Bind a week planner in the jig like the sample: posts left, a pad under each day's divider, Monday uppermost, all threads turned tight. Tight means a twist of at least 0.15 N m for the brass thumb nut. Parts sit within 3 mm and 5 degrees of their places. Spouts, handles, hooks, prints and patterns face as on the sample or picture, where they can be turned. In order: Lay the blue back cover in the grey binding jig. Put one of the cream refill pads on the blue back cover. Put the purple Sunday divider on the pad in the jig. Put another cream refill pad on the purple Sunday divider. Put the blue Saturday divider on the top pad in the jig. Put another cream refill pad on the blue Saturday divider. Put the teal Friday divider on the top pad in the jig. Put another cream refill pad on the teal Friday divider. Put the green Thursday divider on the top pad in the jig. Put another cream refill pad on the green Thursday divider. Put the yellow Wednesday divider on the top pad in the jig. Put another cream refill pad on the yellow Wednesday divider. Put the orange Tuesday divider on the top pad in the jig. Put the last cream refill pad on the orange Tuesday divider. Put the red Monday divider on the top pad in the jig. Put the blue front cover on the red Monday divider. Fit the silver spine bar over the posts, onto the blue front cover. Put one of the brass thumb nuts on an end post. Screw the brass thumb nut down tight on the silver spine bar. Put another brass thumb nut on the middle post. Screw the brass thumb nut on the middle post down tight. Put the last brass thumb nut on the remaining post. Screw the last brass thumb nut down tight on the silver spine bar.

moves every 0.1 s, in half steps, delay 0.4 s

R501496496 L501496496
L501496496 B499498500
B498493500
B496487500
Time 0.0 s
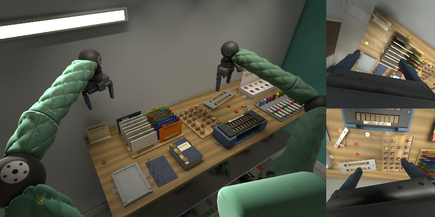C538 R584650493500600500432500427110e683643432 L425636438500600500568500573110e414600312

B494480500
B492474500
B490469499
B488464499
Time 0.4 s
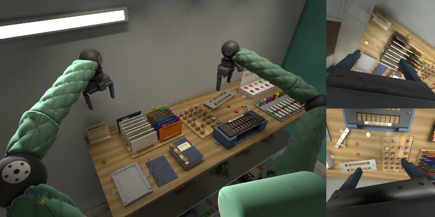C538 R585650493500600500432500427110e684643432 L426636438500600500568500573110e415600313

B487460499
B486456499
R501498496 B486453499
B485452500
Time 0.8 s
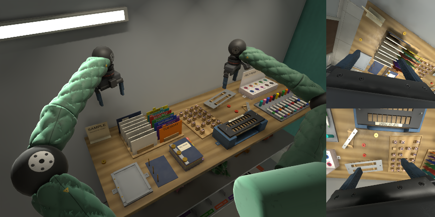C538 R597650500500600500431500427110e694644438 L438636445500600500569500573110e425600319

B485453499
B485453499
B486454499
B487457499
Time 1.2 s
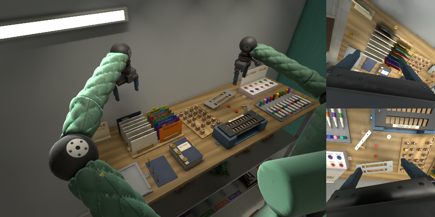C538 R615650510500600500431500427110e712644447 L456636455500600500569500573110e442600328

B488460499
B489464500
B490471500
B492476499
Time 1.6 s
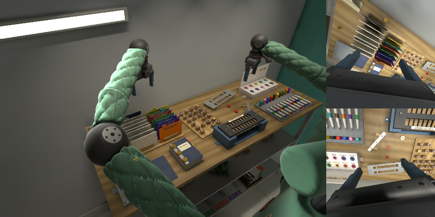C538 R633650520500600500431500427110e730643457 L474636465500600500569500573110e460600338

B495483499
B497490500
hold
hold
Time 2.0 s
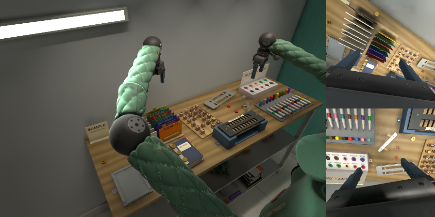C538 R647650527500600500431500428110e744643464 L488636473500600500569500572110e474600346

hold
hold
hold
hold
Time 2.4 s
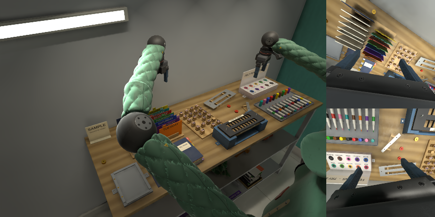C538 R650650529500600500431500428110e749642467 L491636475500600500569500572110e479600349

hold
hold
R501496496500500500460 L499502472500502500460
R501498496500500500460 L497506445500506500460
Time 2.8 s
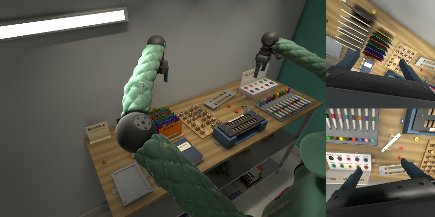C538 R650650529500600500431500428110e749643467 L491636475500600500569500572110e479600349

R501496496500500500460 L491510417500510500460
R500494494500500500460 L491514400500512500460
R501496496500500500460 L491518391501512499462e452510418
R503498497500500500460 L491522391501512499500e456512416
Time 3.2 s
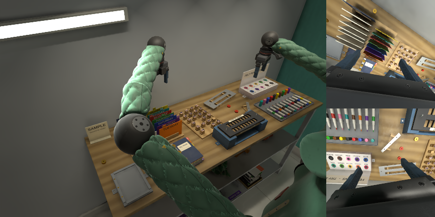C538 R650650529500600500431500428105e749643467 L491637472500600500570500572107e478600348

R503500497500500500460 L491530391499512499500e457520417
R503498497500500500475 L492538395499512499500e459526422
L492548398500512500500e460530423
L492556401500510500500e463536426
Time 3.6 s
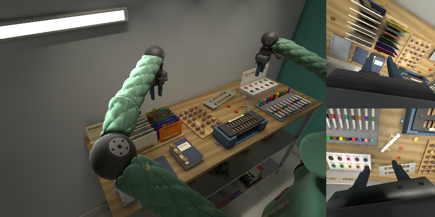C538 R650650529500600500431500428052e749643467 L489640451500600501576500565036e467600329

L491564408499508499500e467540433
R501498496 L492572412499508499500e470544436
L493578415499508499500e473546438
L493576418500508500500e476546441
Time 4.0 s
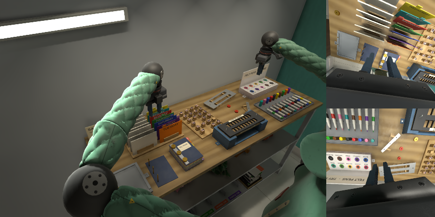C538 R650650529500600499431499428016e749643467 L487650429500600501581500558036e458604308

L494578417500508500500e477548437
L495578418500508500500e480550440
L493578424499506499500e485546444
L494574434499506499500
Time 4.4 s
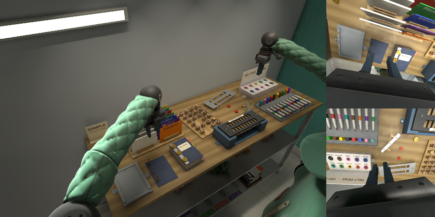C538 R650650529500600499431500428016e749644467 L486664413500600501584500554036e451613290

L496560460500506500500
L500546483500504500500
L500524497500502500500
L501508499
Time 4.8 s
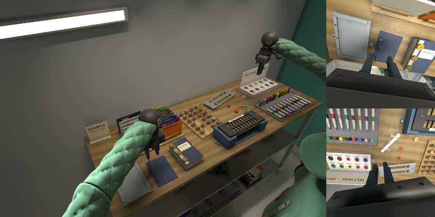C538 R650650529500600499431500428016e749644467 L484683394500600500587500549036e447623275

hold
hold
hold
hold
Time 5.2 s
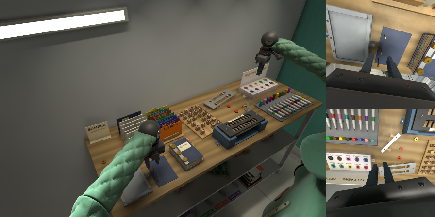C538 R650650529500600499431500428016e749644467 L484692391500600500589500546036e445629270

R503496494
R504494493 L500496497
R504494493
hold
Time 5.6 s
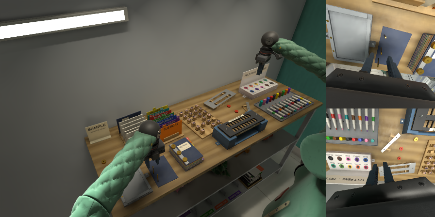C538 R650650529500600499431500428016e749644467 L484692391500600500589500546036e445629270

hold
hold
L501514499
L503530500500502500500
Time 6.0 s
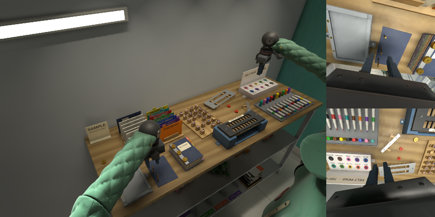C538 R650650528500600499431500428016e749644467 L484692391500600500589500546036e445629270

L503540500e496512521
L501540499
L501538499500500500500
L500532497
L500516497
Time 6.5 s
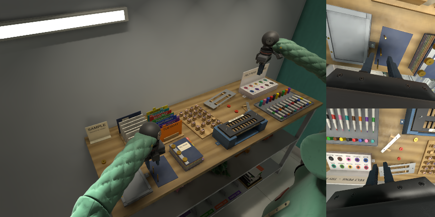C538 R650650528500600499431500428016e749644467 L484695391500600500589500546036e445630271

hold
hold
L500498497500500500464
hold
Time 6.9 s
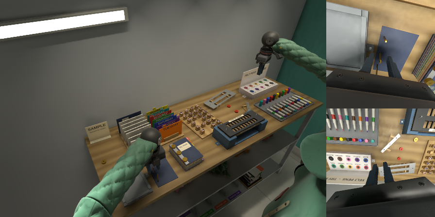C538 R650650528500600499431500428016e749644467 L485704391500600500589500545036e444633272

hold
hold
hold
hold
hold
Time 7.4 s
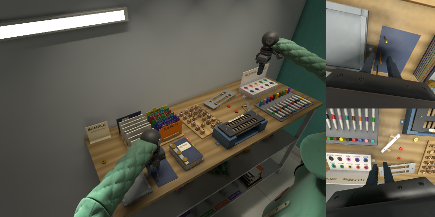C538 R650650528500600499431500428016e749644467 L484704391500600500589500545025e444633273

hold
L499476499
L493456496500498500500
L468450481e505486477
L441454466500498500500e506492456
L421458455500496500500e504506443
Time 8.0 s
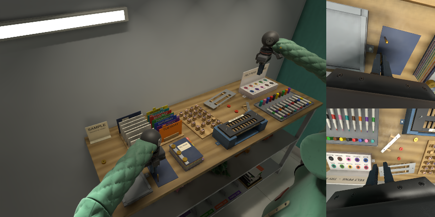C538 R650650528500600499431500428016e749644467 L484704391500600500589500545004e444633273

L416468452e505510446
L411482454500498500500e505514449
L414494457500496500500e503518456
L421510458e502524460
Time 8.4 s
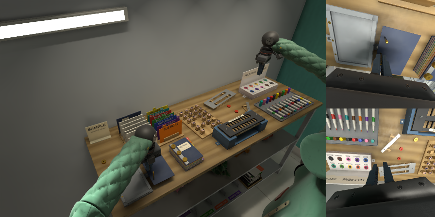C538 R650650528500600499431499427016e749644467 L478695388500600500588500547004e445631266

L431520462e501524470
L458530477500498503500e498520487
L487530490e496516504
L500520497500500500500e496508510
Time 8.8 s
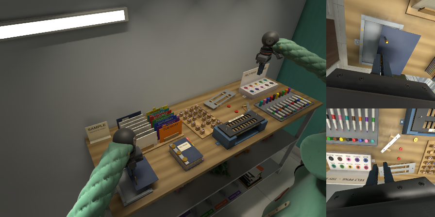C538 R650650528500600499431500428016e749644467 L459691379501600500587500549004e447634253

L501506499
hold
hold
L500504497
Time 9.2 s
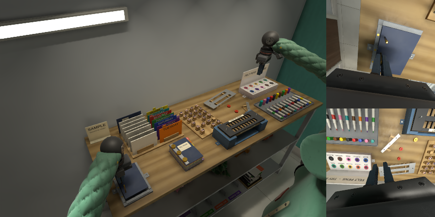C538 R650650528500600499431500428016e749645467 L449697374500600500587501550004e447638247

L498510496
L498512496
L500508497
L501502499
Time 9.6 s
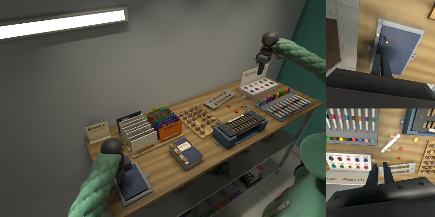C538 R650650528500600499431500428016e749645467 L449698374500600500587500550004e447638247

L501500499501500501526
L500498497
hold
hold
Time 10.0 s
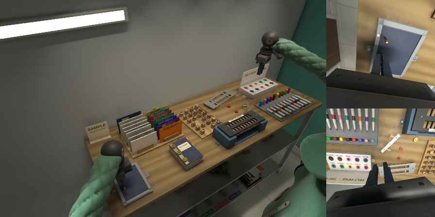C538 R650650528500600499431500428016e749644467 L449701373500600500587500550004e447640247

hold
hold
L500494497
L500478497
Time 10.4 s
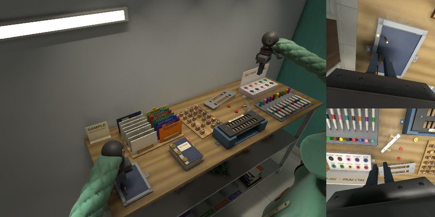C538 R650650528500600499431500428016e749645467 L449701374500600500587500550018e447640247

L498458496
L487438490
L470428479e507480493
L448436467e508486483
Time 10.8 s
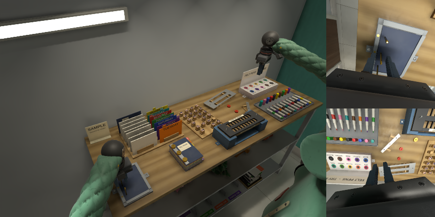C538 R650650528500600499431500428016e749644467 L449701374500600500587500550030e447640247

L430446458e508494477
L421456452e508498474
L418462449
L415472449500500500500
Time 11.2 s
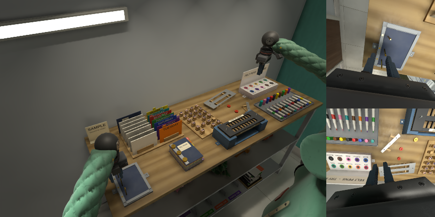C538 R650650528500600499431500428016e749645467 L445688371500600500587500550030e448637245

L414482448
L415494449e503510486
L423502454e501506493
L440504462e500506497
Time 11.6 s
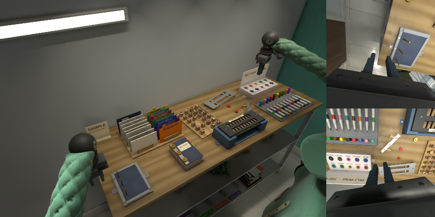C538 R650650528500600499431500428016e749644467 L430680362500600500587500550030e450636238

L457502473e499506501
L477498484
hold
hold
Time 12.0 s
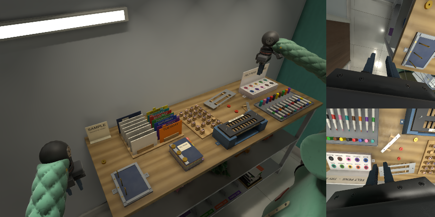C538 R650650528500600499431500428016e749645467 L410678351500600500587499550030e451639233

hold
hold
hold
hold
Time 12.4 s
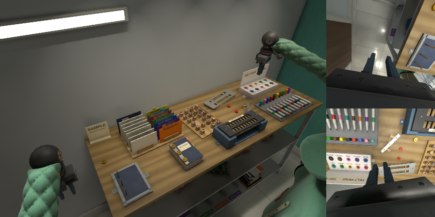C538 R650650528500600499431500428016e749645467 L406679348500600500587500550030e452640231

hold
R500496494501500501500
R498496493
R498496493502500504500
R497494492500500506500e501484496
R496494490500500506500e500476494
R494492489502500507500e504482493 L500498497
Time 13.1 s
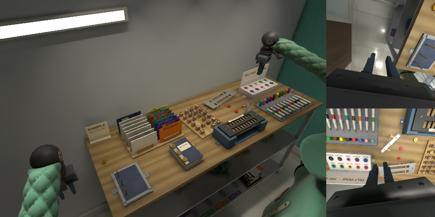C538 R650650528500600500431500428016e749645467 L406679349500600500587500550030e452640231

R491494489502500507500
R491490489500500508500e501486496
R490492487499498510500e501488496
R490490485500498511500e503488494
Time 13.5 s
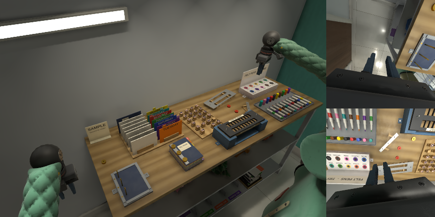C538 R649649527496600500431498428016e750645467 L406678349500600500587500550030e452640231

R488488483500500511500e506494494
R487486482502500513500e504496496
R486486483502498513500e504496496
R484486482500498514500e504496496
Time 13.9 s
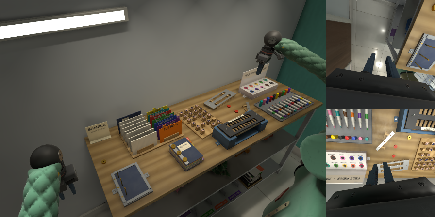C538 R646648526490600500432493427016e750646466 L406679349500600500587500550030e452640231

R483486478499498516500e504498496
R481482476499500516500e501500499
R481482476499498516500e499504501
R480480475500498517500e501512501
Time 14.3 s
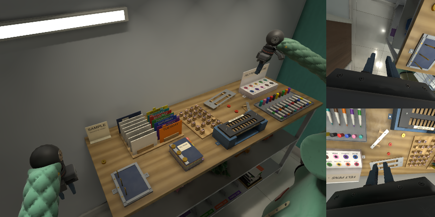C538 R643646523482598501433489427016e751647466 L406679349500600500587500550030e452640231

R478480474500498517500e499514504
R478476471500498517500e497516506
R477476469499498518500e493522510
R475474468498498520500e492524511
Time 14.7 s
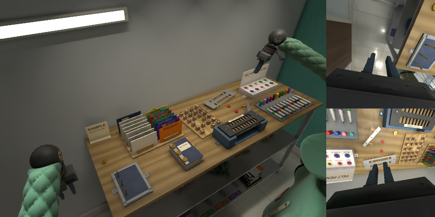C538 R638642519470596500436480426016e753648464 L406679349500600500587500550030e452640231

R474472467496496518500e488524516
R474470467498496520500e488526516
R474470467498496520500e486528517
R475466462498496520500e486526517
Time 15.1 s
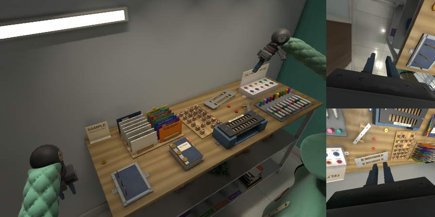C538 R633637514458591499440472425016e754649463 L406679349500600500587500550030e452640231

R475466462498496520500e488524516
R475464460496496521500e488526516
R475462460495496520500e486526517
R475460460495496520500e485522519
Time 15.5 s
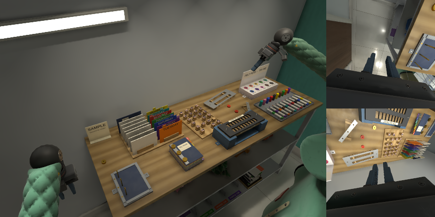C538 R627632507446584496447462424016e754651463 L406679349500600500587500550030e452640232

R475460457495496520500e486520517
R479460455496496518500e486514514
R479460455496494518500e488514516
R481458454495494520500e485514516
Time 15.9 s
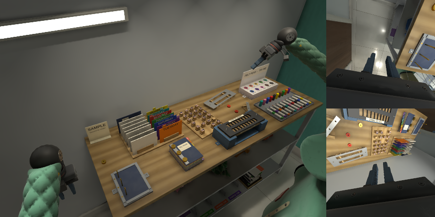C538 R621624499434575492455453424016e754654464 L406679349500600500587500550030e452640231

R481458454493494519500
R483458454495494517500
R483458454495494517500
R486458451495494517500
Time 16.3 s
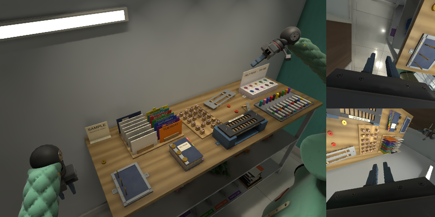C538 R616616490425565488464445425016e753657466 L406679349500600500587500550030e452640231

R488458452493494516500
R489458454493494516500
R489462454493494516500
R489466454490494513500
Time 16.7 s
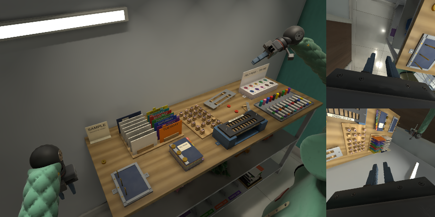C538 R612609482419555483474438426016e752658467 L406679349500600500587500550030e452640232

R484478459480496506500
R471504469463500495500e471508527
R460524478449502484500e462510531
R457532481443504479500e468500528 Le499496510
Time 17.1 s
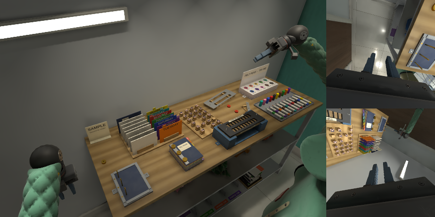C538 R609601472414545477484433428016e750658468 L406679349500600500587500550030e452640232

R459532480443504476500e469496523 Le499500510
R457534475439506472500e468496525
R450538471429506465500e458490529
R443538470426506462500e458488532
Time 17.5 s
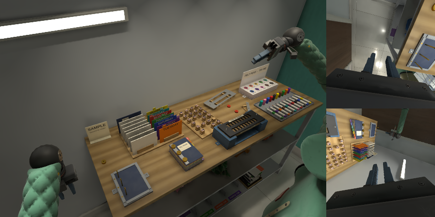C538 R603600465414538466484416447016e746659472 L406679348500600500587500550030e452639231

R447538471431508462500e464488526
R463530478451506470500e471488519
R476522482463504475500e476492516
R480516483468504478500e476492516
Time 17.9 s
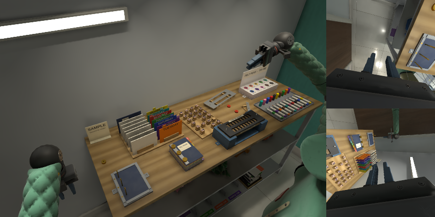C538 R597605462418537456472408473016e742660475 L406678348500600500587500550030e452639231

R481516485473504479500e478492515
R483516486474504481500e479494513
R486514489477502484500e480494512
R487510490481502485500e480492512
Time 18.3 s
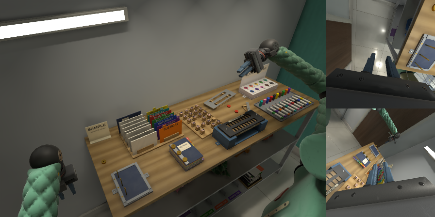C538 R588612457425536444450414513016e737657479 L406679349500600500587500550030e452639231

R490508490483502486500e485494510
R493506490486502489500e486496509
R494504492490502490500e487492507
R494504494493502493500
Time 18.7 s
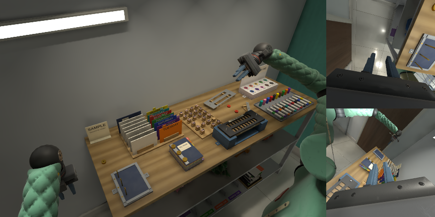C538 R584616455429535439439427530016e734656481 L406679348500600500587500550030e452639231

R498502496496502496500
hold
hold
R501496499
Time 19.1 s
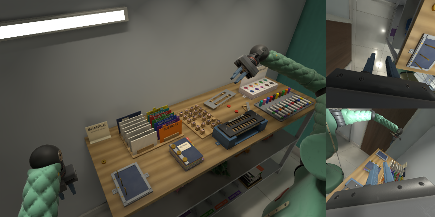C538 R581618453431535437433437538016e732655482 L406679348500600500587500550030e452639231

hold
hold
hold
hold
R501498501
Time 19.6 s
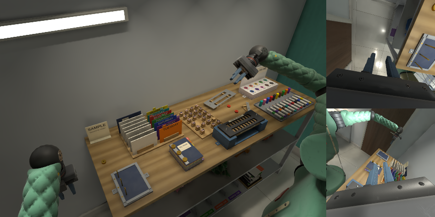C538 R581618453431535436432439540016e732655482 L406679348500600500587500550030e452639231

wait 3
R479506496496502496494
R453514494494506492500
R425524492491512486500
R408530492488514483500
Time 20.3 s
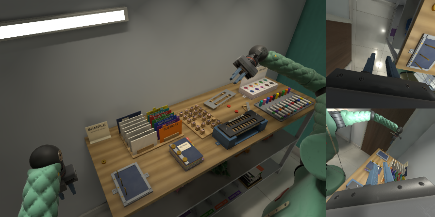C538 R581618453431535436432439540016e732655482 L406679348500600500587500550030e452639231

R401534491487514482500e413470539
R397534489487516479500e412466537
R397532489488518480500e409468534
R398534491488518480500e404466530
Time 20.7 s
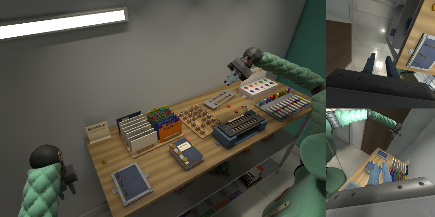C538 R571622453430536438431445546010e725652486 L406679348500600500587500550030e452639231

R398534491490516479500e399464528
R397534492492516479500e396456522
R397536492494518480500
R397536492495518479500
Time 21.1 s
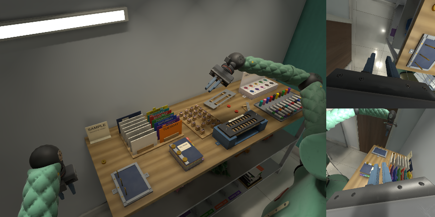C538 R549630451429541442429460559010e707646493 L406679349500600500587500550030e452639231

R397536492497518477500
R398536494500516477500e381448500 L503496500
R398536494501516479500e381442491
R401534494502518477500e378446486
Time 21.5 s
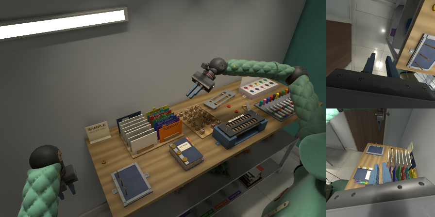C538 R526638449430548448432476569010e687637498 L406679348500600500587500550030e452639231

R401536494502518477500e372450480
R402536495502516477500e372456474
R405542495502516477500e371464470
R415550496502514480500e382480470
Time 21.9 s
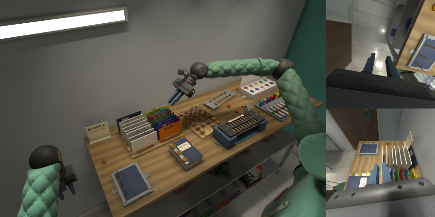C538 R506646448433558454436487576010e663625498 L405679348500600500587500550030e452639231

R442572497503510486500
R476584499501506493500
R497572503
R503552503
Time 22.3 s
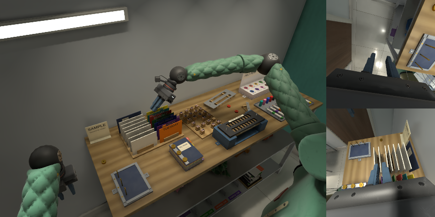C538 R483654446439569462444497583010e639615492 L405679348500600500587500550030e452639231

R503522500
R503506497
hold
hold
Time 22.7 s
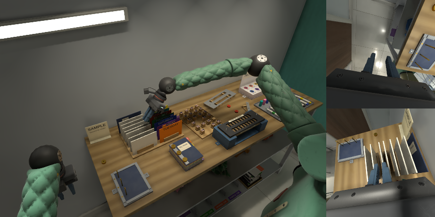C538 R472673446444575466450501586010e628617491 L406679349500600500587500550030e452639231

hold
hold
R506496503
R506496503
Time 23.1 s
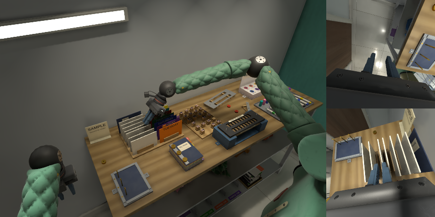C538 R472676446443575466450501586010e627618491 L405679348500600500587500550030e452639231

hold
hold
R501512501
R500526503501500501500e480514500
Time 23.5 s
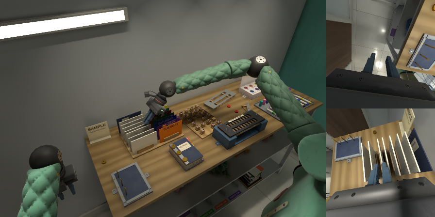C538 R473676446443575466450501586010e627619491 L406679348500600500587500550030e452639231

R501530501
R503526500
R504524498
R504520498
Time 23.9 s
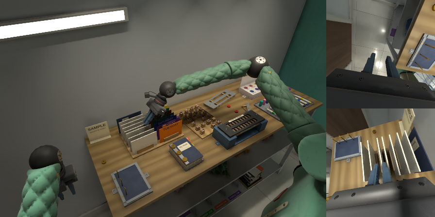C538 R473678446443575467450500586010e627619491 L406679348500600500587500550030e452639231

R504510498
R503502500
hold
R503498500500500500490
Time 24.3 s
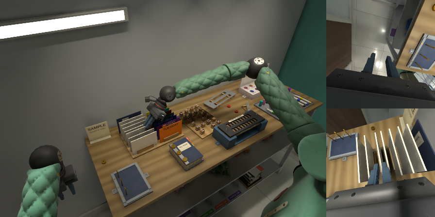C538 R472684446443575467450500586010e626621492 L406679348500600500587500550030e452639231

hold
hold
R503496500
R504492498
R504472498
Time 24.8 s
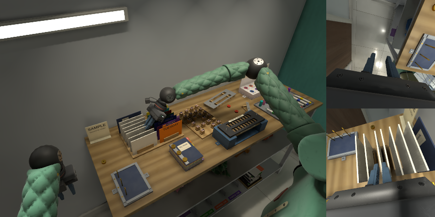C538 R472685446443575467450500586010e626621492 L406679348500600500587500550030e452639231

R504446498
R504416498
R504394498e494470486
R503386497
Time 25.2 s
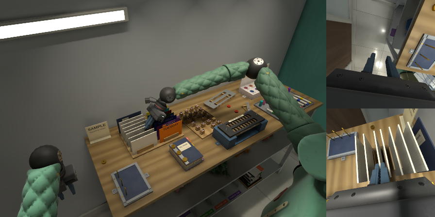C538 R472685446443575467450500586003e626621492 L405679348500600500587500550030e452639231

R503386494497500500500
R502410483486504497500
R504434467476506496500
R505468455469508495500e479514502
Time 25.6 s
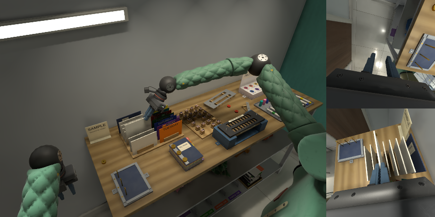C538 R473670446443575467450500586003e628615490 L406679348500600500587500550030e452639231

R505492449465510494500
R505502446463510492500
R505504449462510494500
R506502448460510492500
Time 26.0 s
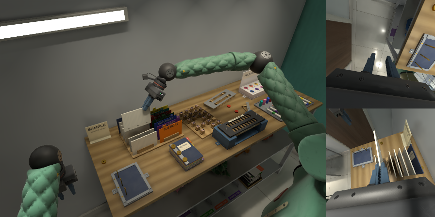C538 R473650442444573461452509587003e629611488 L406679348500600500587500550030e452639231

R506504448460510492500
R505500449465510494500
R503502448463512495500
R503502448463514495500
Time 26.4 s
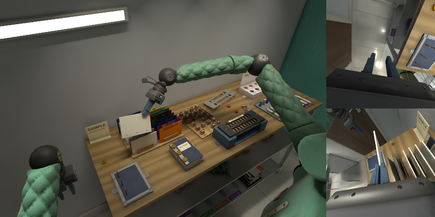C538 R473650430444562445461538584003e627615490 L405679348500600500587500550030e452639231

R505506446463516495500
R503506448466518498500
R500508445467520499500
R502508446469522501500
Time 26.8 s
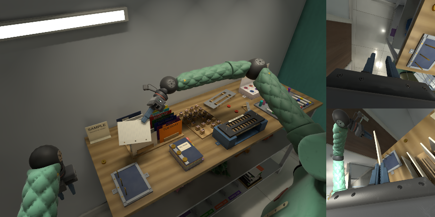C538 R473651418442548435470562572003e626623493 L406679348500600500587500550030e452639231

R502510446470526499500
R500512445472528501500
R500512445476530502500
R500514450479532502500
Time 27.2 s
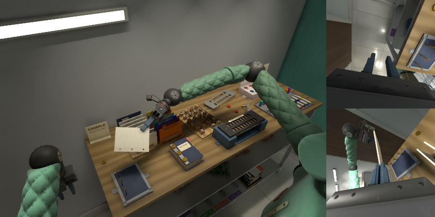C538 R473653407433533433481579558003e626627494 L406679348500600500587500550030e452639231

R500512453482534502500e457440461
R500514456483536503500e447444457
R502514458483536503500e438448452
R502514458483536503500
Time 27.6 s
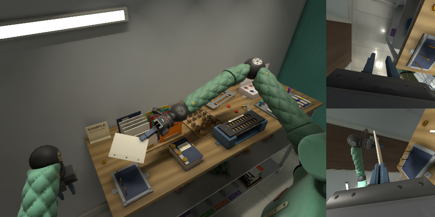C538 R472657395420520444492590544003e623621491 L405679348500600500587500550030e452639231

R500518456484536502500
R501520459486536503500
R502526463485536505500e411506454
R504542470483536503500e406526460
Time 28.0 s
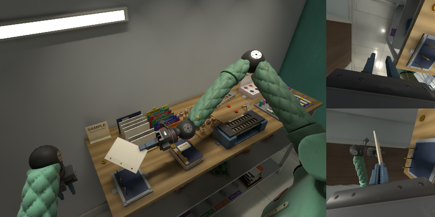C538 R472660385407512465500595532003e614606482 L406679348500600500587500550030e452639231

R504560479484536502500e402550467
R504580490484536502500e400576474
R504588501486532503500e412592482
R504578504489526503500e429582485
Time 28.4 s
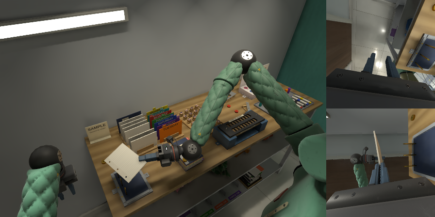C538 R472666377401508490506598520003e598601471 L405679348500600500587500550030e452639231

R504552504492516503500e453558488
R504524501496508502500e473534491
R503504500e489516497
R503496500e494510497
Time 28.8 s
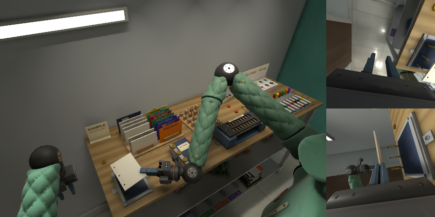C538 R472684376401507514509599508003e579615465 L405679348500600500587500550030e452639231

hold
hold
hold
R501496499
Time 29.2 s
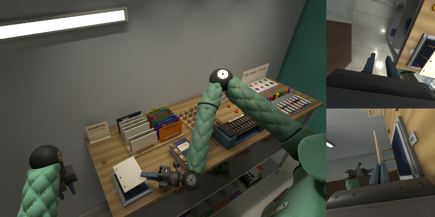C538 R472690376402507519508600504003e573621463 L406679348500600500587500550030e452639231

R500496500
hold
R503496500
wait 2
R503504500500502503500
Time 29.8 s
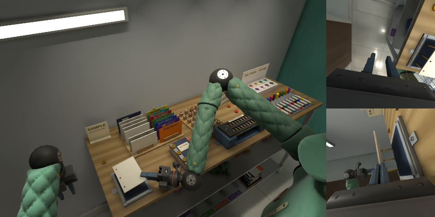C538 R472690376402507519508600504003e573621463 L406679348500600500587500550030e452639231

R503512500
R503520500
R503522500
R504522498e484522493
R503520500501500501510
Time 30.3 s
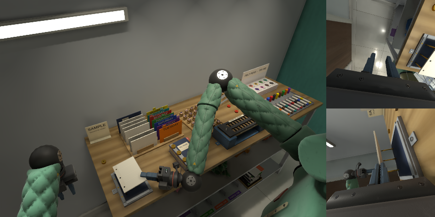C538 R472691376402506519507600504003e573622463 L406679348500600500587500550030e452639231

R503512500500500500509
R503502500500500500500
hold
R503498500500500497500
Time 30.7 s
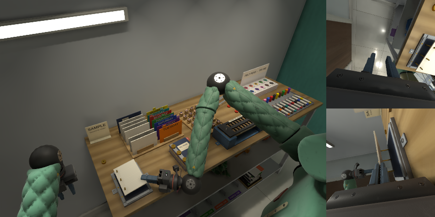C538 R472696376402506520507600505003e570626463 L406679348500600500587500550030e452639231

R503508500497502486500
R504518501495502473500
R510520498494502469500e507482498
R520516497495502473500e506482497
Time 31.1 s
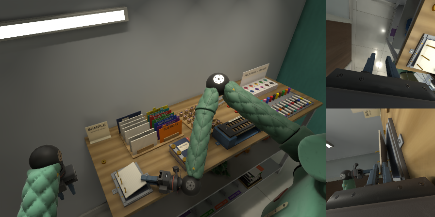C538 R472697376402506520507600505012e570627463 L406679348500600500587500550030e452639231

R539508491497500483500e507490501
R553494488e510494507
R548466488503490500500e526474511
R528434491506482500500e546448513
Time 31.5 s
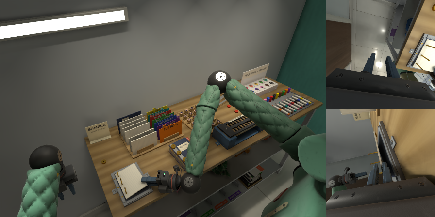C538 R473701376405525520526597501012e571624463 L406679348500600500587500550030e452639231

R515406493508474500500e567430517
R507394493510470501500e580424518
R504396501510466501500e590430522
R507406510508464500500e598442528
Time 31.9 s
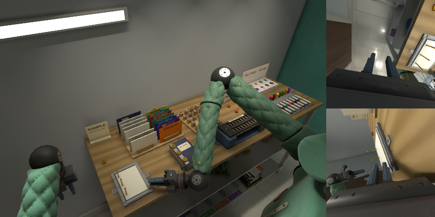C538 R482698373406529516530595503012e575619464 L405679348500600500587500550030e452639231

R513422521511464500500
R518440534511464500500
R519458546511462500500
R521472556510462501500
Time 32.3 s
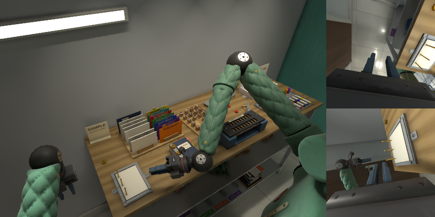C538 R483676373404529496528595517012e593602468 L406679348500600500587500550030e452639231

R524482556510464501500
R525486557511464500500
R527486559511464500500
R528486560511464500500
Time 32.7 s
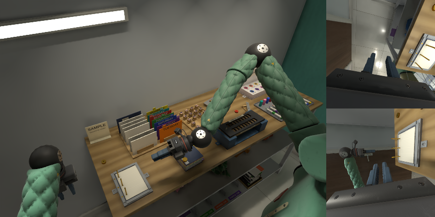C538 R486665381409530473521593531012e615596476 L406679348500600500587500550030e452639231

R528488563514464500500
R530488567518466501500
R530492567521468501500
R530492567523470502500
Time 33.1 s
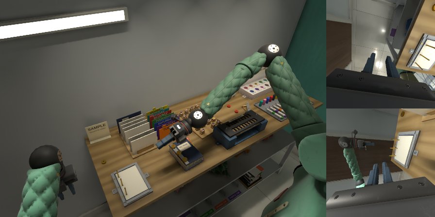C538 R490663392417532455512590542012e634600484 L406679348500600500587500550030e452639231

R528492569524472504500
R528496572526474505500
R527498570528476505500
R527498570530480506500
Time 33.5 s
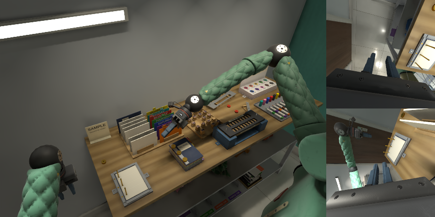C538 R497661408432540439498582557012e646602487 L406679348500600500587500550030e452639231

R526498569531482508500
R523502569533484509500
R523502566533486509500
R523502566534486511500e511490494
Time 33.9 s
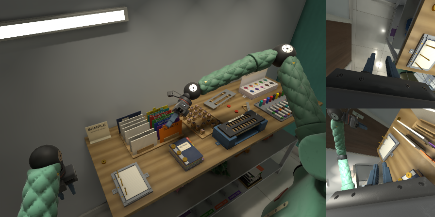C538 R502660424442550436483569570012e654602488 L406679348500600500587500550030e452639231

R521502567534486511500
R523502566534488511500
R523504566533488509500
R520508563533488509500e509514508
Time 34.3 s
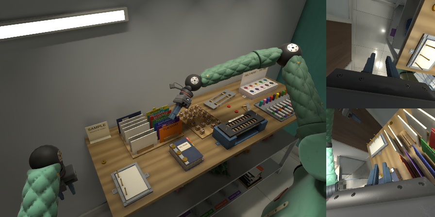C538 R507661437445560442471552581012e660601487 L406679348500600500587500550030e452639231

R515530551533486509500e502528516
R511552529531488511500e492526514
R506556514526490508500
R503544506517494505500e482518510
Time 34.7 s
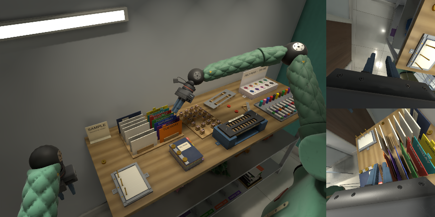C538 R511663453445570454458524587012e666600486 L406679348500600500587500550030e452639231

R503524500509496503500e486520512
Re487512507
hold
R503498500
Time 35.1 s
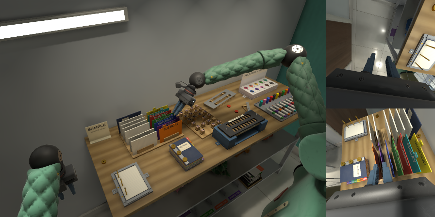C538 R513672459444574464450505587012e668603488 L406679348500600500587500550030e452639231

hold
hold
hold
R504498498
hold
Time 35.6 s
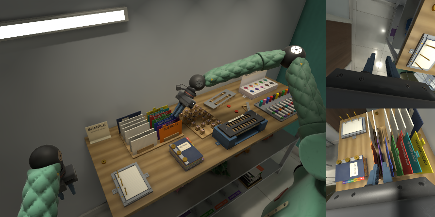C538 R513675459444575466449501586012e667605489 L406679348500600500587500550030e452639231

hold
R503498500
hold
R503506500501502501500
R501520501503502500500e485518510
R503532503e485536519
R503536503e483540520
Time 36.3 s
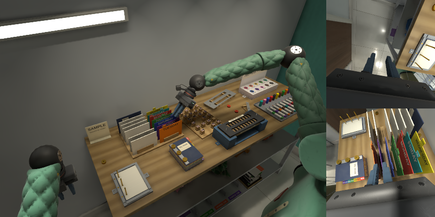C538 R513675459444575466449501586012e667605489 L406679348500600500587500550030e452639231

R503534500e483530514
R503528500
R503520500
R503506500
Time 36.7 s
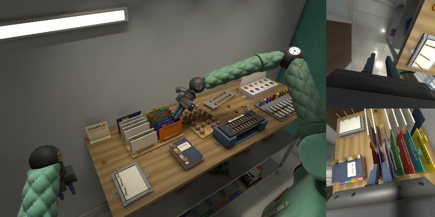C538 R513679459444576467450500586012e667608490 L406679348500600500587500550030e452639231

hold
R503496500501500501488
hold
R504498498
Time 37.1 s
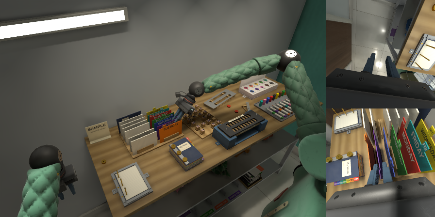C538 R513686460444576467450500586012e666612492 L406679348500600500587500550030e452639231

hold
R503494500
R503474500
R503446500
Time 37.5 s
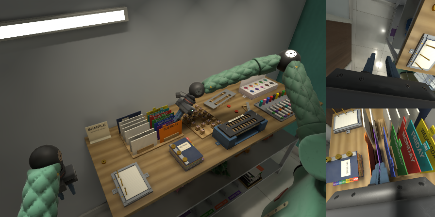C538 R513687460443576467450499586002e666612492 L406679348500600500587500550030e452639231

R503418500e500480492
R503398500e501472487
R501386499e500470486
R500386494496502499500e494472486
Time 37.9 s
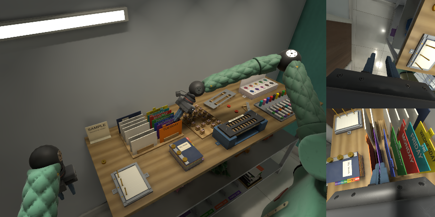C538 R513683460443576467449500586002e666611492 L405679348500600500587500550030e452639231

R494408477487508496500e480472486
R486434459479514491500
R480466445473518488500
R478490442470520488500
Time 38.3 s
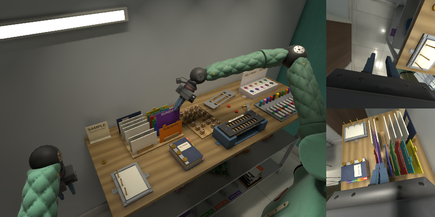C538 R513662459443576467450500586002e669605489 L406679348500600500587500550030e452639231

R479504441469520487500
R480506442469520487500e453494497
R480506442469520487500e453494497
R480504442470520488500e455496498
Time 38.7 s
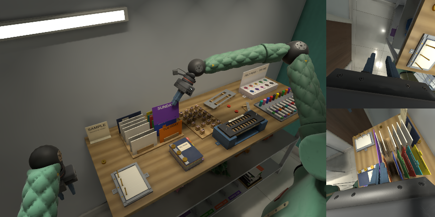C538 R509650450445574461460518590002e666598485 L405679348500600500587500550030e452639231

R479504441470520488500e453500500
R479506441469520489500e455502498
R476506438469522492500
R475506437470524494500
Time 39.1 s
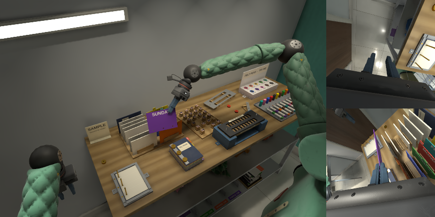C538 R504652438446570453477542588002e659595484 L406679348500600500587500550030e452639231

R475506437472524495500
R472508434472526498500
R470510436473528502500
R469512434473530505500
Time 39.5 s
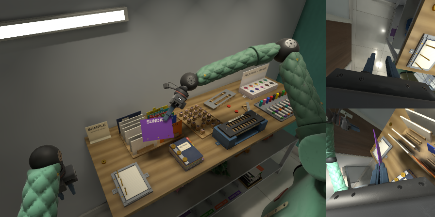C538 R498654424443562447495562578002e651594482 L405679348500600500587500550030e452639231

R472510437476530505500
R470512436477532506500
R470510438480532512500
R469512440482534513500
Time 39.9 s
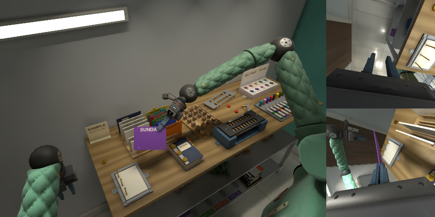C538 R491657410433552447510577563002e643591480 L405679348500600500587500550030e452639231

R472512445485534513500
R473512447486534514500
R473512447486534514500
R473514447485534516500
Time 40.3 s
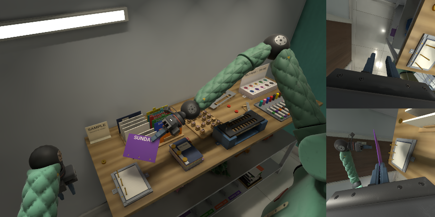C538 R484660397419539457518587546002e633585474 L405679348500600500587500550030e452639231

R475516448486534514500
R476524452485534516500
R481540462486534514500e383544463
R488558475486534514500e382562470
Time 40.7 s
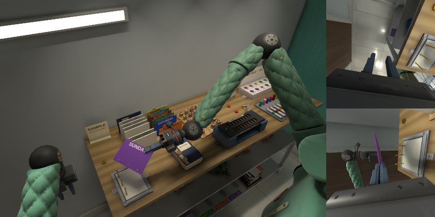C538 R477663385407527476519593531002e616580463 L405679348500600500587500550030e452639231

R497576489486532514500e386582480
R503588500488530513500e394598487
R503572506490524510500e418586490
R503552503493516507500e440568490
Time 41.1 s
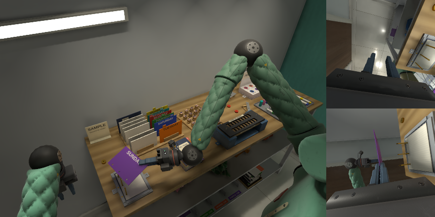C538 R471671375401516498515597517002e594584454 L405679348500600500587500550030e452639231

R504524501497508506500
hold
hold
hold
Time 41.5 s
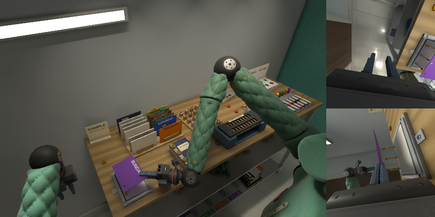C538 R471688375402508517509599505002e574600451 L405679349500600500587500550030e452639232

hold
hold
R501496501
R501496501
R501496501
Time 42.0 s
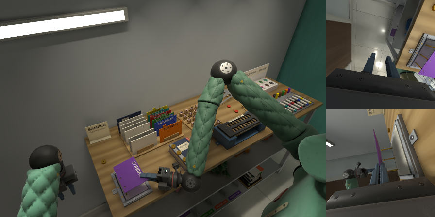C538 R471690375402507519508600505002e570604450 L406679348500600500587500550030e452639231

hold
hold
hold
R504508498
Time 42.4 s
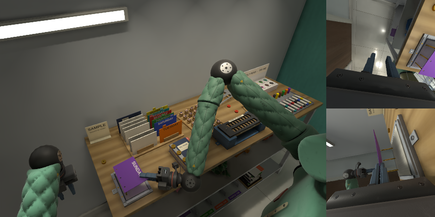C538 R471690375402507519508600505002e570604450 L406679348500600500587500550030e452639231

R504522498
R503530500e477532498
R503530500500500500510e477530495
R503518497500500500508e483522498
Re490514499
R503498500
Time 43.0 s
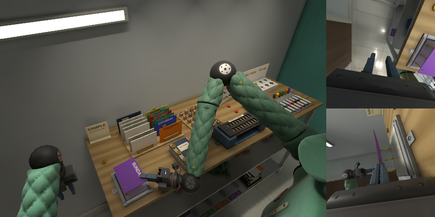C538 R471692375402507519508600505002e569607450 L406679348500600500587500550030e452639231

R503500500499500499500
R501508501497502486500
R504518501495502473500e508486497
R514518497495502470500
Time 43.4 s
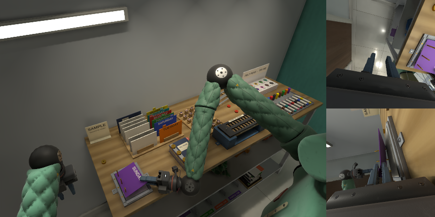C538 R471697375402507519508600505009e566610450 L405679348500600500587500550030e452639231

R528514494495502476500
R545504491497500486500
R555490489500498494500e511488505
R542456491504490498500e531460502
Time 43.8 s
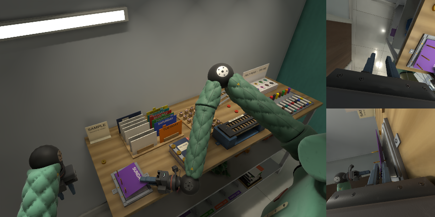C538 R471700376403517519518598502009e568608450 L405679348500600500587500550030e452639231

R524424492510480498500e558432503
R510402493514474497500e578418505
R504394496514472494507e588416504
R502396504514470494500e595424508
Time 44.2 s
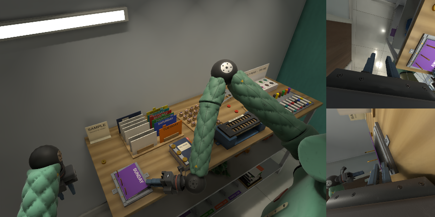C538 R479701374406529519530596501009e571604451 L406679348500600500587500550030e452639231

R500412511515468495500e591444512
R499430521517466494500e585462518
R502448530517464494500e576478525
R502466538517464494500
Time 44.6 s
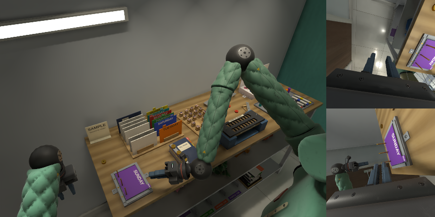C538 R482682372405530505531594515009e588585451 L406679348500600500587500550030e452639231

R502478541515466495500
R502484544517466494500
R502486544517466494500
R502488544518468495500
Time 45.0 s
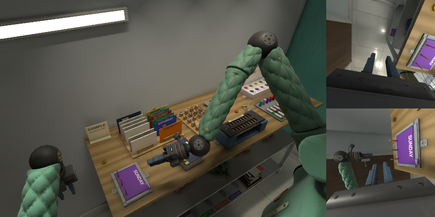C538 R482667376407535486529590533016e609574454 L406679348500600500587500550030e452639232

R504490545518468495500
R502490547520468497500
R501490551523468497500
R501494551524470498500
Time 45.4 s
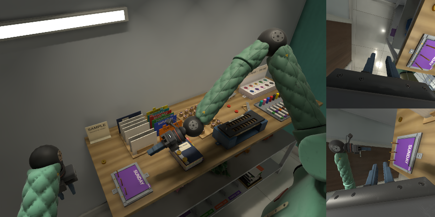C538 R481664386415542468522583551016e620575461 L406679348500600500587500550030e452639231

R502492549524472501500
R504494551526474502500
R503496552527474504500
R501498551528476505500
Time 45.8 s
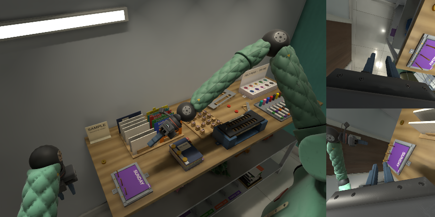C538 R481662396426550456510574567016e627578466 L406679348500600500587500550030e452639231

R501500551528476505500
R501500551530478506500
R501502551531480508500
R500502552531480508500
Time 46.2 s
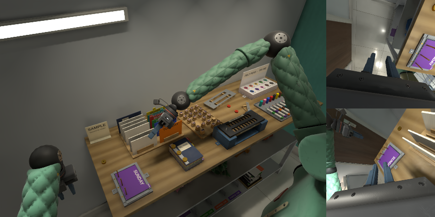C538 R481662407435558452494560580016e630581470 L406679348500600500587500550030e452639231

R501502551531478508500
R500504552531478508500
R501510548528480508500
R502530538528480508500
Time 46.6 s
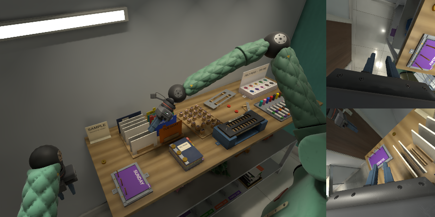C538 R481663418439565455477540589016e631582471 L405679348500600500587500550030e452639231

R502552524528482508500
R500554511521486507500
R503544503516490504500
R506524500
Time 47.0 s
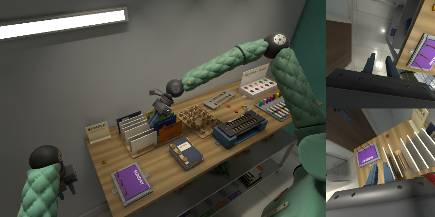C538 R480664428442571460462520591016e631584472 L406679348500600500587500550030e452639231

R504504498
hold
hold
R503510500
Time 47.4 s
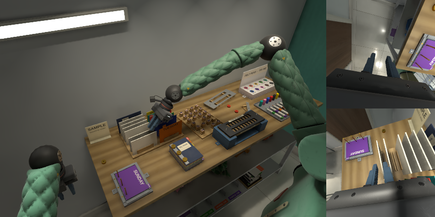C538 R480676433443575467450501587016e628586473 L405679348500600500587500550030e452639231

R503524500500498500500e476520508
R501532501
R501532501
R504528501
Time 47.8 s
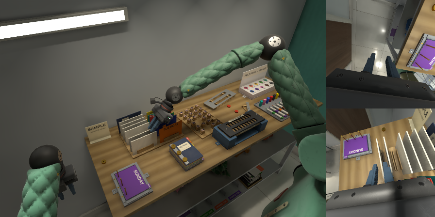C538 R480676433443575467450500587016e627586473 L406679348500600500587500550030e452639231

R506522500
R504512498
hold
hold
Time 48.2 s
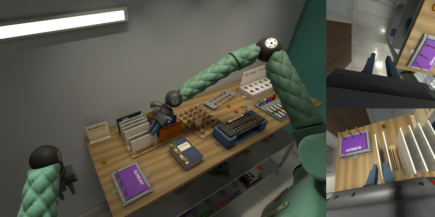C538 R480683433444575467449500586016e625588474 L405679348500600500587500550030e452639231

R503496500500500500484
hold
hold
hold
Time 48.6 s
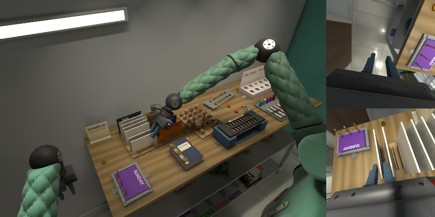C538 R480687433443575467449500586016e624589474 L406679348500600500587500550030e452639231

R503494500
R503474500
R503446500
R503416500
R503396500e517478488
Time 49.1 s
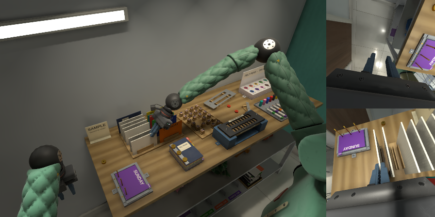C538 R480687433444575467449500586003e624589474 L406679348500600500587500550030e452639231

R504388498e515476484
R503388494496502502500e514478486
R500408483489508503500e508486491
R497430472482514505500
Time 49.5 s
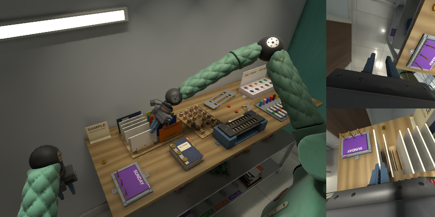C538 R480677433444576467449500586003e627586473 L405679348500600500587500550030e452639231

R495464462476520508500
R495488456472522509500
R495502453469524509500
R496504455469524509500
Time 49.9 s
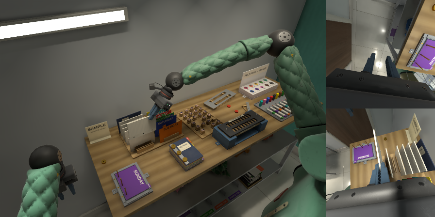C538 R480654431442574466452503587003e633579469 L406679348500600500587500550030e452639231

R496502455470524508500
R496502455470524508500
R496504455470524508500
R496506458469524509500
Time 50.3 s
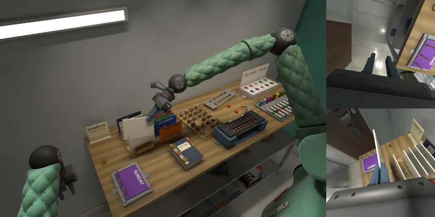C538 R478651422432563462466519592003e635578468 L405679348500600500587500550030e452639231

R496506458471522511500
R496508458472522509500
R495508456470524508500
R495508453469524509500
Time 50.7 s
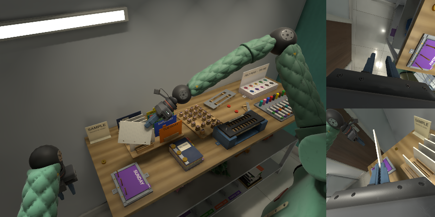C538 R477652412422551463481538591003e633576466 L406679348500600500587500550030e452639231

R496510455469524509500
R496510458470524508500
R496512458470524508500
R498514456472522509500
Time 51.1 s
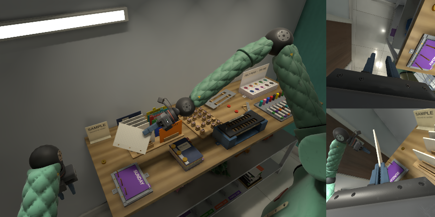C538 R475654404414539466492554584003e628576465 L406679348500600500587500550030e452639231

R498516456471524511500
R498514459469524509500
R498514459470524508500
R498516456470524508500
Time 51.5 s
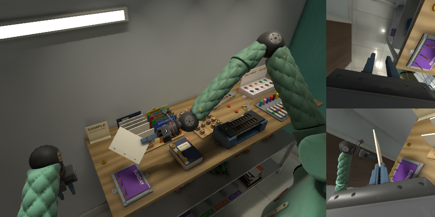C538 R473657394406526477504573568003e619579464 L405679348500600500587500550030e452639231

R498520459472522509500e419552492
R498528462471522511500e416562495
R499544469469524509500e411578495
R501562479470524508500e411592498
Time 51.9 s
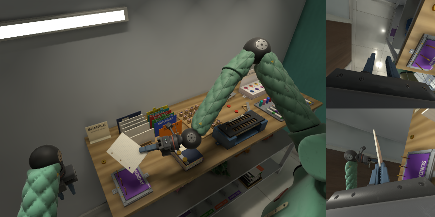C538 R472661385402516490509587549003e606587464 L405679348500600500587500550030e452639231

R503582489473522508500e412610502
R503588497476520508500e425614506
R504576501480516506500e442598503
R504552501487510505500e462568499
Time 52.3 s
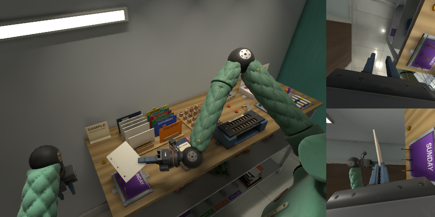C538 R471668377401510504511596527003e589598463 L405679348500600500587500550030e452639231

R504522501
R503506500
hold
hold
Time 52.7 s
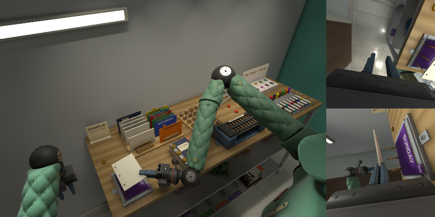C538 R471686375402507517508599507003e574619463 L405679349500600500587500550030e452639231

R503506500499500501500
R501514501
R501520501
R503520500
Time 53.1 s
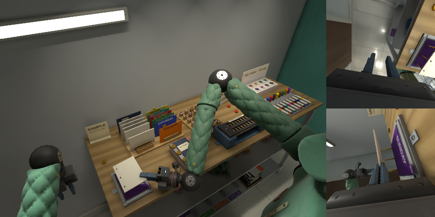C538 R471690375402507519508600505003e572623463 L406679348500600500587500550030e452639231

R504520498e487520496
R504524498501500499510e486516492
R503518497501500496508
hold
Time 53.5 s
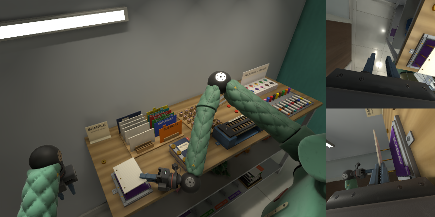C538 R471693376402507519507600504003e571626464 L405679348500600500587500550030e452639231

R503500500
R504498501500500494500
R504508501497502483500
R506516500495502473500
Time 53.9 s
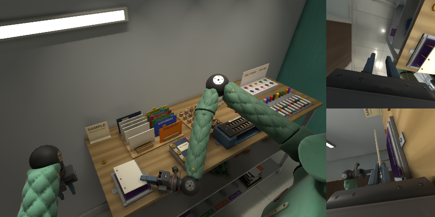C538 R471697375402504519505600504014e569629463 L406679348500600500587500550030e452639231

R518516495495502473500
R535508492497500480500e507484498
R549496489498498490500e511482503
R556480487503496497500
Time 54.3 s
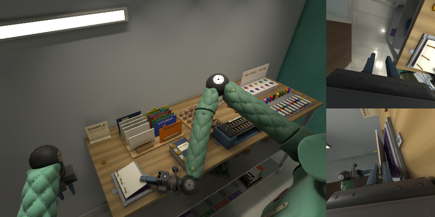C538 R471698376403511520512599503012e570628463 L406679348500600500587500550030e452639231

R539444491508488500500
R514408494514480500500e555422509
R504388498518474501500e572400503
R504386501520470502504e585406507
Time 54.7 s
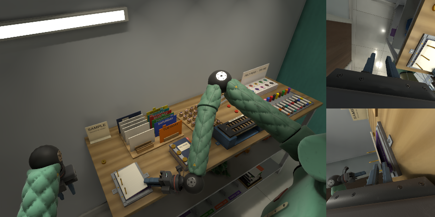C538 R477701374405526519526596501012e572623463 L405679348500600500587500550030e452639231

R507398515521468501500e598424519
R511418532521468501500e602446529
R515442551521468501500
R518460562521468501500
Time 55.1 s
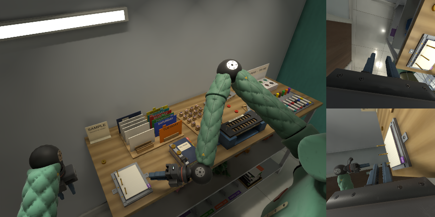C538 R482684373403524509525596513012e584607465 L406679348500600500587500550030e452639231

R521474567521468501500
R524482573524466501500
R526484577524466501500
R526486574523468500500
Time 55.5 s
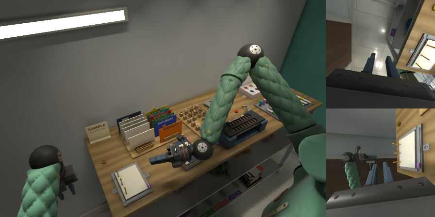C538 R484667379403524490519592534016e607593470 L406679348500600500587500550030e452639231

R526488574523470500500
R526490577525470499500
R527492579525472499500
R527492581527472498500
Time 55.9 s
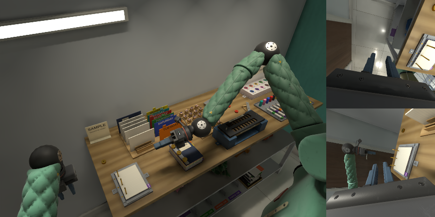C538 R488663395408526471508585553016e630596481 L406679348500600500587500550030e452639231

R526496580527474498500
R526496580530474498500
R527500581531476497500
R526500580531478497500
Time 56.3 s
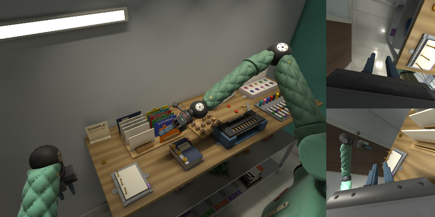C538 R493661411416533457495573568016e648600486 L406679348500600500587500550030e452639231

R526502583532478498500
R526502583534480499500
R524504582532480498500
R524504582532480498500
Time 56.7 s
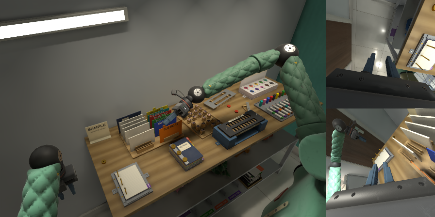C538 R499661429426545450481558580016e658602488 L406679348500600500587500550030e452639231

R524506582534482499500
R524510579534482499500
R521532562532482498500
R515554542531482497500
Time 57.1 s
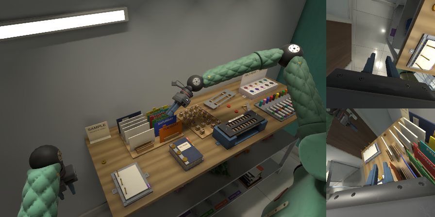C538 R503662445433556452470540587016e663603488 L406679348500600500587500550030e452639231

R508558521524486498500e475528515
R504548507517492500500e478528515
R504526501508496500500
hold
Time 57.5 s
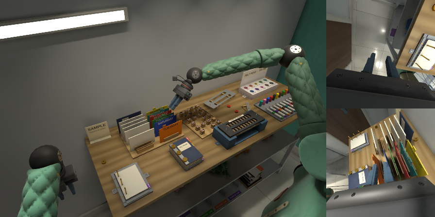C538 R508665462440568458458518589016e666604489 L406679348500600500587500550030e452639231

hold
hold
hold
hold
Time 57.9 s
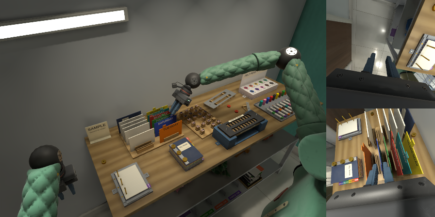C538 R509677466445575464450504586016e663608490 L405679349500600500587500550030e452639231

hold
R504498498
hold
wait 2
R503510500501500501500
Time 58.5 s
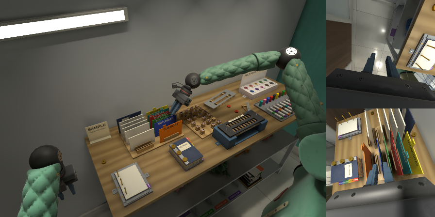C538 R509677466445576464450504586016e663607490 L405679348500600500587500550030e452639231

R503522500
R503530500
R503532500
R503528500
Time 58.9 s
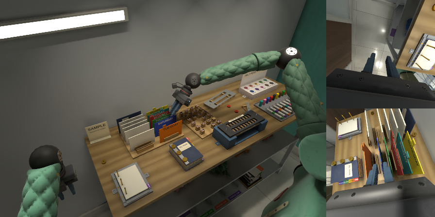C538 R509677466445576464450504586016e663607490 L406679348500600500587500550030e452639231

R503522500
R503512500
hold
hold
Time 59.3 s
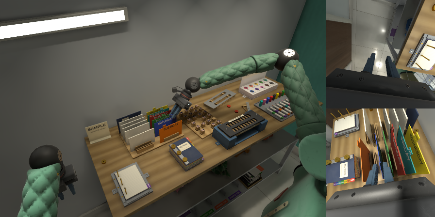C538 R509683466445575465450503586016e663610492 L406679348500600500587500550030e452639231

R503496500499500501484
hold
R503498500
hold
R503494500
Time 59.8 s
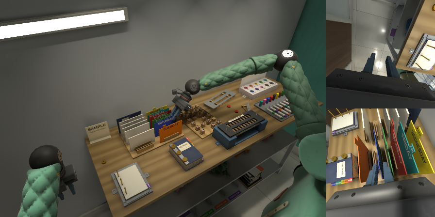C538 R509687466445575465450503586016e662611492 L406679348500600500587500550030e452639231

R503474500e490490496
R503448500e494480492
R504418498
R504400498
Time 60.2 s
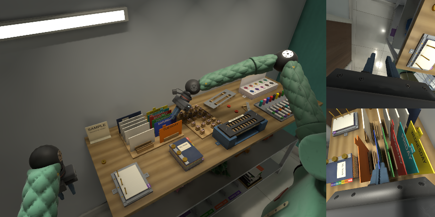C538 R509686466444575464450504586002e662612492 L406679348500600500587500550030e452639231

R501388499
R500390494499502501500e494468483
R492406473492508503500
R483428454482516505500
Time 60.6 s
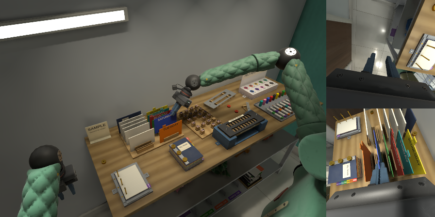C538 R509677466444575464450504586002e664607490 L405679348500600500587500550030e452639231

R478464440475522506500
R476490433472524509500e479496499
R474502428469524509500e474496498
R476504430469524509500e470494496
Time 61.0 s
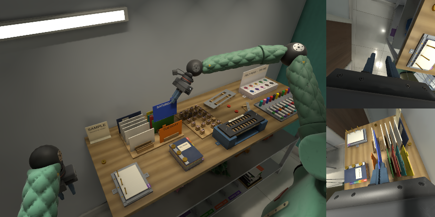C538 R508656465443574464451504587002e666600486 L406679348500600500587500550030e452639231

R476504433472524509500
R474502431472524509500
R474504431470522508500
R474506431470524508500
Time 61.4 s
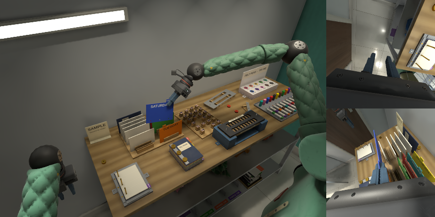C538 R503650451434564461465519592002e664597484 L405679348500600500587500550030e452639231

R475506434472524509500
R474506431472524509500
R476508430472524509500
R476508430470524508500
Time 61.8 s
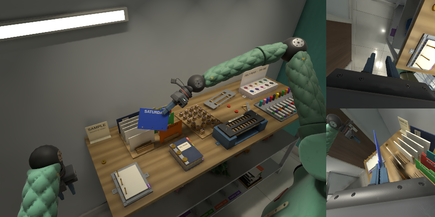C538 R496652434423550461481540590002e659592482 L406679348500600500587500550030e452639231

R474510431470524508500
R474512431472524509500
R474514431472524509500
R476514433470524508500
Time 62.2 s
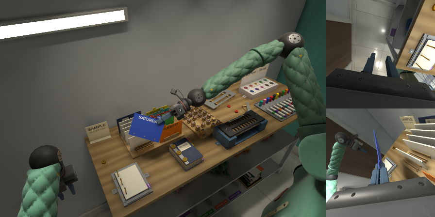C538 R489654420413537467494558581002e648583475 L406679348500600500587500550030e452639231

R476514433470524508500
R476514433472524509500
R477516431472524509500e392528477
R476518433472524509500e389532474
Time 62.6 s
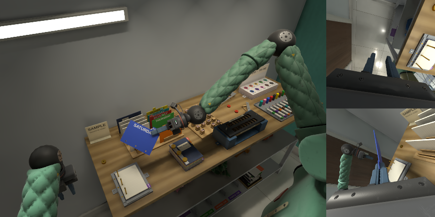C538 R484657407407527475503572569002e632579468 L405679348500600500587500550030e452639231

R477520434471524511500e386540471
R479526438469524509500e388550473
R483544451470524508500e391570481
R489564465472524509500e391590490
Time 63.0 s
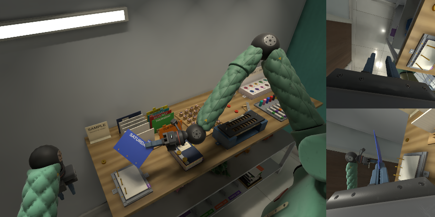C538 R478661392402518488509586551002e612581463 L405679348500600500587500550030e452639231

R495584482475522509500e400606498
R500588497476520508500e418608505
R503572503483514506500e441590504
R504552501489510503500e459568502
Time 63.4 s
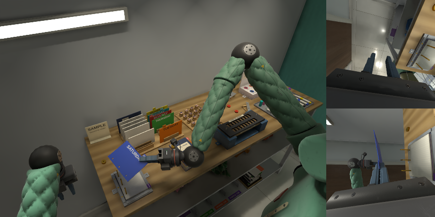C538 R473666378401511503511595528002e590590457 L405679348500600500587500550030e452639231

R504522498e479538502
R504506498497502500500e489518500
hold
hold
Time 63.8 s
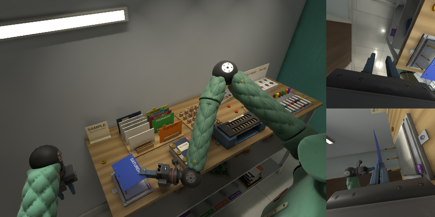C538 R471685375402508517509599508002e573611457 L405679349500600500587500550030e452639231

R501506501501500501500
R500512503
R501518501501500501500
R504522501
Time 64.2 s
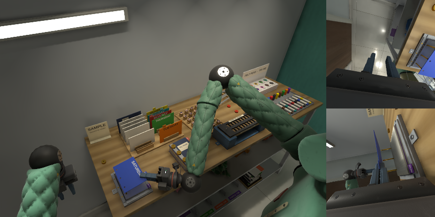C538 R471690375402507520508600504002e571614458 L406679348500600500587500550030e452639231

R504522501e486524497
R503518500500500500510e486520495
R503510500500500500508e490516496
R503502500
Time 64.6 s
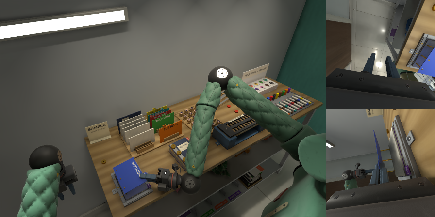C538 R471692375402507520508600505002e570617458 L405679348500600500587500550030e452639231

hold
R503498500499500499500
R503508500497502486500
R507518498495502473500
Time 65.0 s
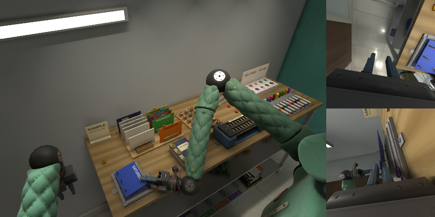C538 R471697376402506520508600505012e568619457 L405679348500600500587500550030e452639231

R528514494497500477500e508486500
R548502490497500489500e509488503
R552480489501496496500e517480505
R546458489506490497500e530462506
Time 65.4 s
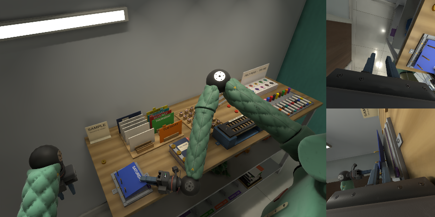C538 R471698376403511520512599504009e568619457 L406679348500600500587500550030e452639231

R528428491510482496500e554434507
R510400493513474495500e575412508
R503390497515468495500e592406508
R502398504517468494507
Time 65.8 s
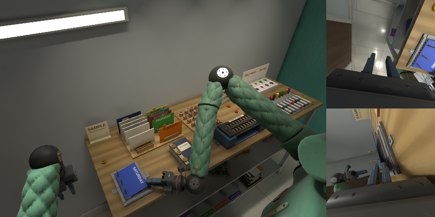C538 R477700374404522520523597502009e572614458 L406679348500600500587500550030e452639231

R500414517518466493500
R499436527518466493500
R498454537520466494500
R498472542517466494500e564490526
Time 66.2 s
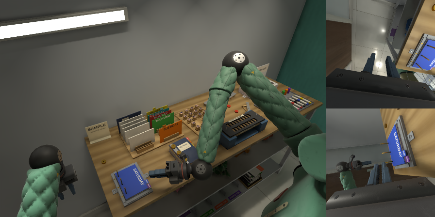C538 R482681372403524504524596516009e587596460 L406679348500600500587500550030e452639231

R497482547517466494500
R500486550518466493500
R501486551520466494500
R501486551520466494500
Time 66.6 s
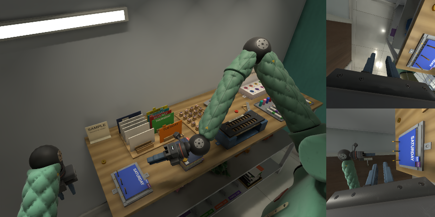C538 R481667377405529486523592533016e609584464 L406679348500600500587500550030e452639231

R500490555520466494500
R500492555521468495500
R500494555524470498500
R500494558527470498500
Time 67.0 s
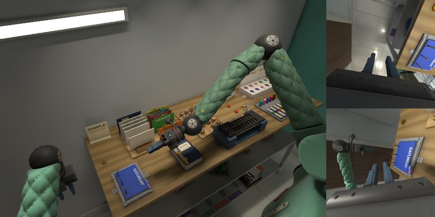C538 R480664387413537468517585550016e622583469 L405679348500600500587500550030e452639231

R500496558528472499500
R498496557528474502500
R498498557530476504500
R498500557530478504500
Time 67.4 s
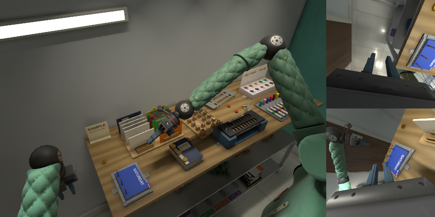C538 R480662400425547453504574568016e628585472 L406679348500600500587500550030e452639231

R498500557531478505500
R498502557531478505500
R498502559533480506500
R497502558531480508500
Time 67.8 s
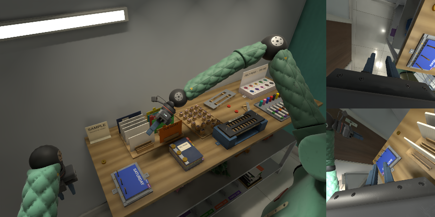C538 R479662413435557450488557581016e630586474 L406679348500600500587500550030e452639231

R497502558533478509500
R497508555531480508500
R500528544531480508500
R501550528530482506500
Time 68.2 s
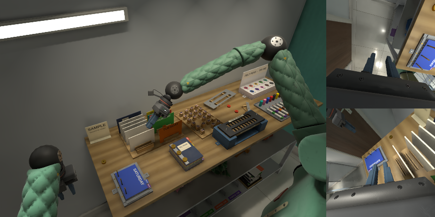C538 R478663425440566454472536589016e630586474 L406679348500600500587500550030e452639231

R502556516524486504500e465512499
R503548506516490504500e466512498
R504526498509494503500e475512501
hold
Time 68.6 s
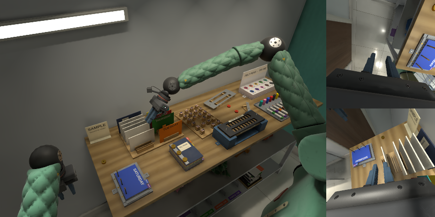C538 R477666437443572461456513589016e629588475 L406679348500600500587500550030e452639231

hold
R503496500
R503500500
R503510500500502500500
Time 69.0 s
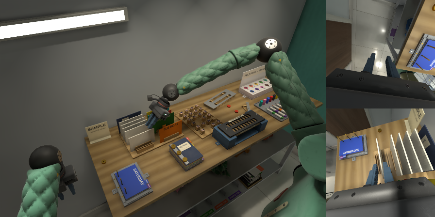C538 R477677439444575466449501586016e626589475 L405679348500600500587500550030e452639231

R503522500
R501528499
R503530500
R503528500
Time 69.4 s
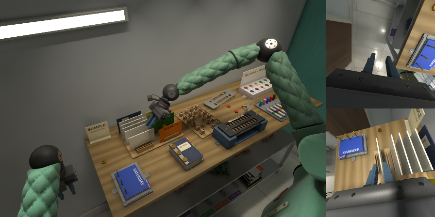C538 R477677439444576467449500586016e626589475 L406679348500600500587500550030e452639231

R506524500
hold
R503500500
hold
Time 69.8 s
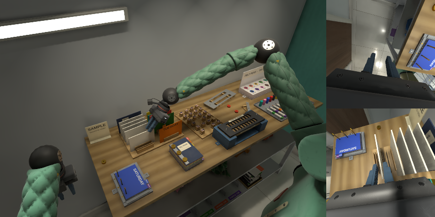C538 R476683439443576467450500586016e624591475 L405679348500600500587500550030e452639231

R503498500500500500484
hold
hold
hold
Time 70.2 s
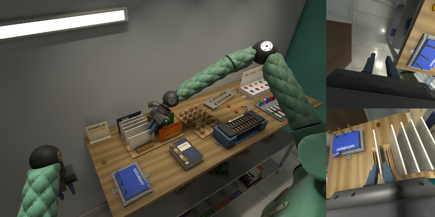C538 R477686439443576467450500586016e623592476 L406679348500600500587500550030e452639231

hold
hold
R503484500
R503462500
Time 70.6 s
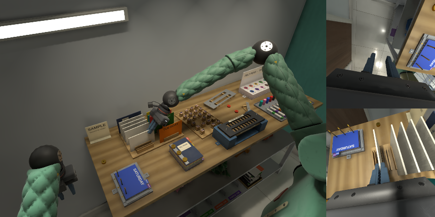C538 R477687439444576467450500586003e623592476 L406679348500600500587500550030e452639231

R503434500
R504410498e510480490
R504392498499500501500e511476486
R501388499
R500396492496504504500
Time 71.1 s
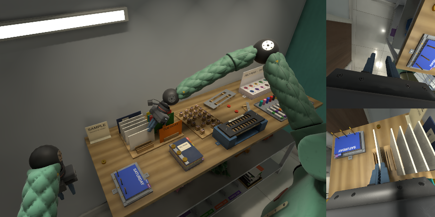C538 R477682439444576467450500586003e624591475 L405679348500600500587500550030e452639231

R498414479492512509500
R498442470485518513500
R496470460481522517500
R496496458481524520500
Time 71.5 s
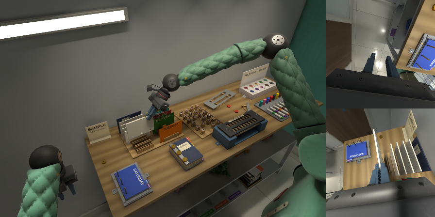C538 R477659438443575467450500587003e629584472 L406679348500600500587500550030e452639231

R496500458481524520500
R498500456479524519500
R498502456478526520500
R498502456478526520500
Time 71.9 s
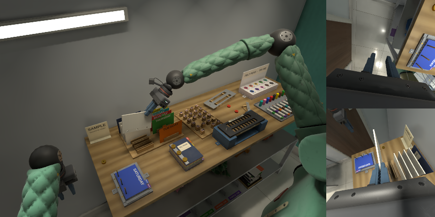C538 R475650431431565468463506593003e634579469 L406679348500600500587500550030e452639231

R498502456479524519500
R498502459478524517500
R499504458476524519500e456492474
R499506458475524518500e452500481
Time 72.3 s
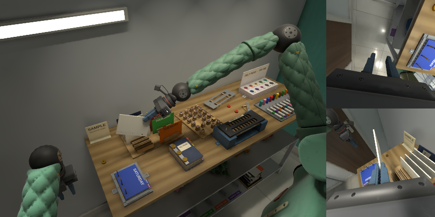C538 R474651423418551472477515596003e634572463 L405679348500600500587500550030e452639231

R500506456475522515500
R500508453473522513500
R499510452471520513500
R499510452469518512500
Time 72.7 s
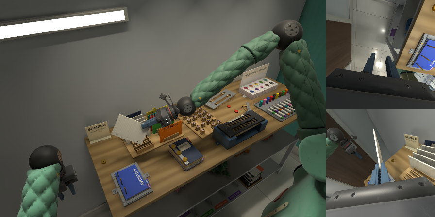C538 R473652413407533482493532595003e628566454 L405679348500600500587500550030e452639231

R500510456468518511500
R500512453468516511500
R500514453468514511500e437540508
R500516453466514509500e437542508
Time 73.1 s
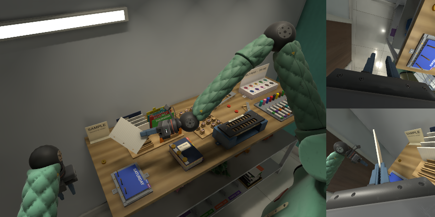C538 R472655403403521492504550586003e619566450 L405679348500600500587500550030e452639231

R500514453466514506500
R502516455465512508500
R502516455465512508500
R500518456465512508500e434558508
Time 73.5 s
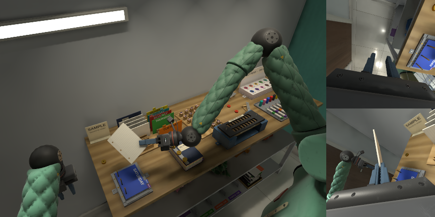C538 R472658393401513500509571570003e609572452 L406679348500600500587500550030e452639231

R500522456465512508500e429560504
R502536460466512506500e427574510
R504556470466512506500e424592513
R502574483466512509500e425608520
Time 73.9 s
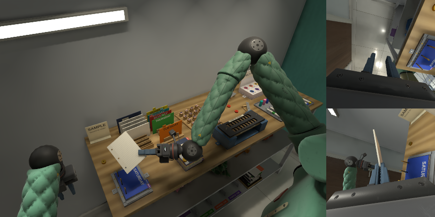C538 R471662383401510507512587548003e597581454 L406679348500600500587500550030e452639231

R503586494469512509500e431616523
R504582498473510505500e444608518
R504564498480506503500e459584511
R503536500489504503500
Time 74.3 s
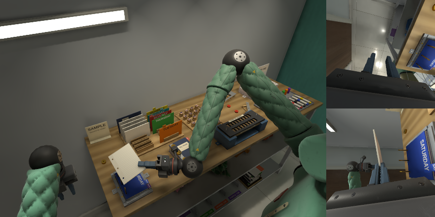C538 R471673375401507514511597523003e583595456 L406679348500600500587500550030e452639231

R503512500
hold
hold
hold
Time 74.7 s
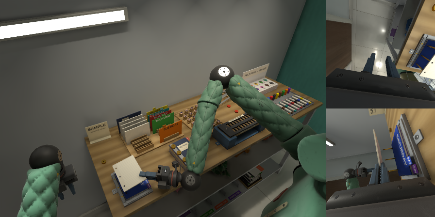C538 R471689375402507519508600505003e572615460 L405679349500600500587500550030e452639231

hold
R503506503
R503518503
R503528500
R503530500500500500510e483528498
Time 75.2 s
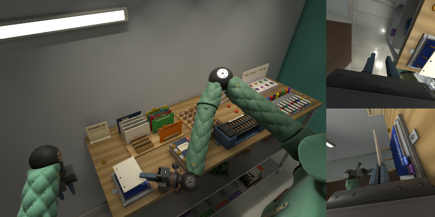C538 R471690375402507519508600504003e571618460 L406679348500600500587500550030e452639231

R503520500501500499509
hold
hold
R504500498500500497500
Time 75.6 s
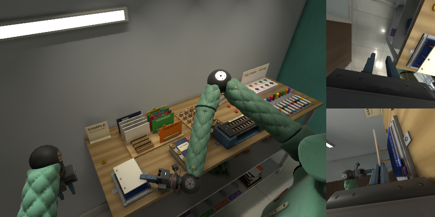C538 R471694376402506519506600504004e570621460 L406679348500600500587500550030e452639231

R507510498497500486500
R514518497495500476500
R537512494497500483500e507490501
R555498489e509490505
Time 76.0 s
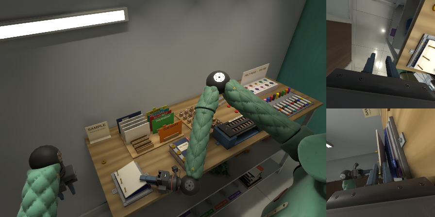C538 R471697376402506519507600505013e569623460 L405679348500600500587500550030e452639231

R551470488503494497500e521472507
R534442491508486497500e541446509
R518414493513478495500e564420509
R508396494515472495500e581406508
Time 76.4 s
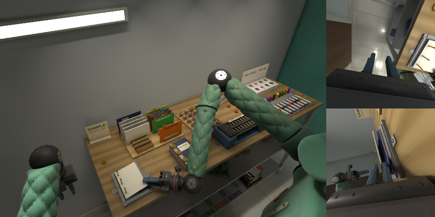C538 R474700375403518519518598502013e570621460 L406679348500600500587500550030e452639231

R504392504517470494500e596406512
R506402517518468493500e606420519
R508424538518466493500e611444529
R510446554517466494500e607468536
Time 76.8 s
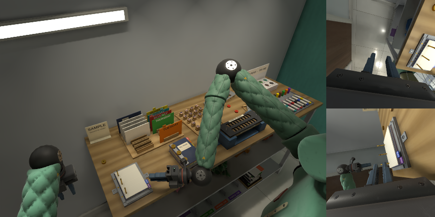C538 R482686373402520509521597511012e580609462 L406679348500600500587500550030e452639231

R513466570518466493500
R516480579518468493500
R516486585518468493500
R517486586518466493500
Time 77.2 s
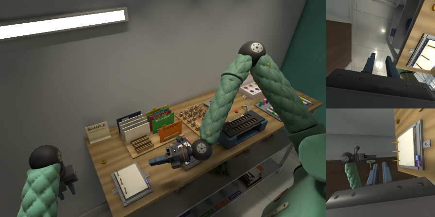C538 R483668378404525488520593530012e603590466 L406679348500600500587500550030e452639231

R517486586520466494500
R517490586520468494500
R516492587521470495500
R517492592524470495500
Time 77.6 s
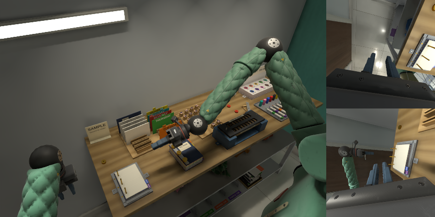C538 R485664393409532472517588545012e626589474 L406679348500600500587500550030e452639231

R517494592525470497500
R518494594527472498500
R519496596527474498500
R519498596528474499500
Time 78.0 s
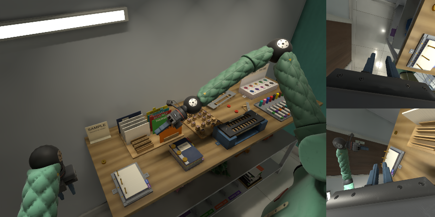C538 R489662415421542455506578562012e642593481 L406679348500600500587500550030e452639231

R518500594530476504500
R516500596531478505500
R516500593531480505500
R515502592531480505500
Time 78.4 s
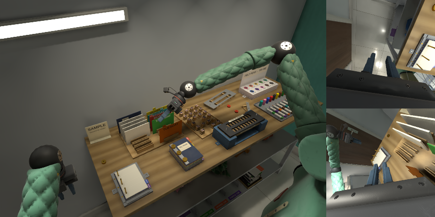C538 R492661435432553449493564576012e649597484 L406679348500600500587500550030e452639231

R513502593533480506500e493518510
R513502590533480506500e490514507
R515502592533480506500e489518509
R513508587531482508500e489524512
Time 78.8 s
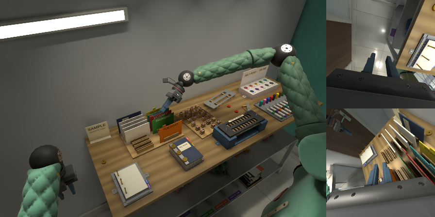C538 R495662456438562452477544587012e653602487 L406679348500600500587500550030e452639231

R511530569531482508500e483524512
R509554545530482506500
R506556520523486505500
R504546507516490504500
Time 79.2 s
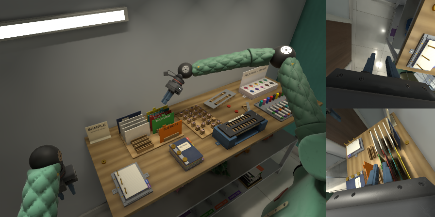C538 R497664476442570458462522590012e655605489 L406679348500600500587500550030e452639231

R503524500
R503506500503500500500
hold
hold
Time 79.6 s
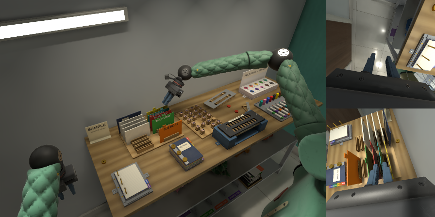C538 R498673484443575465451504587012e655609491 L406679348500600500587500550030e452639231

R503510497
R503524497
R504532498
R503532500e479514505
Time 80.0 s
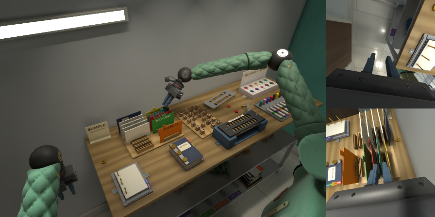C538 R498676484443576467449500586012e654610492 L406679348500600500587500550030e452639231

R503528500e479512505
R503522497e480516506
R504514498e483516506
Re485514505
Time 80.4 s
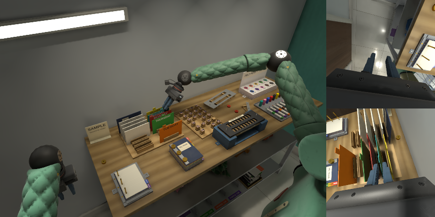C538 R499682484443576467450500586012e654612492 L405679348500600500587500550030e452639231

hold
R503496500500500500488
hold
R503496500
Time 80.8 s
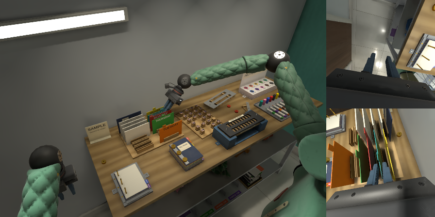C538 R498687484444576467450500586012e653613493 L406679348500600500587500550030e452639231

hold
R503484500
R503460500
R503430500
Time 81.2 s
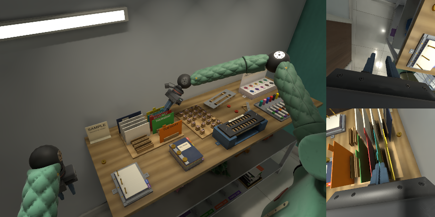C538 R498687484444576467450500586001e653613493 L406679348500600500587500550030e452639231

R503406500e494472486
R504390498e493464482
R503384497e491464483
R500398483494504497500e484468485
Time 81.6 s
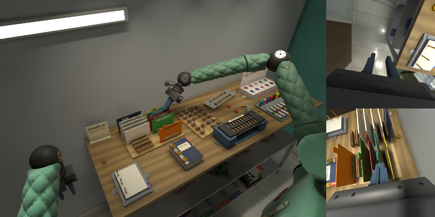C538 R498681484444576467450500586001e653612492 L405679348500600500587500550030e452639231

R495420459484512493500e476470482
R489452439474516489500e469478484
R487482430470518488500
R489500425469520487500
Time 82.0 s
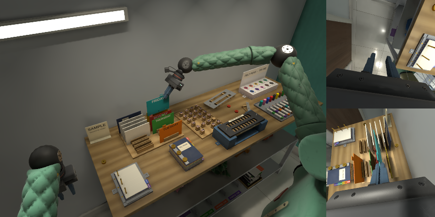C538 R498658483444576467450501587001e656603488 L406679348500600500587500550030e452639231

R489504425469520487500
R490504427470520488500
R490504427469520487500e465492494
R487504424469520487500
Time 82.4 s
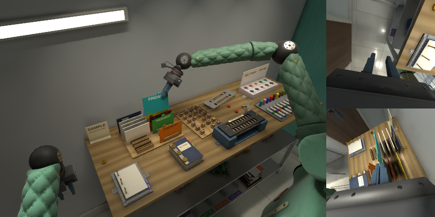C538 R496650472445574461460518590001e653597484 L405679348500600500587500550030e452639231

R486504423470520488500
R486508423469522489500
R486506423469524492500
R484506421469524495500e469500495
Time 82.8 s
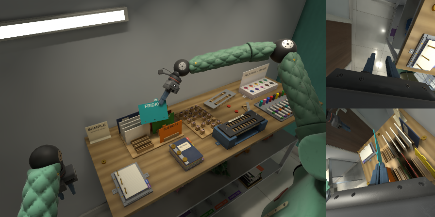C538 R492652454446569451479545587001e649594483 L406679348500600500587500550030e452639231

R483506417470526496500e467500494
R481508416473528499500e465502497
R483510417475528503500e463504498
R483510417475530506500
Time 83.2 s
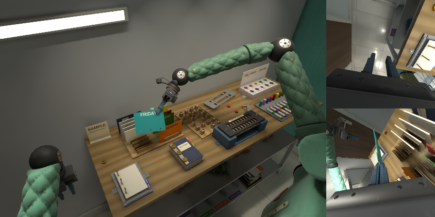C538 R488654437442561446497565576001e644592481 L405679348500600500587500550030e452639231

R480512420476530508500
R479510421478530509500
R481512424482532510500
R481514424483534512500
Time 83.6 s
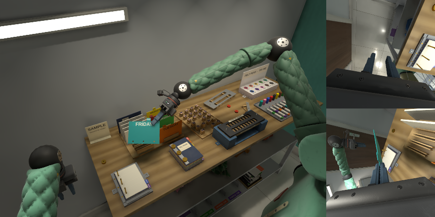C538 R484657419431550448512579560001e640590479 L405679348500600500587500550030e452639231

R481512427485534513500
R483512428485534516500
R483510431485534516500
R483516431485534516500
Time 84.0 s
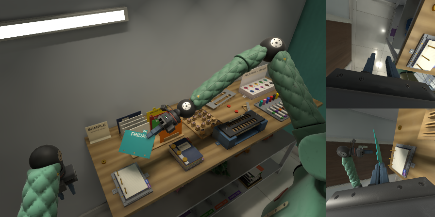C538 R479660404419539457518587546001e631589476 L405679348500600500587500550030e452639231

R484518432486534514500e386530463
R487532441486534514500e380540460
R489548456486534514500e380564466
R495570476486534514500e385590478
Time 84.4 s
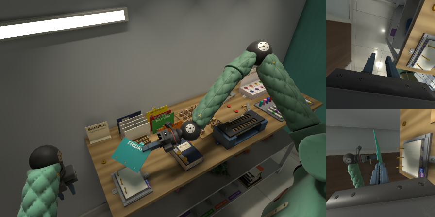C538 R474663386406525478519594529001e614592473 L405679348500600500587500550030e452639231

R500584494486532514500e395602482
R504584501488528513500e411596484
R504564504493520510500
R506538503496512507500
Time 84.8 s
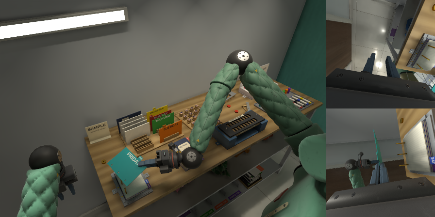C538 R471673375401515501514598514001e591599465 L405679348500600500587500550030e452639231

R504510501497506503500
hold
R503496500
hold
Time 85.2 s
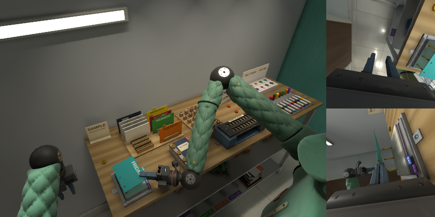C538 R471689375402507518508600505001e573618462 L405679349500600500587500550030e452639231

R501502501
R500508503503500500500
R501516501
R501520499
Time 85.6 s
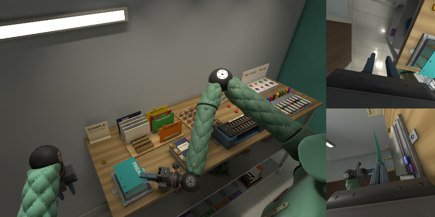C538 R471690375402507519508600504001e572620461 L406679348500600500587500550030e452639231

R503522500e486522497
R503522500e486518495
R503516500500500500510
R503506500500500500509
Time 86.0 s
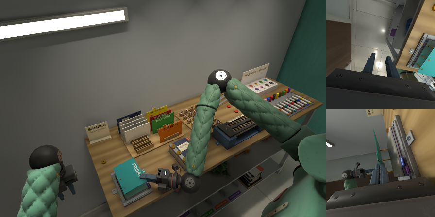C538 R471693375402507519508600505001e571622461 L406679348500600500587500550030e452639231

hold
hold
R507500498498500496500
R514508497495500485500
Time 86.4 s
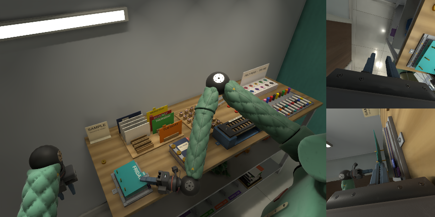C538 R471697375402507519508600505004e569625461 L405679348500600500587500550030e452639231

R528508494497502483500
R549502489498500490500e506494503
R552480489503496497500e517478508
R539448491508488497500e536452509
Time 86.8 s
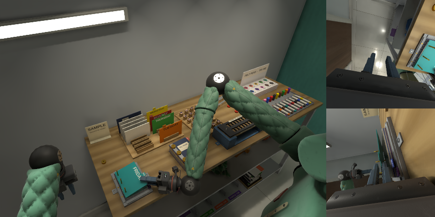C538 R471698375402508519509599505010e569625461 L406679348500600500587500550030e452639231

R522418491513480495500e558422511
R510400493514474494500e577404510
R503398500517470494506e588406509
R499402510517468494500e598414513
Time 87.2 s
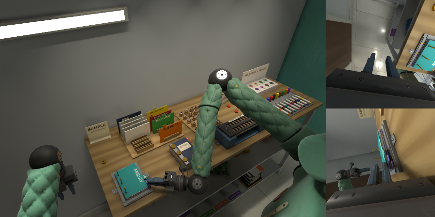C538 R480696373403517518518598505010e572621462 L406679348500600500587500550030e452639231

R498420523518466493500e597436518
R496442533518466493500e588458524
R494460544518468493500e577478527
R493474551518468493500e567494528
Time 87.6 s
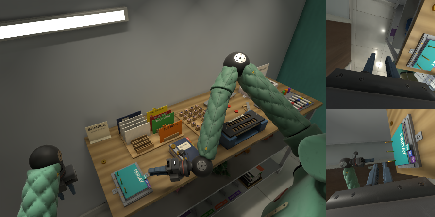C538 R482676372402520500519596520016e588601464 L406679348500600500587500550030e452639231

R493484557517466494500e556506529
R494486558517466494500e547510529
R496488560520468494500e539514526
R494490558521468492500
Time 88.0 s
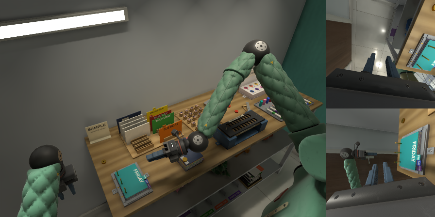C538 R480665380406527480518591538016e609589468 L406679348500600500587500550030e452639231

R494490561523468494500
R494490564523470494500
R496494565524472495500
R494494567527472498500
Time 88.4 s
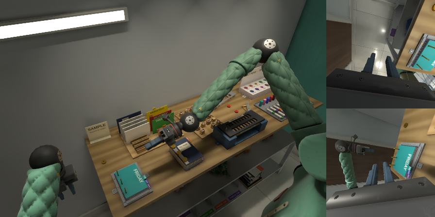C538 R478663393414535462510584553016e622589474 L406679348500600500587500550030e452639231

R493496565525474499500
R493496565527476501500
R494498567530476501500
R493498565531478502500
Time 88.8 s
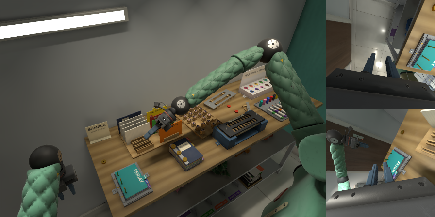C538 R476662407426546451499572569016e628591477 L406679348500600500587500550030e452639231

R493500565531478505500
R493502565531480505500
R493502568533480506500
R492502567533480506500e477512500
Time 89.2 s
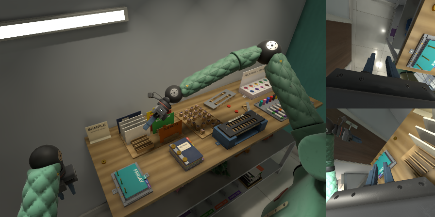C538 R474662420434555449487559580016e629593479 L406679348500600500587500550030e452639231

R493504565531482508500e476512499
R491504564531482508500
R494518555533482506500
R497544541531482505500
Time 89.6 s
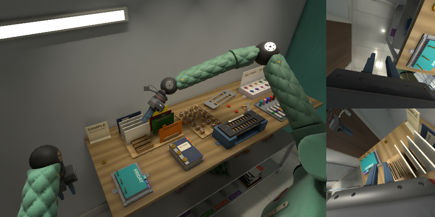C538 R472663436440565454470535589016e628595479 L406679348500600500587500550030e452639231

R499556524526484505500
R502552513520488505500
R503534503511494503500
R504514498504498501500
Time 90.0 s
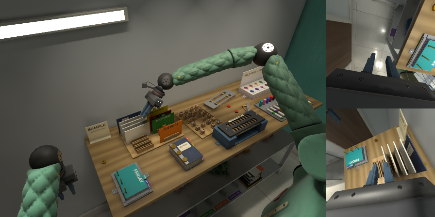C538 R470665448442572461457515589016e626596479 L406679348500600500587500550030e452639231

hold
hold
R503496500
R503504500
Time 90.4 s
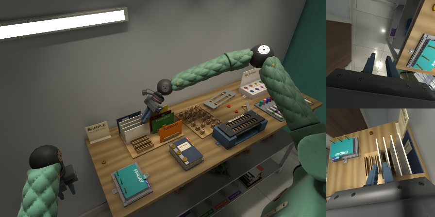C538 R469677451444576466449500586016e623599480 L405679348500600500587500550030e452639231

R504516498500502500500
R504526498
R504528498e475518503
R503528500
R503524500
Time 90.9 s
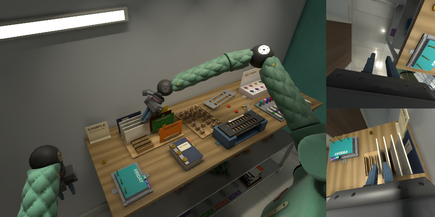C538 R469677451443575467449500586016e623599480 L406679348500600500587500550030e452639231

R503518500
R503506500
hold
R504496498500500500484
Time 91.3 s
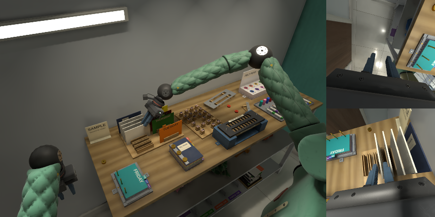C538 R470684451443575467450500586016e621600481 L406679348500600500587500550030e452639231

hold
hold
hold
R503494500
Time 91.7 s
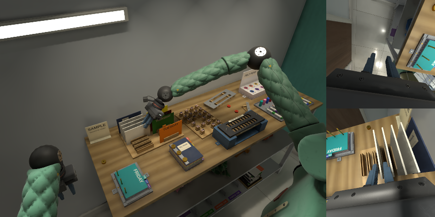C538 R470687451443575467450500586016e621601481 L406679348500600500587500550030e452639231

R503474500
R503446500
R503414500
R503394500e502472483
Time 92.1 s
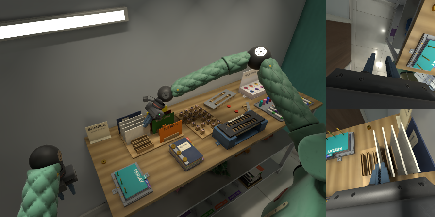C538 R470686451443576467450500586003e621601481 L406679348500600500587500550030e452639231

R504384498e502468480
R504386493496502499500e500472480
R504408482489508495500
R505434466480512492500
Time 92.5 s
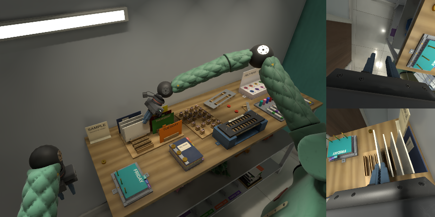C538 R470677451443576467450500586003e623598480 L405679348500600500587500550030e452639231

R506466453474516489500
R506492448470520488500
R506504445469520487500
R506506448469518487500
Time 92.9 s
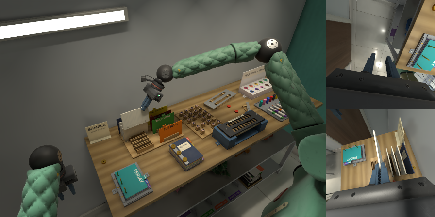C538 R470654449444575466452504588003e626589475 L406679348500600500587500550030e452639231

R506504448469520487500
R507504449469520487500
R507504446470520488500e477506498
R506504445469522489500e477506498
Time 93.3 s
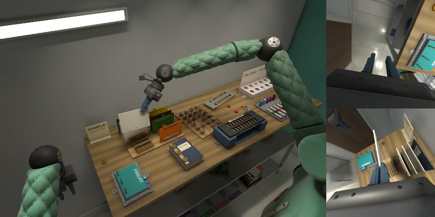C538 R470651438446573458466527590003e625587473 L405679348500600500587500550030e452639231

R506504445470522491500e480508500
R506506445470522494500e482512502
R504508443470524496500e483512503
R503508442472526498500e482514505
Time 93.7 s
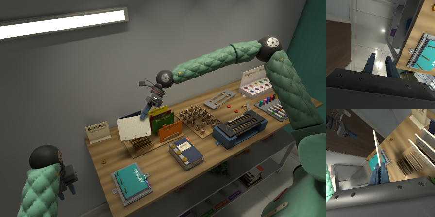C538 R471652428446568450481548586003e624587472 L406679348500600500587500550030e452639231

R502508441473528499500e482512505
R502510441473528502500e480514503
R503512442475530506500
R502512443478532509500
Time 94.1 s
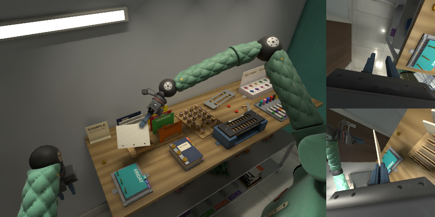C538 R471655414440558445501569573003e624586472 L406679348500600500587500550030e452639231

R502510446479532510500
R502512446482532510500
R502512449485534513500
R502512449485534516500
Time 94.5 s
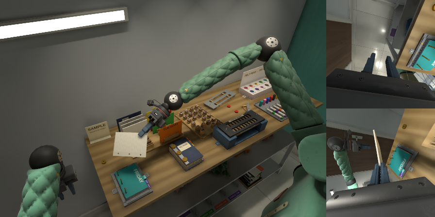C538 R471657402428547449514581556003e622586472 L406679348500600500587500550030e452639231

R502514452485534516500
R503514453486534514500e426528485
R503516453486534514500e417528476
R503522456485534516500e408538475
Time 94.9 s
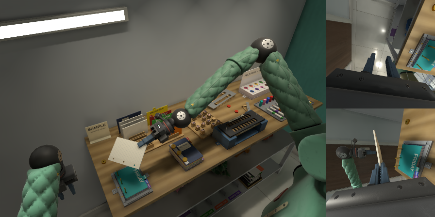C538 R471660391416536461519589542003e616588470 L406679348500600500587500550030e452639231

R504540467485534516500
R505558477486534514500
R503576491486532514500e399594484
R503586500488530513500e405600484
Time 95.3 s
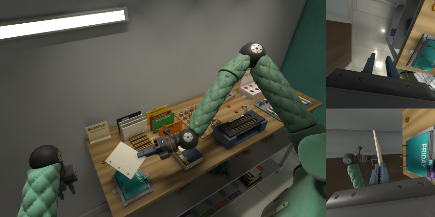C538 R471664381405524481518594527003e603593467 L405679348500600500587500550030e452639231

R504572504490524510500e426588487
R506552503493518507500e447564488
R504524501e473538493
Re490518499
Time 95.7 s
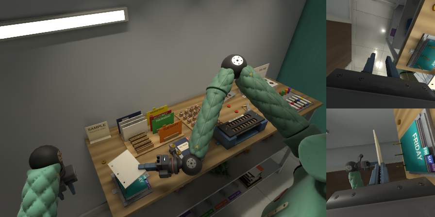C538 R471675375401513503513598513003e583607464 L405679348500600500587500550030e452639231

hold
hold
R503504503500500503500
R502514504500502503500
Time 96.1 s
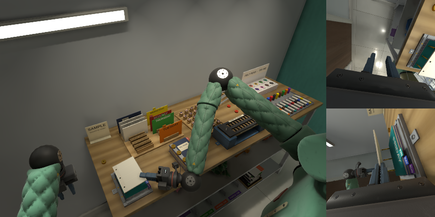C538 R471690375402507519508600504003e572620461 L405679348500600500587500550030e452639231

R501520501
R503520500
R504522501e487520499
R504524501500500500510e487518496
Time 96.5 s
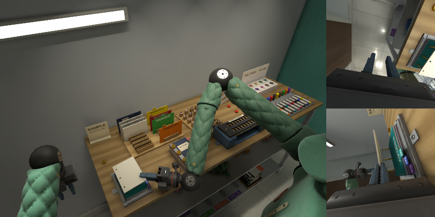C538 R471690375402507519508600504003e572621462 L406679348500600500587500550030e452639231

R503518500501500496508e491512497
Re496506499
hold
R507498498
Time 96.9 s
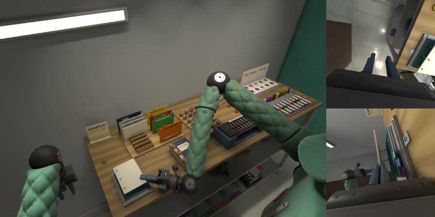C538 R471694376402504519505600504004e570625462 L406679348500600500587500550030e452639231

R520502497498500493500
R534504494497500489500
R549496492500498492500e513488507
R556480487501496496500e517476505
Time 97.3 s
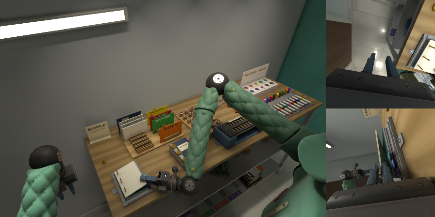C538 R471697376402506519507600504012e569626461 L405679348500600500587500550030e452639231

R538444489507488496500e538448509
R517410491514478494500e565412510
R506392497517470494500e588394512
R506392503517466494504e601398513
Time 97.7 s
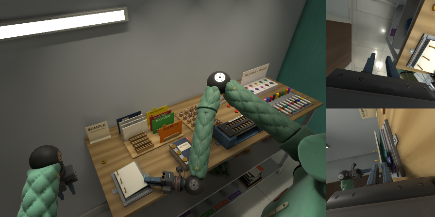C538 R477698374402512519513599504012e571624463 L405679348500600500587500550030e452639231

R507406518518466493500
R511428535518466493500
R512450553520466494500
R517470566520466494500
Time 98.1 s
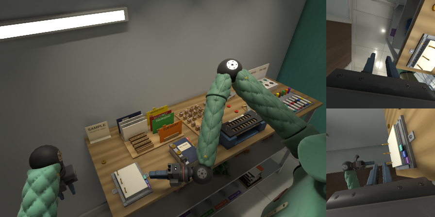C538 R482682373401514506515598514012e584606464 L406679348500600500587500550030e452639231

R521480576520466491500
R523484577520466491500
R523486577518466493500
R523488577520468494500
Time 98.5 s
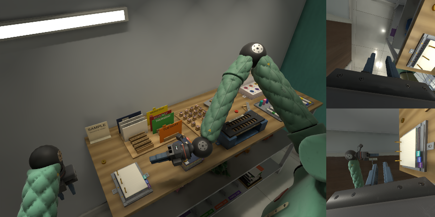C538 R484666379403520484514594531016e609592471 L406679348500600500587500550030e452639231

R523490580523468494500
R524490582523468494500
R524492587525470494500
R526496589527470495500
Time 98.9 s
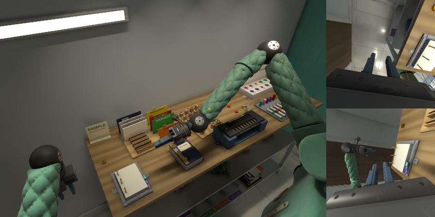C538 R488663396412529463509587548016e633594480 L406679348500600500587500550030e452639231

R524496584527472498500
R522498587528474499500
R522498587531476502500
R523500586533478504500
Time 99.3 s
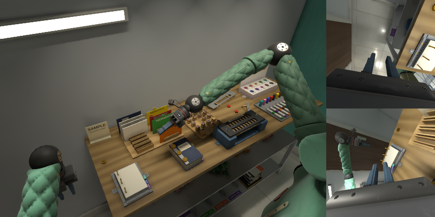C538 R492661412422539451501579561016e647599486 L405679348500600500587500550030e452639231

R523502589533478504500
R522502587533480504500
R520504586534480505500
R520504586533480506500
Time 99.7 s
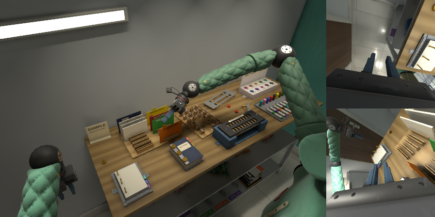C538 R497661433434552446486562577016e655604489 L406679348500600500587500550030e452639231

R520504586533480506500
R519508582533480506500e497512506
R516530565533482506500
R512552545533482506500
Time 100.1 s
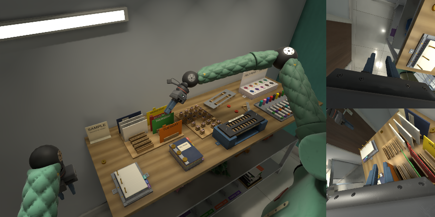C538 R501663452440563450471541587016e659607491 L406679348500600500587500550030e452639231

R508556521526486505500
R504548507517490502500
R503528500
hold
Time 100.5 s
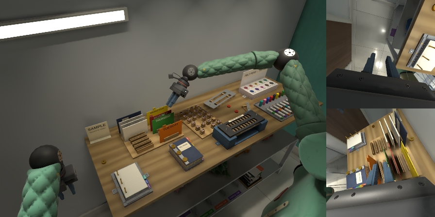C538 R505666470444571458456517588016e662610492 L406679348500600500587500550030e452639231

R504496498501500501500
hold
hold
R501512501500502500500
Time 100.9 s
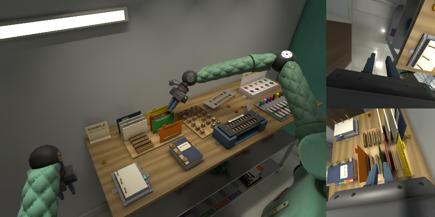C538 R505677472445575463449505586016e661613493 L405679348500600500587500550030e452639231

R501526501e483508503
R503530500
R504530498
R506530500
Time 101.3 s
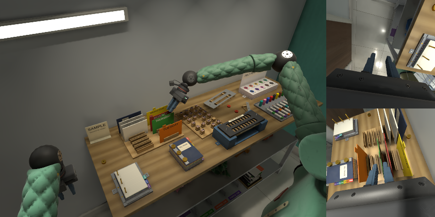C538 R505676472445575464449504586016e661613493 L406679348500600500587500550030e452639231

R504524501
R503512500
hold
hold
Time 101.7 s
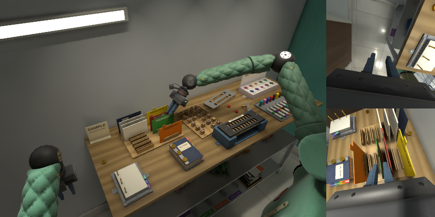C538 R505683472445575464450504586016e660614493 L405679348500600500587500550030e452639231

R503498500501500501484
R503498500
hold
hold
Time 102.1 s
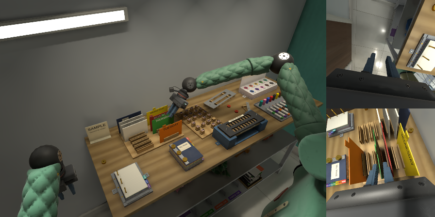C538 R505687472445575464450504586016e660616494 L406679348500600500587500550030e452639231

R503484500
R503460500
R503432500e494480492
R503408500e495470487
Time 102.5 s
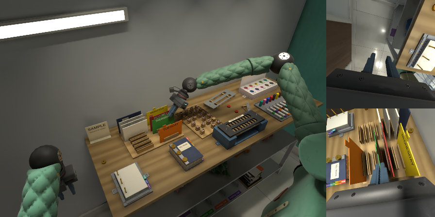C538 R505687472445575465450503586001e660616494 L406679348500600500587500550030e452639231

R503392500e497468486
R501386499e494470486
R497398483493506502500e488472486
R489416462485512505500e488476489
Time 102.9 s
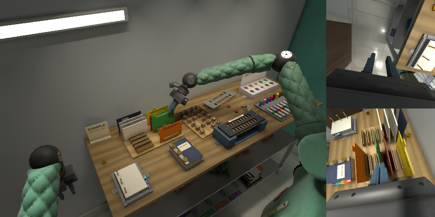C538 R505677472444575465450503586001e661613493 L406679348500600500587500550030e452639231

R483446442477518506500
R479476430473522508500
R477500426470524508500
R476504427470524508500
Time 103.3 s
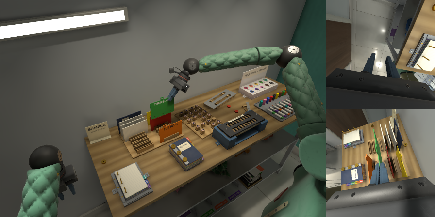C538 R504655470443574464452506588001e663605489 L406679348500600500587500550030e452639231

R477504428472524509500e474492495
R479502427472524509500e472486492
R479502424469524509500e466482489
R477502428472524509500
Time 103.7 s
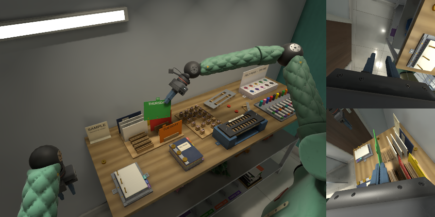C538 R499651455433563461467522592001e662601487 L406679348500600500587500550030e452639231

R477508428472524509500
R476506424470524508500
R477508426470524508500
R477508426472524509500
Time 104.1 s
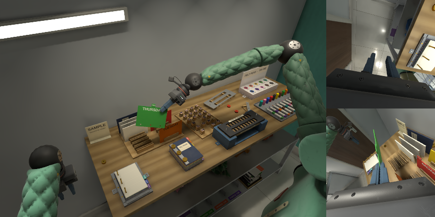C538 R493652439422550461481540590001e658596485 L406679348500600500587500550030e452639231

R479508427472524509500
R477510428470524508500
R479512427469524509500
R477514426471524511500
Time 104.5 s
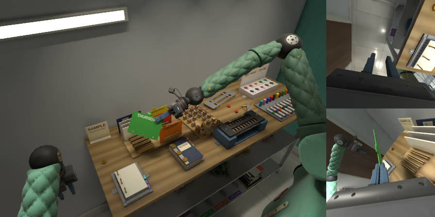C538 R487654423413537467494558581001e649587478 L405679348500600500587500550030e452639231

R477516428472524509500
R479514430473522508500e402510472
R480514428472524509500e398516471
R480514428470524508500e395524471
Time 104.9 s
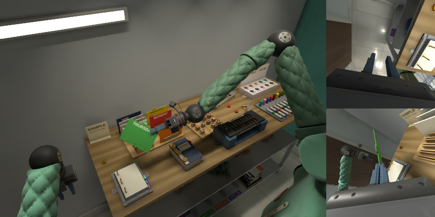C538 R482657407406525477504575566001e634580470 L406679348500600500587500550030e452639231

R480518428470524508500e390534470
R479522433472524509500e388542470
R482536441472524509500e386558474
R488554455472524509500e389576483
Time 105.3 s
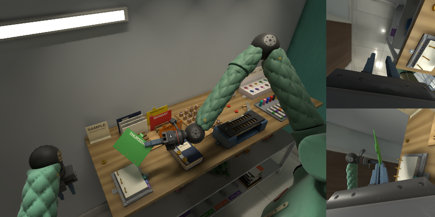C538 R476661391402516490510588547001e615580463 L406679348500600500587500550030e452639231

R495576470472522509500e394600495
R500588489475520509500e408610503
R503582500479518508500e428602506
R504564501485512505500e449580504
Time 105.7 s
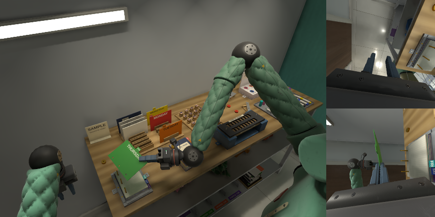C538 R472668378401510505511596525001e593587457 L405679348500600500587500550030e452639231

R504536501492508503500
R503512500
hold
hold
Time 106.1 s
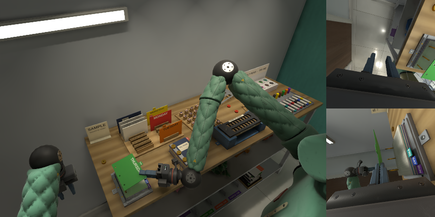C538 R471687375402507518508599506001e574608456 L405679349500600500587500550030e452639232

hold
hold
R503508500
R501520499
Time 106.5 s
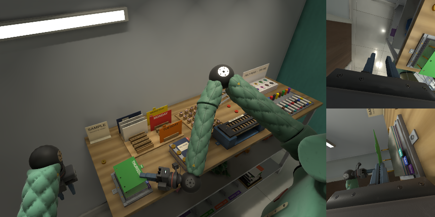C538 R471690375402506520507600504001e571613457 L406679348500600500587500550030e452639231

R501528499
R503528500500500500510e482526496
R503518500500500500509
R503510500
hold
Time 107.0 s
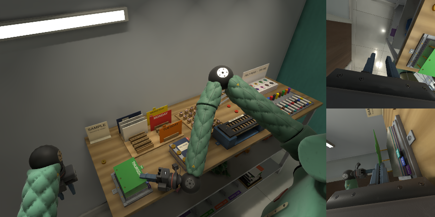C538 R471692375402507520508600504001e570615457 L406679348500600500587500550030e452639231

R507496498
R523498494500500494500
R539502491500500492500
R551492490501498493500e513486507
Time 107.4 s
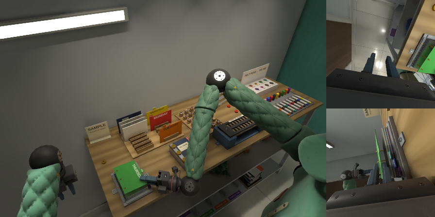C538 R471696375402505520506600504011e567619456 L406679348500600500587500550030e452639231

R552476489503492494500e526470508
R535442489507482493500e553438512
R513410493510474490500e578412514
R503394497511470488500e597400515
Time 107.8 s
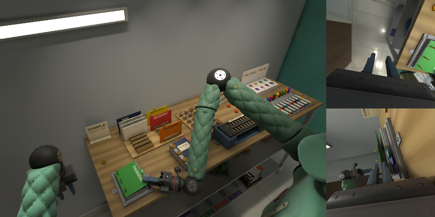C538 R475697374402509520510599504011e569618457 L406679348500600500587500550030e452639231

R501400501512466487506e604408513
R499420513512466487500e601430516
R496434527514466486500
R494454541514466486500
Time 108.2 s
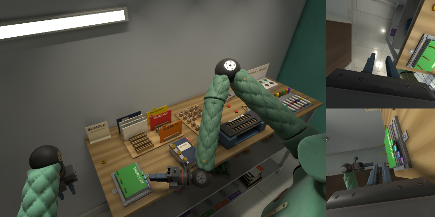C538 R482686372401514509515598510010e580604459 L405679348500600500587500550030e452639231

R493468548512464487500
R493482554512466487500
R493486560515466487500
R494490561515466487500
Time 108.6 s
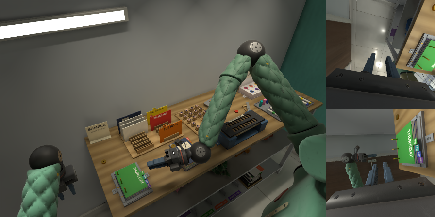C538 R481669375404524487521595524016e603586462 L406679348500600500587500550030e452639231

R494490558514466488500
R493490562515466487500
R493490568517466488500
R494492569520468491500
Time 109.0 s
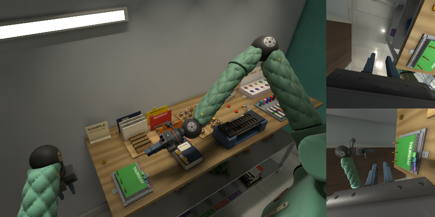C538 R479664387413536466522589539016e619584468 L405679349500600500587500550030e452639231

R493494571521470495500
R492494572524470498500
R492496572525472499500
R490496571527474504500
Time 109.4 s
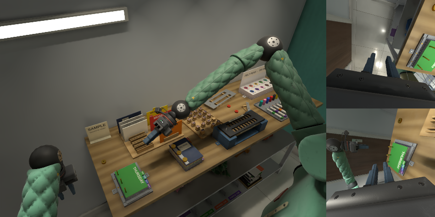C538 R477663398425547452518583552016e625587473 L406679348500600500587500550030e452639231

R492498569528474505500
R490500568528476508500
R489498567530478512500
R490500568531480513500
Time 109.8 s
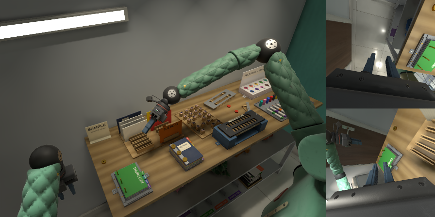C538 R474662416440559445505571570016e625590475 L406679348500600500587500550030e452639231

R490500565529480514500
R490502565529480514500
R489502567530480515500
R489502567530482515500
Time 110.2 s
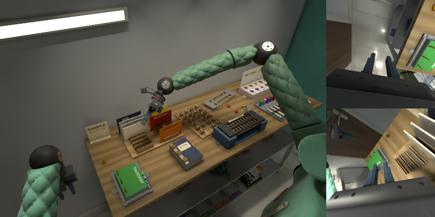C538 R471663431447567449487554583016e623594477 L405679348500600500587500550030e452639231

R490508562529482514500e479524508
R494528547529480514500e476526508
R495550531529482514500
R499556516523486511500
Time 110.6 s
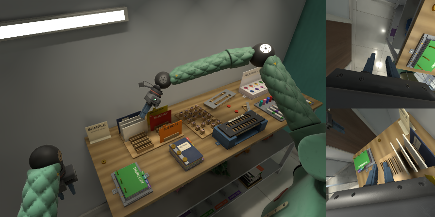C538 R469663444447572455471535589016e623598479 L406679348500600500587500550030e452639231

R503544506514490508500
R504522501507494504500
R504504498
hold
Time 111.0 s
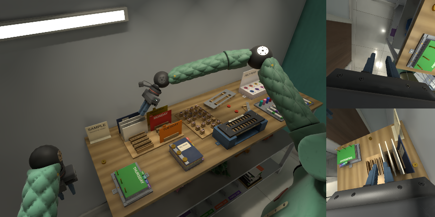C538 R466670456445575464454509588016e621601481 L406679348500600500587500550030e452639231

hold
R501510499501502501500
R501524499
R504532498500500503500
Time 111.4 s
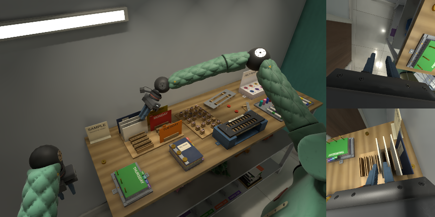C538 R466677457444576466449501586016e621604482 L406679348500600500587500550030e452639231

R504532501
R504528501
R503520500
R501510499
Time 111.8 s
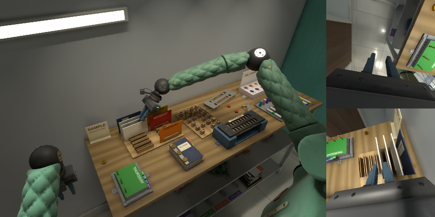C538 R466679457444576467450500587016e620604482 L406679348500600500587500550030e452639231

hold
R503498500
R504498501500500500484
hold
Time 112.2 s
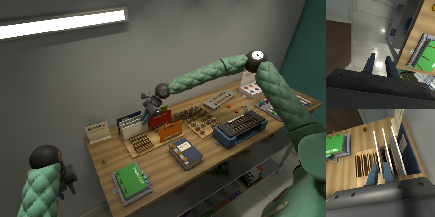C538 R466685457443575467450500586016e620608484 L406679348500600500587500550030e452639231

hold
hold
R503484500e486500495
R503460500
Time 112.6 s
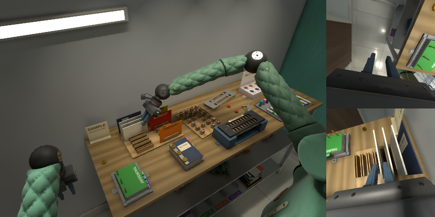C538 R466687457443575467450500586014e619608484 L406679348500600500587500550030e452639231

R504428498
R504404498
R504390498
R503382497e497468480
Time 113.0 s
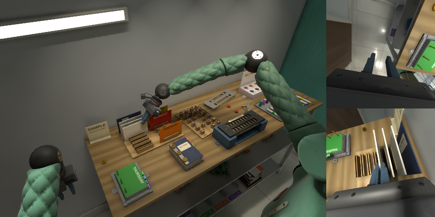C538 R466685457443575467450500586003e619607484 L405679348500600500587500550030e452639231

R504396487493504496500
R505416469484510493500
R506450453476516491500
R507480446470520488500
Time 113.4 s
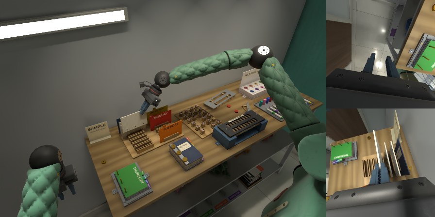C538 R466665457443575467450500586003e623600481 L406679348500600500587500550030e452639231

R509500445469520487500
R509506442469520487500e479502493
R509504442469520487500e479500493
R510504440469520487500
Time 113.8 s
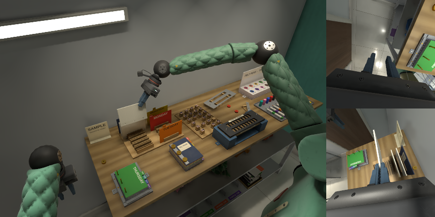C538 R467650449444574462458514590003e624593477 L406679348500600500587500550030e452639231

R510504443469520487500
R509506445470520488500
R507504443469520489500
R506506439469522492500
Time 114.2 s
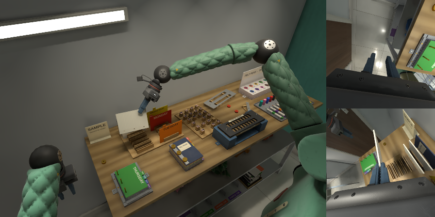C538 R468652437445570454475539589003e623591475 L405679348500600500587500550030e452639231

R506506439470524494500
R507506438470526496500
R507508438472528501500
R507510438475528503500
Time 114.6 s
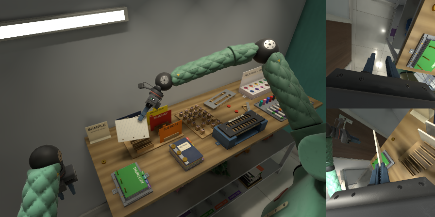C538 R469653426444564447490558581003e623590475 L406679348500600500587500550030e452639231

R506510436476530505500
R504510438477530506500
R503512439479532508500
R503512442480532512500
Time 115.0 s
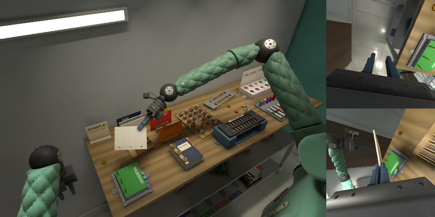C538 R469656411434553447508576565003e623590474 L406679348500600500587500550030e452639231

R503512445482532513500
R505512446485534513500
R505512446486534514500e439514483
R505512446485534516500
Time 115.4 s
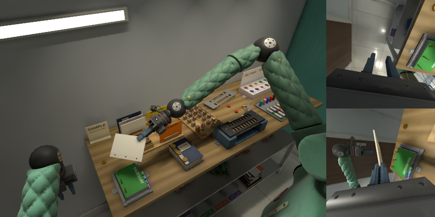C538 R470659397420541456518586548003e621587471 L406679348500600500587500550030e452639231

R506516450485534516500
R506518453486534514500
R506532459486534514500e405538469
R505548466486534514500e396556472
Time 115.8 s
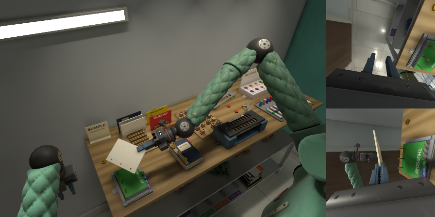C538 R470662386408528474519592533003e612587468 L406679348500600500587500550030e452639231

R504568482486532514500e393580478
R504584496486532514500e396598487
R504582504488528513500e412598491
R504562504492520509500e438578490
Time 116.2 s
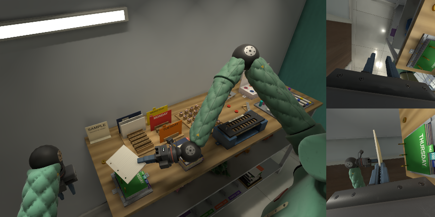C538 R471669376402517496516597518003e596592462 L406679348500600500587500550030e452639231

R506538503496512504500e460552492
hold
hold
hold
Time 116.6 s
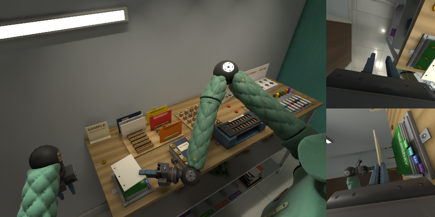C538 R471686375402508516509599506003e576609459 L405679349500600500587500550030e452639232

hold
hold
R501504501500502503500
R501512501
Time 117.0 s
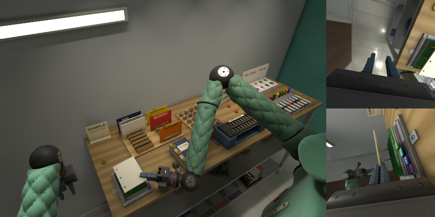C538 R471690375402508519509600504003e571615458 L406679348500600500587500550030e452639231

R500518500500502503500
R501518499
R503520500e486522497
R504520501500500500510e489518497
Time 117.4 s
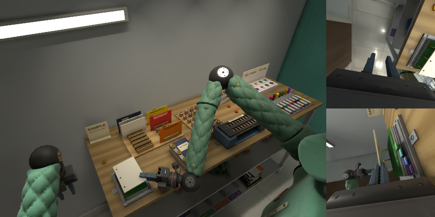C538 R471691375402507520508600504003e571615458 L406679348500600500587500550030e452639231

R503516500501498496508
R503506500501500496500
hold
R507498498
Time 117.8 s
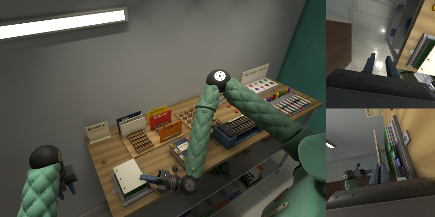C538 R471695375402504521505600504004e568620458 L406679348500600500587500550030e452639231

R524498495
R541498492500498500500
R552488489501496499500e511490505
R552472489503492497500e523468505
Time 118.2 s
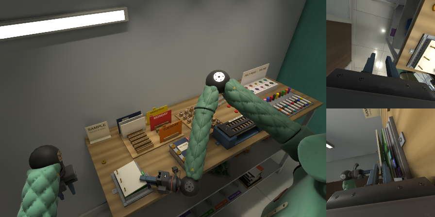C538 R471697375402506521507600504012e568621458 L405679348500600500587500550030e452639231

R532438489508482494500e550434512
R513408493513474490500e580406515
R504398498512468487500e601396516
R503404506514466486504
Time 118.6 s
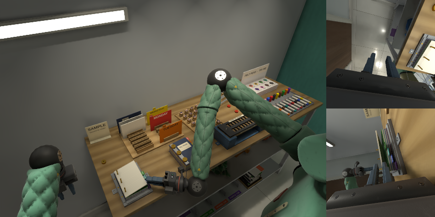C538 R479695374402507519508600505012e569619459 L406679348500600500587500550030e452639231

R506418523515466487500
R509438539515466487500
R510458559514466486500e608476540
R511472575514466486500e604494544
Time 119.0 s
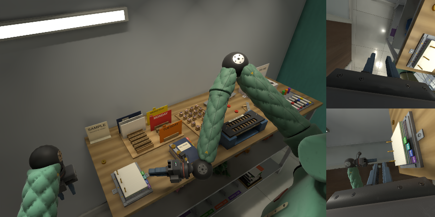C538 R482677372401513500513598516012e585600461 L406679348500600500587500550030e452639231

R516484579512468487500e590514548
R516488585514466486500e582524545
R515490586514466486500
R516490587515466487500
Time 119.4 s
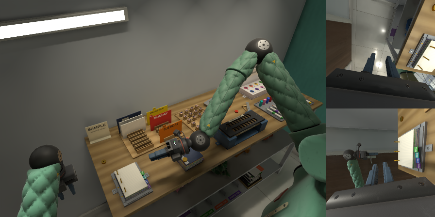C538 R483666382406525478517594530016e611588468 L406679348500600500587500550030e452639231

R517490589517466488500
R517492592518468490500
R516494593521470492500
R518494597523470494500
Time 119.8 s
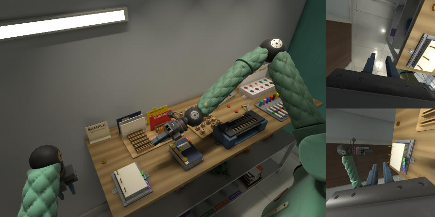C538 R486664401417537459517588544016e632590477 L406679348500600500587500550030e452639231

R516494599524470495500
R516496599527472498500
R516498599528474502500
R516500596528476505500
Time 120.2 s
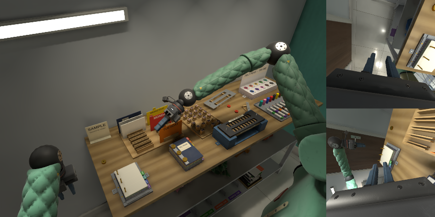C538 R489662421431549447510579560016e643597484 L406679348500600500587500550030e452639231

R513500596530478509500e496524513
R512498592530478509500e493520510
R512500589530480512500e493522510
R510502590530480512500
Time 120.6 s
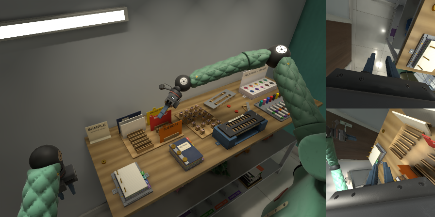C538 R492662443442560445497566575016e647603488 L406679348500600500587500550030e452639231

R512502589530482512500
R512502589530482515500
R512502589530480515500
R510508587531480513500e487526510
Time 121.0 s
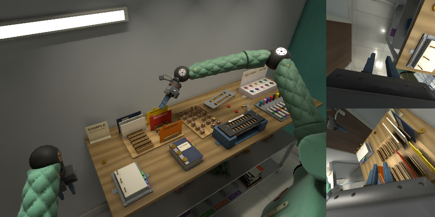C538 R494663463445567450479546586016e650607490 L406679348500600500587500550030e452639231

R507528565529482514500e486524509
R505552541527482512500
R503556520523486511500
R503544506516492507500
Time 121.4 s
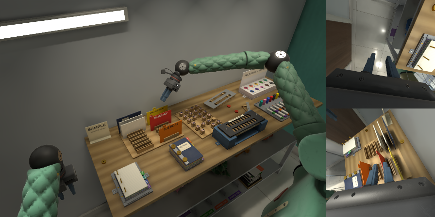C538 R496664483445572458462523589016e652612493 L406679348500600500587500550030e452639231

R503524500509496503500
hold
hold
hold
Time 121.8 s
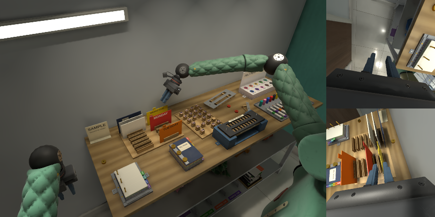C538 R496675491444575465450503587016e653617494 L405679348500600500587500550030e452639231

R506510500
R508522500501500501500
R506532500
R503530500e483516506
R503528500e482514505
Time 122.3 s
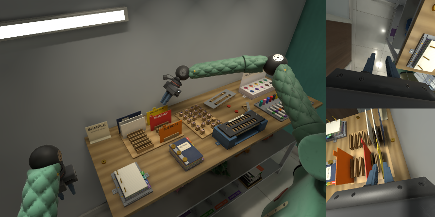C538 R496677491444575466449501586016e653618495 L406679348500600500587500550030e452639231

R504522498
R504514498
hold
hold
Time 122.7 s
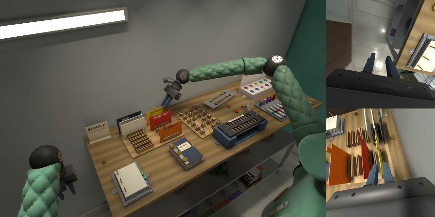C538 R496683491443575467449500586016e653620496 L406679348500600500587500550030e452639231

R503496500500500500484
hold
hold
hold
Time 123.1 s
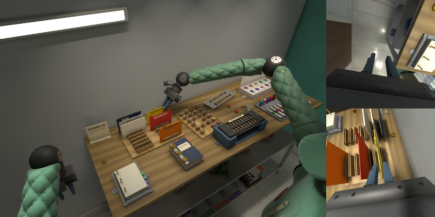C538 R497687491443575466449500586016e653621496 L406679348500600500587500550030e452639231

R503484500
R503462500
R503432500
R504408498e491472489
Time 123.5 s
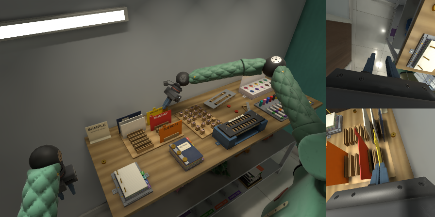C538 R497687491443575466449500586001e653621496 L406679348500600500587500550030e452639231

R504388498e490464485
R503384497499502501500e487464485
R498396482494506503500e488470486
R491418455485512505500e491476489
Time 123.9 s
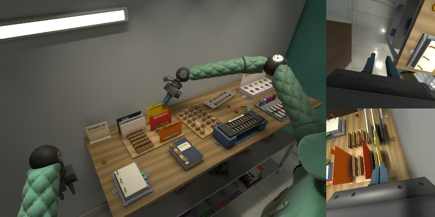C538 R497680491444575466449500586001e653619495 L406679348500600500587500550030e452639231

R486448431477518506500
R486478417473522508500
R485498411470524508500
R483502414469522509500e489500500
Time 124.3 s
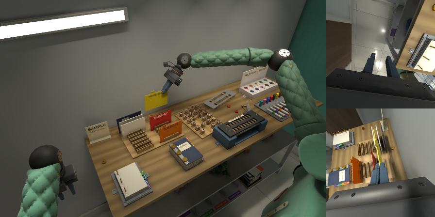C538 R496654488441574466452502588001e655610492 L406679348500600500587500550030e452639231

R483504414469522509500
R484504415470524508500
R484504413470524508500
R484504413472524509500
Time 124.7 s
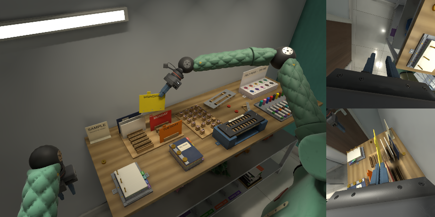C538 R492650472433565463465516592001e656607490 L406679348500600500587500550030e452639231

R485504414472524509500
R484506413469524509500
R483508414469522509500
R483508414470522508500
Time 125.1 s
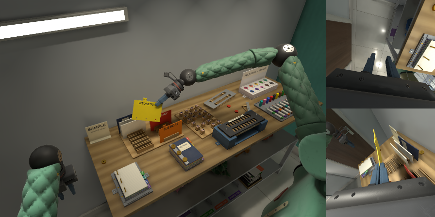C538 R488652453423552463480536591001e655602488 L406679348500600500587500550030e452639231

R484510413470524508500
R487510413472524509500
R485512411472524509500
R484512415470524508500
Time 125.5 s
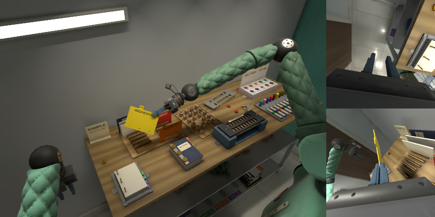C538 R484654435414539467493554584001e648593482 L406679348500600500587500550030e452639231

R484514415469524509500
R485516414471524511500
R484516415472522509500
R484514413470524508500
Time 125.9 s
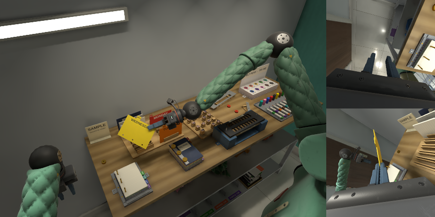C538 R479657413406526478504573568001e635582472 L405679348500600500587500550030e452639231

R487516415470524508500e389530466
R487520415471524511500e385538464
R489534428471524511500e383554469
R492556442469524509500e382578478
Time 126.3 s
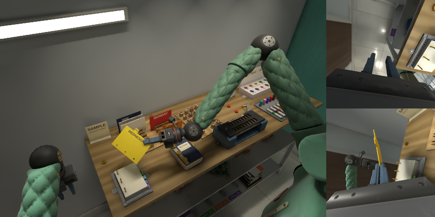C538 R475661395402516490510587549001e616582466 L405679348500600500587500550030e452639231

R495576465470522508500e391600492
R500588489476520508500e410608502
R504584498479518508500e428604506
R506566500485512505500e448584503
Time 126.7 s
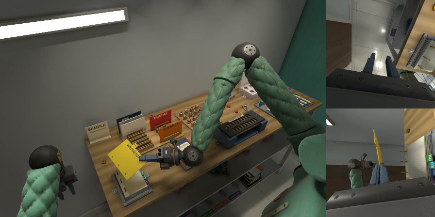C538 R472668378401510505511596526001e593588458 L405679348500600500587500550030e452639231

R504538501492508503500
hold
hold
hold
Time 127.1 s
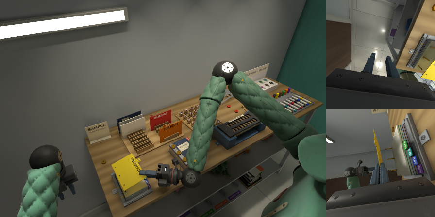C538 R471686375402507518509599507001e574609457 L405679349500600500587500550030e452639232

hold
hold
R500508500499500501500
R500518500
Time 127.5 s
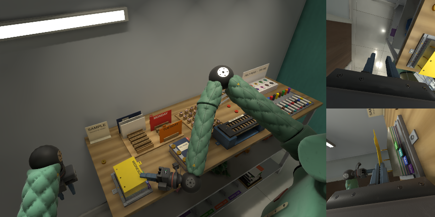C538 R471690375402507520508600505001e571615458 L406679348500600500587500550030e452639231

R501526499
R503526500500498500510e486524497
R503516500500498500509
R503506500
hold
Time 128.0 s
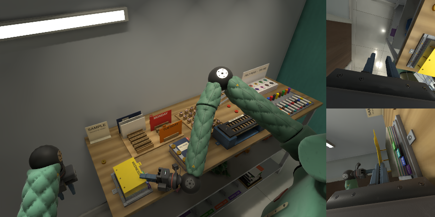C538 R471692375402507520508600504001e570617458 L406679348500600500587500550030e452639231

hold
hold
hold
hold
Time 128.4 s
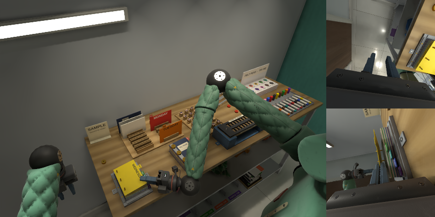C538 R471696375402506519507600504001e568620458 L405679348500600500587500550030e452639231

R507496498
R524498495
R544498492
R552486489501496499500e511490505
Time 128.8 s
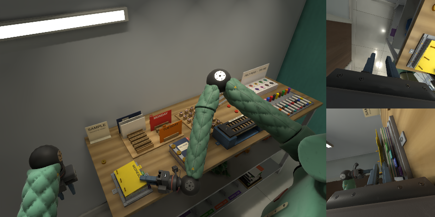C538 R471696375402507519507600504010e568619458 L406679348500600500587500550030e452639231

R549468489503492497500e524466507
R531436488508482494500e551432510
R511410491513472490500e581406514
R501400499514468486500e601398516
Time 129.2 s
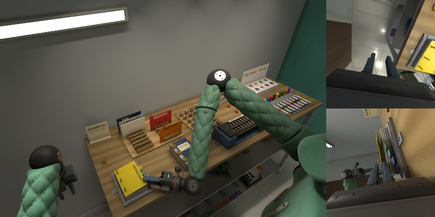C538 R475696374402507519508600504010e569620459 L405679348500600500587500550030e452639231

R500408506514468486506e604410516
R498426517514466486500e599434518
R494440530515466487500e595454525
R492460545512466487500e584478531
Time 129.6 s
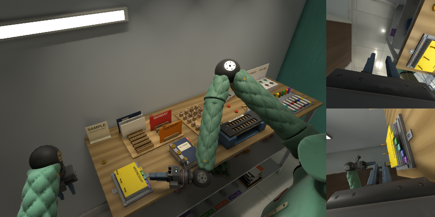C538 R482687372401509510510599509010e581605460 L405679348500600500587500550030e452639231

R490474554512466487500e570496534
R489482561515466487500e560508536
R490488562514466486500
R491490564514468486500
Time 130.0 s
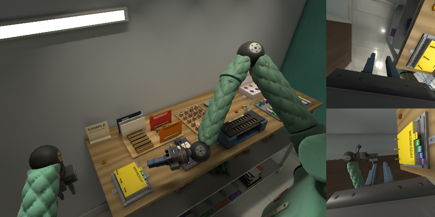C538 R481669374403520487517596523016e603588464 L406679348500600500587500550030e452639231

R492490567515468487500
R492490567517468488500
R492492569518468490500
R492492572521468492500
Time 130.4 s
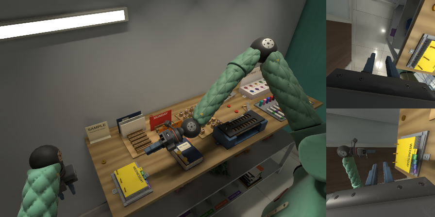C538 R478664388413533464518590539016e619587471 L406679348500600500587500550030e452639231

R489494575523470494500
R487494577525472497500
R487496577525472499500
R489496575527474504500
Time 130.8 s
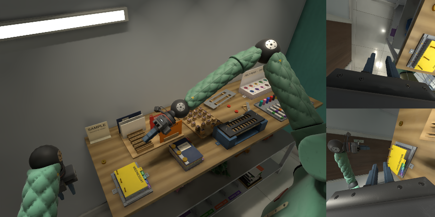C538 R475663403426546450515583554016e625591476 L406679348500600500587500550030e452639231

R489498575528476505500
R487500574530478506500
R487500571530480509500
R486500570530480512500e476520505
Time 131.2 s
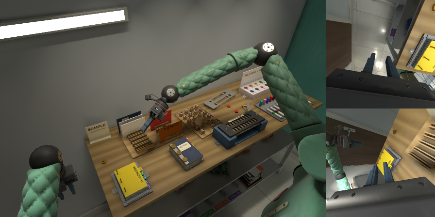C538 R472662420440557445503571570016e625596479 L406679348500600500587500550030e452639231

R487500571530480515500e476520505
R487500568530480515500
R487502571530482515500
R486502570529482514500
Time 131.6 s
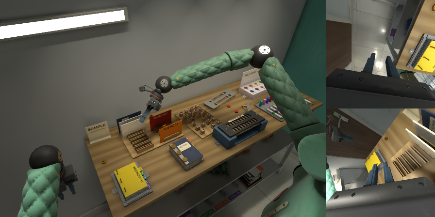C538 R469663436446566448487554583016e623600481 L406679348500600500587500550030e452639231

R487508568531482513500
R491530550530482512500
R495550531529482514500
R499556516523486511500e477530506
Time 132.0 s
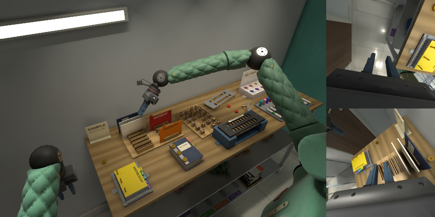C538 R465664451446571456469532589016e621603482 L406679348500600500587500550030e452639231

R502546507516490507500e479522502
R503522500
R504504498503498503500
R504496501501500501500
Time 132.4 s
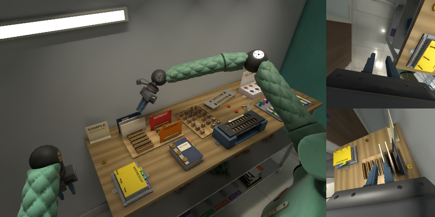C538 R462670462444575464454509588016e619608484 L406679348500600500587500550030e452639231

R504496501
R503500500
R503510500
R504522498
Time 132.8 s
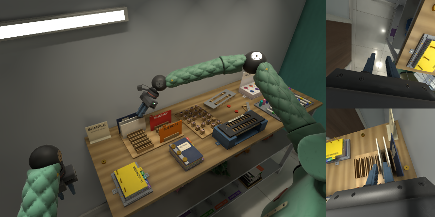C538 R462677463444576467450501586016e619609484 L405679348500600500587500550030e452639231

R504530498
R503532500
R503530500
R504522498
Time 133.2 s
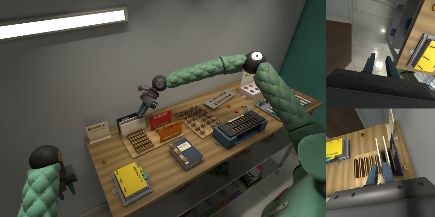C538 R462678463444576467450500587016e619609485 L406679348500600500587500550030e452639231

R504510498
hold
hold
R503496500500500500484
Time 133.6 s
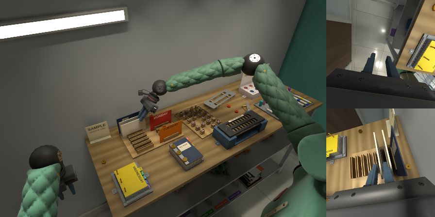C538 R462685463444576467450500587016e618613486 L406679348500600500587500550030e452639231

hold
hold
hold
R503484500
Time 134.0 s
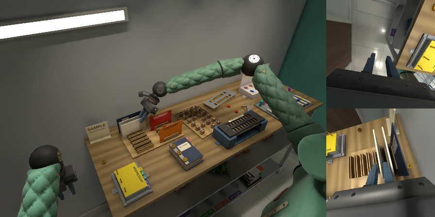C538 R463687463444576467450500587016e618613486 L406679348500600500587500550030e452639231

R503462500
R503432500e491482489
R503406500e494472486
R503388497e494468483
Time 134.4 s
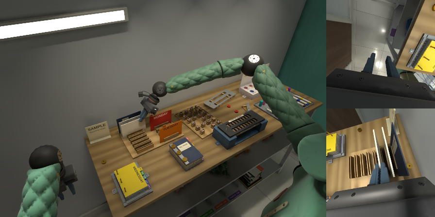C538 R463687463444576467450501587003e618613486 L406679348500600500587500550030e452639231

R504386498e494472483
R505396486494504503500e495476485
R506414465485512505500e503480489
R506444448476518508500e506488494
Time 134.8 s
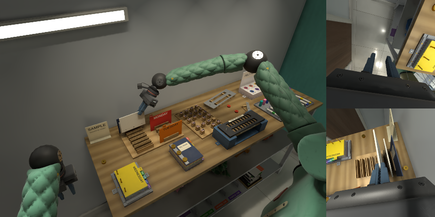C538 R462671463444576467450500587003e619608484 L406679348500600500587500550030e452639231

R507478438473522508500e506498500
R507498432470524508500e504504504
R507504432469524509500e500502503
R507504435469522509500
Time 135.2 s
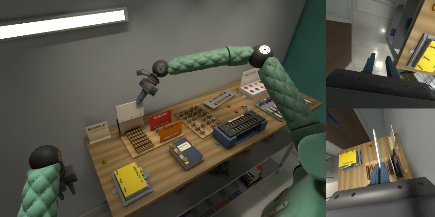C538 R463653459441573466454504588003e623599481 L405679348500600500587500550030e452639231

R508504433470522508500
R510502435470524508500
R508504433472524509500
R508504433472522509500
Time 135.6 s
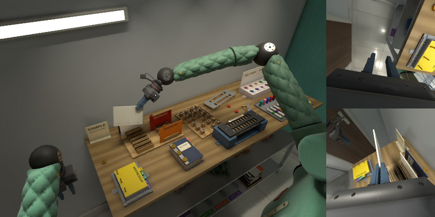C538 R464651445431562462469521593003e627596480 L406679348500600500587500550030e452639231

R508508433470522508500
R508506433469524509500
R508508433470524508500
R510510432470524508500
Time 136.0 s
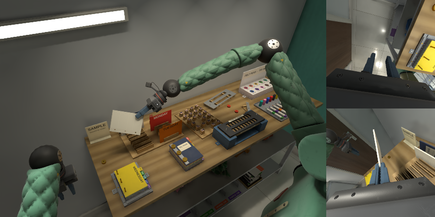C538 R465652429420547464485542589003e629591477 L406679348500600500587500550030e452639231

R510510432470524508500
R509510436472522509500
R510512435472522509500
R511516436469524509500
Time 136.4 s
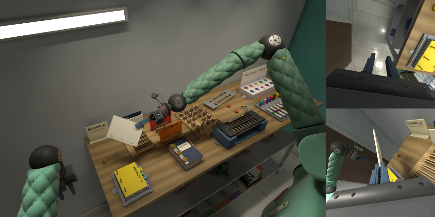C538 R466654417412536469496559581003e625584470 L405679348500600500587500550030e452639231

R511516433469524509500
R510516435470524508500
R510516435470524508500
R511516436472522509500e422532480
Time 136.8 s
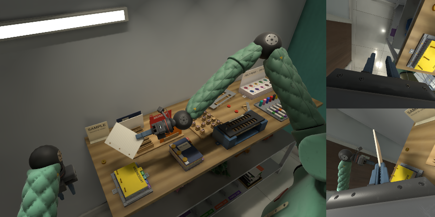C538 R467658400405524480505577564003e617580464 L406679348500600500587500550030e452639231

R511522436471522511500e415540479
R510534443469524509500
R509552459470524508500
R507572476472522509500e405596498
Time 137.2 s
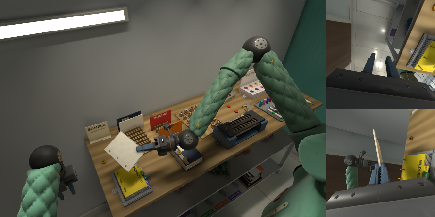C538 R469662388402516491510588546003e604583460 L405679348500600500587500550030e452639231

R504590490473522508500e410610505
R504584498479518508500e428602506
R504564501485512505500e449580504
R504536501492508503500
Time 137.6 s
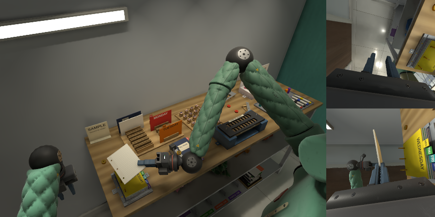C538 R471670376401510506511597523003e587593457 L405679348500600500587500550030e452639231

R504510501
hold
R503496500
hold
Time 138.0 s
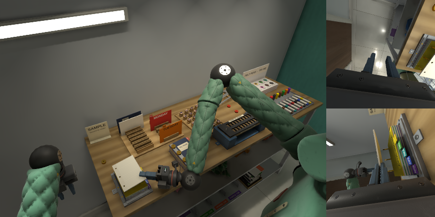C538 R471689375402507519508600504003e572612458 L405679349500600500587500550030e452639231

R501502499
R501512499
R501518499
R501522499
R503518500500498500510
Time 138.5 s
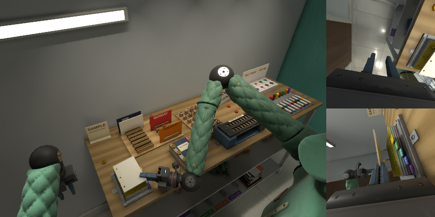C538 R471690375402507519508600504003e571614458 L406679348500600500587500550030e452639231

R503506500500498500509e494508497
hold
hold
R514498500
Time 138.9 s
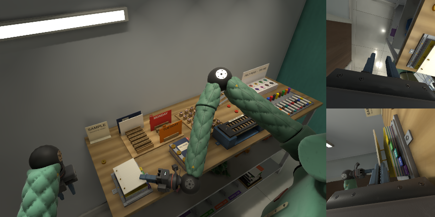C538 R471694375402507519508600504003e569618458 L405679348500600500587500550030e452639231

R534500496
R548494490
R553480488503498500500e511484503
R544454489510490496500e531448499
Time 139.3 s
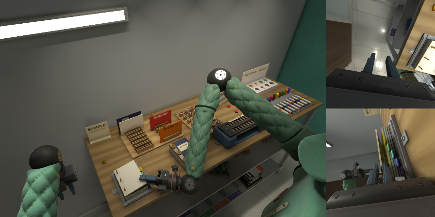C538 R471695375402507519508600504012e569618458 L406679348500600500587500550030e452639231

R522422491517482491500e558410500
R508402497520476488500e582392501
R507402504521474487500e598390499
R510412515524472487504
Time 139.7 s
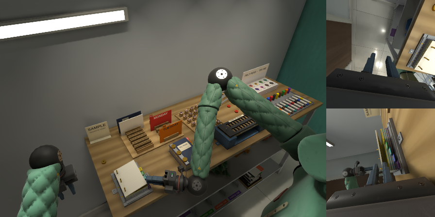C538 R478695374402507518508600504012e571617459 L406679348500600500587500550030e452639231

R515432528524472487500
R521452542522474485500
R525468555522474485500e601458519
R527480559522472485500e592472519
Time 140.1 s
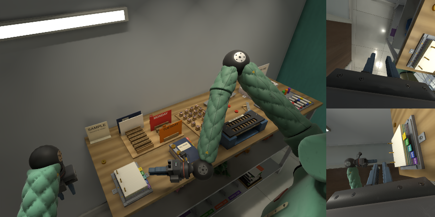C538 R482676373401513504514597520012e588594459 L406679348500600500587500550030e452639231

R528486563524472487500e588480521
R530488564524472487500
R531490566524474487500
R533490567524474487500
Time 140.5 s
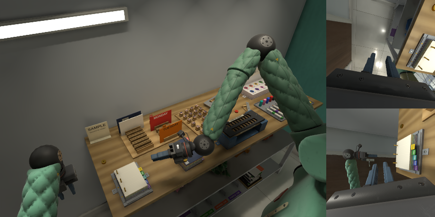C538 R485666379403523489517591538016e612580462 L406679348500600500587500550030e452639231

R531492566525474488500
R531492569527472490500
R531494569525474491500
R533496570527474492500
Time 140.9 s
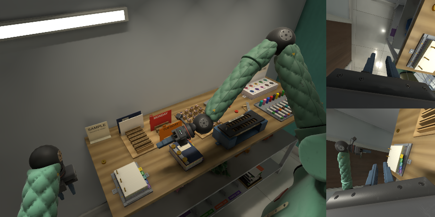C538 R492663395411537474516579559016e633575465 L406679348500600500587500550030e452639231

R533496570527474495500
R531496571528472497500
R531500571527474498500
R531502571527474501500
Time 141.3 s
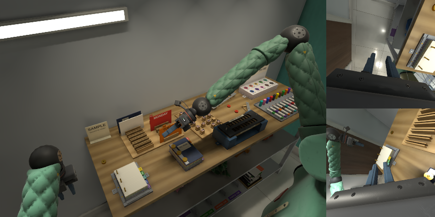C538 R497662408419548466509567573016e647575468 L406679348500600500587500550030e452639231

R530502567527474501500
R530500567527474501500
R530500567527474501500
R530504567527474504500e519558541
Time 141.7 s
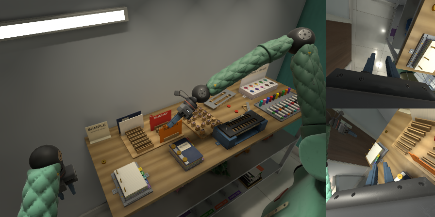C538 R504662426429559461493549587016e657579472 L406679348500600500587500550030e452639231

R528506569527474504500e521576550
R527520562527474504500e512584551
R519544543526476502500e497578544
R512556522521480501500e482554530
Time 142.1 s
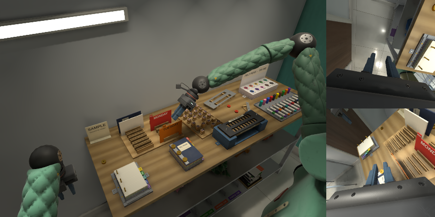C538 R510663439436566460477533592016e665587478 L406679348500600500587500550030e452639231

R506554508517484500500
R503534500510490501500
R504512498
R506500500501500501500
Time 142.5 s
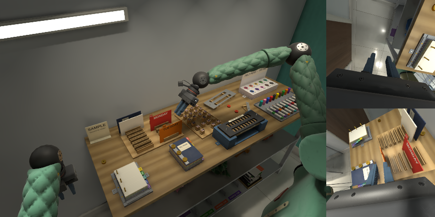C538 R515668453442573463456511589016e671602487 L406679349500600500587500550030e452639231

hold
hold
R503510500
R503524500
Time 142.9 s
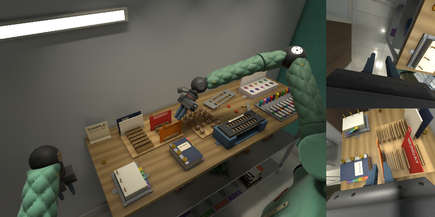C538 R516677454445576464449504586016e669606489 L405679348500600500587500550030e452639231

R503532500
R503532500
R503528500
R504522498e483522512
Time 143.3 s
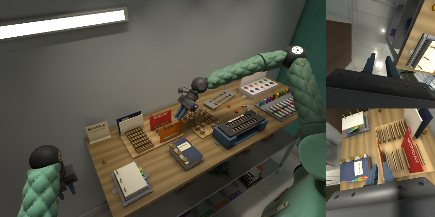C538 R516678454445576465449504586016e669606489 L406679348500600500587500550030e452639231

R504512498e487520510
Re487514507
hold
hold
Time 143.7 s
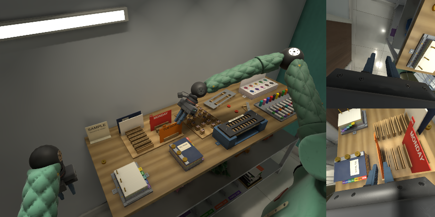C538 R516685454445575464449504586016e667609491 L406679348500600500587500550030e452639231

R503498500500500500484
hold
hold
hold
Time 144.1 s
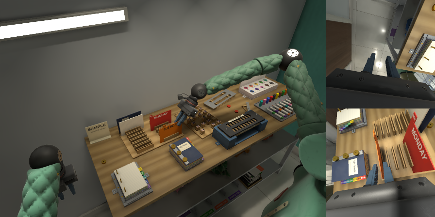C538 R516687454445576464449504586016e667610492 L406679348500600500587500550030e452639231

R503494500
R503474500
R503446500
R503418500
R503398500e504474487
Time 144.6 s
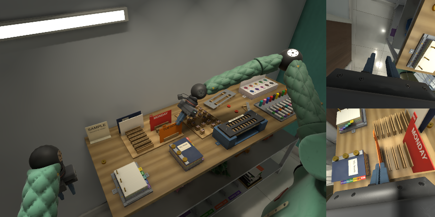C538 R516687454445576464449504586001e667610492 L406679348500600500587500550030e452639231

R503388497e502468483
R500386494497502500500e497468483
R492408479489508495500
R485430464480514492500
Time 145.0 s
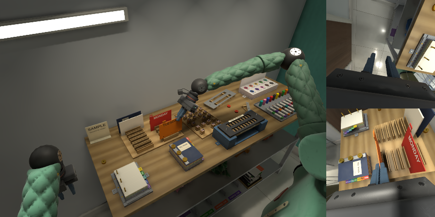C538 R516676454445576465449504586001e669608490 L406679348500600500587500550030e452639231

R479468450474518489500
R476494447471518486500
R476504444469520487500e449490498
R478504445470520488500e453490497
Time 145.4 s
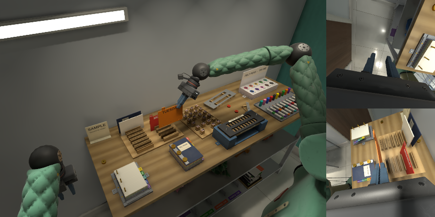C538 R515656453445575464451505587001e671600486 L406679348500600500587500550030e452639231

R479504444470520488500e453494497
R479506444469520487500
R476506444469522487500
R475504445470522488500
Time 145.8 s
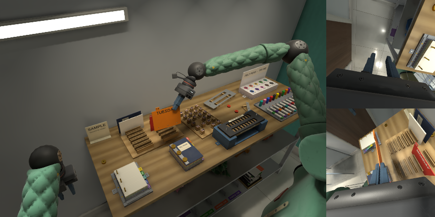C538 R509651441447572455466530589001e664596484 L405679348500600500587500550030e452639231

R473504444470522491500
R472506440470524494500
R472508440470526496500
R470508441473526499500
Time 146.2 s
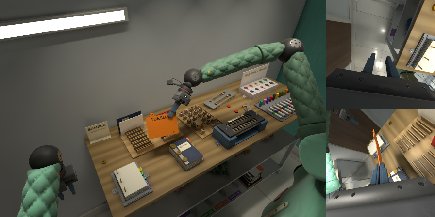C538 R505652430447567449482550585001e656593483 L406679348500600500587500550030e452639231

R468510438473528502500
R468510438475530503500
R468510438476530505500
R468510441479530508500
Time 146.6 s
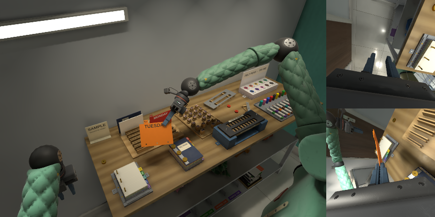C538 R497655416440558444502570571001e648592481 L405679348500600500587500550030e452639231

R466512443482532510500
R468512447483534512500
R469512448485534513500
R469512448486534514500e410498467
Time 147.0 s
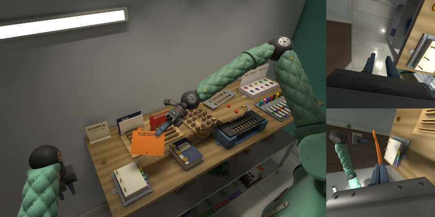C538 R489657403428546449514583554001e639589478 L405679348500600500587500550030e452639231

R472512448486534514500e403504465
R472514451486534514500e397508460
R474518452486534514500e392514454
R475524457486536514500e387528456
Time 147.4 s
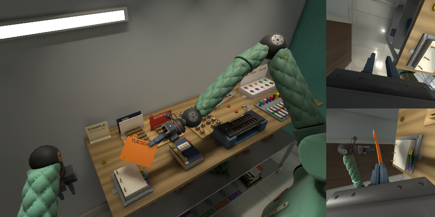C538 R481661391414534463519590539001e625583470 L405679348500600500587500550030e452639231

R479540464488536516500e382548461
R485558475488534516500e381568469
R493578490486532514500e385586478
R501588501486530514500e392598485
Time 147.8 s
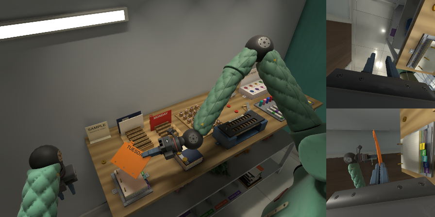C538 R474665380404522483518595524001e605582460 L405679348500600500587500550030e452639231

R504574504490524510500e416588489
R504552504493518507500e442568491
R503522503
R504506501
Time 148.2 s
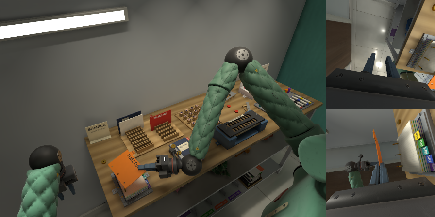C538 R470677374401512506513599511001e582594454 L405679348500600500587500550030e452639232

hold
R503496500
hold
hold
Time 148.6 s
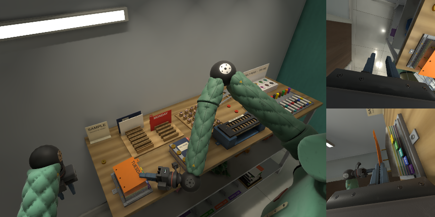C538 R471690375402507519508600504001e570607452 L405679348500600500587500550030e452639231

hold
hold
R503496500
hold
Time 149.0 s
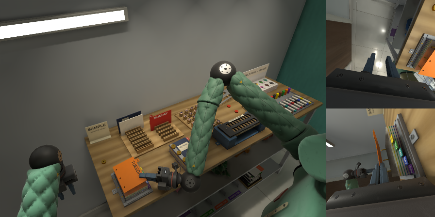C538 R471690375402507519508600504001e570607452 L406679348500600500587500550030e452639231

hold
R501504501501502501500
R501514501
R503518500500500503500
R504518501499500501510
R504510501500500500509
hold
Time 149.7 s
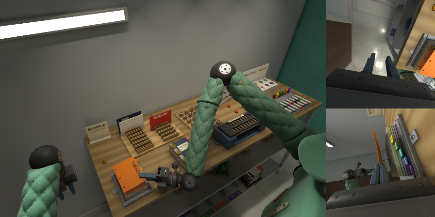C538 R471690375402507519508600504001e570607452 L406679348500600500587500550030e452639231

hold
R507498498
R524498495e497502497
R542496493e501498499
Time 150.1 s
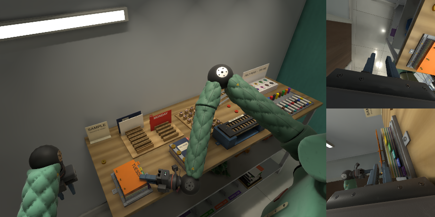C538 R471694375402506519507600504011e568611452 L405679348500600500587500550030e452639231

R551486490503498500500e510486504
R551470488506492497500e524468504
R534436491513486493500e551430502
R511408494520478488500e578400497
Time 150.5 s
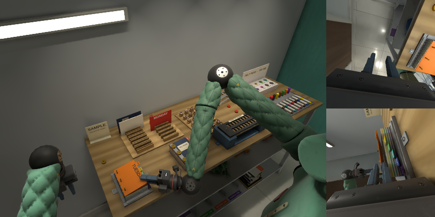C538 R471695375402506519507600504010e568610452 L406679348500600500587500550030e452639231

R501402501524474487500e595394497
R497408511524474487506e602404498
R495426528524474487500e599426506
R490446543522474485500
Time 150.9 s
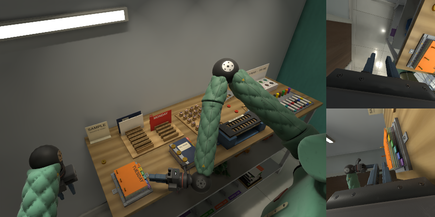C538 R481690373401507516509599508010e575601452 L406679348500600500587500550030e452639231

R486464558524472484500
R486480567522472485500
R483486575524474487500e553498529
R483486578524474487500e546502524
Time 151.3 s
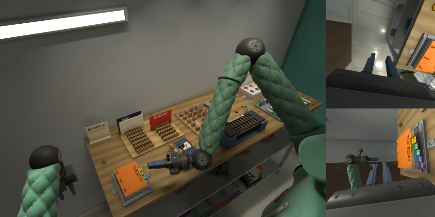C538 R481669375401517497515594530016e597579452 L406679348500600500587500550030e452639231

R485488577524474487500
R486490578525472485500
R486490578525474488500
R486492581525474491500
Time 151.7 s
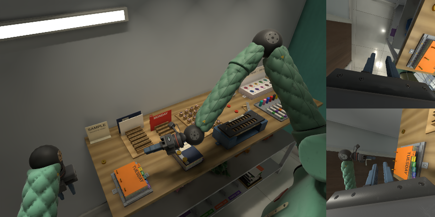C538 R477664390406529482517586549016e614574457 L406679349500600500587500550030e452639231

R486494581525474491500
R483494584527474492500
R485494580527474495500
R485498582528474497500
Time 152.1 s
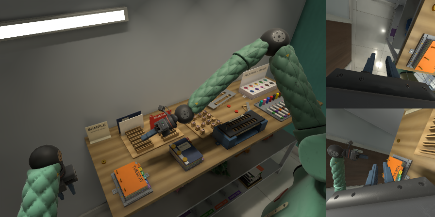C538 R473662407414542471513573567016e623576463 L406679348500600500587500550030e452639231

R485498582528474497500
R483498584528474499500
R483500578527476501500
R483502581528474502500
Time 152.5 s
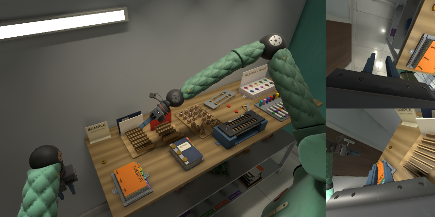C538 R469662424423553464502558581016e626585472 L405679348500600500587500550030e452639231

R485502580528474502500
R485502580527476504500
R483502581527474504500e462546514
R486508575527474504500e458544509
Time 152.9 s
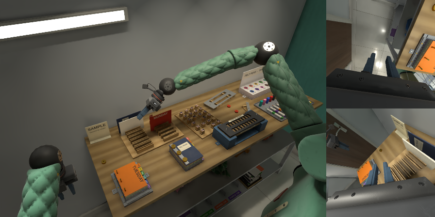C538 R465662442431562462486540591016e625595479 L406679348500600500587500550030e452639231

R490530557526476502500
R495552537526478502500
R499556518521482501500
R503544506513488501500
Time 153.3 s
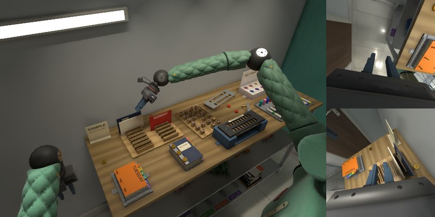C538 R461664460438569462467520592016e621604483 L406679348500600500587500550030e452639231

R506524500507494501500
hold
hold
hold
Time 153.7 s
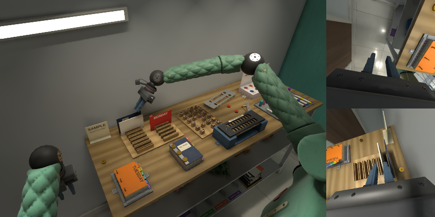C538 R459672469442574465452505588016e616611485 L405679348500600500587500550030e452639231

R501510499500502500500
R503524500
R503532500
R503532500
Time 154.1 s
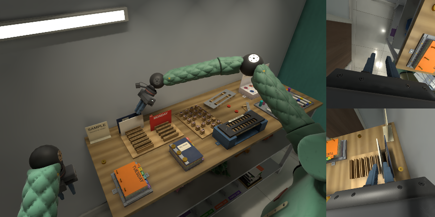C538 R459676469444575466449500586016e616613485 L406679348500600500587500550030e452639231

R503528500e479522502
R503522500
R503510500
hold
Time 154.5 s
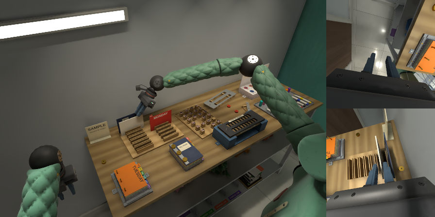C538 R459681469443575467450500586016e616615486 L405679348500600500587500550030e452639231

R503496500
R504496498500500500484
hold
hold
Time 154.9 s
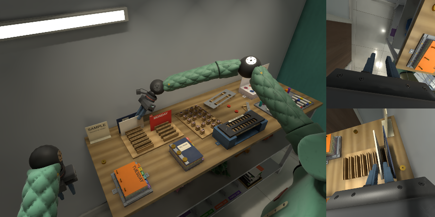C538 R459687469443575466450501586016e615616486 L406679348500600500587500550030e452639231

hold
R503492500
R503472500
R503448500
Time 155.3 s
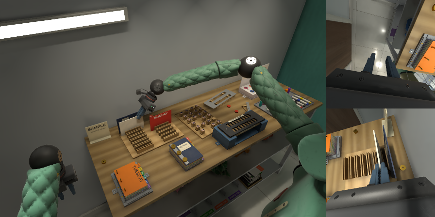C538 R459687469443575467450501586003e615616486 L406679348500600500587500550030e452639231

R503418500
R503396500e491470483
R504386498e490464479
R504390493497502500500e491470480
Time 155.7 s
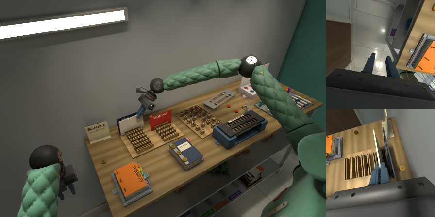C538 R459685469443575466450501586003e615615486 L405679348500600500587500550030e452639231

R505406474489510503500e497478486
R507428452480516506500e507482493
R509464436475520509500e511492500
R510488429472522509500
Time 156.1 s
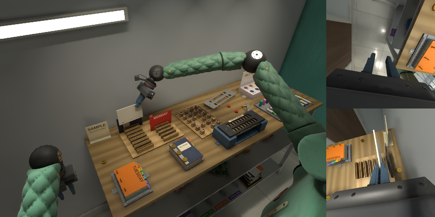C538 R459665469443575467450500586003e617607483 L406679348500600500587500550030e452639231

R511502428470524508500
R511502430470524508500
R510502429469522509500
R510504429469522509500
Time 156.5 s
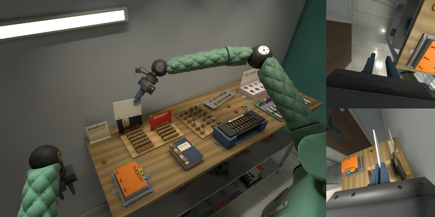C538 R460650460437569464459510591003e622600481 L406679348500600500587500550030e452639231

R511504430470524508500
R513504429470524508500
R511506428472522509500
R511508428470522508500
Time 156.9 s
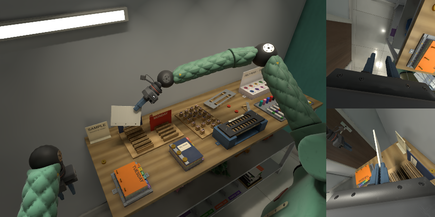C538 R461651442425555462476531592003e626597481 L406679348500600500587500550030e452639231

R511508430470522508500
R511508430470524508500
R513510429470524508500
R513510429472524509500
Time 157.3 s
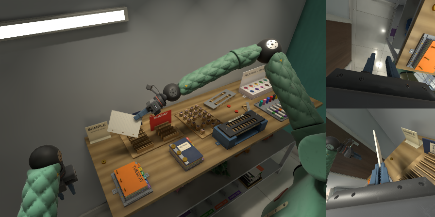C538 R463653427416542465489550586003e627591477 L406679348500600500587500550030e452639231

R513512429472524509500
R513514429470522508500
R511514430469522509500
R513516432469524509500
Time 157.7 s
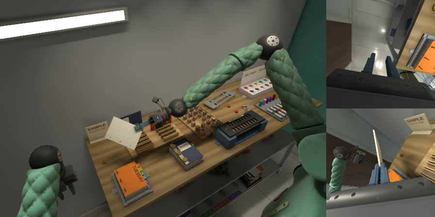C538 R465656412409530473501568574003e622584469 L406679348500600500587500550030e452639231

R514516430470524508500
R514516430470524508500
R513518432472524509500
R513526435471524511500e409548479
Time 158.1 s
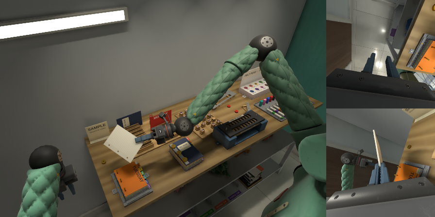C538 R467659398404521483507581559003e613582465 L406679348500600500587500550030e452639231

R512544447471524511500e405564484
R511564463472522509500e404586494
R507582481473522508500e408606503
R504590496476520508500e419610506
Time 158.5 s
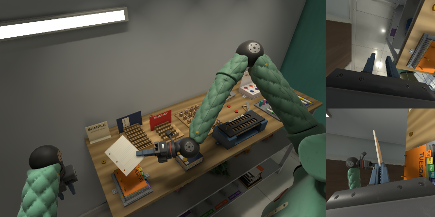C538 R469664382401512499511593535003e598587461 L406679348500600500587500550030e452639231

R504576501480514506500e441596504
R504548501487510505500e462566502
R504524501e477538500
Re490516499
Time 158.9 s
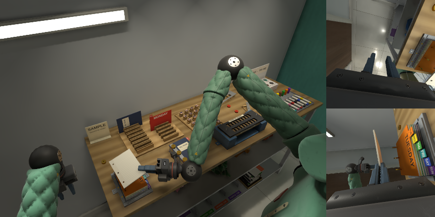C538 R471677375401508512510598515003e580603459 L405679348500600500587500550030e452639232

R503496500500500500500
hold
R503498500
R501504501
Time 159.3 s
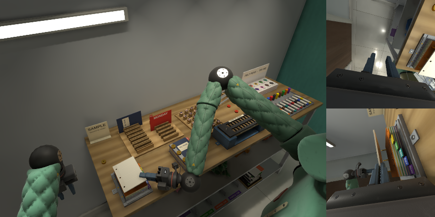C538 R471690375402507520508600504003e571617459 L405679348500600500587500550030e452639231

R500510500
R501514499
R503514500499500501510
R503506500499500501509
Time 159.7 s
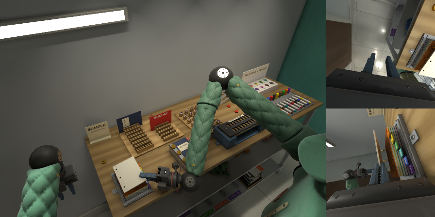C538 R471690375402507520508600504003e571617459 L406679348500600500587500550030e452639231

hold
hold
R507498498
R524498495e497500497
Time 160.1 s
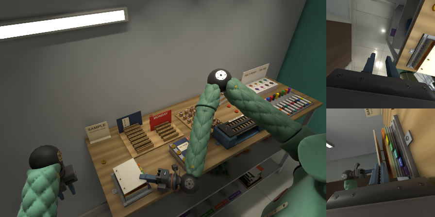C538 R470693375402507520507600504004e570620460 L405679348500600500587500550030e452639231

R541498492
R551488490501498499500
R551474488504492496500e523474508
R535442489508482494500e551436513
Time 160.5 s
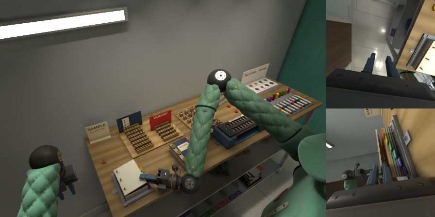C538 R471694375402507520507600504012e570620460 L406679348500600500587500550030e452639231

R514414491513472490500e580410515
R504408498512468487500e595408519
R504414507512466487504e602416520
R508428521512466487500
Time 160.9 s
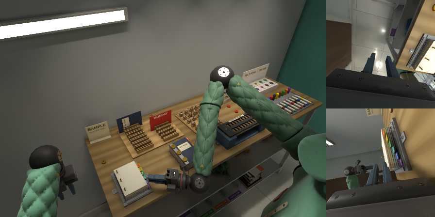C538 R481690373402508515509599506012e573617461 L405679348500600500587500550030e452639231

R509444537514466486500
R512460553514466486500
R516474565512466487500
R518486570512466487500
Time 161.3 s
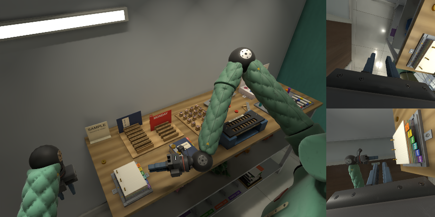C538 R482674373401515496515597517012e593596464 L406679348500600500587500550030e452639231

R519488576514466486500
R520488575514466486500
R521490573514468488500
R522490582517466488500
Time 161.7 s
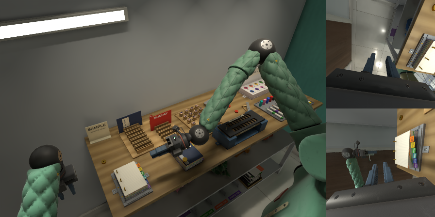C538 R484665383407527474518593531016e617589472 L406679348500600500587500550030e452639231

R522492584518468490500
R523492586520468491500
R522494587523468494500
R520496589524470498500
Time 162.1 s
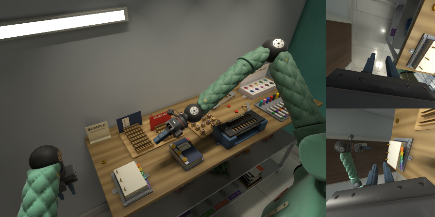C538 R488663402421540454517587546016e635591479 L406679348500600500587500550030e452639231

R522496590525472499500
R522498590527474501500
R520498586528476505500
R517500583528478508500
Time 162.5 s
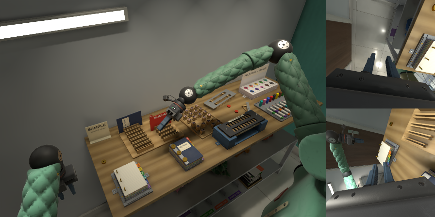C538 R492662421435552444508578563016e644595483 L406679348500600500587500550030e452639231

R516500582529478511500
R516502582530480512500
R516502582530480512500
R514500580529482514500e502520510
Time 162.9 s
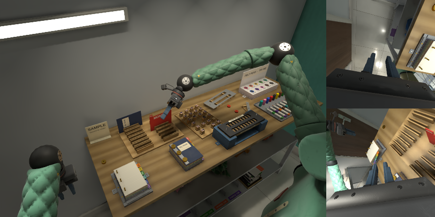C538 R495662438444561444495565576016e649599486 L406679348500600500587500550030e452639231

R514500580529482514500e502520510
R514502580530480515500e500524511
R514510577531480513500
R511532558529482514500
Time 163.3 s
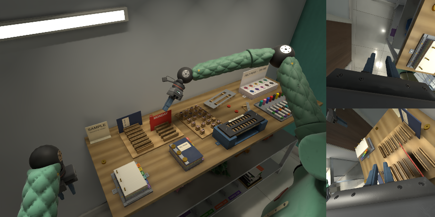C538 R499663458447569450476544587016e653604489 L406679348500600500587500550030e452639231

R506550537527482512500
R505556518523486511500
R503544506516490507500
R504522498
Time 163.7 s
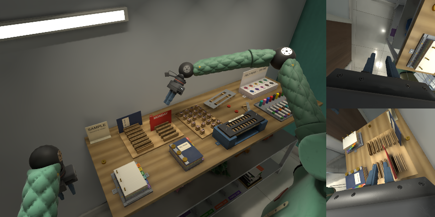C538 R501665473446573458461523589016e657607490 L406679348500600500587500550030e452639231

Re484504502
R503498500501500501500
hold
R503500500
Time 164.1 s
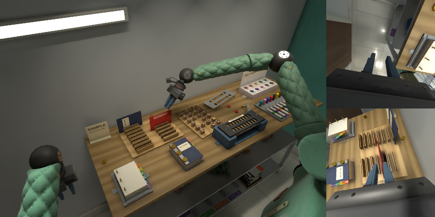C538 R501676479445575464450505586016e657613493 L405679348500600500587500550030e452639231

R504510501
R506524500
R506532500
R503532500501500501500
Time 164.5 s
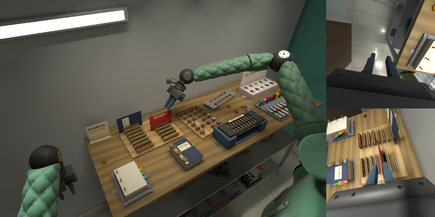C538 R501677478445576464449504586016e657612493 L406679348500600500587500550030e452639231

R503528500
R503522500e482514505
R503512500e480510503
Re483508503
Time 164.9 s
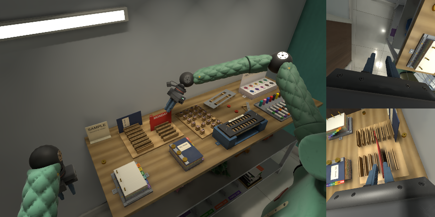C538 R502682478445576464449504586016e657614494 L406679348500600500587500550030e452639231

hold
R504498498500500500484
hold
hold
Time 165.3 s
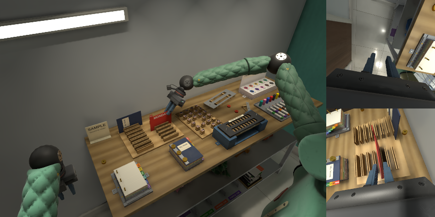C538 R502687479445576465449503586016e656616494 L406679348500600500587500550030e452639231

hold
R503484500
R503462500
R503432500e493484493
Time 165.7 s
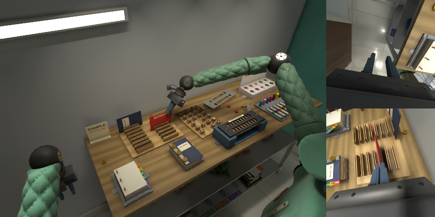C538 R502687478445576465449503586001e656616494 L406679348500600500587500550030e452639231

R503408500e493472487
R501392499e494468486
R501386499499500501500e493468485
R498394484493504502500e491472486
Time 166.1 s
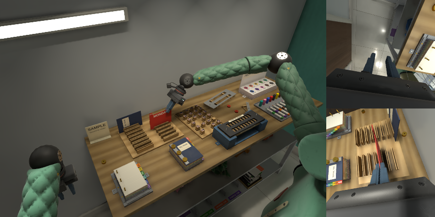C538 R502682478445576465449503586001e657615494 L405679348500600500587500550030e452639231

R491416461485512505500e491478489
R485446438477518506500
R481476424473522508500
R480498420472524509500
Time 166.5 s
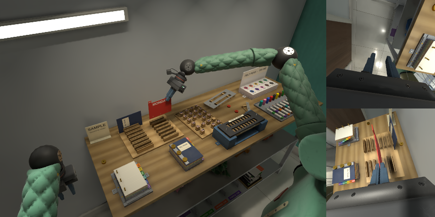C538 R501659478444575464450504586001e659607490 L406679348500600500587500550030e452639231

R480504423472524509500
R480502423470524508500e477492495
R480502423470524508500e473488493
R480504423472524509500e469486492
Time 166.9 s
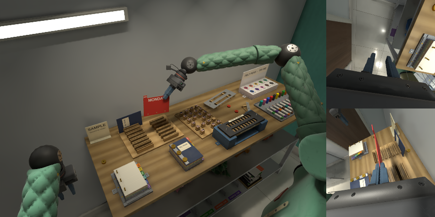C538 R498650466437568461460515590001e660602488 L406679348500600500587500550030e452639231

R481504424472524509500e463484489
R480506423470524508500e456480485
R480506423470522508500e449476481
R479508421471524511500
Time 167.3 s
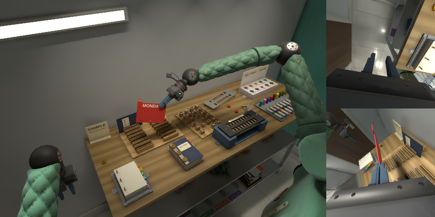C538 R492652447425554461478535591001e658599486 L405679348500600500587500550030e452639231

R479508421471524511500
R480510423470524508500
R481512421470524508500
R481512421472524509500
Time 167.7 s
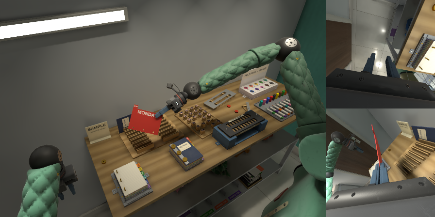C538 R487654430416540465491554584001e651592481 L406679348500600500587500550030e452639231

R481512424472524509500e412494474
R480514423470524508500
R480514423470524508500
R481514424472524509500
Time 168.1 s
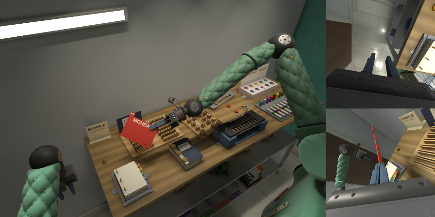C538 R482657413408528474501570571001e638585475 L405679348500600500587500550030e452639231

R481516424472524509500e392526471
R481518427472524509500e390530467
R483522425470524508500e386540466
R486534437470524508500e386558474
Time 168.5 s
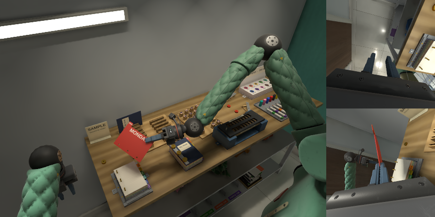C538 R477660398403520484508583555001e620583468 L405679348500600500587500550030e452639231

R490554449472524509500e385582481
R494574469472522509500e395600491
R500590489475520509500e409612499
R503582500480518506500e431602503
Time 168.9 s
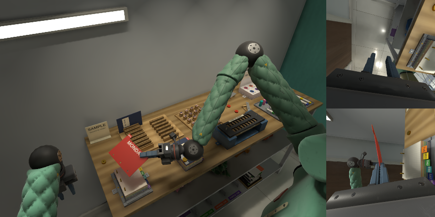C538 R472665380401512501511594531001e599588461 L405679348500600500587500550030e452639231

R504564501485514505500e449582504
R503536500492508503500e469552501
R504514501e486526500
Re494510500
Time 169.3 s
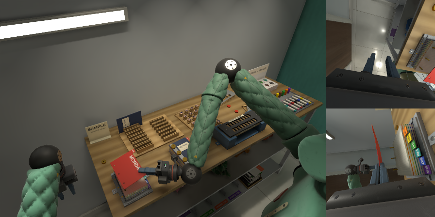C538 R471683375401508515509599511001e578606459 L405679348500600500587500550030e452639232

hold
hold
R500502500499498501500
R499508499
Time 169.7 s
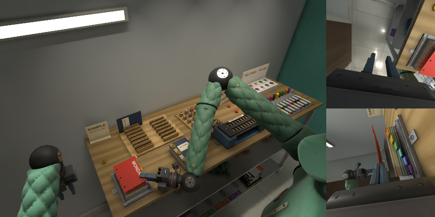C538 R471690375402507520508600505001e571617459 L406679348500600500587500550030e452639231

R500510500
R501508499501498501510
R503504500500498500509
R503500500500500500500
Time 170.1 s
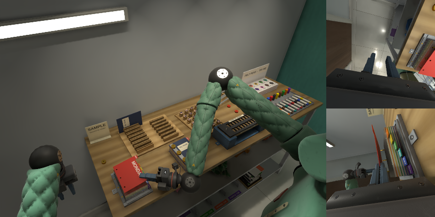C538 R471690375402507519508600504001e571618460 L406679348500600500587500550030e452639231

hold
R507498498
R524498495e499502499
R544498492e503500503
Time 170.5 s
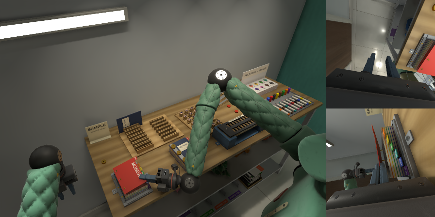C538 R470693375402507518508600504010e570620460 L405679348500600500587500550030e452639231

R552486489501496499500e513490507
R552470489503492497500e526472511
R532442489507482493500e553440514
R511418491511472488500e580414515
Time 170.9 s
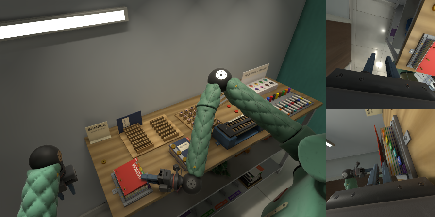C538 R472693375402506518507600505010e570620460 L405679348500600500587500550030e452639231

R500408500514466488500e595406516
R499414507515466487506e599418518
R496432521514468486500e595442522
R492448534512466487500e590462525
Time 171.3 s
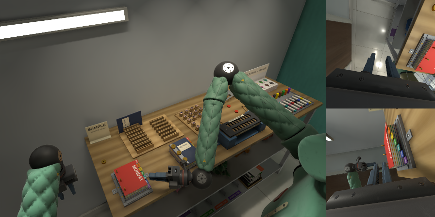C538 R481687372401509512510599508010e577612462 L406679348500600500587500550030e452639231

R488462550512466487500e581480531
R489476561514466486500
R489484567514466486500
R486488570514466486500
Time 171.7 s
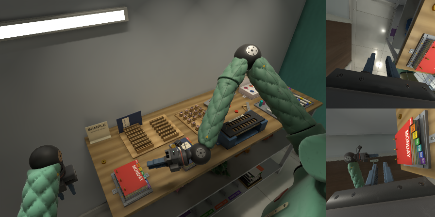C538 R481670374402519489516596521016e599593465 L406679348500600500587500550030e452639231

R486488570512466487500
R487490571515466487500
R489490575517468488500
R487490577518468490500
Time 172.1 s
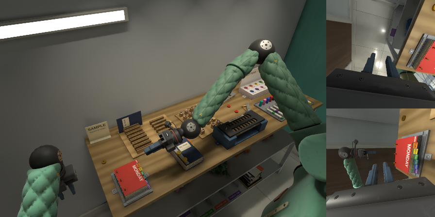C538 R477664388412532466518591537016e617590472 L406679348500600500587500550030e452639231

R486492581521468492500
R486494581521470495500
R486494581523472497500
R485494585525472499500
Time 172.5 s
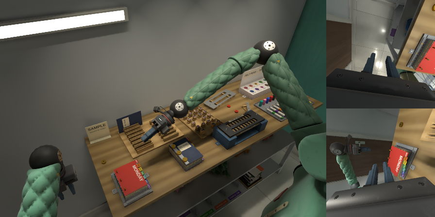C538 R474663402424543452516585549016e624593477 L405679348500600500587500550030e452639231

R485498582527474504500
R485498582528476508500
R483498578530478509500
R483500578529480511500
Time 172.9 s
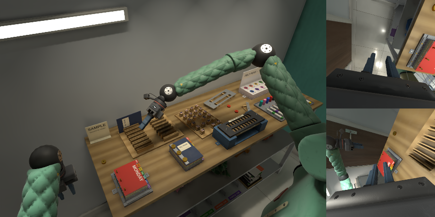C538 R470662420438554443506575565016e624598480 L405679348500600500587500550030e452639231

R482500577530480512500
R485502574529482514500e469522501
R483500575530482515500
R483500575530482515500
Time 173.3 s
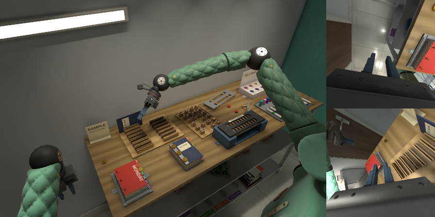C538 R465662440446565446487557581016e621602482 L406679348500600500587500550030e452639231

R483504575530482512500
R482510574529482514500
R482530563529482514500
R484552554529482514500e463544506
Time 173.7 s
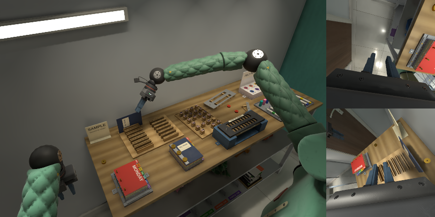C538 R461663457447571453470537588016e618606482 L406679348500600500587500550030e452639231

R488556536523486511500e466538504
R493542521514492508500
R499522510507496504500
hold
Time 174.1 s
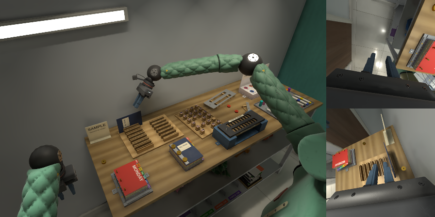C538 R457668471446575461455514588016e614611484 L406679348500600500587500550030e452639231

hold
hold
hold
hold
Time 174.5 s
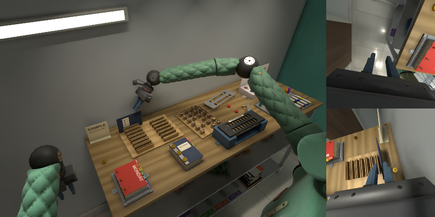C538 R455676476445576465450504586016e612616485 L405679348500600500587500550030e452639231

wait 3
R504510498
R506522497
R504530498501498501500
R504530501
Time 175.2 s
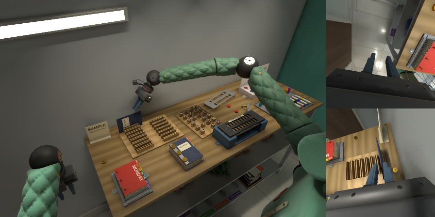C538 R455676476445576465450504586016e612616485 L406679348500600500587500550030e452639231

R506528500
R504522498
R501510499
R503502500
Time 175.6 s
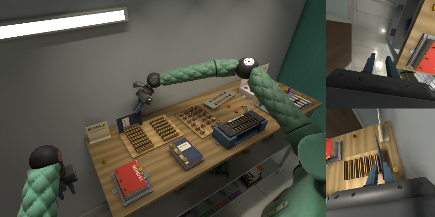C538 R455681475445576465449503586016e612618486 L406679348500600500587500550030e452639231

hold
R503498500500500500484
hold
R503496500
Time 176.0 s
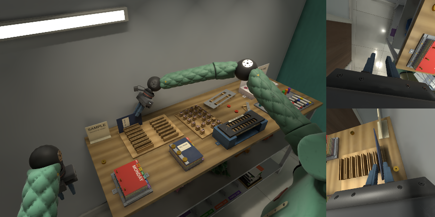C538 R455686475445576465449503586016e611620487 L406679348500600500587500550030e452639231

hold
R503492500
R503472500
R503448500e486488489
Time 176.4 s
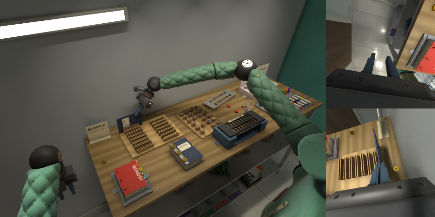C538 R455686475445576465449503586002e611621487 L406679348500600500587500550030e452639231

R504418498e487474485
R504396498e487470482
R504388498499502501500e488470480
R504388493496502502500e488472480
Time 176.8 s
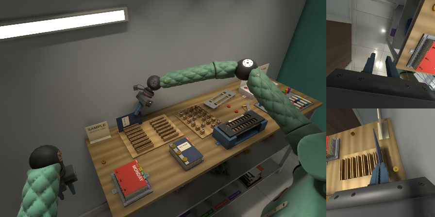C538 R455683476445576465449503586002e611620486 L405679348500600500587500550030e452639231

R507406473490508502500
R509430450482516505500
R511462433476520508500
R514488425472522509500
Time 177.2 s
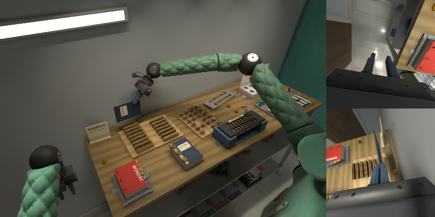C538 R455664475444575465449503586002e613610483 L406679348500600500587500550030e452639231

R514502425470524508500
R513506423469524509500
R513504423469524509500e508494500
R514504422470524508500
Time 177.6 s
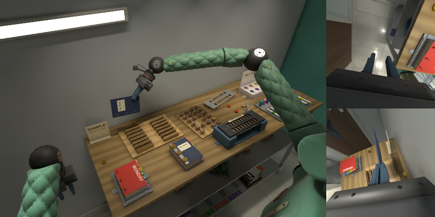C538 R457649464437568462460514591002e618604481 L406679348500600500587500550030e452639231

R514502425472522506500
R514506425472522509500
R514506425472524509500
R514506425470524508500
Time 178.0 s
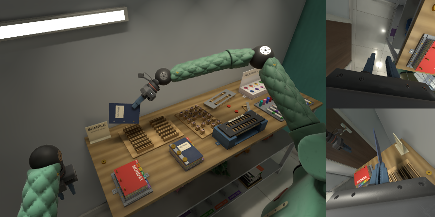C538 R459651447426555460476533591002e624601482 L405679348500600500587500550030e452639231

R514506422470524508500
R515510423470524508500
R514510425470522508500
R515512423472524509500
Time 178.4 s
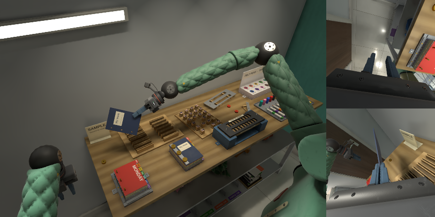C538 R461653431417542464489551585002e626595479 L406679348500600500587500550030e452639231

R515514423472524509500
R515514426470524508500
R515514426470524508500
R515514426472524509500
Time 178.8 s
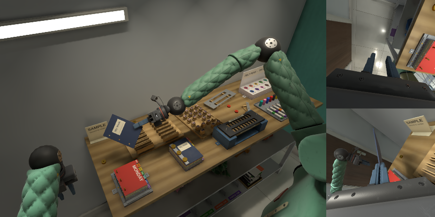C538 R464655414409530472500569573002e623588473 L405679348500600500587500550030e452639231

R517516425472524509500e426524482
R517518425472524509500e420528479
R515520429472524509500e415536479
R516526432470524508500e409548479
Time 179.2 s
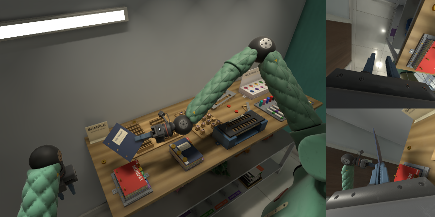C538 R466659398403520484508583556002e614585468 L406679348500600500587500550030e452639231

R514544445470522508500e405568484
R512566459472524509500e399588489
R508584480472522509500e405608498
R504588496476520508500e421610502
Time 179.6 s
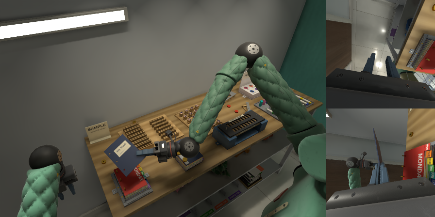C538 R469664382401512499511593535002e599590463 L405679348500600500587500550030e452639231

R504576501483514506500e442596505
R504550501487510505500e460568501
R504522501e480536500
hold
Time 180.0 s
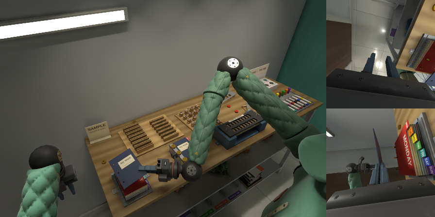C538 R471680375401508513509599513002e580605460 L405679348500600500587500550030e452639232

hold
hold
R500508500
R499516499500502500510
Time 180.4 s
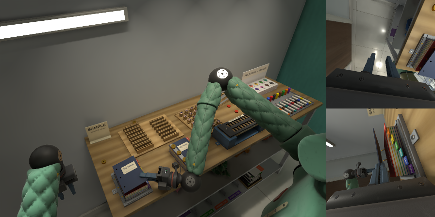C538 R471690375402507519508600504002e572619461 L406679348500600500587500550030e452639231

R500512500500502500509
hold
hold
R506496500
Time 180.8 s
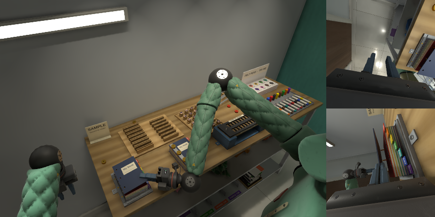C538 R471690375402507519508600505002e571620461 L406679348500600500587500550030e452639231

R514498497
R527498495
R539494494e503502503
R547492492e504496501
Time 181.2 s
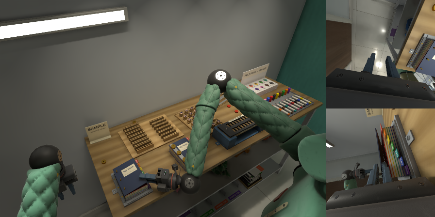C538 R471692375402507520508600505011e570622461 L406679348500600500587500550030e452639231

R541492492e503500503
R531494494e500504503
Re497506500
R507498498
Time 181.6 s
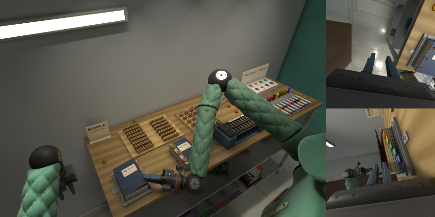C538 R475692374402507520508600504011e571621461 L405679348500600500587500550030e452639231

hold
hold
R503472500
R503446500e520470502
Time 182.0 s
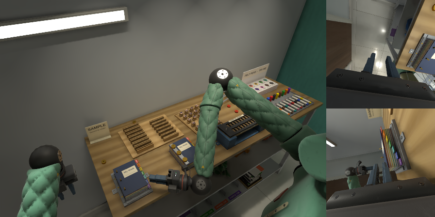C538 R481692373402507520508600505011e572620462 L406679348500600500587500550030e452639231

R506416503501498501500e535448501
R511404505501494501525e555438512
R530416523506486497500e588442538
R550440540508474494500e621454558
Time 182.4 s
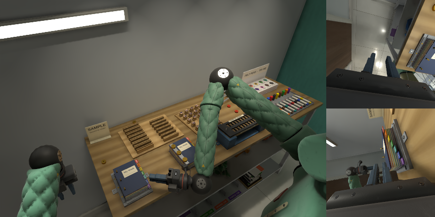C538 R482688373402507520508600504011e573619462 L405679348500600500587500550030e452639231

R563466550511466494500e637474571
R568484551514464494500e644492572
R563494547515464493500e640506565
R563494547514464491500e646514559
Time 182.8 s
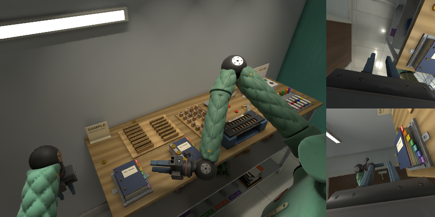C538 R486671376401508513509599508036e586606465 L405679348500600500587500550030e452639231

R563494547513464493500e643522554
R565494545513462493500e641530547
R565496545514462491500e637538540
R565496545514464491500e625548531
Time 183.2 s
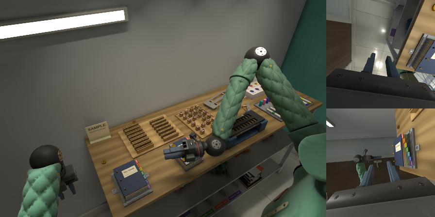C538 R499668387402513487510597521036e618601480 L406679348500600500587500550030e452639231

R565496545513464493500e618556527
R562496545513464493500
R562496545515464493500
R566496547515462493500
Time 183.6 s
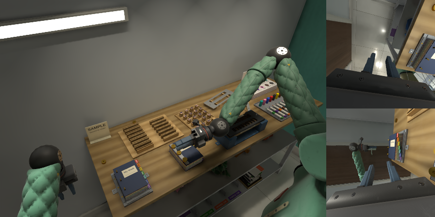C538 R513667397409521463508594533036e650606490 L406679348500600500587500550030e452639231

R568496548513464493500
R570496551514464494500
R573496554515462493500
R572498555517464494500e545534499
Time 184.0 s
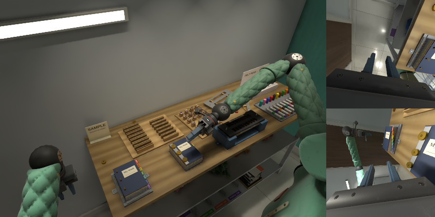C538 R526667407423530443503590544036e675617494 L406679348500600500587500550030e452639231

R575498558518464495500e538524495
R576498556518464495500e535518495
R578500561518464495500e530516495
R578500563518466498500e528514494
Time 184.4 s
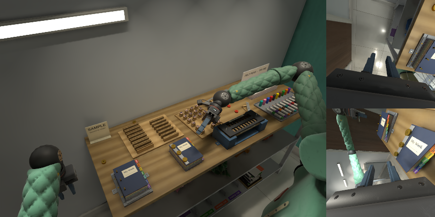C538 R541667419442541429494584553036e691630495 L406679348500600500587500550030e452639231

R581502566520466500500e530510492
R583502566523466500500
R584502569524466501500
R582504570524466501500
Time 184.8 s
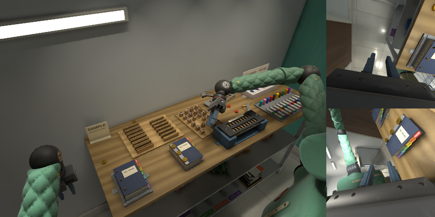C538 R557667432462552423481577562036e702635493 L406679348500600500587500550030e452639231

R582504573524468504500e527508490
R579504570523468505500
R579504570526468505500
R578508572527470507500
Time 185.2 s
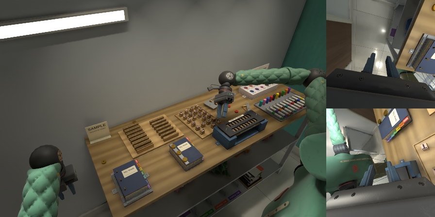C538 R575668447480565426465566567036e711639490 L406679348500600500587500550030e452639231

R579508573526470508500
R578508572526470508500e534518485
R575508572526470511500e536518482
R572506572527472512500
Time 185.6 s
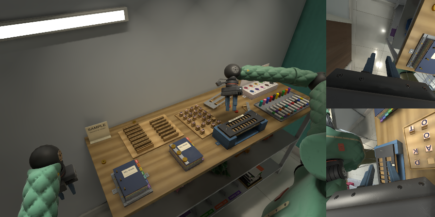C538 R592670463493576436447552567036e720643487 L406679348500600500587500550030e452639231

R572508572526472511500
R574508573527472512500
R572506572527472512500
R574506573527470509500
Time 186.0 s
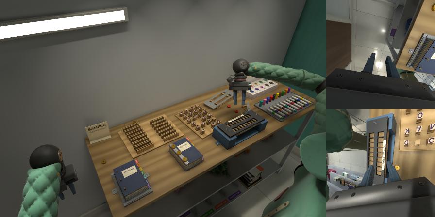C538 R609672479499587450430535562036e730649483 L406679349500600500587500550030e452639231

R572506572527472509500
R571510573526472511500
R564534567527472509500
R551560554526472505500
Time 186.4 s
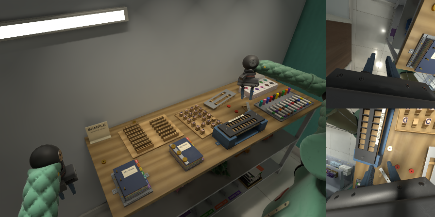C538 R625674495499595468416517552036e740658477 L406679349500600500587500550030e452639231

R529582531523476500500e524536478 Le496500510
R512588514518480498500
R500556503511488500500
R500518497
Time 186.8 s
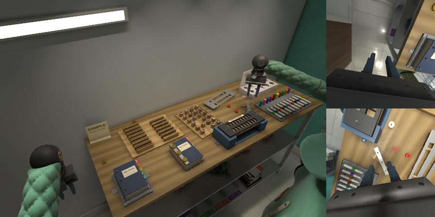C538 R639678509498599484407504537036e749666469 L406679349500600500587500550030e452639231

R500498497
hold
hold
hold
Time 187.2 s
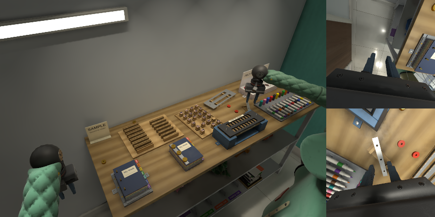C538 R643695514499600496403500524036e754673465 L406679349500600500587500550030e452639232

R498496496
hold
R498496496
hold
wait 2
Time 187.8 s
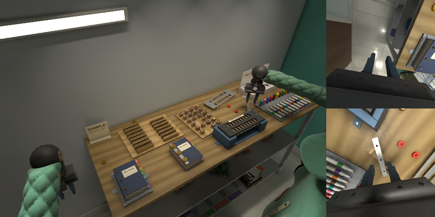C538 R643695513499600496403500524036e754673465 L406679349500600500587500550030e452639231

R501516499504496498500
R504532498508492497500
R504524498
hold
R500498497501500501500
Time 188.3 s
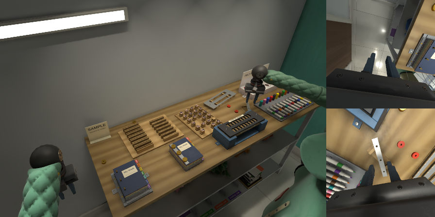C538 R642695513499600496403500524036e754673465 L406679349500600500587500550030e452639231

R500496497
R500498497
R499512499
R499528499500502500500
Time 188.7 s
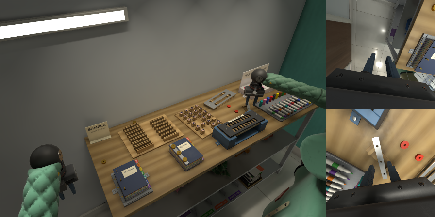C538 R643700513501600500402501520036e755674464 L406679349500600500587500550030e452639231

R500532500
R501526499
R500514497
R500504497
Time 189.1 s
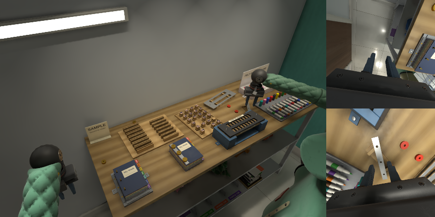C538 R642701513500600500402500520036e755674463 L406679349500600500587500550030e452639231

R500498497
hold
R501496499500500500464
hold
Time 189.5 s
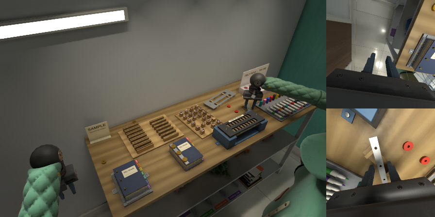C538 R642707514500600500402500521036e756674463 L406679349500600500587500550030e452639231

hold
hold
hold
hold
hold
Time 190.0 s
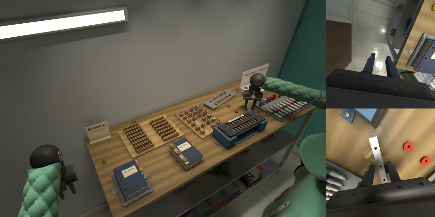C538 R642707514500600500402500521036e756674463 L406679349500600500587500550030e452639231

hold
R500474497
R500446497
R500420497
R497402494
R480402483500498500500
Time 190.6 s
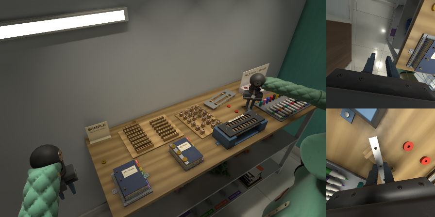C538 R642707514500600500402500521017e756674463 L406679349500600500587500550030e452639231

R458410468500496500500
R435438452500492500500
R420466439500490500500
R414484434500490500500
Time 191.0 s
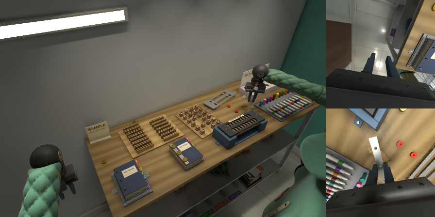C538 R642690513500600500402500521017e754671465 L406679349500600500587500550030e452639231

R412488433500490500500e440444542
R414492434499490501500e437436540
R412488433499490501500
R412490433499490501500
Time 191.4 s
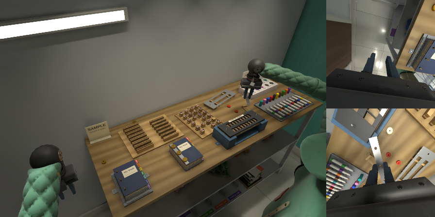C538 R627679502500600501401500515017e745662473 L406679349500600500587500550030e452639232

R412492435501490501500
R411492434500488500500
R411490434499488501500e406438535
R412492433499490501500e403436529
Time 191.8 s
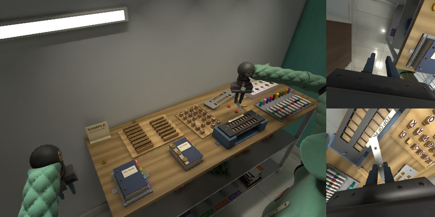C538 R608677488500600500400500508017e733650481 L406679349500600500587500550030e452639231

R414492434500490503500e399440525
R411492434500490503500e392444524
R414492437499490501500e390450519
R412494435500490500500e387452517
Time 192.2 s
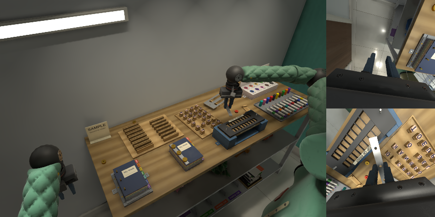C538 R588676475500600500400500500017e715638488 L406679349500600500587500550030e452639231

R415496435500490500500e384458511
R417494437499492501500e384462505
R414494437499492501500e383464501
R415496435500490503500e381470497
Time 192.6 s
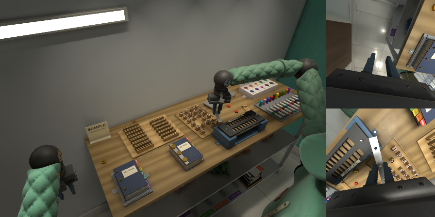C538 R569675460500600500400500492017e694625493 L406679348500600500587500550030e452639231

R417498437500490503500e382476493
R417498437500492500500e381478488
R414498437500492500500e378482483
R414500437499490501500e382486478
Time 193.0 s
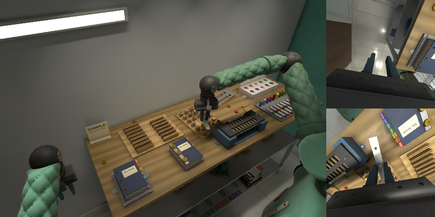C538 R549674446500600500401500485017e669615494 L405679348500600500587500550030e452639231

R414502437499490501500e383488474
R414500434500492503500e382492470
R415500435500492503500e385498467
R417502437500492500500e386502463
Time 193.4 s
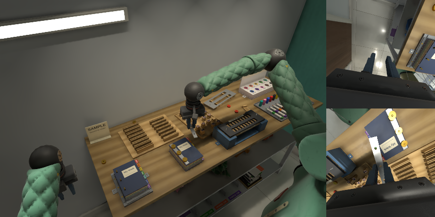C538 R530674432500600500402501479017e645609491 L405679348500600500587500550030e452639231

R415504438500492500500e387506459
R412504435500492503500e389508454
R414504434500492503500e391510451
R415502435499492501500e396514447
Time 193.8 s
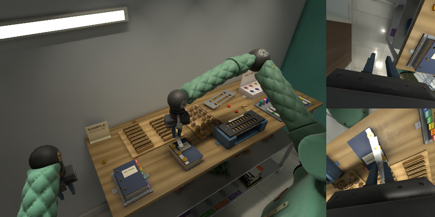C538 R513675420500600500404500473017e622606484 L405679348500600500587500550030e452639231

R415502435499492501500e397518443
R412504435501492501500e398520439
R415504438501492501500e402522437
R417504437499492501500e405524434
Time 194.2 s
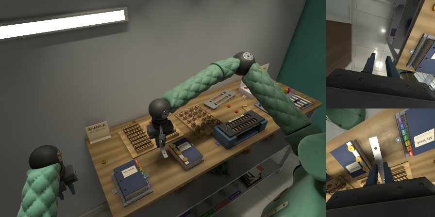C538 R494677406500600500405500467017e600606474 L405679348500600500587500550030e452639231

R417504437499492501500
R415504435500492503500
R420508439501492501500
R432528449501490501500
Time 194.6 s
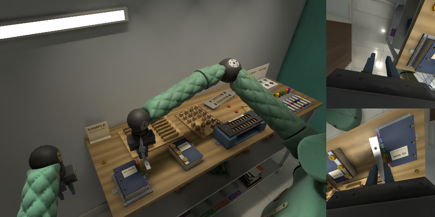C538 R472678391501600500408501461017e580608461 L405679348500600500587500550030e452639231

R451548464500490503500e440544450
R477554484499492501500
R497540497499494501500
R504522501
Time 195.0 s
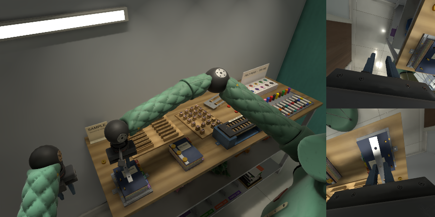C538 R454681377501600500411501455017e562612447 L405679348500600500587500550030e452639231

hold
hold
hold
hold
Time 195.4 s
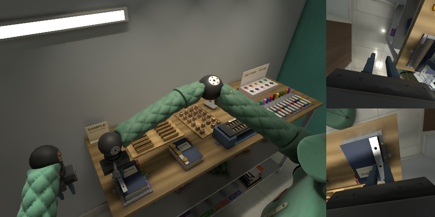C538 R448691373500600500413500451017e555618442 L405679348500600500587500550030e452639231

hold
R506498503
R507498504
R504496504
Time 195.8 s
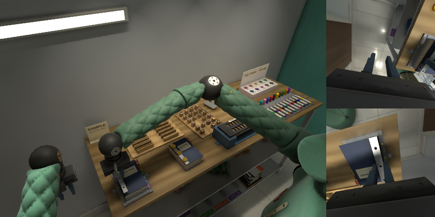C538 R449692373500600500413500450017e555619442 L405679348500600500587500550030e452639231

hold
hold
R503504497
R503510500503500500500
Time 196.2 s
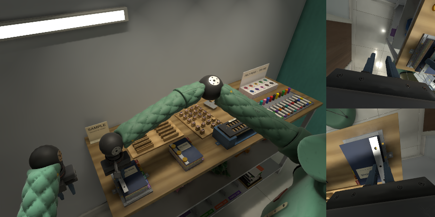C538 R449692374500600500413500450017e555619442 L406679348500600500587500550030e452639231

R503512500
R503510500
R503510500
R503510500
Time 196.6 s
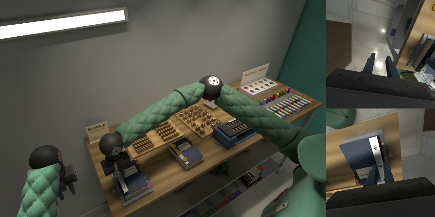C538 R449692374500600500413500450017e555619442 L406679348500600500587500550030e452639231

hold
R503500500
hold
hold
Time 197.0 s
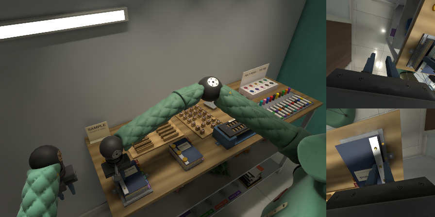C538 R449696374500600501413500450017e555621442 L405679348500600500587500550030e452639231

R501498501
R501498501500500500519
hold
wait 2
R503494500500498500500
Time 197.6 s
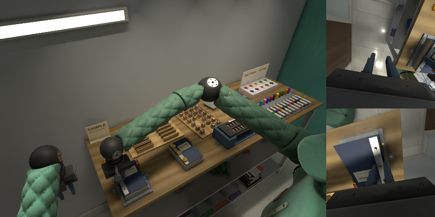C538 R449697374500600501413500450017e554621442 L406679348500600500587500550030e452639231

R504474501500494500500
R500454506500488500500
R482454524500476500500
R463468547500466500500
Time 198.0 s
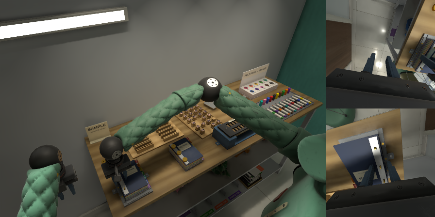C538 R449697374500600501413500450036e554621442 L406679348500600500587500550030e452639231

R452482562500464500500e479534488
R446490565499464501500e474536484
R443500568500462500500
R446508568501462501500
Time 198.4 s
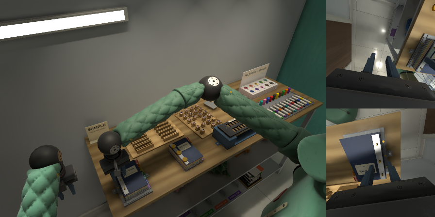C538 R448691375500600501417501444036e555620442 L406679348500600500587500550030e452639231

R446518568501462501500
R445528569501462501500
R446538568501464501500
R453544560501466501500
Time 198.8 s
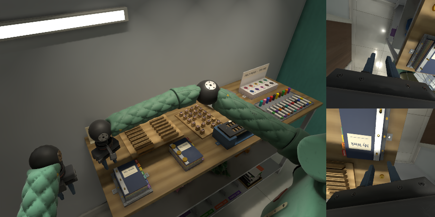C538 R436688389500600500435500424036e552626441 L405679348500600500587500550030e452639231

R474544536500476500500
R493538513501486501500
R503520500500494503500
hold
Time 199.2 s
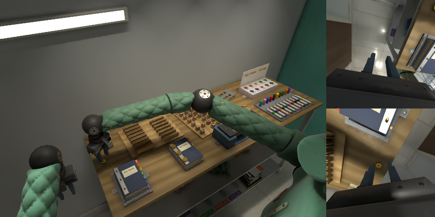C538 R422695405500600500462500407036e546636437 L405679348500600500587500550030e452639231

hold
R501498499
R501502499
R503516500
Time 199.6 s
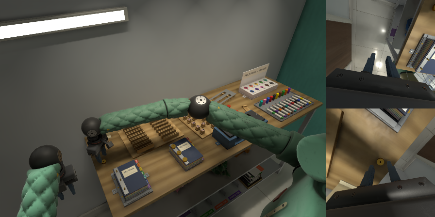C538 R418703410500600500474500403036e544642436 L405679348500600500587500550030e452639231

R504528501501500499500
R504534501
R503530500
R503516500
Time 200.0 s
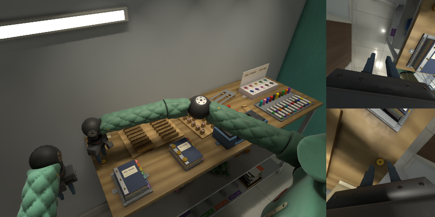C538 R418703410500600500474500403036e544642436 L405679348500600500587500550030e452639231

hold
hold
R504496498500500500464
hold
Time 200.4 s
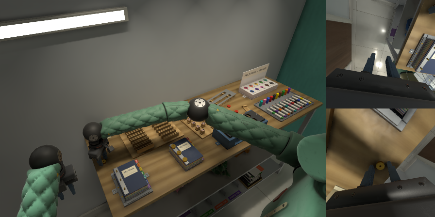C538 R418711410500600500474501403036e543646436 L405679348500600500587500550030e452639231

hold
hold
hold
hold
hold
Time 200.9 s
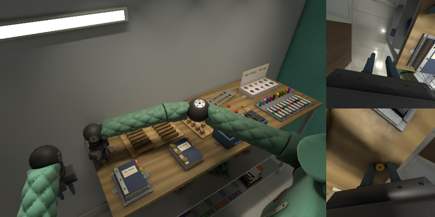C538 R418711410500600501474501403036e543646436 L406679348500600500587500550030e452639231

hold
R504474501
R506448500e490486476
R514424491e492470479
R525412477
R543416458
R558430442
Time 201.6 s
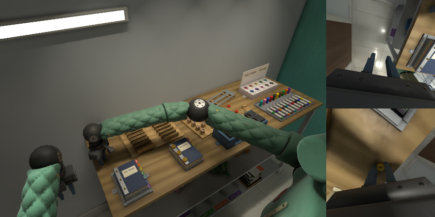C538 R418710410501600500474501403022e543646436 L405679348500600500587500550030e452639231

R568448435
R572466428
R572486428e513484510
R566504434
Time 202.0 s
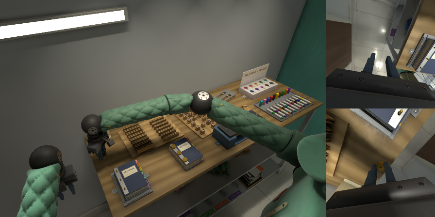C538 R423693405500600501474501403022e547634438 L406679348500600500587500550030e452639231

R542522460
R515532484
R504524498
R503508500
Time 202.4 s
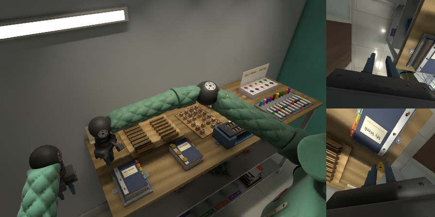C538 R436686392500600501474501403022e553626443 L406679348500600500587500550030e452639231

hold
hold
hold
hold
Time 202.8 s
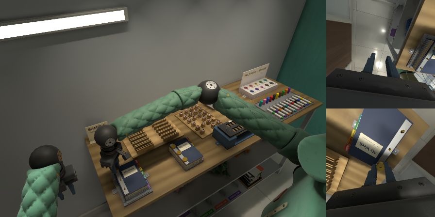C538 R442692385501600501474501403022e554627445 L405679348500600500587500550030e452639231

R501502501499508501500
R501506501499516501500
R503508503499522501500
R504508501499528501500
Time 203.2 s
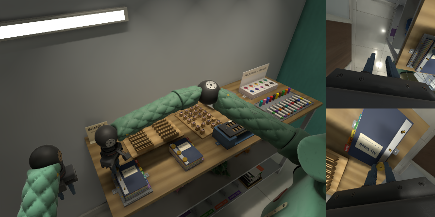C538 R443692384500600501474501403022e554627445 L406679348500600500587500550030e452639231

R503506500500530500500
R503506500500528500500
R503502500501518501500
hold
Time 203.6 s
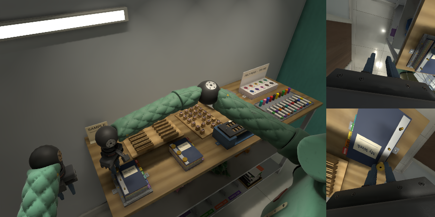C538 R442693385500600500467500406022e554628446 L405679348500600500587500550030e452639231

R503500500
hold
R503500500500506500500
R503500500500544500500e490498485
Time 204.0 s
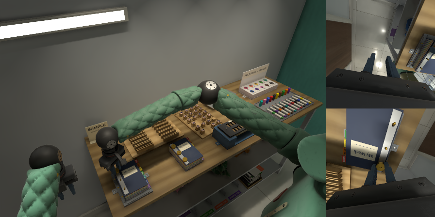C538 R442695385500600500447500415022e554627445 L406679348500600500587500550030e452639231

R503500500500584500500
R503500500500604500500
R503500500500608500500e491484478
R503500500500610500500
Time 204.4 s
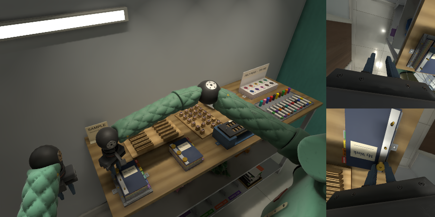C538 R442695385500600500446500416022e554627445 L406679348500600500587500550030e452639231

R503500500501608501500
R503500500501608501500e491482472
R503500500500608500500
R503500500500608500500
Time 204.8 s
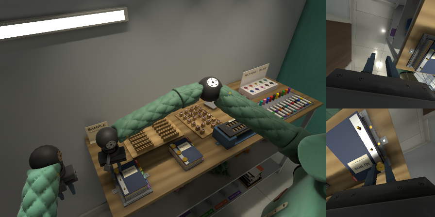C538 R443695385500600500402500481022e555621443 L406679348500600500587500550030e452639231

R503500500501608501500e489478468
R503500500501608501500
R503500500500608500500e489476462
R503500500500608500500
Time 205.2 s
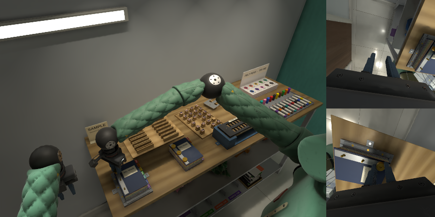C538 R443695385501600500418500558022e555614439 L406679348500600500587500550030e452639231

R501500501501608501500
R501500501501610501500
R501500501500608500500e486480454
R503500500500608500500
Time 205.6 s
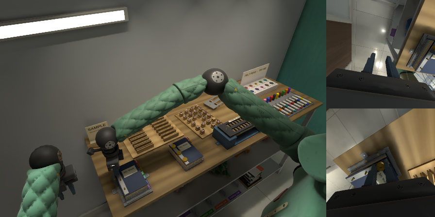C538 R443695385501600500485500599022e556606433 L406679348500600500587500550030e452639231

R503500500501610499500
R503500500501608499500
R503498500501606501500
R503498500500606500500e485484438
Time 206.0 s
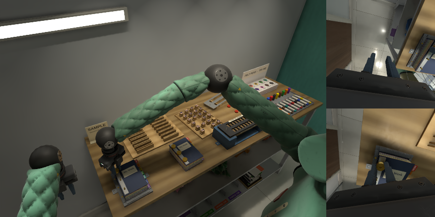C538 R443695385501600499562500579022e557598426 L406679348500600500587500550030e452639231

R503498500501606499500
R503498500501604499500
R503498500500598500500e482504466
R504498501500566500500e483516492
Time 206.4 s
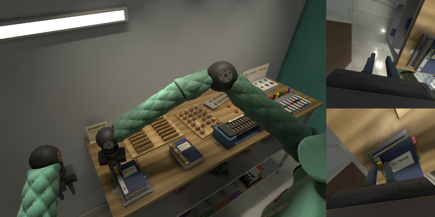C538 R442695385500600499599500510022e557590416 L405679348500600500587500550030e452639232

R504498501500526500500
hold
hold
R503498500500500500510
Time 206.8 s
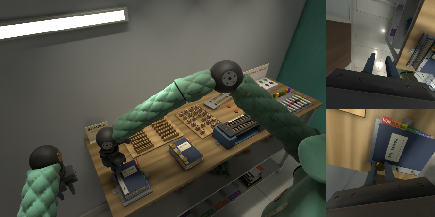C538 R442695385500600499581500441022e557584404 L405679348500600500587500550030e452639232

hold
hold
hold
R504496498500484500500e484534529
R506498497500444500500e484572592
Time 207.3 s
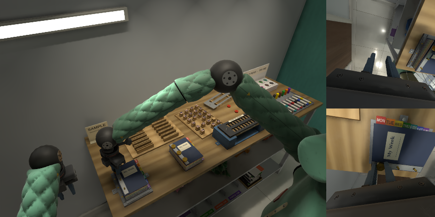C538 R442695385500600499577500436022e557584404 L406679348500600500587500550030e452639231

R504498501500410500500e483600622
R502498507500396500500
R503496503500396500500
R504496496500396500500
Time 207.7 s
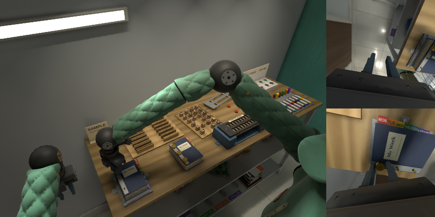C538 R443695384500600499583500444032e557585407 L406679348500600500587500550030e452639232

R504496496500396500500
R503496500500396500500
R503498503499396501500
R501500501499396501500
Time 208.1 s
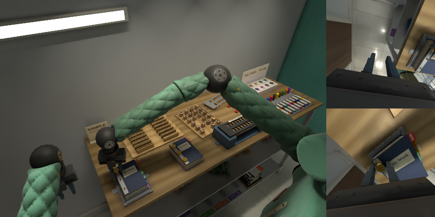C538 R442695385501600500600499508032e557599427 L405679349500600500587500550030e452639231

R503498500500396500500
R504496498500396500500e482548510
R504496498500396500500
R503496500500396500500
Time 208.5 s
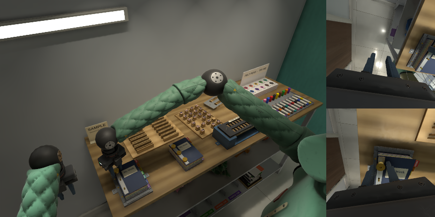C538 R443695385501600500557500582032e556608434 L405679348500600500587500550030e452639231

R503498500500396500500
R503498500500394500500e485546507
R503498500500396500500
R503496500500396500500
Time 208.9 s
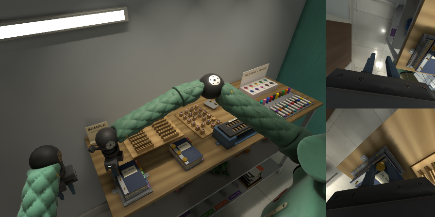C538 R443695385501600501483500599032e555615439 L406679348500600500587500550030e452639231

R503496500500394500500e486542503
R503496500500394500500
R503498500500396500500
R503498500500394500500e487538499
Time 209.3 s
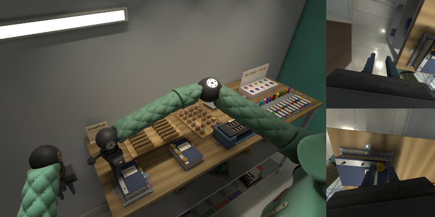C538 R442695385500600501418500558032e554622443 L406679348500600500587500550030e452639231

R503496500500396500500
R503496500500396500500
R503498500500410500500
R503498500500452500500
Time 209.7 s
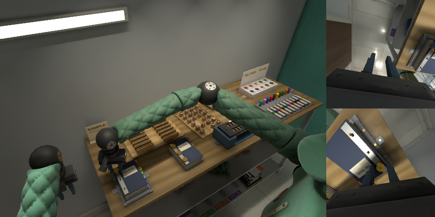C538 R442695385500600501402500482032e554629446 L406679348500600500587500550030e452639231

R503498500500486500500
R503496500500498500500
R503496500500500500469
hold
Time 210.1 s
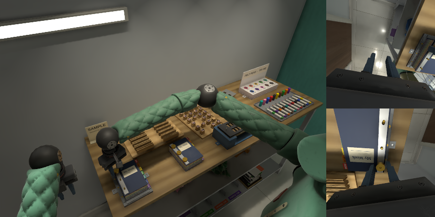C538 R442695385499600500435500424032e554634447 L405679348500600500587500550030e452639231

hold
hold
R503496500500518500500
R503496500500560500500e490494485
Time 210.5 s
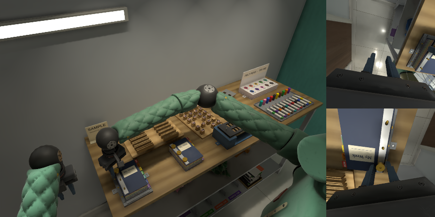C538 R442695385499600500437500423032e553634447 L406679348500600500587500550030e452639231

R503496500500596500500
R503496500500608500500
R503496500500608500500e491486480
R503496500500608500500
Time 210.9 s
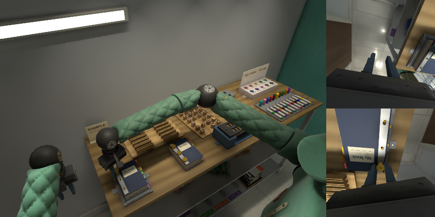C538 R442695385499600500428500430022e554634447 L405679348500600500587500550030e452639231

R503496500500610500500
R503496500500610500500
R503496500500612500500e492482476
R504496498500612500500
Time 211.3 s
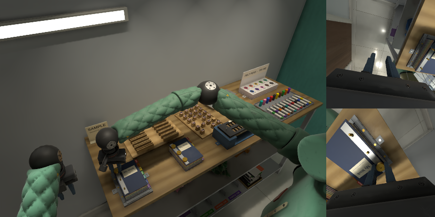C538 R442695385500600501400500503022e554628445 L406679348500600500587500550030e452639231

R504496498500610500500
R503496500500608500500
R503496500500610500500e489478471
R503496500501612501500
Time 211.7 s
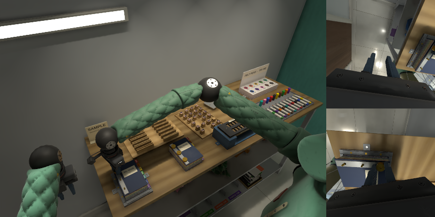C538 R442695385500600500435500576022e554622443 L406679348500600500587500550030e452639231

R503496500501610501500
R503496500500612500500
R503496500500612500500
R503496500500612500500e489476459
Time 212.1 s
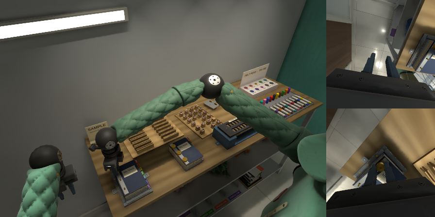C538 R442695385501600500512500599022e555615439 L406679348500600500587500550030e452639231

R503496500500610500500
R503496500501610499500
R503496500501594499500
R503496500500552500500
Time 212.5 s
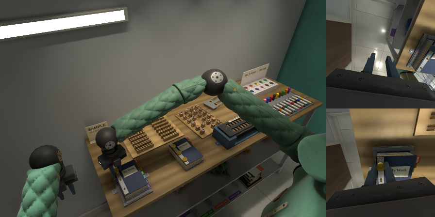C538 R443695385501600499582500558022e556607434 L406679348500600500587500550030e452639231

hold
hold
R503496500500500500510
hold
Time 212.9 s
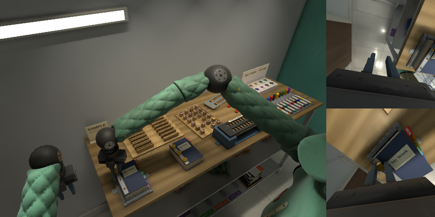C538 R443695385500600499600500494022e557599426 L406679348500600500587500550030e452639231

hold
hold
R504496501500496500500
R504496501500464500500
R503496500500424500500
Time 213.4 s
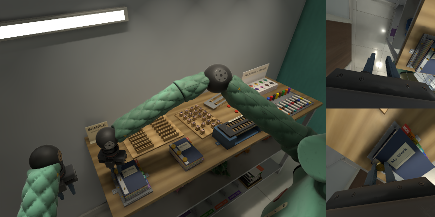C538 R443695385500600499599500487022e557598426 L406679348500600500587500550030e452639231

R503498500500402500500
R503498503501394501500
R504498501501396501500e483550520
R504496498500394500500
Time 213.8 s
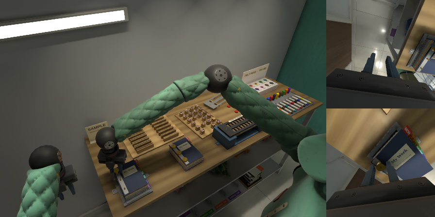C538 R443695385501600499600499499032e557599427 L406679348500600500587500550030e452639231

R503494500500396500500
R501498501500394500500
R503498500500396500500e483548512
R503498500500394500500
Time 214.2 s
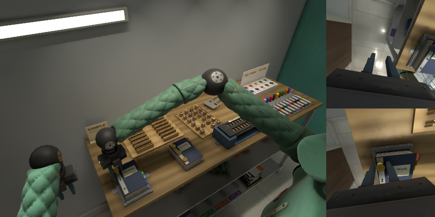C538 R443695385501600500574499568032e556607434 L405679348500600500587500550030e452639231

R503496500500396500500
R503498500500396500500
R503496500500398500500e485542505
R503496500499396499500
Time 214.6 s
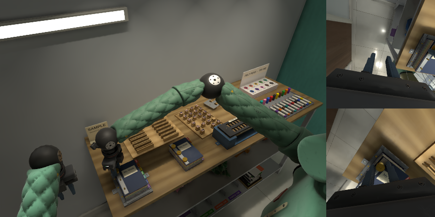C538 R443695385501600501504499600032e555615439 L405679348500600500587500550030e452639231

R504496498500394500500
R503500500500394500500
R503496500500398500500e486536497
R503498500500394500500
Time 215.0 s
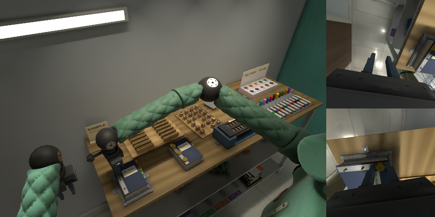C538 R442695385500600501433499574032e555622443 L405679348500600500587500550030e452639231

R503496500500396500500
R503496500500396500500
R503496500500394500500e487532496
R503498500500396500500
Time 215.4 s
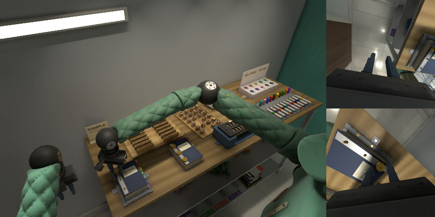C538 R443695385500600501401500514032e554628445 L406679348500600500587500550030e452639231

R503498500500396500500
R503498500500398500500
R503496500500430500500
R503496500500472500500
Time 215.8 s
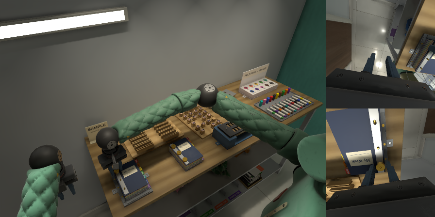C538 R442695385499600500426500432032e554633447 L405679348500600500587500550030e452639231

hold
R504496498500500500469
hold
hold
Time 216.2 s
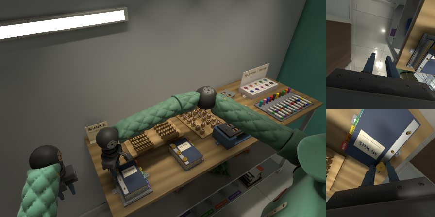C538 R442695385499600500485500401032e553638448 L405679348500600500587500550030e452639231

hold
R503496500500504500500
R503496500500538500500
R503496500500580500500e488492483
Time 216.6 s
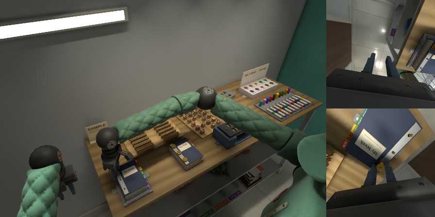C538 R443695385500600500488500401023e553638448 L406679348500600500587500550030e452639231

R503496500500604500500
R503496500500610500500
R503496500500610500500
R503496500500610500500e491484480
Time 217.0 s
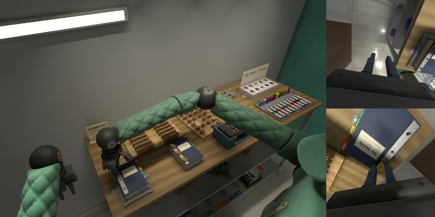C538 R443695385500600500476500403022e553637448 L406679348500600500587500550030e452639231

R503496500500610500500
R503496500500610500500
R503496500500612500500
R503496500500610500500e490482476
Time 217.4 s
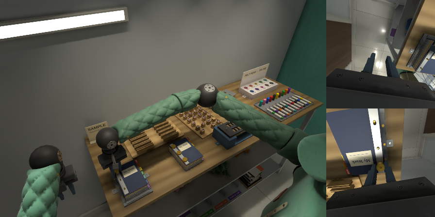C538 R443695385500600500414500449022e554632447 L406679348500600500587500550030e452639231

R503496500500614500500
R503496500500612500500
R503496500500612500500
R503496500500612500500
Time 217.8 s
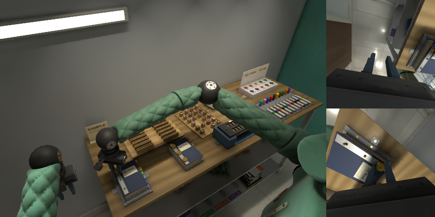C538 R443695385500600500404500528022e554627445 L406679348500600500587500550030e452639231

R503496500500610500500e489478471
R503496500500612500500
R503496500500612500500
R503496500500610500500
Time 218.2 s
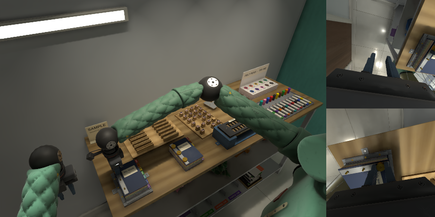C538 R443695385500600500457500590022e555620442 L406679348500600500587500550030e452639231

R503496500500612500500
R503496500500608500500e488476461
R503496500500576500500
hold
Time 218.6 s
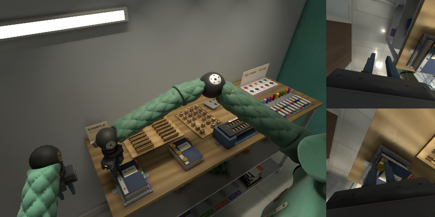C538 R443695385500600500527500596022e556612438 L406679348500600500587500550030e452639231

R503496503501506499500
hold
R503496500500500500510
hold
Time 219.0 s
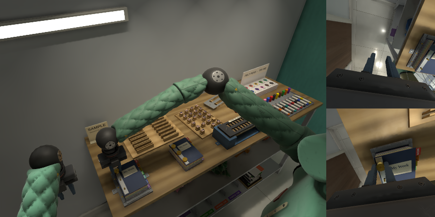C538 R443695385500600500590500545022e556605432 L406679348500600500587500550030e452639231

hold
hold
R503496500500496500500
R504496501500464500500
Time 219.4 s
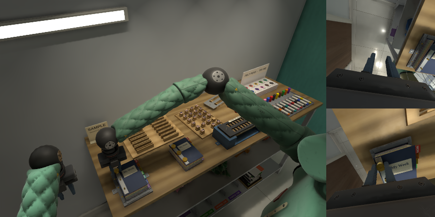C538 R442695385500600500591500542022e556604432 L405679348500600500587500550030e452639231

R504498501500424500500
R504498501500402500500
R501496501500396500500
R503496500500396500500
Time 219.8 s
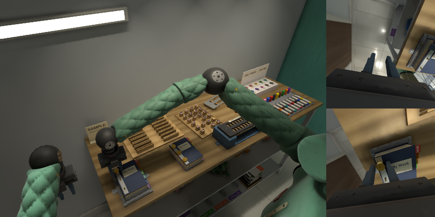C538 R442695385500600500590500543032e556605432 L406679348500600500587500550030e452639231

R504498498500396500500e483546509
R503498500500396500500
R503496500500396500500
R503496500500396500500
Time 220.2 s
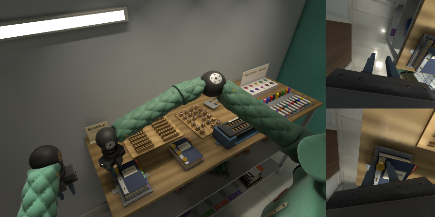C538 R443695385501600500545500590032e556612437 L405679348500600500587500550030e452639231

R503498500499394501500
R503498500500394500500e486542503
R503496500500396500500
R501496499500396500500
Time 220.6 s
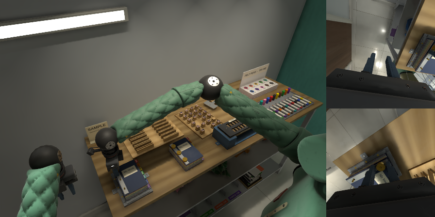C538 R443695385501600501469500595032e555619441 L406679348500600500587500550030e452639231

R503498500500394500500
R503498500500394500500e487534499
R504496501500396500500
R503496500500396500500
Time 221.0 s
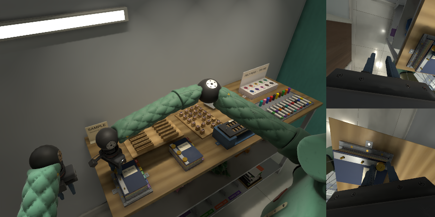C538 R443695385500600501415500553032e554625444 L406679348500600500587500550030e452639231

R503498500500394500500
R503496500500396500500
R503496500500396500500
R503496500500430500500
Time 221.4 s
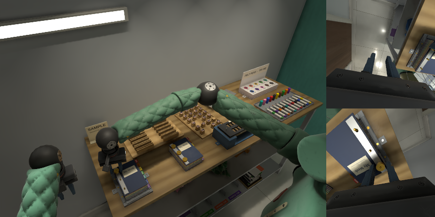C538 R443695385500600501405500469032e554630446 L405679348500600500587500550030e452639231

R503496500500474500500
hold
R504498498500500500469
hold
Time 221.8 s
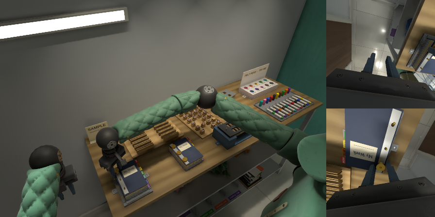C538 R442695385499600500455500411032e553636448 L405679348500600500587500550030e452639231

hold
hold
R503498500500504500500
R503498500500538500500e491496486
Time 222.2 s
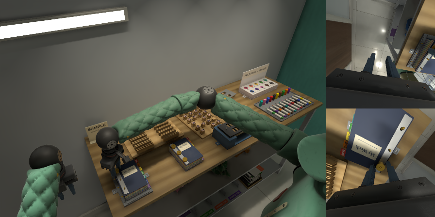C538 R442695385500600500466500406026e553637448 L406679348500600500587500550030e452639231

R503498500500580500500
R503498500500604500500
R503498500500608500500
R503496500500610500500
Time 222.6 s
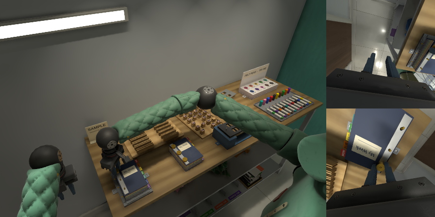C538 R443695385500600500465500406022e553637448 L406679348500600500587500550030e452639231

R503496500500612500500e491484480
R503496500500610500500
R503496500500610500500
R504496501500612500500
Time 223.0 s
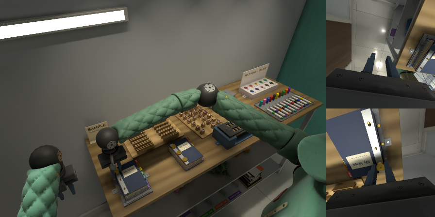C538 R443695385500600500413500450022e554632447 L406679348500600500587500550030e452639231

R504496501500612500500
R503496500500612500500e490480473
R503496500500610500500
R503496500500610500500
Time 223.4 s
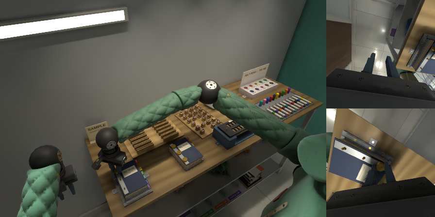C538 R442695385500600500408500540022e554627445 L405679348500600500587500550030e452639231

R503496500501612499500
R503496500501612499500
R503496500500608500500e489478471
R503496500501612501500
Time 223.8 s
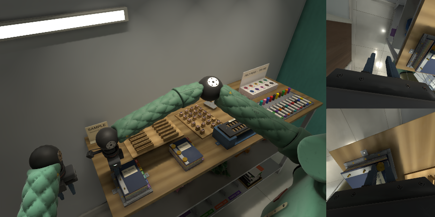C538 R442695385500600500468500595022e555620442 L406679348500600500587500550030e452639231

R503496500501612501500
R503496500500612500500
R503496500500610500500e489478459
R503496500500610500500
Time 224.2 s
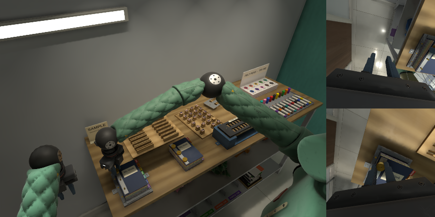C538 R442695385501600500548500588022e555613438 L405679348500600500587500550030e452639231

R503496500501610499500
R503496500501610499500
R503496500500608500500
R503496500500574500500
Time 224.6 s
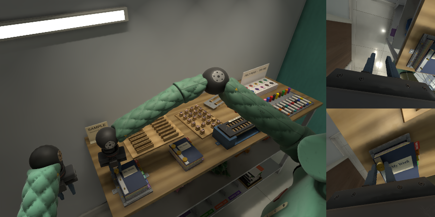C538 R442695385500600499597500523022e556604432 L406679348500600500587500550030e452639231

hold
hold
R503496500500500500500
hold
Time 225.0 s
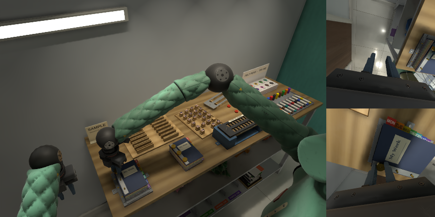C538 R443695385500600499588499453022e557596423 L406679348500600500587500550030e452639231

R503496500500500500510
hold
hold
hold
R503496500500496500500
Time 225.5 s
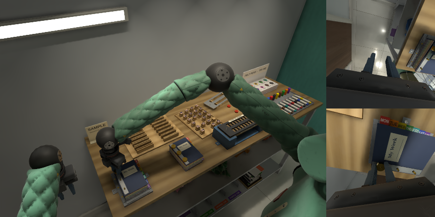C538 R443695385500600499582499442022e557595422 L405679348500600500587500550030e452639231

R503496500500464500500
R504496501500424500500
R504498501500400500500
R503498500500394500500e482552527
R503498500500396500500
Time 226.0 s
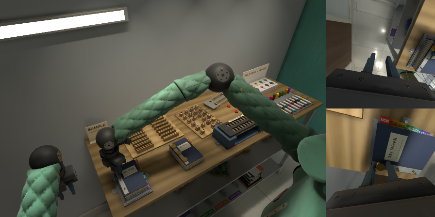C538 R442695385500600499582499443032e557595422 L405679348500600500587500550030e452639231

R503496500500396500500
R503498500500396500500
R503498500499396501500
R503496500499396501500
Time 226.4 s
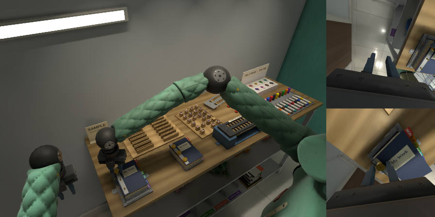C538 R443695385501600499600499506032e556602429 L405679349500600500587500550030e452639231

R503496500500396500500
R504498498500396500500e482546507
R504498498500396500500
R503498500500394500500
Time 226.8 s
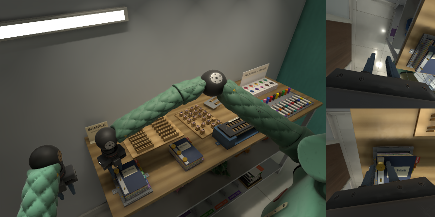C538 R442695385501600500566499575032e556610436 L405679348500600500587500550030e452639231

R503496500499394501500
R504496501499394501500
R504496501500394500500e484540502
R503498500500394500500
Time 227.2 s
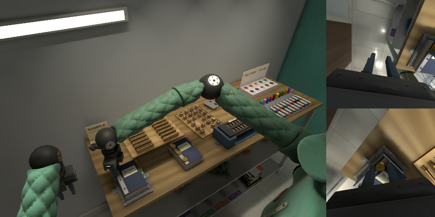C538 R443695385501600500495500600032e555617440 L406679348500600500587500550030e452639231

R501496499500396500500
R503498500500394500500
R503498500500394500500e486536497
R503496500500394500500
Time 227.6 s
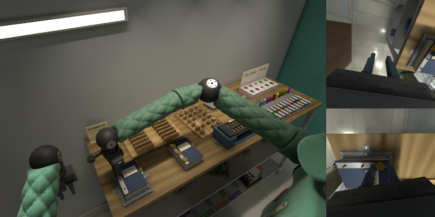C538 R443695385500600500425500566032e555624444 L406679348500600500587500550030e452639231

R503496500500394500500
R503498500500396500500
R503496500500400500500
R503496500500432500500
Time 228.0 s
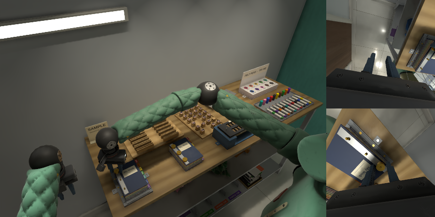C538 R443695385500600500400500504032e554630446 L405679348500600500587500550030e452639231

R503496500500470500500
hold
R503496500500500500469
hold
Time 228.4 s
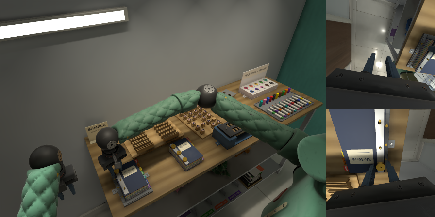C538 R443695385500600500432500426032e553635448 L406679348500600500587500550030e452639231

hold
R503498500
R503498500500504500500e491504489
R503498500500538500500
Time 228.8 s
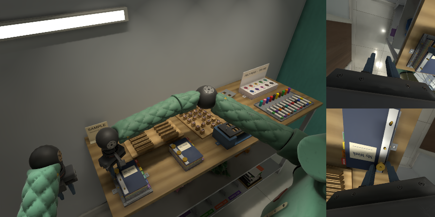C538 R442695385500600500443500418032e553636448 L406679348500600500587500550030e452639231

R503498500500582500500
R503498500500606500500
R503498500501610501500
R503498500501610501500e493484482
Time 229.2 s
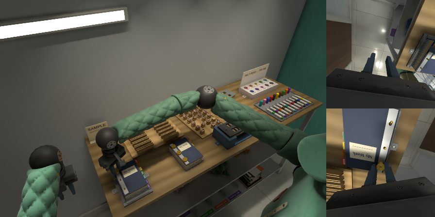C538 R442695385500600500443500418022e553635448 L406679348500600500587500550030e452639231

R503498500500610500500
R503498500500612500500
R503498500501612501500
R503498500501612501500e492478476
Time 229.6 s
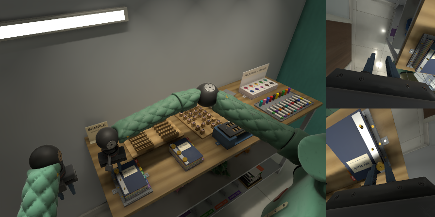C538 R442695385500600500403500476022e554631446 L406679348500600500587500550030e452639231

R503498500500610500500
R503498500500608500500
R503498500501610501500
R503498500501612501500
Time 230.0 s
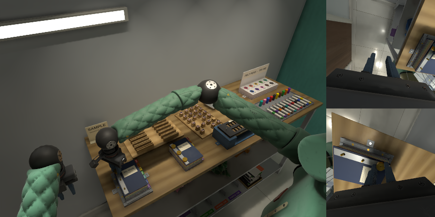C538 R443695385500600500417500555022e554626444 L406679348500600500587500550030e452639231

R503496500500610500500e489478471
R503496500500612500500
R503496500501610499500
R503496500501612499500
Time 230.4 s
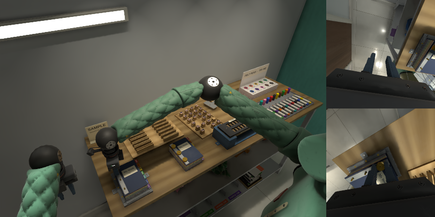C538 R443695385501600500474500596022e555619441 L406679348500600500587500550030e452639231

R503496500501612501500
R503496500501612501500e491472458
R503496500501608499500
R503496500501572499500
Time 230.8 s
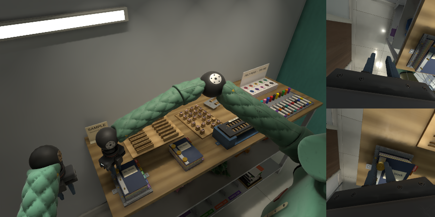C538 R443695385501600499553500585022e556611437 L405679348500600500587500550030e452639231

R504496501500530500500
hold
hold
R501496501500500500510
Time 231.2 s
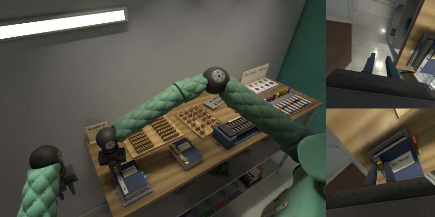C538 R443695385500600499600500508022e556602430 L406679348500600500587500550030e452639231

hold
R503496500
hold
R503498500500496500500
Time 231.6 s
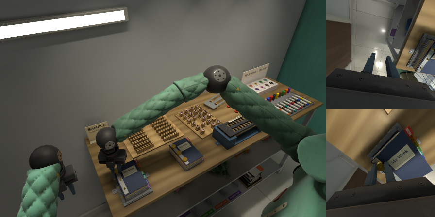C538 R443695385500600499600500495022e557601429 L405679348500600500587500550030e452639231

R503496500500464500500
R503496500500424500500
R504498501500402500500
R504498501500394500500
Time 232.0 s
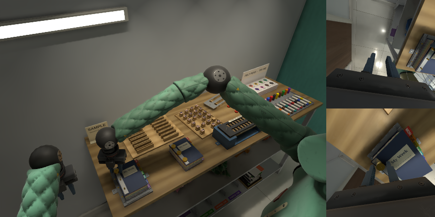C538 R443695385500600499600500495032e556601429 L406679348500600500587500550030e452639231

R503498500500396500500
R503498500500396500500e483550514
R504498498500396500500
R503496497499396501500
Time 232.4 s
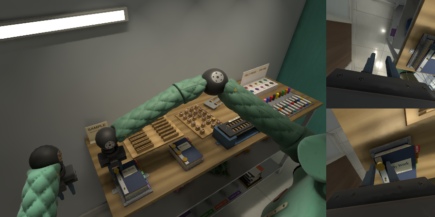C538 R443695385501600500587499550032e556606433 L405679348500600500587500550030e452639231

R503496500499396501500
R504498501500396500500e485544507
R503498500500396500500
R501496499500394500500
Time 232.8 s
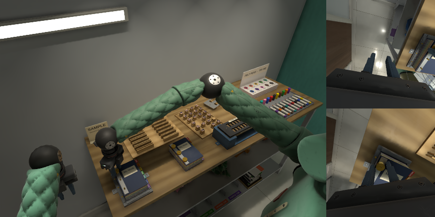C538 R443695385501600500526499597032e555614438 L406679348500600500587500550030e452639231

R503496500500396500500
R503496500500396500500
R503498500500394500500e487536499
R503498500500394500500
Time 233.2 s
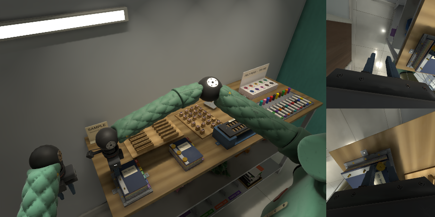C538 R442695385500600500450500587032e555621442 L406679348500600500587500550030e452639231

R503496500500396500500
R503496500500396500500
R503498500500396500500
R503498500500396500500
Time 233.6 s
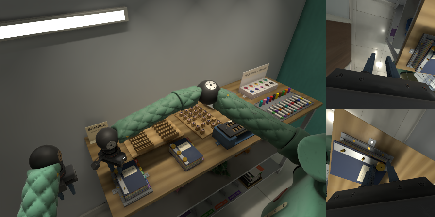C538 R443695385500600501407500535032e554627445 L406679348500600500587500550030e452639231

R503496500500396500500e489528495
R503496500500396500500
R503496500500394500500
R503498500500400500500
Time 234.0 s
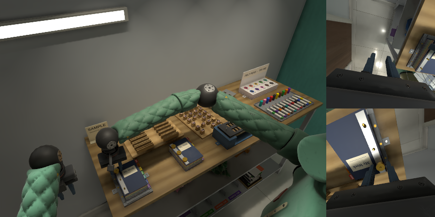C538 R442695385500600500413500450032e554633447 L406679348500600500587500550030e452639231

R504498501500432500500
R503496500500472500500
hold
R504496498500500500469
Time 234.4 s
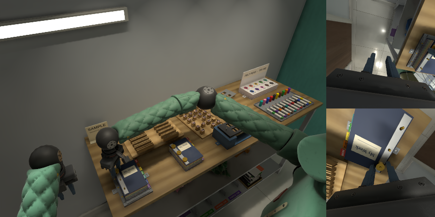C538 R442695385500600500474500403032e553637448 L406679348500600500587500550030e452639231

hold
hold
hold
R503496500500504500500
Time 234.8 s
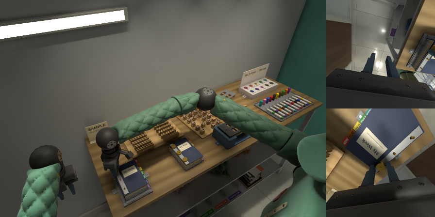C538 R442695385500600500496500400032e553639448 L406679348500600500587500550030e452639231

R503496500500536500500
R503496500500574500500
R501496501500598500500e491486483
R501496501500602500500
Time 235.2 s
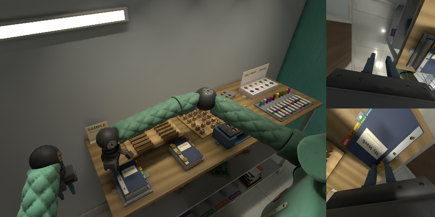C538 R443695385500600500495500400022e553639448 L406679348500600500587500550030e452639231

R503496500501600501500
R503496500501602501500
R503496500500604500500
R503496500500602500500
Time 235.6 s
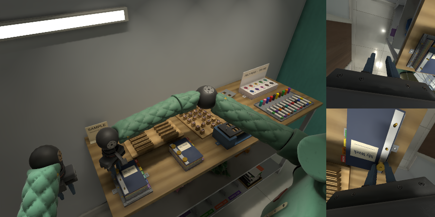C538 R443695385500600500443500418022e553636448 L406679348500600500587500550030e452639231

R503496500500604500500
R503496500500604500500e491484480
R503496500500602500500
R504496501500600500500
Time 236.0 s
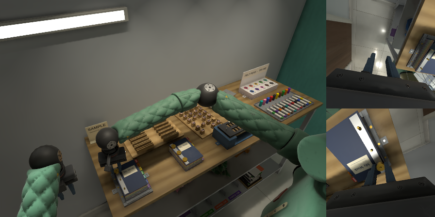C538 R442695385500600500402500480022e554632447 L405679348500600500587500550030e452639231

R504496501500604500500
R503496500500604500500
R503496500500604500500e490480473
R504496498500602500500
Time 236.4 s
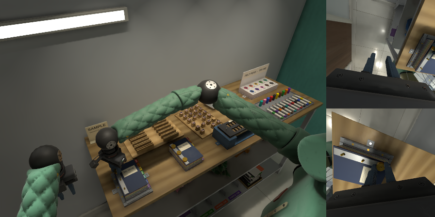C538 R442695385500600500411500545022e554627445 L406679348500600500587500550030e452639231

R504496498501604501500
R501496499501604501500
R504496498500606500500
R504496498500604500500
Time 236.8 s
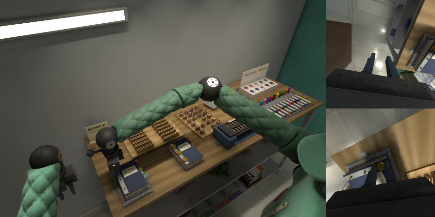C538 R443695385501600500467500594022e555621442 L406679348500600500587500550030e452639231

R503496500500570500500
R501496501500530500500
R503496500
hold
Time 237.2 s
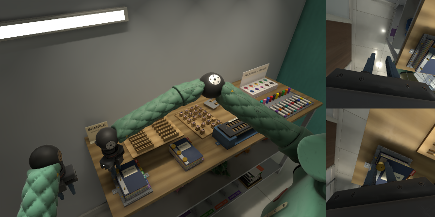C538 R443695385500600500541500591024e555614439 L405679348500600500587500550030e452639231

hold
hold
hold
R503494497
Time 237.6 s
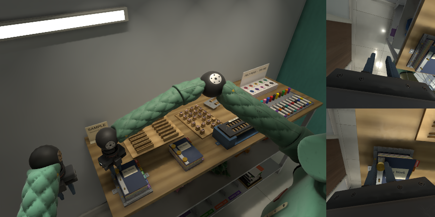C538 R443695385501600500567500575022e556612437 L405679348500600500587500550030e452639231

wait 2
R504496498500546500500e487496476
R504494498500588500500
R501494499500604500500
R501494501500600500500
R501496501500564500500
R503496500500524500500
hold
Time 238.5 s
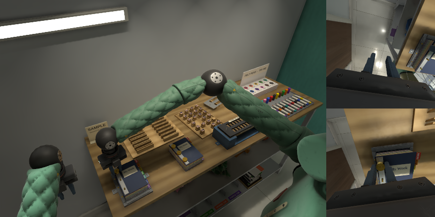C538 R443695384501600500586500551024e556608434 L406679348500600500587500550030e452639231

hold
R503496500501500501514
hold
hold
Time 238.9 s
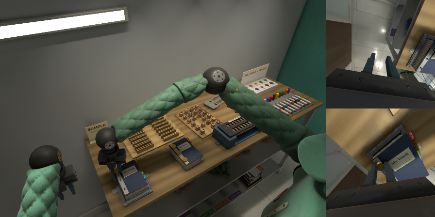C538 R443695384501600499600499506022e556603431 L406679348500600500587500550030e452639231

hold
R501492501
R503474503503498500500
R504456510509494503496
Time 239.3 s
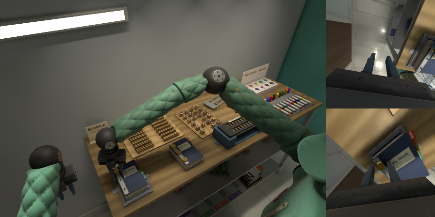C538 R443695384500600500600500506036e556603430 L405679348500600500587500550030e452639231

R514454541513488504500
R523464577517484505500
R529474603519484507500
R529482608517486505500e530486529
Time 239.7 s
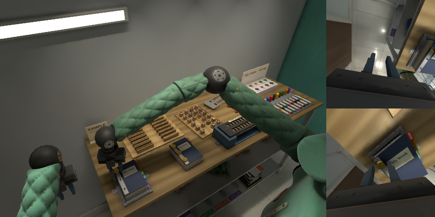C538 R442692385500600501600500507036e557602430 L405679348500600500587500550030e452639231

R526486608517486505500
R522490607517486505500
R519494607517486505500
R515498611517486505500
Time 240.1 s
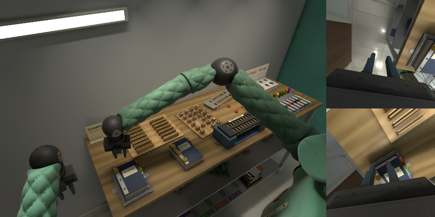C538 R447685402495599514598503518032e564595434 L406679348500600500587500550030e452639231

R511506613517486505500
R507510612516488504500
R501514609514490503500
R498516606513490504500
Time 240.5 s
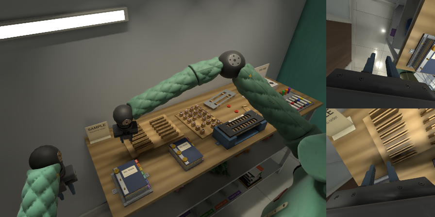C538 R451684426489596525596503529032e573591442 L405679348500600500587500550030e452639231

R498518606513490504500e504556548
R499518608514490505500e503562552
R500520610514490505500e501560545
R498520606513488504500e501570548
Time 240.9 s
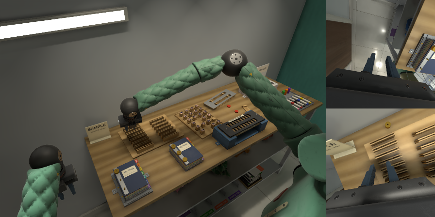C538 R451688450484593534593502538032e579593450 L406679348500600500587500550030e452639231

R496524599513490504500e500572544
R499530588510492504500e494558530
R500532552506494503500
R502532516
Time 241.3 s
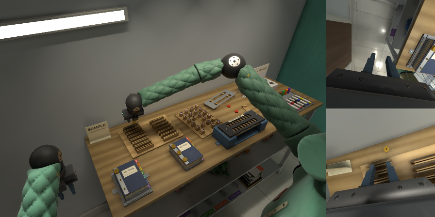C538 R450692473478589541589501545032e583601460 L406679349500600500587500550030e452639231

R503520500501500501500
hold
hold
R504514501
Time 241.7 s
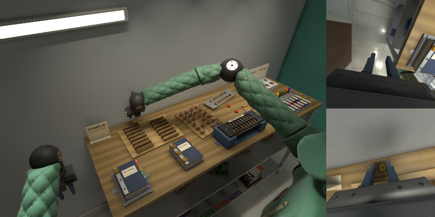C538 R449699488475586544587500550032e585611468 L405679348500600500587500550030e452639231

R504530501e482546510
R503538500501500501500e485562519
R503532500e485554513
R503518500
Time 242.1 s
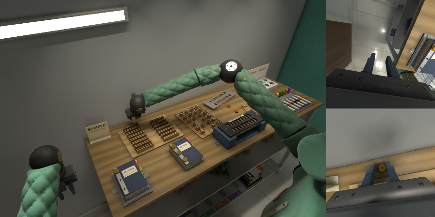C538 R449702488474586545587500550032e585612468 L406679348500600500587500550030e452639231

hold
R504494498
R504496498500500500468
hold
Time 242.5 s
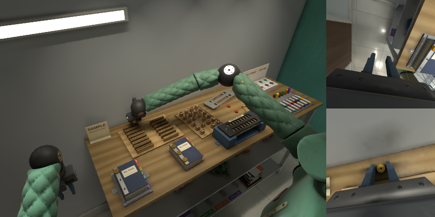C538 R449710488474585545587500550032e584619471 L405679349500600500587500550030e452639231

hold
hold
hold
hold
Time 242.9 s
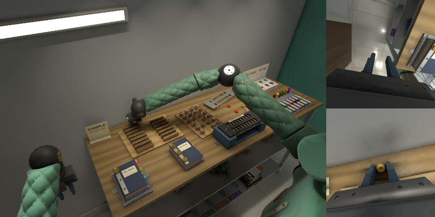C538 R449710488474585546587500550029e584619471 L406679348500600500587500550030e452639231

R503474500
R503448497
R505428480500494500500
R506426456500488500500
R507438426500478500500e503474489
R509460401500472500500e501478490
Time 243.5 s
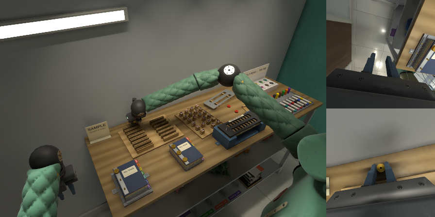C538 R449708488474585546587500550023e585619471 L405679348500600500587500550030e452639231

R509470389499468501500e500484492
R509472389497468500500
R509472392499468499500
R509472389500468500500
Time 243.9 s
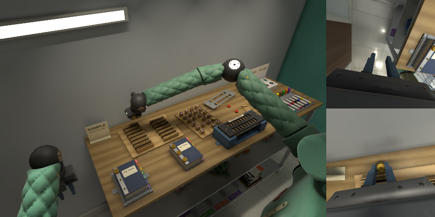C538 R450694479470585543582500557023e588611470 L406679348500600500587500550030e452639231

R509472387500466500500
R509470387500466500500e486492486
R506476387499466499500e480496483
R503480387497466500500e474504484
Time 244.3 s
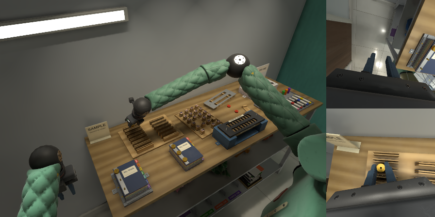C538 R451689458462585536568500573023e591605469 L405679348500600500587500550030e452639231

R500488384499464501500e469510484
R498490387500464500500
R493494386500464500500
R491500386499462501500
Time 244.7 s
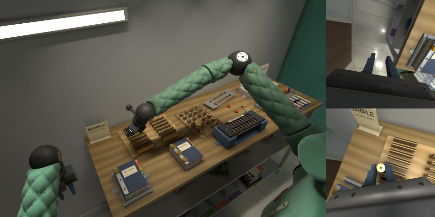C538 R453684434454585526548499588023e591601466 L406679348500600500587500550030e452639231

R489504384499462501500e447530477
R488506386500462500500e443532473
R488510394500462500500e443540476
R490516407499464501500e447546480
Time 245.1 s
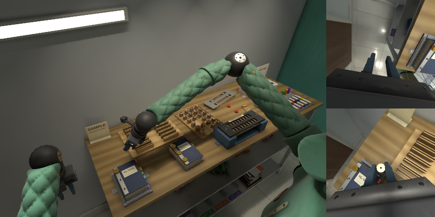C538 R452682406449585511520499598023e586601462 L406679348500600500587500550030e452639231

R496526441497472500500
R502534477500480500500
R504522496499488501500
hold
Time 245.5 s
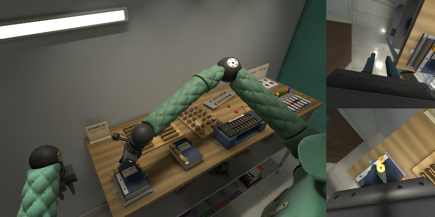C538 R448684381448585496491499600023e576605457 L405679348500600500587500550030e452639231

R503496500500500500500
hold
R503498500500502500500
R504502501500506500500
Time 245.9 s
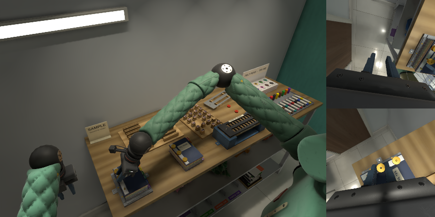C538 R447690373449585487475500597023e572612457 L405679349500600500587500550030e452639231

R504508501501512501500
R504508501501522501500
R503508500501530499500
R503508500501532499500
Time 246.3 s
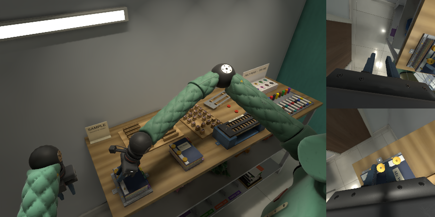C538 R447690373449585487475500597023e572612457 L405679348500600500587500550030e452639231

R501504501500528500500e478488468
R503502500499518501500
R503502500500506500500
hold
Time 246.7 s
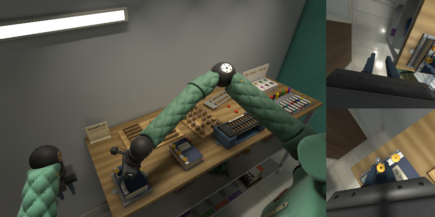C538 R448693374448585495490500600023e570608453 L406679348500600500587500550030e452639231

hold
R503502500500512500500
R503502500500524500500
R503502500500530500500
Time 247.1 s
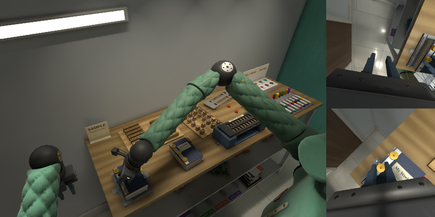C538 R448693374448585503504500600023e569605449 L406679348500600500587500550030e452639231

R503502500499530499500
R503502500499530499500
R503502500500530500500
R503502500500528500500e477498467
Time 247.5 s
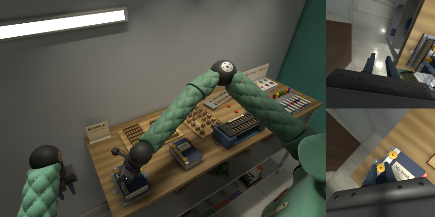C538 R448693374448585506510499599023e568603446 L406679348500600500587500550030e452639231

R503502500499524499500
R503502500499516499500
R503502500499506501510
R503502500499500501508
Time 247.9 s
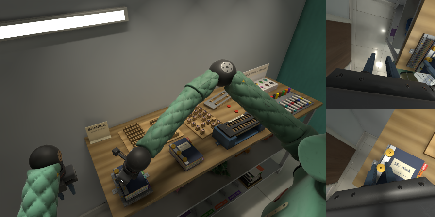C538 R448693374451585519535499594023e565600440 L406679348500600500587500550030e452639231

hold
hold
R503496500500498497500
R504496498497490489500
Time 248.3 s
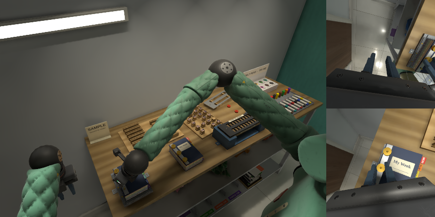C538 R448693374454585525547499588023e564598436 L406679348500600500587500550030e452639232

R504498498494482477500
R504500498491478472500
R504502498492476470500
R504500498492476470500
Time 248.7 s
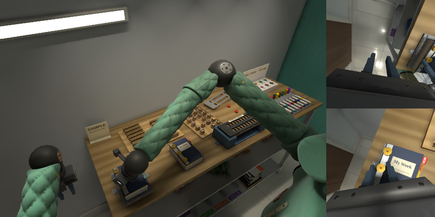C538 R448694374454586524546499589031e563598436 L405679348500600500587500550030e452639231

R506498497492476470500
R507498498492476470500
R506498500491478472500
R506498500491478472500
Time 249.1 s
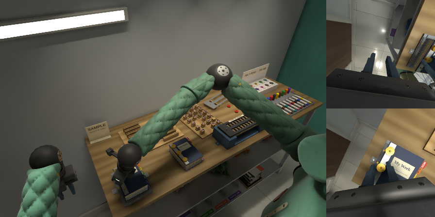C538 R448695374469594514531497595031e562605441 L405679348500600500587500550030e452639231

R506498500494474475500
R504496498498446484500
R503496500501416496500
R504498501500402500500e486538503
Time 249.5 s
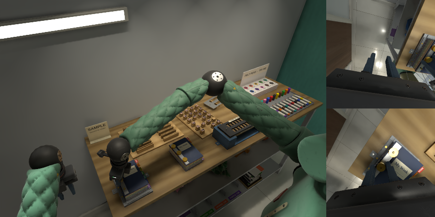C538 R448695374489599504513498599031e558614442 L406679348500600500587500550030e452639231

R504498501500398500500
R503498500500398500500
R501496499500400500500
R501498499499398501500
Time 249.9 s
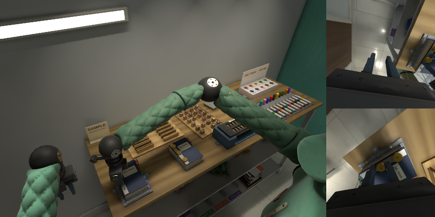C538 R449695374501600500483500598031e554622442 L405679348500600500587500550030e452639231

R503496500499406501500
R504498501500440500500
R503496500500478500500
hold
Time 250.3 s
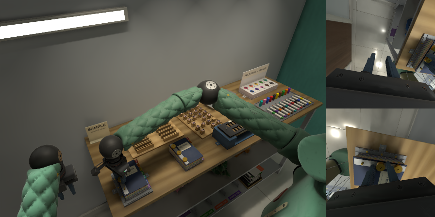C538 R449695374500600501414500552031e554628444 L406679348500600500587500550030e452639231

R503496500500500500469
hold
hold
hold
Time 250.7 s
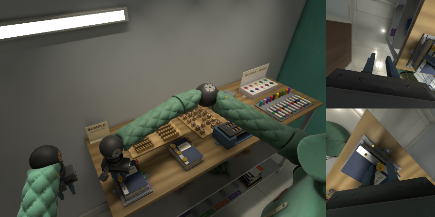C538 R449695374500600500400500509031e553632446 L406679348500600500587500550030e452639231

R503496500501508501500
R503496500501544501500e491494486
R503498500500584500500
R503496500500602500500
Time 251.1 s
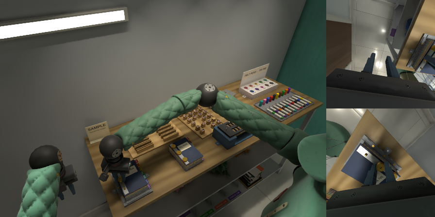C538 R449695374500600500400500509022e553632446 L406679348500600500587500550030e452639231

R503496500501606501500
R503496500501604501500e494476477
R503496500500606500500
R503496500500608500500
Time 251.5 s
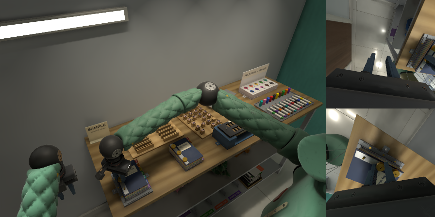C538 R449695374500600500408500539022e553629445 L405679348500600500587500550030e452639231

R503496500501608501500
R503496500501608501500
R503496500500606500500e492478473
R503496500500606500500
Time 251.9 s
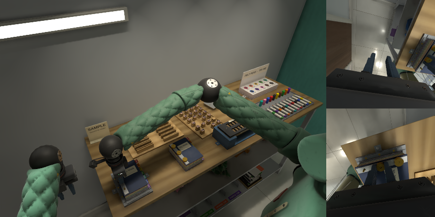C538 R449695374500600500463500593022e554622443 L406679348500600500587500550030e452639231

R503496500500604500500
R503496500500606500500
R504496498500606500500
R504496498500606500500e491472461
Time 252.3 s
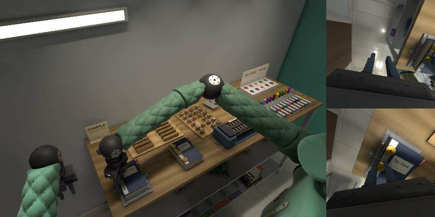C538 R449695374500600500533500595022e555615439 L406679348500600500587500550030e452639231

R503496500501598499500
R503496500501564499500
hold
hold
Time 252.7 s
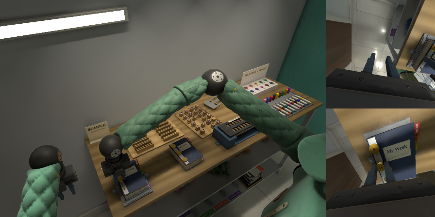C538 R449695374500600499590500543022e556607435 L406679348500600500587500550030e452639231

hold
R503496500500500500510
hold
hold
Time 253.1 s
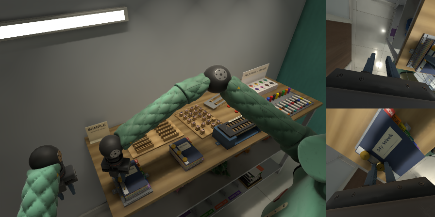C538 R449695374501600500599499487022e557601430 L406679348500600500587500550030e452639231

hold
R503498500500492500500
R503496500500456500500
R503496500500418500500
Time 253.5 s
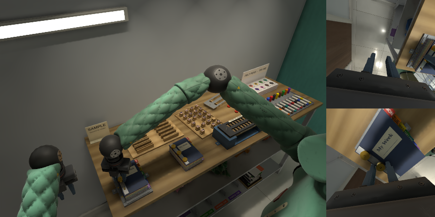C538 R449695374500600500599499487032e557601430 L405679348500600500587500550030e452639231

R503498500500400500500
R503498500500394500500
R504496501500396500500
R504496498500394500500
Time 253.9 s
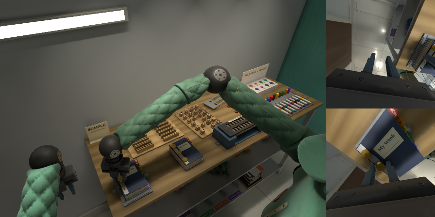C538 R449695374501600500600499494032e557603431 L406679348500600500587500550030e452639231

R504498498499398501500e483546512
R503498500499394501500
R501496501500394500500
R503498500500394500500
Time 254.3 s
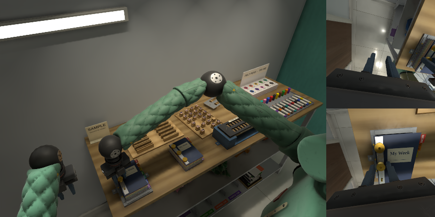C538 R449695374501600500570499571032e556612437 L405679348500600500587500550030e452639231

R503498500500394500500
R503496500500398500500
R503496500500396500500e486538500
R503496500500394500500
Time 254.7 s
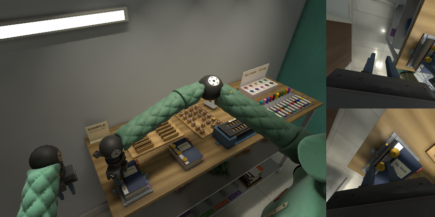C538 R449695374500600500501500600032e555619441 L406679348500600500587500550030e452639231

R503498500500396500500
R503498500500398500500
R503498500500394500500
R504496498500396500500e489532497
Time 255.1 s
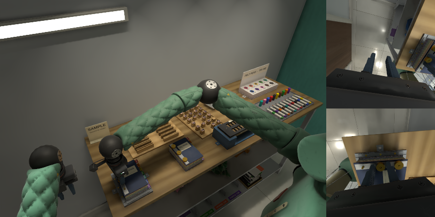C538 R449695374500600501430500571032e554626444 L405679348500600500587500550030e452639231

R504496498500396500500
R503496500500404500500
R501498501500438500500
hold
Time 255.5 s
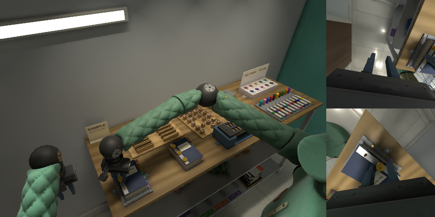C538 R449695374500600500401500511032e553632446 L406679348500600500587500550030e452639231

hold
R504496498500500500469
hold
hold
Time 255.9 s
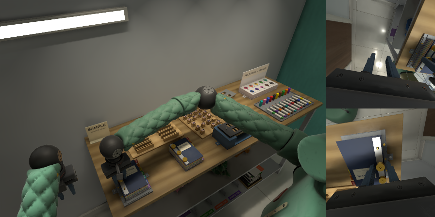C538 R449695374500600500420500440032e553636447 L406679348500600500587500550030e452639231

hold
R503496500500508500500
R503496500500546500500
R501496501500586500500
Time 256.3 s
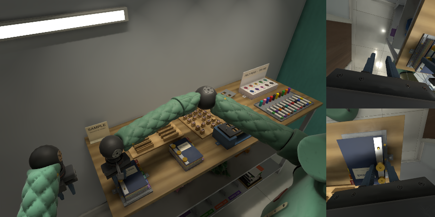C538 R449695374500600500421500438024e553636447 L406679348500600500587500550030e452639231

R501496501500606500500e495482485
R503496500500610500500
R503496500500610500500
R503496500500610500500
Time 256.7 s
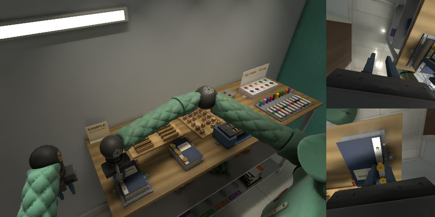C538 R449695374500600500417500444022e553636447 L406679348500600500587500550030e452639231

R503496500500608500500
R503496500500612500500
R503496500500612500500e492474476
R503496500500610500500
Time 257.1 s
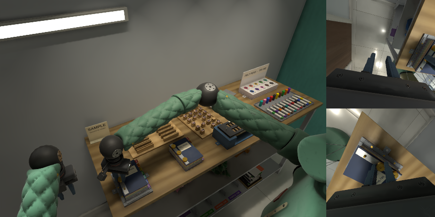C538 R449695374500600500402500519022e553630446 L406679348500600500587500550030e452639231

R503496500501612499500
R503496500501612499500
R504496498501610501500
R504496498501610501500
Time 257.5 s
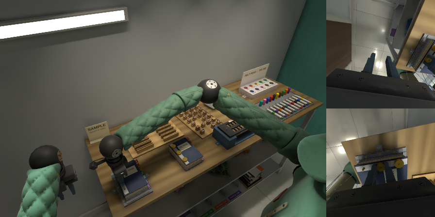C538 R449695374500600500455500589022e554624443 L406679348500600500587500550030e452639231

R504496498500612500500
R504496498500610500500e492474468
R504496498500610500500
R504496498500612500500
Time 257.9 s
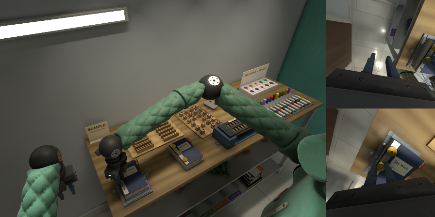C538 R449695374501600500525500597022e555616440 L406679348500600500587500550030e452639231

R504496498500610500500
R503496497500610500500
R503496497500610500500
R501496499500604500500e489472451
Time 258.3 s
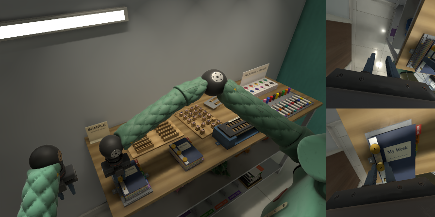C538 R449695374500600500593500538022e556608435 L406679348500600500587500550030e452639231

R501496499500564500500
R501496499500522500500
hold
hold
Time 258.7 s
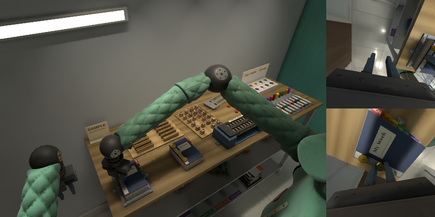C538 R449695374500600500591500458022e557599428 L406679348500600500587500550030e452639231

R501496499500498500510
hold
hold
hold
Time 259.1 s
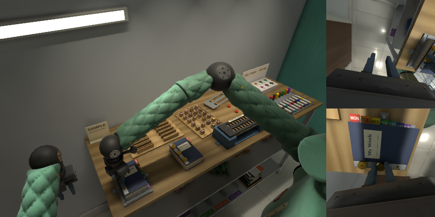C538 R449695374500600500575500433022e558595424 L405679348500600500587500550030e452639231

R504496501500492500500
R504496501500456500500
R504498501499418501500
R503498500499400501500
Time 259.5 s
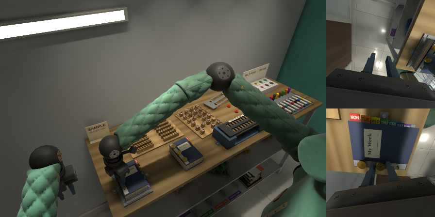C538 R449695373500600500575499434032e558595423 L405679348500600500587500550030e452639231

R503496500500396500500
R503496500500394500500
R503498500500398500500
R503498500500394500500
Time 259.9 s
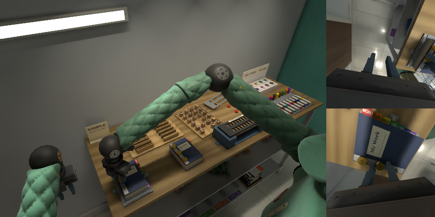C538 R449695373501600500588499452032e557599428 L406679348500600500587500550030e452639231

R503496500500396500500
R503496500500396500500
R503498500500394500500e485548510
R503498500499396501500
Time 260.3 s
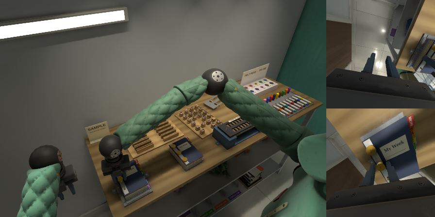C538 R449695374501600500596499527032e556608435 L405679348500600500587500550030e452639231

R503496500499396501500
R503496500500396500500
R503498500501394501500
R504498498500394500500e487536502
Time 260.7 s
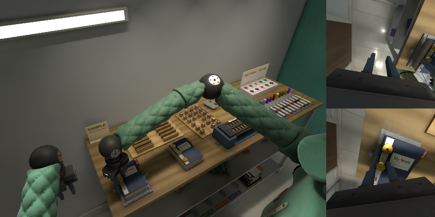C538 R449695374501600500549499587032e555616440 L406679348500600500587500550030e452639231

R504496498500396500500
R503496500500394500500
R503498500500396500500
R503496500500394500500
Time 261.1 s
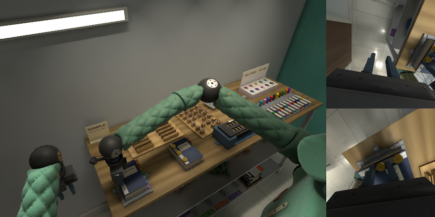C538 R449695374500600501463499593032e554624443 L406679348500600500587500550030e452639231

R503498500500400500500
R503498500500440500500
R503496500500478500500
hold
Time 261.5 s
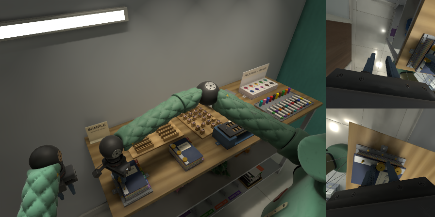C538 R449695374500600500413500549032e553629445 L406679348500600500587500550030e452639231

R503496500500500500469
hold
hold
hold
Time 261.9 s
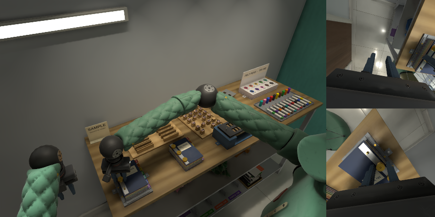C538 R449695374500600500400500493032e553633446 L405679348500600500587500550030e452639231

hold
hold
R503498500500508500500
R503498500500544500500
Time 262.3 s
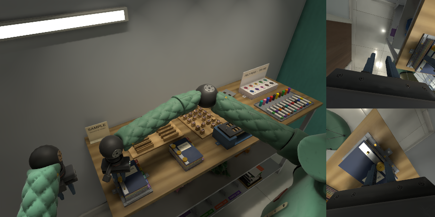C538 R449695374500600500400500493022e553633446 L406679348500600500587500550030e452639231

R503498500500584500500e493488485
R503498500500602500500
R503498500500602500500
R503496500500604500500
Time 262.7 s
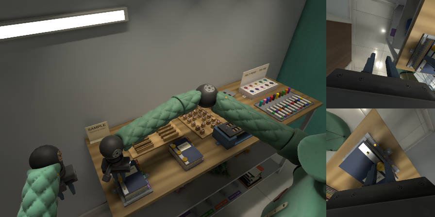C538 R449695374500600500400500499022e553633446 L406679348500600500587500550030e452639231

R503496500500606500500
R503496500501604501500e494478477
R503496500501604501500
R503496500500604500500
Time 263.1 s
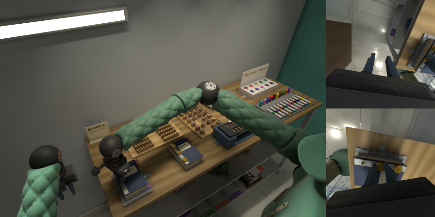C538 R449695374500600500426500568022e554628445 L406679348500600500587500550030e452639231

R503496500500606500500
R503496500500606500500e491474472
R503496500500604500500
R504496498500604500500
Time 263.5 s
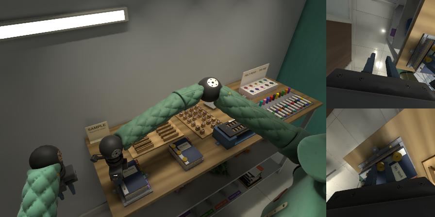C538 R449695374500600500485500599022e554622442 L406679348500600500587500550030e452639231

R504496498501604499500
R504496498501606499500
R504496498500604500500
R504496498500604500500
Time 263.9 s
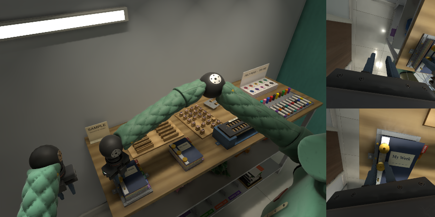C538 R449695374500600500561500580022e555614439 L406679348500600500587500550030e452639231

R503496500500604500500
R501496499500606500500
R501496499501598499500e490474452
R501496499501562499500
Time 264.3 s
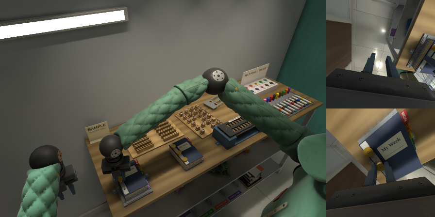C538 R449695374500600499600500504022e557606434 L406679348500600500587500550030e452639231

R501496499500522500500
hold
hold
R501496499500498500510
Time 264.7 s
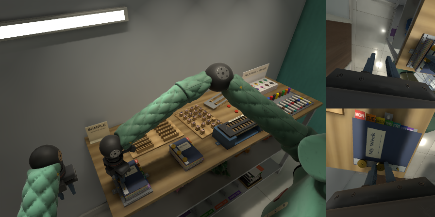C538 R449695374500600499581499441022e558597426 L406679348500600500587500550030e452639231

hold
hold
hold
R503496500499492501500
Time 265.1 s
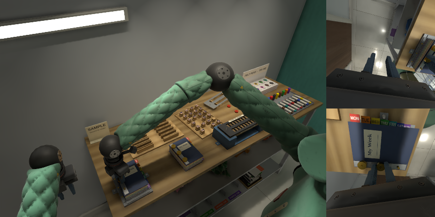C538 R449695374501600500574499433022e558596424 L406679348500600500587500550030e452639231

R504496501499456501500
R504496501500418500500
R504498501500398500500
R503498500500394500500
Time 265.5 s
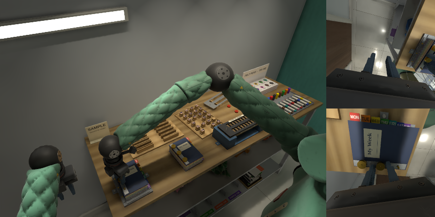C538 R449695373501600500575499434032e557596424 L405679348500600500587500550030e452639231

R503498500500396500500
R503496500500394500500
R503496500500396500500
R503498500499394501500
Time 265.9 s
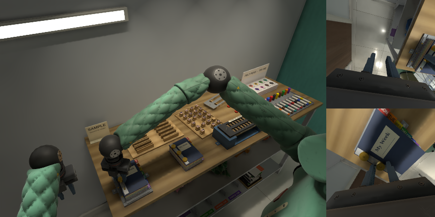C538 R449695374501600499599499488032e557602430 L406679348500600500587500550030e452639231

R503498500499394501500
R504498501500394500500e485544507
R503496500501394501500
R503496500501396501500
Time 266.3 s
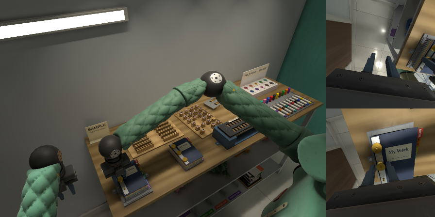C538 R449695374501600500579499562032e556611437 L406679348500600500587500550030e452639231

R503496500500394500500
R503498500500396500500
R503498500500394500500
R503496500500396500500
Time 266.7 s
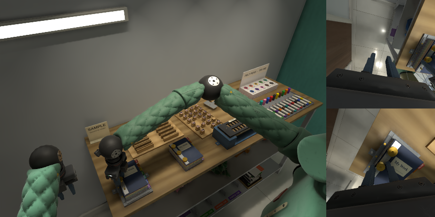C538 R449695374500600501521499598032e555618441 L405679348500600500587500550030e452639231

R503496500500396500500e486538500
R504496498500396500500
R503498500500394500500
R503498500499402499500
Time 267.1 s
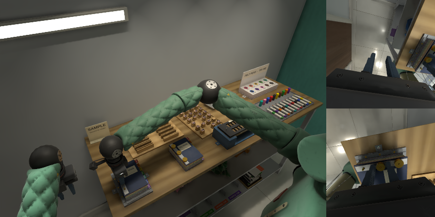C538 R449695374500600501437499578032e554626444 L405679348500600500587500550030e452639231

R501496501500440500500
R503496500500478500500
hold
R504498498500500500469
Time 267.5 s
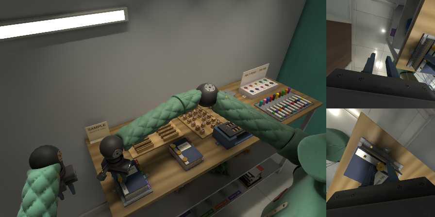C538 R449695374499600500402499521032e553632446 L406679348500600500587500550030e452639231

hold
hold
hold
R501496501500508500500
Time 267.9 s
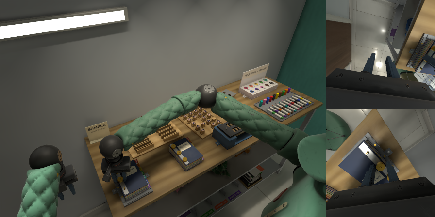C538 R449695374500600500400500494032e553634447 L406679348500600500587500550030e452639231

R501496501500544500500e491496486
R503496500500584500500
R503496500500602500500
R503496500501602501500
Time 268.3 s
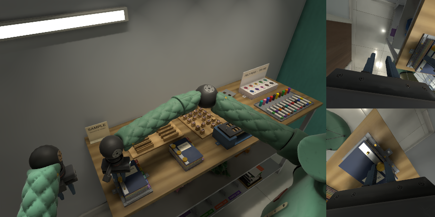C538 R449695374500600500400500494022e553634447 L406679348500600500587500550030e452639231

R503496500501602501500
R503496500500604500500e492480479
R504496498500606500500
R504496498501606501500
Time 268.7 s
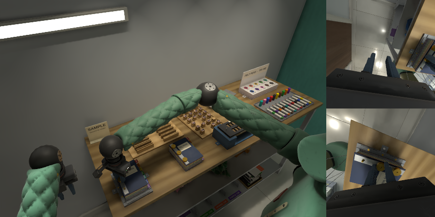C538 R449695374500600500415500553022e553630445 L405679348500600500587500550030e452639231

R503496500500604500500
R503496500500604500500
R504496498500606500500
R504496498500606500500e492474470
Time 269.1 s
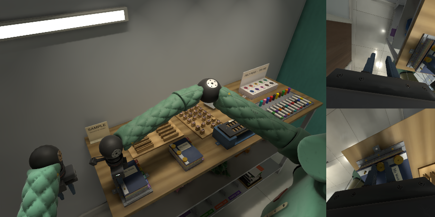C538 R449695374500600500467500594022e554623443 L406679348500600500587500550030e452639231

R504496498500606500500
R504496498500604500500
R504496498501604499500
R504496498501604499500
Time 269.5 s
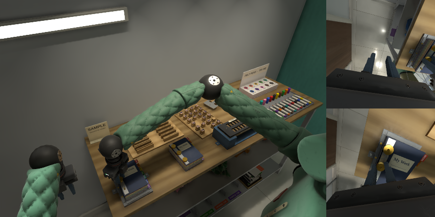C538 R449695374500600500552500585022e555617440 L406679348500600500587500550030e452639231

R503496497500604500500
R503496497500604500500
R503496497500606500500
R503496497500598500500
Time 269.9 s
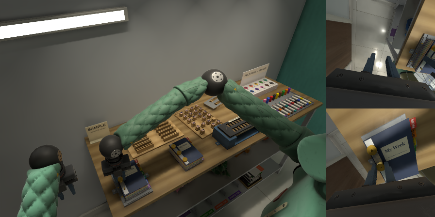C538 R449695374500600500597500523022e556608435 L406679348500600500587500550030e452639231

R501494499500562500500
hold
hold
hold
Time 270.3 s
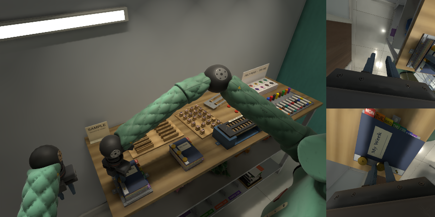C538 R449695374500600500586500448022e557600429 L406679348500600500587500550030e452639231

R501494499499500501510
hold
hold
R501494499500498500500
hold
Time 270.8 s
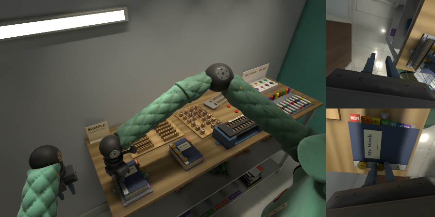C538 R449695374501600500575499434022e558597426 L405679348500600500587500550030e452639231

hold
R504498501500476500500
R503498500500434500500
R503498500500404500500
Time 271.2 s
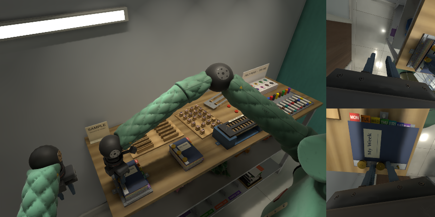C538 R449695374500600499575499433032e558597426 L405679348500600500587500550030e452639231

R504498501499398501500
R503496500499398501500
R503496500500396500500e481550517
R503496500500394500500
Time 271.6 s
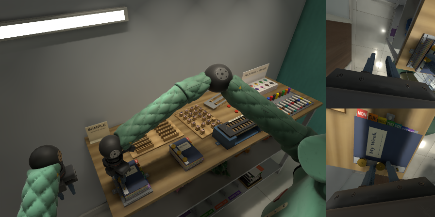C538 R449695374501600500583499445032e557600428 L406679348500600500587500550030e452639231

R504498498500394500500
R503498500500396500500
R503498500500394500500
R503496500500396500500
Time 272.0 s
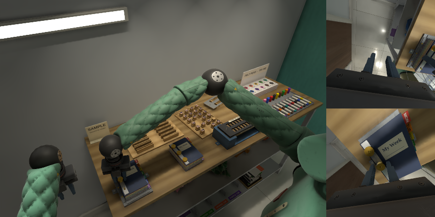C538 R449695374500600499598500518032e556608435 L406679348500600500587500550030e452639231

R503496500500396500500
R503496500499396501500e486544506
R503498500499394501500
R503498500500396500500
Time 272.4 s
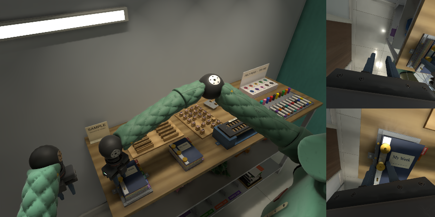C538 R449695374501600500557499582032e555617440 L405679348500600500587500550030e452639231

R503496500500396500500
R503498500500398500500
R504498498500396500500e487534499
R504496498500396500500
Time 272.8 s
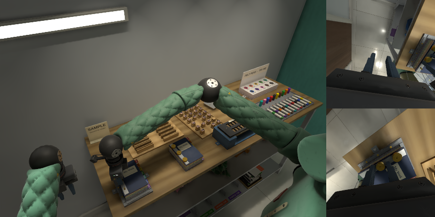C538 R449695374500600500481500598032e554624443 L406679348500600500587500550030e452639231

R503496500500396500500
R503498500500418500500
R503498500500460500500
R503496500499490501500
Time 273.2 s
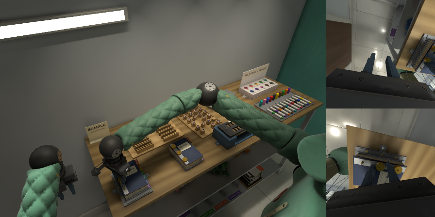C538 R449695374500600500418500557032e553630445 L405679348500600500587500550030e452639231

hold
R503496500500500500469
hold
hold
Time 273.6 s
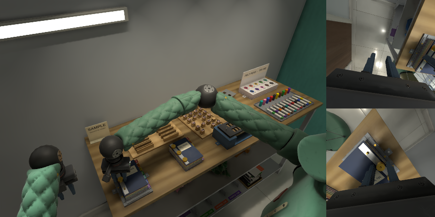C538 R449695374500600500400500495032e553634446 L405679348500600500587500550030e452639231

hold
R501496501500524500500
R501496501500566500500
R503496500500596500500e495484485
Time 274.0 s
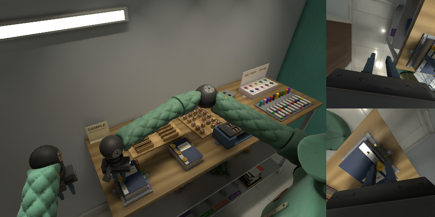C538 R449695374500600500400500494024e553634447 L406679348500600500587500550030e452639231

R503496500500606500500
R503496500501602501500
R503496500501604501500
R504496498500606500500
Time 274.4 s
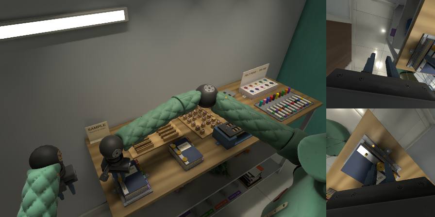C538 R449695374500600500401500515022e553633446 L406679348500600500587500550030e452639231

R504496498500604500500
R504496498500606500500e492476476
R503496500500606500500
R504496498501604499500
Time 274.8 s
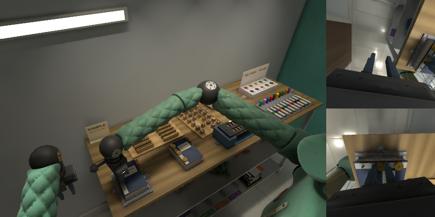C538 R449695374500600500433500574022e554627444 L405679348500600500587500550030e452639231

R504496498500606500500
R504496498500606500500
R504496498500606500500
R504496498500604500500
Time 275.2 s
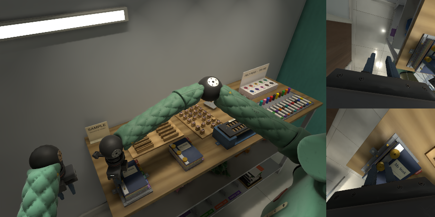C538 R449695374500600500515500599022e555620442 L406679348500600500587500550030e452639231

R504496498500604500500
R504496498500606500500e492470462
R503496497500604500500
R503496497500604500500
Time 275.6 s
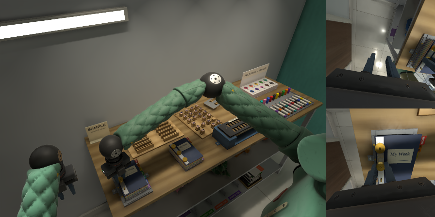C538 R449695374500600500581500558022e556613438 L406679348500600500587500550030e452639231

R503496497500604500500
R501496499500582500500
R501496499500538500500
hold
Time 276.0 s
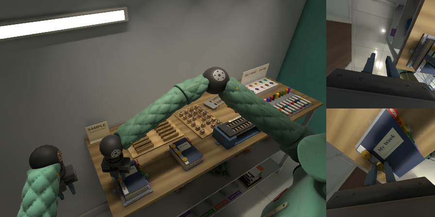C538 R449695374500600500599500484022e557603432 L406679348500600500587500550030e452639231

hold
R501496499500500500510
hold
hold
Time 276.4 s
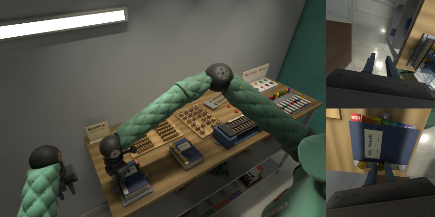C538 R449695374500600500575500434022e558597426 L406679348500600500587500550030e452639231

hold
R504496501499492501500
R504496501499456501500
R504496501500416500500
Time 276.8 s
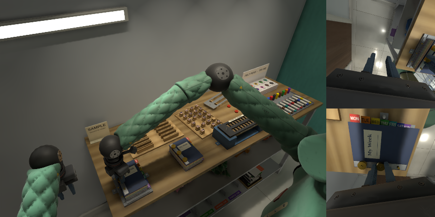C538 R449695374501600500574500433022e557597426 L406679348500600500587500550030e452639231

R503498500500398500500
R503498500500396500500
R503498500500396500500
R503496500500396500500
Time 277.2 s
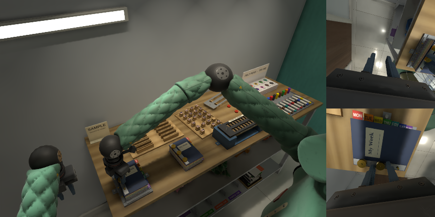C538 R449695373500600500583500444032e557599428 L406679348500600500587500550030e452639231

R503496500500394500500
R503496500500396500500
R503498500500398500500
R503498500500398500500e485544507
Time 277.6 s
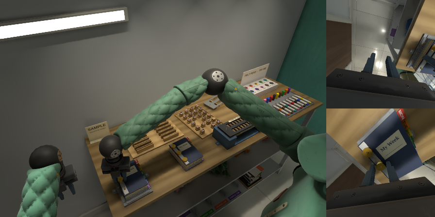C538 R449695374501600500600499508032e556608435 L405679348500600500587500550030e452639231

R503498500500394500500
R503496500499392501500
R504498501499394501500
R504496501500396500500
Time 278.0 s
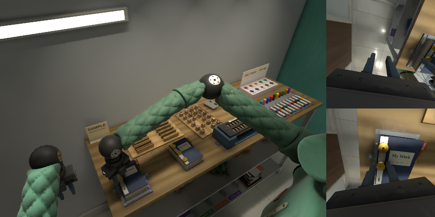C538 R449695374501600500557499582032e555617440 L406679348500600500587500550030e452639231

R503496497500396500500
R501498499500396500500e486536497
R503498500500398500500
R503496500500394500500
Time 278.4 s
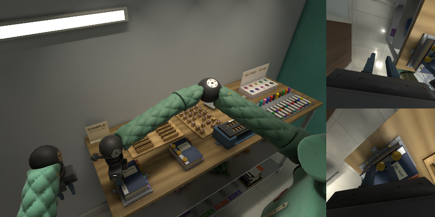C538 R449695374500600500481500598032e554624444 L406679348500600500587500550030e452639231

R503496500500394500500
R503496500500402500500
R503498500500440500500
hold
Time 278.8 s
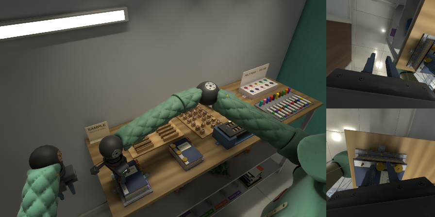C538 R449695374500600501418500557032e553629445 L405679348500600500587500550030e452639231

hold
R503496500499500501469
hold
hold
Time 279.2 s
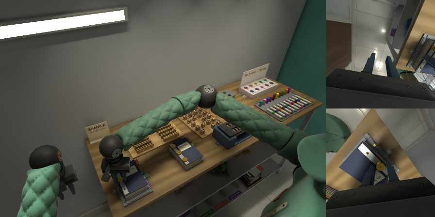C538 R449695374500600500400500495032e553634446 L405679348500600500587500550030e452639231

hold
R503496500500508500500
R503496500500544500500
R503496500500582500500e491486483
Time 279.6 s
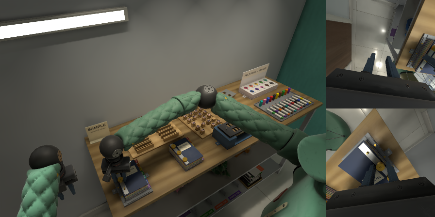C538 R449695374500600500400500494023e553635447 L406679348500600500587500550030e452639231

R503496500500600500500
R503496500501606499500
R503496500501606499500
R503496500500604500500
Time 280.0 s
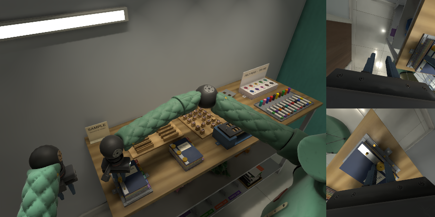C538 R449695374499600500400499500022e553634447 L405679348500600500587500550030e452639231

R503496500501606501500
R503496500501608501500e494476477
R503496500500606500500
R504496498500606500500
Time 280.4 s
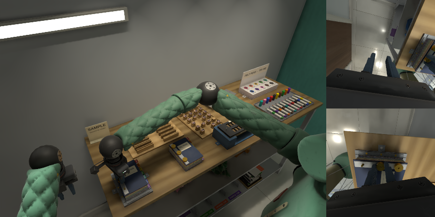C538 R449695374500600500433500574022e553628445 L405679348500600500587500550030e452639231

R504496498500604500500
R504496498500604500500
R504496498500606500500e492474470
R504496498500602500500
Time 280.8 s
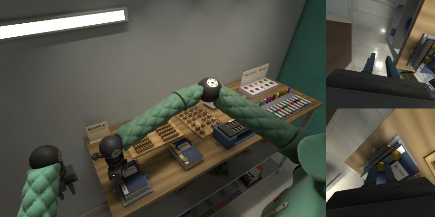C538 R449695374500600500506500600022e554621442 L406679348500600500587500550030e452639231

R504496498500606500500
R504496498501604499500
R504496498501604499500
R503496497500606500500
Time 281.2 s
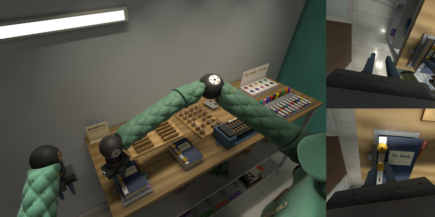C538 R449695374500600500568500573022e555614439 L405679348500600500587500550030e452639231

R503496497500604500500
R501496499500596500500
R501496499500562500500
hold
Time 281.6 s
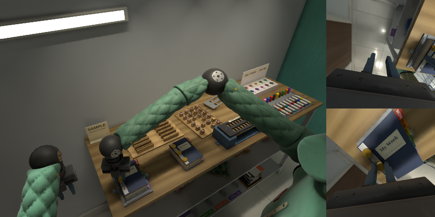C538 R449695374500600500600500494022e556606433 L406679348500600500587500550030e452639231

hold
hold
R501494499500500500510
hold
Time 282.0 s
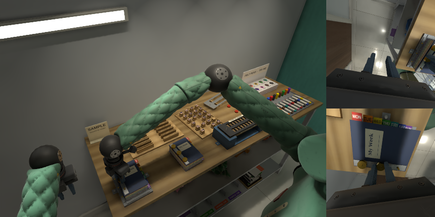C538 R449695374500600500576499435022e557599427 L406679348500600500587500550030e452639231

hold
hold
R504498501499476501500
R504498501499434501500
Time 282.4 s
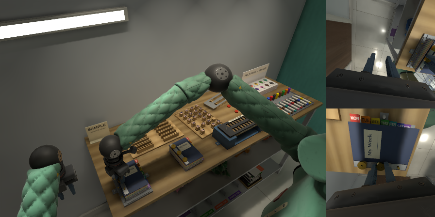C538 R449695374501600500574499433027e557598427 L405679348500600500587500550030e452639231

R504498501500406500500
R503496500500396500500
R503498500500394500500
R503498500500396500500
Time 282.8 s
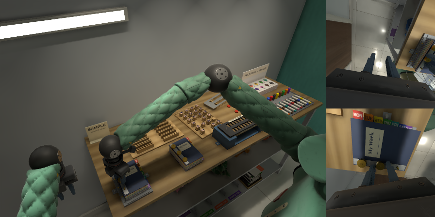C538 R449695373500600499583499444032e557599428 L406679348500600500587500550030e452639231

R503496500500398500500e482550513
R503496500500394500500
R503498500500394500500
R503498500500396500500
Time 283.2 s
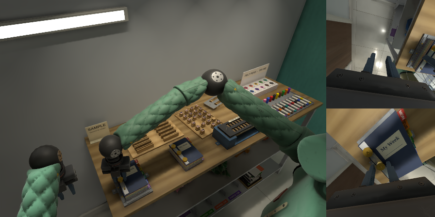C538 R449695374501600500598499518032e556608435 L405679348500600500587500550030e452639231

R503496500499396501500
R503496500499396501500e487542507
R504498501500394500500
R504496498500394500500
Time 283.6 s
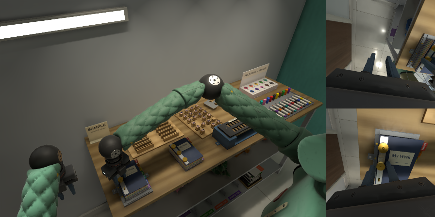C538 R449695374501600500557499582032e555616439 L406679348500600500587500550030e452639231

R503498500500396500500
R503498500500396500500
R503498500500396500500
R503496500500396500500e486534497
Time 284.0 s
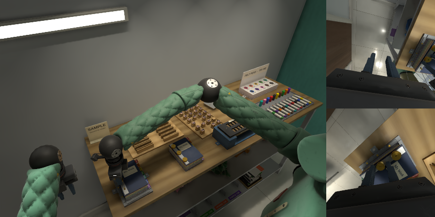C538 R449695374501600500492500600032e554623443 L406679348500600500587500550030e452639231

R501496499499396501500
R503496500499394501500
R504498501500418500500
R503498500500460500500
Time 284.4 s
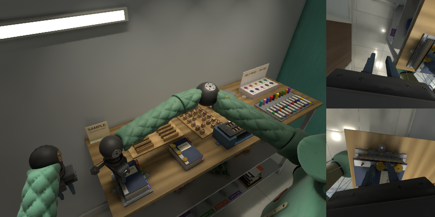C538 R449695374500600501418500557032e553630445 L405679348500600500587500550030e452639231

hold
hold
R503496500500500500469
hold
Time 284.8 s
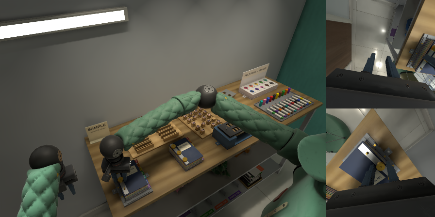C538 R449695374500600500400500495032e553635447 L406679348500600500587500550030e452639231

hold
hold
hold
hold
R503496500500522500500
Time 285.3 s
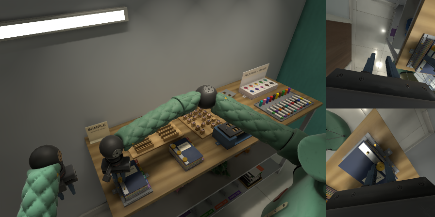C538 R449695374500600500400500494022e553635447 L406679348500600500587500550030e452639231

R503496500500562500500
R503496500500592500500e495482485
R503496500500598500500
R503496500500600500500
R503496500500598500500
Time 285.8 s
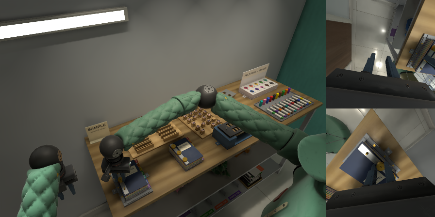C538 R449695374500600500400500506022e553635447 L405679348500600500587500550030e452639231

R503496500501598499500
R503496500501602499500
R503496500501602501500
R503496500501602501500
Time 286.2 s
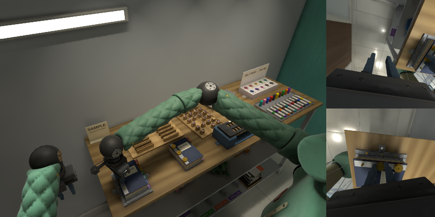C538 R449695374500600500424500565022e554629445 L406679348500600500587500550030e452639231

R504496498500600500500e494480477
R504496498500600500500
R504496498500580500500
R503496500500538500500
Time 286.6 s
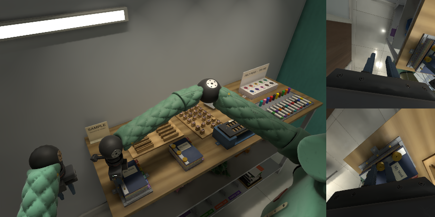C538 R449695374500600501498500600023e554624443 L405679348500600500587500550030e452639231

hold
R503496500501502501500
hold
hold
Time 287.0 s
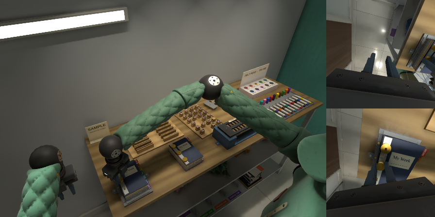C538 R449695374501600500556500583022e555617440 L406679348500600500587500550030e452639231

R503496500500544500500
R503496500500588500500
R503496500499604501500
R503496500499596501500
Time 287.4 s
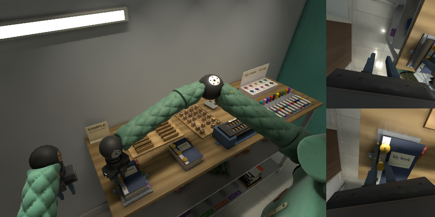C538 R449695374501600501558499582022e555617440 L405679348500600500587500550030e452639231

R503496500500562500500
hold
hold
hold
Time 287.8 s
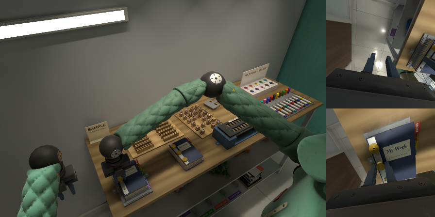C538 R449695374500600500590500543024e556612438 L406679348500600500587500550030e452639231

R503496500500502500514
hold
hold
R503496500
R503482500
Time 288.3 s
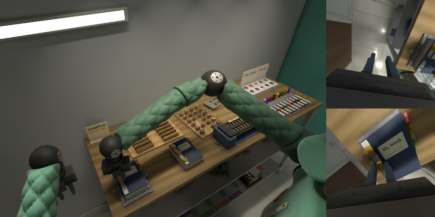C538 R449695374500600500598500518022e556610436 L405679348500600500587500550030e452639231

R503460500497500500500
R513436504494500500496
R529420516493500499500e520482517
R552428533490500499500e539480537
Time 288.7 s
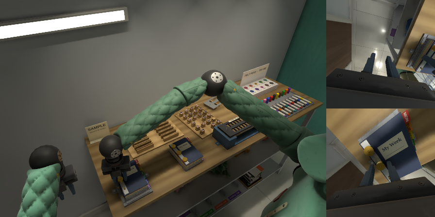C538 R449695374501600500599499517036e556610436 L406679348500600500587500550030e452639231

R576458548490500499500e554492563
R590482562491500497500
R593488565491502497500
R595488563491502497500
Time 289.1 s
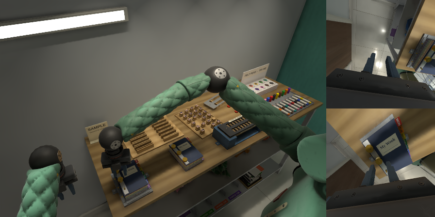C538 R451683375501600496599500517032e561605439 L405679348500600500587500550030e452639231

R595488560493500499500
R596488562493500499500
R598488563491500497500
R595490563491500497500
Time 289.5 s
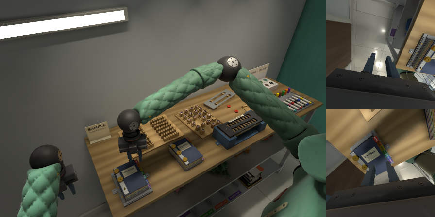C538 R466678385502600490599500517032e577601455 L406679349500600500587500550030e452639231

R596490564491500497500e589518558
R595492563491500497500e589520552
R595492563491500497500e590526550
R596494564491502497500e593530548
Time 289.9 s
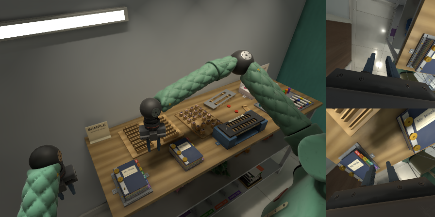C538 R489675400502599484599500516032e597602470 L406679348500600500587500550030e452639231

R596494564491502497500e593532542
R593494562493500499500e594534538
R595494563493500499500e598536533
R596496564491500497500e600538529
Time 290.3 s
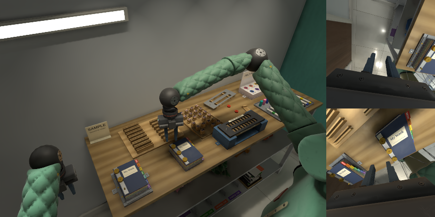C538 R507674412503598478599500516032e620605483 L406679348500600500587500550030e452639231

R596498564491500497500e600540523
R593500562491500497500e595542519
R595500563491500497500e599544515
R598502563491500497500e599546509
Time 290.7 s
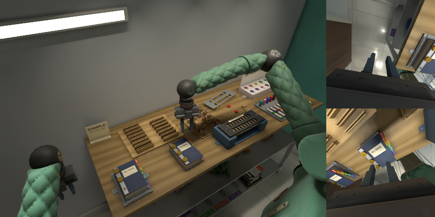C538 R529673428504596472599500515032e644611491 L406679348500600500587500550030e452639231

R595502563493500499500e593546504
R595502563493500499500e592546499
R595504563491502497500e590548495
R595506563491502497500e589550491
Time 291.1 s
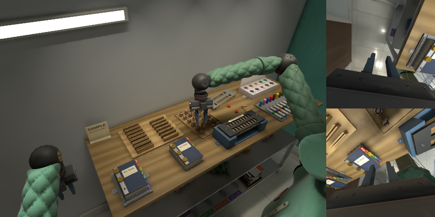C538 R549673442505594465599500515032e669619495 L406679348500600500587500550030e452639231

R593506562493500499500e582548487
R595506563493500499500e582550484
R593506562491500497500e573544481
R595506563491500497500
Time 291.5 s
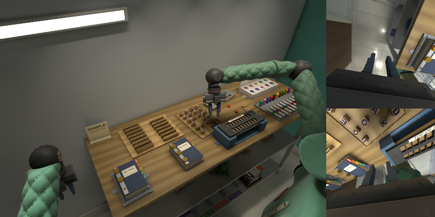C538 R567674454505592461599500514032e692630495 L406679348500600500587500550030e452639231

R593504562493500499500
R586512558493500499500
R572528547494500497500
R552544533497500497500
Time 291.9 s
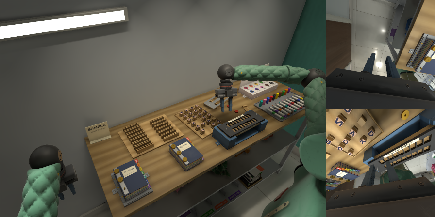C538 R590676469506589454599500513032e712641490 L406679348500600500587500550030e452639231

R530554521499500499500
R514560508
R504564501e499504501
R501560499500500500500
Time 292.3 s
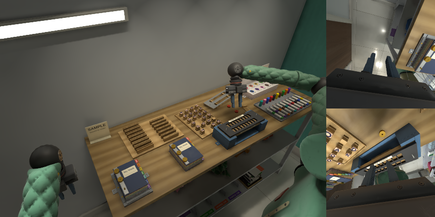C538 R608680482507586449599500513032e727651485 L406679348500600500587500550030e452639231

R501552499
R501534499
R501514499
hold
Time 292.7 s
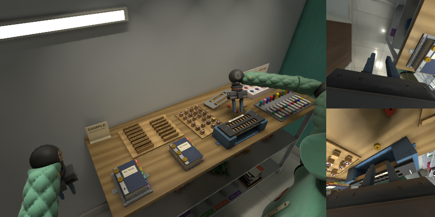C538 R612692485507585448599500513032e731655483 L406679349500600500587500550030e452639231

R500498497
hold
hold
hold
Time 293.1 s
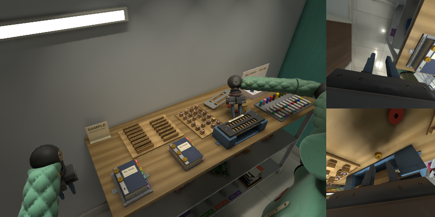C538 R612702485507585448599500513032e731657483 L406679349500600500587500550030e452639231

R500498497
hold
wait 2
R501514499
R501530499
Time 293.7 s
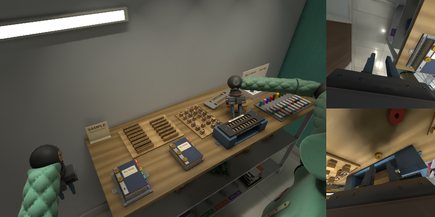C538 R612702485507585448599500513032e731657483 L406679349500600500587500550030e452639231

R501534499
R501528499
R501516499
hold
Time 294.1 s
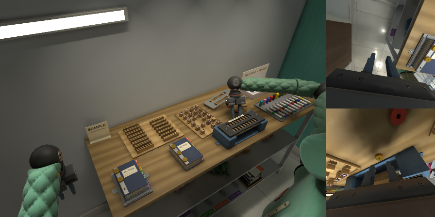C538 R612704484507585448599500513032e731657483 L406679349500600500587500550030e452639231

hold
R500496497501500501468
hold
R501498499
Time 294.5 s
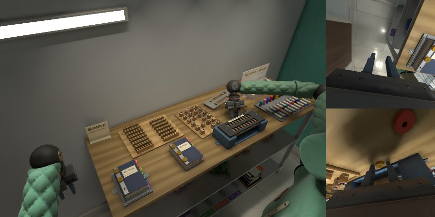C538 R612710485507585448599500513032e731658483 L406679349500600500587500550030e452639231

hold
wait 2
R501476499
R501452499
R501434499
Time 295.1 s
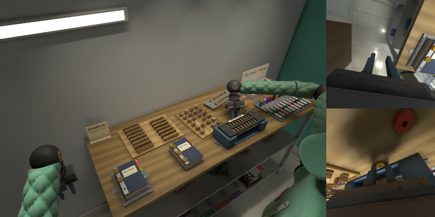C538 R612710484507585448599500513023e731658483 L406679349500600500587500550030e452639231

R500432497
R500428497
R498428496e485476507
R493432493499498499500e475468512
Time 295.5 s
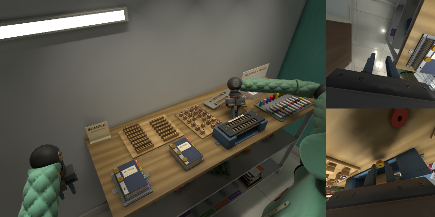C538 R612703485506585448599500513023e731658483 L406679349500600500587500550030e452639231

R484434485499494499500
R463444467500490500500
R442458450500486500500
R425472437500480500500
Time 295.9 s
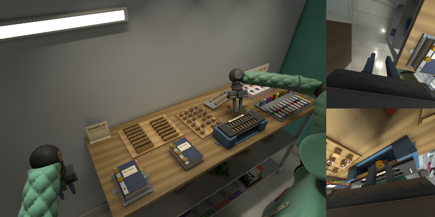C538 R612689484507585448599500513023e731655483 L406679349500600500587500550030e452639231

R419484434500478500500e405448536
R415488430500478500500e395446535
R415488427500478500500e389448532
R416488428499478501500e386452526
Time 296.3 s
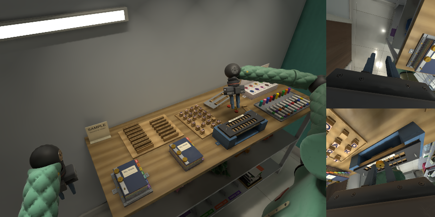C538 R604679478511585449598500520023e722648487 L406679349500600500587500550030e452639231

R419490431499480501500e383458521
R416490431500480500500e377460518
R416490431501478501500e372462513
R418492432500478503500e374470507
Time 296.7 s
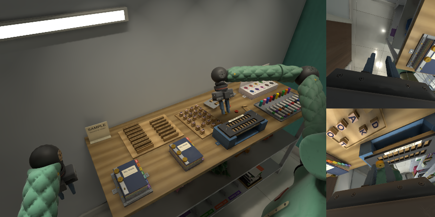C538 R583676462521585452592499538023e701636494 L406679349500600500587500550030e452639231

R416492431499478501500e368472501
R418492432499480501500e370474494
R416492431499480501500e367478489
R415494432500480500500e368484484
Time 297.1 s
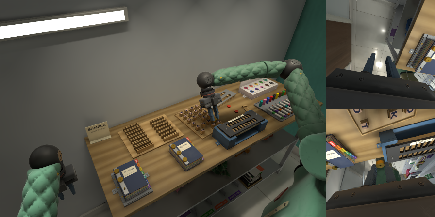C538 R567675449527585455586499551023e677627497 L405679348500600500587500550030e452639231

R418498432500480500500e371488479
R416498431500482500500e368488470
R415496432500482503500
R419498434500482503500
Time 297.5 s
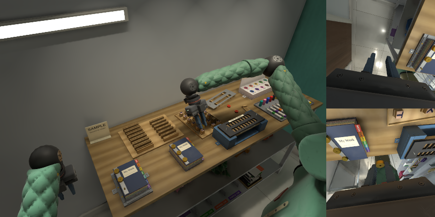C538 R546673432535585460576500565023e650620496 L405679348500600500587500550030e452639231

R419502434500482500500
R419502434500482500500
R416502431499482501500e380504443
R415502432499482501500
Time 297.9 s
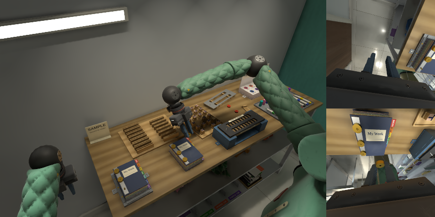C538 R527673417540585466565500576023e623617489 L405679348500600500587500550030e452639231

R417502434501482501500
R419506434501484501500
R419504434499484501500
R415506432499482501500
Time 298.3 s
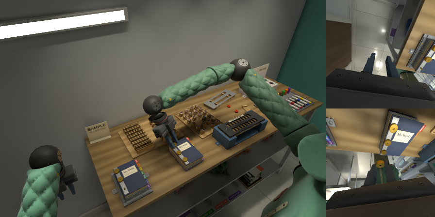C538 R508674403544585471554500584023e599616479 L405679348500600500587500550030e452639231

R417506434501484501500
R418506432501484501500e403522404
R418504432500482500500e404526397
R418506435500484500500e409530393
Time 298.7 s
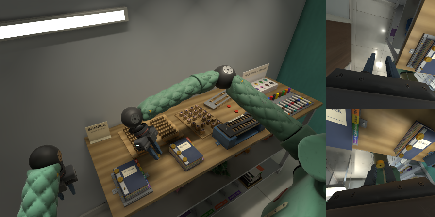C538 R492675390547585477544500590023e576618465 L405679348500600500587500550030e452639231

R419510437500484503500
R432528446500482503500
R451546461501480501500
R476550482500484500500
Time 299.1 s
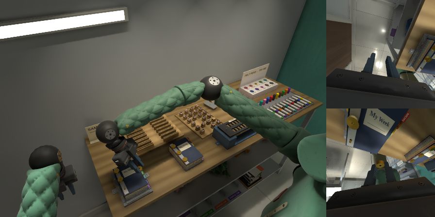C538 R473677375550585483532500595023e557622445 L405679348500600500587500550030e452639231

R493544496499488501500
R502524504
R506506503
hold
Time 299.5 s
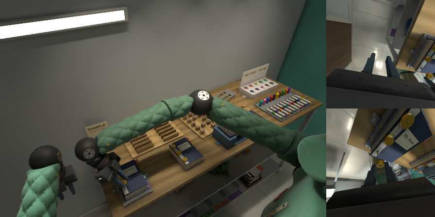C538 R457685362552585491517500598023e543628427 L405679348500600500587500550030e452639231

hold
hold
hold
hold
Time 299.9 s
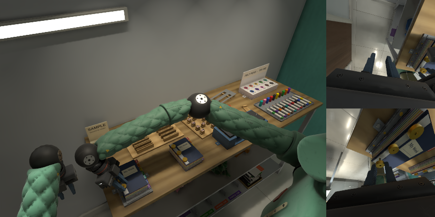C538 R456690363552585492514500599023e541632425 L406679349500600500587500550030e452639231

R506496503
hold
hold
hold
R504502498503506500500
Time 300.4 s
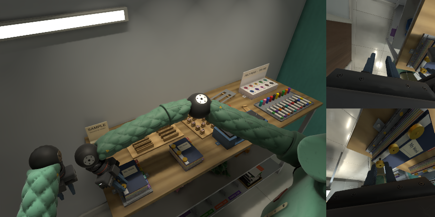C538 R456690363552585493514500599023e541632425 L405679348500600500587500550030e452639231

R504508498503514500500
R504510498500522500500
R504508498499530501500
R504506498499530501500
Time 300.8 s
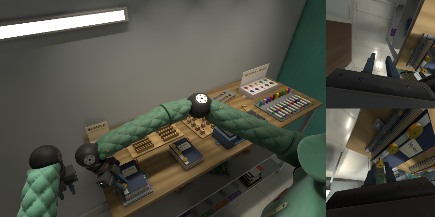C538 R456690363552585492514500599023e541632426 L406679348500600500587500550030e452639231

R503506500500528500500
R503502500500518500500
R503502500
hold
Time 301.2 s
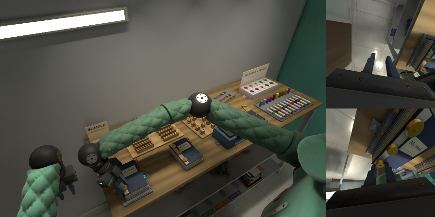C538 R457692363551585487526499597023e542633429 L405679348500600500587500550030e452639231

hold
R503502500500512500500
R501502499500524500500
R503502500500528500500
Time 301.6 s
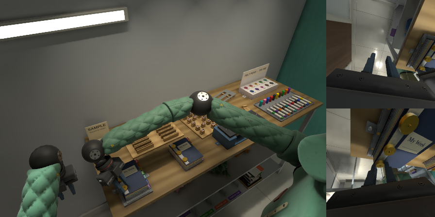C538 R457693362548585478542500591023e544633432 L406679348500600500587500550030e452639231

R503502500501530501500
R501502499501530501500
R501502499500530500500
R501502499500528500500
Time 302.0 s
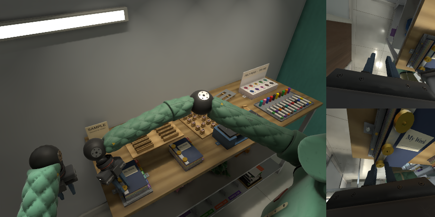C538 R457693362545585473552500585023e545633434 L406679348500600500587500550030e452639231

R503502500501526501500e504500507
R503502500501516501500
R503502500501506501510
R503502500500500500508
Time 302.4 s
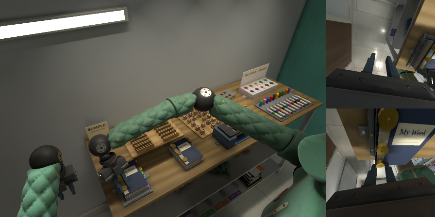C538 R456693362539585464568500573023e548633439 L406679348500600500587500550030e452639231

hold
hold
R504494498503498503500
R504496501509490511500
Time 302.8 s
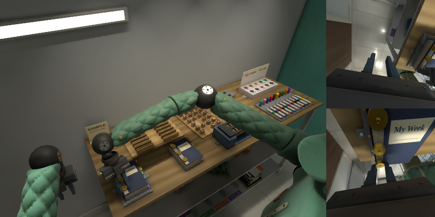C538 R456693362534585460577500564030e550631441 L406679348500600500587500550030e452639231

R504500501515482519500
R503500503517478522500
R500500503519478524500
R500500503520476525500
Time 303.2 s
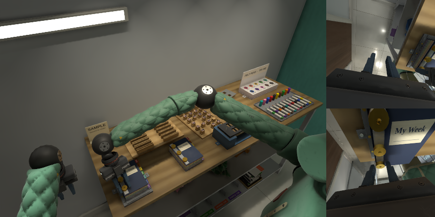C538 R456694362533586462576500566031e550631441 L405679348500600500587500550030e452639231

R500498503518476525500
R500498503518476525500
R502498504519476524500
R501498501519478524500
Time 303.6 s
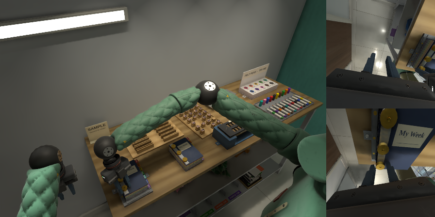C538 R456695362523595478564502577031e551624439 L406679348500600500587500550030e452639231

R500496500515474522500
R501496501509446514500
R501498501503416506500
R501498501500400500500e485546510
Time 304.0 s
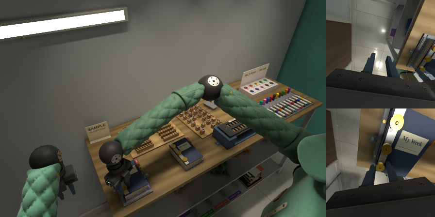C538 R455695363508600494548501587031e554616438 L406679348500600500587500550030e452639231

R501498501500398500500
R503496500500400500500
R504498498500400500500
R503496500500398500500
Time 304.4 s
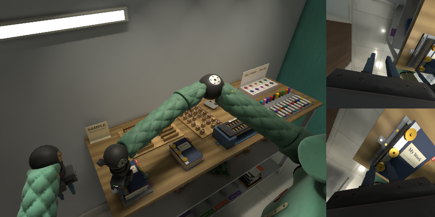C538 R455695363500600501503499600031e555615439 L406679348500600500587500550030e452639231

R503498500500404500500
R503498500500440500500
R503498500500478500500
R503496500500496500500
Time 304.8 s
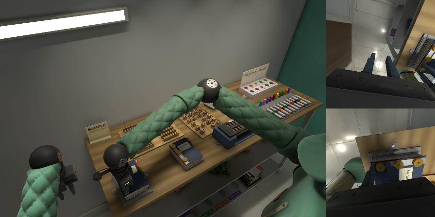C538 R455695363500600501434499575031e553623442 L406679348500600500587500550030e452639231

R504496498500500500469
hold
R503496500
hold
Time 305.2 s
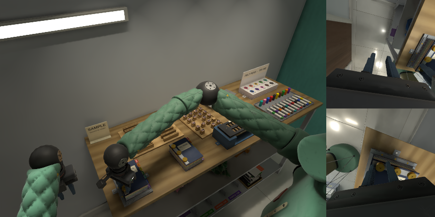C538 R455695363500600500411499546031e553628444 L405679348500600500587500550030e452639231

R503496500500508500500e493504490
R503496500500546500500e494492486
R503496500500586500500
R503496500500604500500
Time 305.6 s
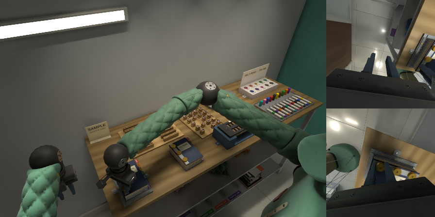C538 R455695363500600500411500546022e553627443 L406679348500600500587500550030e452639231

R503496500500610500500
R503496500500610500500e495474476
R504496501501608501500
R504496501501608501500
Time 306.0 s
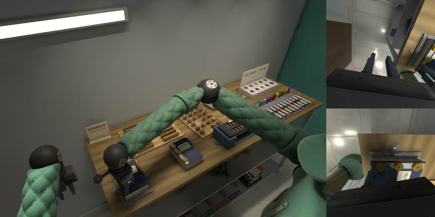C538 R455695363500600500439500579022e553624442 L406679348500600500587500550030e452639231

R503496500500610500500
R503496500500610500500
R503496500501610501500e494466463
R503496500501608499500
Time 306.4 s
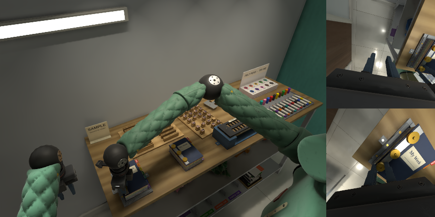C538 R455695363500600500515500599022e555616439 L405679348500600500587500550030e452639231

R503496500500610500500
R503496500500608500500
R504496501500608500500
R504496501500610500500e495464448
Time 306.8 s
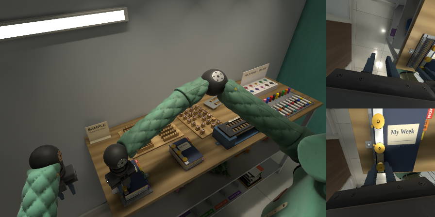C538 R455695363500600500583500556022e556607434 L406679348500600500587500550030e452639231

R503496500501600499500
R503496500501566499500
hold
hold
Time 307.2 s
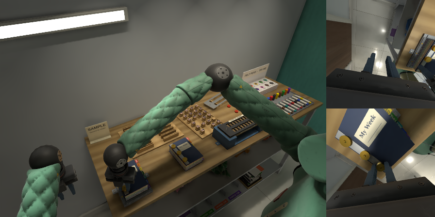C538 R455695363500600499598500479022e557598427 L405679348500600500587500550030e452639231

hold
R503496503500500500510
R501496501501500501509
hold
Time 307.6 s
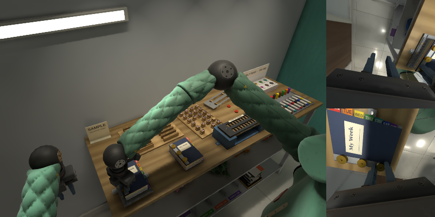C538 R455695363501600500582499443022e558591420 L405679348500600500587500550030e452639232

R504496498
R504496501500492500500
R503496500500456500500
R503498500500418500500
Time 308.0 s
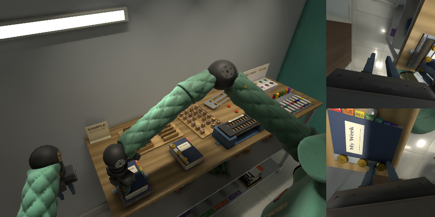C538 R455695363500600500582500443032e559591420 L405679348500600500587500550030e452639231

R503498500499398499500
R503498500499398499500
R503496500500396500500
R503496500501396501500
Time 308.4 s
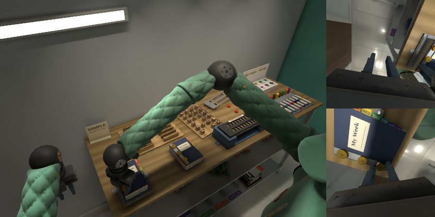C538 R455695363500600500593500464031e558592421 L406679348500600500587500550030e452639232

R504498498499396501500
R503498500500396500500
R503496503500394500500
R503496500500394500500
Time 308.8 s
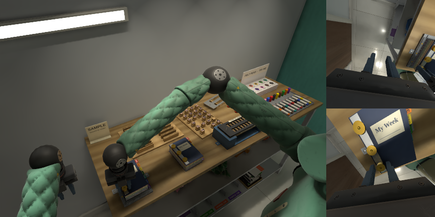C538 R455695363501600500595499530031e556603430 L405679348500600500587500550030e452639231

R503498500500394500500e483550512
R504498498500398500500
R504496498500396500500
R503496500500394500500
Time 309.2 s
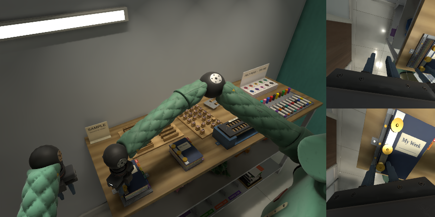C538 R455695363500600501537499593031e555612437 L405679348500600500587500550030e452639231

R501498501500394500500
R503498500500394500500e487542505
R503496500500394500500
R504498498500394500500
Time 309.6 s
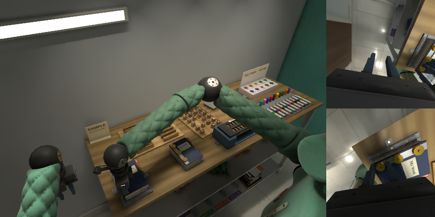C538 R455695363500600501462499592031e554620441 L406679348500600500587500550030e452639231

R501498499500394500500
R503498500500394500500
R503496500500396500500e487536499
R503496500500396500500
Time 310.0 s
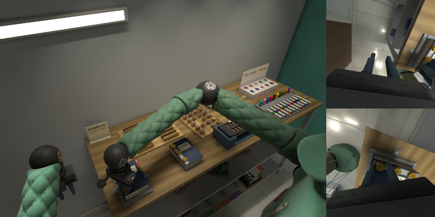C538 R455695363500600501408499538031e553627443 L406679348500600500587500550030e452639231

R504496498500396500500
R504498498500400500500
R503498500500438500500
R503496500500478500500
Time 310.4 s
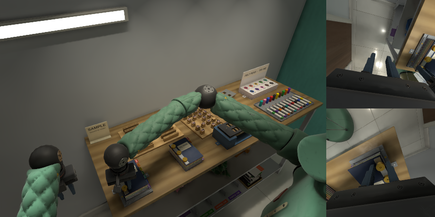C538 R455695363499600500408499462031e552634445 L405679348500600500587500550030e452639231

R503496500
R503496500500500500469
hold
hold
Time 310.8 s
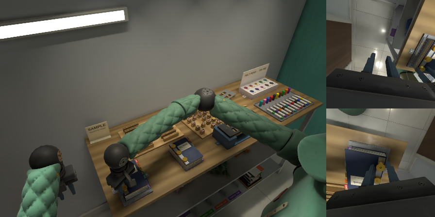C538 R455695363500600499443499418031e551639446 L405679348500600500587500550030e452639231

hold
R503498500500508500500
R503498500500546500500e493494487
R503498500500588500500
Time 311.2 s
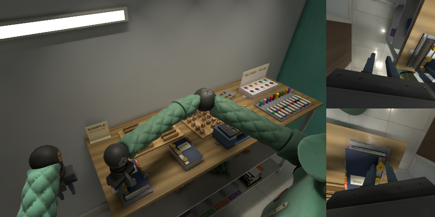C538 R455695363500600499444499417026e551639446 L406679348500600500587500550030e452639231

R503498500500606500500
R503498500500612500500
R503498500500612500500
R503498500500610500500e494480483
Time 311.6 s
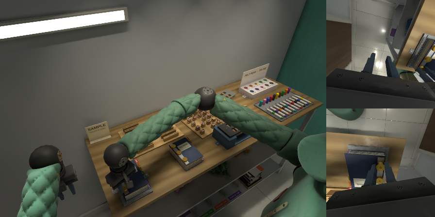C538 R455695363500600500426500432022e552637446 L406679348500600500587500550030e452639231

R503498500500610500500
R503496500501612501500
R503496500501614501500
R503496500500612500500e495476479
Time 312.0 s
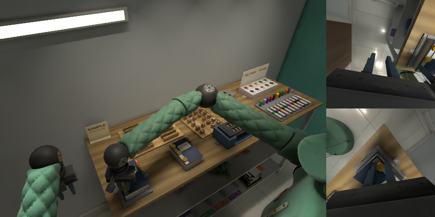C538 R455695363500600500400500508022e552632445 L406679348500600500587500550030e452639231

R503496500500610500500
R503496500500612500500
R504496501500608500500
R504496501500610500500
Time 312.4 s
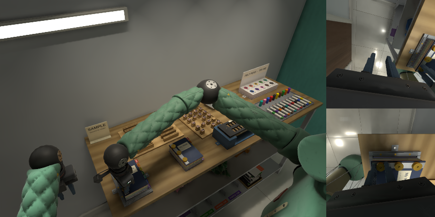C538 R455695363500600500439500579022e553625443 L405679348500600500587500550030e452639231

R504496501500610500500e494468469
R503496500501612499500
R503496500503610500500
R503496500503612500500
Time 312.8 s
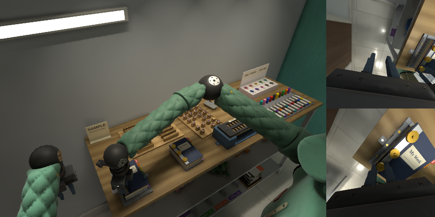C538 R455695363500600500517500599022e554617439 L405679348500600500587500550030e452639231

R503496500500612500500
R503496500500602500500
R503496500500566500500
hold
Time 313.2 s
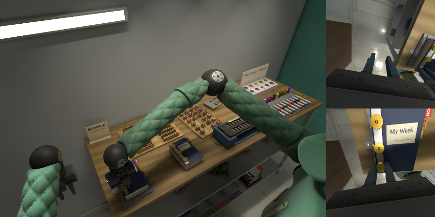C538 R455695363500600500578500563022e556608434 L406679348500600500587500550030e452639231

hold
hold
hold
hold
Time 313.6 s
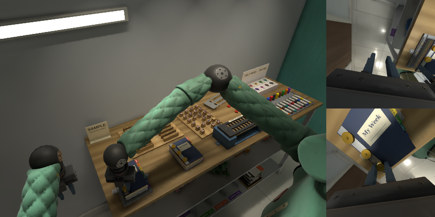C538 R455695363500600500600500496022e557600428 L406679348500600500587500550030e452639231

hold
hold
R503494500500500500510
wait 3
R503498500500476500500
R503498500500436500500
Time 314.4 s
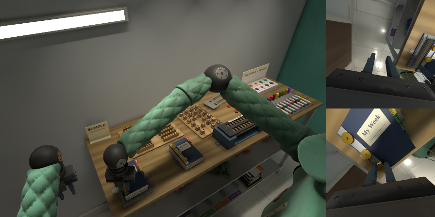C538 R455695363500600500600500496022e557600428 L405679348500600500587500550030e452639231

R503498500500406500500
R503498500500394500500
R503498500500394500500e482554519
R503496500500394500500
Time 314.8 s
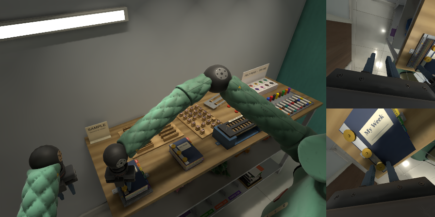C538 R455695363500600500600500503032e557600429 L406679348500600500587500550030e452639231

R503496500500394500500
R503498500500394500500
R503498500499396501500
R503498500499396501500
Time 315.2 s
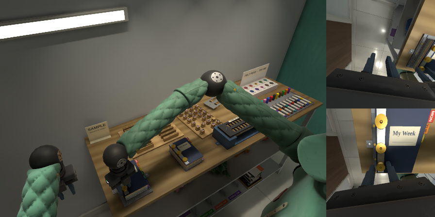C538 R455695363501600500565499576032e555609435 L405679348500600500587500550030e452639231

R503496500500396500500e486542506
R503496500500396500500
R503498500500396500500
R503498500500396500500
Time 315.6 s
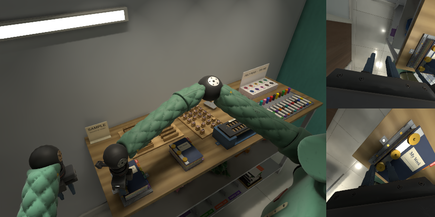C538 R455695363500600500491500600032e554618440 L405679348500600500587500550030e452639231

R503496500500396500500
R503496500499394501500
R504498498500394500500e490532499
R504498498500394500500
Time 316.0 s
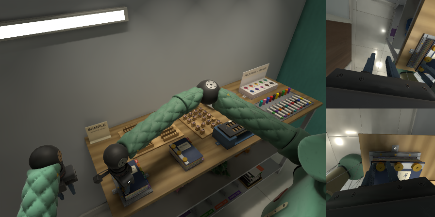C538 R455695363500600500430500571032e553625443 L406679348500600500587500550030e452639231

R503496497500394500500
R503496500500394500500
R503496500500418500500
R504498501500460500500
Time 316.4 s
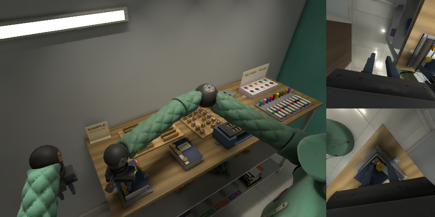C538 R455695363500600500400500492032e552632445 L406679348500600500587500550030e452639231

R503498500
hold
R503496500500500500468
R503496500
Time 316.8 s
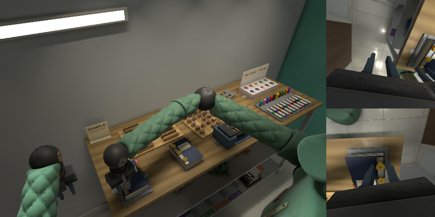C538 R455695363500600500426500433032e551637446 L405679348500600500587500550030e452639231

hold
hold
hold
hold
R503496500500526500500
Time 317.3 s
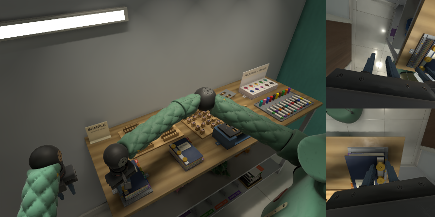C538 R455695363500600500427500432022e551637446 L406679348500600500587500550030e452639231

R503496500500570500500
R503496500501598501500
R503496500501608501500e497478486
R503496500500608500500
R503496500500610500500
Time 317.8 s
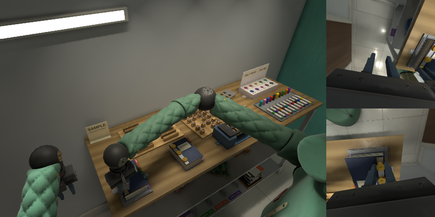C538 R455695363500600500418500443022e551637446 L406679348500600500587500550030e452639231

R503496500501608501500
R503496500501612501500
R503496500501612501500e495474479
R503496500501610501500
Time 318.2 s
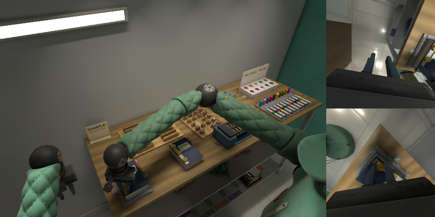C538 R455695363500600500402500519022e552631444 L406679348500600500587500550030e452639231

R503496500501608501500
R503496500501608501500
R501496501500610500500e494474475
R501496501500610500500
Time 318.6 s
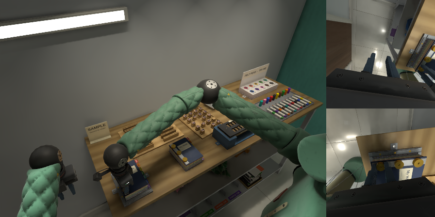C538 R455695363500600500440500580022e553624442 L406679348500600500587500550030e452639231

R503496500501610501500
R503496500501612501500
R503496500500612500500e495466465
R503496500500610500500
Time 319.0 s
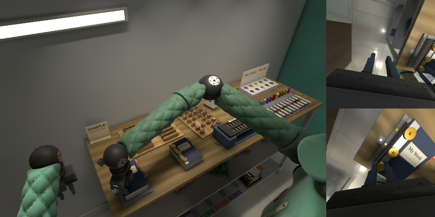C538 R455695363500600500526500597022e554617439 L406679348500600500587500550030e452639231

R503496500501608499500
R503496500501612499500
R503496500501608499500
R503496500500608500500
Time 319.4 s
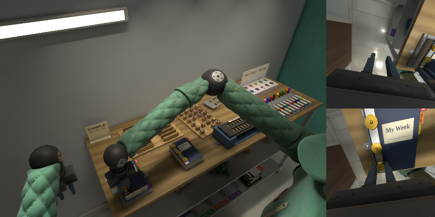C538 R455695363500600500584500554022e556607434 L405679348500600500587500550030e452639231

R504496501500586500500
R504496501500544500500
hold
hold
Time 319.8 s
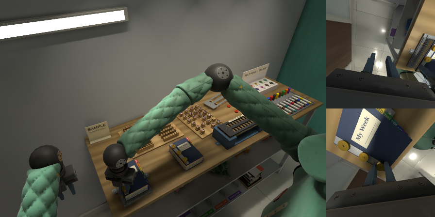C538 R455695363501600500597499476022e557598426 L406679348500600500587500550030e452639231

R503496500501498499510
hold
R503496500500500500500
hold
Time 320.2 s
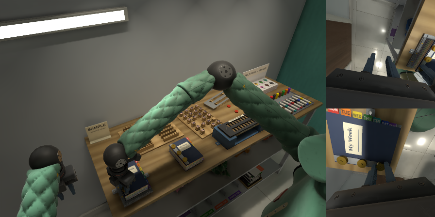C538 R455695363500600499581499441022e558593422 L405679348500600500587500550030e452639231

R503496500500492500500
R503496500500456500500
R503496500500418500500
R503498503500400500500
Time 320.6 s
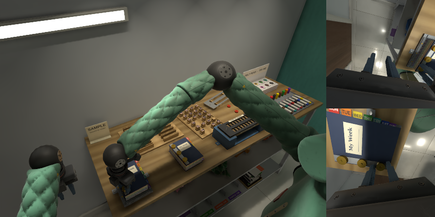C538 R455695363501600500581499441032e558593422 L406679348500600500587500550030e452639231

R503498503500396500500
R503498500499394501500
R503498497499396501500
R504496498500396500500
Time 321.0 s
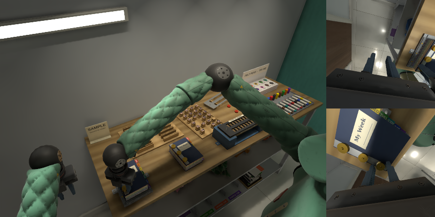C538 R455695363501600500598499478032e557597426 L406679348500600500587500550030e452639231

R503496500501396501500e483550514
R501498501500394500500
R503498500500394500500
R503498500500396500500
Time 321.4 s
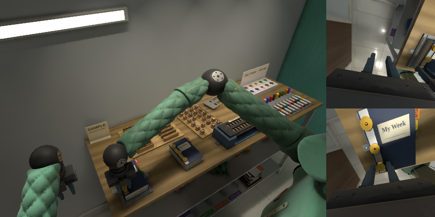C538 R455695363501600500589500545032e556607434 L406679348500600500587500550030e452639231

R503498500500396500500
R503496500500396500500e485546507
R503496500499394501500
R503496500500394500500
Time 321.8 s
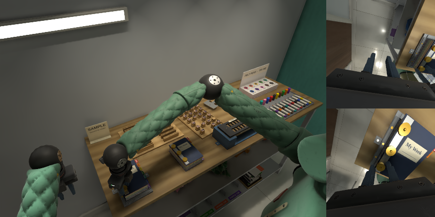C538 R455695363500600501531499595032e554616438 L405679348500600500587500550030e452639231

R503498500500396500500
R504498498500394500500e487538502
R503496500500396500500
R503496500500396500500
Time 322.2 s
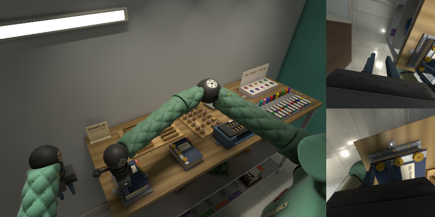C538 R455695363500600500446500584032e553623442 L406679348500600500587500550030e452639231

R503498500500404500500
R503498500500440500500
R504498498
R504496498500496500500
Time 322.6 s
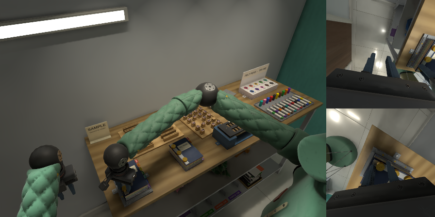C538 R455695363500600500402500521032e552630444 L406679348500600500587500550030e452639231

R503496500500500500468
R503496500
hold
hold
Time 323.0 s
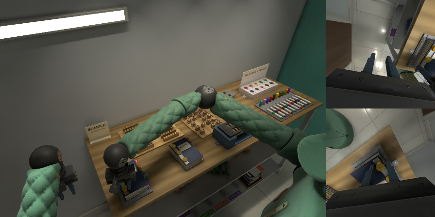C538 R455695363500600500401500484032e552634445 L405679348500600500587500550030e452639231

R503496500500508500500
R503496500500544500500
R503496500500582500500
R503496500500600500500e495480485
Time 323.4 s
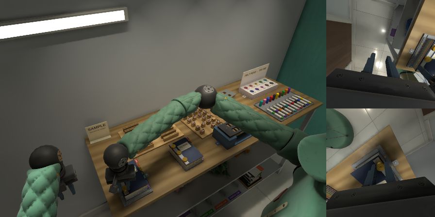C538 R455695363500600500401500484022e552634445 L405679348500600500587500550030e452639231

R503496500500604500500
R503496500501606501500
R503496500501604501500
R503496500500606500500
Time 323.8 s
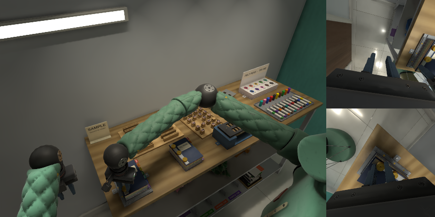C538 R455695363500600500403500525022e552632445 L406679348500600500587500550030e452639231

R503496500500606500500e495478479
R503496500501604501500
R503496500501604501500
R503496500500606500500
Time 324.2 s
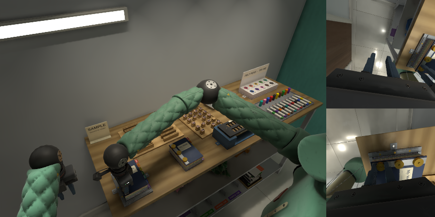C538 R455695363500600500450500587022e553625443 L406679348500600500587500550030e452639231

R503496500500606500500e495470470
R503496500500604500500
R503496500500602500500
R503496500501602499500
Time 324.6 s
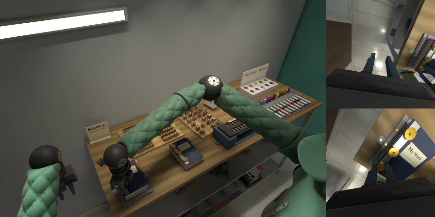C538 R455695363500600500526500597022e554618440 L406679348500600500587500550030e452639231

R503496500501606499500
R503496500503606500500
R503496500501604501500
R503496500500604500500
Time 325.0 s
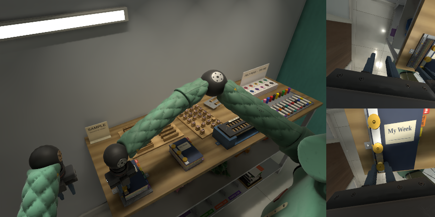C538 R455695363500600500581500559022e556609435 L406679348500600500587500550030e452639231

R503496500500596500500
R503496500500560500500
hold
hold
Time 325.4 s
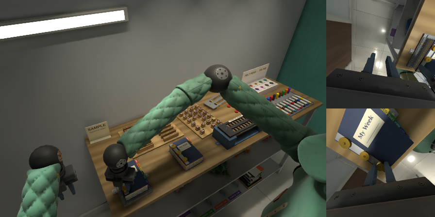C538 R455695363500600500599500484022e557600428 L406679348500600500587500550030e452639231

R503496500500500500500
hold
R503496500500500500510
hold
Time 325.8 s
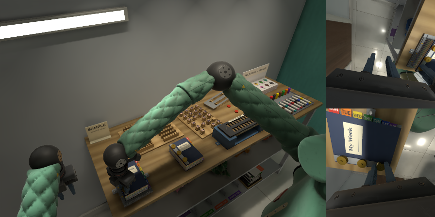C538 R455695363500600499581499441022e558594423 L406679348500600500587500550030e452639231

hold
hold
R504496501500492500500
R504496501500456500500
R503496500500418500500
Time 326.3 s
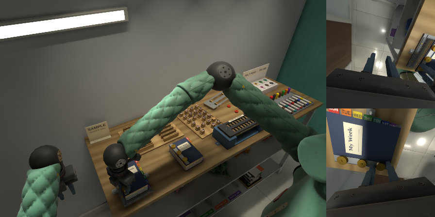C538 R455695363500600499581499441032e558594423 L405679348500600500587500550030e452639231

R501498501500398500500
R501498501500396500500
R503498500500396500500
R504496498501396501500e482550519
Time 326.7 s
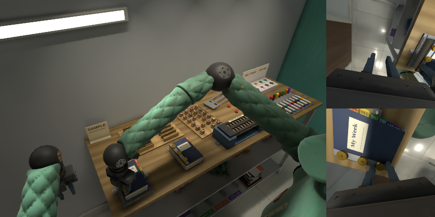C538 R455695363501600500592499460032e558596425 L406679348500600500587500550030e452639231

R503496500500394500500
R503496500500394500500
R503498500499396501500
R503498500499396501500
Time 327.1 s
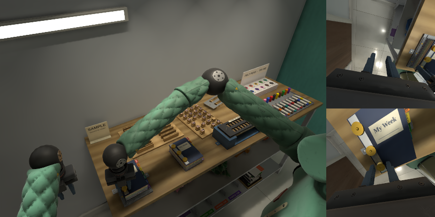C538 R455695363501600500593499536032e556606432 L405679348500600500587500550030e452639231

R503498500500396500500
R503498500500396500500e485542505
R503496500500396500500
R503494500500394500500
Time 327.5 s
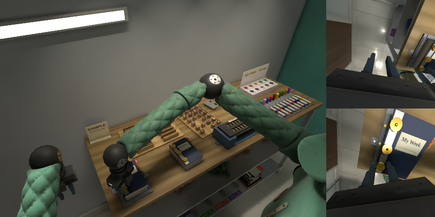C538 R455695363500600500540500592032e555614438 L405679348500600500587500550030e452639231

R503498500500396500500
R503498500500398500500
R503498500500396500500
R503496500499394501500
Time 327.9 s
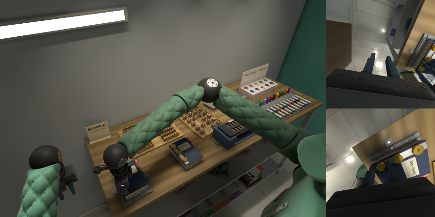C538 R455695363500600500463500593032e554622441 L406679348500600500587500550030e452639231

R504498498500396500500e489536500
R503496500500404500500
R504496498500440500500
R503498500500478500500
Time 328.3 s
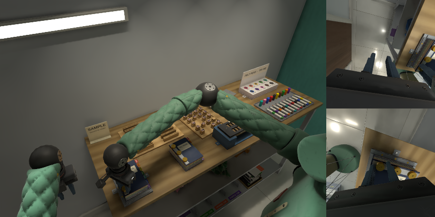C538 R455695363500600500408500539032e553629444 L405679348500600500587500550030e452639231

hold
R503496500500500500469
hold
hold
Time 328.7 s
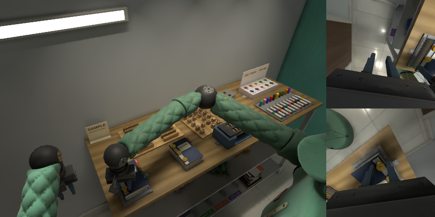C538 R455695363500600500401500485032e552634445 L406679348500600500587500550030e452639231

hold
R503496500500508500500
R503496500500544500500
R503496500500584500500
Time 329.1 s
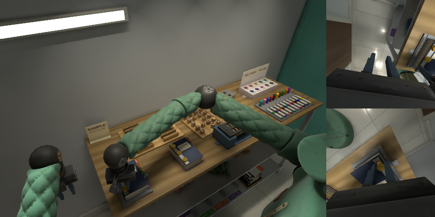C538 R455695363500600500401500484022e552634445 L406679348500600500587500550030e452639231

R503496500500602500500
R503496500501602501500e495476482
R503496500501604501500
R503496500500606500500
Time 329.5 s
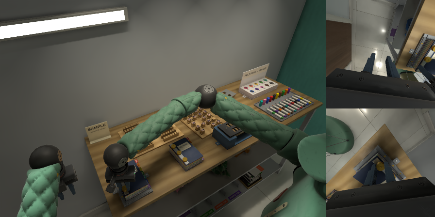C538 R455695363500600500400500497022e552633445 L406679348500600500587500550030e452639231

R503496500500606500500
R503496500501606501500
R503496500501606501500e495472476
R501496501500606500500
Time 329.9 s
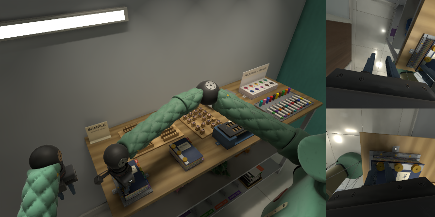C538 R455695363500600500433500574022e553627443 L406679348500600500587500550030e452639231

R501496501500604500500
R501496501501606501500
R501496501501606501500
R503496500500604500500
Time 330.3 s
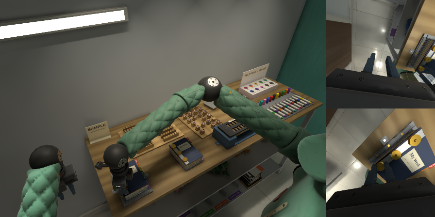C538 R455695363500600500497500600022e554620441 L405679348500600500587500550030e452639231

R503496500500604500500e495468465
R503496500501604499500
R503496500501606499500
R503496500500606500500
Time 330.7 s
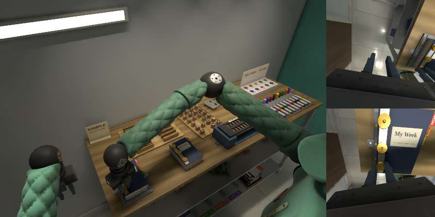C538 R455695363500600500575500566022e555612437 L406679348500600500587500550030e452639231

R504496501500606500500
R504496501501598499500
R504496501501560499500
hold
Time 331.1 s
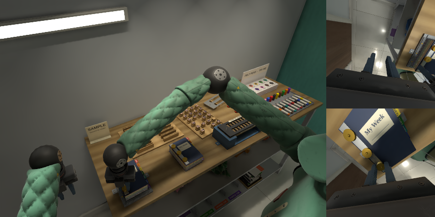C538 R455695363500600500600500494022e557603430 L405679348500600500587500550030e452639231

R503496500500504500500
hold
hold
R503496500500500500510
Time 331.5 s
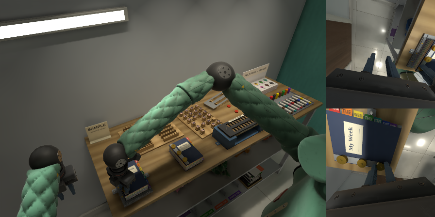C538 R455695363501600499582499442022e558595424 L405679348500600500587500550030e452639231

hold
hold
hold
R503496500501492501500
R503496500501456501500
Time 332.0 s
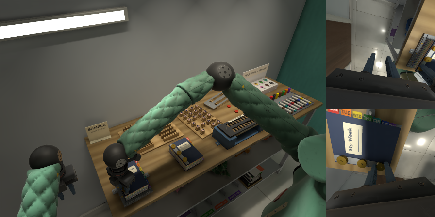C538 R455695363501600499581499441022e558595424 L406679348500600500587500550030e452639231

R503498500500416500500
R503498503500400500500
R503498503500396500500
R503496500500394500500
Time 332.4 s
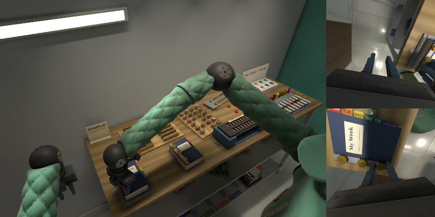C538 R455695363500600500584500446032e558595424 L406679348500600500587500550030e452639231

R504496498500394500500
R503496500500398500500
R503498500500396500500
R503498500500394500500
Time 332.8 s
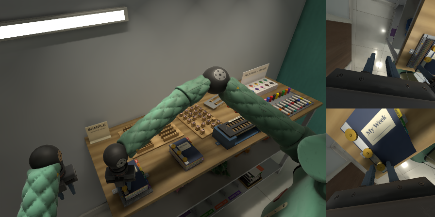C538 R455695363501600500598499518032e557603431 L405679349500600500587500550030e452639232

R503498500500394500500e485546510
R503496500500396500500
R504496498500396500500
R503498500500398500500
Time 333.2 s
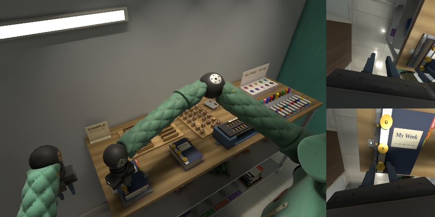C538 R455695363500600500557499582032e555613437 L406679348500600500587500550030e452639231

R503496500500394500500
R503498500500396500500
R503496500499394501500
R503498500499396501500e487538502
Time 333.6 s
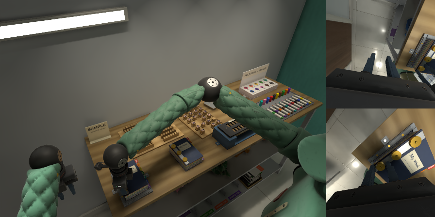C538 R455695363500600501482499598032e554620441 L406679348500600500587500550030e452639231

R503496500500394500500
R504498498500392500500
R501498499500400500500
R503498500500440500500
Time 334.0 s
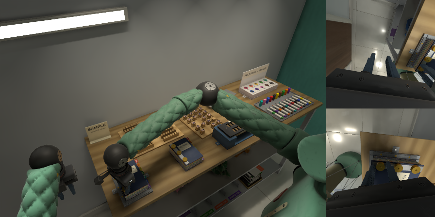C538 R455695363499600500418499558032e553628444 L405679348500600500587500550030e452639231

R503496500500478500500
hold
R503496500500500500469
hold
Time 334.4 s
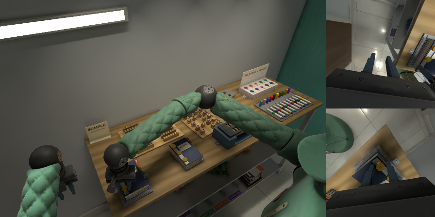C538 R455695363500600500401500488032e552634445 L405679348500600500587500550030e452639231

hold
hold
R503496500500508500500
R503496500500544500500
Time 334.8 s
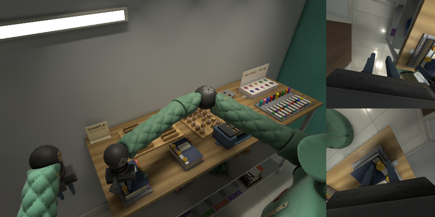C538 R455695363500600500401500484032e552635445 L406679348500600500587500550030e452639231

R503496500500584500500
R503496500500602500500e494480483
R503496500501604501500
R503496500501604501500
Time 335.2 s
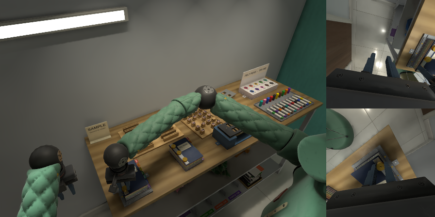C538 R455695363500600500400500490022e552635445 L405679348500600500587500550030e452639231

R503496500500604500500
R503496500500606500500
R503496500500606500500
R503496500500604500500e494476477
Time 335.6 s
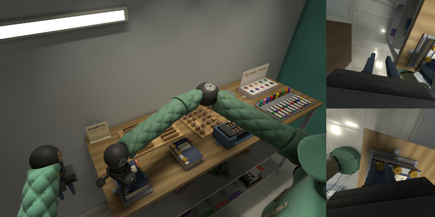C538 R455695363500600500420500560022e553629444 L406679348500600500587500550030e452639231

R503496500500604500500
R503496500500604500500
R503496500500606500500
R503496500500606500500
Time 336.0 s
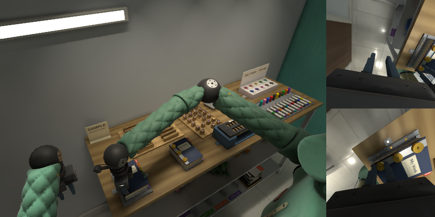C538 R455695363500600500487500599022e554623442 L406679348500600500587500550030e452639231

R503496500501604499500e494470466
R503496500501604499500
R503496500503606500500
R503496500501604501500
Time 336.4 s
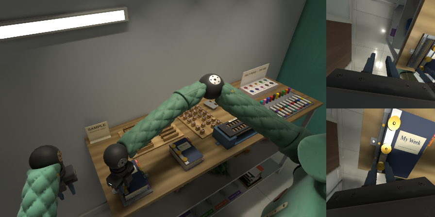C538 R455695363500600500561500579022e555615438 L405679348500600500587500550030e452639231

R503496500500604500500
R503496500500604500500
R503496500500598500500
R504496501500562500500
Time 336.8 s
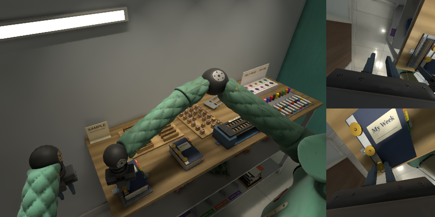C538 R455695363500600500599500513022e556606433 L406679348500600500587500550030e452639231

R504496501500522500500
hold
hold
R503496500501500499510
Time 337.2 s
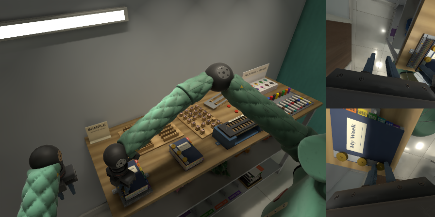C538 R455695363500600499586499449022e558597426 L406679348500600500587500550030e452639231

hold
hold
hold
R503496500500492500500
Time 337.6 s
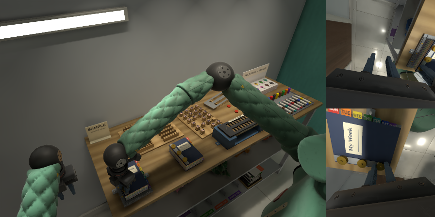C538 R455695363500600499581499441022e558596425 L405679348500600500587500550030e452639231

R503496500499456501500
R503498500499416501500
R503498503500398500500
R503498503500398500500
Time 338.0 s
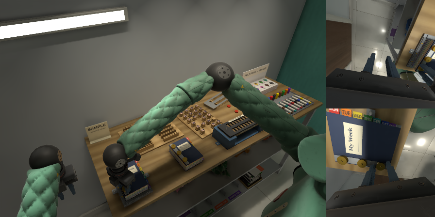C538 R455695363501600500581499441032e558596424 L406679348500600500587500550030e452639231

R503498500500396500500
R504496498500394500500
R503496500501392501500e482550516
R503498500500396500500
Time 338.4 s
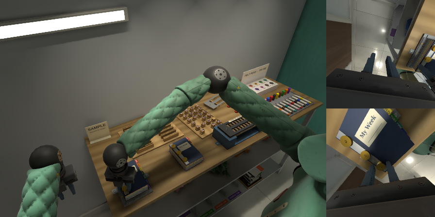C538 R455695363501600500600499498032e557602430 L405679348500600500587500550030e452639232

R504498498500394500500
R503498500500394500500
R503496500500396500500
R503496500500398500500
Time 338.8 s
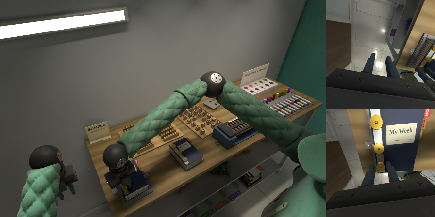C538 R455695363500600501572499569032e555611436 L405679348500600500587500550030e452639231

R503498500499396501500e486544506
R503498500500394500500
R503496500500396500500
R503496500500394500500
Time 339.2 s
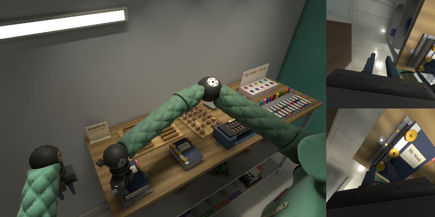C538 R455695363500600501502499600032e554620440 L405679348500600500587500550030e452639231

R503498500500396500500
R503498500500398500500
R503498500500396500500
R503496500500404500500e489532497
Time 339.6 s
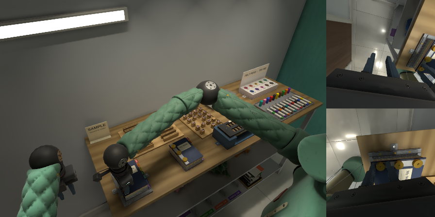C538 R455695363500600500430500572032e553627443 L406679348500600500587500550030e452639231

R504496498500440500500
R504496498500476500500
hold
R503496500500500500469
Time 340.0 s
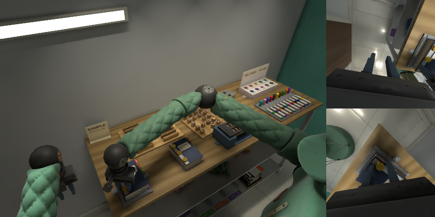C538 R455695363500600500400500503032e552633445 L405679348500600500587500550030e452639231

hold
hold
hold
R503498500500508500500
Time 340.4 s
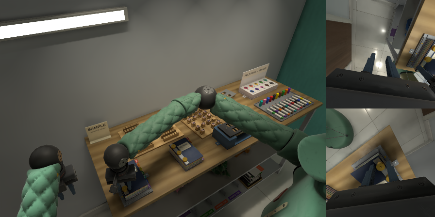C538 R455695363500600500401500484032e552635445 L406679348500600500587500550030e452639231

R503498500500544500500
R503498500500582500500
R503498500500602500500e495482485
R503498500500604500500
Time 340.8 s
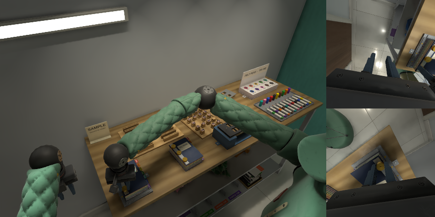C538 R455695363500600500401500485022e552635445 L406679348500600500587500550030e452639231

R503498500501606501500
R503498500501606501500
R503498500500604500500
R503496500500606500500
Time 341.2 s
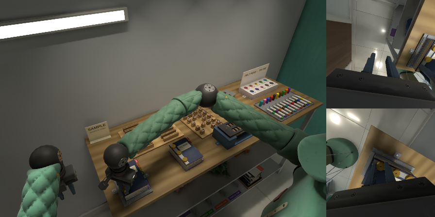C538 R455695363500600500410500543022e552631444 L406679348500600500587500550030e452639231

R504496501500606500500e495474479
R503496500501600501500
R503496500501562501500
R503496500500524500500
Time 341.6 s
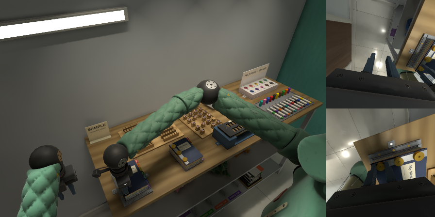C538 R455695363500600500466500594024e553625442 L405679348500600500587500550030e452639231

hold
hold
R503496500500544503500
R503496500500588503500
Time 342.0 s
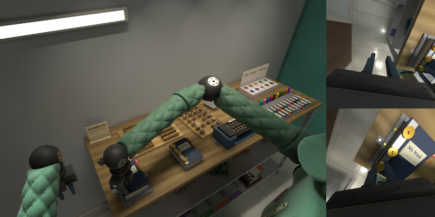C538 R455695363500600501521499598022e554618440 L406679348500600500587500550030e452639231

R503496500500606500500
R503496500500598500500
R503496500500564500500
hold
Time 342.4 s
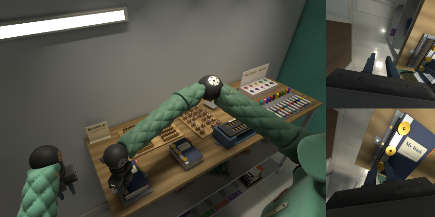C538 R455695363500600500542500591024e554617439 L405679348500600500587500550030e452639231

hold
hold
R503496500500544500500
R503496500500588500500e494474469
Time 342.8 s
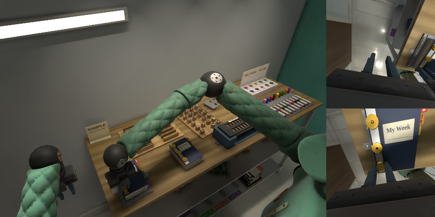C538 R455695363500600500583500555022e555611436 L406679348500600500587500550030e452639231

R503496500500604500500
R503496500500600500500
R503496500500562500500
R504496501500522500500
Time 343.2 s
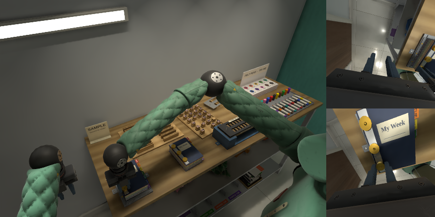C538 R455695363501600500590500543023e555610435 L405679348500600500587500550030e452639231

hold
hold
R504496501501502499514
hold
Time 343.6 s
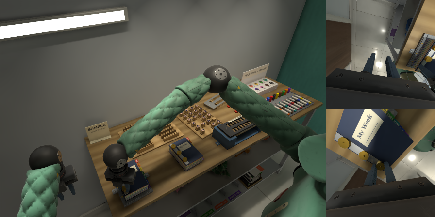C538 R455695363500600500598500480022e557601430 L405679348500600500587500550030e452639231

R504496501500500500500
hold
R503492500
R501474499
R506450500
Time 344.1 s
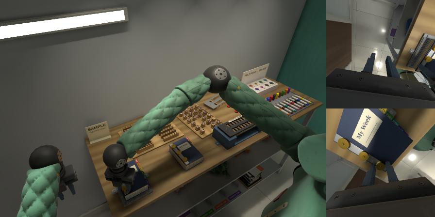C538 R455695363501600500598499479036e557601429 L406679348500600500587500550030e452639231

R527430504
R551420507
R577428513
R595446516
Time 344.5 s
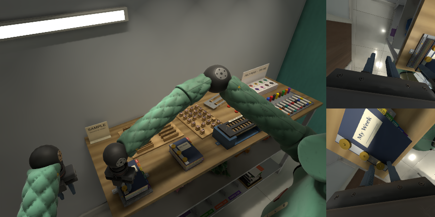C538 R455693363501600500598499479036e557600430 L405679348500600500587500550030e452639231

R604456519
R604456516
R599458515
R592462514
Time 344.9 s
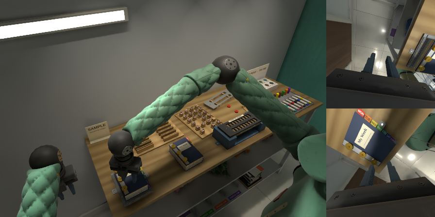C538 R464678364500600500598500479036e567591434 L406679348500600500587500550030e452639231

R574468513
R553476509
R527488504
hold
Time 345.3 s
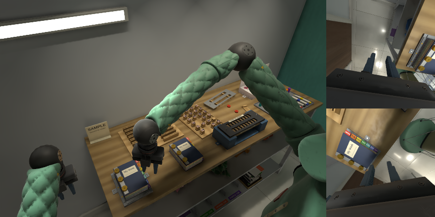C538 R486669368500600500598500479036e584581443 L406679348500600500587500550030e452639231

hold
hold
hold
hold
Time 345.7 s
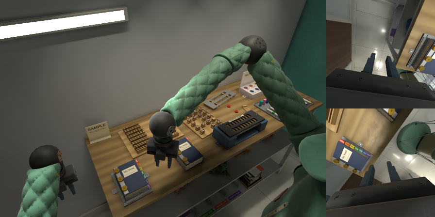C538 R497665370500600500598500479036e593578447 L406679348500600500587500550030e452639231

hold
hold
hold
hold
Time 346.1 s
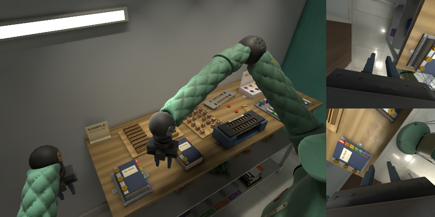C538 R497665370501600500598499479036e593578447 L405679348500600500587500550030e452639231

hold
hold
hold
hold
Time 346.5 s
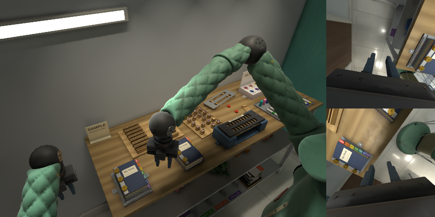C538 R497665370501600500598499479036e593578447 L406679348500600500587500550030e452639231

hold
hold
hold
hold
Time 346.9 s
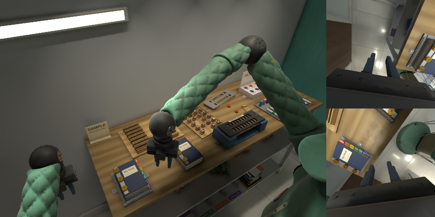C538 R497665370501600500598499479036e593578447 L406679348500600500587500550030e452639231

done
